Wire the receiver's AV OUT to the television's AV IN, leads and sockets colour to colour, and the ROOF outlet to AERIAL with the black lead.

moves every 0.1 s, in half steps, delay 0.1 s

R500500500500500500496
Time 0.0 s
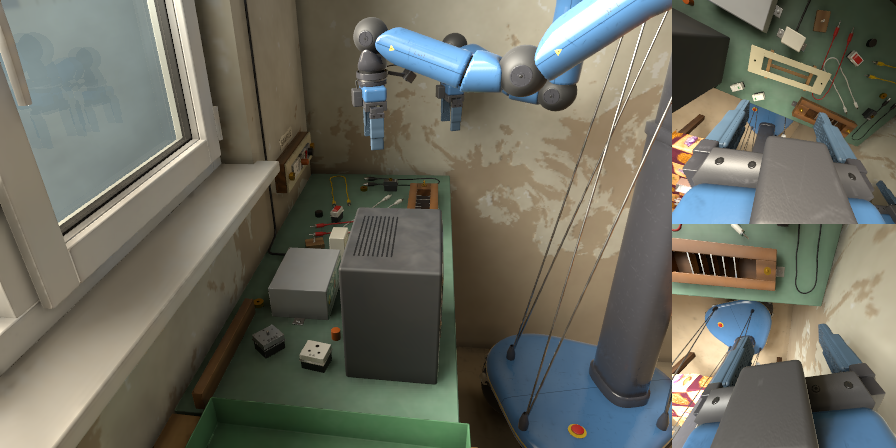C528 R583616632500600500492500600094e642583585 L517593533500600500492500600094e589551503

R495498489499496502500 L501496496499504504500
R484494471500488506500 L500490492501512510500
R474492451499480513500 L501486487500520515500
R467490437496474516500 L501484481499526519500
R463490429495470518500 L500482479502530522500
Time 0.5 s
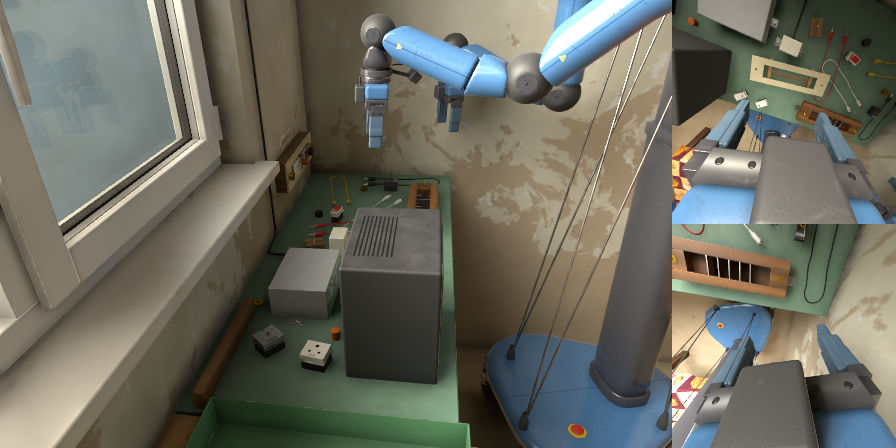C528 R578615624493600499481500598090e644583583 L517590531491600500503500600094e592554501

R459490429495470518500 L500480479504530522500
R459490429494470516500 L500480479504530522500
R459490430492470517500 L499482482504530522500
R459490430490470517500 L499482482506530521500
R461490428490468515500 L499480482508530521500
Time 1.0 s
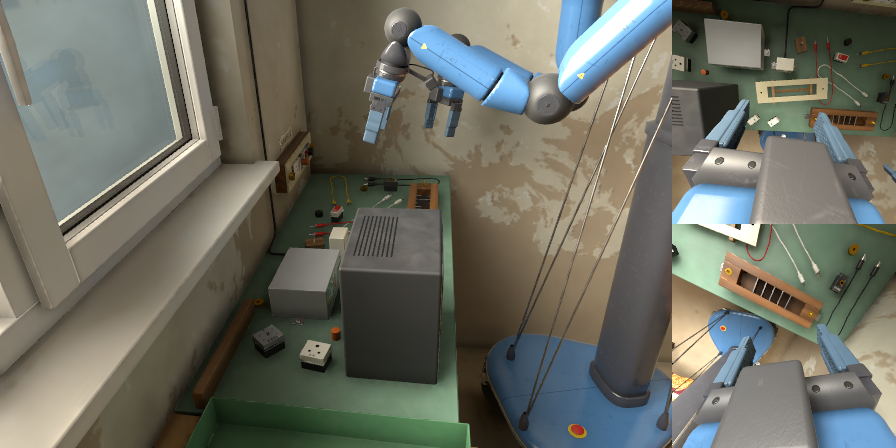C528 R568613605479597489453500589090e648583581 L517585525472596509532500595094e600563496

R461490428490470515500 L499482482510530520500
R459490430490470515500 L498482480512528520500
R459490430487470514500 L498482480512528520500
R459490429487470514500 L499480482512530520500
R459490429487470512500 L501482481514530519500
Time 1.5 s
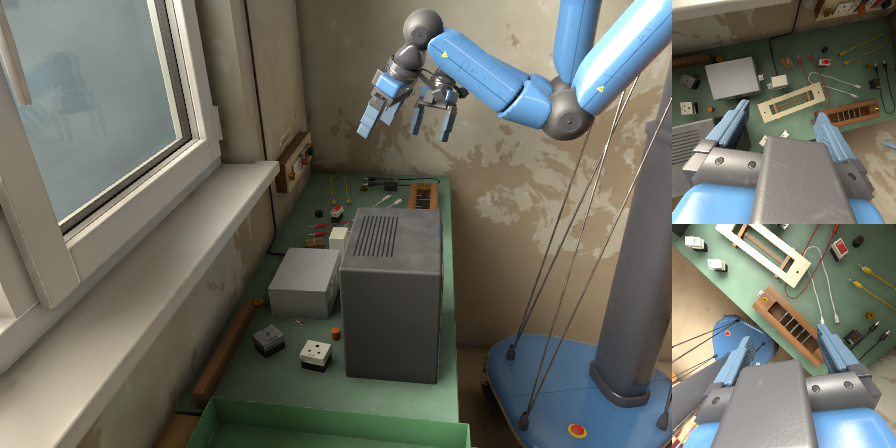C528 R557610585472592473430500571090e647583582 L517580520459587528557500582094e607569488

R459490430484470511500 L500482479515530516500
R462490432484470511500 L498480480517530516500
R462490432486470510500 L499480482516530514500
R467490441488474508500 L499482482516528514500
R475492457489482505500 L498482480518528513500
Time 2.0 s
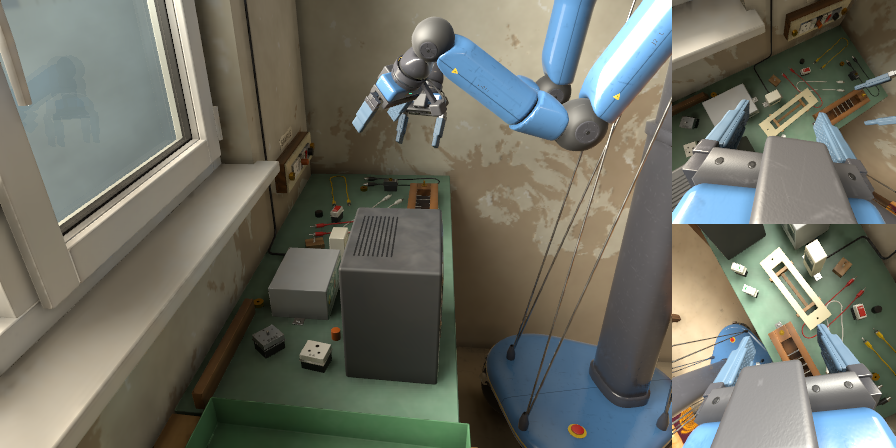C528 R546608565474584453413500548090e638583584 L517575515458574552578500562094e610572479

R485496475493490504500 L500482479520530511500
R495498491 L501480481520530511500
L500482485517526510500
L501488489512518507500
L500492494507510502500
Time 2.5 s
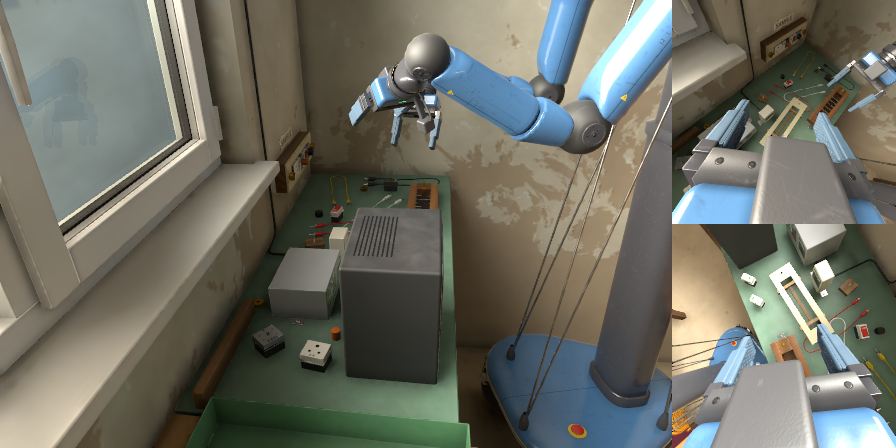C528 R543607561476582448410500543090e634583584 L516570510467559574592500540094e607571472

hold
hold
L500500500500500500500
hold
B501501501
B505509510
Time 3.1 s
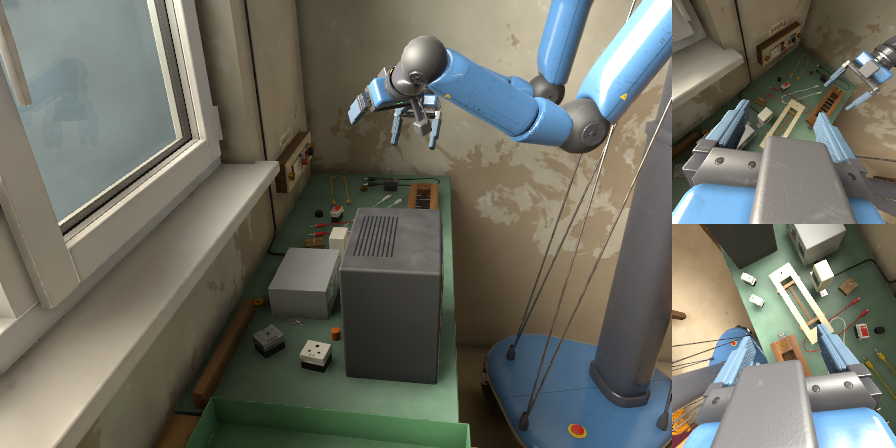C528 R543607561475582448410500543090e634583584 L516569509469558576593500538094e606570471

B512522526
L498502492 B519535541
B524544551
B525548555
B524547553
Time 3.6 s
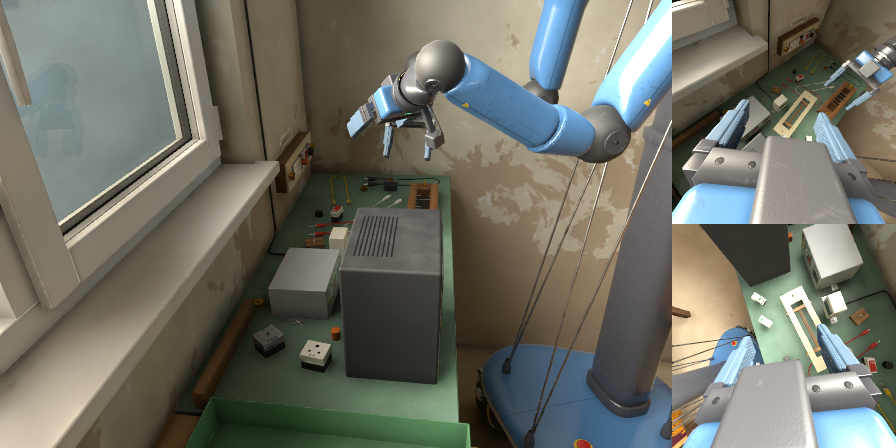C528 R534607528483582445405500530090e618583558 L514569473459558571587500550094e608570442

B520538544
B514526531
B505511515
hold
hold
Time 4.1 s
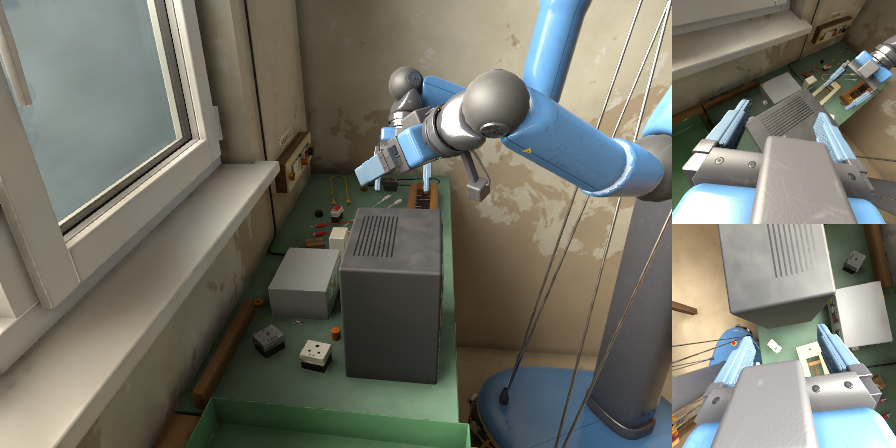C528 R529607492490583445402500518090e610583539 L516570434451557566580499560094e612570423

hold
hold
L498504486502500500500
hold
hold
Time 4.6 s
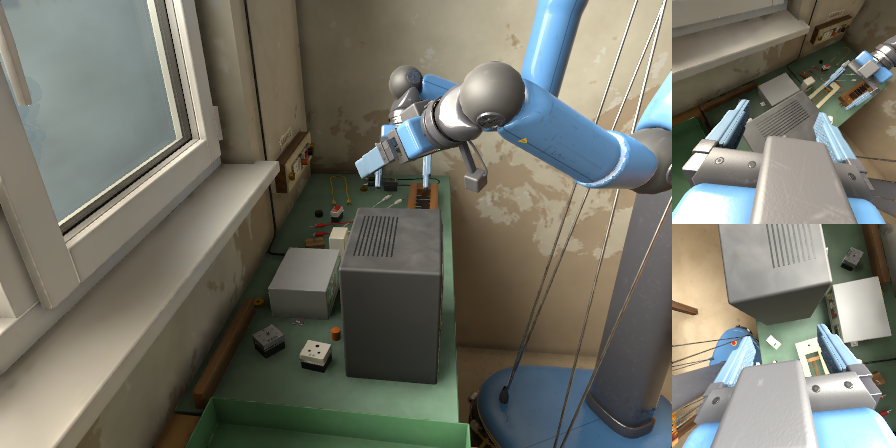C528 R529607496489582444402500519090e611583540 L516570439451558566580500560094e612570424

hold
hold
hold
R500506500 L500506498
R500518496e500518500 L500520494e500518500
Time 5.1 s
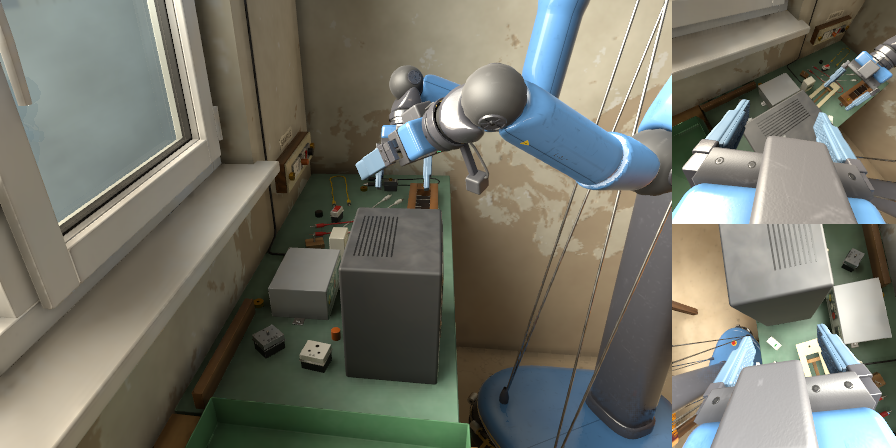C528 R529607495489582443402500519090e611583540 L516569438451558566580500560094e612570424

R500532496e498536500 L500534496e498536500
R500544498e500544500 L500544500e500544500
R500552502e504542500 L500550502e504544502
R500548502e502540500 L500546502e502542500
R500540502e500540500 L500538502e500540500
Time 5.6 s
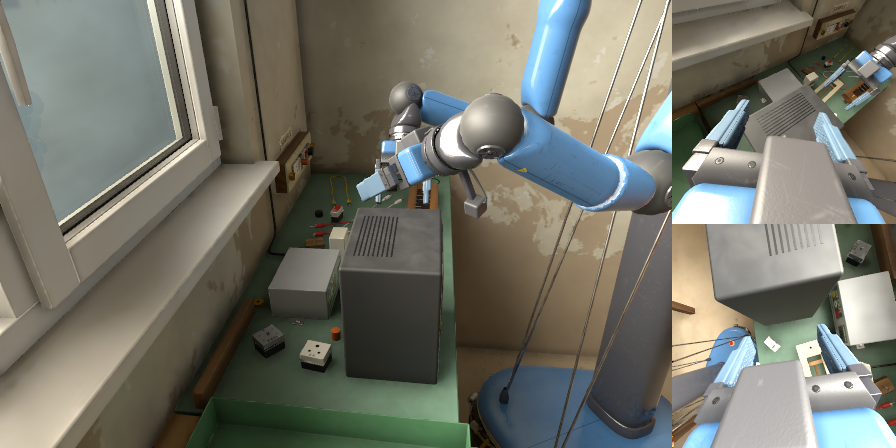C528 R529617495489582444402500519090e611591540 L516580438451557566580500560094e613579424

R502538500e500540500 L500538500e500540500
R502538500e500540500 L502540498e500542500
R500538498e500540500 L502540498e500540500
R500538500e500540500 L500538500e500540500
R500540500e500540500 L500538502e500540500
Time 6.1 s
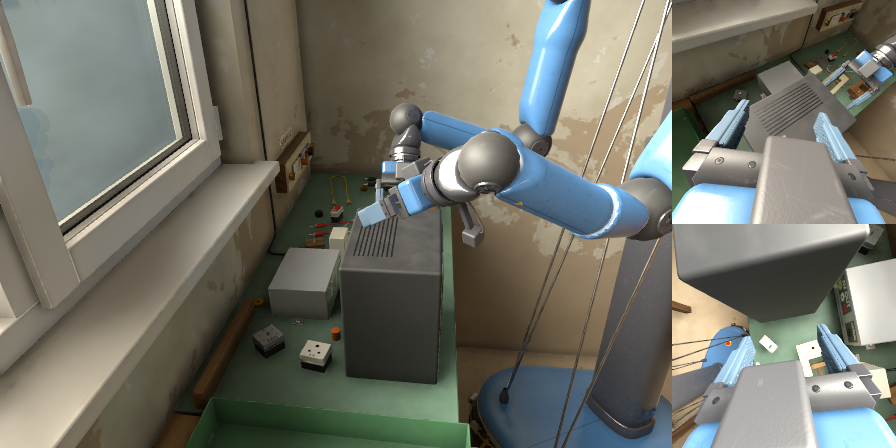C528 R529628495489582444402500519090e611602540 L516591438451557566580500560094e613590424

R500538502e500540500 L500536502e498540500
R500528500e496540500 L500528500e496538498
R500512500e496526500 L500514500e496524498
hold
hold
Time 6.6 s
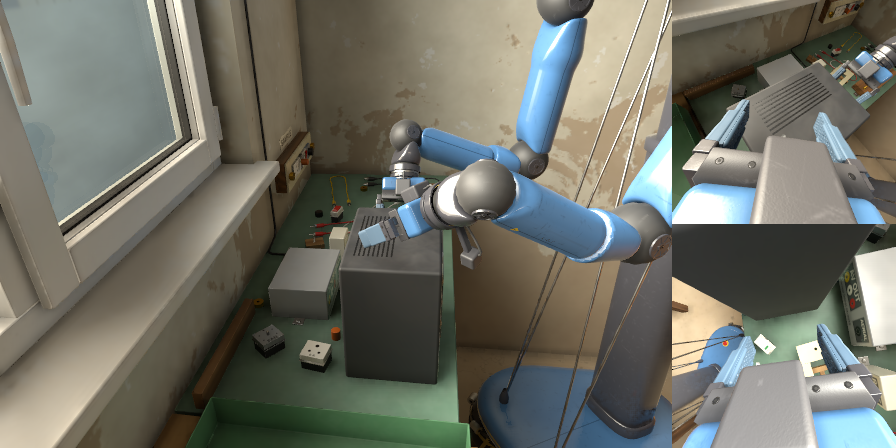C528 R529637495489582444402500519090e611612540 L516599438451557566580500560094e612600424

hold
hold
R498524490
R494550478
R491568466
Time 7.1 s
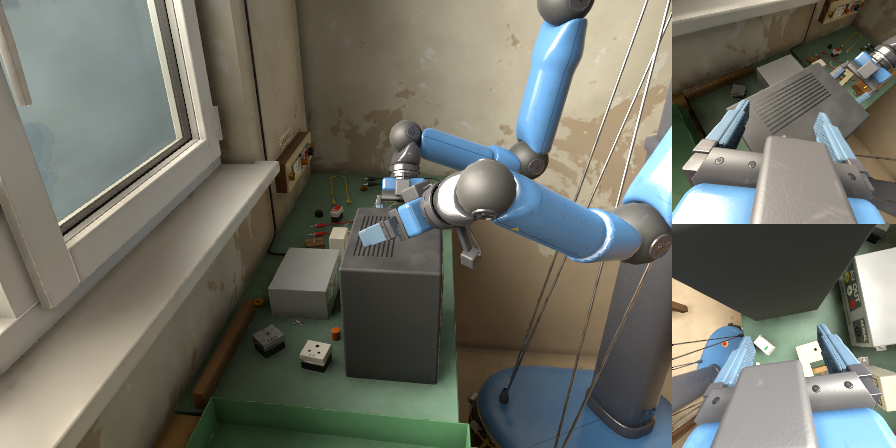C528 R529638494489582444402500519090e611612540 L516599438451557566580500560094e612600424

R491574456
R493562456
R493542462
R493520464
R493506460 L500500498
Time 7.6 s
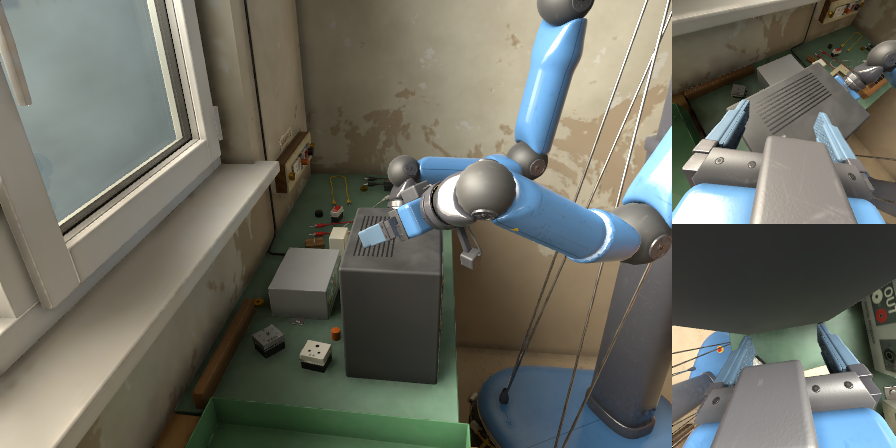C528 R526656483490582444402500519090e609612538 L516599438451557566580500560094e612600424

R491498456 L498500484
R487494440 L493500468
R484496428496500502500 L491502454
R482496418 L491504446
R482496414 L491506446
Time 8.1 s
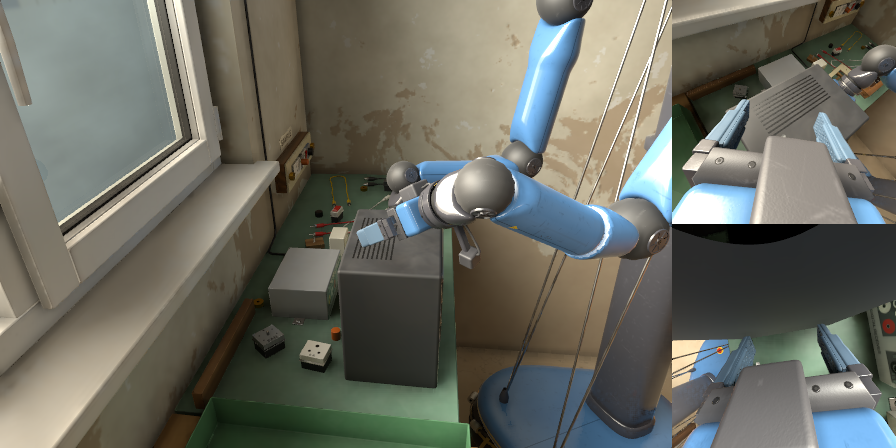C528 R526656479490584446402501519090e606611536 L515598436451558565581501559094e611598422

R484496420 L491506448
R484496426 L491502454
R486494432 L491502458
R489494444 L491502460
R491490460 L493504460
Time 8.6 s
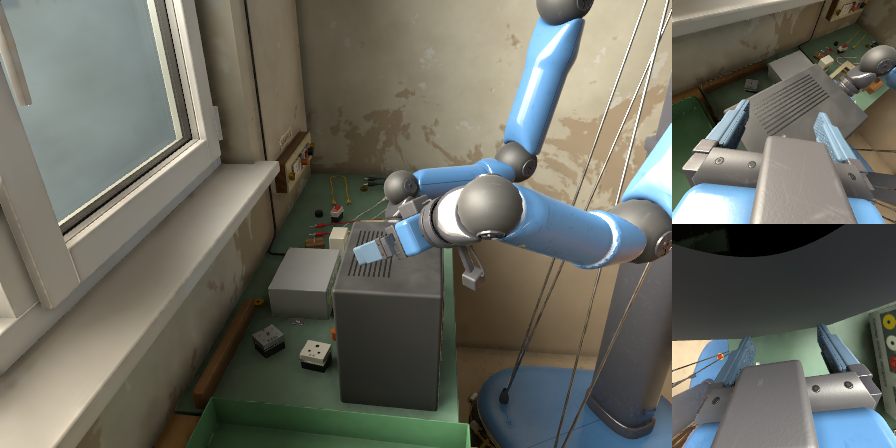C528 R523657466491584446402501518090e601610532 L513599423451558566580500560094e608595416

R498482482 L495504470
R502470502
R504452520
R507436534
R507442536
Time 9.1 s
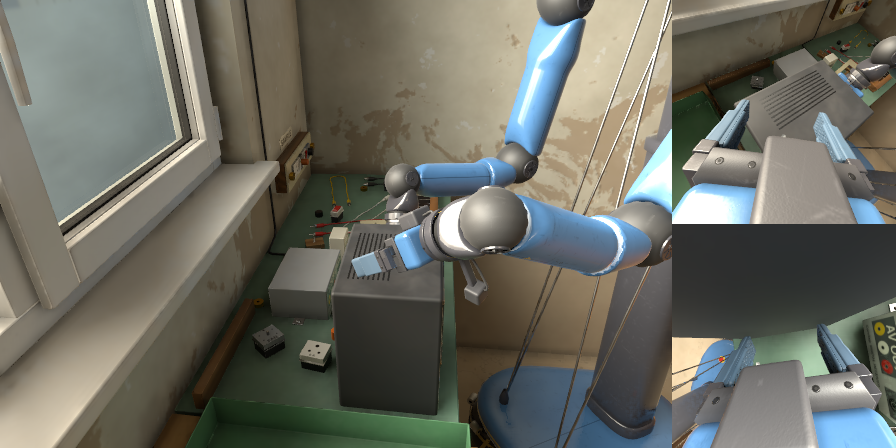C528 R523648466490582444402500518090e602611533 L512599416451557566580500560094e607593413

R506460526
R502480512
R500494502
hold
hold
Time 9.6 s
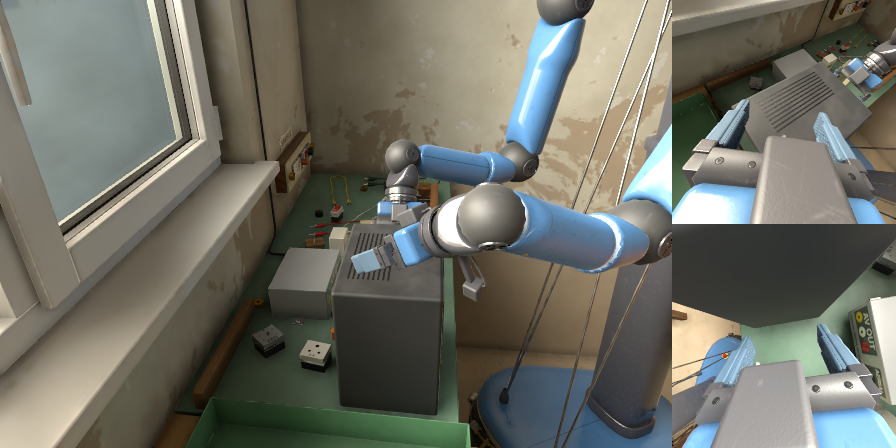C528 R524641472489582444402500518090e603611534 L512599418451557566580500560094e607593414

hold
hold
L502498502
hold
hold
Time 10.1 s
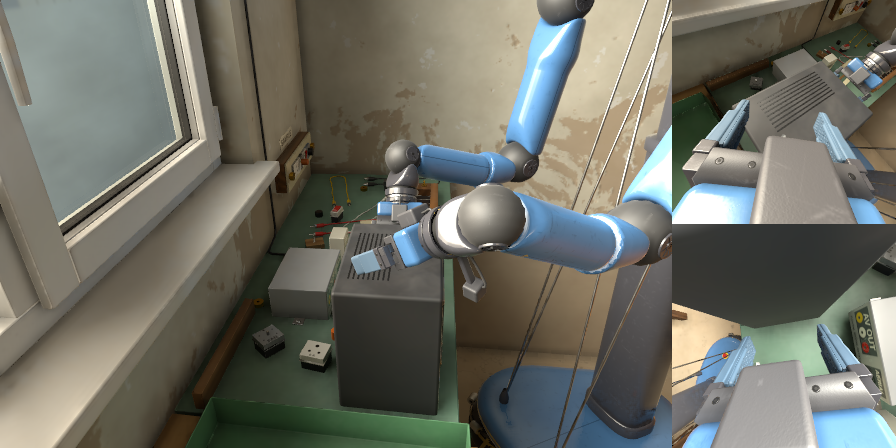C528 R524641472490582444402500518090e603611534 L512599418451557566580500560094e607594414

hold
R491500526502508500460
R479498556506518498460
R472498581510528496460
R464498597510534496500
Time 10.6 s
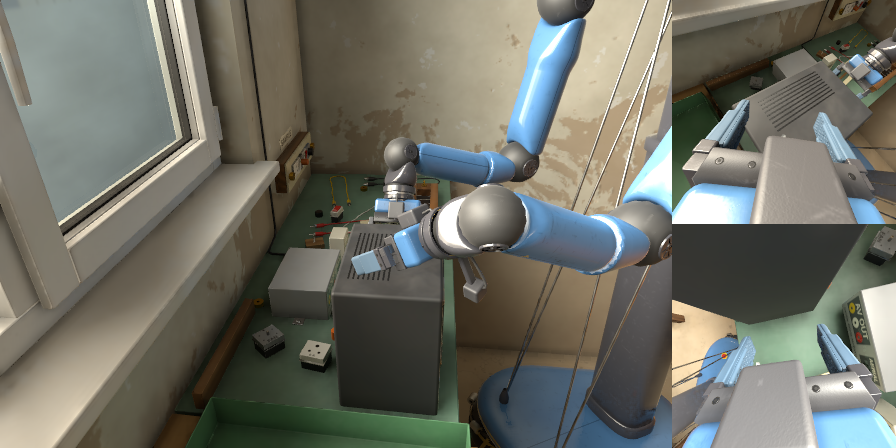C528 R522641478487583446403500525090e603611535 L512599418451557566580500560094e607594414

R462498603512534496460
R462500603512534496460
R462500603512534496463
R462502603510534494500
R462506603510536492500
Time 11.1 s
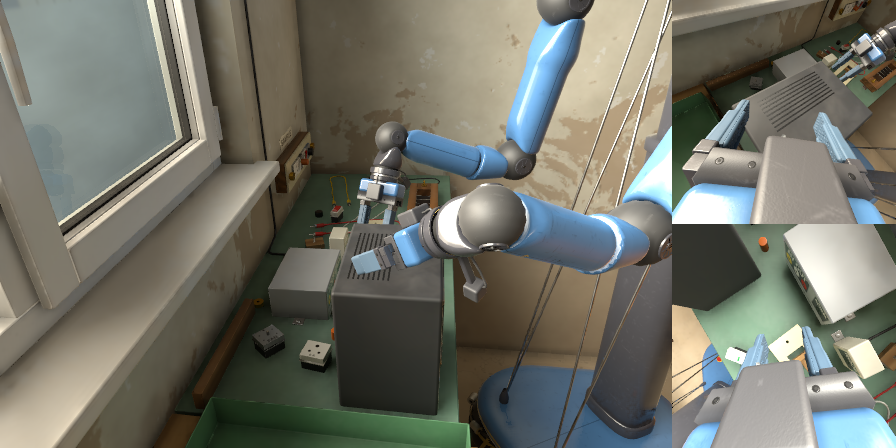C528 R512641505475589461416500554047e602611539 L512599418451557566580500560094e607594414

R462510601510536492500
R462516601510534492500
R462518601510534492500
R462520601508534492500
R464522599508534490500
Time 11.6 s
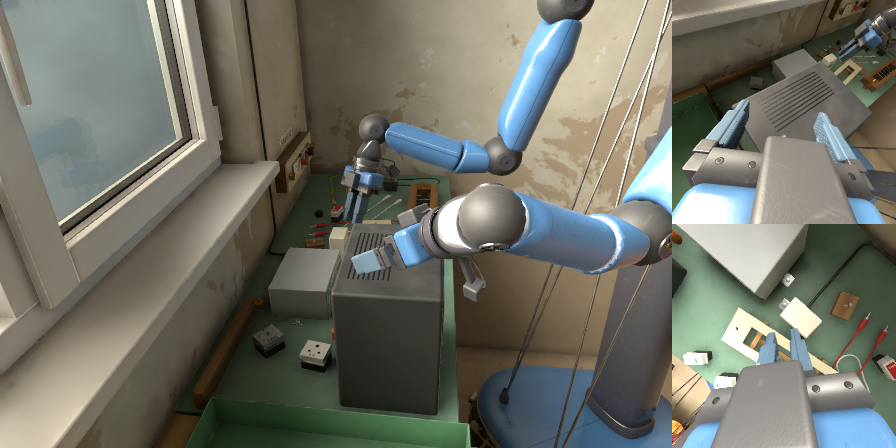C528 R501644533472593477438501579020e595609543 L512599418451557566580500560094e607594414

R464526599506534490500
R464528599506534490500
R464530599506534490500
R464528595506532490500
R470526579504526492500
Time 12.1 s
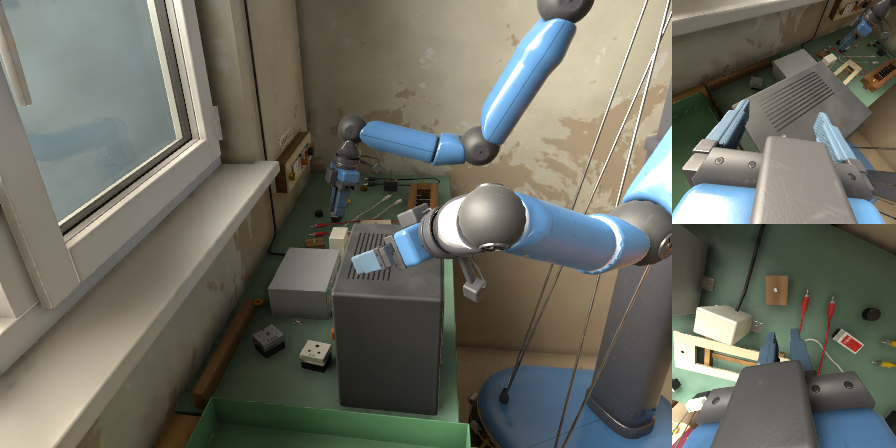C528 R490652563478597492470501595020e579602552 L512599418451557566580500560094e607594414

R473522561502520494500
R477522543502514496500
R479522528502510498500
R482520516502506498500
R488514508
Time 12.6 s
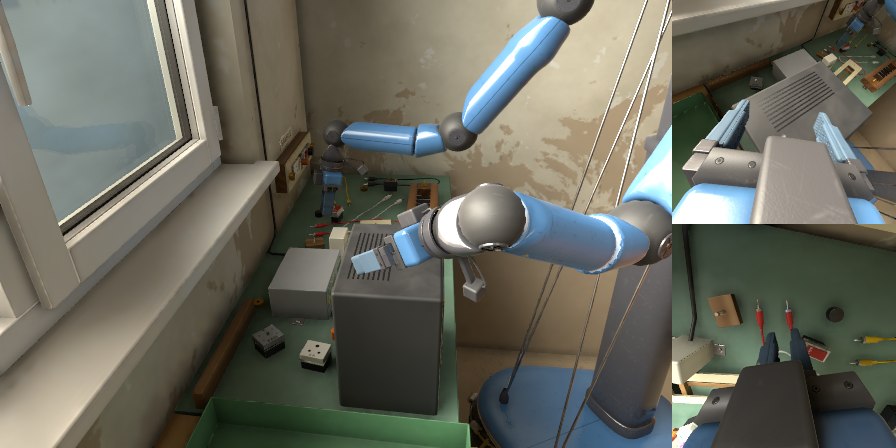C528 R483659576481598496484501599020e571596556 L512599418451557566580500560094e607594414

R494508502500502500500
hold
hold
hold
hold
hold
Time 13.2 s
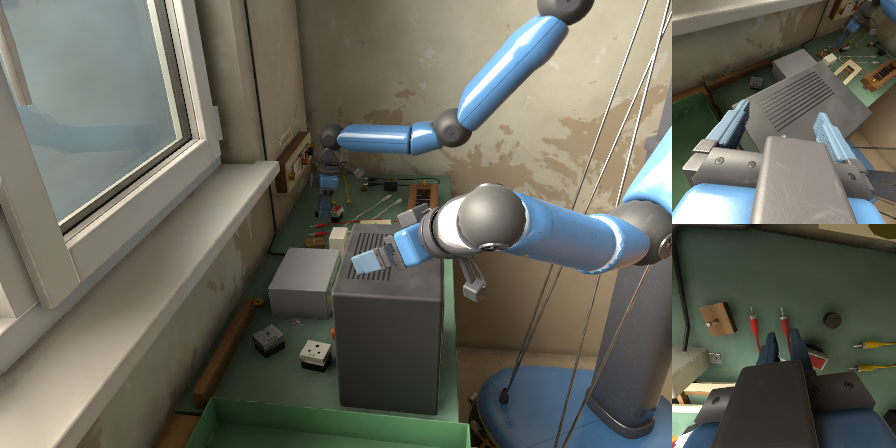C528 R481661577482598497486500599020e568594557 L512599418451557566580500560094e607594414

hold
hold
R500498498
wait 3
R496514502500498504500
R494530504500496506500
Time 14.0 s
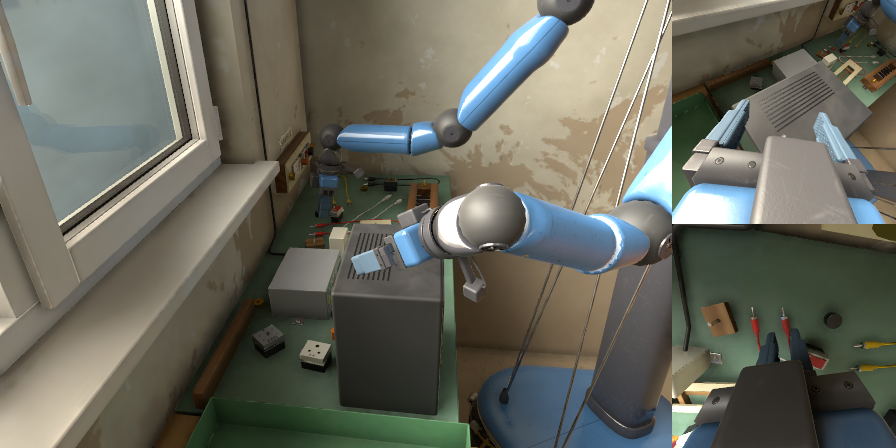C528 R481661577481598497486500599020e568594557 L512599418451557566580500560094e607594414

R494534502
R492532500
R492530498
R496524498
R498512500
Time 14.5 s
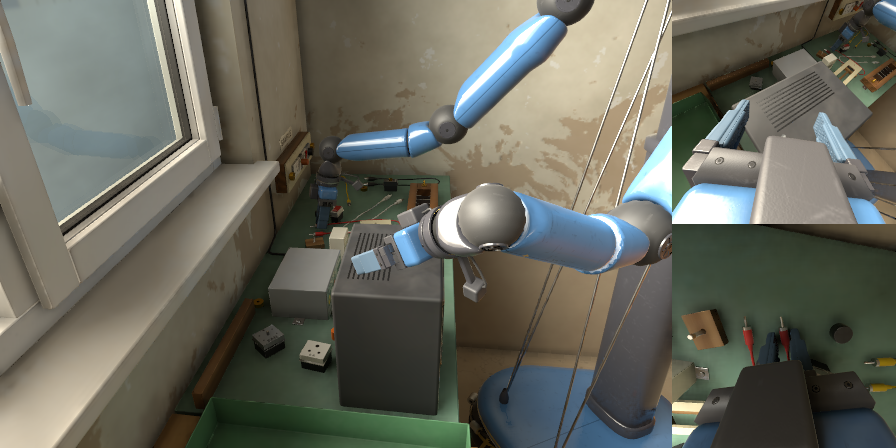C528 R479670577480598497484500599020e566592558 L512599418451557566580500560094e607594414

hold
R500508500500500500480
hold
hold
hold
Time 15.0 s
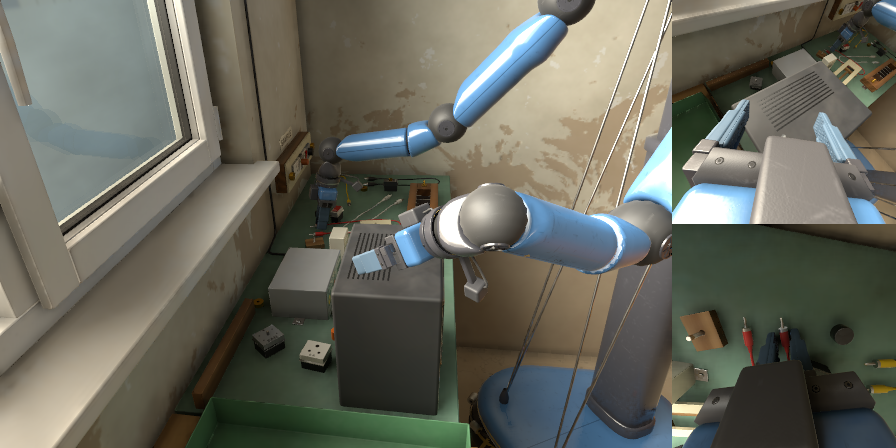C528 R479670577480598497484500599020e565592558 L512599418451557566580500560094e607594414

hold
hold
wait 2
R504480502
R510452504500500502500
R514422510500500504500
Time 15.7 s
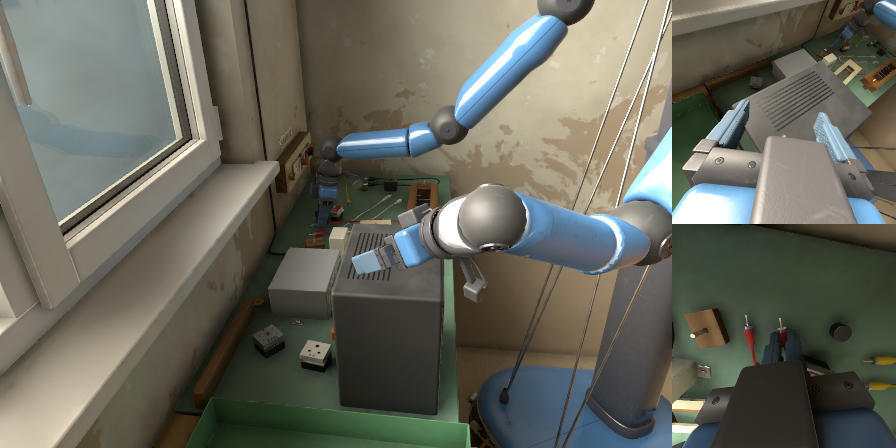C528 R479667577479598497484500599010e566593557 L512599418451557566580500560094e607594414

R518402516500500506500
R514394522498500512500
R509396526498500516500
R505398528498500516500
R503398528498500516500
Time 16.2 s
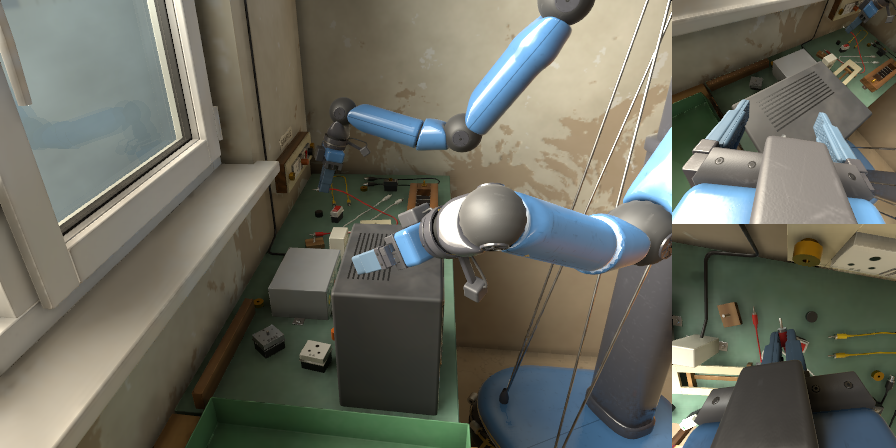C528 R483638583467594496484499599010e575599559 L512599418451557566580500560094e607594414

R501396526500500516500
R500396522500500516500
R498396516498500516500
R494394516498500518500
R492394514498500518500
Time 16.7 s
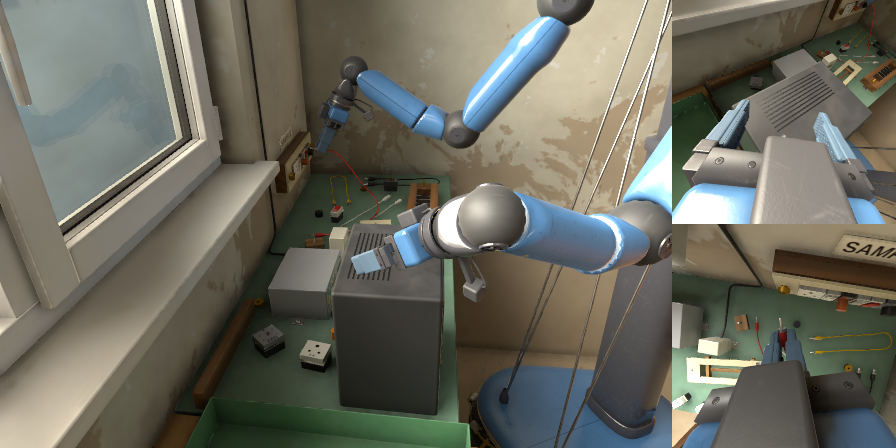C528 R482612589454589495485497599010e574597562 L512599418451557566580500560094e607594414

R490396510498500516500
R488394510498502518500
R488396508498502518500
R488396506500500518500
R486394506500500518500
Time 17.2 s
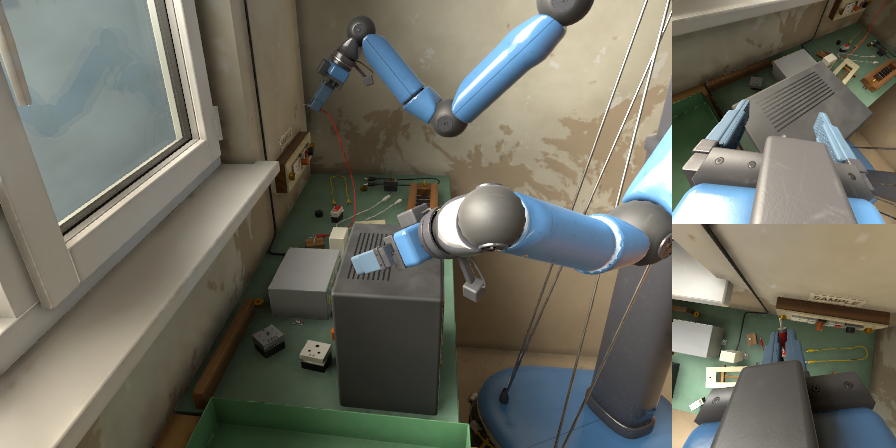C528 R479583591440580495486496599010e568591568 L512599418451557566580500560094e607594414

R486394506498500518500
R486396506498500518500
R488398506498500518500
R488402504498500516500
R490420504500500514500
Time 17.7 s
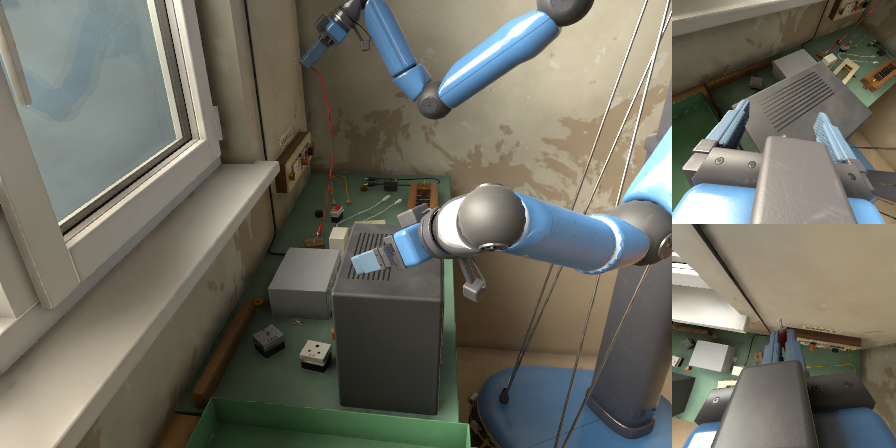C528 R476554593427568494487495599010e560581574 L512599418451557566580500560094e607594414

R494444504500500510500
R498472502
hold
R500500500
hold
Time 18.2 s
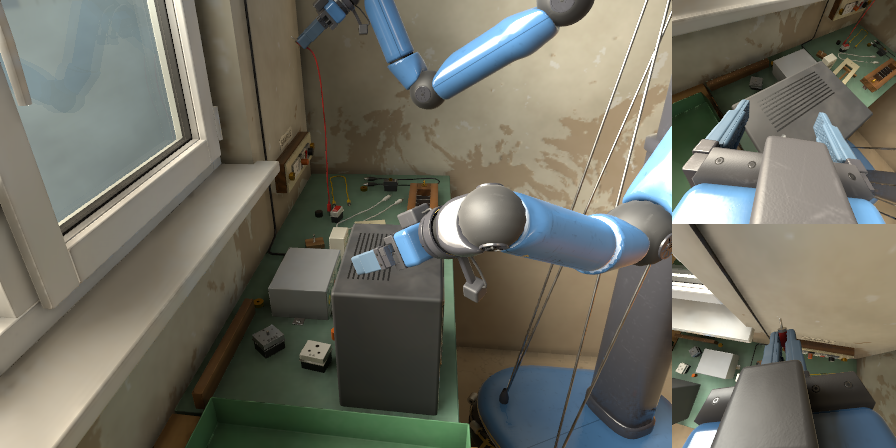C528 R475544594424564494487494599010e556575577 L512599418451557566580500560094e607594414

hold
hold
hold
hold
hold
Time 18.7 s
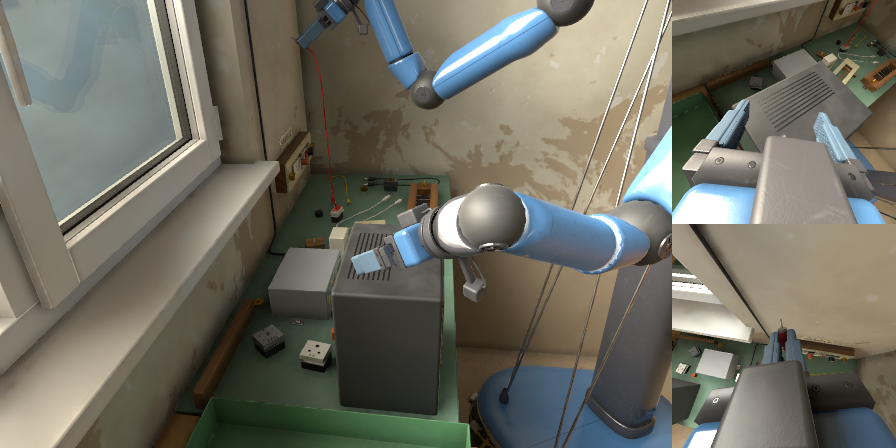C528 R474544594424564494487494599010e556575577 L512599418451557566580500560094e607594414

hold
hold
hold
hold
hold
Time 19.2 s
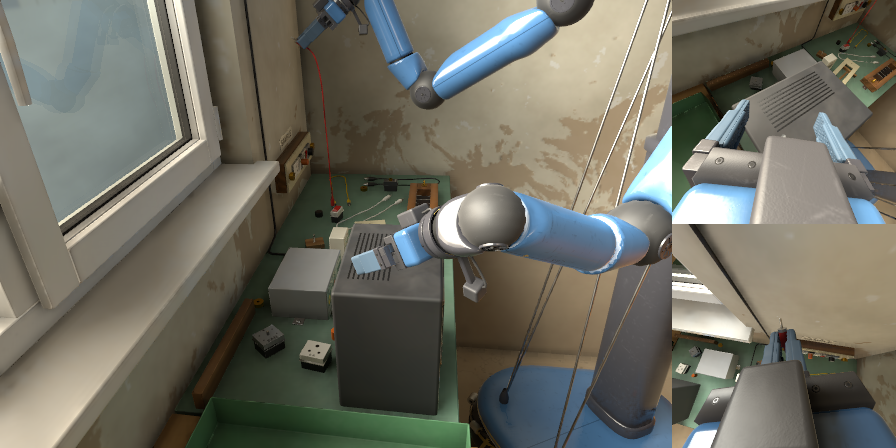C528 R474544594424564494487494599010e556575577 L512599418451557566580500560094e607594414

hold
hold
hold
hold
hold
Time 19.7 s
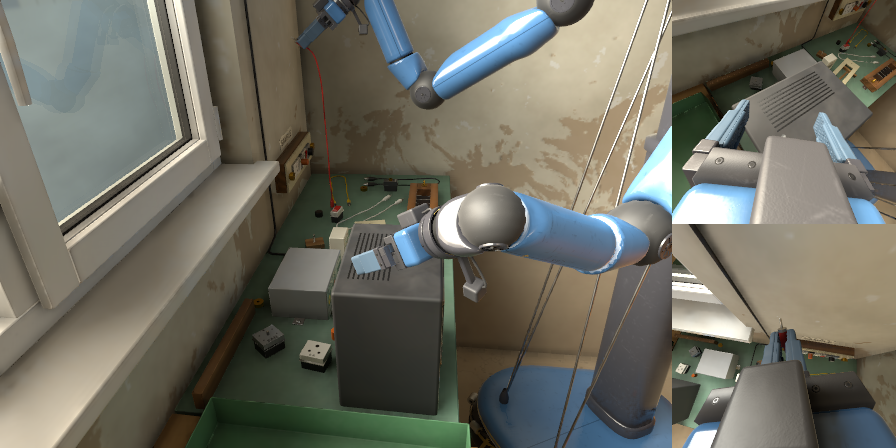C528 R474544594424564494487494599010e556575577 L512599418451557566580500560094e607594414

hold
hold
hold
hold
hold
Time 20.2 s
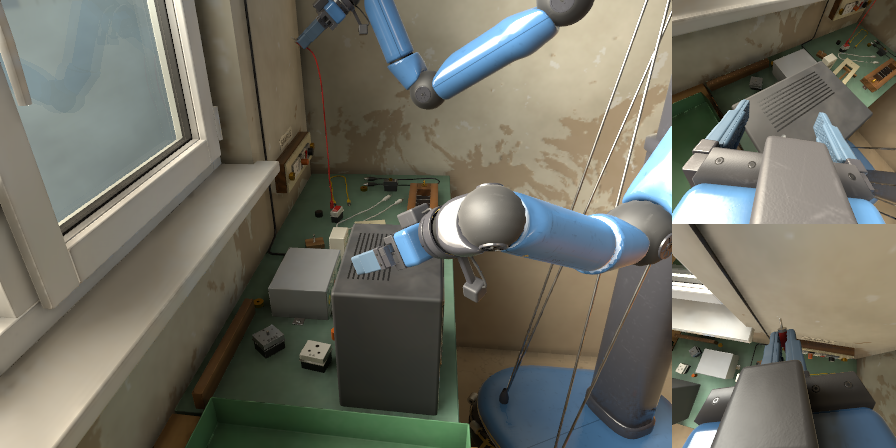C528 R474544594424564494487494599010e556575577 L512599418451557566580500560094e607594414

hold
hold
hold
hold
hold
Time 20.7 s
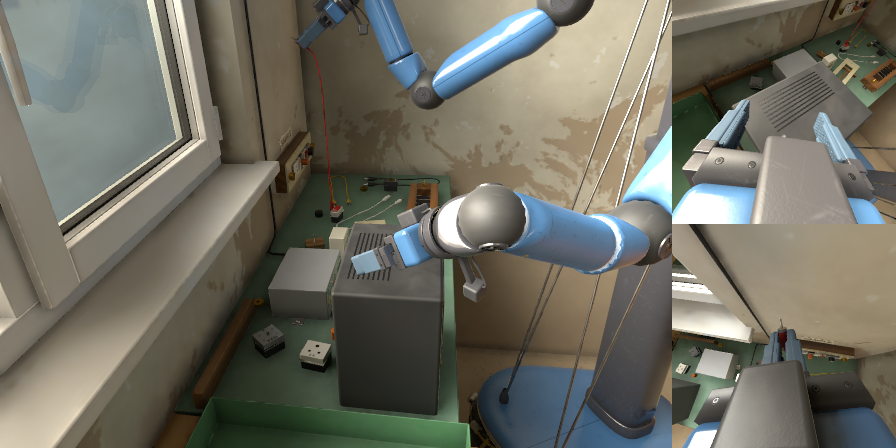C528 R474544594424564494487494599010e556575577 L512599418451557566580500560094e607594414

hold
hold
hold
hold
hold
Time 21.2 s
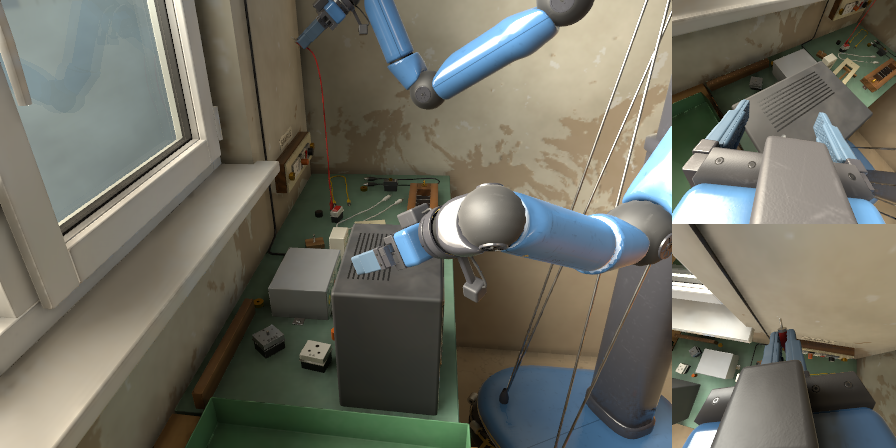C528 R474544594424564494487494599010e556575577 L512599418451557566580500560094e607594414

hold
hold
hold
hold
hold
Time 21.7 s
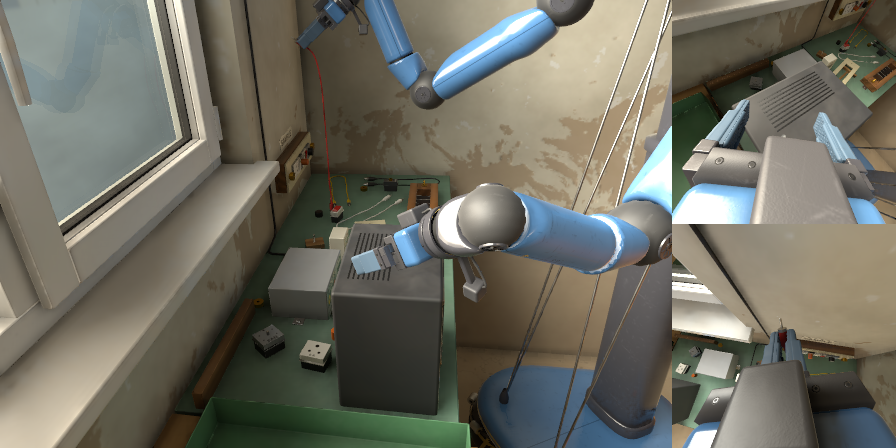C528 R474544594424564494487494599010e556575577 L512599418451557566580500560094e607594414

hold
hold
R491490472500502504500
R483482442498504506500
R478478416498504504500
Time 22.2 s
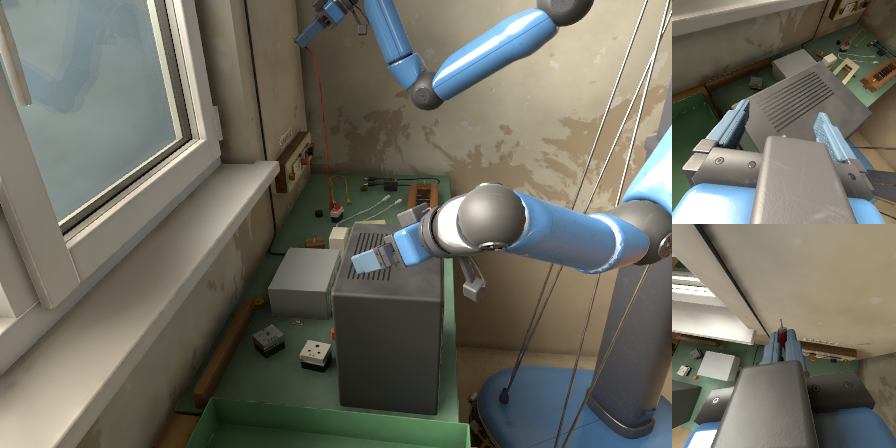C528 R473543590422563495488494599010e555575576 L512599418451558566580500560094e607594414

R478482402498506504500
R492512406496506502500
R512546420496506498500
R531574441498506494500
R541588455498506492500
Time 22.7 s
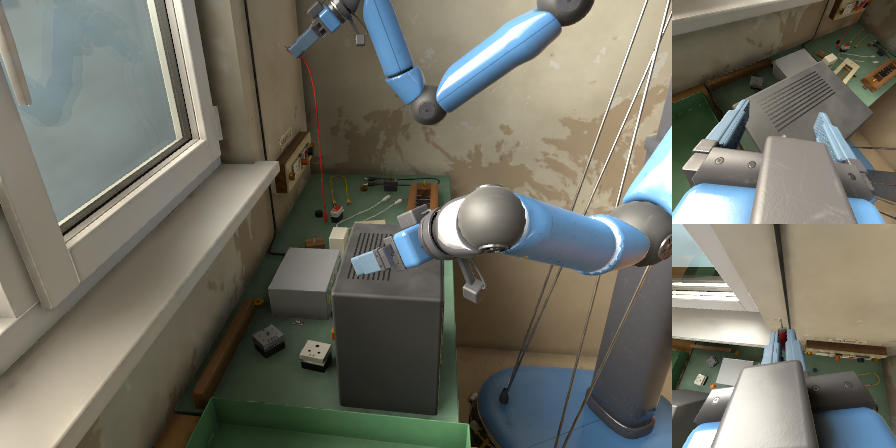C528 R472547566422562498494497600010e553580560 L512599418451557566580500560094e607594414

R541584447496506490500
R536576431496506488500
R530568417498506488500
R526562409498506488500
R524558407498506488500
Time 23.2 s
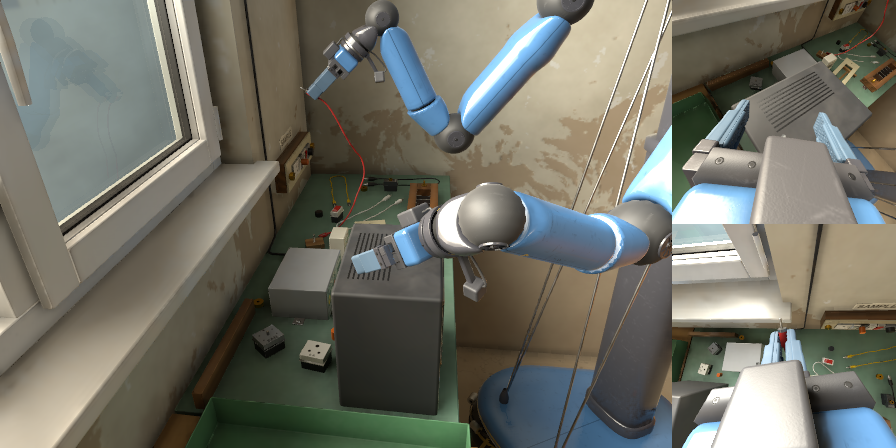C528 R482569548428569501500499600010e567595547 L512599418451557566580500560094e607594414

R524560409498506488500
R524564413498506486500
R524568417498506484500
R522572421498506482500
R522576423498506482500
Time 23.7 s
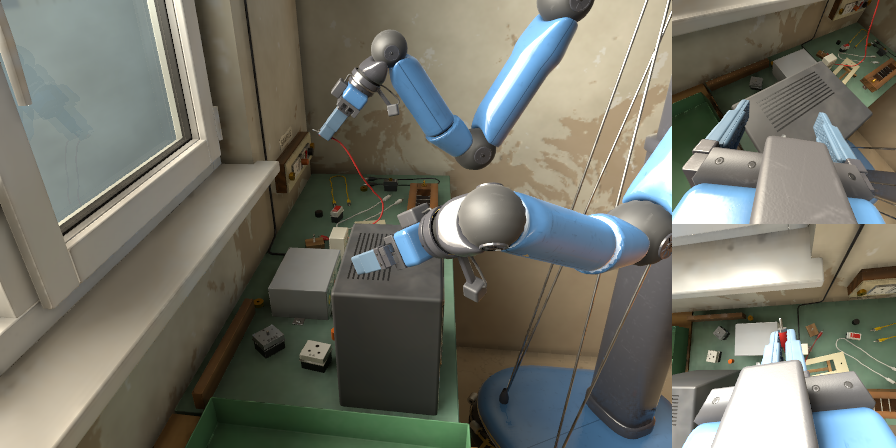C528 R489587524438578504507501600010e576601533 L512599418451557566580500560094e607594414

R522582427496506482500
R522584431496506482500
R523586437498504482500
R523590441498504482500
R523592443496506482500
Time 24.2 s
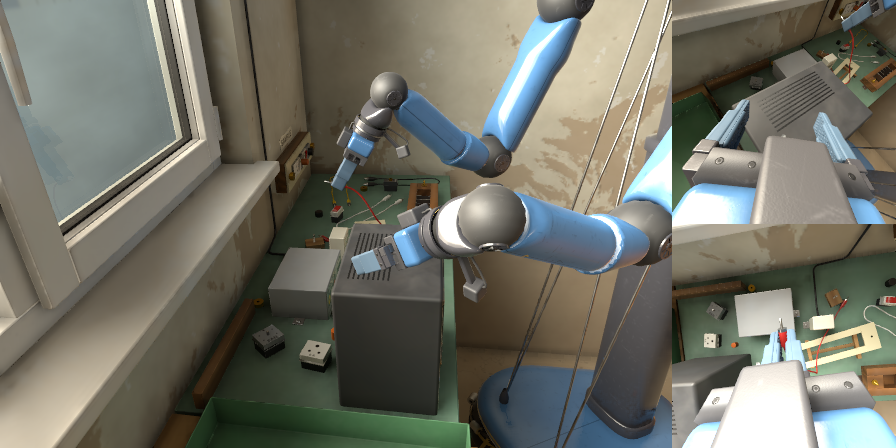C528 R495610505452588505512501599010e584604527 L512599418451557566580500560094e607594414

R523594445496506482500
R523596449498506482500
R521596452498504482500
R521598458498502482500
R519596464498502484500
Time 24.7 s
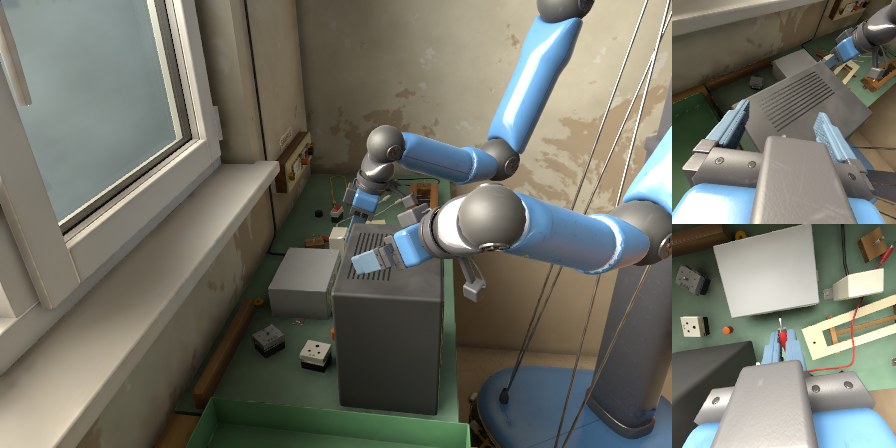C528 R501637491469595505518500598010e587605524 L512599418451557566580500560094e607594414

R511584474496502486500
R502568484498500490500
R492554494498500494500
R486544498
R482528502500500498500
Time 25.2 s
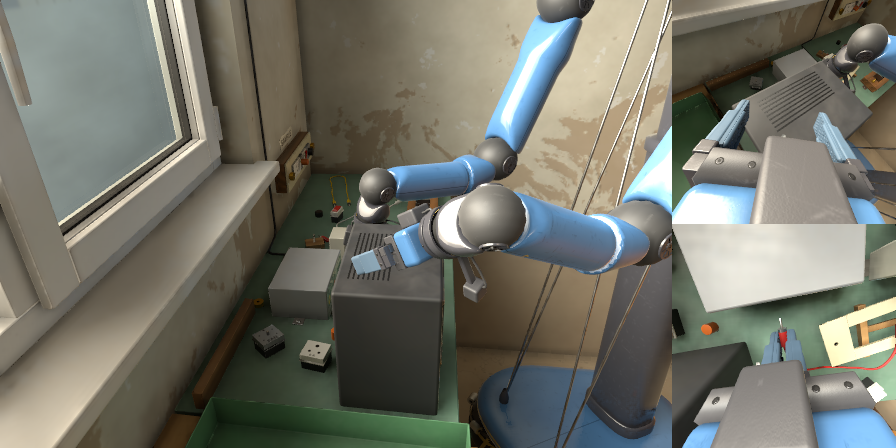C528 R502659486479598504519500598010e584603522 L512599418451557566580500560094e607594414

R484516502
R492506502
hold
hold
R500498500
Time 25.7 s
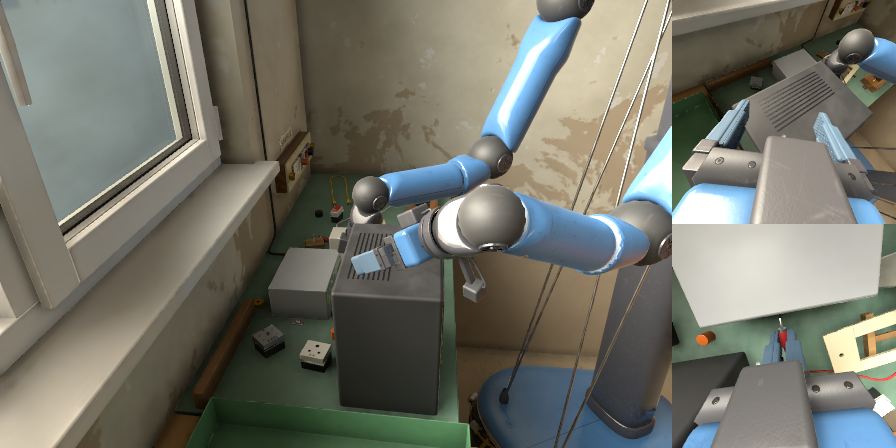C528 R500661486479598504519500598010e582602521 L512599418451557566580500560094e607594414

hold
hold
R490500504
R478498506498500500500
R474498507498500502500
R474498507500500504500
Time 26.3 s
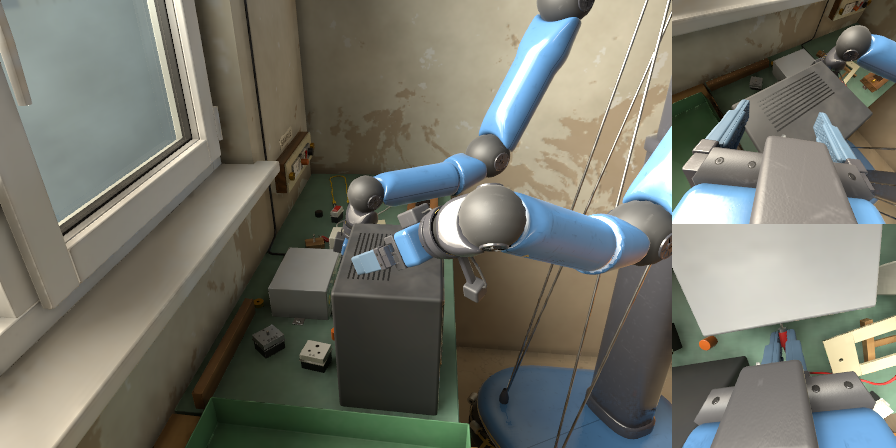C528 R496661487479598504519500598010e580601521 L512599418451557566580500560094e607594414

R472496507502500506500
R470496507
R470494505500500508500
hold
hold
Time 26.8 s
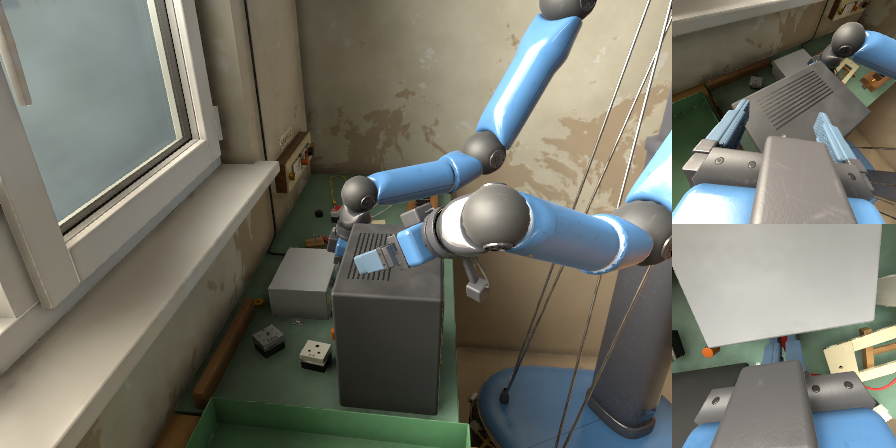C528 R494661488479598504518500598010e577599520 L513599418451557566580500560094e607594414

hold
hold
R490498502500500504500
R500498500500500500510
R502500500
hold
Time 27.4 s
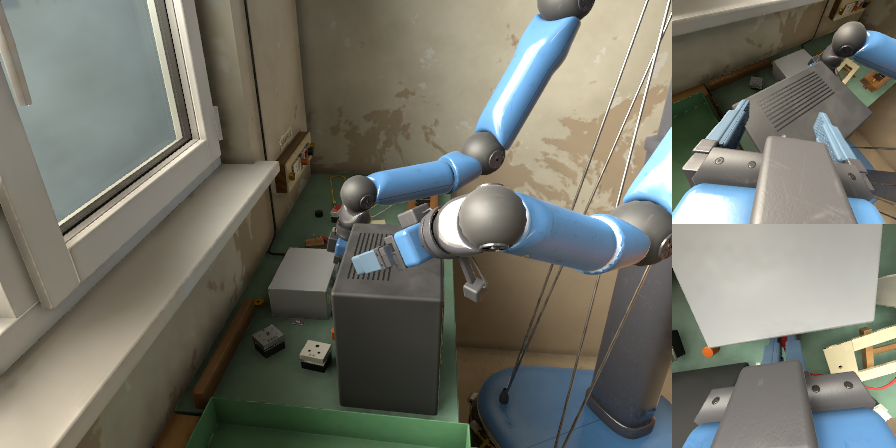C528 R494661488480598504518500598010e577599520 L512599418451557566580500560094e607594414

L502498500
hold
hold
R502496500
R512474498
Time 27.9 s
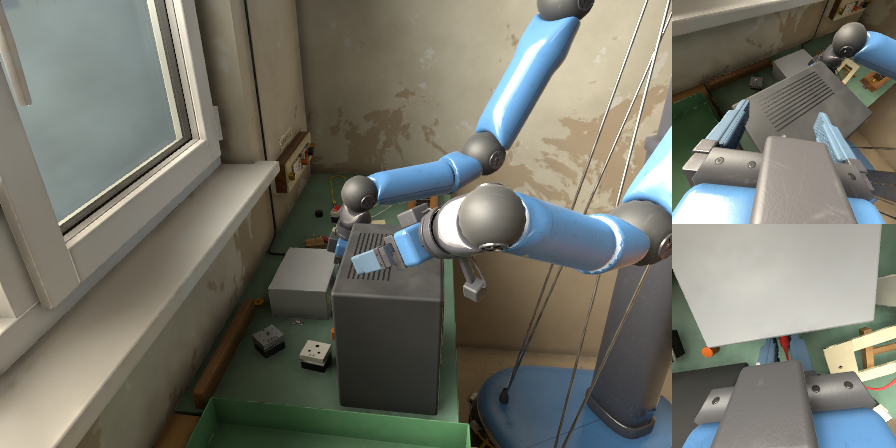C528 R494661488479598504518500598020e578599520 L512599418451557566580500560094e607594414

R520448500
R518428518500506500497
R513420544500514498500
R502436572498522496500
R490460594498526494500
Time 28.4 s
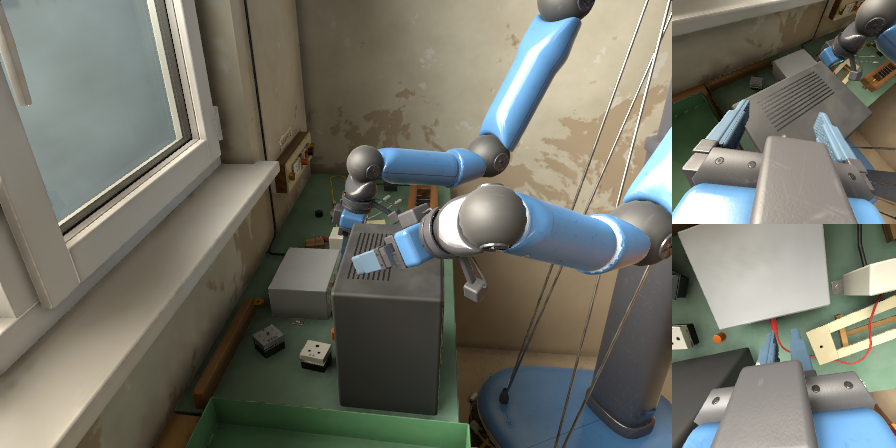C528 R497645494480598505525500597020e581601523 L512599418451557566580500560094e607594414

R486480604498528494500
R486490606498530494500
R488496606498532494500
R488500606498530494500
R490508606498530494500
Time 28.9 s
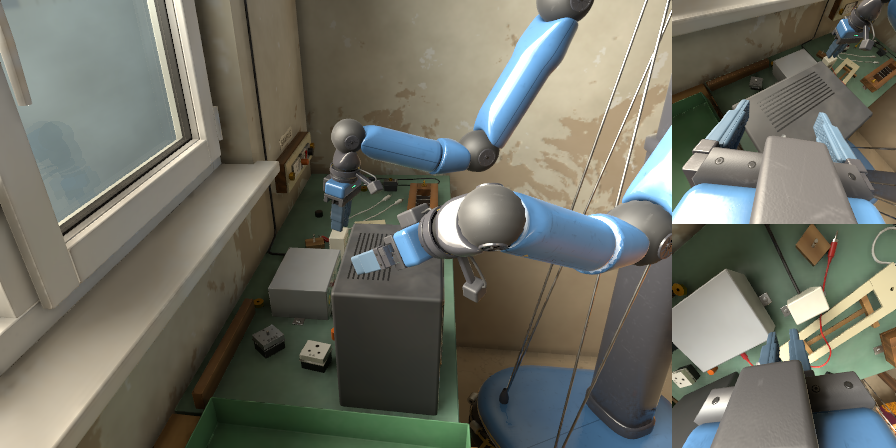C528 R494641522487599507551501586017e578602532 L512599418451557566580500560094e607594414

R488516604498530496500
R488532596498528496500
R490548586498524496500
R491566564498518498500
R495576538500512500500
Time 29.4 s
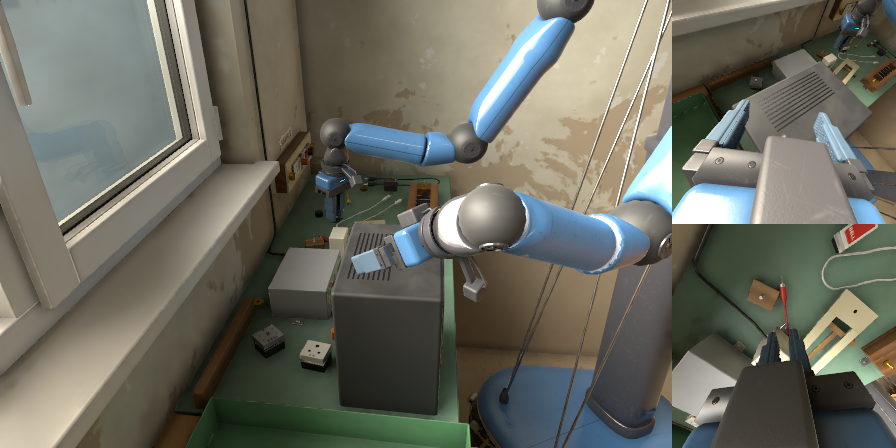C528 R490650548493600506571500570017e574600542 L512599418451557566580500560094e607594414

R496576512500506500500
R498570494
R498556490
R498542494
R500522498
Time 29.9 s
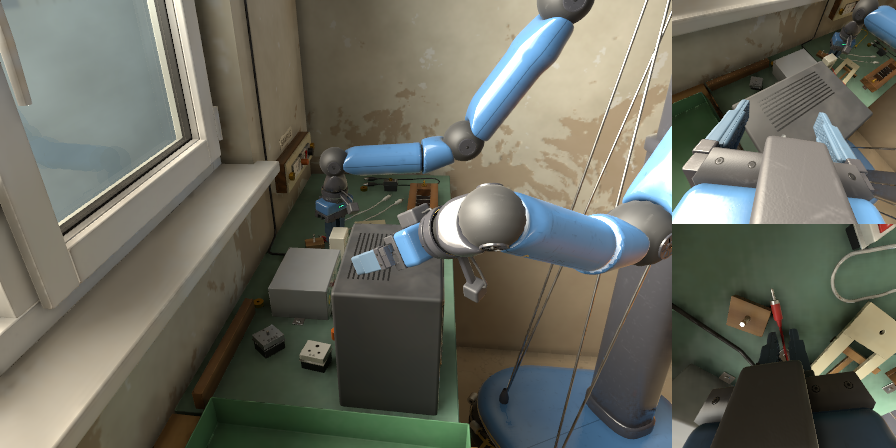C528 R489669550494600506574500567017e572598543 L512599418451557566580500560094e607594414

hold
hold
R500498500500500500483
hold
hold
hold
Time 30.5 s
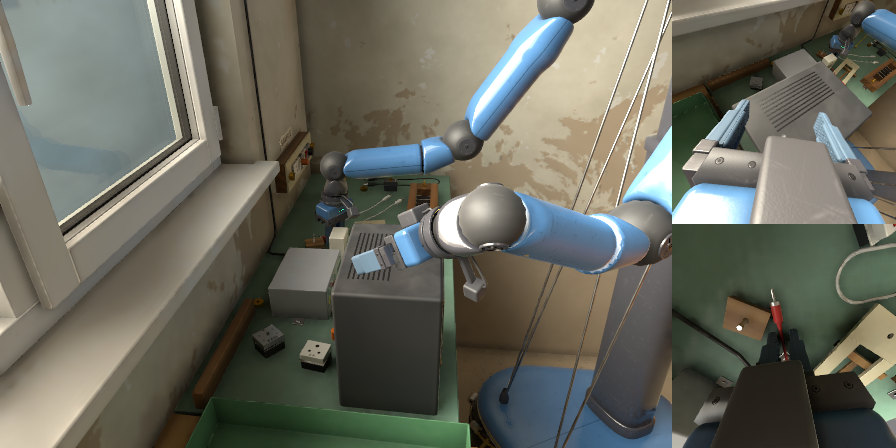C528 R489670550494600506574500567017e572598543 L512599418451557566580500560094e607594414

hold
hold
R502500500500502500500
R502498508500508500500
R502496518500514500500
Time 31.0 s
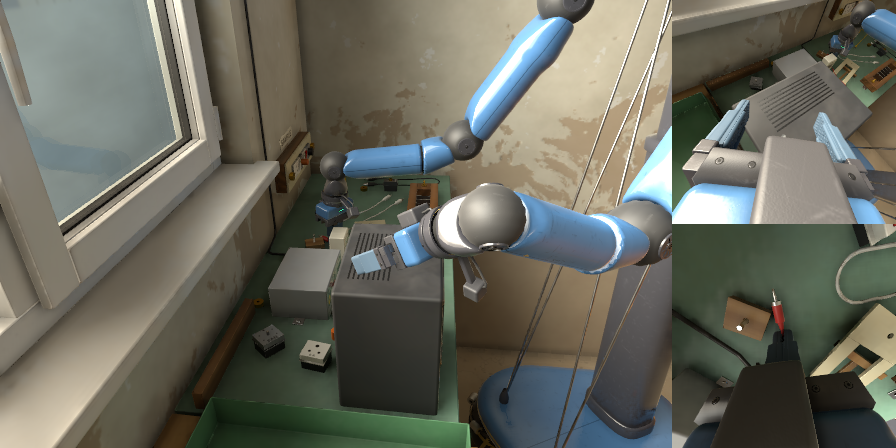C528 R489670550494600506575500566003e572598544 L512599418451557566580500560094e607594414

R505498528500520500500
R507500532500524500500
R507500528500522500500
R504500518500516500517
R502500510
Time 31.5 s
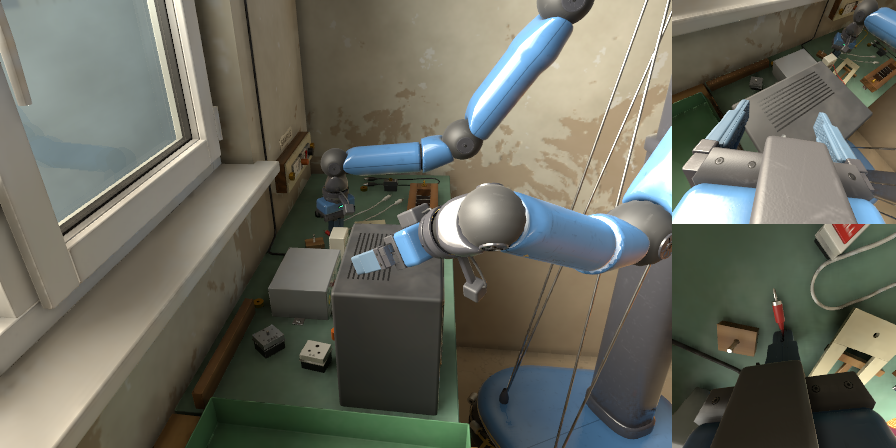C528 R490670557495600507585500553003e572598546 L512599418451557566580500560094e607594414

hold
hold
R500496500
R498480502502500500500
R496464506504500502500
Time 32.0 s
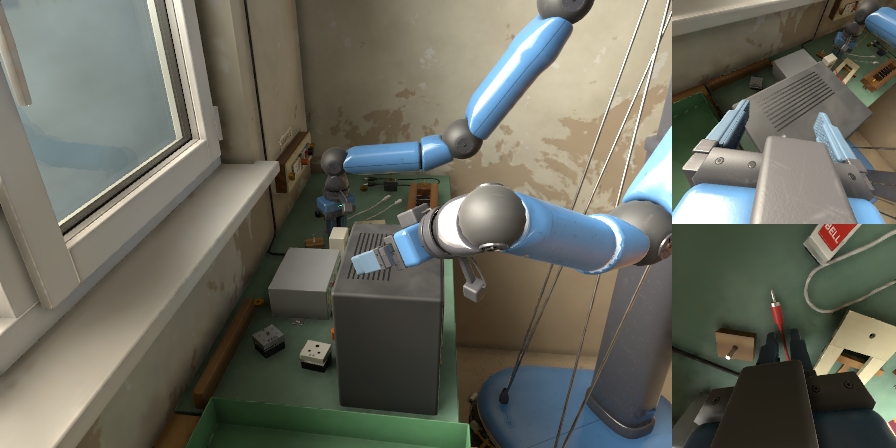C528 R491670558495600507587500550020e572598546 L512599418451557566580500560094e607594414

R494464510510500506500
R492472514518500510500
R492482514520500512500
R494488512518500512500
R496492510516500510500
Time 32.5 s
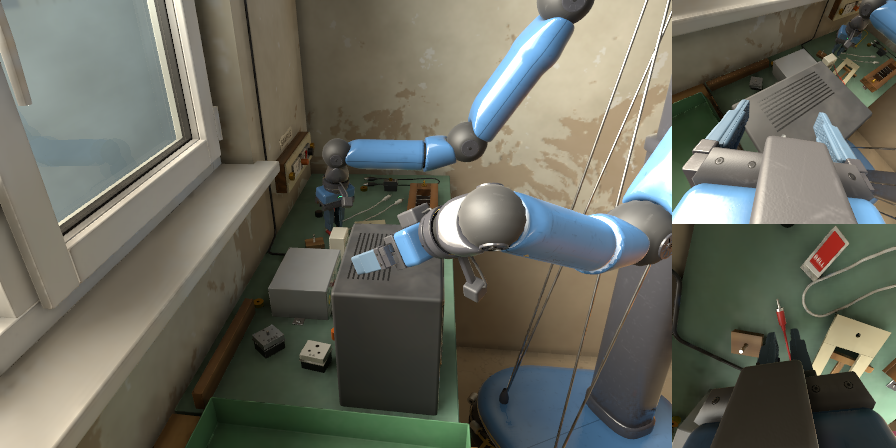C528 R489662561489598519587500550020e575600545 L512599418451557566580500560094e607594414

R496494508514500508500
R496496506510500504500
R498498504506500502500
hold
R500500500
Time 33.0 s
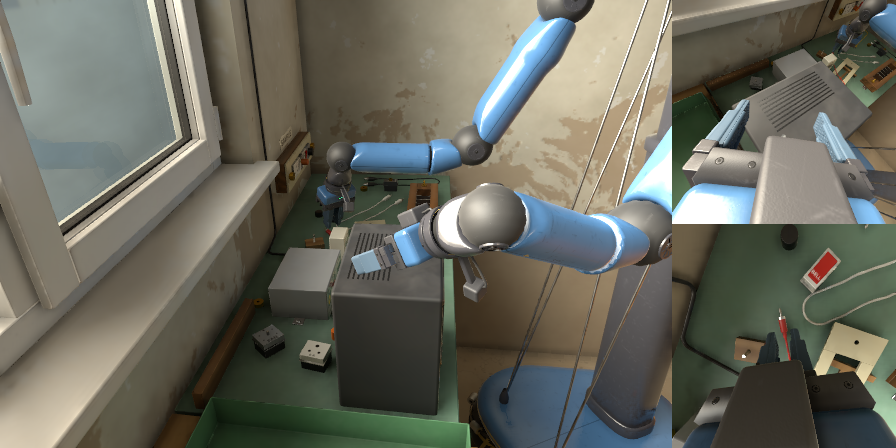C528 R488661563483594529587500550020e577602543 L512599418451557566580500560094e607594414

hold
R500498500
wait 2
R498514506
R494528510500498502500
R492532510
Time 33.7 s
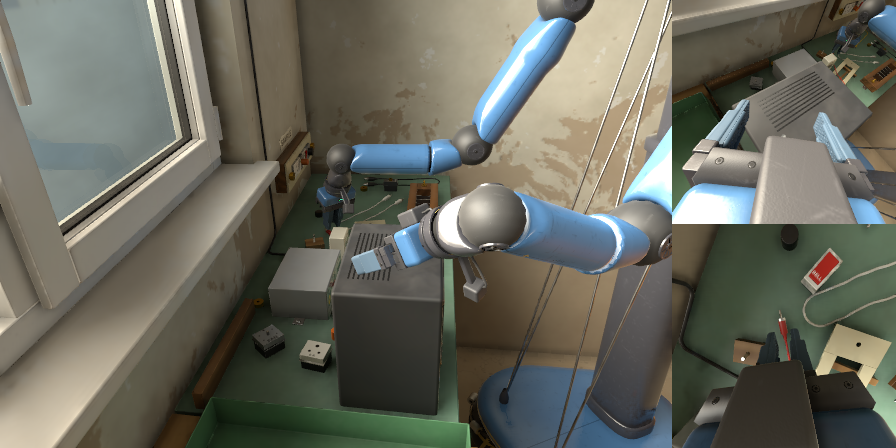C528 R487663564483594530587500550020e577602543 L512599418451557566580500560094e607594414

R494530510500498500500
R494526508
R496520506
R498510504
R500504502
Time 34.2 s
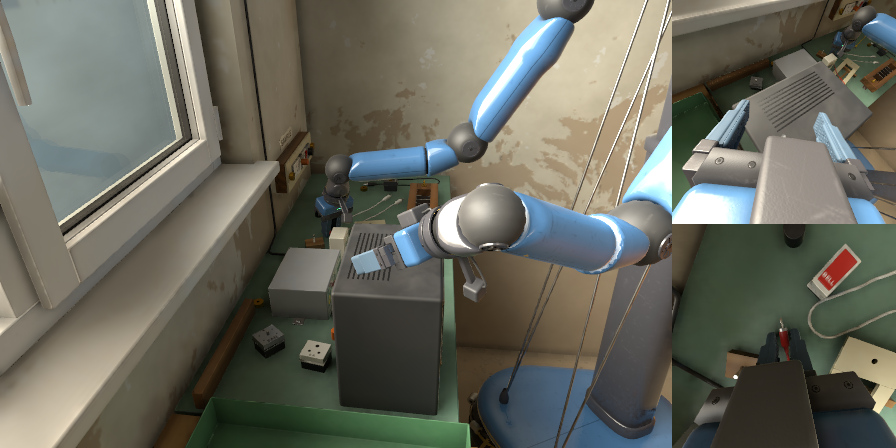C528 R486670566482594529586500551020e575600544 L512599418451557566580500560094e607594414

hold
R500504502500500500480
hold
hold
hold
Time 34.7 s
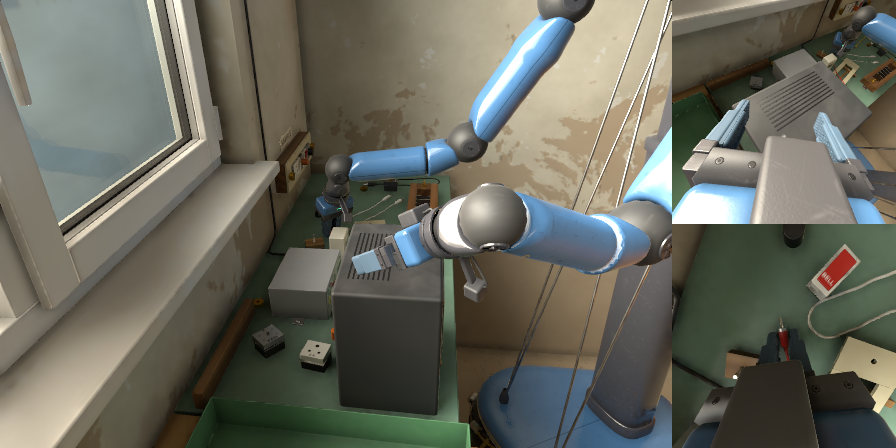C528 R486670566483594530586500551012e574600544 L512599418451557566580500560094e607594414

hold
hold
R500500500
R504480494
R510452484
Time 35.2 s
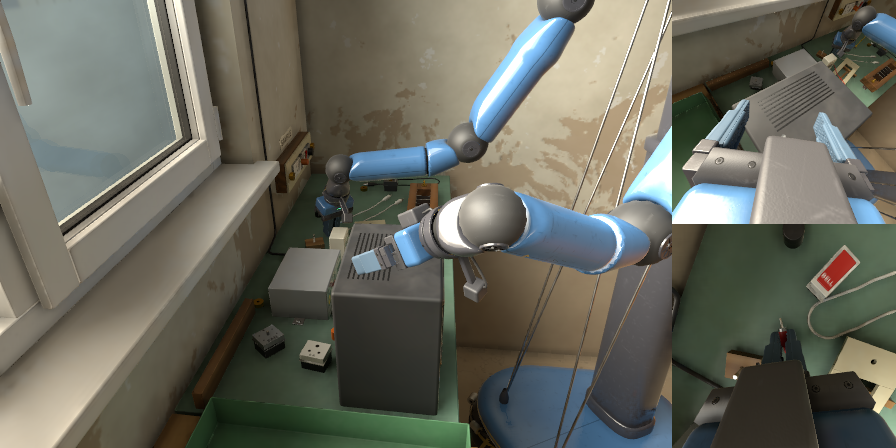C528 R486669566482594530586500551010e575600544 L512599418451557566580500560094e607594414

R519426474500500502500
R531412465500500506500
R539408459500498510500
R543412455498498510500
R545418453498496510500
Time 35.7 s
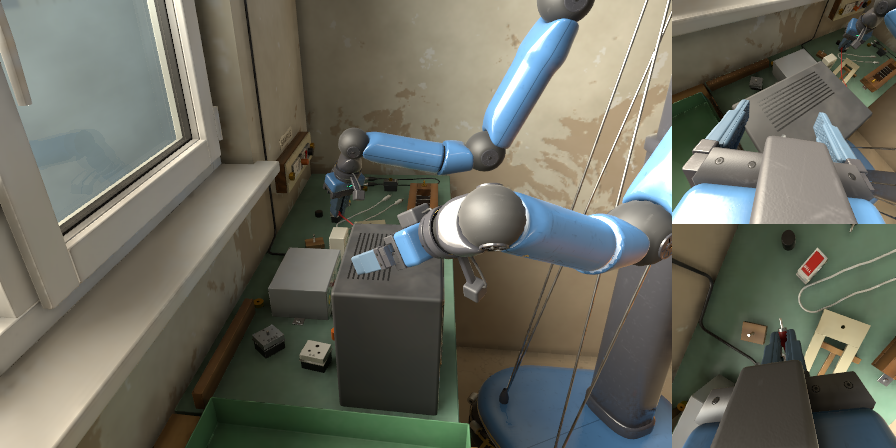C528 R493648557476593529585506552010e585605541 L512599418451557566580500560094e607594414

R545420449498494510500
R547424445498490510500
R549426443498486512500
R553432437498482512500
R552438431498478512500
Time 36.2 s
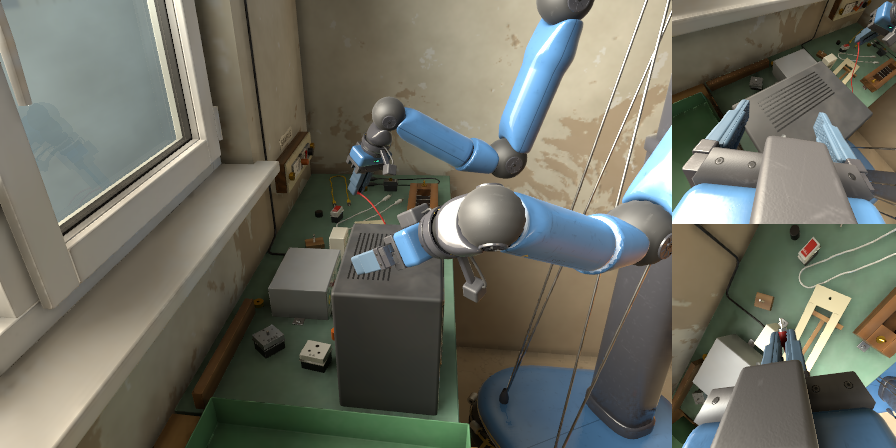C528 R506626542463590524579516559010e597610539 L512599418451557566580500560094e607594414

R552444427498478514500
R554450423498480514500
R554456419500480512500
R554462417502480512500
R556470415502482512500
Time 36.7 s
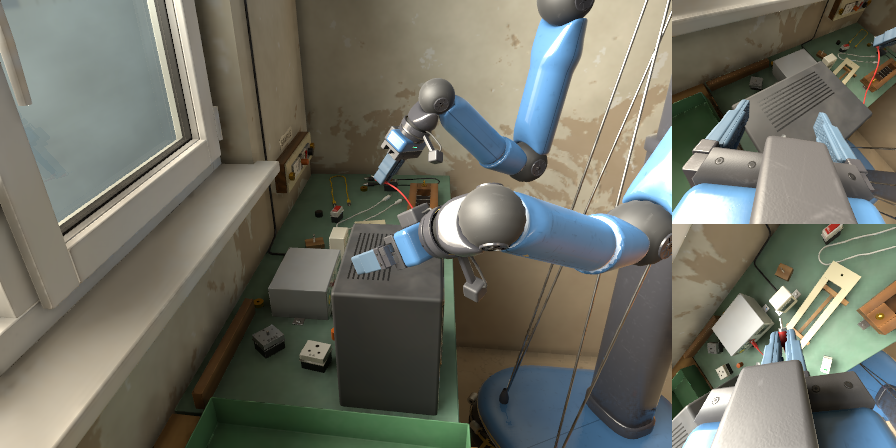C528 R523611520447584515562526575010e611612537 L512599418451557566580500560094e607594414

R560474415500482512500
R562478415500480512500
R562484415502480510500
R562490413500480508500
R564494413498480508500
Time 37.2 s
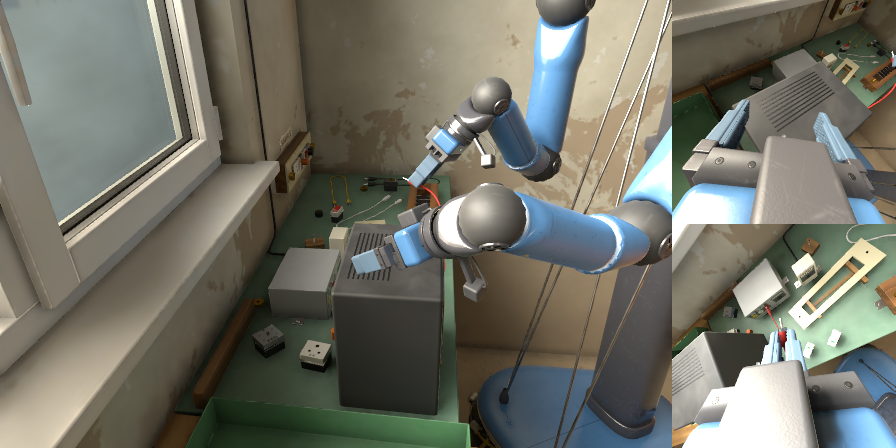C528 R538606499437578507546530583010e617613538 L512599418451557566580500560094e607594414

R564500415498480506500
R564508415498478502500
R560518415498478496500
R554528413500478492500
R544544415504480486500
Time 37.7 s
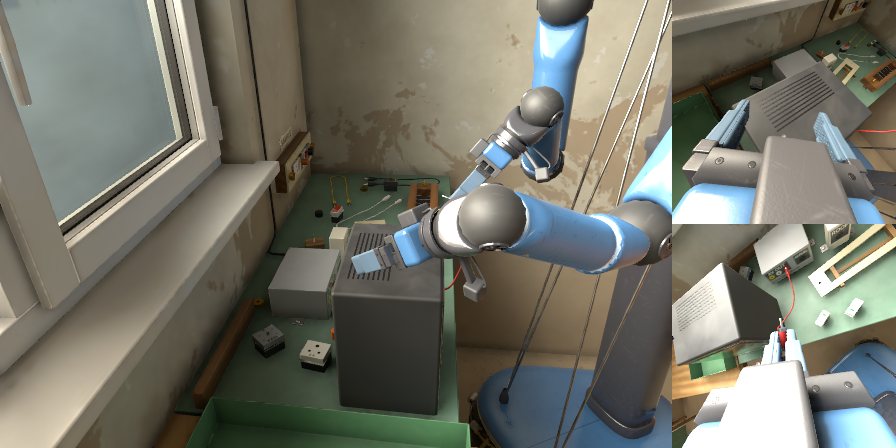C528 R555608476436576494529532590010e619613538 L512599418451557566580500560094e607594414

R532560417506484482500 L500502502
R516574426510486480500 L500518510
R503584436514486480500 L500534518
R493590446516488480500 L502536516
R487594454516492480500 L502530508
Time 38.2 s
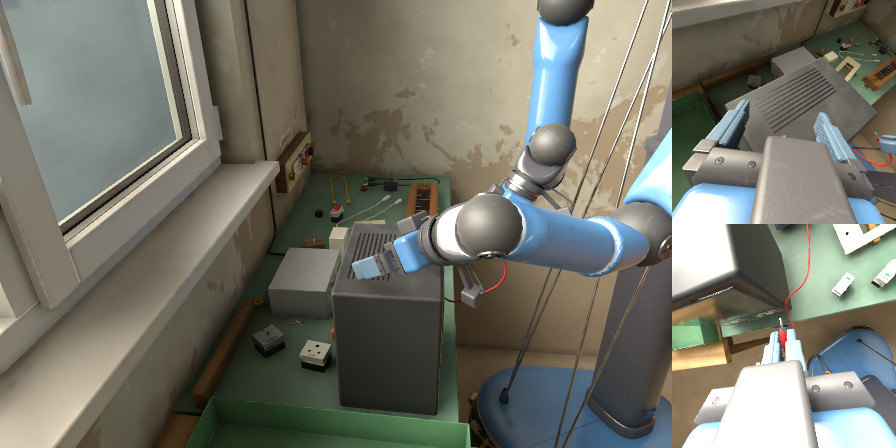C528 R561627456450587494520518596010e616612528 L512604421451557566580500560094e608595416

R485598464516496482500 L502524502
R485598472514496484500 L500520498
R486586482512498486500 L502528498
R482568490508500490500 L502538498
R476554495504500494500 L500546498
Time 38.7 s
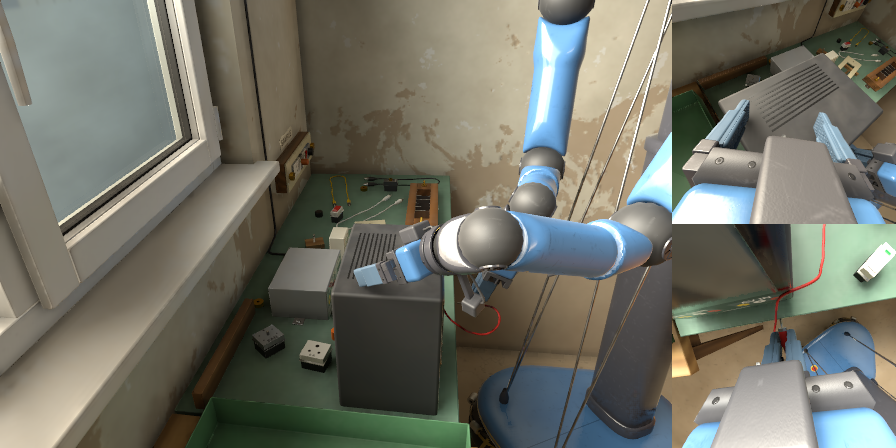C528 R557652449464593505519502598010e611609518 L513607421450556567580500560094e610596416

R472546499502498496500 L498552498
R472532501 L498554498
R476520499
R482510498
R490504496
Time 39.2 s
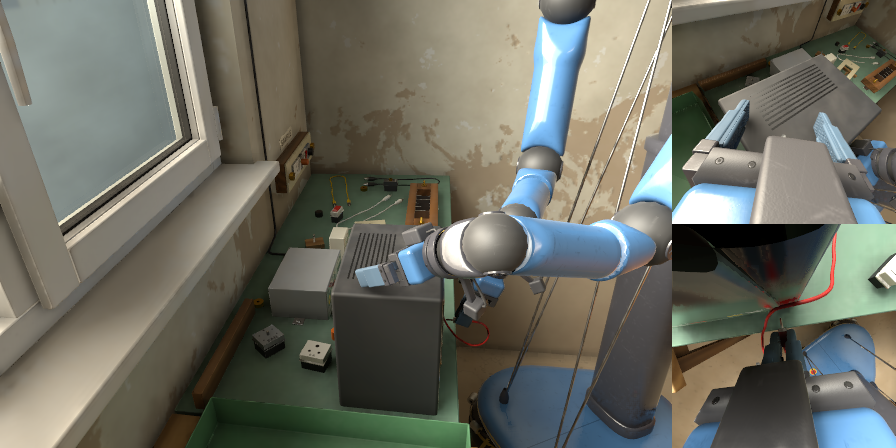C528 R552660450466594506518501598010e608608517 L513607421450553568580500560094e610596416

hold
hold
L496554500
R492504496
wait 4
R492504496
R488506494
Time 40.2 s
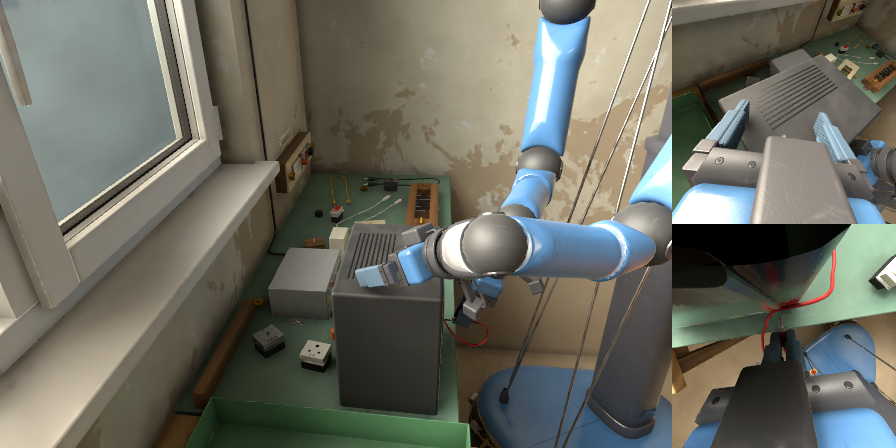C528 R552660449465594505518501598010e608608517 L513607421450553568580500560094e610596416

R488508492
hold
hold
hold
R484506496502500498500
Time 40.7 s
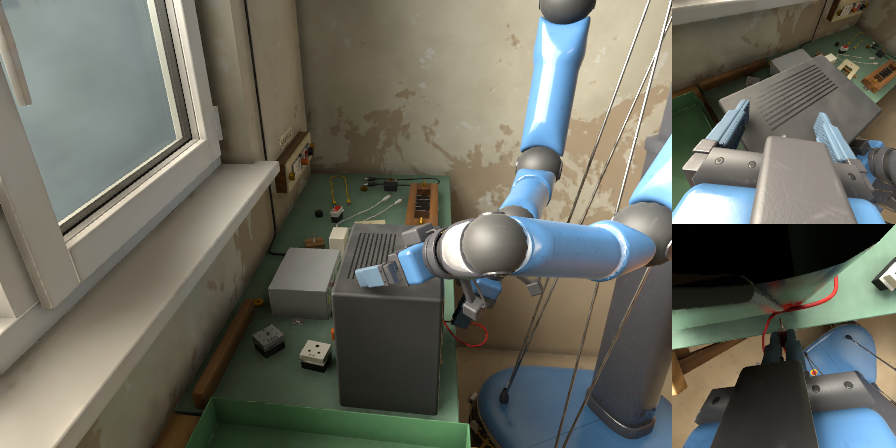C528 R552661449465594505518501598010e608608516 L513607421450553568580500560094e610596416

R474506499
R472506499502502498500
R474504499
R470502499502500502500
R466502499
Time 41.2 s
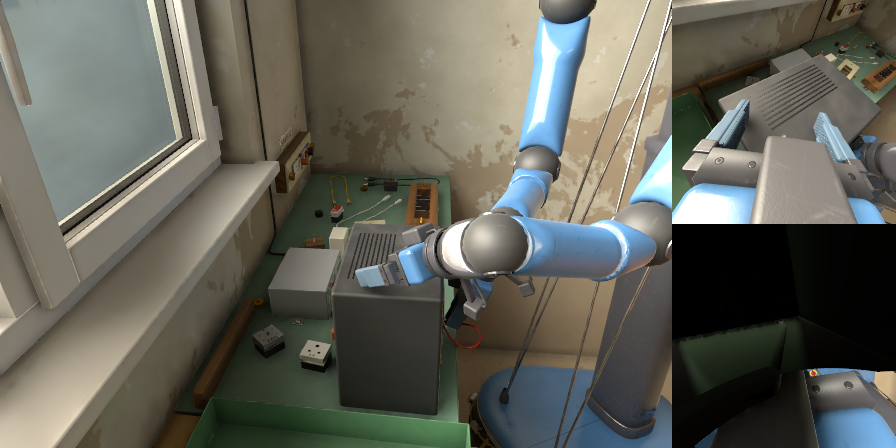C528 R548661450467594507519499598010e606607514 L513607421450553568580500560094e610596416

R464500499500500506500
R460500499500500508500
R462500499
hold
hold
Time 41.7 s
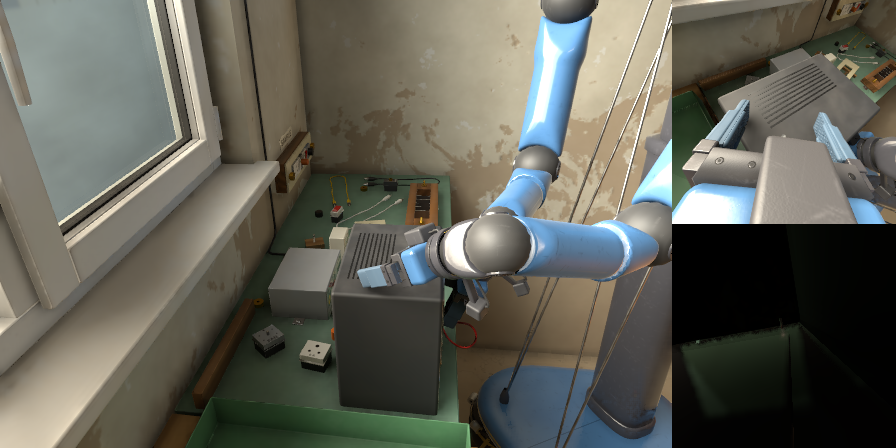C528 R546661450466594508519499598010e605607514 L514607420450554568580500560094e610596416

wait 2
R482502496500500502500
R492504496502500500510
R494504496502500500500
R494504496
hold
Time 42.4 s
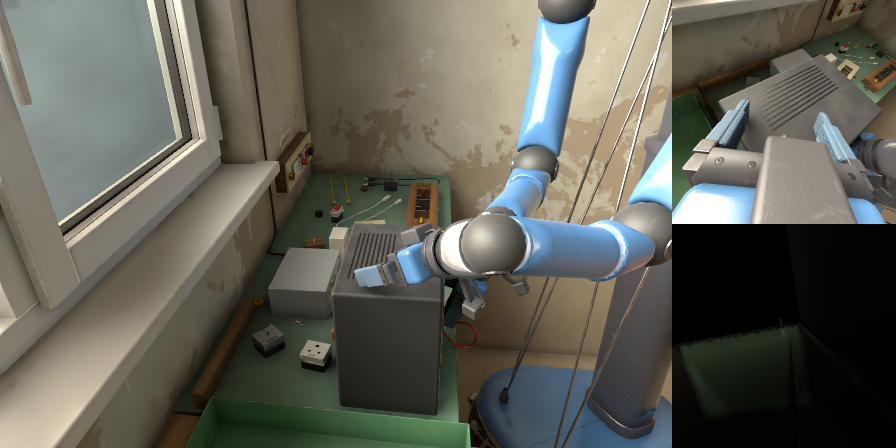C528 R546661450467594508519498598014e605607514 L513607421450553568580500559094e610596416

R496500496
R506478494500500502500
R516452492502500506500
R526428493504502510500
R528418501504504512500
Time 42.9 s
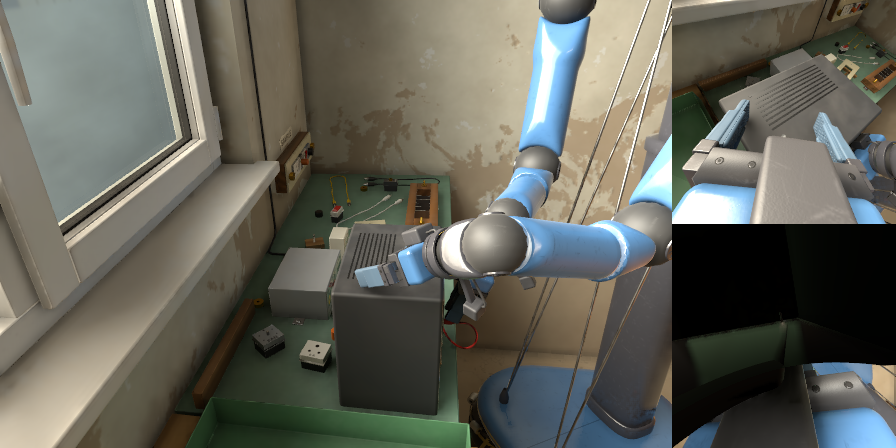C528 R549654449464593508519499598020e606607514 L513607421450553568580500560094e610596416

R515438540504514514500
R498466580506526516500
R488488604506530516500
R482496610506532514500
R478500611506536510500
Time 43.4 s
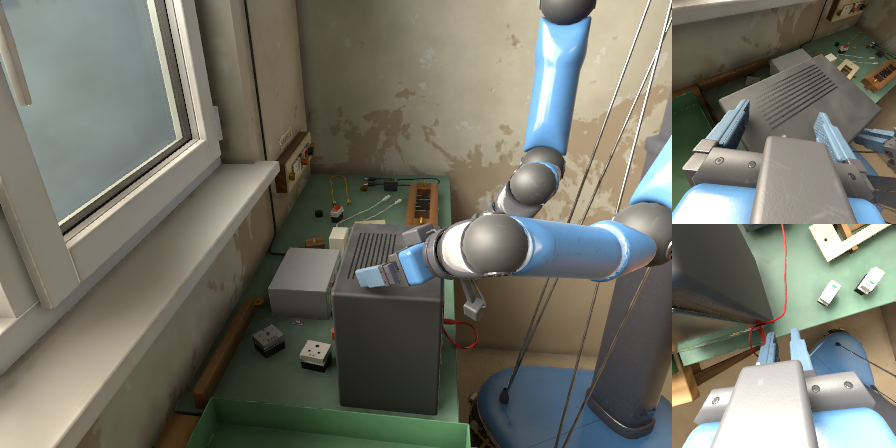C528 R553639465453586518534499594020e612611523 L513607421450553568580500560094e610596416

R478502607506536506500
R478504607506538504500
R476504605504538502500
R476504607502538500500
R474504607502538500500
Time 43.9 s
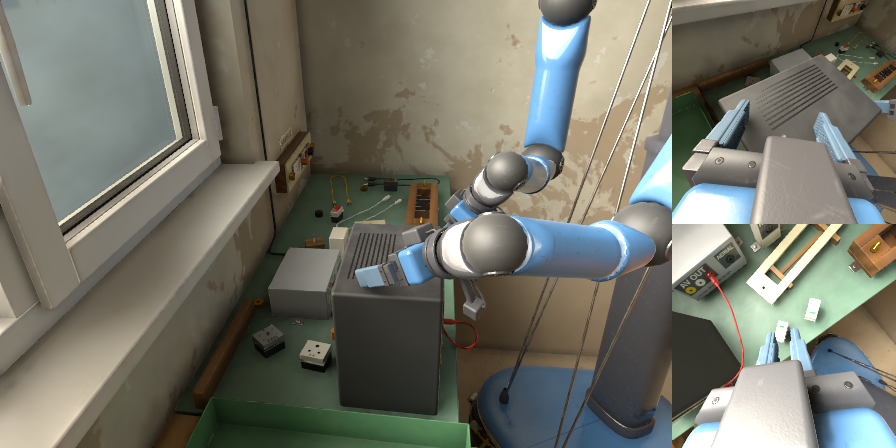C528 R549638495457583537564499577020e617613536 L513607421450553568580500560094e610596416

R474504605500540498500
R476504603500540498500
R476504601500538498500
R474504601500538498500
R474504601500538498500
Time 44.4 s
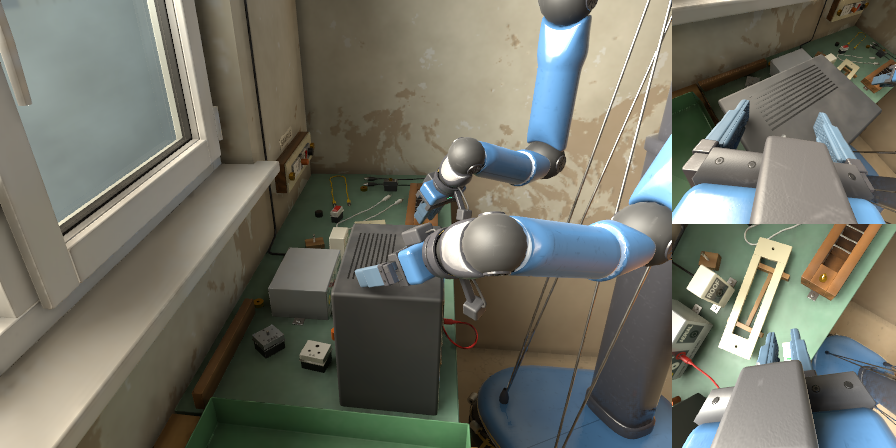C528 R544638525473583548587499549020e620613541 L513607421450553568580500560094e610596416

R474504603500538500500
R474504603502538500500
R474504603500538498500
R474504601500538498500
R472504601500538500500
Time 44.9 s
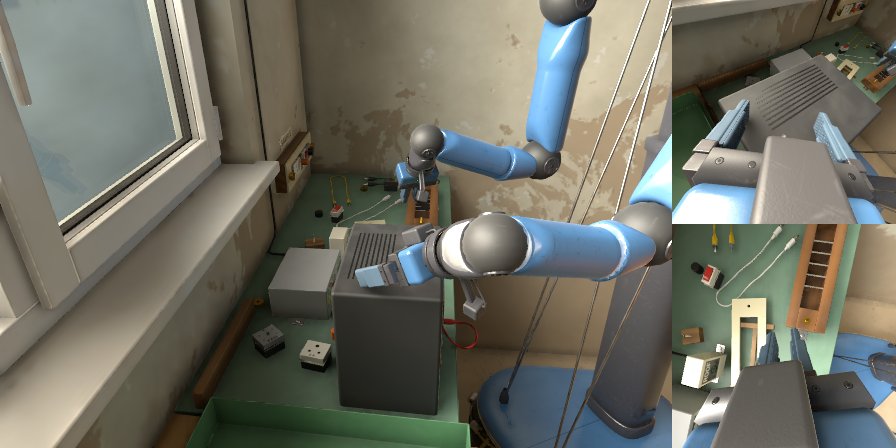C528 R540638554493584553599499515020e617613540 L513607421450553568580500560094e610596416

R472506601500538500500
R474508601498538500500
R474512599496538500500
R472518597496536500500
R472524591494536502500
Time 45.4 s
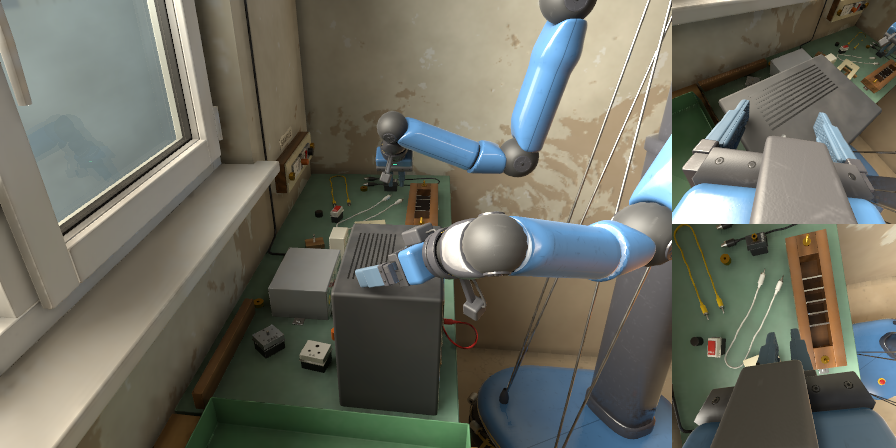C528 R535640582512586550598499479020e603611543 L513607421450553568580500560094e610596416

R472532587490536504500
R472544579488534506500
R471554567486532508500
R477554553486526508500
R483548540490520506500
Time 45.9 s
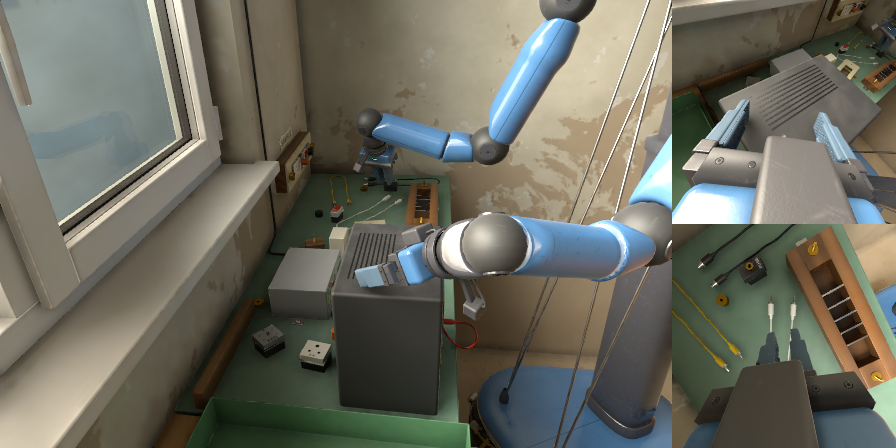C528 R529649605522591535585499448020e589606554 L513607421450553568580500560094e610596416

R491542532492516506500
R495538526494510504500
R498530516498506502500
R498518508
R498510502
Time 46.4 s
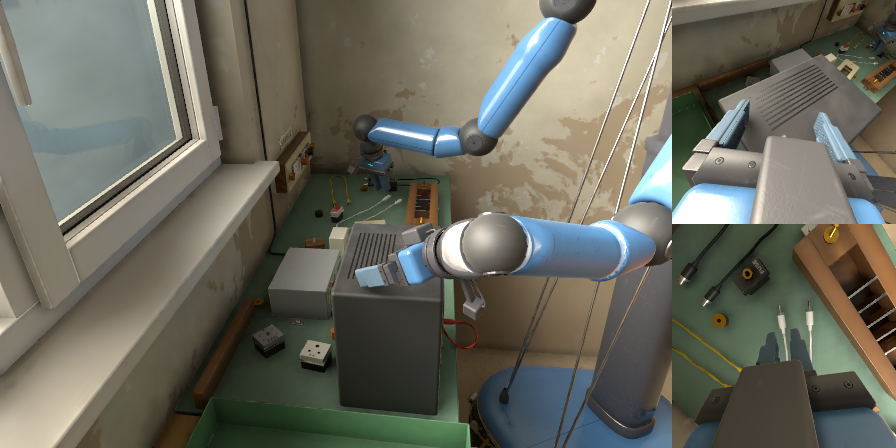C528 R528660614522594525578499437020e585603561 L513607421450553568580500560094e610596416

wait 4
R492502496
hold
R492500496
hold
hold
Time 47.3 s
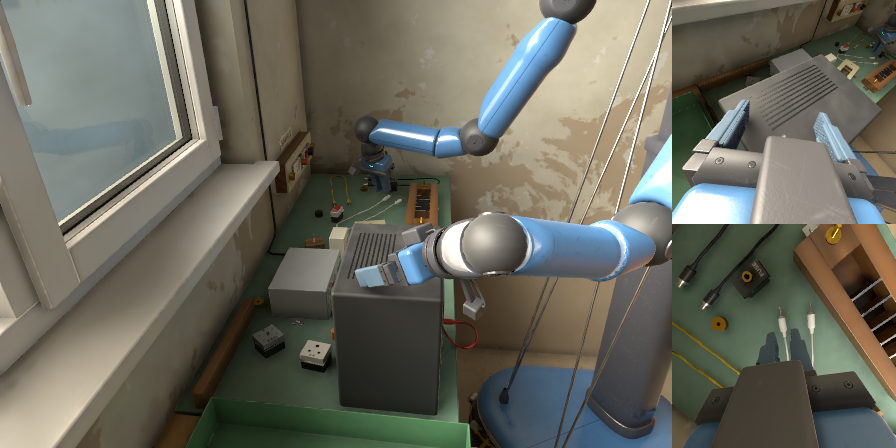C528 R529661615521594525578499437020e585603561 L513607421450553568580500560094e610596416

hold
R496516502
R498530508502500498500
R500534508
R500534506502500500500
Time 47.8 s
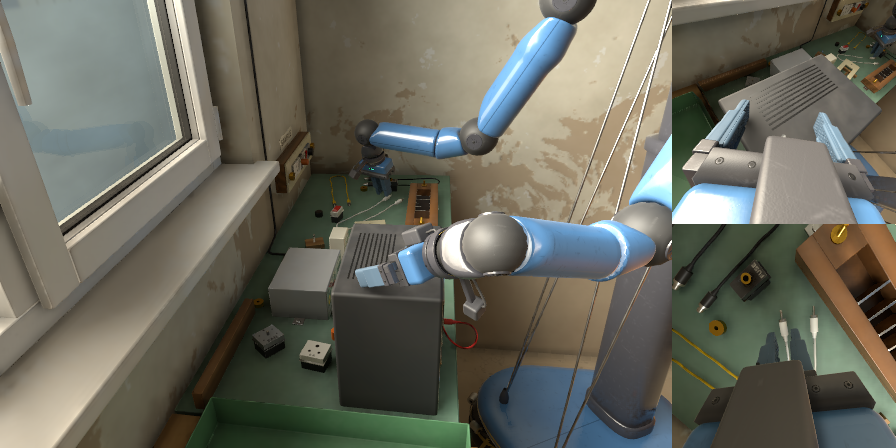C528 R530664617522594526578499437020e585603562 L513607421450553568580500560094e610596416

R500530504
R500526502
hold
R496508498
hold
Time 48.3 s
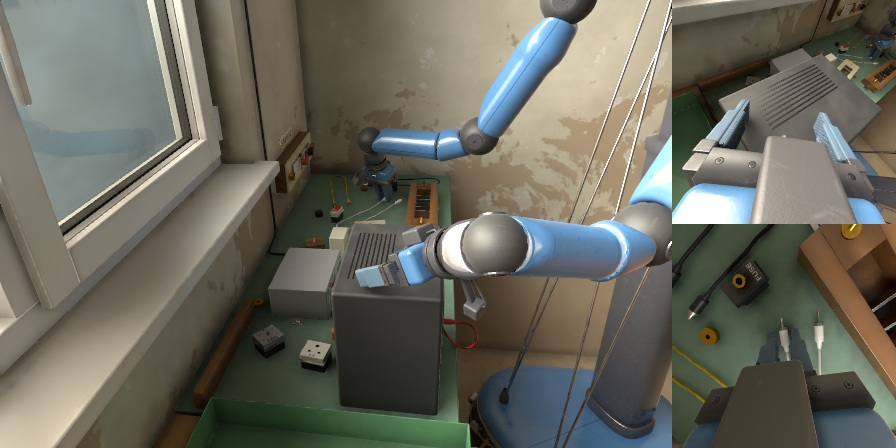C528 R531670618521594526578500437020e585603562 L513607420450553568580500560094e610596416

R494508498500500498480
hold
hold
hold
hold
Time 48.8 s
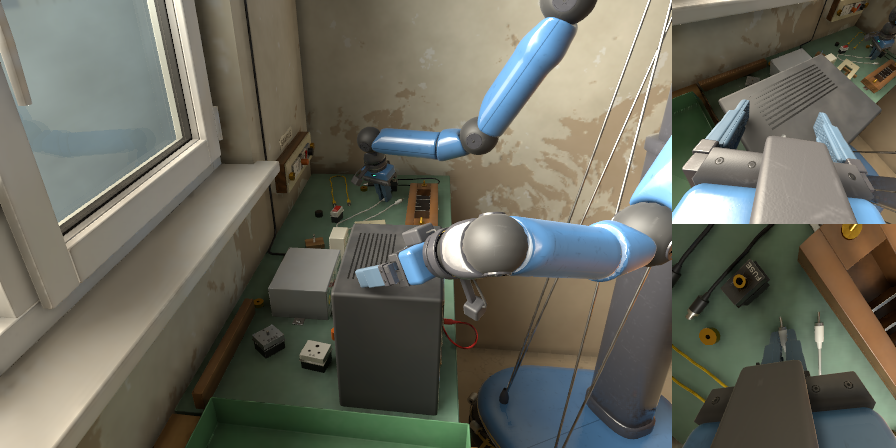C528 R531670618521594526578500437010e585603562 L513607421450553568580500560094e610596416

hold
R494504496
R490482490
R484452482502500498500
R477420477506500502500
R477402475510500506500
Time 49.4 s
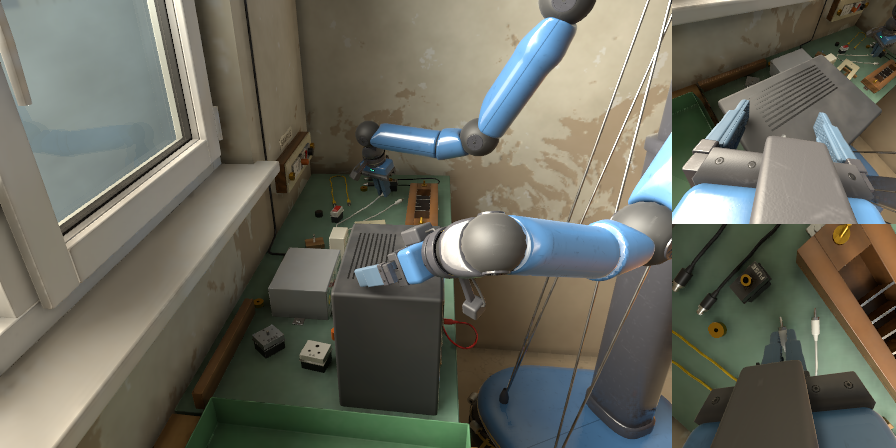C528 R529662616521594527578501437010e586603561 L513607421450554568580500560094e610596416

R479396476516498510500
R480396480520496512500
R478398482520490512500
R476400481520482512500
R472402479522476512500
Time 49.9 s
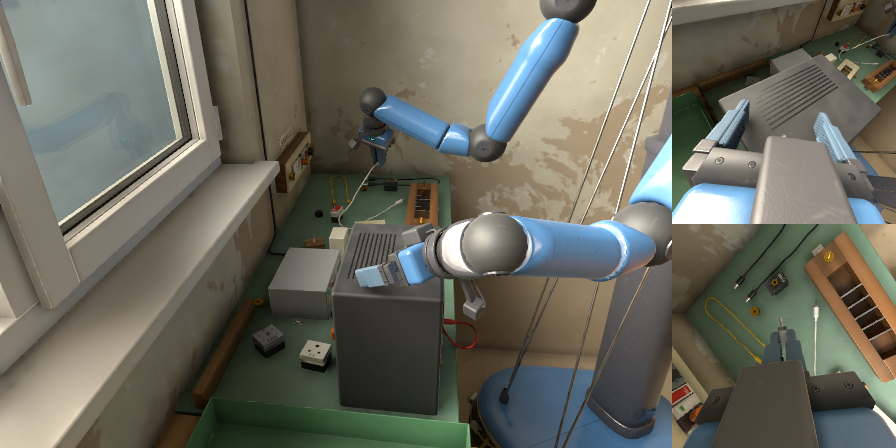C528 R525633611508590542580520443010e589606556 L513607421450553568580500560094e610596416

R467404477522474510500
R461404477522472508500
R457404477520472508500
R453406475520472508500
R449406473520472506500
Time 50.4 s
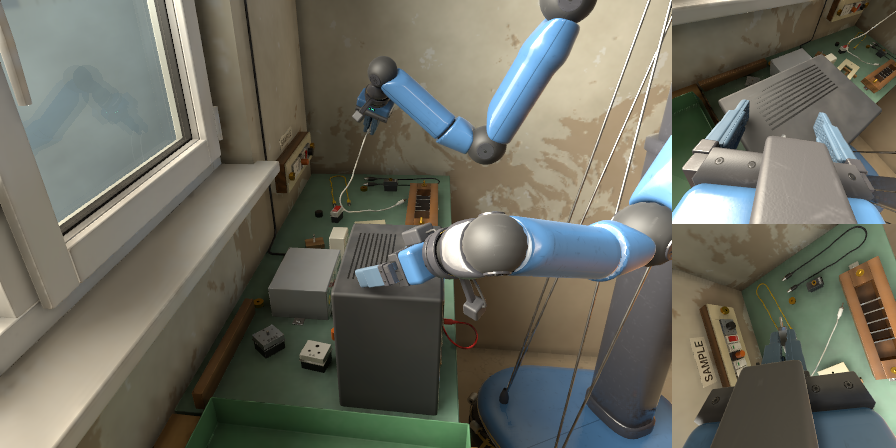C528 R518606606486580558588537471010e588606552 L513607421450553568580500560094e610596416

R445406473518474506500
R445408471518474506500
R443410471518474504500
R443410471516474502500
R443408471516476502500
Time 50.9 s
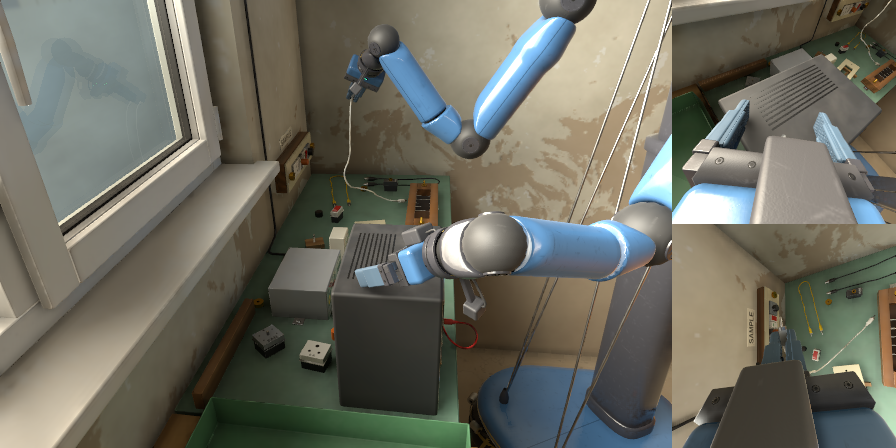C528 R506579600466569564590544501010e577601551 L513607421450553568580500560094e610596416

R441410469516476502500
R437414467516476502500
R433420463514474500500
R425444454510474494500
R417476444506476490500
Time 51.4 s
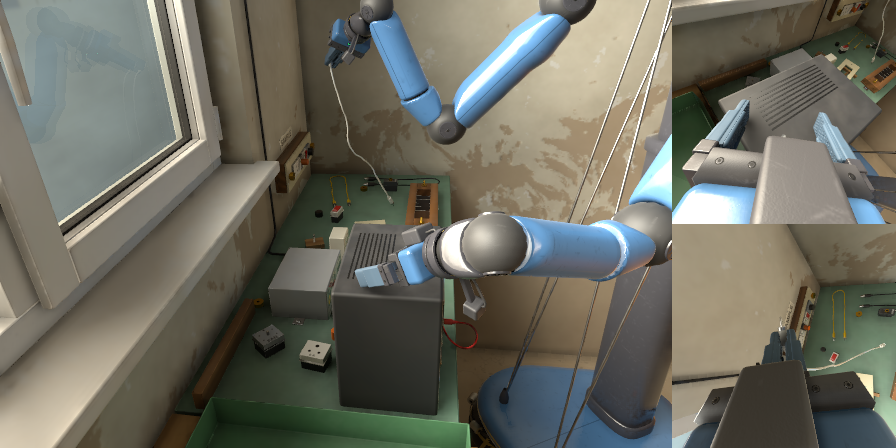C528 R491555592450559563586543528010e561590549 L513607421450553568580500560094e610596416

R420516434502476488500
R432546423500476486500
R450562415500476486500
R468566409498476486500
R482566404498476484500
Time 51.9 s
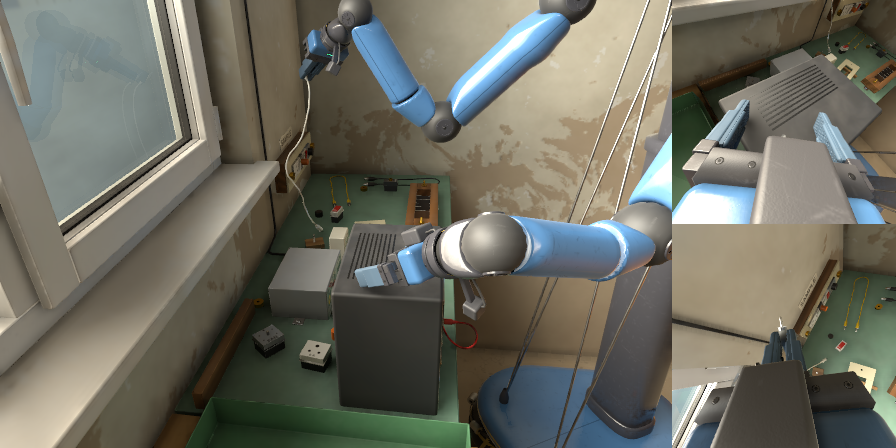C528 R476562573444565552582533547010e557586542 L513607421450553568580500560094e610596416

R492562402500478484500
R498562402500478486500
R500562402500478486500
R502562404500478484500
R504564406498478484500
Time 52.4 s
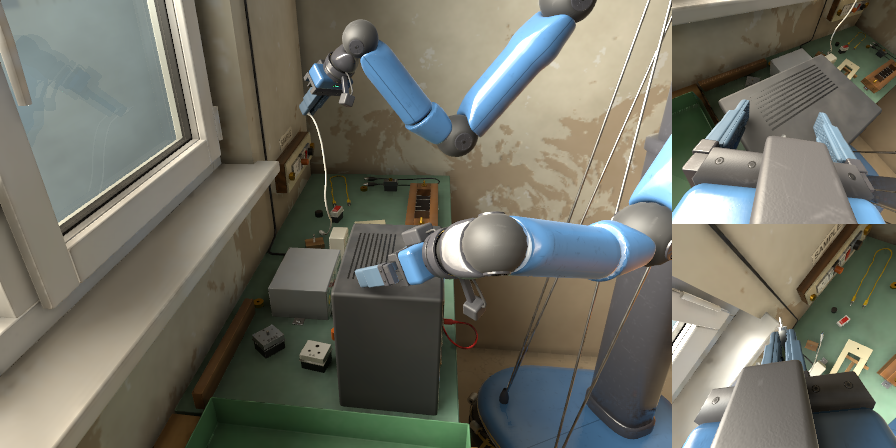C528 R478578547444573539574523564010e564592533 L513607421450553568580500560094e610596416

R506566408498478484500
R508570410500476486500
R510574412500476486500
R514576414498478486500
R516578418498478486500
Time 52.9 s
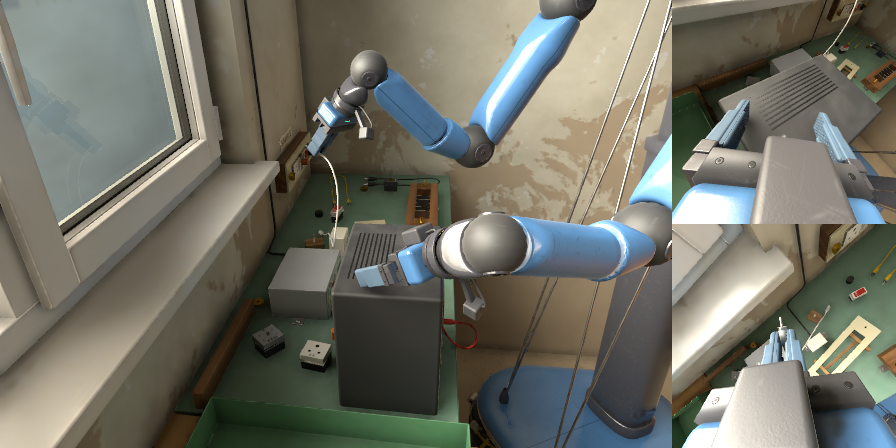C528 R484598521447581525559514579010e574598526 L513607421450553568580500560094e610596416

R516578422498478486500
R518582424498478484500
R520584426498476486500
R520584426498476486500
R520580424500476486500
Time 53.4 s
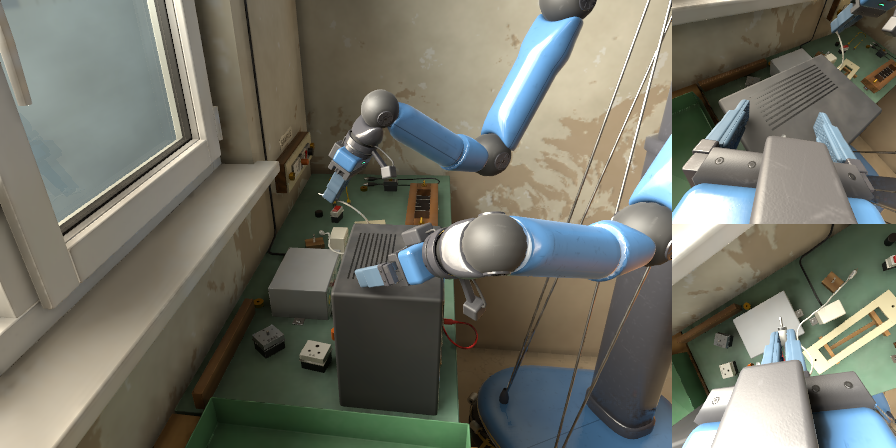C528 R492619501454588513542509590010e583602524 L513607421450553568580500560094e610596416

R516570416500476486500
R508554414498476486500
R486510430498474486500
R469476453500476486500
R479508472500486490500
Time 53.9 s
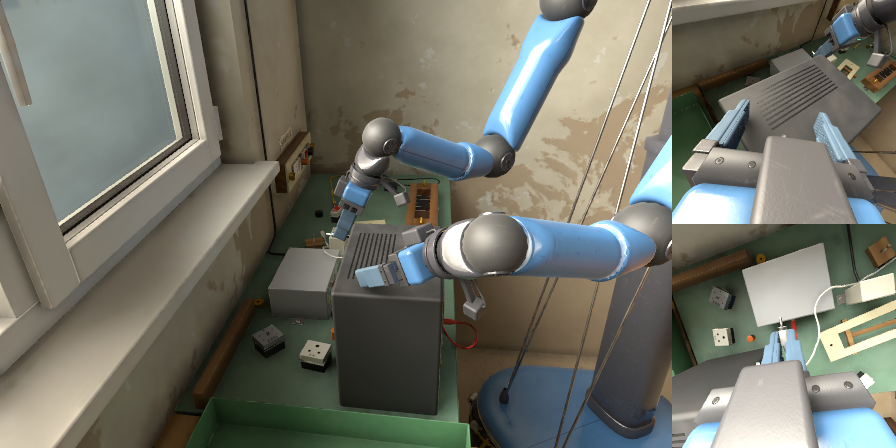C528 R493625483463593503521506598010e579599518 L513607421450553568580500560094e610596416

R502564484500494494500
R514592488
R514590488
R512586488
R508580490
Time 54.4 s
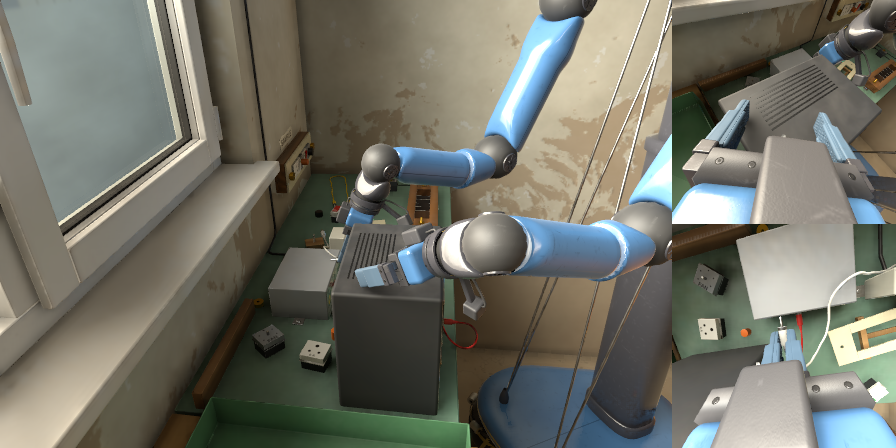C528 R497643480465594501518505598010e583601519 L513607421450553568580500560094e610596416

R500568492
R494554494
R492544494
R492538494
R492530496
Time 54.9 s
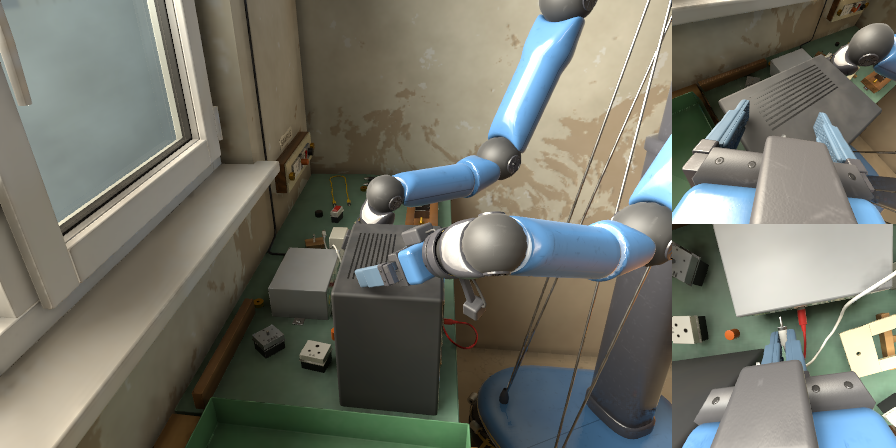C528 R498657479465594501519505598010e585603520 L513607421450553568580500560094e610596416

R490522496
R492514496
hold
hold
hold
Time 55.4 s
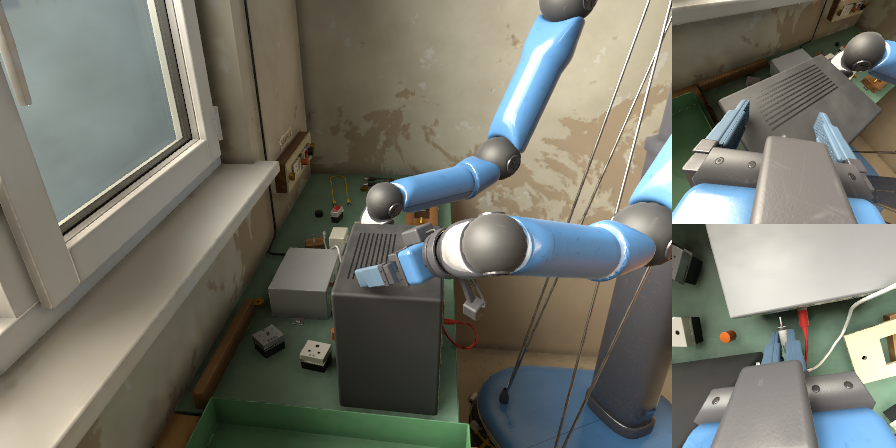C528 R498660479465594501518506598010e585603520 L513607421450553568580500560094e610596416

hold
hold
R492508496
R492510496
R494510496
hold
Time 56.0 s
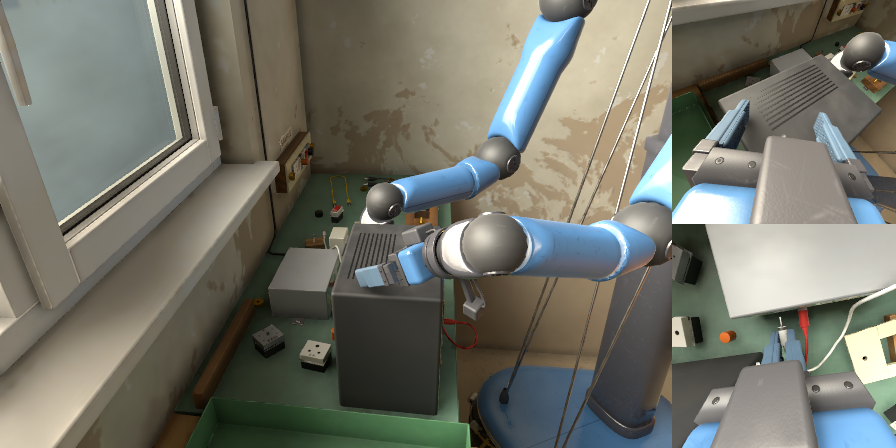C528 R498660479465594501518506598010e585603519 L513607421450553568580500560094e610596416

hold
hold
R484508498
R474508501502502498500
R468506503502502500500
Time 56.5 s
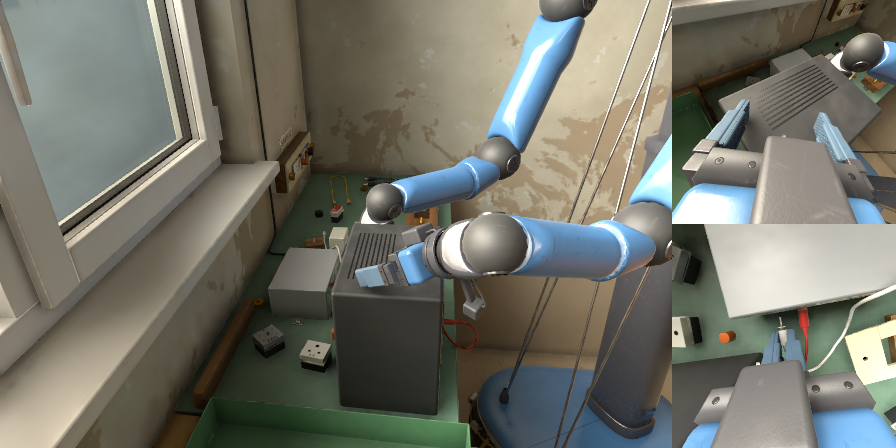C528 R496661479465594501519505598010e583602519 L513607421450553568580500560094e610596416

R466504503
R466504503502500504500
R462502503502500506500
hold
R472502501
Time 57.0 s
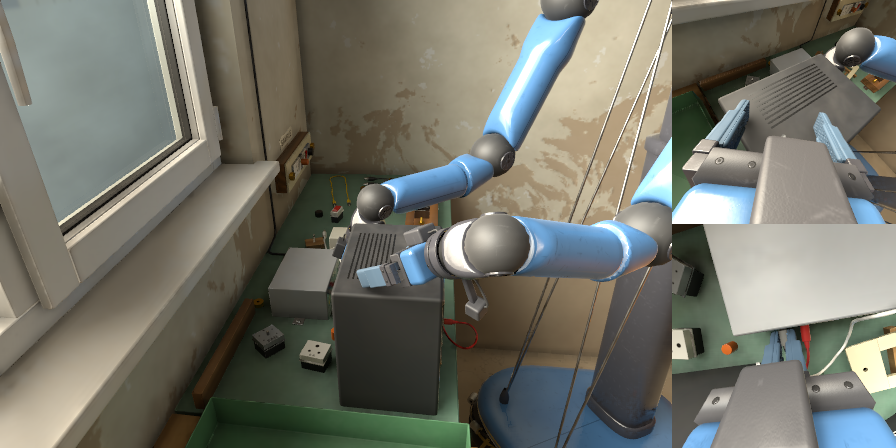C528 R492661480465594503519504598010e580600518 L514607420450553568580500560094e610596416

hold
hold
hold
R484506498500500502500
R494506496500500500510
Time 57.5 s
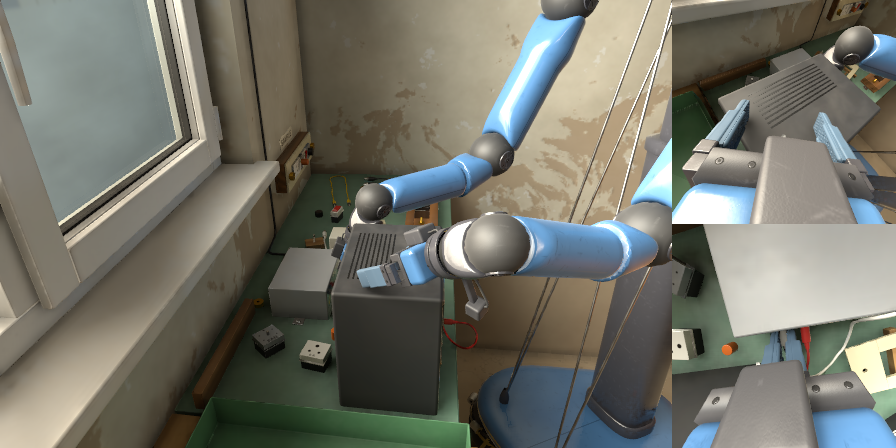C528 R492661480465594502519504598010e580600518 L514607420450553568580500560094e610596416

R496506496
hold
hold
R496502496502500498500
R500480496
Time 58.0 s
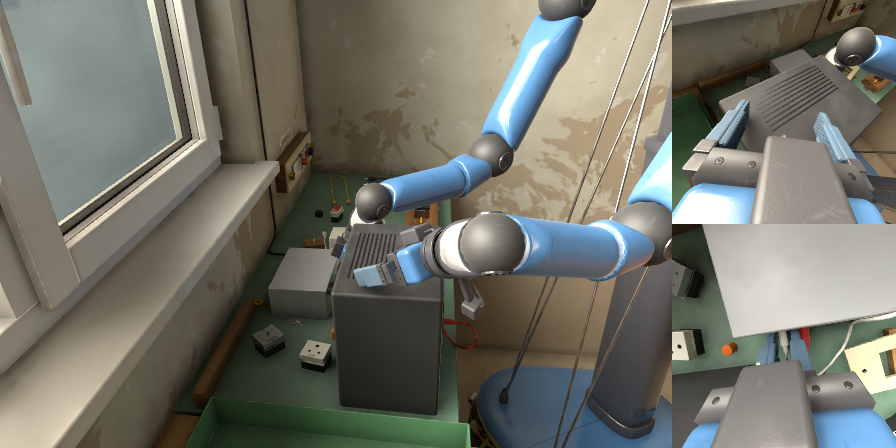C528 R493661480465594502519505598020e581600518 L513607421450553568580500559094e610596416

R502454496
R494430500
R480410502
R468402505
R464410509500504500500
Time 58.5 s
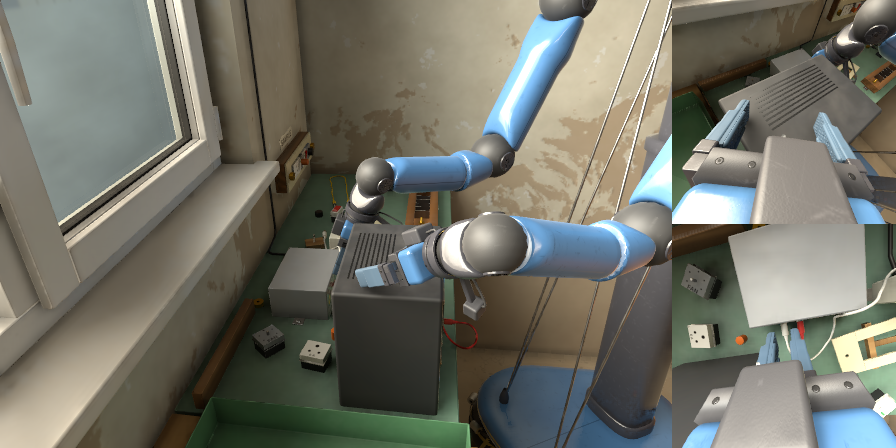C528 R493644481465594502519504598020e581600518 L513607421450553568580500560094e610596416

R469442527502514498500
R475478545502524498500
R481504554502532498500
R485522562502536498500
R487530566502538498500
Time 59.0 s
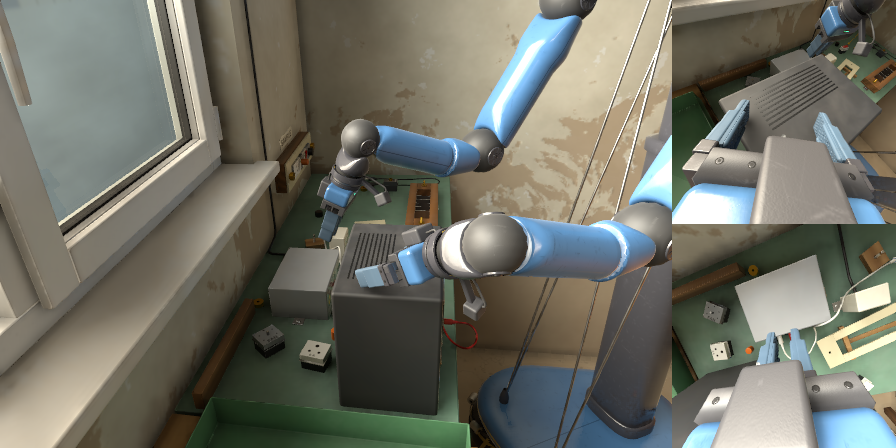C528 R487630491466594508534504594020e575597519 L513607421450553568580500560094e610596416

R488528568502538498500
R488524568500536498500
R486524568500536498500
R486524568502536498500
R488522568502536498500
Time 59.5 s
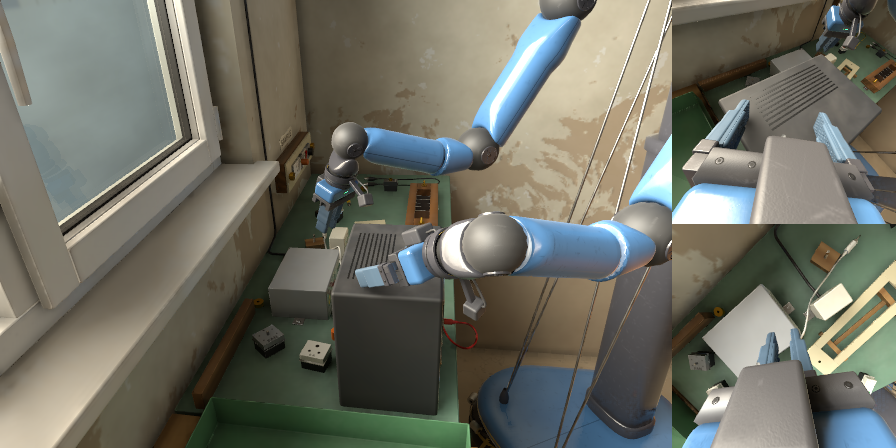C528 R486635511473594519565503576020e574598525 L513607421450553568580500560094e610596416

R488522568502536498500
R488524568502536498500
R488528568502536498500
R487532566502536498500
R487538564502536498500
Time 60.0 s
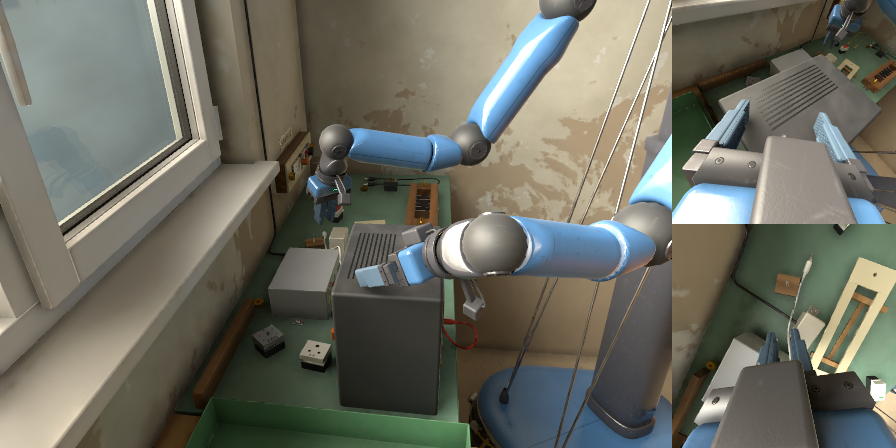C528 R484641531482594528587502549020e571597531 L513607421450553568580500560094e610596416

R487542560500536498500
R487546558500536498500
R489550554502536498500
R491546544502530498500
R491542536502524498500
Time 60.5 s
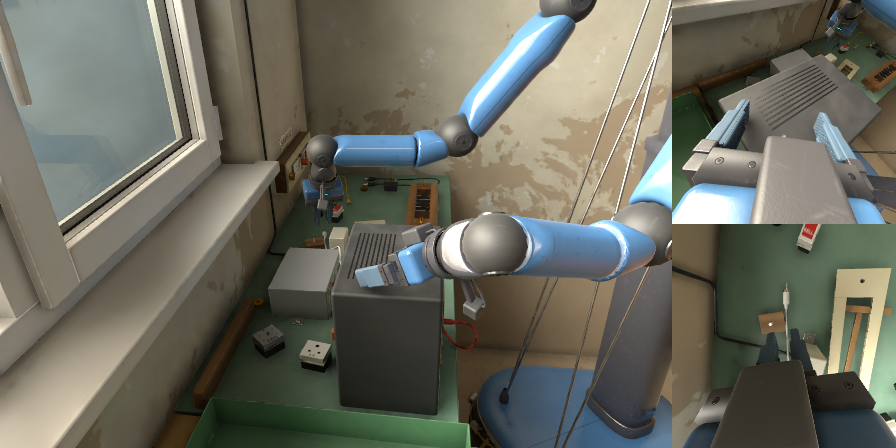C528 R482651549494594533599501516020e564593536 L513607421450553568580500560094e610596416

R491538530500516498500
R493536526500512500500
R494528518
R494520512502502498500
R494512504
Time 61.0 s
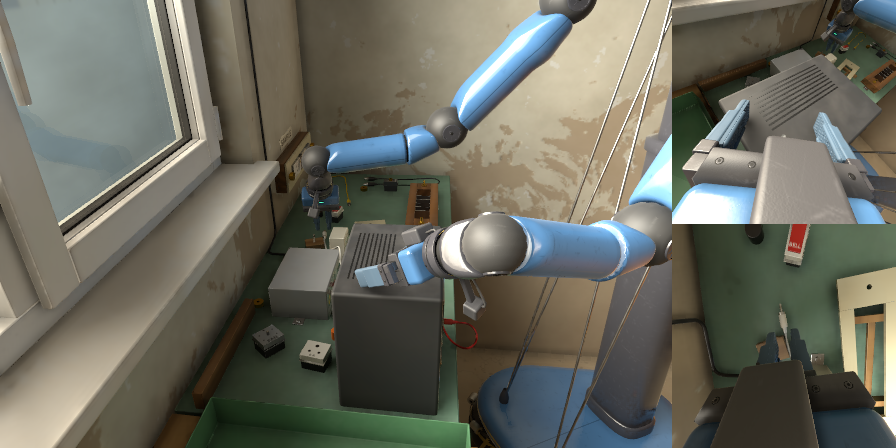C528 R482660558500594533600500501020e559589540 L513607421450553568580500560094e610596416

hold
R494506496500500500500
hold
hold
hold
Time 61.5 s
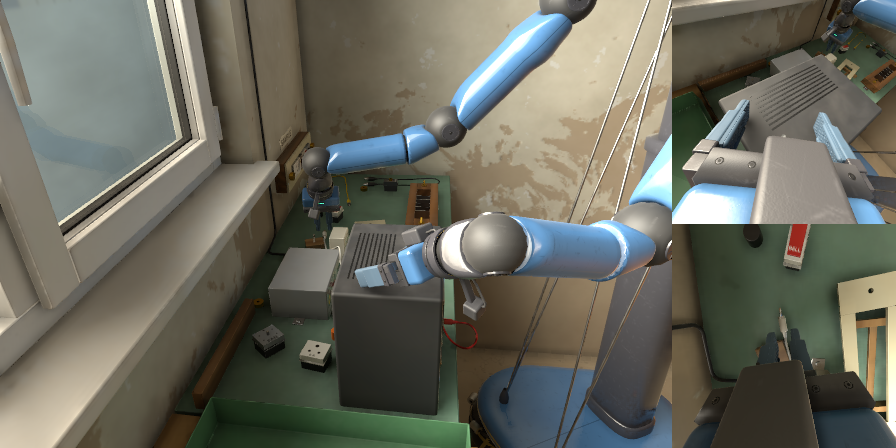C528 R482661559500594533600500501020e559589540 L513607421450553568580500560094e610596416

hold
R492524500502498498500
R490544506
R492548510
R492542510
R494526504
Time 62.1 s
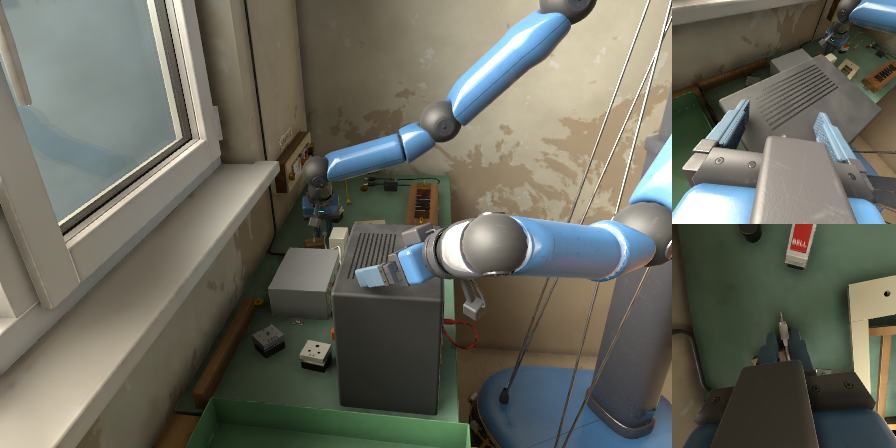C528 R482669561500594534600499502020e555584541 L513607421450553568580500560094e610596416

hold
R494510498502500500500
R494510498502500500480
hold
R496510498500500498500
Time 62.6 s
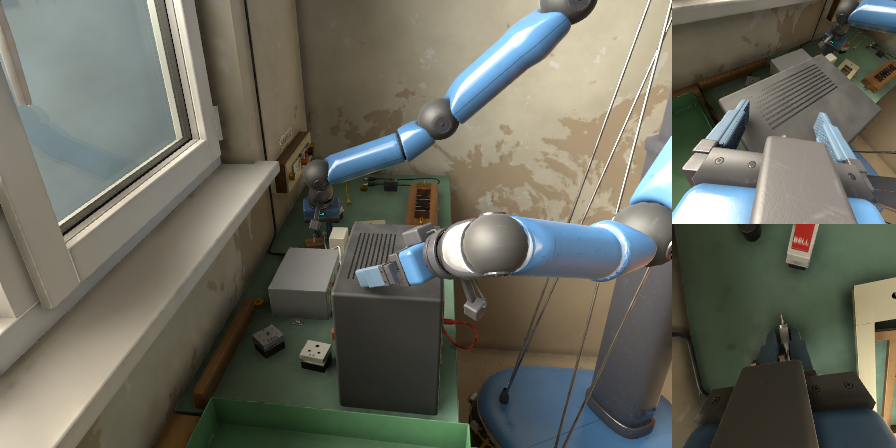C528 R482670561499594535600500502020e555584541 L513607421450553568580500560094e610596416

hold
hold
hold
R494506496
R494484488
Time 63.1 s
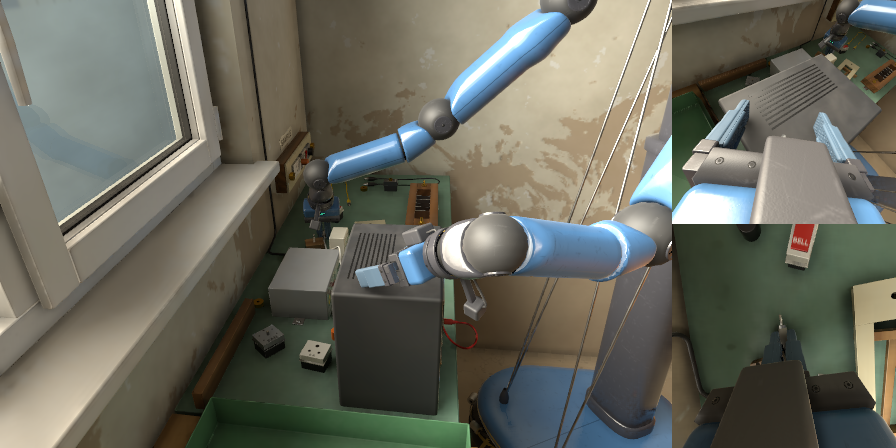C528 R482670561499594534600500502010e555584541 L513607421450553568580500560094e610596416

R494456480
R495430476502500502500
R501414476502498506500
R506406480504496510500
R510404486504494514500
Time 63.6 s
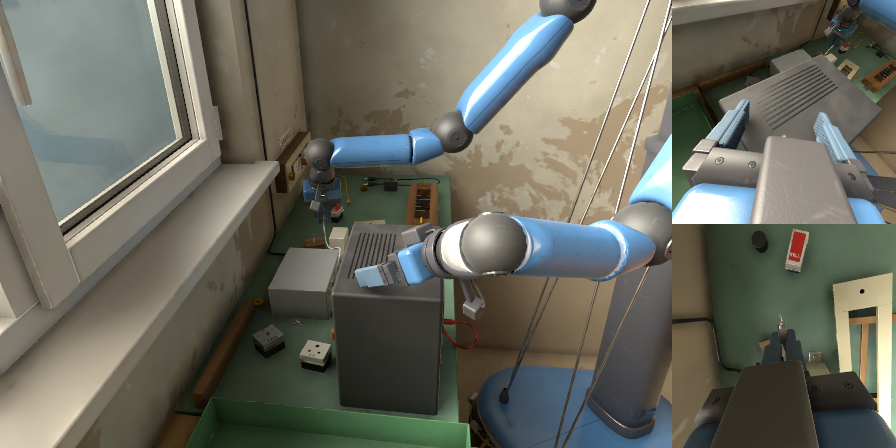C528 R483652557495594535600504503010e563592540 L513607421450553568580500560094e610596416

R514402486504488516500
R518402482504480516500
R521406476506476516500
R525410469506474516500
R527420463506470516500
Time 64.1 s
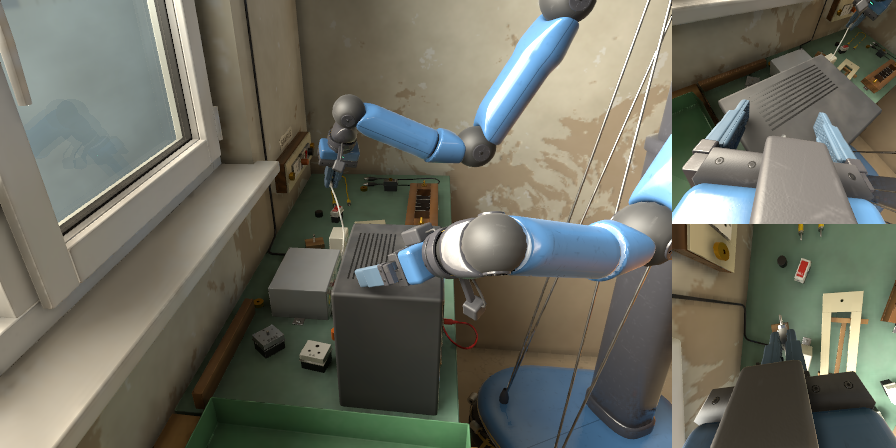C528 R490624553474590535596521519010e577601538 L513607421450553568580500560094e610596416

R529430457506468516500
R529444455504466514500
R529456453504466512500
R527464453504466510500
R527472449502466510500
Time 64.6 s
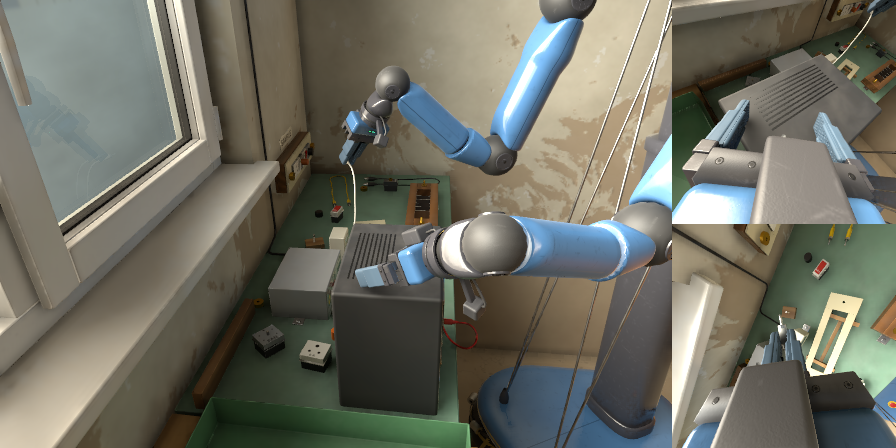C528 R501606542451583527581533548010e589607536 L513607421450553568580500560094e610596416

R529478447502466508500
R531482445502464508500
R531488445500464508500
R531492445500464506500
R529496445502464504500
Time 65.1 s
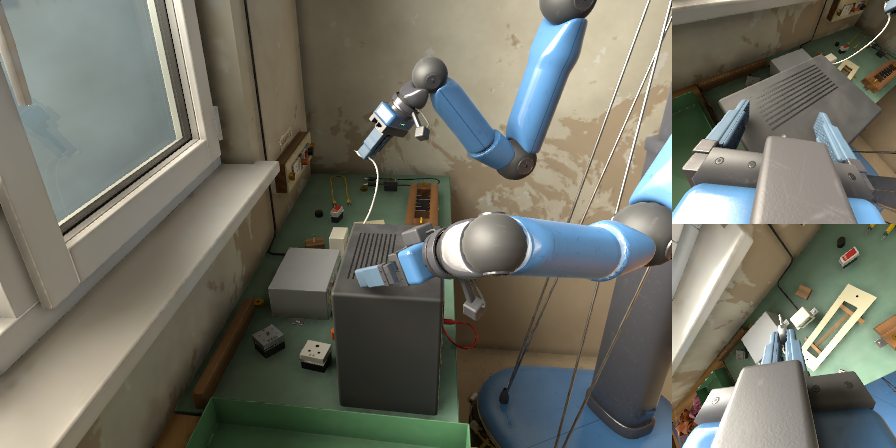C528 R513599528437577506555539574010e604611537 L513607421450553568580500560094e610596416

R527500443502464502500
R527504443500464502500
R527506443500464502500
R527508443502464502500
R529510441502464500500
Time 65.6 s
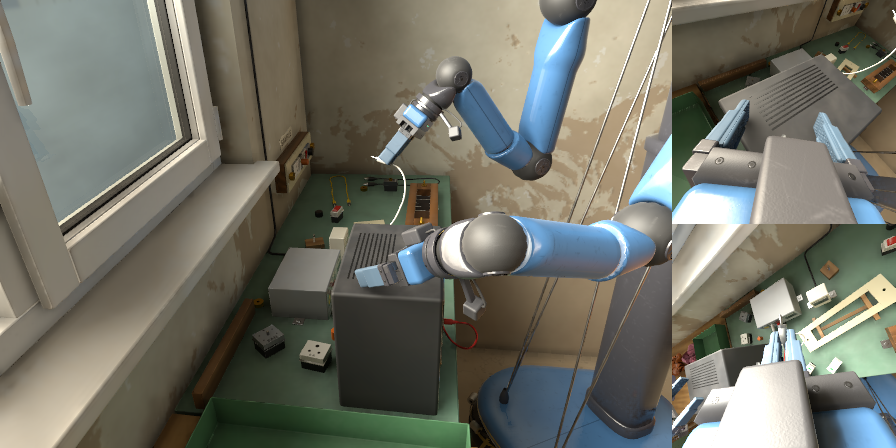C528 R522599515435575487528539588010e611612539 L513607421450553568580500560094e610596416

R533512435502464500500
R536516429502464500500
R542522421504464498500
R546528415506464498500
R546532411506466498500
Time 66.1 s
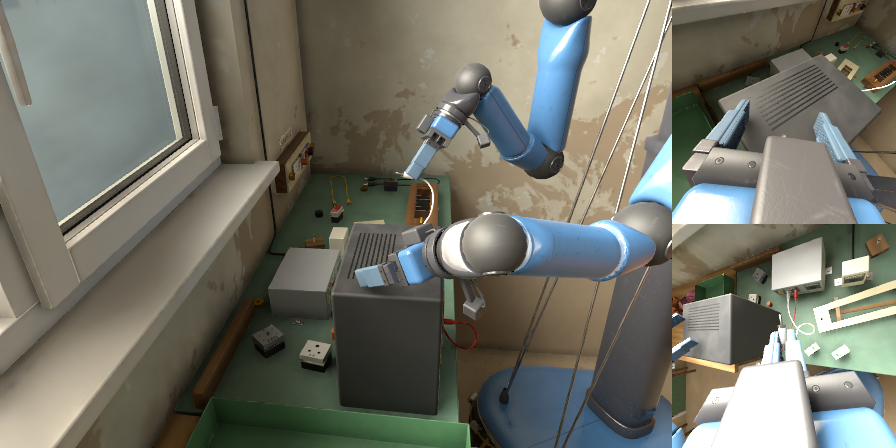C528 R535602497442575468496536593010e619613541 L513607421450553568580500560094e610596416

R546536411506470496500
R542540411508482496500
R538544409510496496500
R534548409514504494500
R528554411516508492500
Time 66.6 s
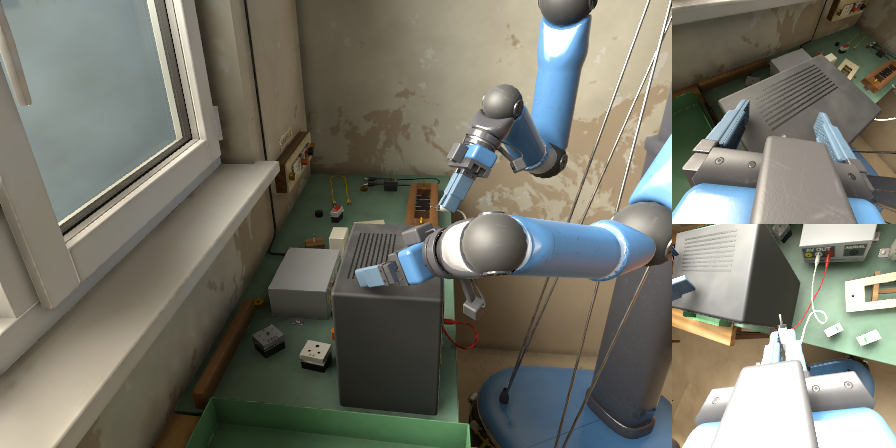C528 R550612474449579466482529594010e621613542 L513607421450554568580500560094e610596416

R520560414516512490500
R512566416518514490500
R502572420518518488500
R492576424518524486500
R488582430518526482500
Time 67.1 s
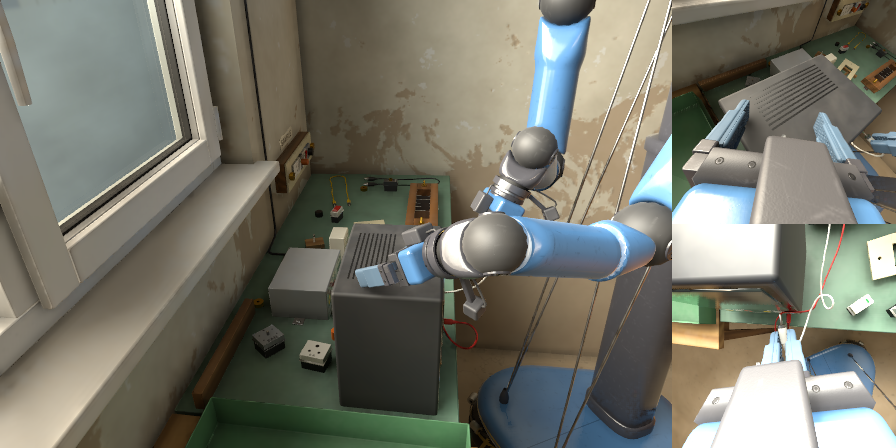C528 R556629452453587487498514599010e614611527 L513607421450554568580500560094e610596416

R489588436516524482500
R487580450512518486500
R483568468508512488500
R480558482504508490500
R476552489502504494500
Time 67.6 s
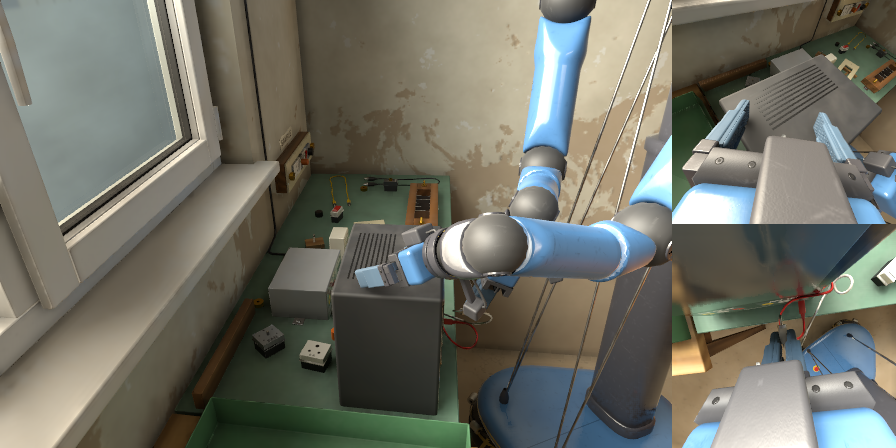C528 R554649439464593506517500599010e607605508 L513607420450553568580500560094e610596416

R478540492
R480526496500500498500
R486516498
hold
hold
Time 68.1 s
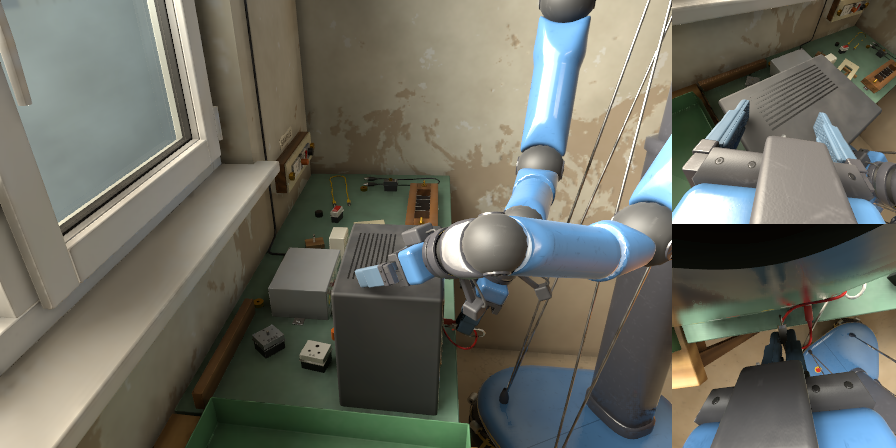C528 R551655439466594506518500598010e604604506 L513607421450553568580500560094e610596416

hold
R492506496
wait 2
R488518504
R484530514500502498500
R488538516
R492540512500500498500
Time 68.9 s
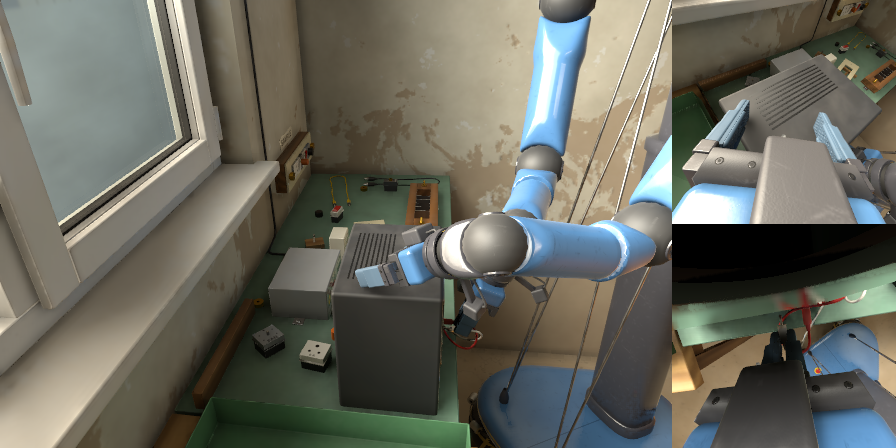C528 R550658441466594507519500598010e604605508 L513607421450553568580500560094e610596416

R494542508
R494538502
R494524498
hold
R492494492
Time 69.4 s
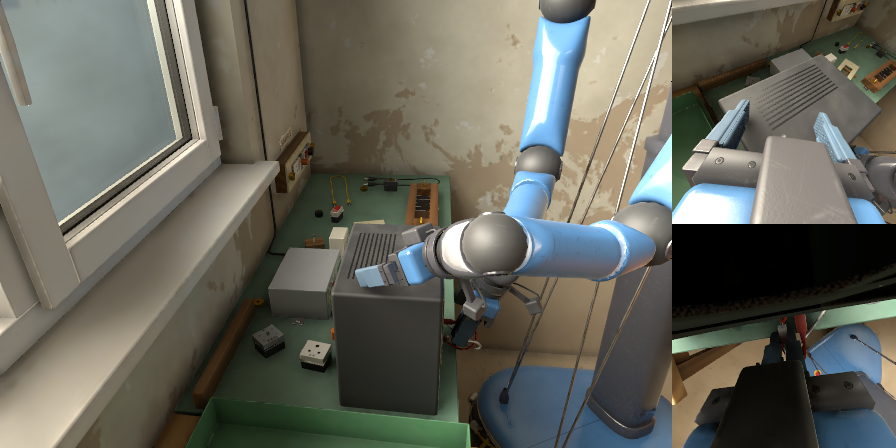C528 R550667443466594506519500598010e605606510 L513607421450553568580500560094e610596416

R492482490
R494478490
R494480492
R492490494
hold
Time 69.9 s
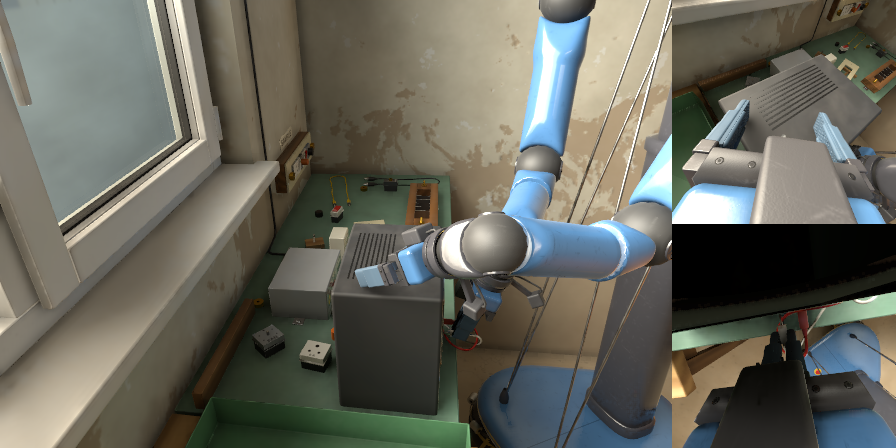C528 R550661442466594506519500598010e605605509 L513607421450553568580500560094e610596416

hold
hold
R488500496
R480498496
R472498499
R464500501502500504500
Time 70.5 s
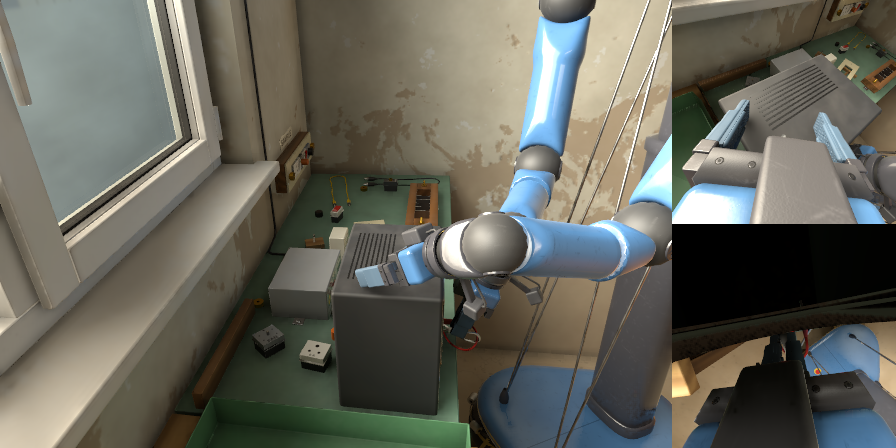C528 R549660442467594506519500598010e604605508 L513607421450553568580500560094e610596416

R454500503502500508500
R446500503500500510500
R448502503500500510500
hold
hold
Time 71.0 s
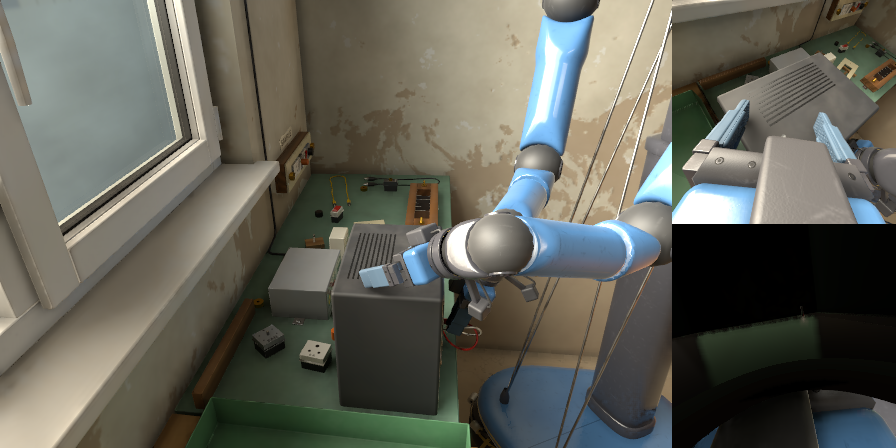C528 R547658442467594507518499598011e603604508 L515607420450554568580500560094e611596416

hold
hold
R454510503
R448508505502502510500
hold
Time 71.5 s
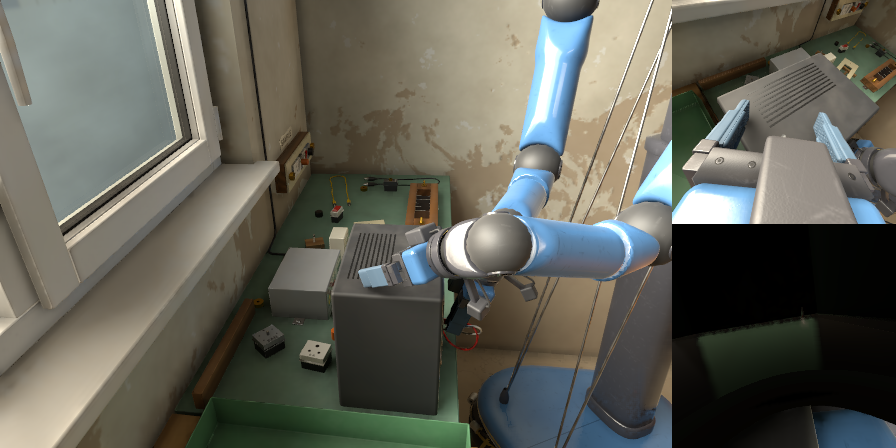C528 R546658442467594507518499598011e602604508 L515607420450554568580500560094e610596416

hold
hold
hold
hold
R448512505500502512500
R444512507
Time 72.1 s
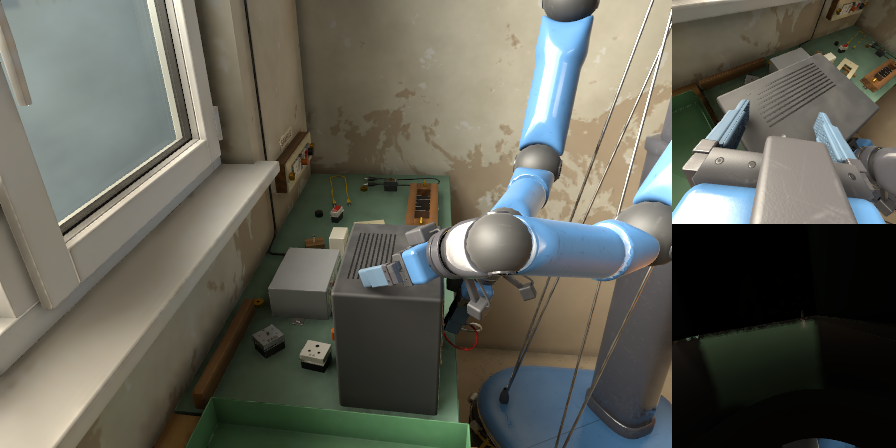C528 R546658442467594507518499598011e602604507 L515607421450554568580500560094e610596416

R446514507
R458514503502500508500
hold
hold
hold
R476508499500500504500
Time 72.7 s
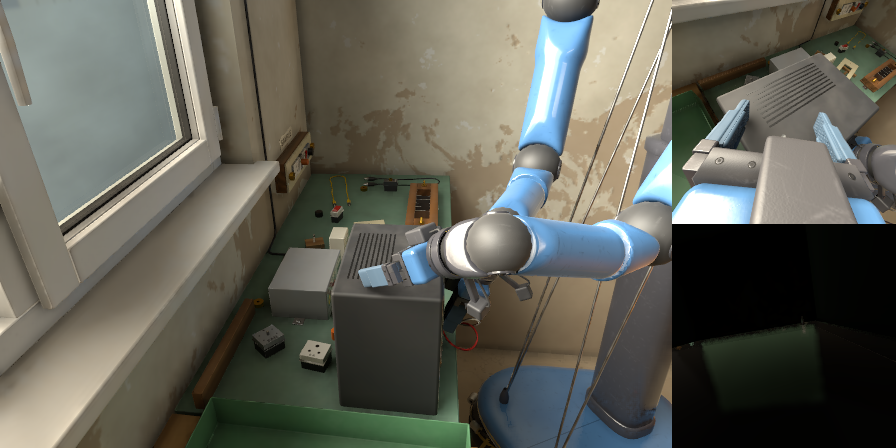C528 R544657443464593507518499598011e602604508 L515607421450554568580500560094e610596416

R490504496502500502500
R498504496502500510500
R500504496504500520500
R500506496507500528500
R500508496507500532500
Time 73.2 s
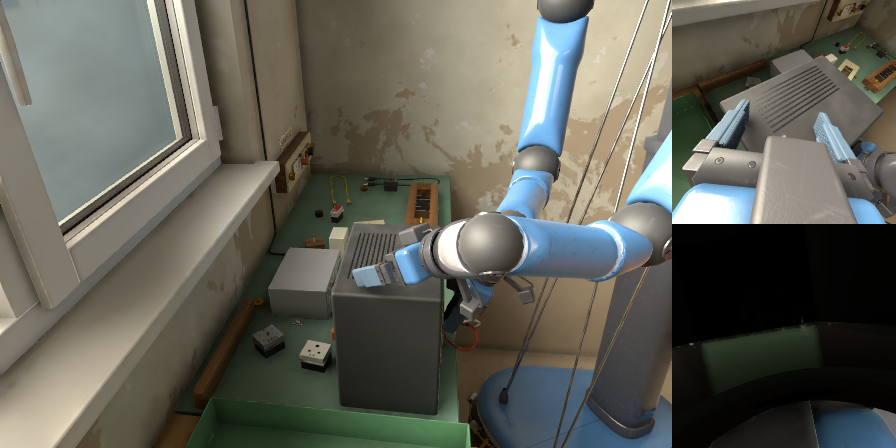C528 R544657443458590508518500598011e604605509 L512607421450553568580500559094e610596416

R498510496507500534500
R496514496507500534500
R496514496507500528500
R494512496505498524500
R494510496504500520500
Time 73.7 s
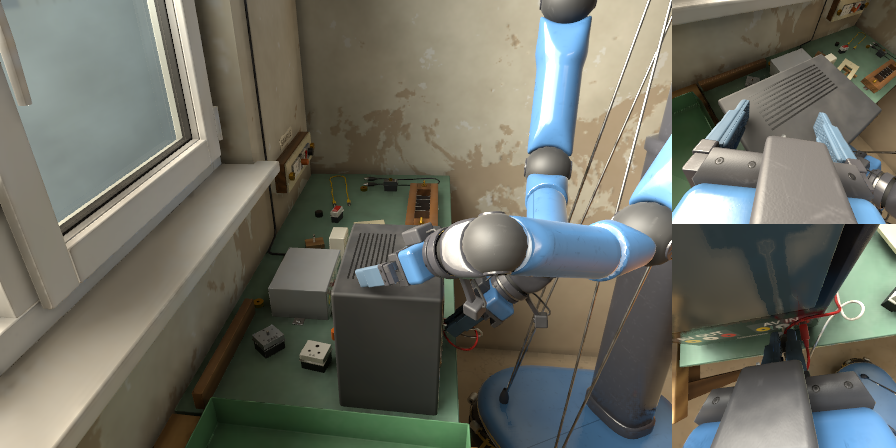C528 R546659442430571513518500598011e611606509 L513607421450553568580500560094e610596416

R496508496504500518500
R494506496502500514500
R494508496502500508500
hold
hold
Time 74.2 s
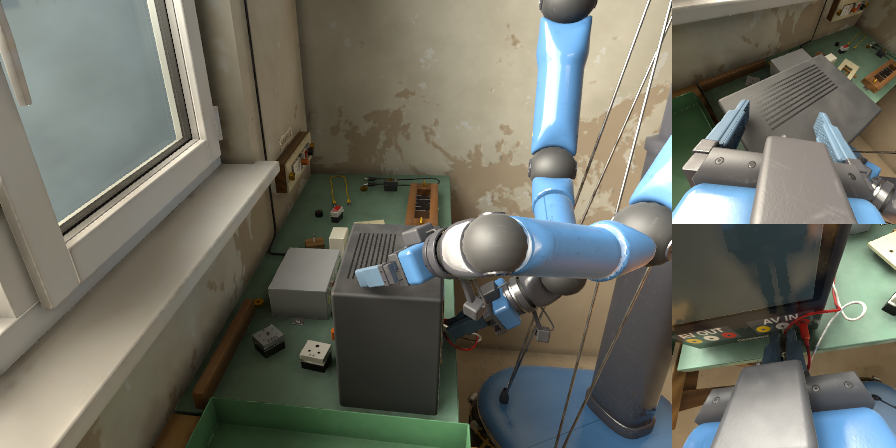C528 R546660442421560515518500598011e612606508 L513607421450553568580500560094e610596416

hold
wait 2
R486506498
R480504500
R476504501
R476504501500500500500
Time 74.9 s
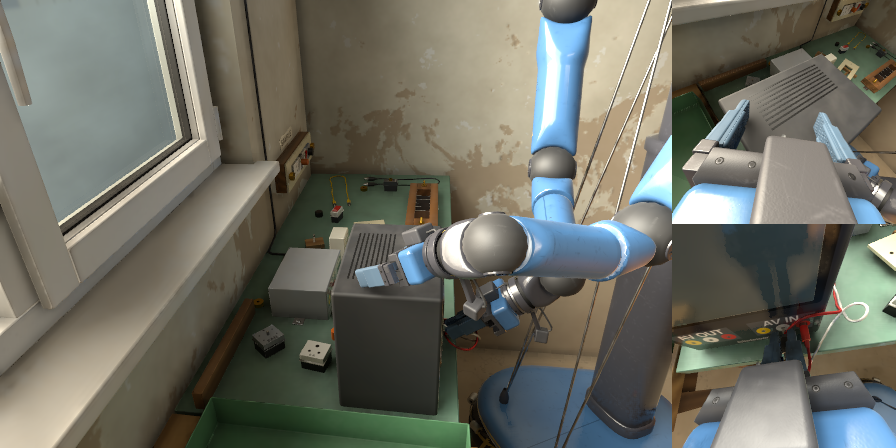C528 R545659443421560515518500598011e611606508 L513607421450553568580500560094e610596416

R482504498
R486504498
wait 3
R490506498
R492506496500500500510
R492506496500500498506
hold
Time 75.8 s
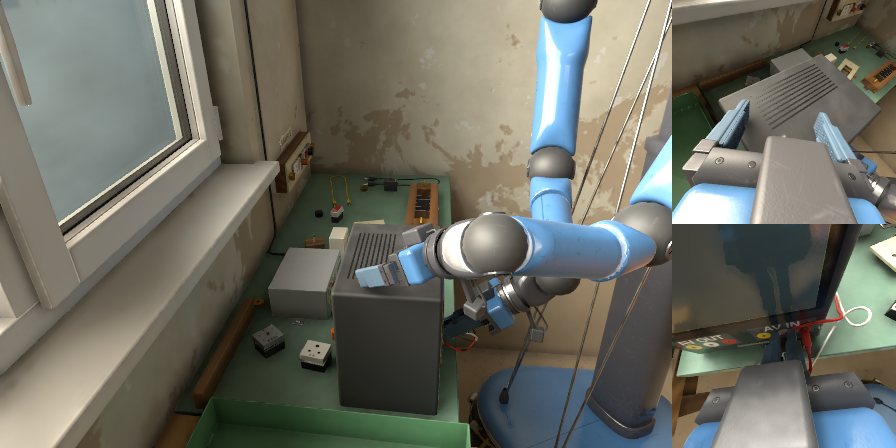C528 R543659443421560514518501598011e611606508 L513607421450553568580500560094e610596416

hold
R492506498502500498500
R494510498500500490500
R496512496498500480500
R496516496495500472500
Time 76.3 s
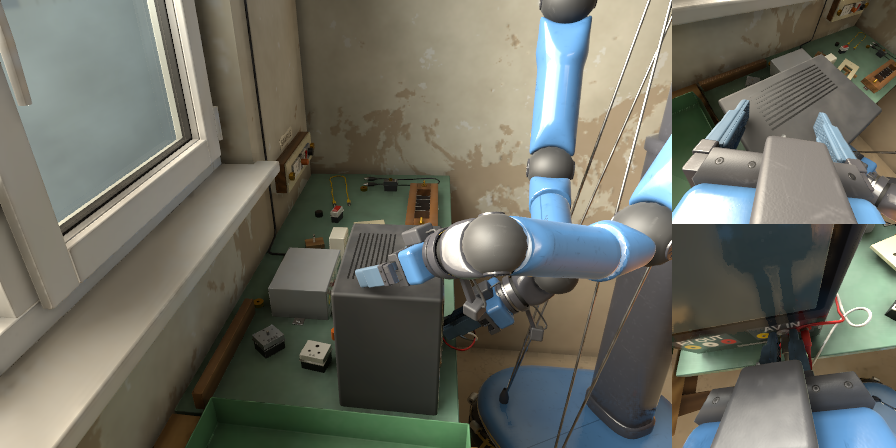C528 R543660443423563514518500598017e611606509 L513607421450553568580500560094e610596416

R498518496493500466500
R500520496493500462500
R500520494493500462500
R498516494495500468500
R498514496495500472500
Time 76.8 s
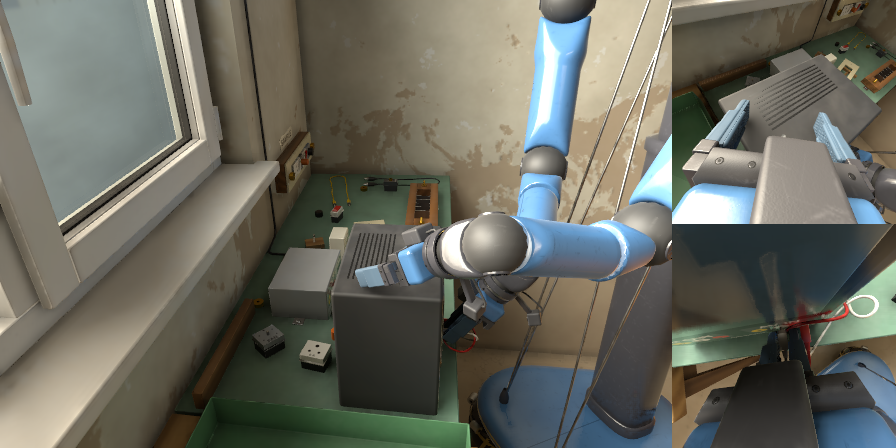C528 R545663443446584510518500598017e607606509 L513607421450553568580500560094e610596416

R498514496495500476500
R498512496498500478500
R496510496498500484500
R496508496498500490500
R494508496500500494500
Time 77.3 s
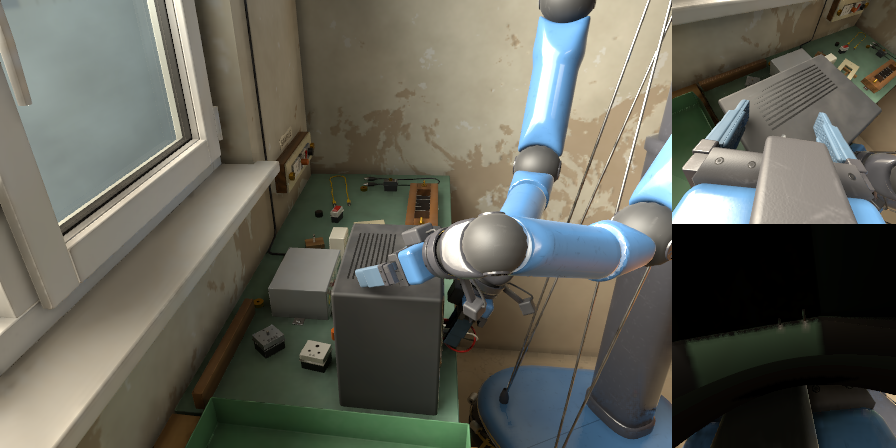C528 R546665442464593506518500598017e603605508 L513607421450553568580500560094e610596416

hold
hold
R494504496500500500483
hold
hold
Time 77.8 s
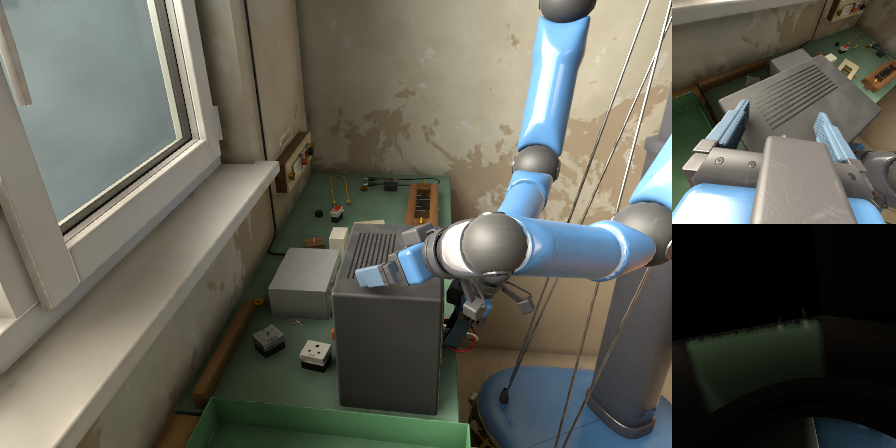C528 R546665442466594506518501598016e603605508 L513607421450553568580500560094e610596416

hold
hold
R492506496502500498500
hold
hold
R486506498500500500500
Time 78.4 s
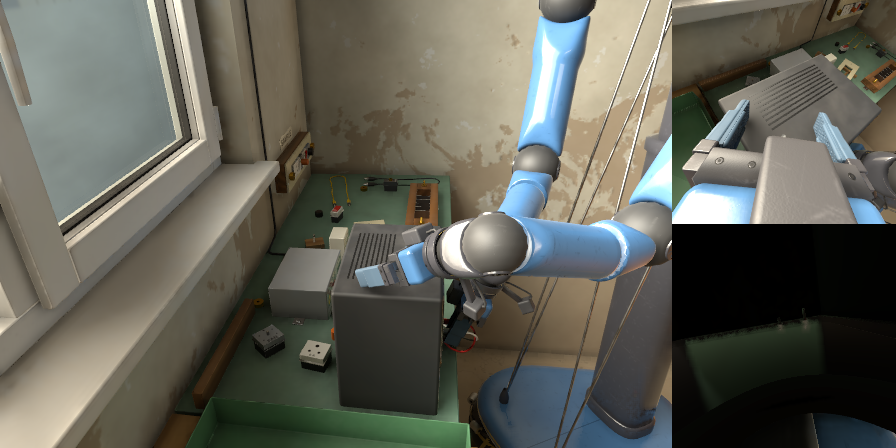C528 R546665442466594506518500598011e603605508 L513607421450553568580500560094e610596416

R480504500
R474504501500500502500
R470504501
hold
hold
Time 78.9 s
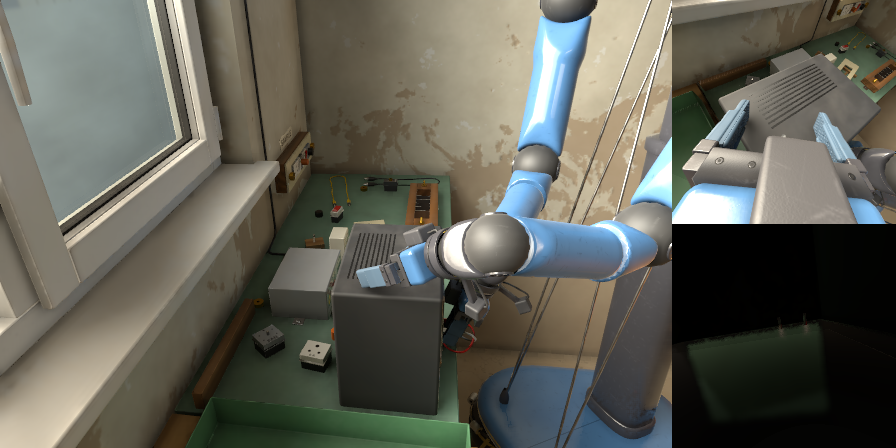C528 R545665443466594506518500598011e602605508 L514607420450553568580500560094e610596416

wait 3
R486504498500500500500
R494506496500500498510
R496506496
hold
hold
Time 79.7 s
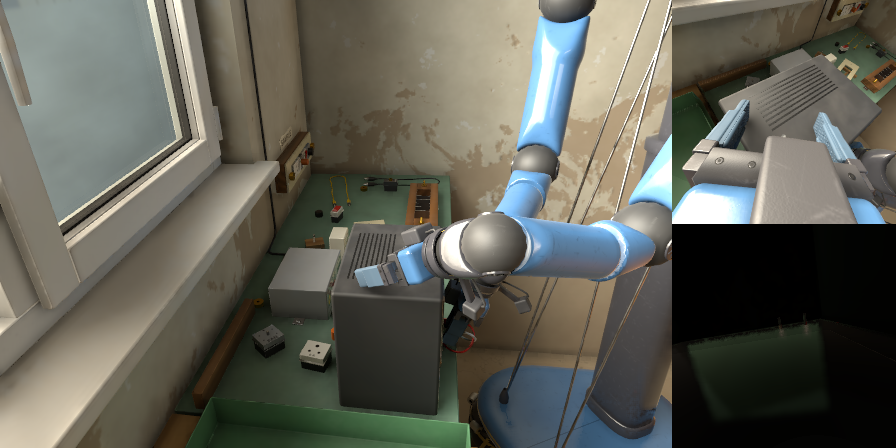C528 R545665443466594506518501598011e602605508 L513607421450553568580500559094e610596416

hold
hold
R496502496
R504480494500500502500
R514454494502500506500
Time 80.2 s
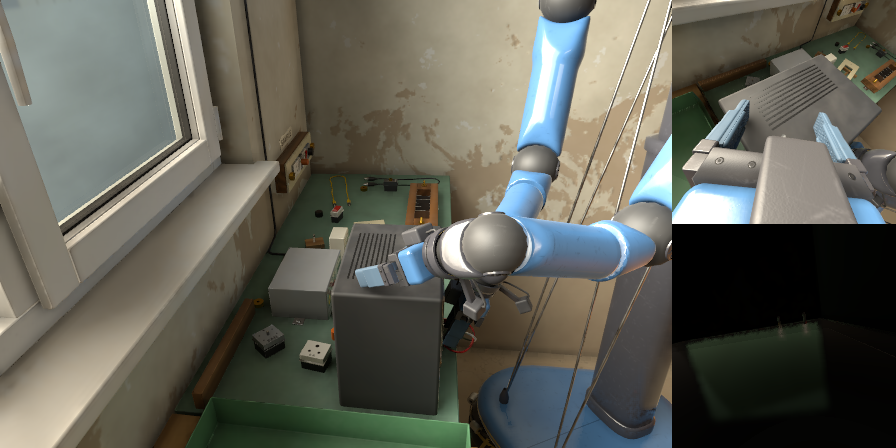C528 R545665443466594506518500598021e603605508 L513607421450553568580500560094e610596416

R526428491502500510500
R532416497502496510500
R521424530504488506500
R503444566504478500500
R490466590502472496500
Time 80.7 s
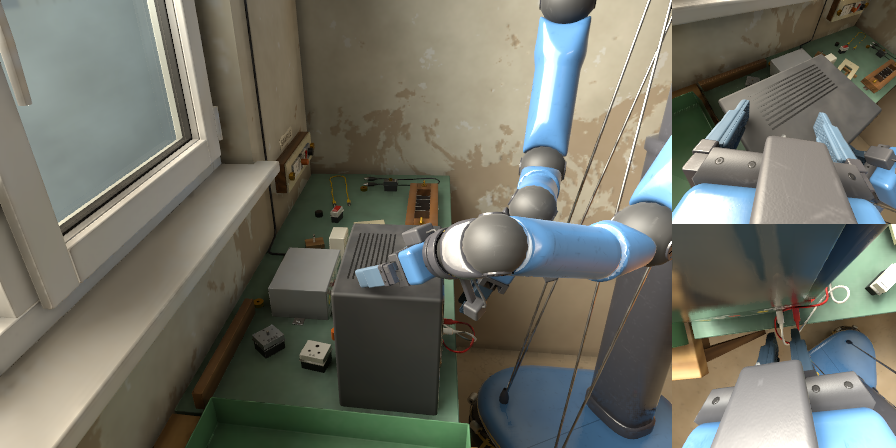C528 R554644447458591504511500599021e610609517 L513607420450553568580500560094e610596416

R482480600504470492500
R476488603504470492500
R472494601504470494500
R470498601506468494500
R466500601506468494500
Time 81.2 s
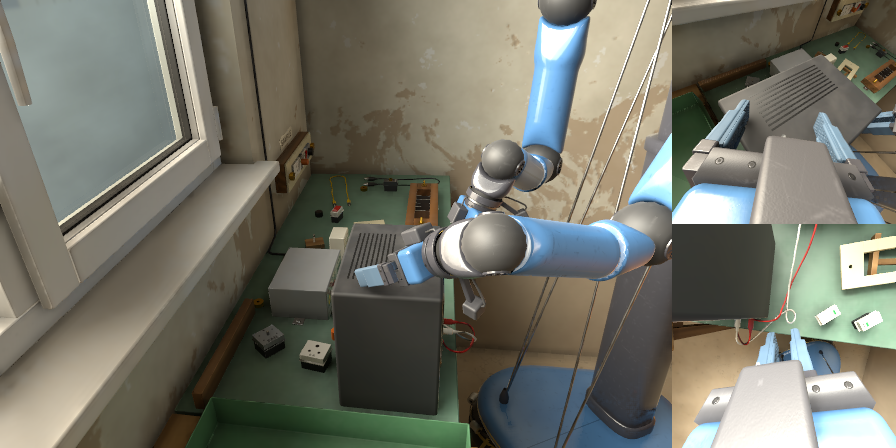C528 R550638472463593495485499599021e616612534 L513607421450553568580500560094e610596416

R464502601504470494500
R464504601504472494500
R464504601506470494500
R462504599508470496500
R462506599508470496500
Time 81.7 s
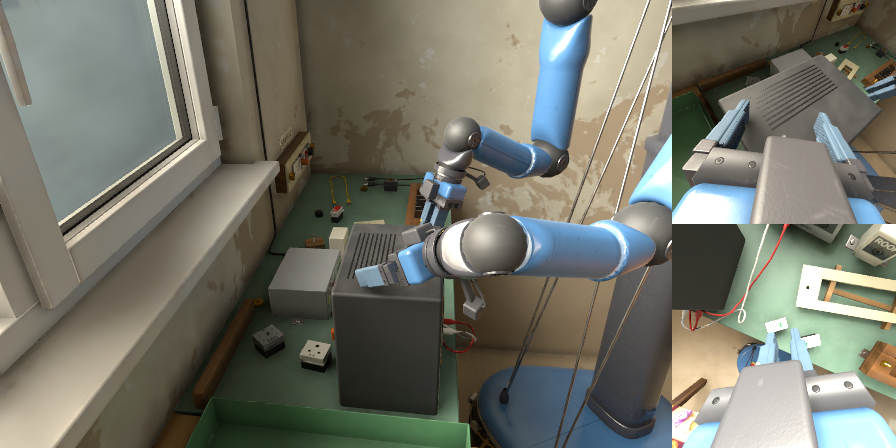C528 R543637501470595488457498590021e624613543 L513607421450553568580500560094e610596416

R462506601508470494500
R460504601506470494500
R460506603506470496500
R460506603508470498500
R462506603510470496500
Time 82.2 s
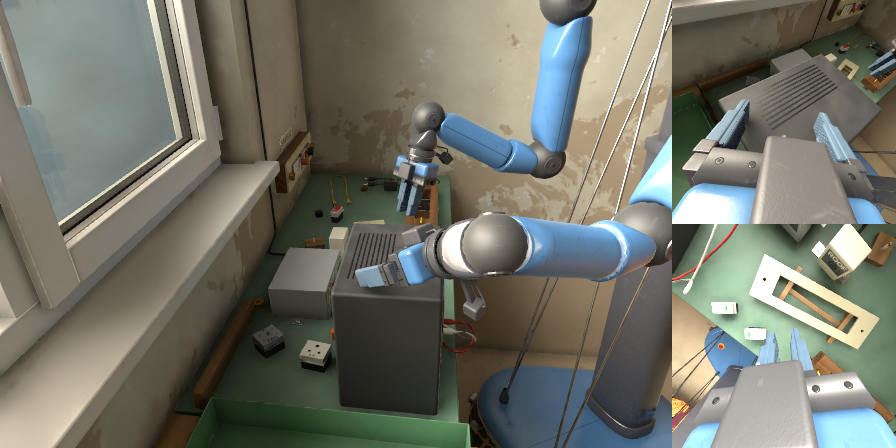C528 R534637530477596485433496574021e620613541 L513607421450553568580500560094e610596416

R460504601510470496500
R460504601508470496500
R460504603508470496500
R460506603508470498500
R458510603508470498500
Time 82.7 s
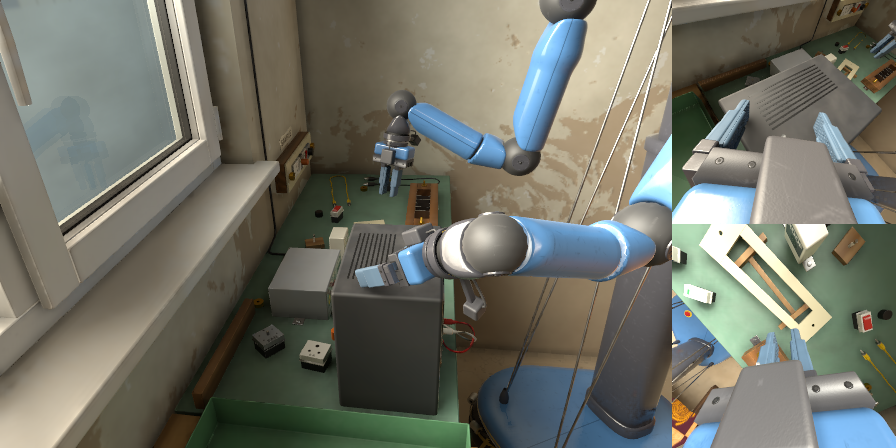C528 R526637559483597485414493551021e605611546 L513607421450553568580500560094e610596416

R458512603510472498500
R458516601510472498500
R456520599508470498500
R452528597508472500500
R452536595508474500500
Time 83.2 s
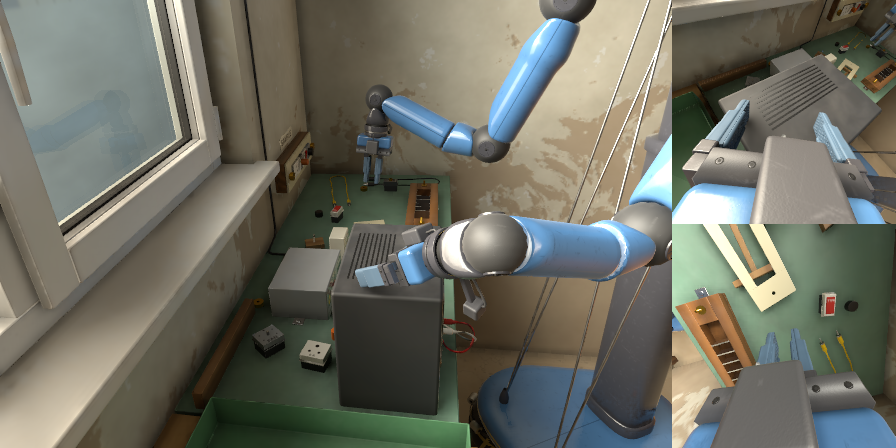C528 R517640587488598487403492524021e590606558 L513607421450553568580500560094e610596416

R452546589508474500500
R452554581508476500500
R455552565506480500500
R463544547506486500500
R469540529506490500500
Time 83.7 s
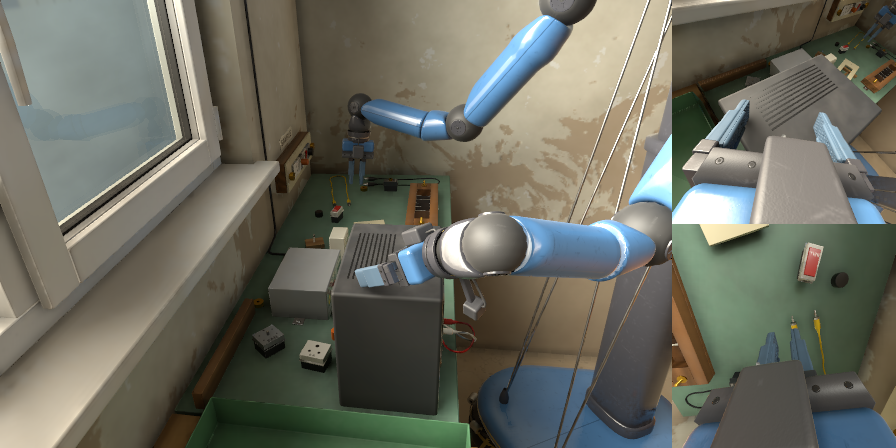C528 R506652611490599488400490501021e577595572 L513607421450553568580500560094e610596416

R472538515504492500500
R480532502
R486522494502498500500
R490512492
R492506494
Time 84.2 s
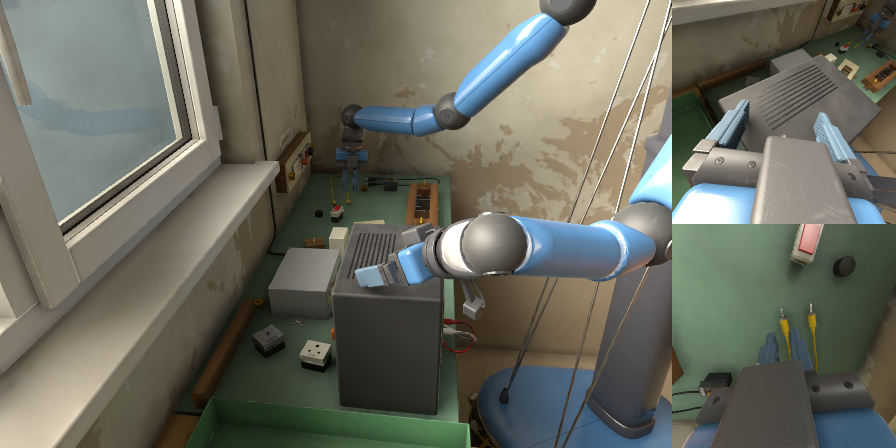C528 R502661616490599490401489495021e571590576 L513607421450553568580500560094e610596416

hold
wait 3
R492502496
R492500496
hold
hold
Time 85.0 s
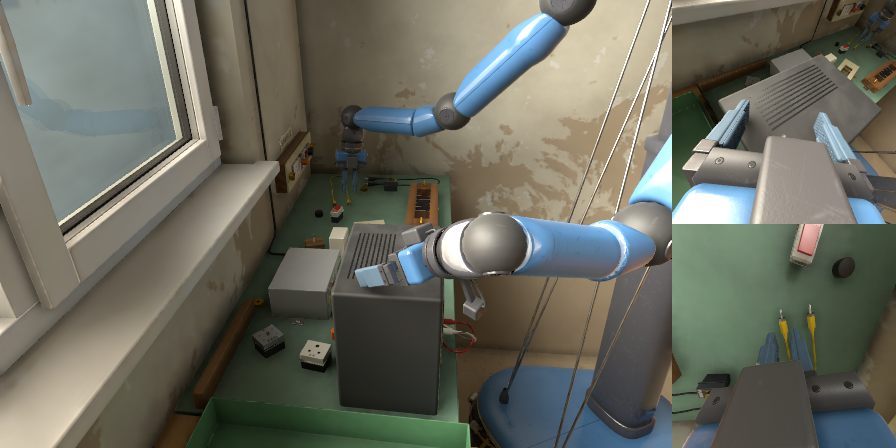C528 R501661616490599490401489494021e571590576 L513607421450553568580500560094e610596416

hold
R490514492508502492500
R488524490514502486500
R488534492514502486500
R488540494512502488500
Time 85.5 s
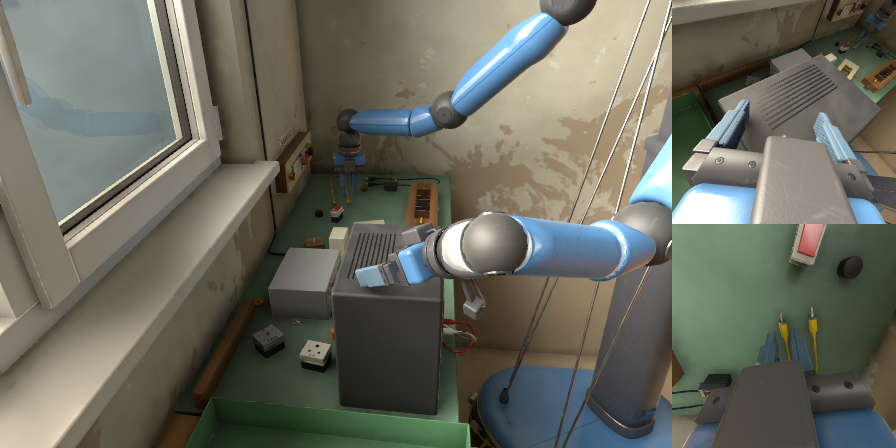C528 R501665615497600497400497495021e567587575 L513607421450553568580500560094e610596416

R492542494
R494536496
R494522496
hold
R494510496502500498479
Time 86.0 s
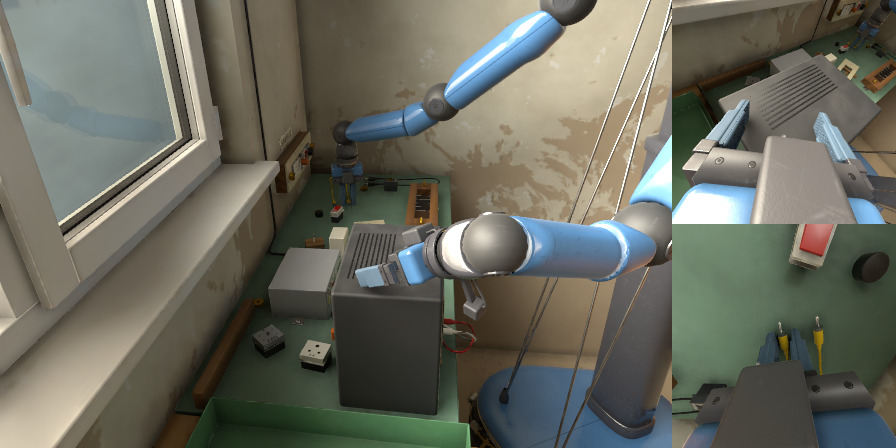C528 R501671615500600500400500496021e563583576 L513607421450553568580500560094e610596416

hold
hold
hold
hold
hold
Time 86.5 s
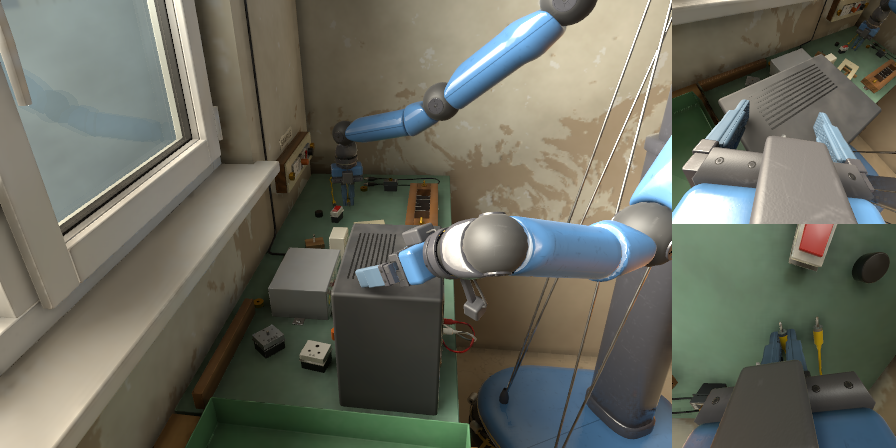C528 R500671615500600500400500496011e563583576 L513607421450553568580500560094e610596416

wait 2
R494494496
R494466496
R488432498498500502500
R480408496492500506500
R470398497486502510500
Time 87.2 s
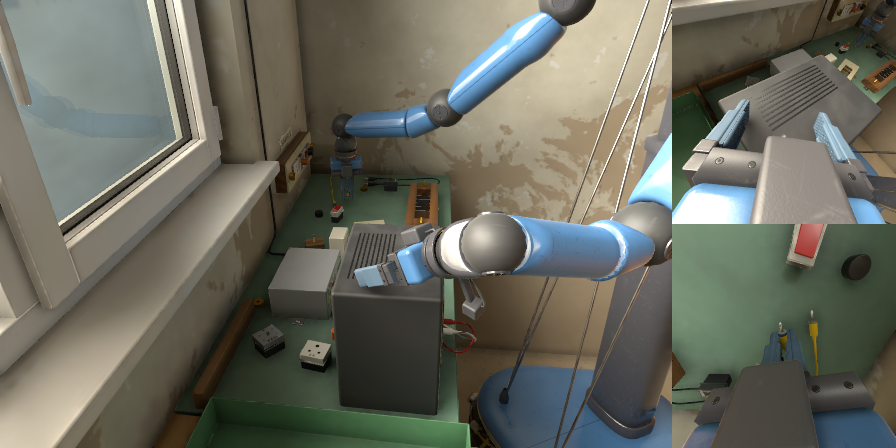C528 R500663615499600500400499496010e567587574 L513607421450554568580500560094e610596416

R462398497482502514500
R456398497480504518500
R456398497480510518500
R460398497480516516500
R462398495480520516500
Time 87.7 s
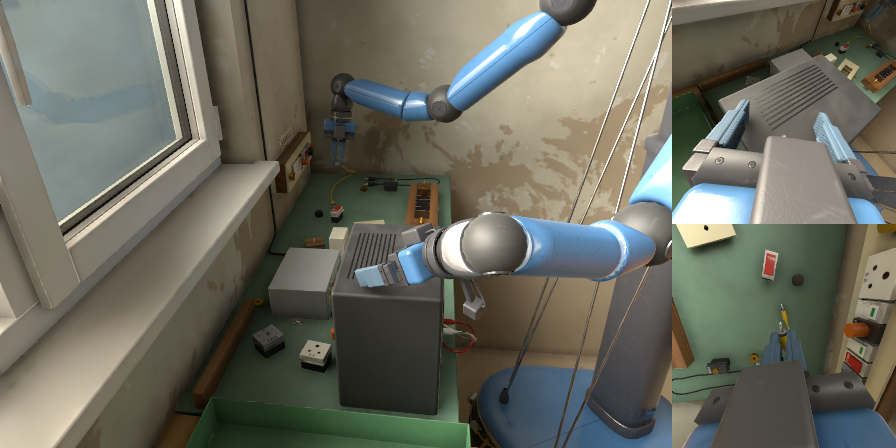C528 R492634615484597485401484502010e566584579 L513607421450554568580500560094e610596416

R466398493480522516500
R468396493480522516500
R470396493480522516500
R472396493478522518500
R474396491478522518500
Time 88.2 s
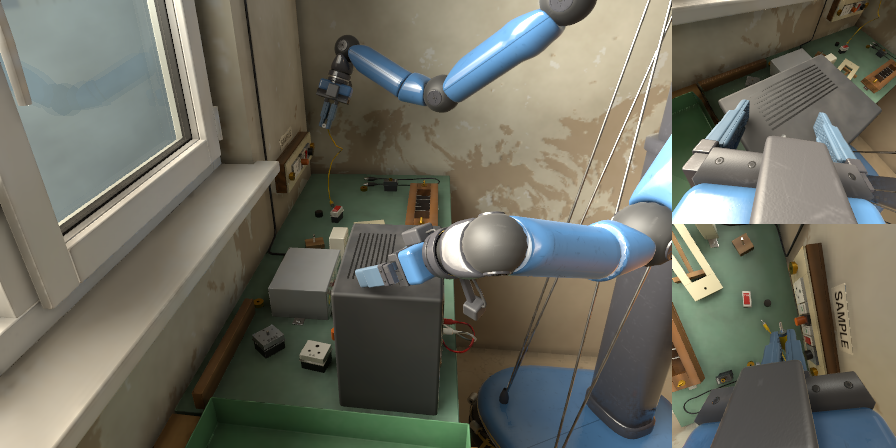C528 R485604614463589472408470526010e565579584 L513607421450553568580500560094e610596416

R478396490480522516500
R480394488480522516500
R480396488480522516500
R480394488480520514500
R480394488480518510500
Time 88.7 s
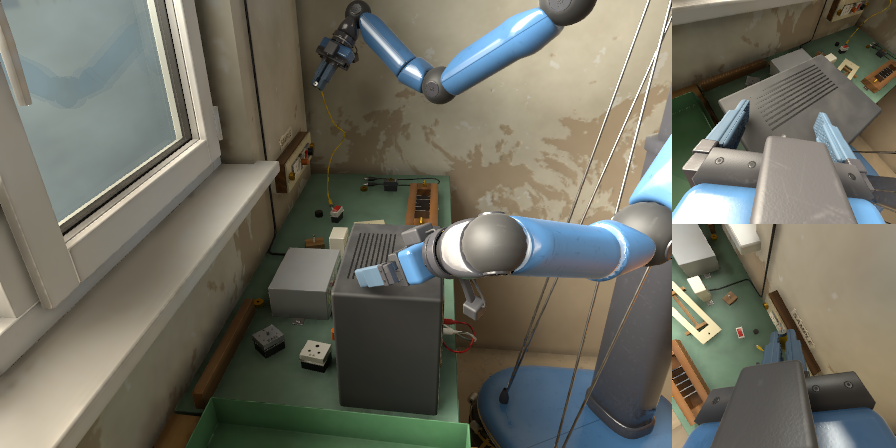C528 R481571613441573466424463553010e564573590 L513607421450553568580500560094e610596416

R478396482482518508500
R477400472482518506500
R473418451482518504500
R468446421482518500500
R468482397484516496500
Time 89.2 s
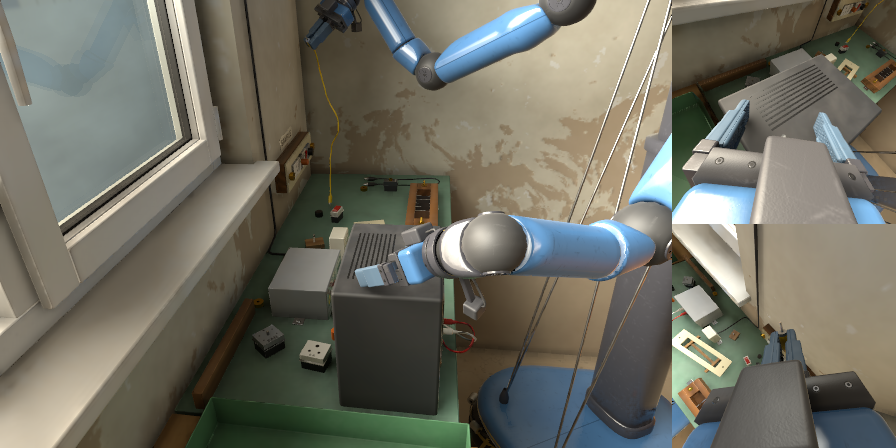C528 R478545608431563465436468570010e560567592 L513607421450554568580500560094e610596416

R470514389486514492500
R472536391486514490500
R478546392488514488500
R484550394488512486500
R490552394488512486500
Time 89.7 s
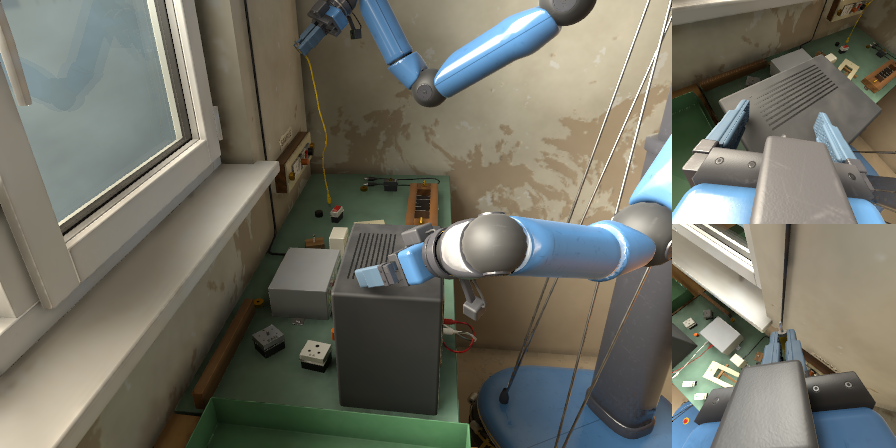C528 R474549577430563467447484583010e556578573 L513607421450553568580500560094e610596416

R498556396488512486500
R504560398488512486500
R506562400490512484500
R506562402490512484500
R508562404490512482500
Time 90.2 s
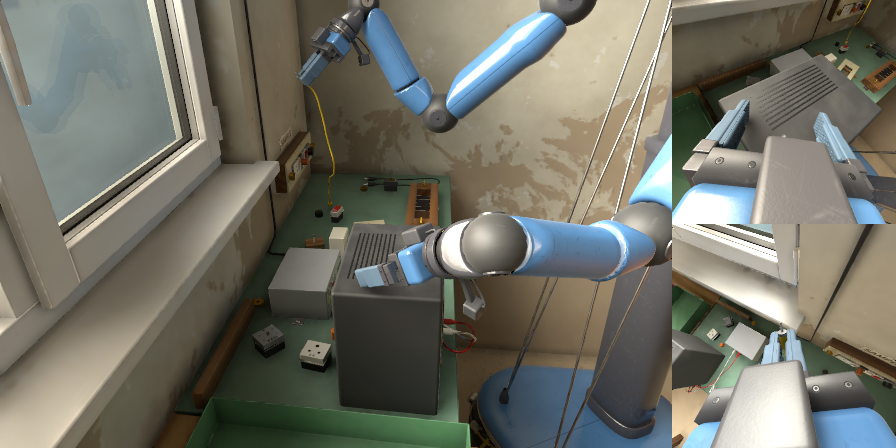C528 R477562553434567467455499589010e560587559 L513607421450553568580500560094e610596416

R510564404490512480500
R510566404492512478500
R510570406492512478500
R512572408491512476500
R512574412491512474500
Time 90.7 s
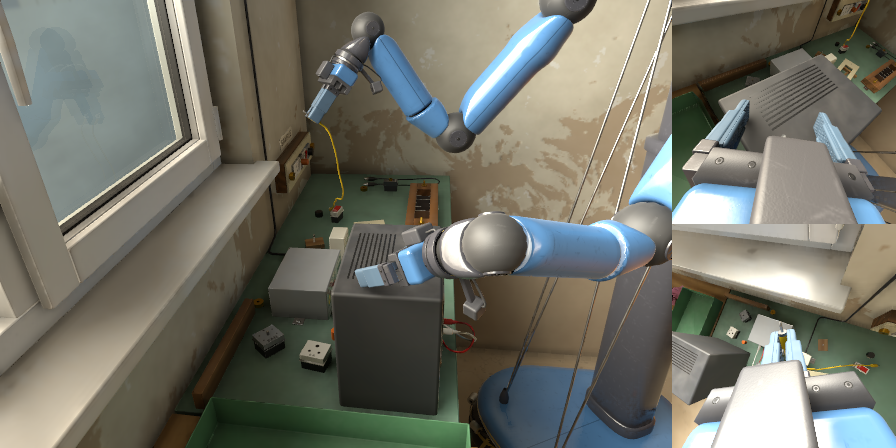C528 R482578528443576468468515594010e567595544 L513607421450553568580500560094e610596416

R512576414491512474500
R514578416491510474500
R514580418491510474500
R516582420491512474500
R516584422491512476500
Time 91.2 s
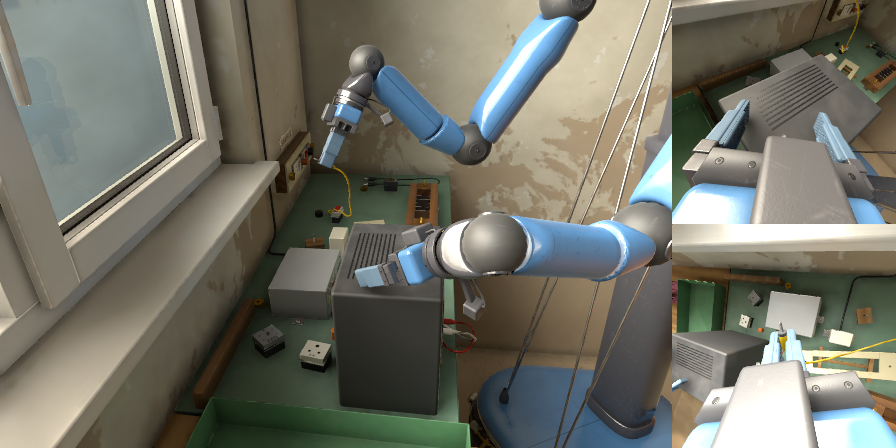C528 R489598506458585467484528595010e574599534 L513607421450553568580500560094e610596416

R516586424491512476500
R516588428491512474500
R514590432491510474500
R513596438491510474500
R509602446489512474500
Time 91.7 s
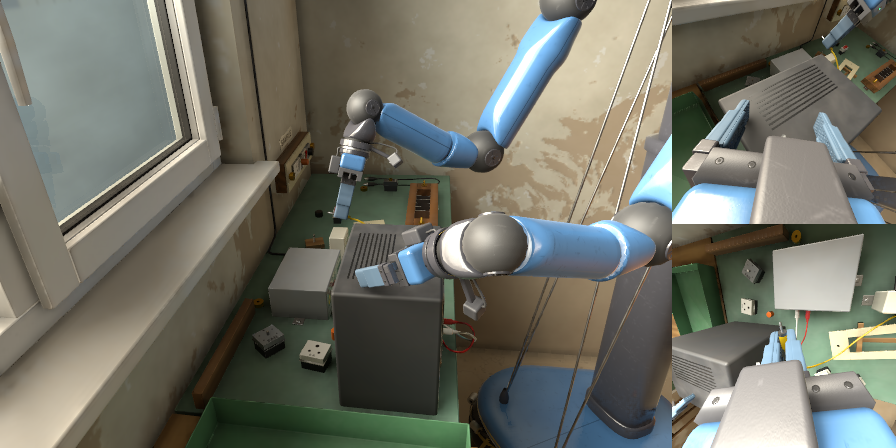C528 R496621486475590464502537593010e579601528 L513607421450553568580500560094e610596416

R503598458492508478500
R495584476494504482500
R492570484494502486500
R490564486496502490500
R490552486498500494500
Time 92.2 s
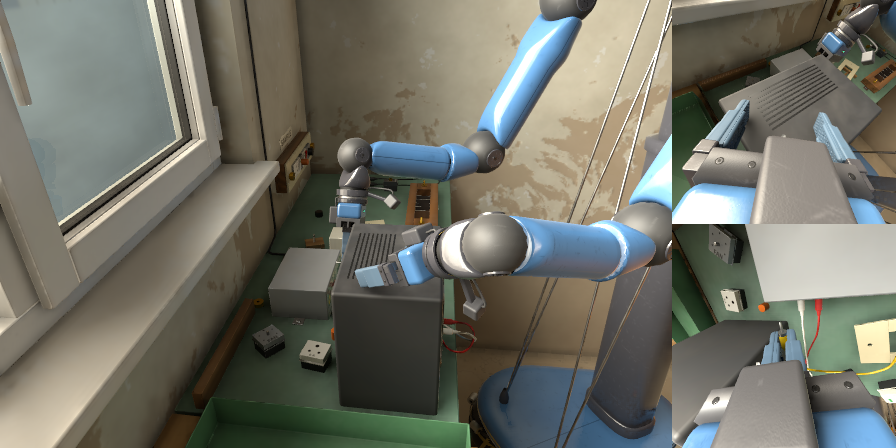C528 R498644477490590459515542589010e578601527 L513607421450553568580500560094e610596416

R490536486500500496500
R492522490
hold
hold
R492506496
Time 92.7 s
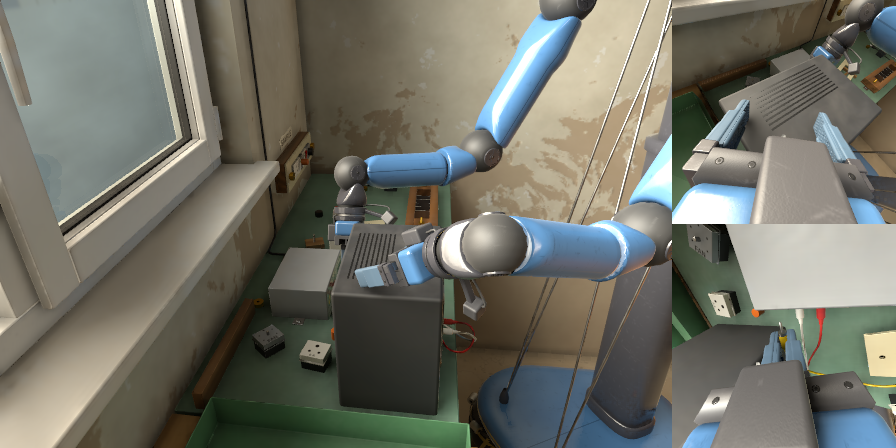C528 R498651475492590458517543589010e577600526 L513607421450553568580500560094e610596416

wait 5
R494508496
hold
R492508496
R492508496
hold
R492510494
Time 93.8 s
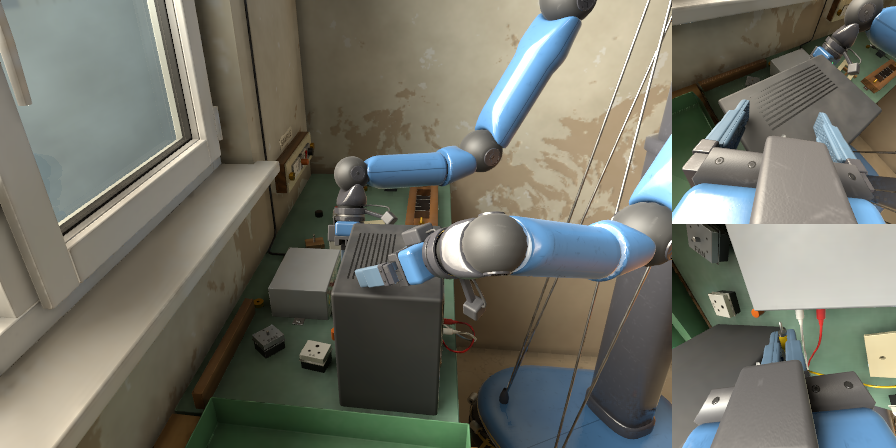C528 R498652475492590458517543589010e577600526 L513607421450553568580500560094e610596416

R490526488
R486544480
R484550478
R482544480
R478530488
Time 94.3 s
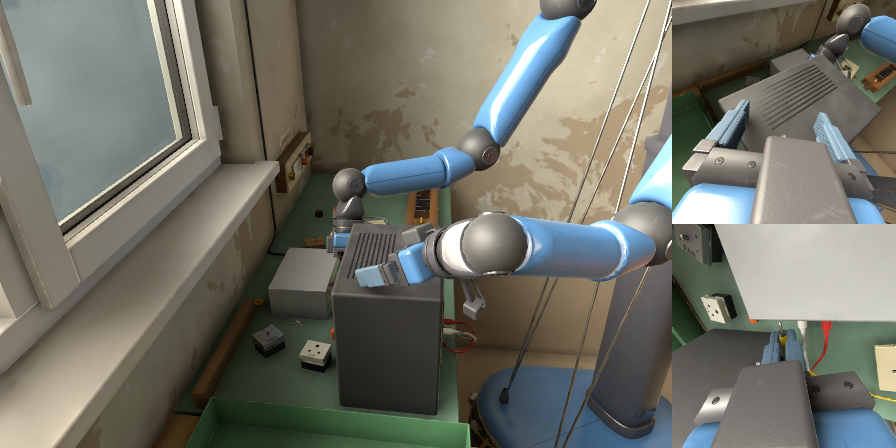C528 R496658473492590458517543589010e575598524 L513607421450553568580500560094e610596416

R472516497
R468510501502500500500
R468506501502500502500
R464508503502502504500
R464506503
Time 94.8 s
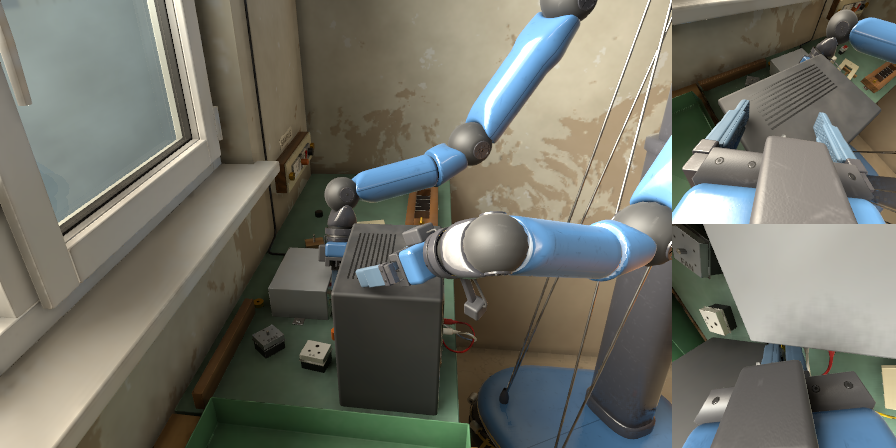C528 R491662472492591459517542589010e568593522 L514607421450553568580500560094e610596416

R470506501502502504500
hold
hold
hold
hold
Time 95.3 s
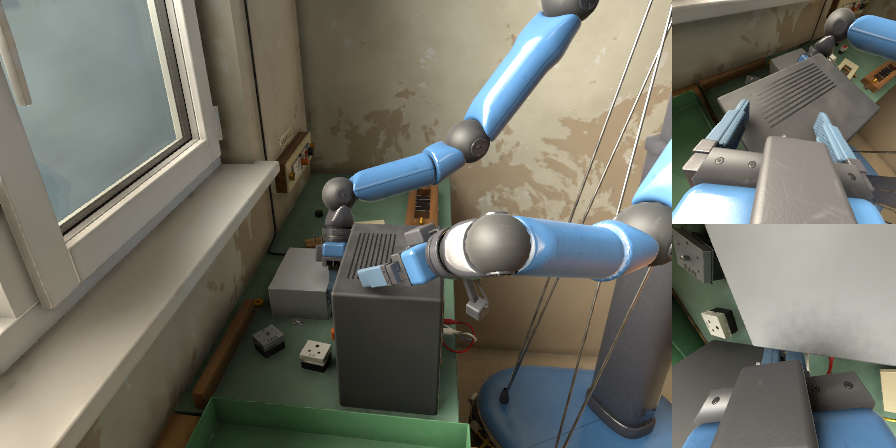C528 R490662472491591459516542589010e567593522 L514607420450554568580500560094e610596416

R472506501500504504500
hold
hold
R466506501
R462506501502504506500
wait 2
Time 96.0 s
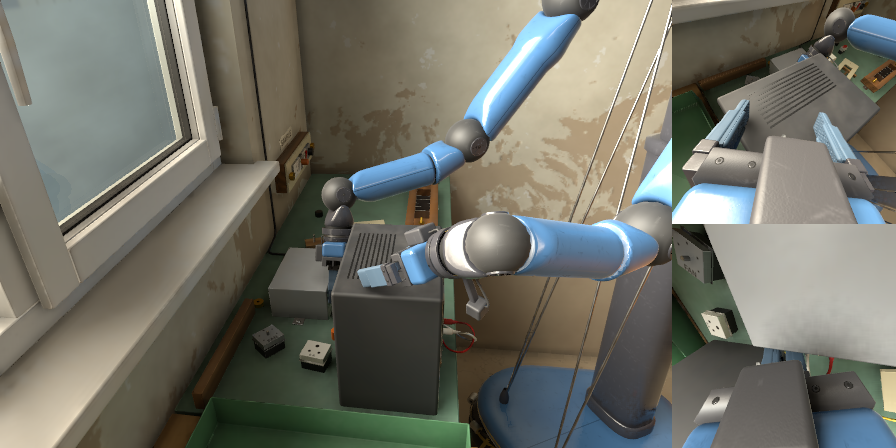C528 R490662472492591459517542589010e567592522 L514607421450554568580500560094e610596416

R462506503
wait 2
R478506498500502502500
R492506496500500500510
R496506496500500498500
hold
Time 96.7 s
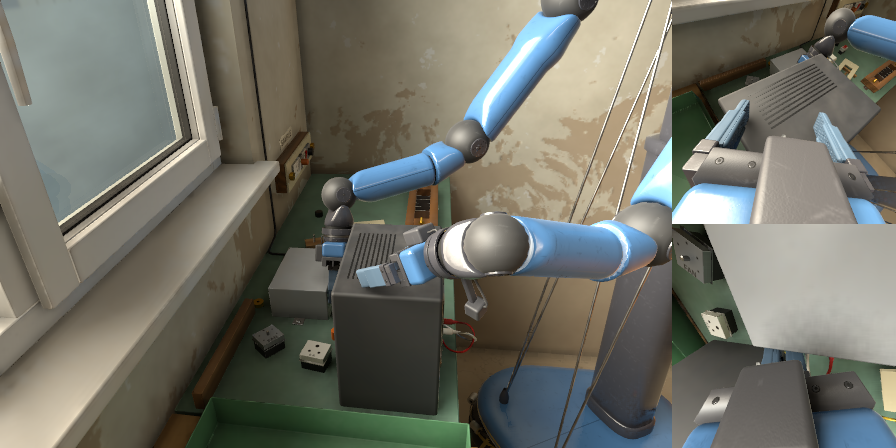C528 R490662472492591459517542589010e568593522 L513607421450553568580500560094e610596416

hold
hold
hold
R496504498
R504486506502500502500
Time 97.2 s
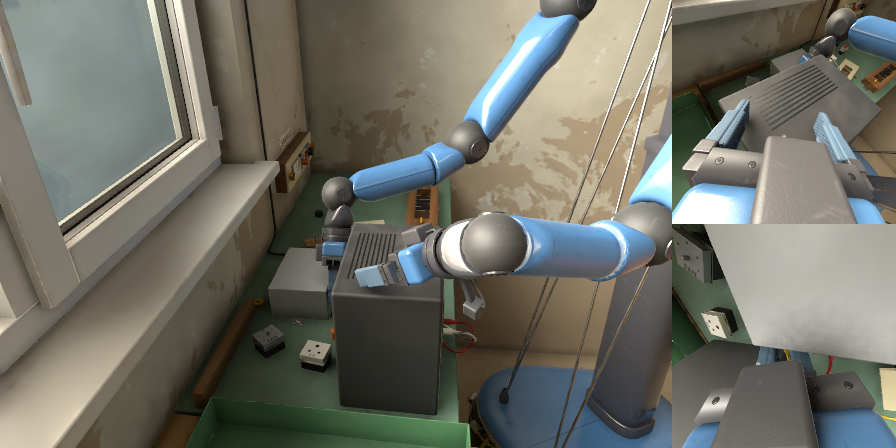C528 R491662472492591459517542589020e568593522 L513607421450553568580500560094e610596416

R512462514502502504500
R522438522502504506500
R527424531502506508500
R521418542504510512500
R509420548508514512500
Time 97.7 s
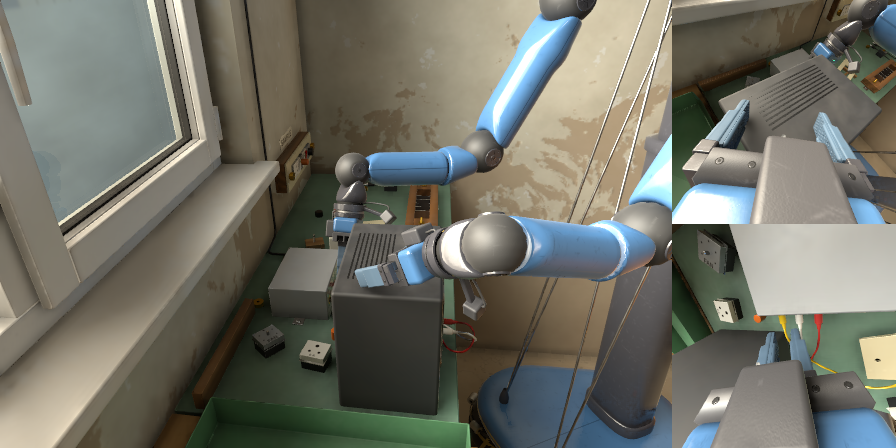C528 R497647478486591460517542589020e579601527 L513607421450553568580500560094e610596416

R499424556510516512500
R493428564512520512500
R490440574514524508500
R488454584516526502500
R486470594518528498500
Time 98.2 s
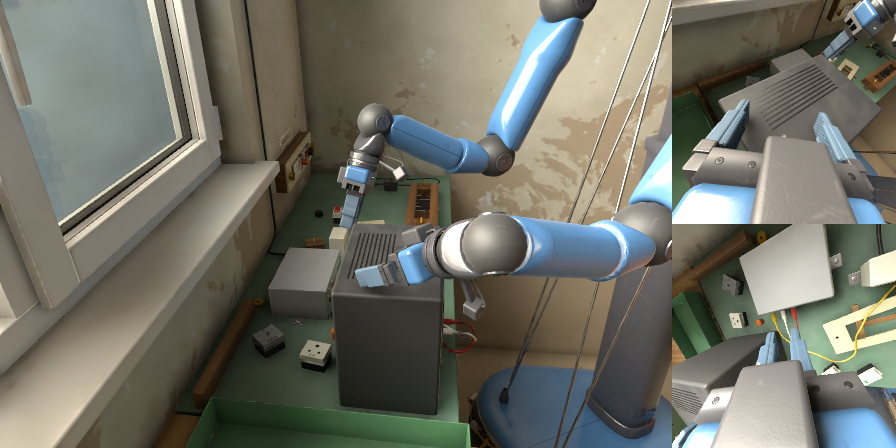C528 R499626496469591473528536589020e586605531 L513607421450553568580500560094e610596416

R484484598518530494500
R484496598518532490500
R482504598516532486500
R482520594514530484500
R482540588512528482500
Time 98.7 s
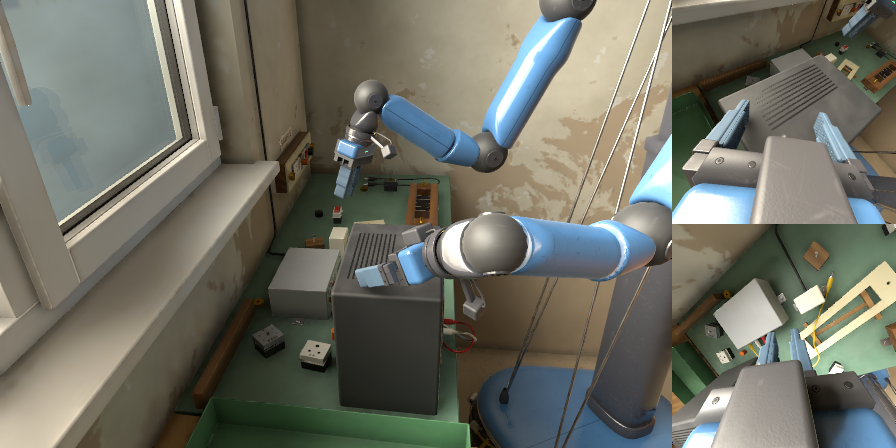C528 R497620523470595496554521582020e582604536 L513607421450553568580500560094e610596416

R482562578508528480500
R481578566504526480500
R483592548500520480500
R485598532496516482500
R486590518494512486500
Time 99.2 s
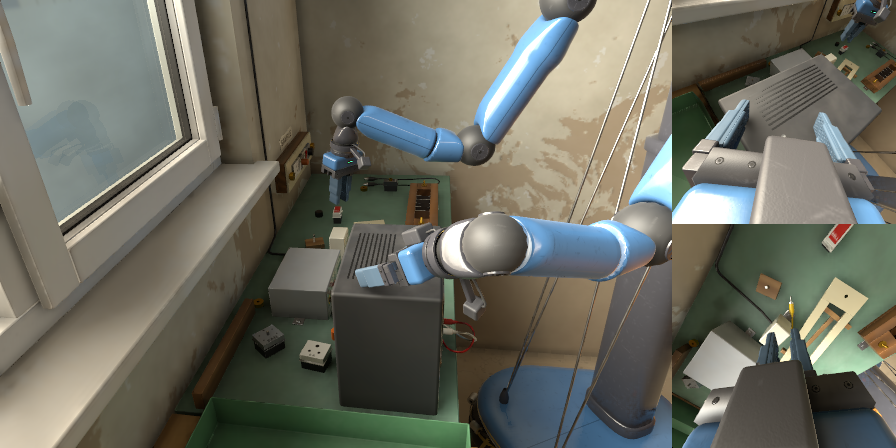C528 R494637544488599505574506567020e577601541 L513607421450553568580500560094e610596416

R488576510496508488500
R488566504496506490500
R490560502496504492500
R490544500496502494500
R492530498498502496500
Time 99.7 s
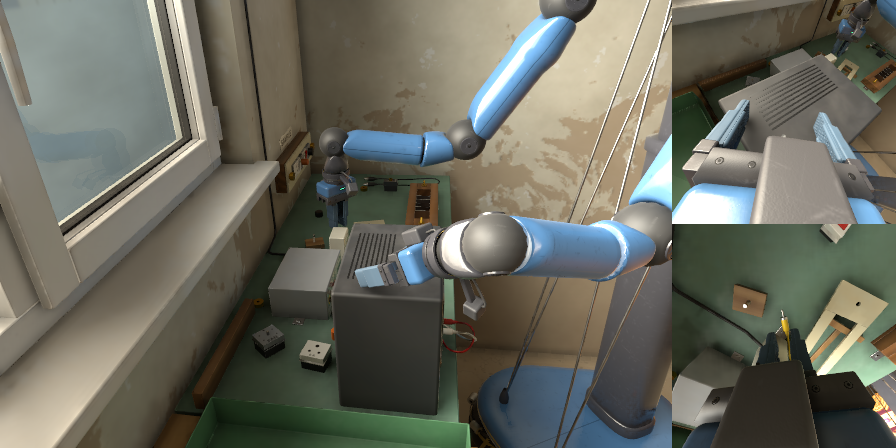C528 R492657548499600501580500560020e572598544 L513607421450553568580500560094e610596416

R492518496
hold
hold
R494504496
hold
R494518496
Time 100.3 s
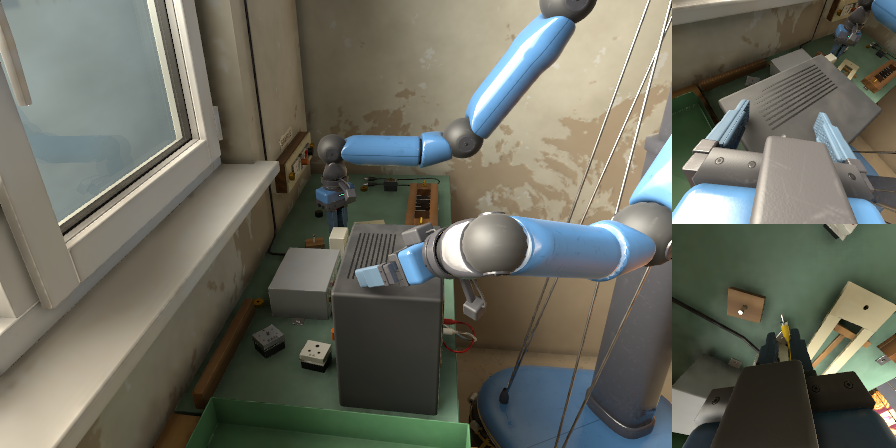C528 R492660549500600500580500560020e571598544 L513607421450553568580500560094e610596416

R494538496502496500500
R494550496
R494548496
R494536496
hold
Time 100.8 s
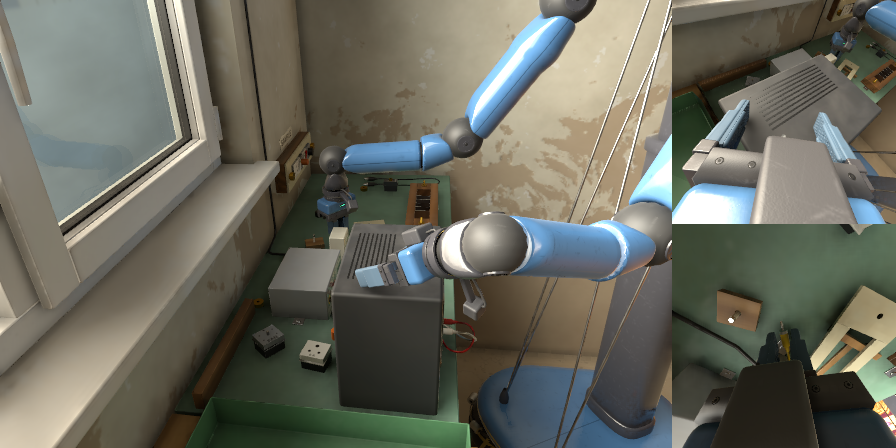C528 R492668549500600500579500561020e570597544 L513607421450553568580500560094e610596416

hold
R494506496500500498480
hold
hold
hold
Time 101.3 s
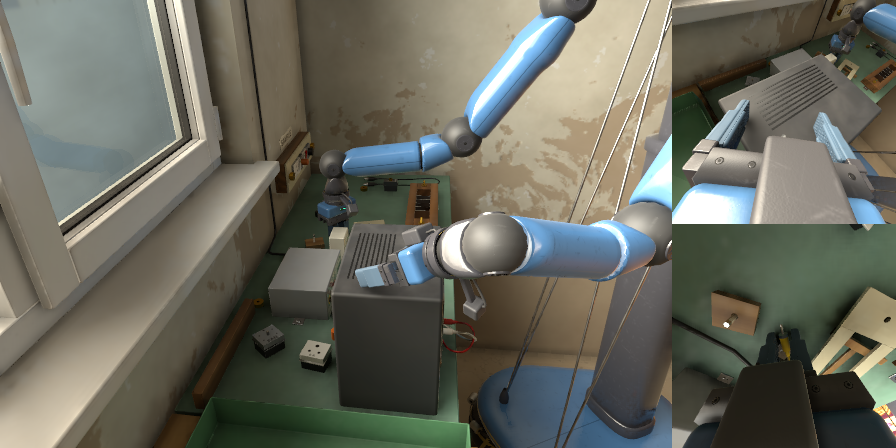C528 R493670549500600500579500561020e570597544 L513607421450553568580500560094e610596416

hold
hold
R492504498
R484504516502506500500
R479502534502512500500
R477504539500514498500
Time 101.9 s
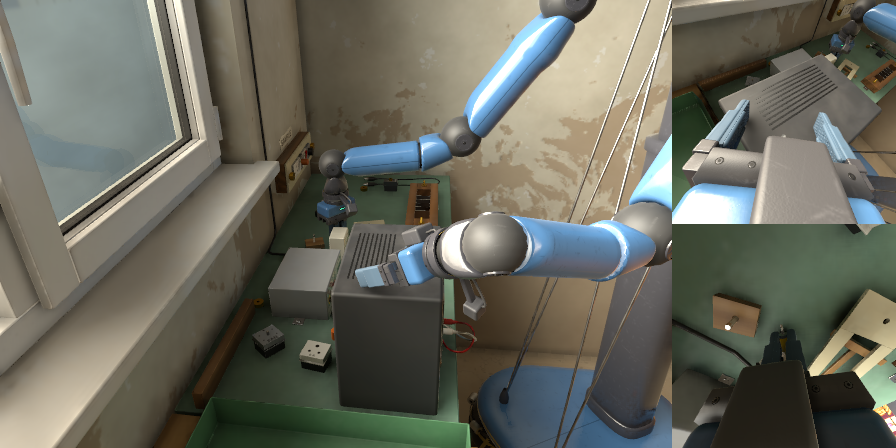C528 R492670550500600500580500560011e569596545 L513607421450553568580500560094e610596416

R477506535500512500510
R482508520
hold
hold
hold
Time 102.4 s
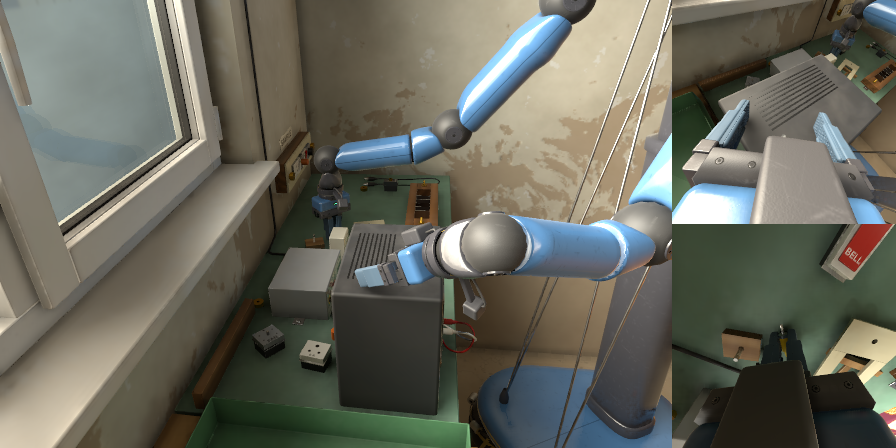C528 R488670558499600500585500553019e565593548 L513607421450553568580500560094e610596416

R494504496500502498500
R494502496
R492482496502500500500
R494464496506500504500
R500468490514500514500
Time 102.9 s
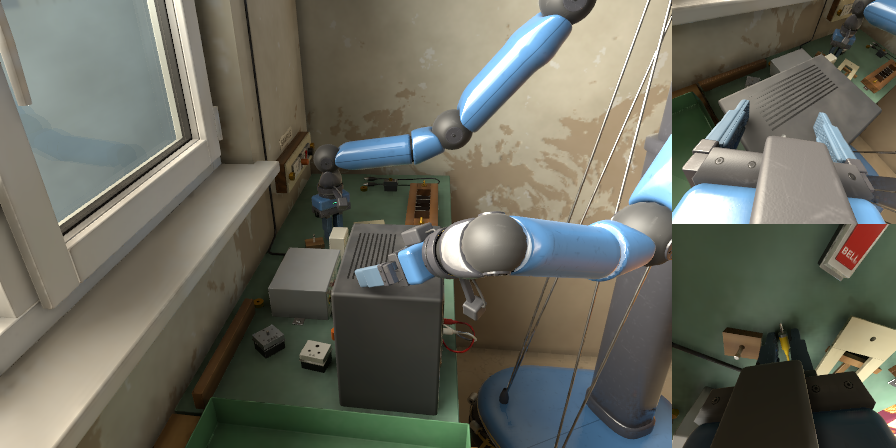C528 R488668558499600500585500552021e565594548 L513607421450553568580500560094e610596416

R504482484520500520500
R506492484520500520500
R504494486518502520500
R502498488516502518500
R500500488516502514500
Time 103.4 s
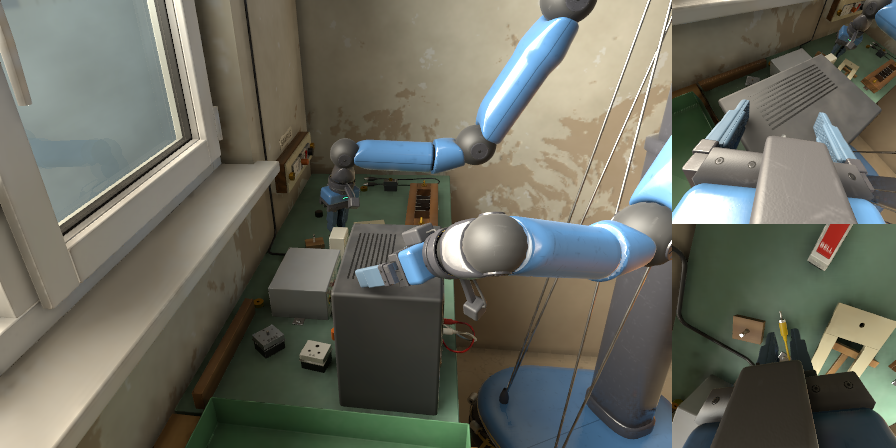C528 R491661555482597515585507552021e580603543 L513607421450553568580500560094e610596416

R498502490512502510500
R496502492506500506500
R494504494504500502500
hold
hold
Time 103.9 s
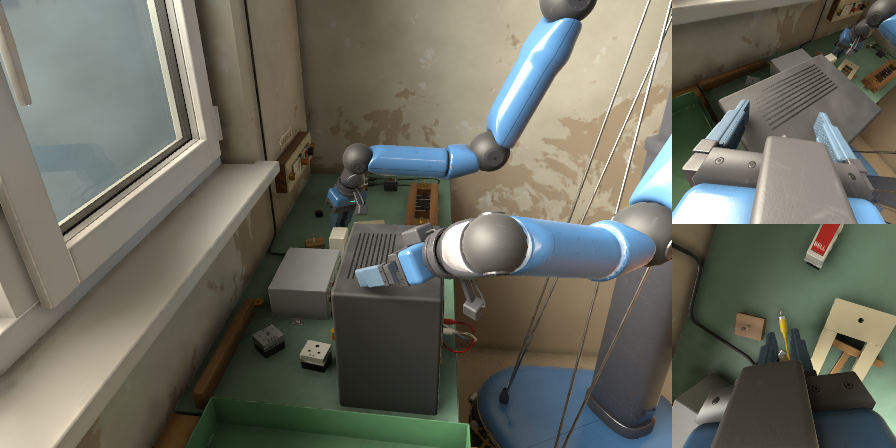C528 R492660554473593524585511552021e586606541 L513607421450553568580500560094e610596416

hold
R488520502
R484532506500498498500
R482536506
R482536504
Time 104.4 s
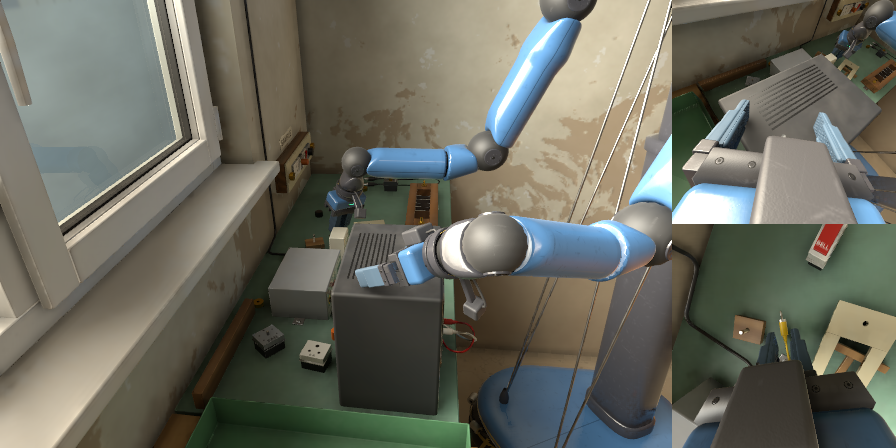C528 R491663555474593524584510553021e585605541 L513607421450553568580500560094e610596416

R484534504
R488528502
R490518500
hold
hold
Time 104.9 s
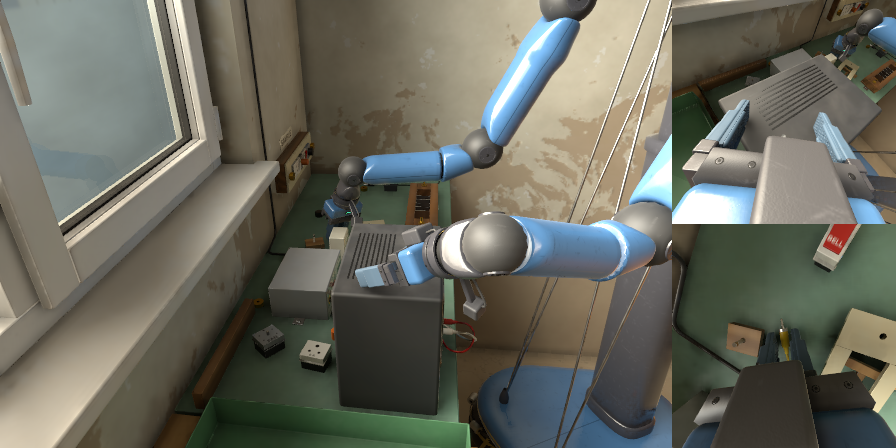C528 R489669557474594524584510553021e582604542 L513607421450553568580500560094e610596416

R492510498500500500479
hold
hold
hold
hold
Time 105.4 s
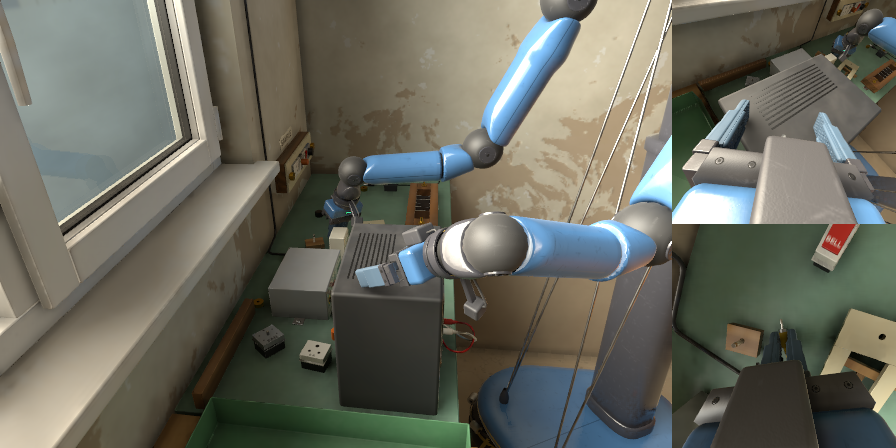C528 R489669557474594524584510552011e582604542 L513607421450553568580500560094e610596416

hold
R492504494
R498482488
R506454484
R510424486500500502500
R510404490500500504500
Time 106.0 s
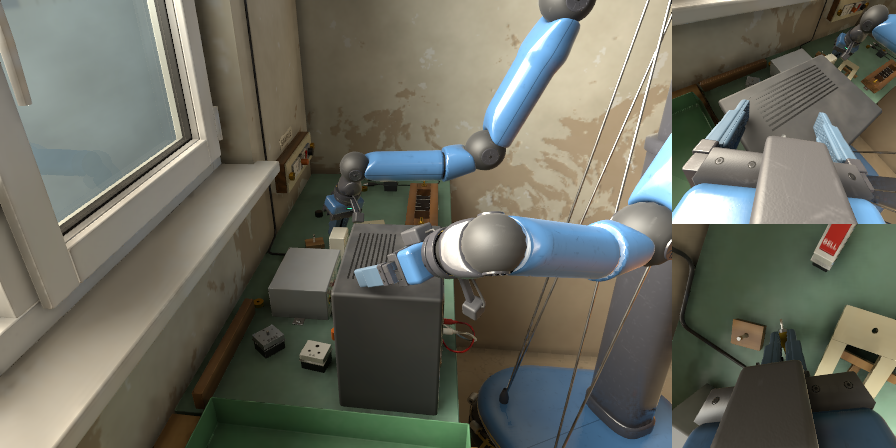C528 R490662555473593523584511553011e586606541 L513607421450553568580500560094e610596416

R504396496502498506500
R500396500502496508500
R500398498502494510500
R504398490502490512500
R512400478502486512500
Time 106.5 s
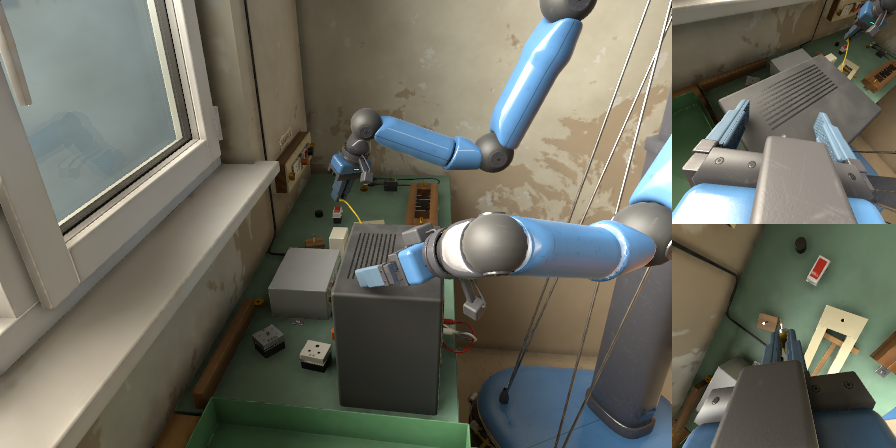C528 R493635555465591523581518555011e589607541 L513607421450553568580500560094e610596416

R517404468504482512500
R525414451504482510500
R531424437502482510500
R536436425502480512500
R540450415502480512500
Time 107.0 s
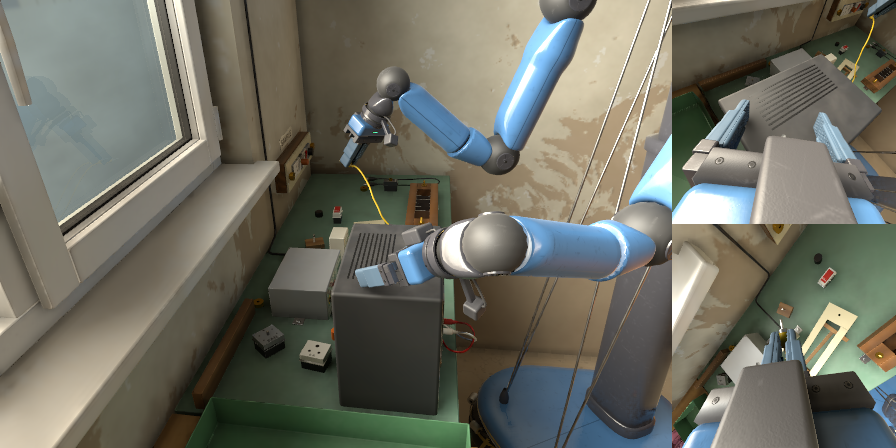C528 R502609545450585518569526568011e592608539 L513607421450553568580500560094e610596416

R544464409502482512500
R546476405500482510500
R546486401500482508500
R546494399502482506500
R546502399502482504500
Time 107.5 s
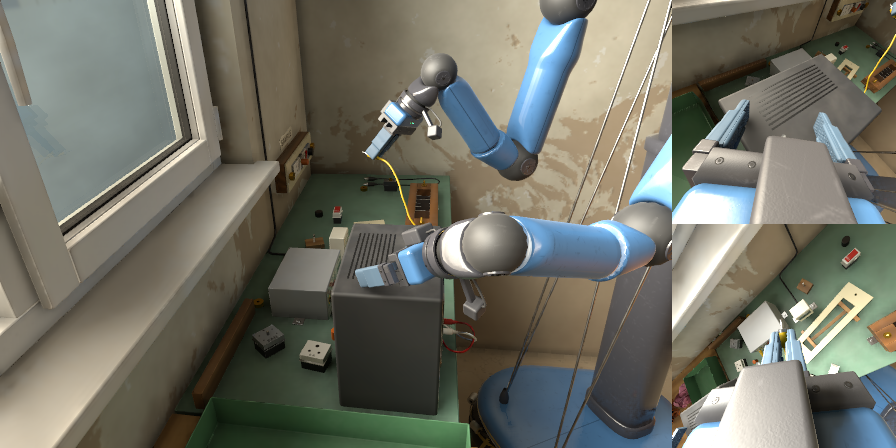C528 R517598522438578509553532579011e603611535 L513607421450553568580500560094e610596416

R546510399502482502500
R546516399502482500500
R546522399502484500500
R546528401502484498500
R544532401502484496500
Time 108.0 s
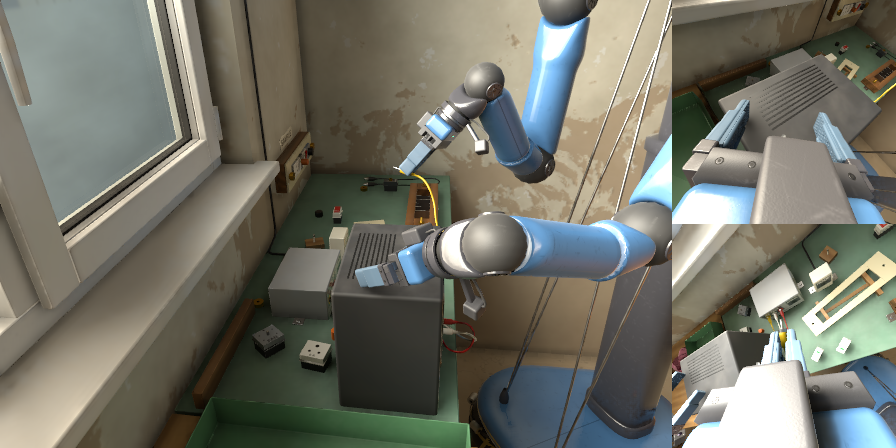C528 R534600494435576500537532587011e612612532 L513607421450553568580500560094e610596416

R544536403504484494500
R542540403504486492500
R540546403504486490500
R538552405506486488500
R532558405508488486500
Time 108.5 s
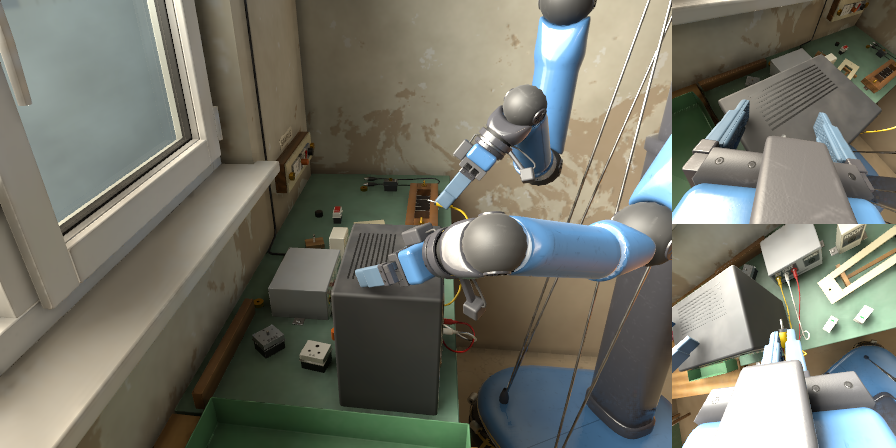C528 R547608471439579495528528592011e613612528 L513607421450554568580500560094e610596416

R522562405510490486500
R512568410512490484500
R504576414512490482500
R494584420512492482500
R486592428512492482500
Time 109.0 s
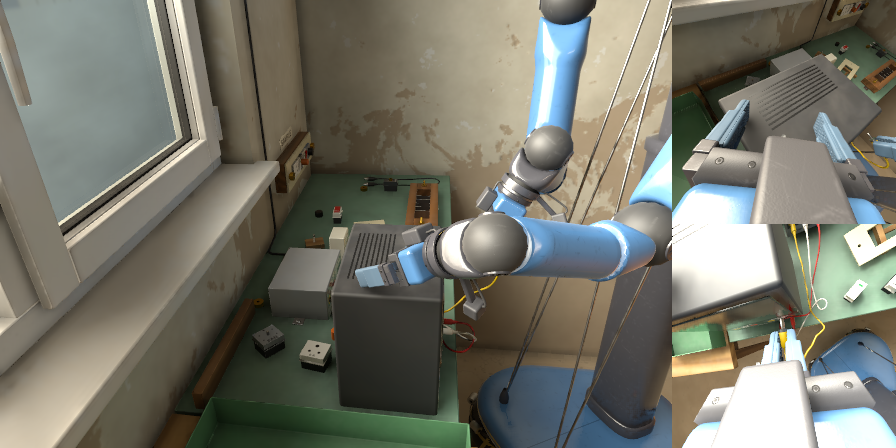C528 R555627446451587498521514597011e609607513 L513607421450553568580500560094e610596416

R485600440510494480500
R485602454510496482500
R485590470508498486500
R482574484506498490500
R476562495504500492500
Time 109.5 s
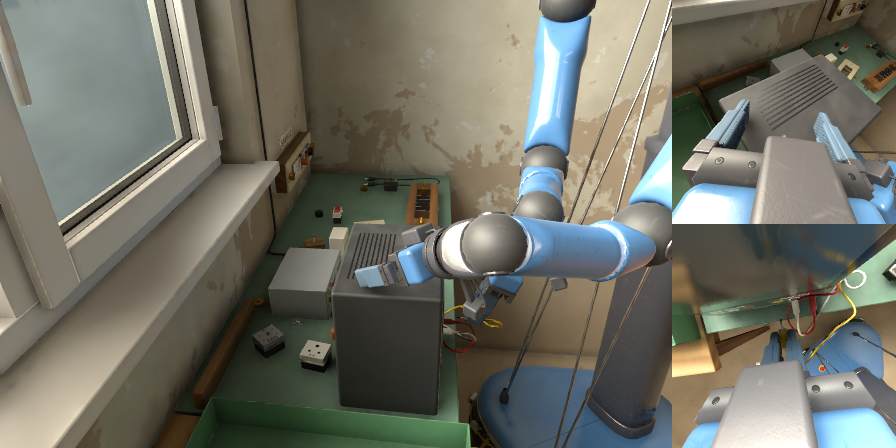C528 R554651434464593505518501598011e605603503 L513607421450553568580500560094e610596416

R472552499
R474536499
R476522499500500498500
R482512498
R490508498
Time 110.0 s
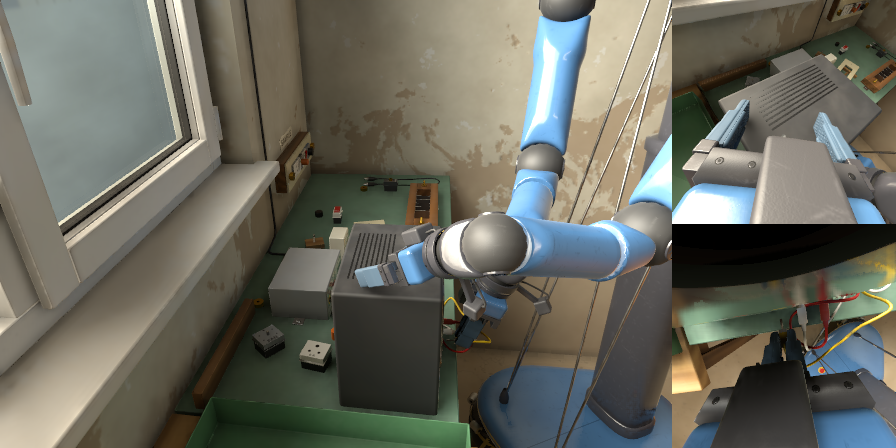C528 R549660434466594506518500598011e602602502 L513607421450553568580500560094e610596416

hold
hold
hold
hold
R482506496
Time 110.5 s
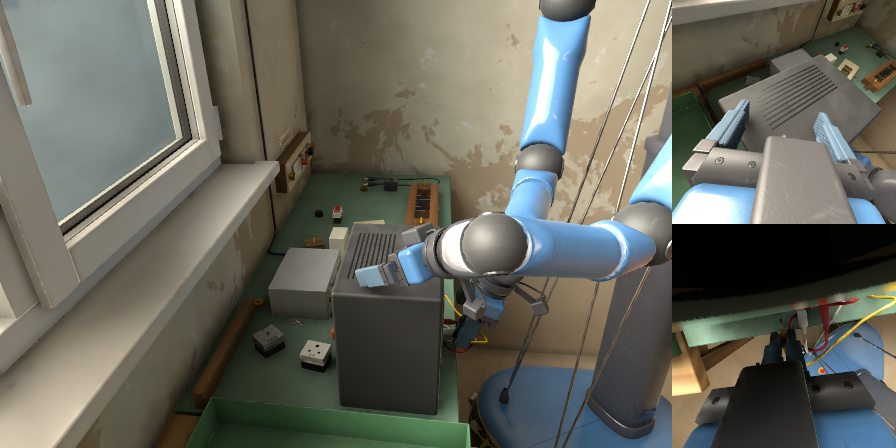C528 R549660434466594506518500598011e602602502 L513607421450553568580500560094e610596416

R472506499
R468504501
R468504501500498500500
R468502501502500504500
R466500501502500506500
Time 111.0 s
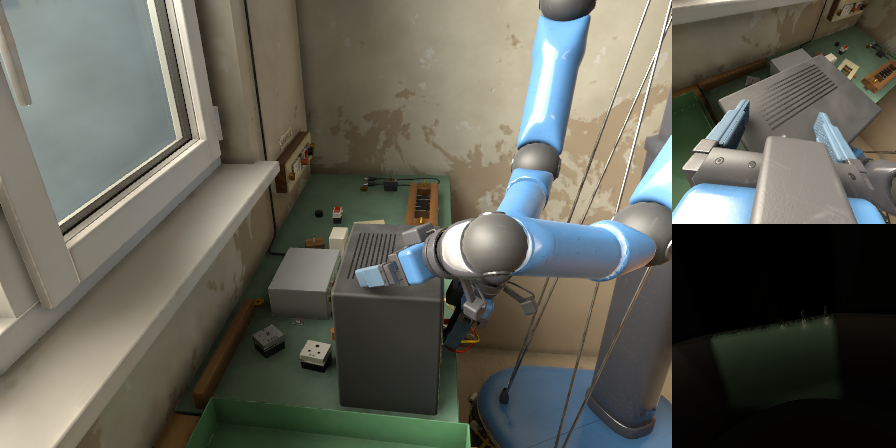C528 R544660435467594506518500598011e600601501 L513607421450553568580500560094e610596416

hold
R470500499
hold
hold
hold
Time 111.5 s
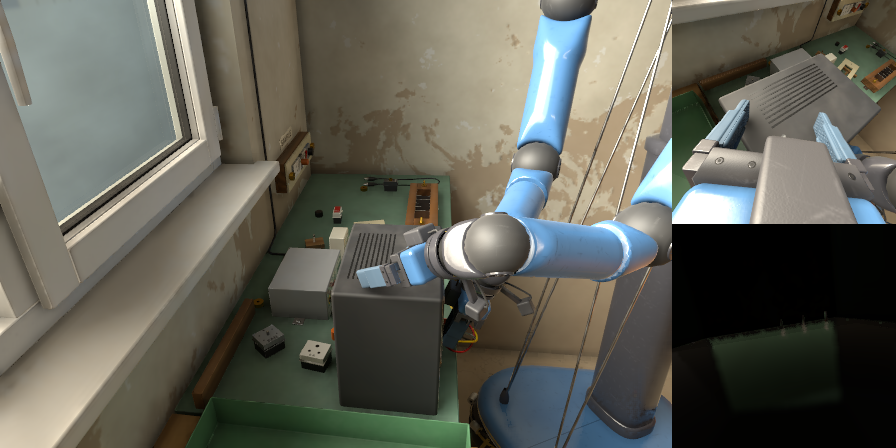C528 R543660435466594507517499598011e599600501 L514607420450554568580500560094e610596416

hold
R472498499500500506500
R468498499
R466498499
hold
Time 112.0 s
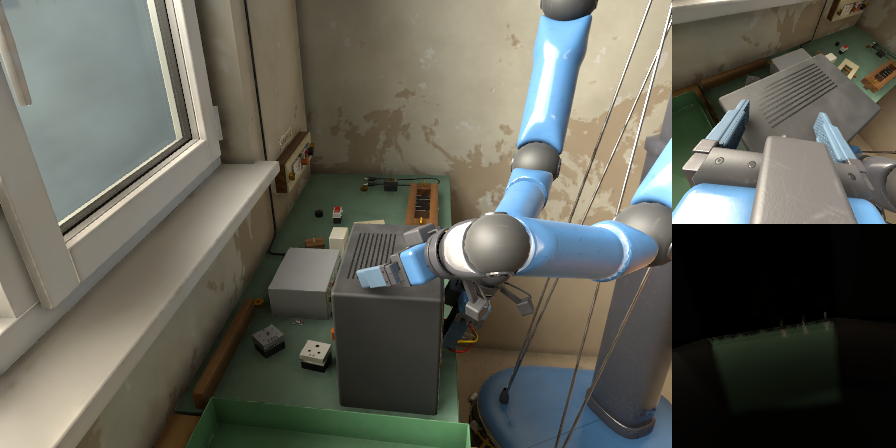C528 R543660435466594507517499599011e599600501 L514607420449554568580500560094e610596416

R468498499500502508500
hold
hold
R468496499500500506500
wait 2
R480502496500500502500
R492506496500500498510
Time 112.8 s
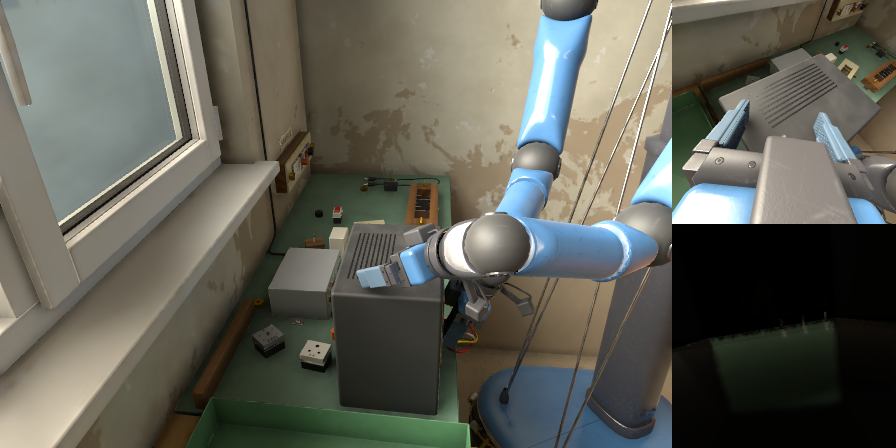C528 R543660435466594507517499598011e599600501 L514607420450554568580500560094e610596416

R496506496
hold
R494506496
R496500494 L500550504492502494496
R506478494502500502500 L498528504
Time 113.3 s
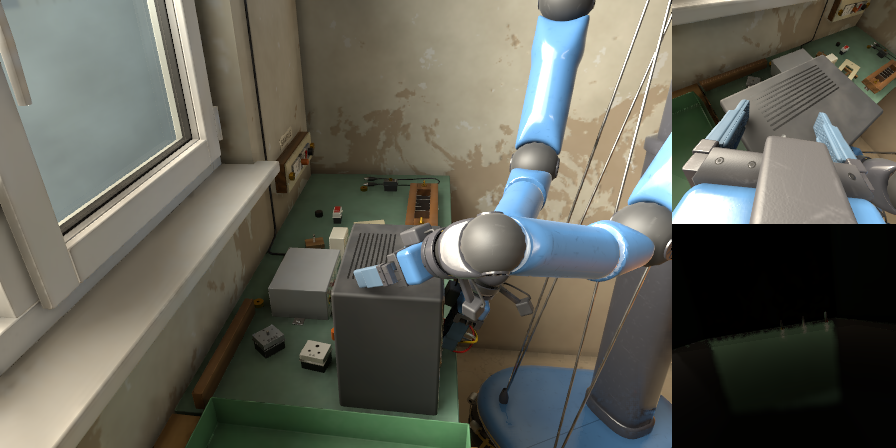C528 R543660435466594507518499598021e599600501 L513607420449554568580500560094e610596416

R516454494502500506500 L496502500
R526428491502500510500 L494480484486508498500
R534410497502500512503 L495462462482514504500
R529414527502498510500 L501468442478520508500
R515428562500498508500 L502490432476524511500
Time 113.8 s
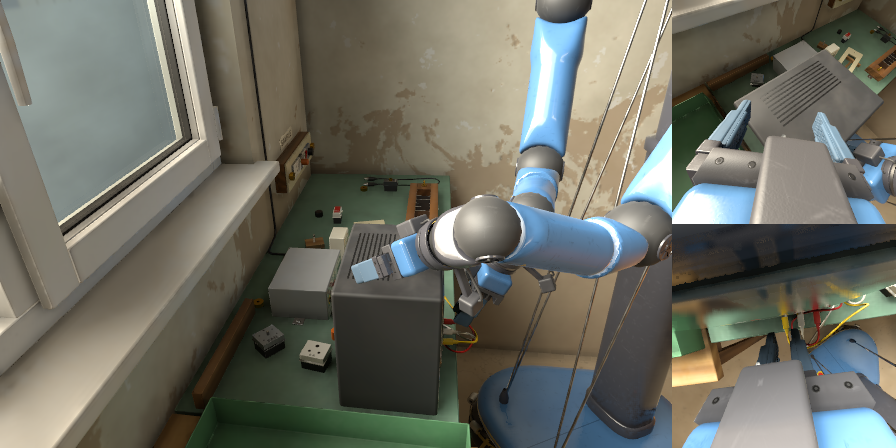C528 R549643434459591508517499599022e604602502 L512602414454560565584506554090e607593413

R500448586500498504500 L498502426476524511500
R490464600500498502500 L496508426476524511500
R486474606498498500500 L495522434476524511500
R488480608498498500500 L497534442476524511500
R490488610 L501546454476524513500
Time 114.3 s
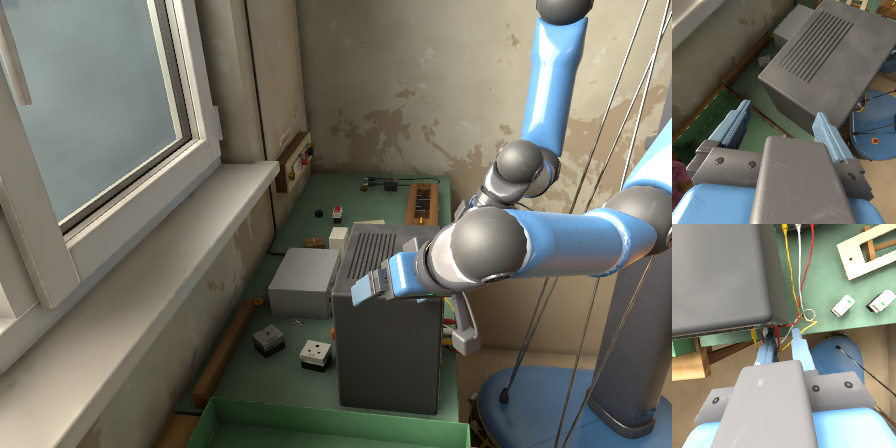C528 R548630459456590505515502599024e609609518 L512605395463570561593524529090e600582403

R490496610502500500500 L503554468476524513500
R491500612504500498500 L504564488476524511500
R489500612504500496500 L502572502476524511500
R488502610504500496500 L502576512476524511500
R488502610504500496500 L500576516478524512500
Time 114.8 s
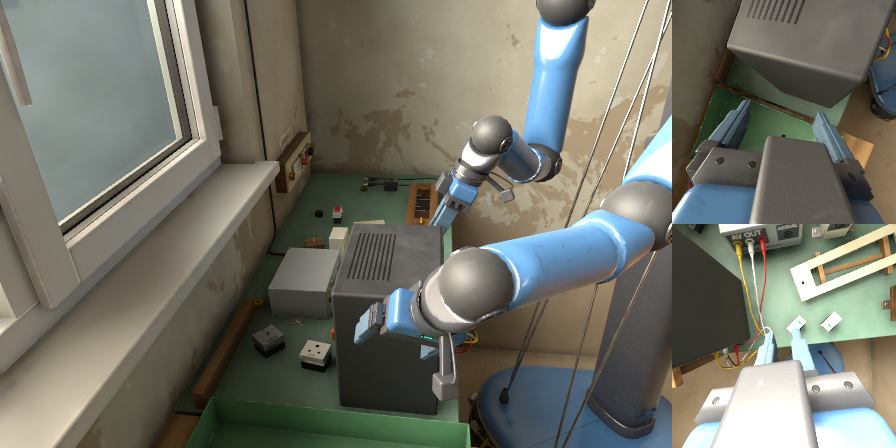C528 R545629489458591506514500599024e617613537 L513621390468579553593538500090e598580402

R490502610504502496500 L497580526482518510500
R490502610502502496500 L495582536488512506500
R490502610502500496500 L493566536
R488500610504500496500 L495546530
R488500610504500496500 L501522532
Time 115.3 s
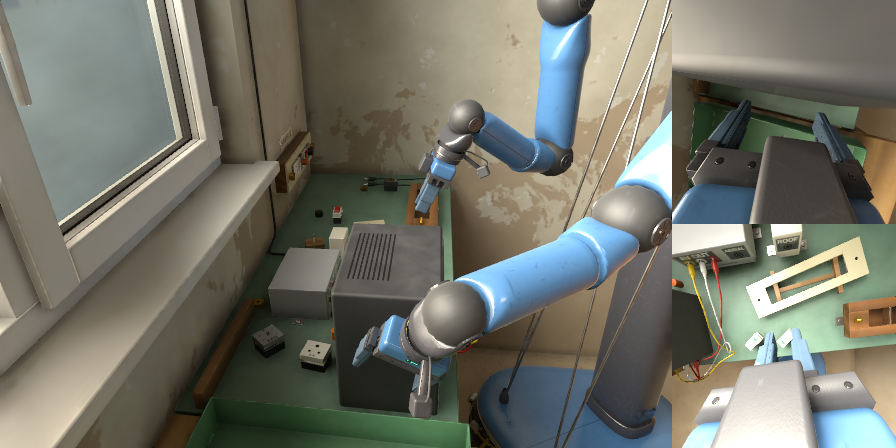C528 R542629520462592507514498599024e627613545 L511641398470583547589542484090e599584408

R490502610504500496500 L507508534
R490502610502502496500 L511500536
R490500610502502496500 L513502550
R488502616502500496500 L515502562
R488502620502500498500 L515502574
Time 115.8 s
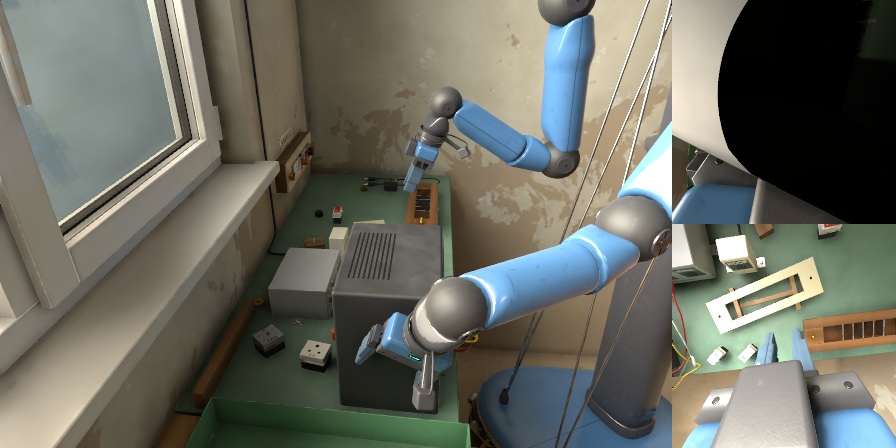C528 R539629547466594509513495599024e630613541 L512643402468584544589543484090e603590412

R490504622 L515502580
R490504624500500500500 L517502582
R490504624 L513502566
R490502620500500498500 L511502552
R491504620502500498500 L505492524
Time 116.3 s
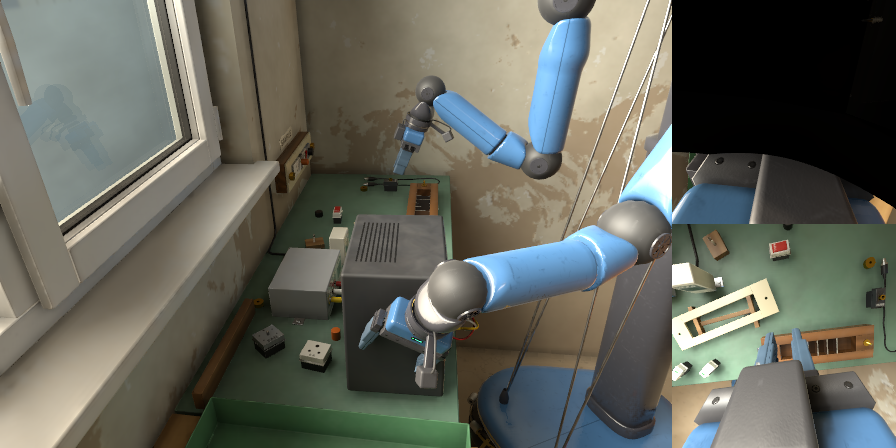C528 R536629579467594510513495599024e619613542 L514643410467584544589543484090e606594417

R489502618 L504476502
R489502616500498500500 L506452482
R491500614 L509436466
R491500610502500498500 L509442464
R491502604502500498500 L505462472
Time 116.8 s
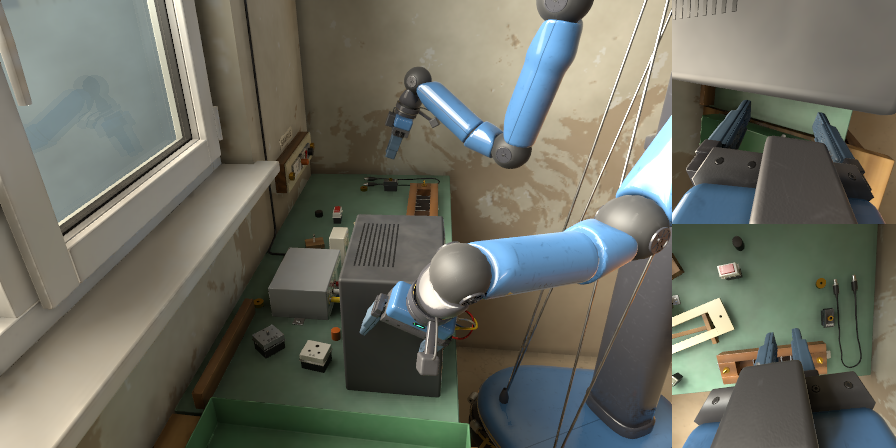C528 R533629611467594509512495599024e606611555 L515632407469583547589542484090e605592415

R489514604 L502482486
R489528606
R490546600500498500500
R492560592
R492572582
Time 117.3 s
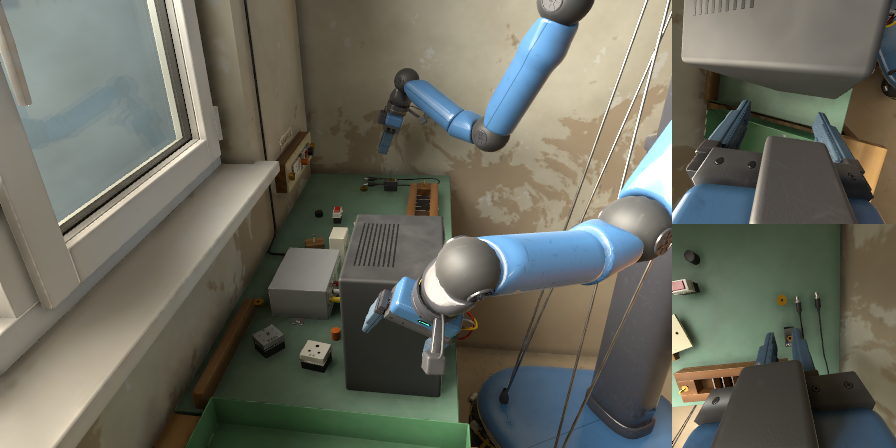C528 R530637638468594508511495599024e597604571 L516628403469583547589542484090e604591412

R494578570502500498500
R493570554
R491558542
R487548532
R485540524500498500500
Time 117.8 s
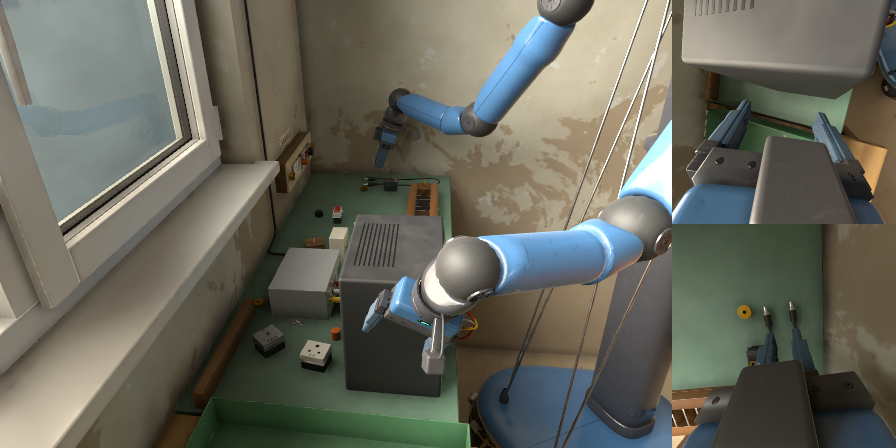C528 R527655654469595508510495599024e592598583 L516628403469583547589542484090e604591412

R484530514
R488518506
R492506502
hold
hold
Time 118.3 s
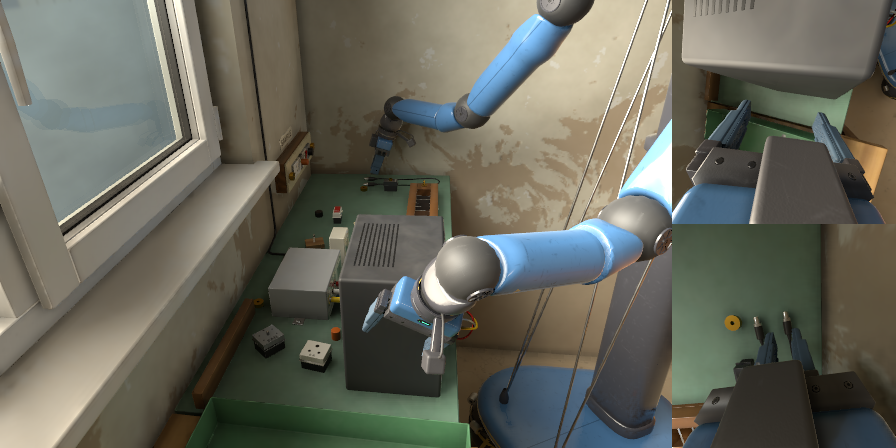C528 R524661657469595508509495599024e588593588 L516628403469583547589542484090e604591412

hold
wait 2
R504498502
R506496502 L500500498
R506496502
hold
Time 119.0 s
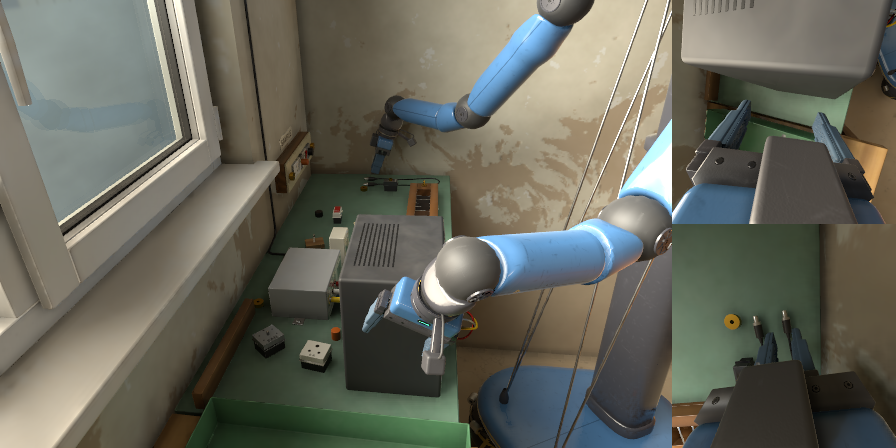C528 R525661658469595508509495599024e589593588 L516628403469583547589542484090e604590412

hold
hold
R496510506506500502500
R492522510510498504500
R490530506
R490528506504500502500
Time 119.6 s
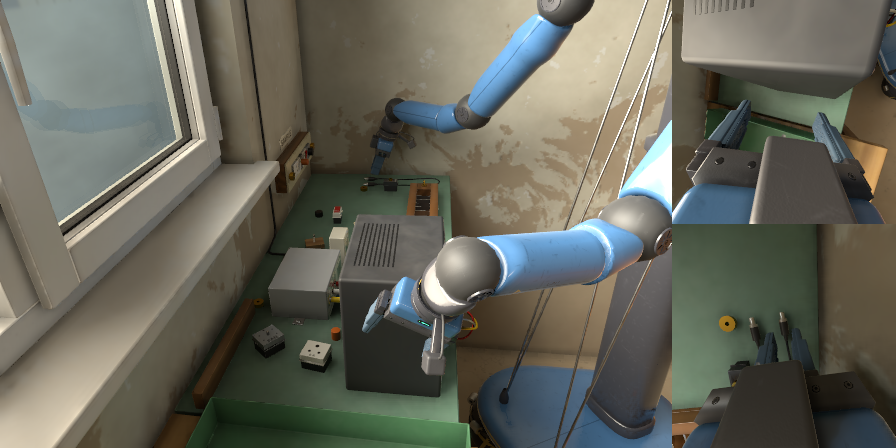C528 R524663659467594511509491599024e589593588 L516628403469583547589542484090e604590412

R490526506
R490522504
R494512502
R500504500
R500504500500500500476
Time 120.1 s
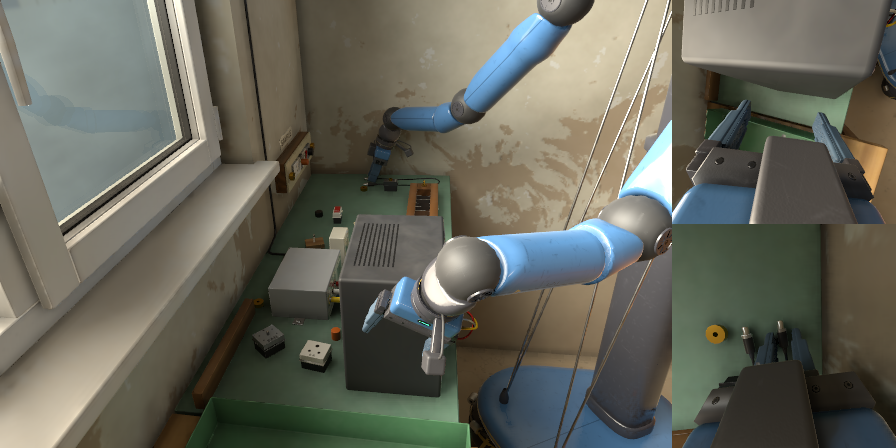C528 R522669660467593513509489599024e586590591 L516628403469583547589542484090e604590412

hold
hold
hold
hold
R500502502
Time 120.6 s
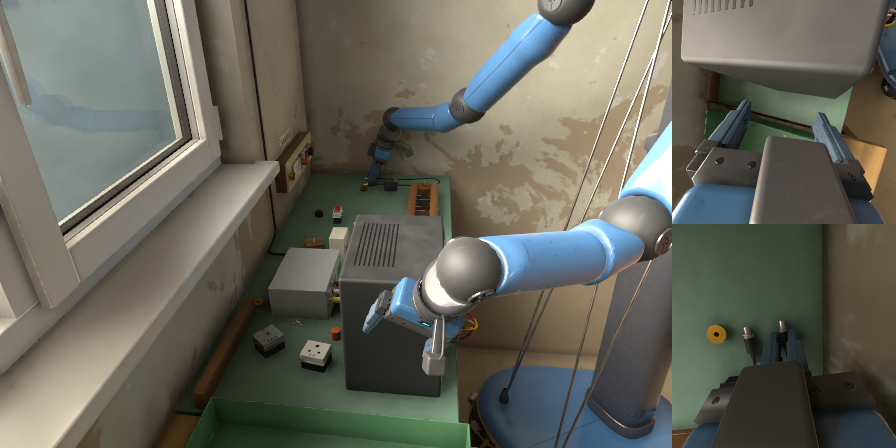C528 R522669660467593513509490599013e586590591 L516628403469583547589542484090e604590412

hold
hold
R506488498
R514464496
R518432494504500502500
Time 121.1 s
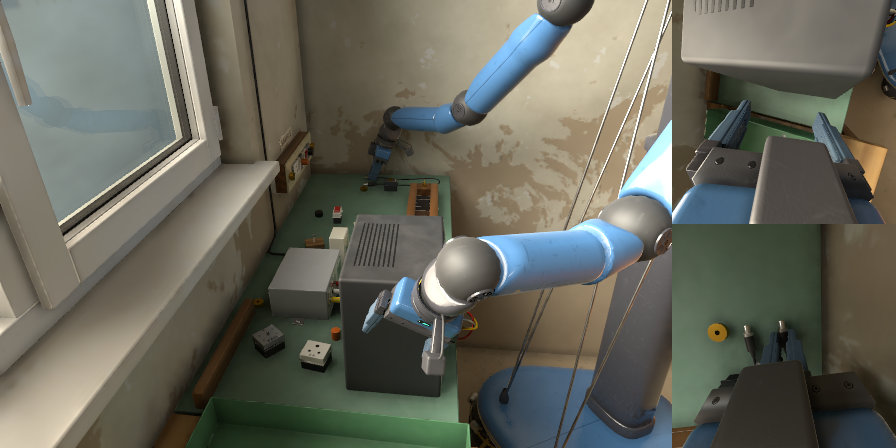C528 R523666659467593513509489599013e588593588 L516628403469583547589542484090e604590412

R516408492510500502500
R508396492512500504500
R496392496512500508500
R488392498510500510500
R486392498506502510500
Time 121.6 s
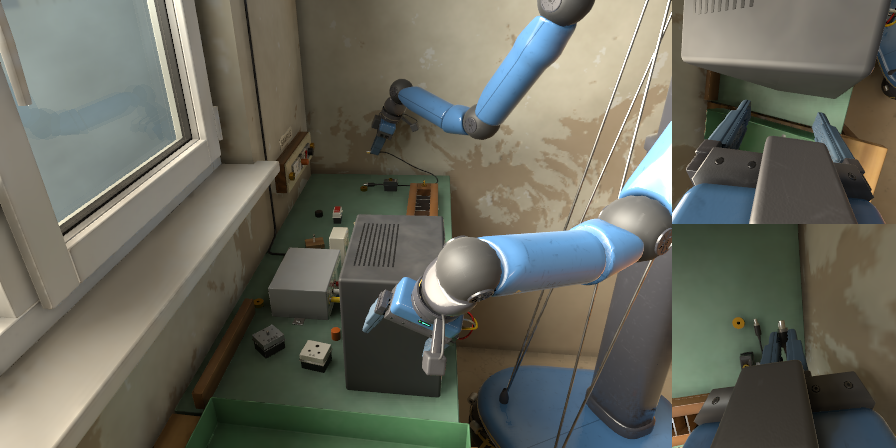C528 R525641658462590522510480598013e593599581 L516628403469583547589542484090e604590412

R488390496504502510500
R490390494502500512500
R492392492502500512500
R492392490502502512500
R490392488502502512500
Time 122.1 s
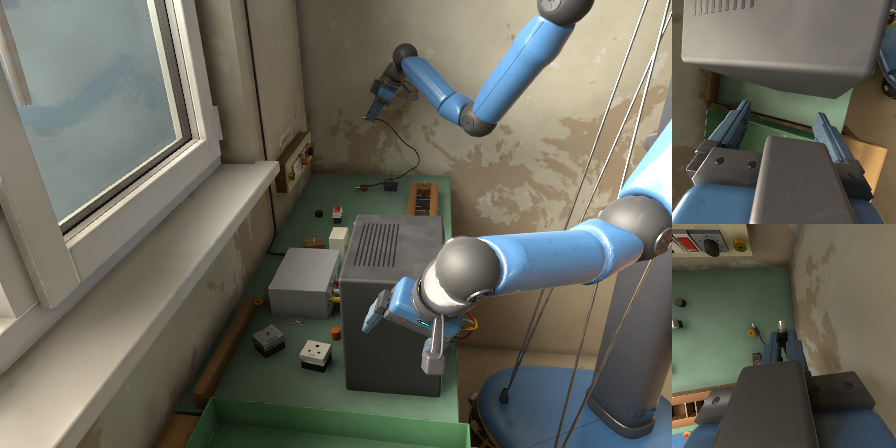C528 R522611656454585526513478597013e591597583 L516628403469583547589542484090e604590412

R492394486504502512500
R492396482504502512500
R487398474502500512500
R479402462502500512500
R471414449504502512500
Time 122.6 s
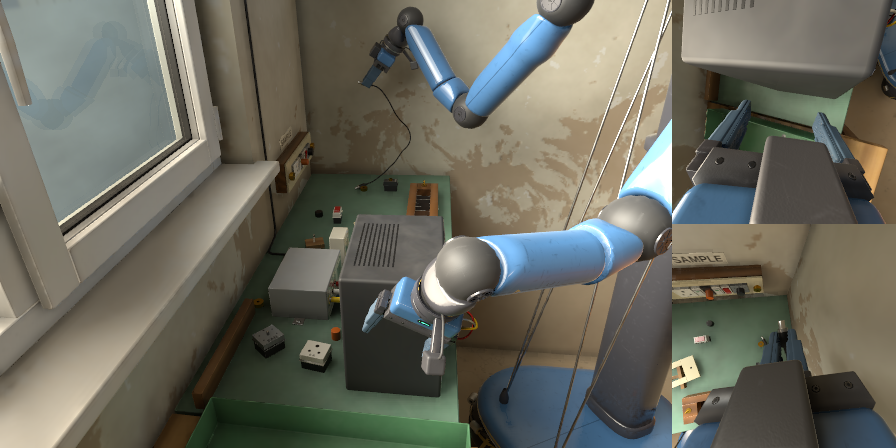C528 R519582651445578529517477596013e587593587 L516628403469583547589542484090e604590412

R461436435504502510500
R450460421502500508500
R444484413498500506500
R444508411496502502500
R448524411496500498500
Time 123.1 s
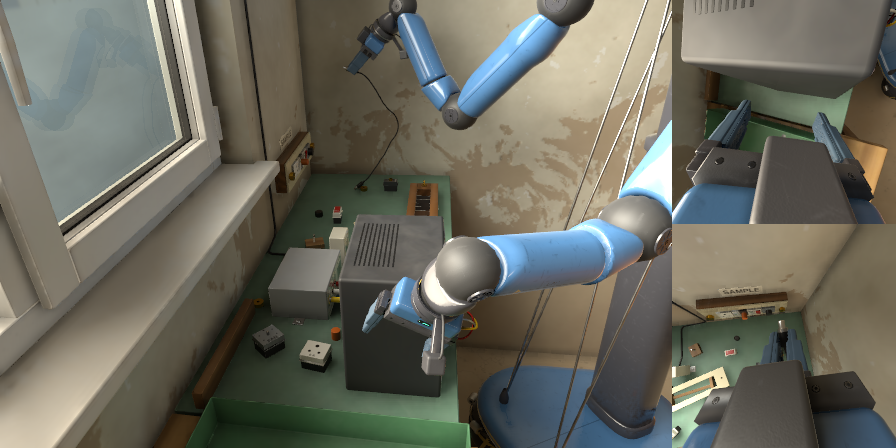C528 R506570630439573531521477595013e578591582 L516628403469583547589542484090e604590412

R454534411494500494500
R462540409494500494500
R468548409494500494500
R474552411492500494500
R480556410492500492500
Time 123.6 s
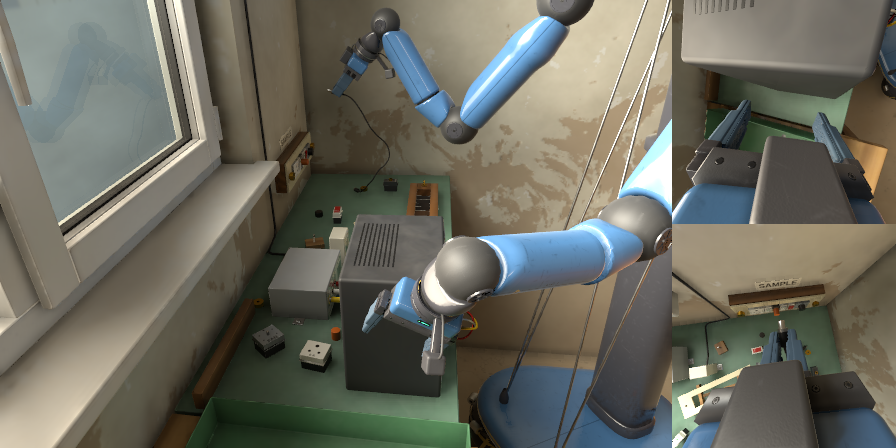C528 R495583602444578527520482596013e575597564 L516628403469583547589542484090e604590412

R486560412494500492500
R490562414494500494500
R494562414494500494500
R500562414492500494500
R504562414492500494500
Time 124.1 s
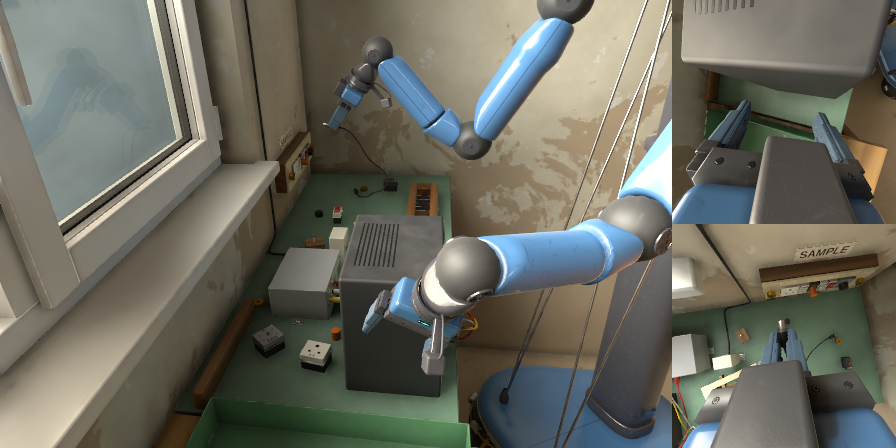C528 R492598581449583523520485597013e580602553 L516628403469583547589542484090e604590412

R508562412494500492500
R514562412494500492500
R516560412494500494500
R520558412494500494500
R524556411494500494500
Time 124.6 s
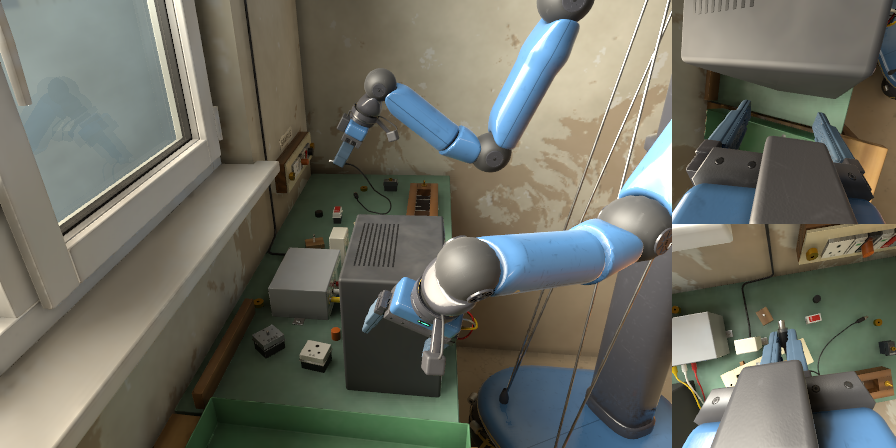C528 R496616556454587518519490598013e589607544 L516628403469583547589542484090e604590412

R528556411492500494500
R530556411492500494500
R528554411494500494500
R526554413494500494500
R524558413494500494500
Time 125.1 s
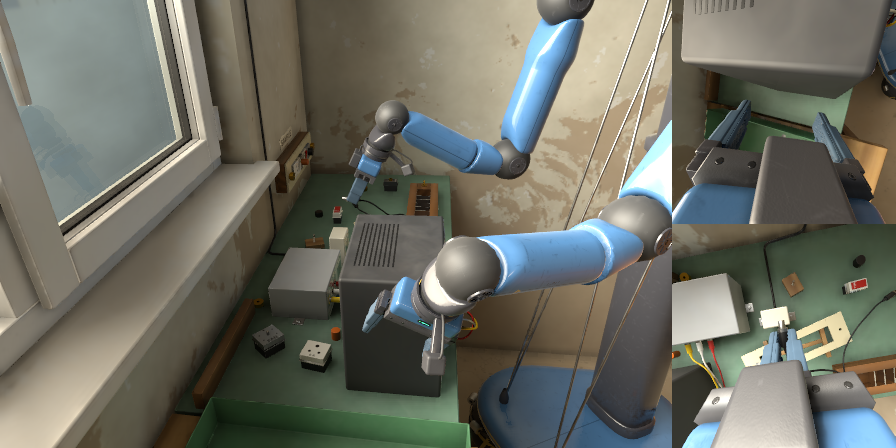C528 R504631532459590514519494598013e599610538 L516628403469583547589542484090e604590412

R520558412494500494500
R516560412494500494500
R506562414492500494500
R496560428494498494500
R489552448496498496500
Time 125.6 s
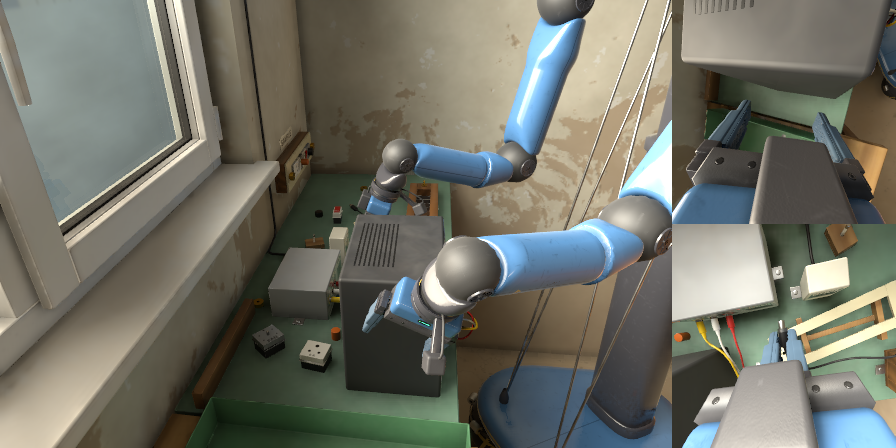C528 R508648508465593509520498598013e601610533 L516628403469583547589542484090e604590412

R481546466496500498500
R478540482
R478530492498500500500
R482520498
R488510502
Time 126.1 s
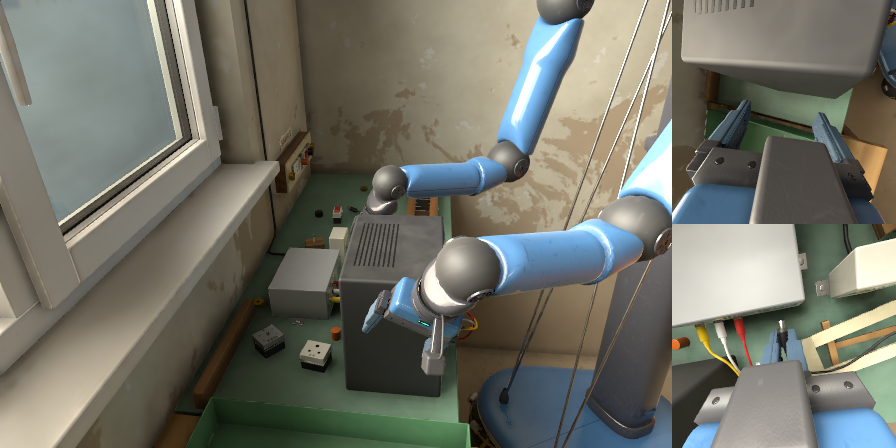C528 R502659501466594507519500598013e596609530 L516628403469583547589542484090e604590412

R494502502
hold
hold
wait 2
R492500504
R482498504500498498500
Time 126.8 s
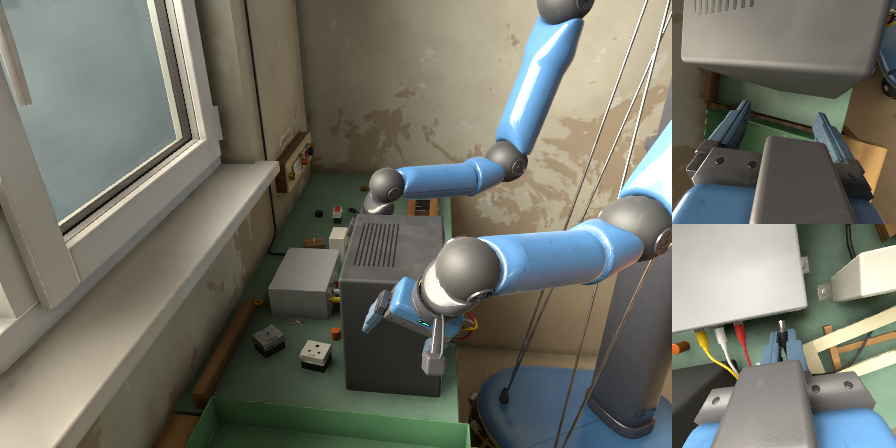C528 R501660501466594507519500598013e594608530 L516628403469583547589542484090e604590412

R476496505500498500500
R476496505500500504500
R472494505
R472494505500500506500
R474494505500500508500
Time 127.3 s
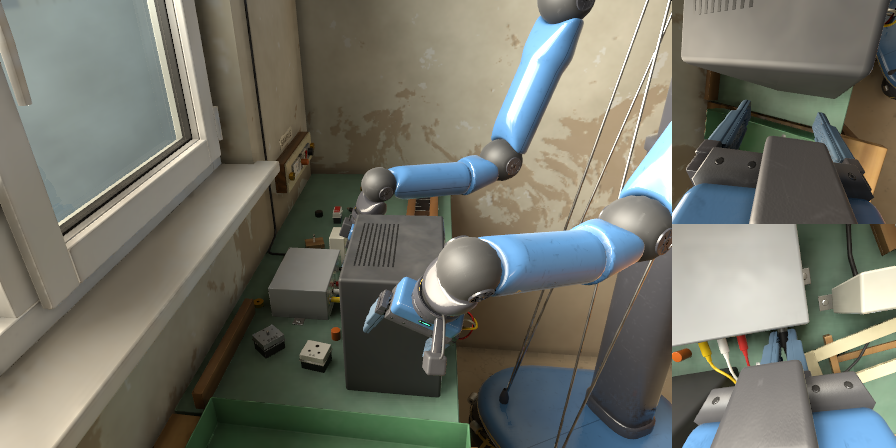C528 R497660502467594507519500598013e590607529 L516628403469583547589542484090e604590412

hold
hold
hold
hold
R492496502500500502500
R502500500500500500511
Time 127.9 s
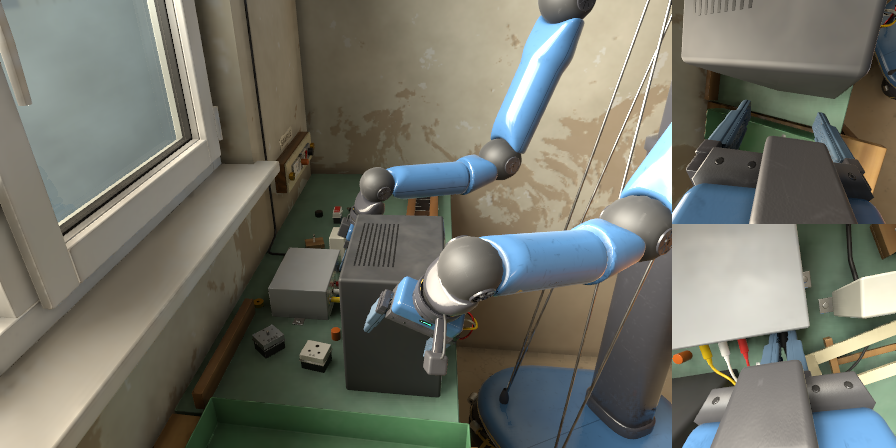C528 R496660503466594507518500598013e590606529 L516628403469583547589542484090e604590412

R504500500500500500500
hold
hold
hold
hold
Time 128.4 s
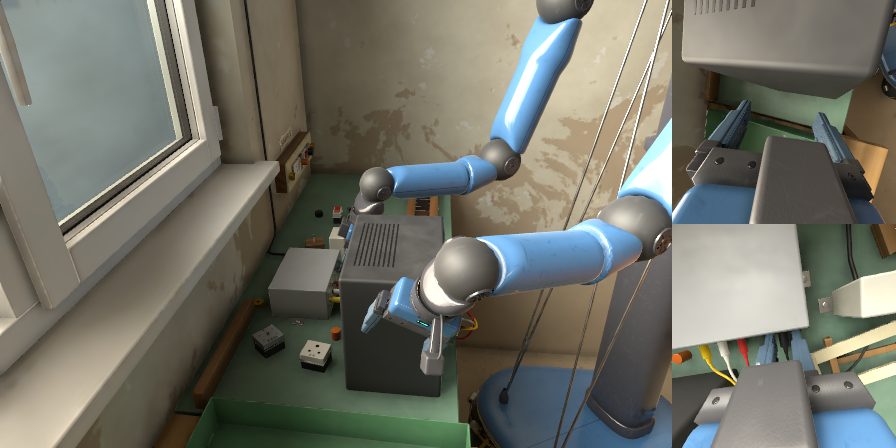C528 R496660503467594506518500598024e590607529 L516628403469583547589542484090e604590412

R502496500
R512474498
R524454503500502500500
R531456535500510500500
R534468571500520498500
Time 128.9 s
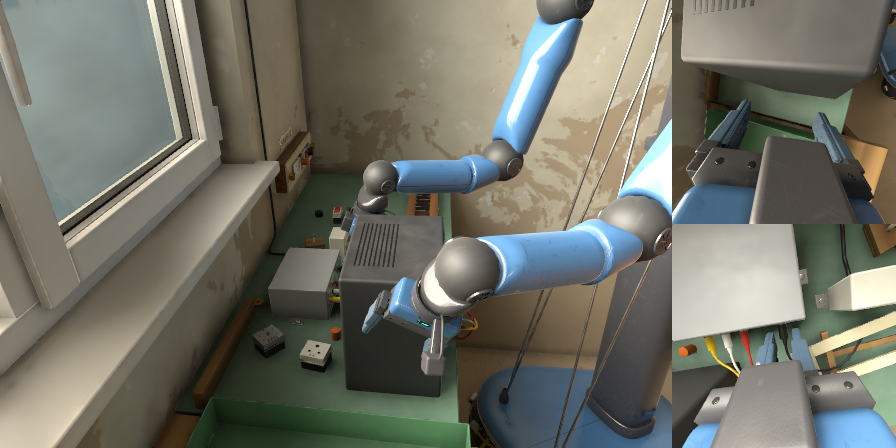C528 R499655503466594507519500598024e592607530 L516629403469583547589542484090e604590412

R530484595500524498500
R524498603500526498500
R520506608500528498500
R518506608500528498500
R514506606500528500500
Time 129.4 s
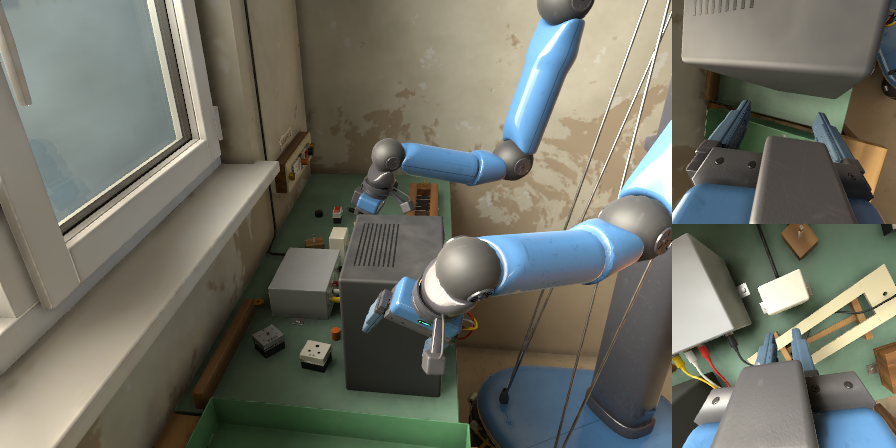C528 R506651528470595513540500592024e601611537 L516628403469583547589542484090e604590412

R512506606500528500500
R506506608500528498500
R504510608500528498500
R498510606500526500500
R496510606502526500500
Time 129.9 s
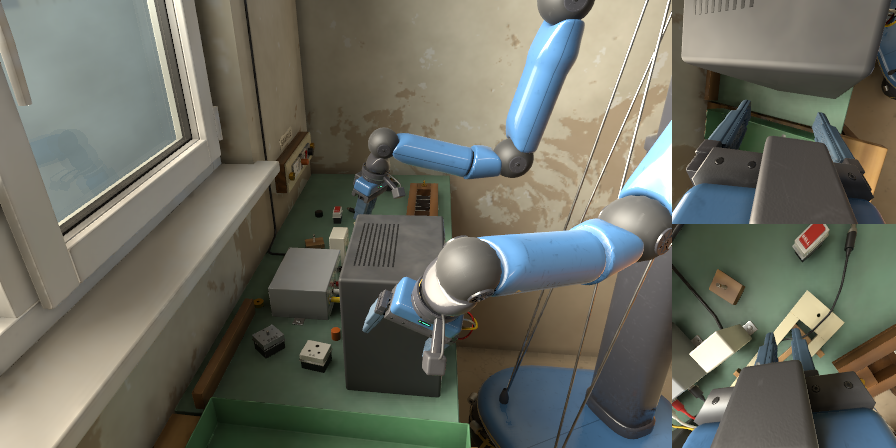C528 R509653557475595519563500578024e602611542 L516628403469583547589542484090e604590412

R494510606502526498500
R494510604500526498500
R494510586500522500500
R493510566500516500500
R493512550500510500500
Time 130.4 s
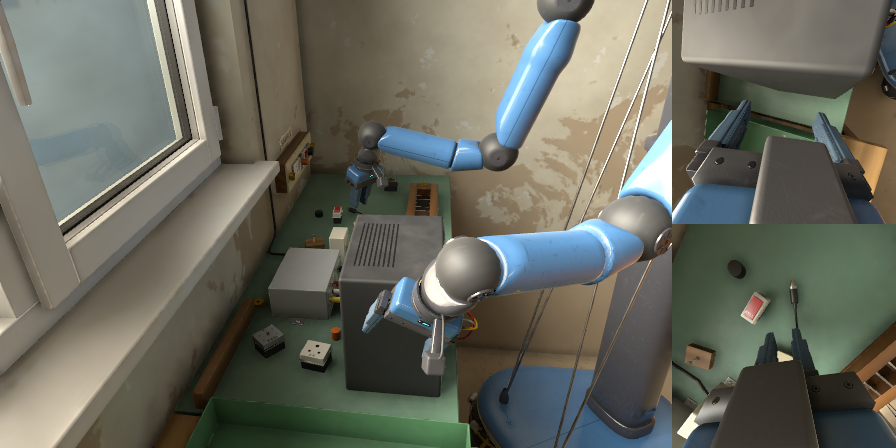C528 R507657585482595524579500561024e595609549 L516628403469583547589542484090e604590412

R493516540500506500500
R493514528502504500500
R494510516
R498506508
hold
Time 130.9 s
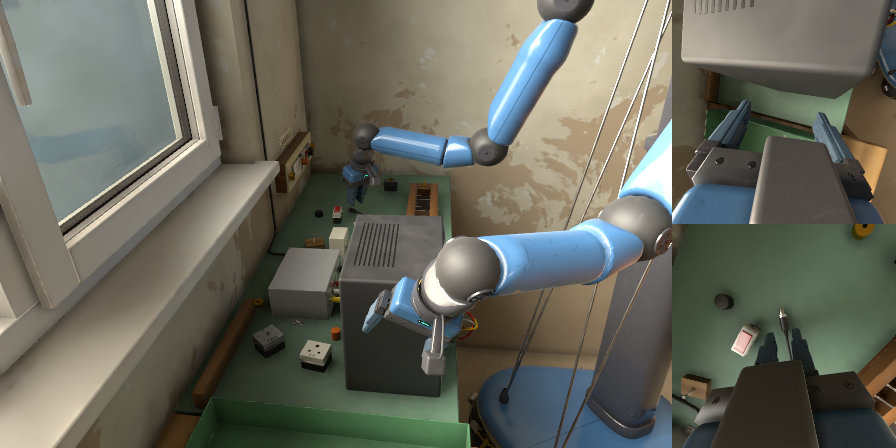C528 R505660595483595525583500556024e590607553 L516628403469583547589542484090e604590412

hold
hold
hold
hold
R496510504494498498500
R494522510490496494500
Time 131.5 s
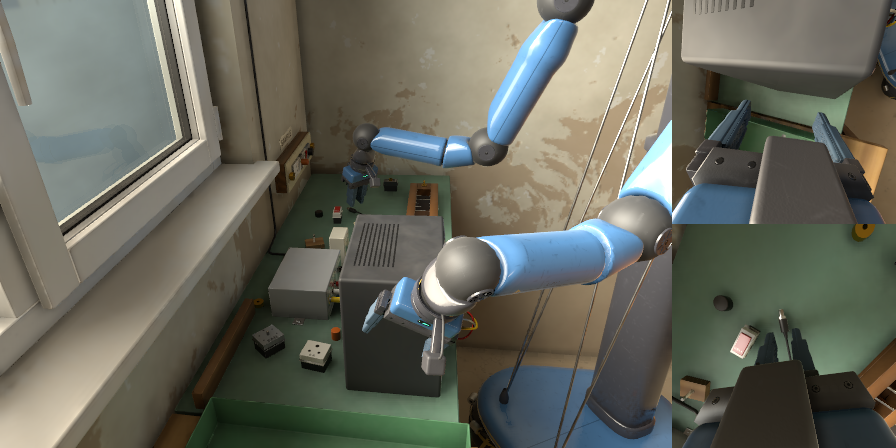C528 R505661595483595525583500556024e590607553 L516628403469583547589542484090e604590412

R494530512492498494500
R494532510496498498500
R496530506
R498524504
R500514502
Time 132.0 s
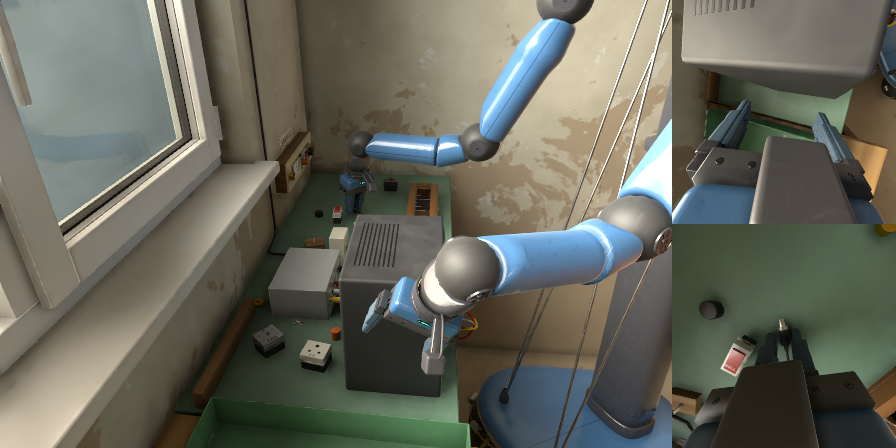C528 R503669598486597520581500558024e586605556 L516628403469583547589542484090e604590412

hold
R500504500500500500476
hold
hold
hold
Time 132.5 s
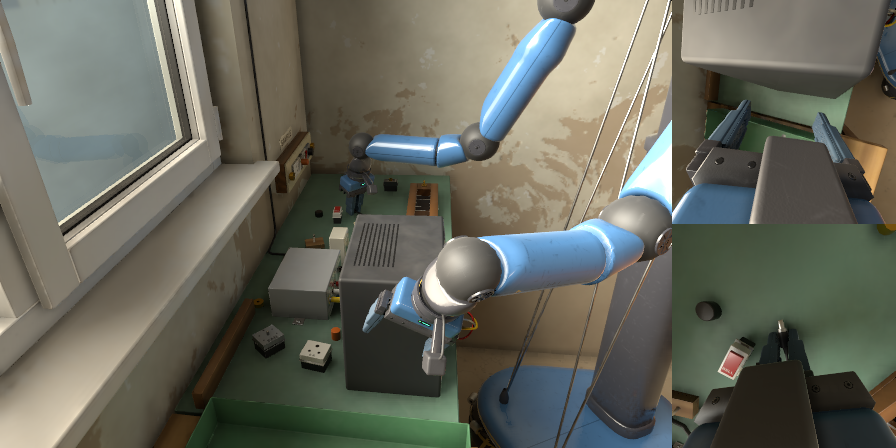C528 R504670598486597520581500558013e585604556 L516628403469583547589542484090e604590412

hold
hold
R500490496
R504462492
R514442482494498500500
R525440467484492500500
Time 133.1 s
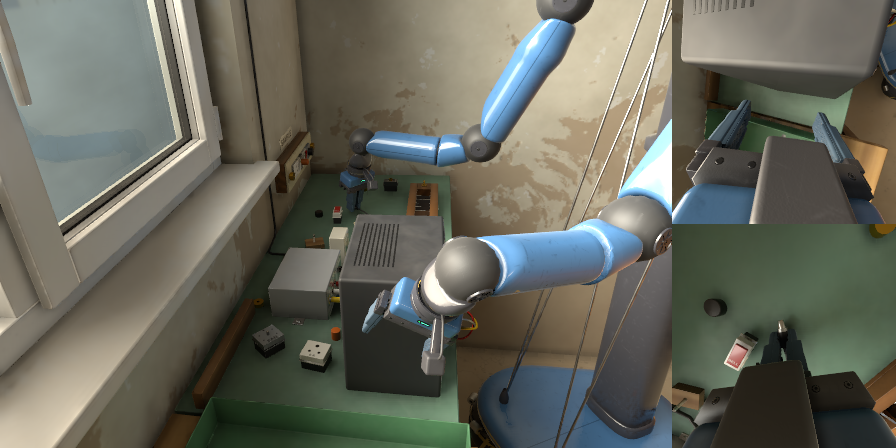C528 R504665597485597519581501558012e586605556 L516629403469583547589542484090e604590412

R533456457476488501500
R535476453470484505500
R535490447470482511500
R533492441476482519500
R531494437485482526500
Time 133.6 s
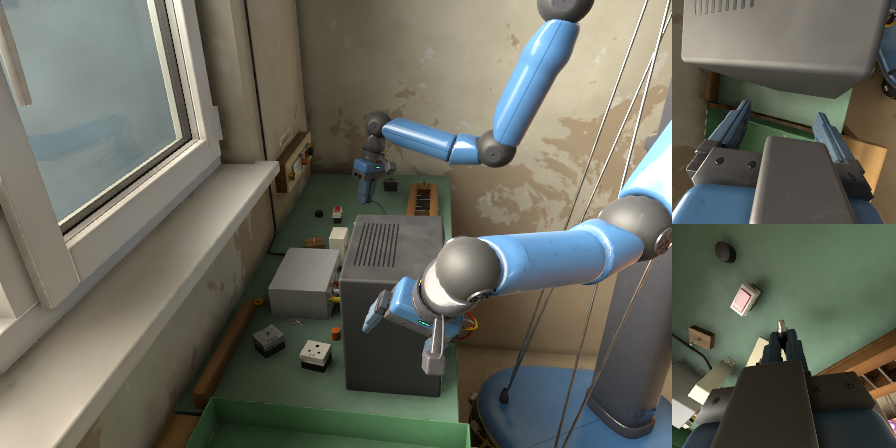C528 R513656584479598494572520566012e595608554 L516628403469583547589542484090e604590412

R529496433495480530500
R526498429505480528500
R522500423515480526500
R516500422520480520500
R510500422526478511500
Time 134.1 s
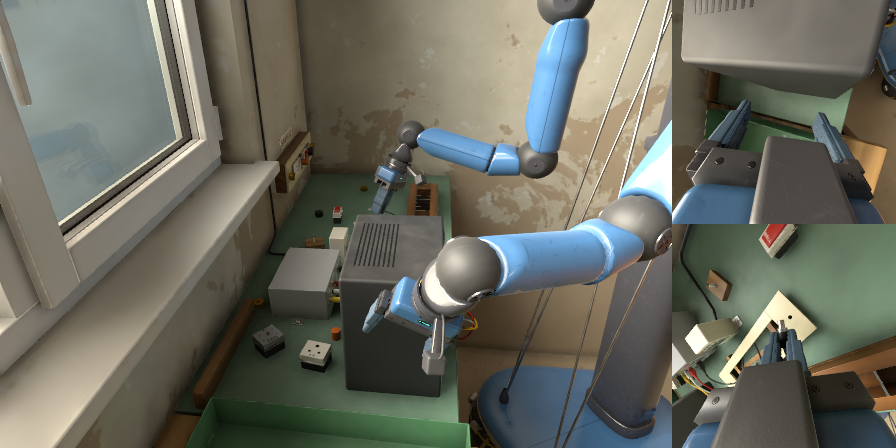C528 R520656564457590491551533579012e618613543 L516628403469583547589542484090e604590412

R504500422528478503500
R496500420528478497500
R484498416526478493500
R472498413524476489500
R464504421518478486500
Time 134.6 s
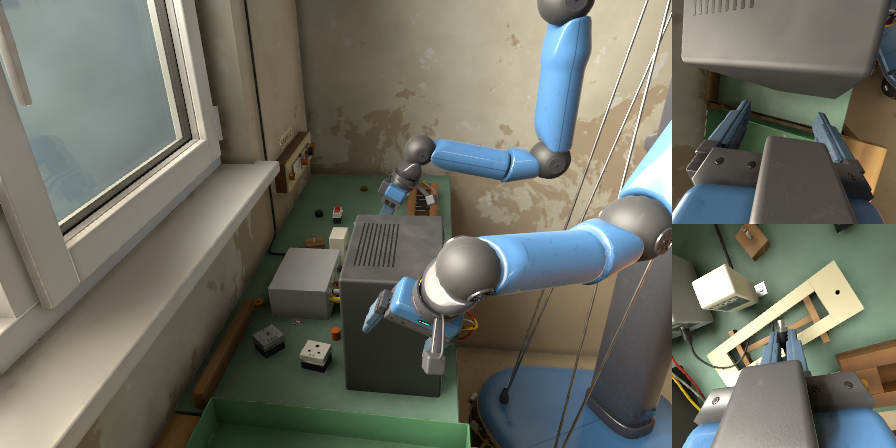C528 R519655542457590505532510594012e625613542 L516628403469583547589542484090e604590412

R461512441508482486500
R461518461502486488500
R463520477502490492500
R470520491
R478516498
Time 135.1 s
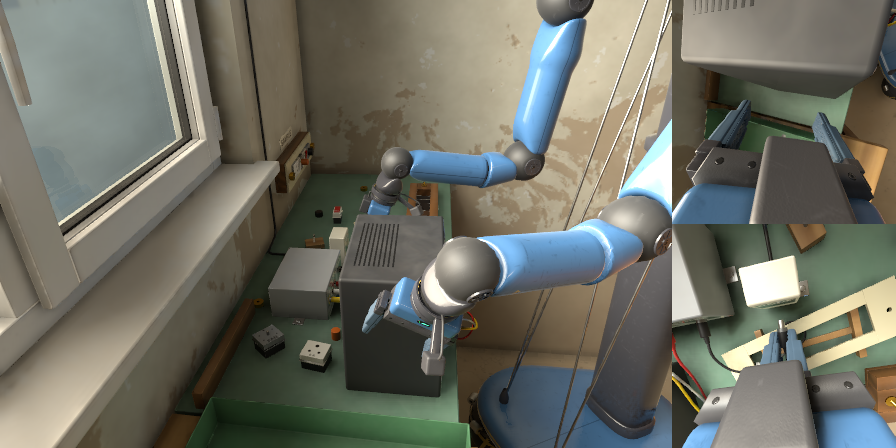C528 R509660529466594507519500598012e608612539 L516628403469583547589542484090e604590412

R488510502
R496504502500500500500
hold
hold
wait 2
R490498502
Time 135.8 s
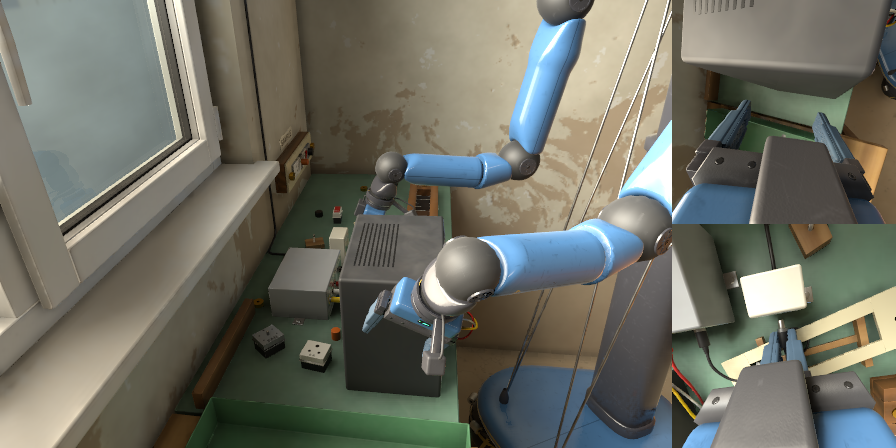C528 R506662529466594506519500598012e605611539 L516628403469583547589542484090e604590412

R480498506
R476498507
R478498504500500502500
R474494505500498504500
R470494505502498508500
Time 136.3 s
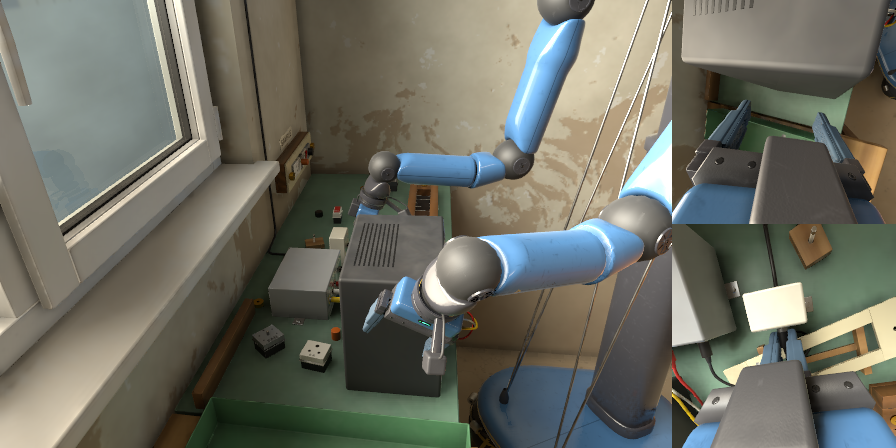C528 R503661531467594506519500598012e601611539 L516628403469583547589542484090e604590412

R472494505502500508500
hold
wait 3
R490496502500500502500
R500498500500500500512
R502498500500500500500
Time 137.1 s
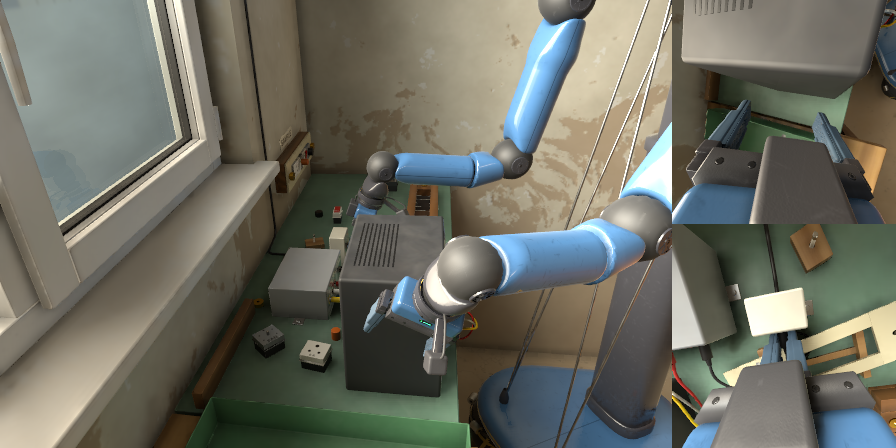C528 R502662531467594507518500598012e600610539 L516628403469583547589542484090e604590412

hold
R502500500500500500500
R504496500
R512478498
R522458500
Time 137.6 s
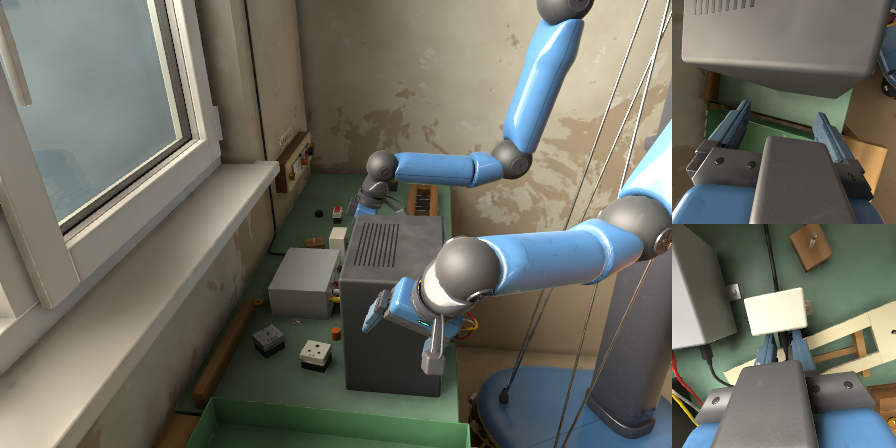C528 R502661531467594506518500598024e600610539 L516628403469583547589542484090e604590412

R538444515500500502500
R549440537500500506500
R553448557502500508500
R554456569502500508500
R552462573502500508500
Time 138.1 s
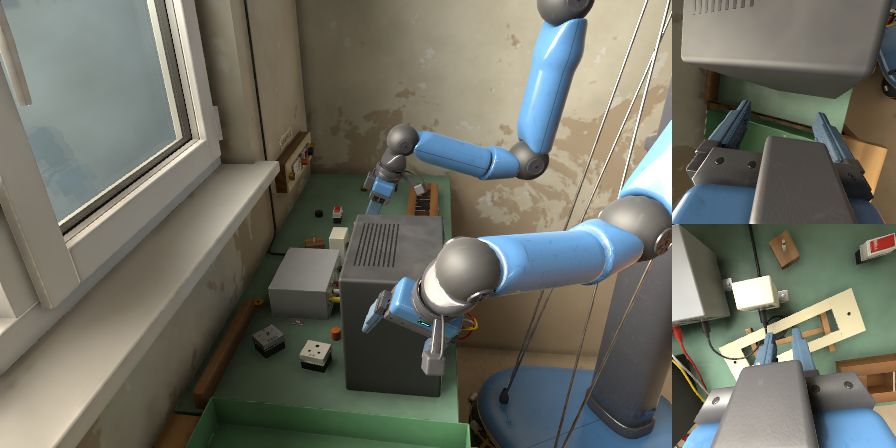C528 R514646540462592507518500598024e611612541 L516628403469583547589542484090e604590412

R548466569502500506500
R537474553502500506500
R527482535
R514490520
hold
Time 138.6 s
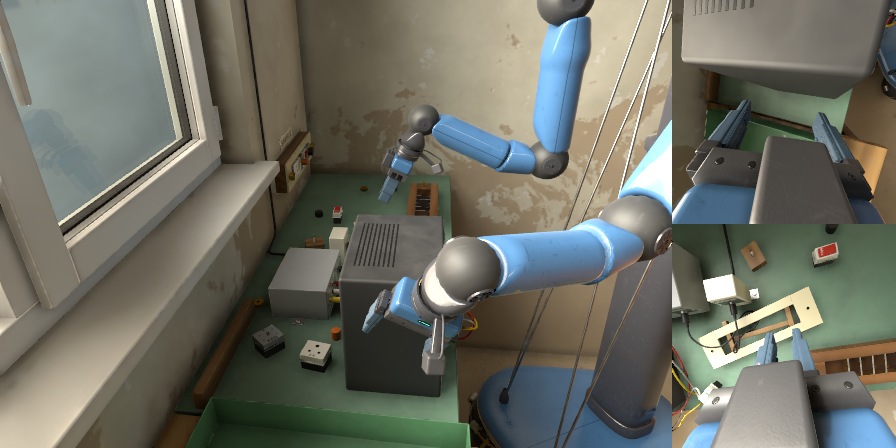C528 R524639554457590508518500598024e623613541 L516628403469583547589542484090e604590412

R500500500500502500500
hold
hold
hold
hold
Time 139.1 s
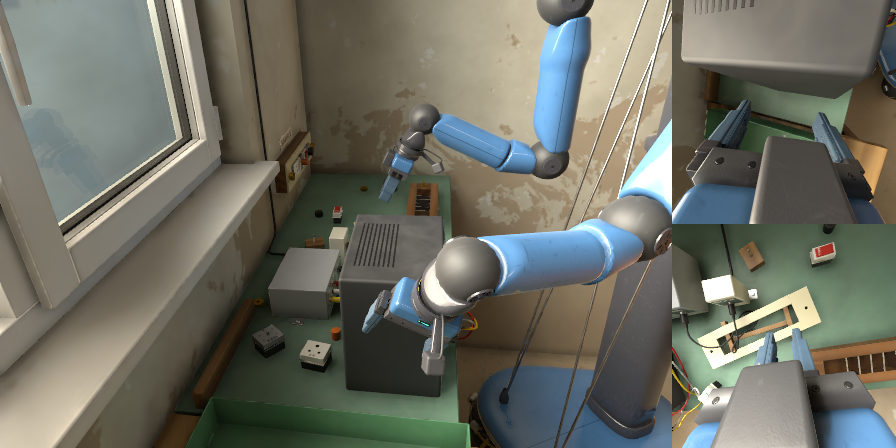C528 R524639555458590508519500598024e624613541 L516628403469583547589542484090e604590412

hold
hold
hold
hold
hold
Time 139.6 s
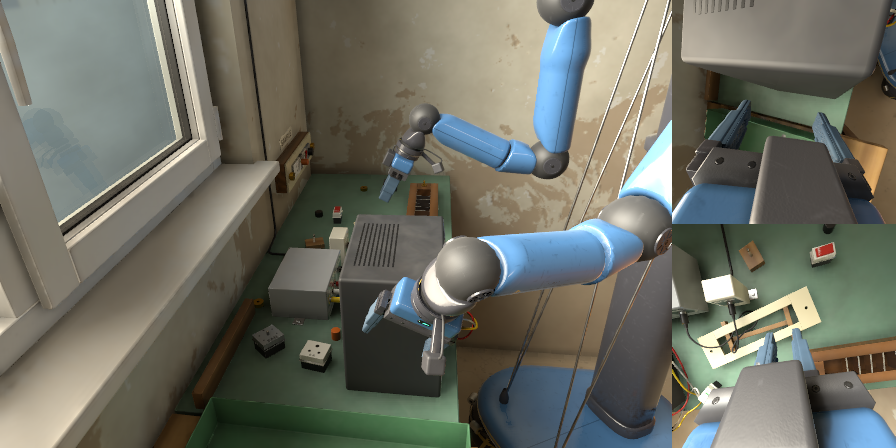C528 R524639555458590508519500598024e624613541 L516628403469583547589542484090e604590412

done
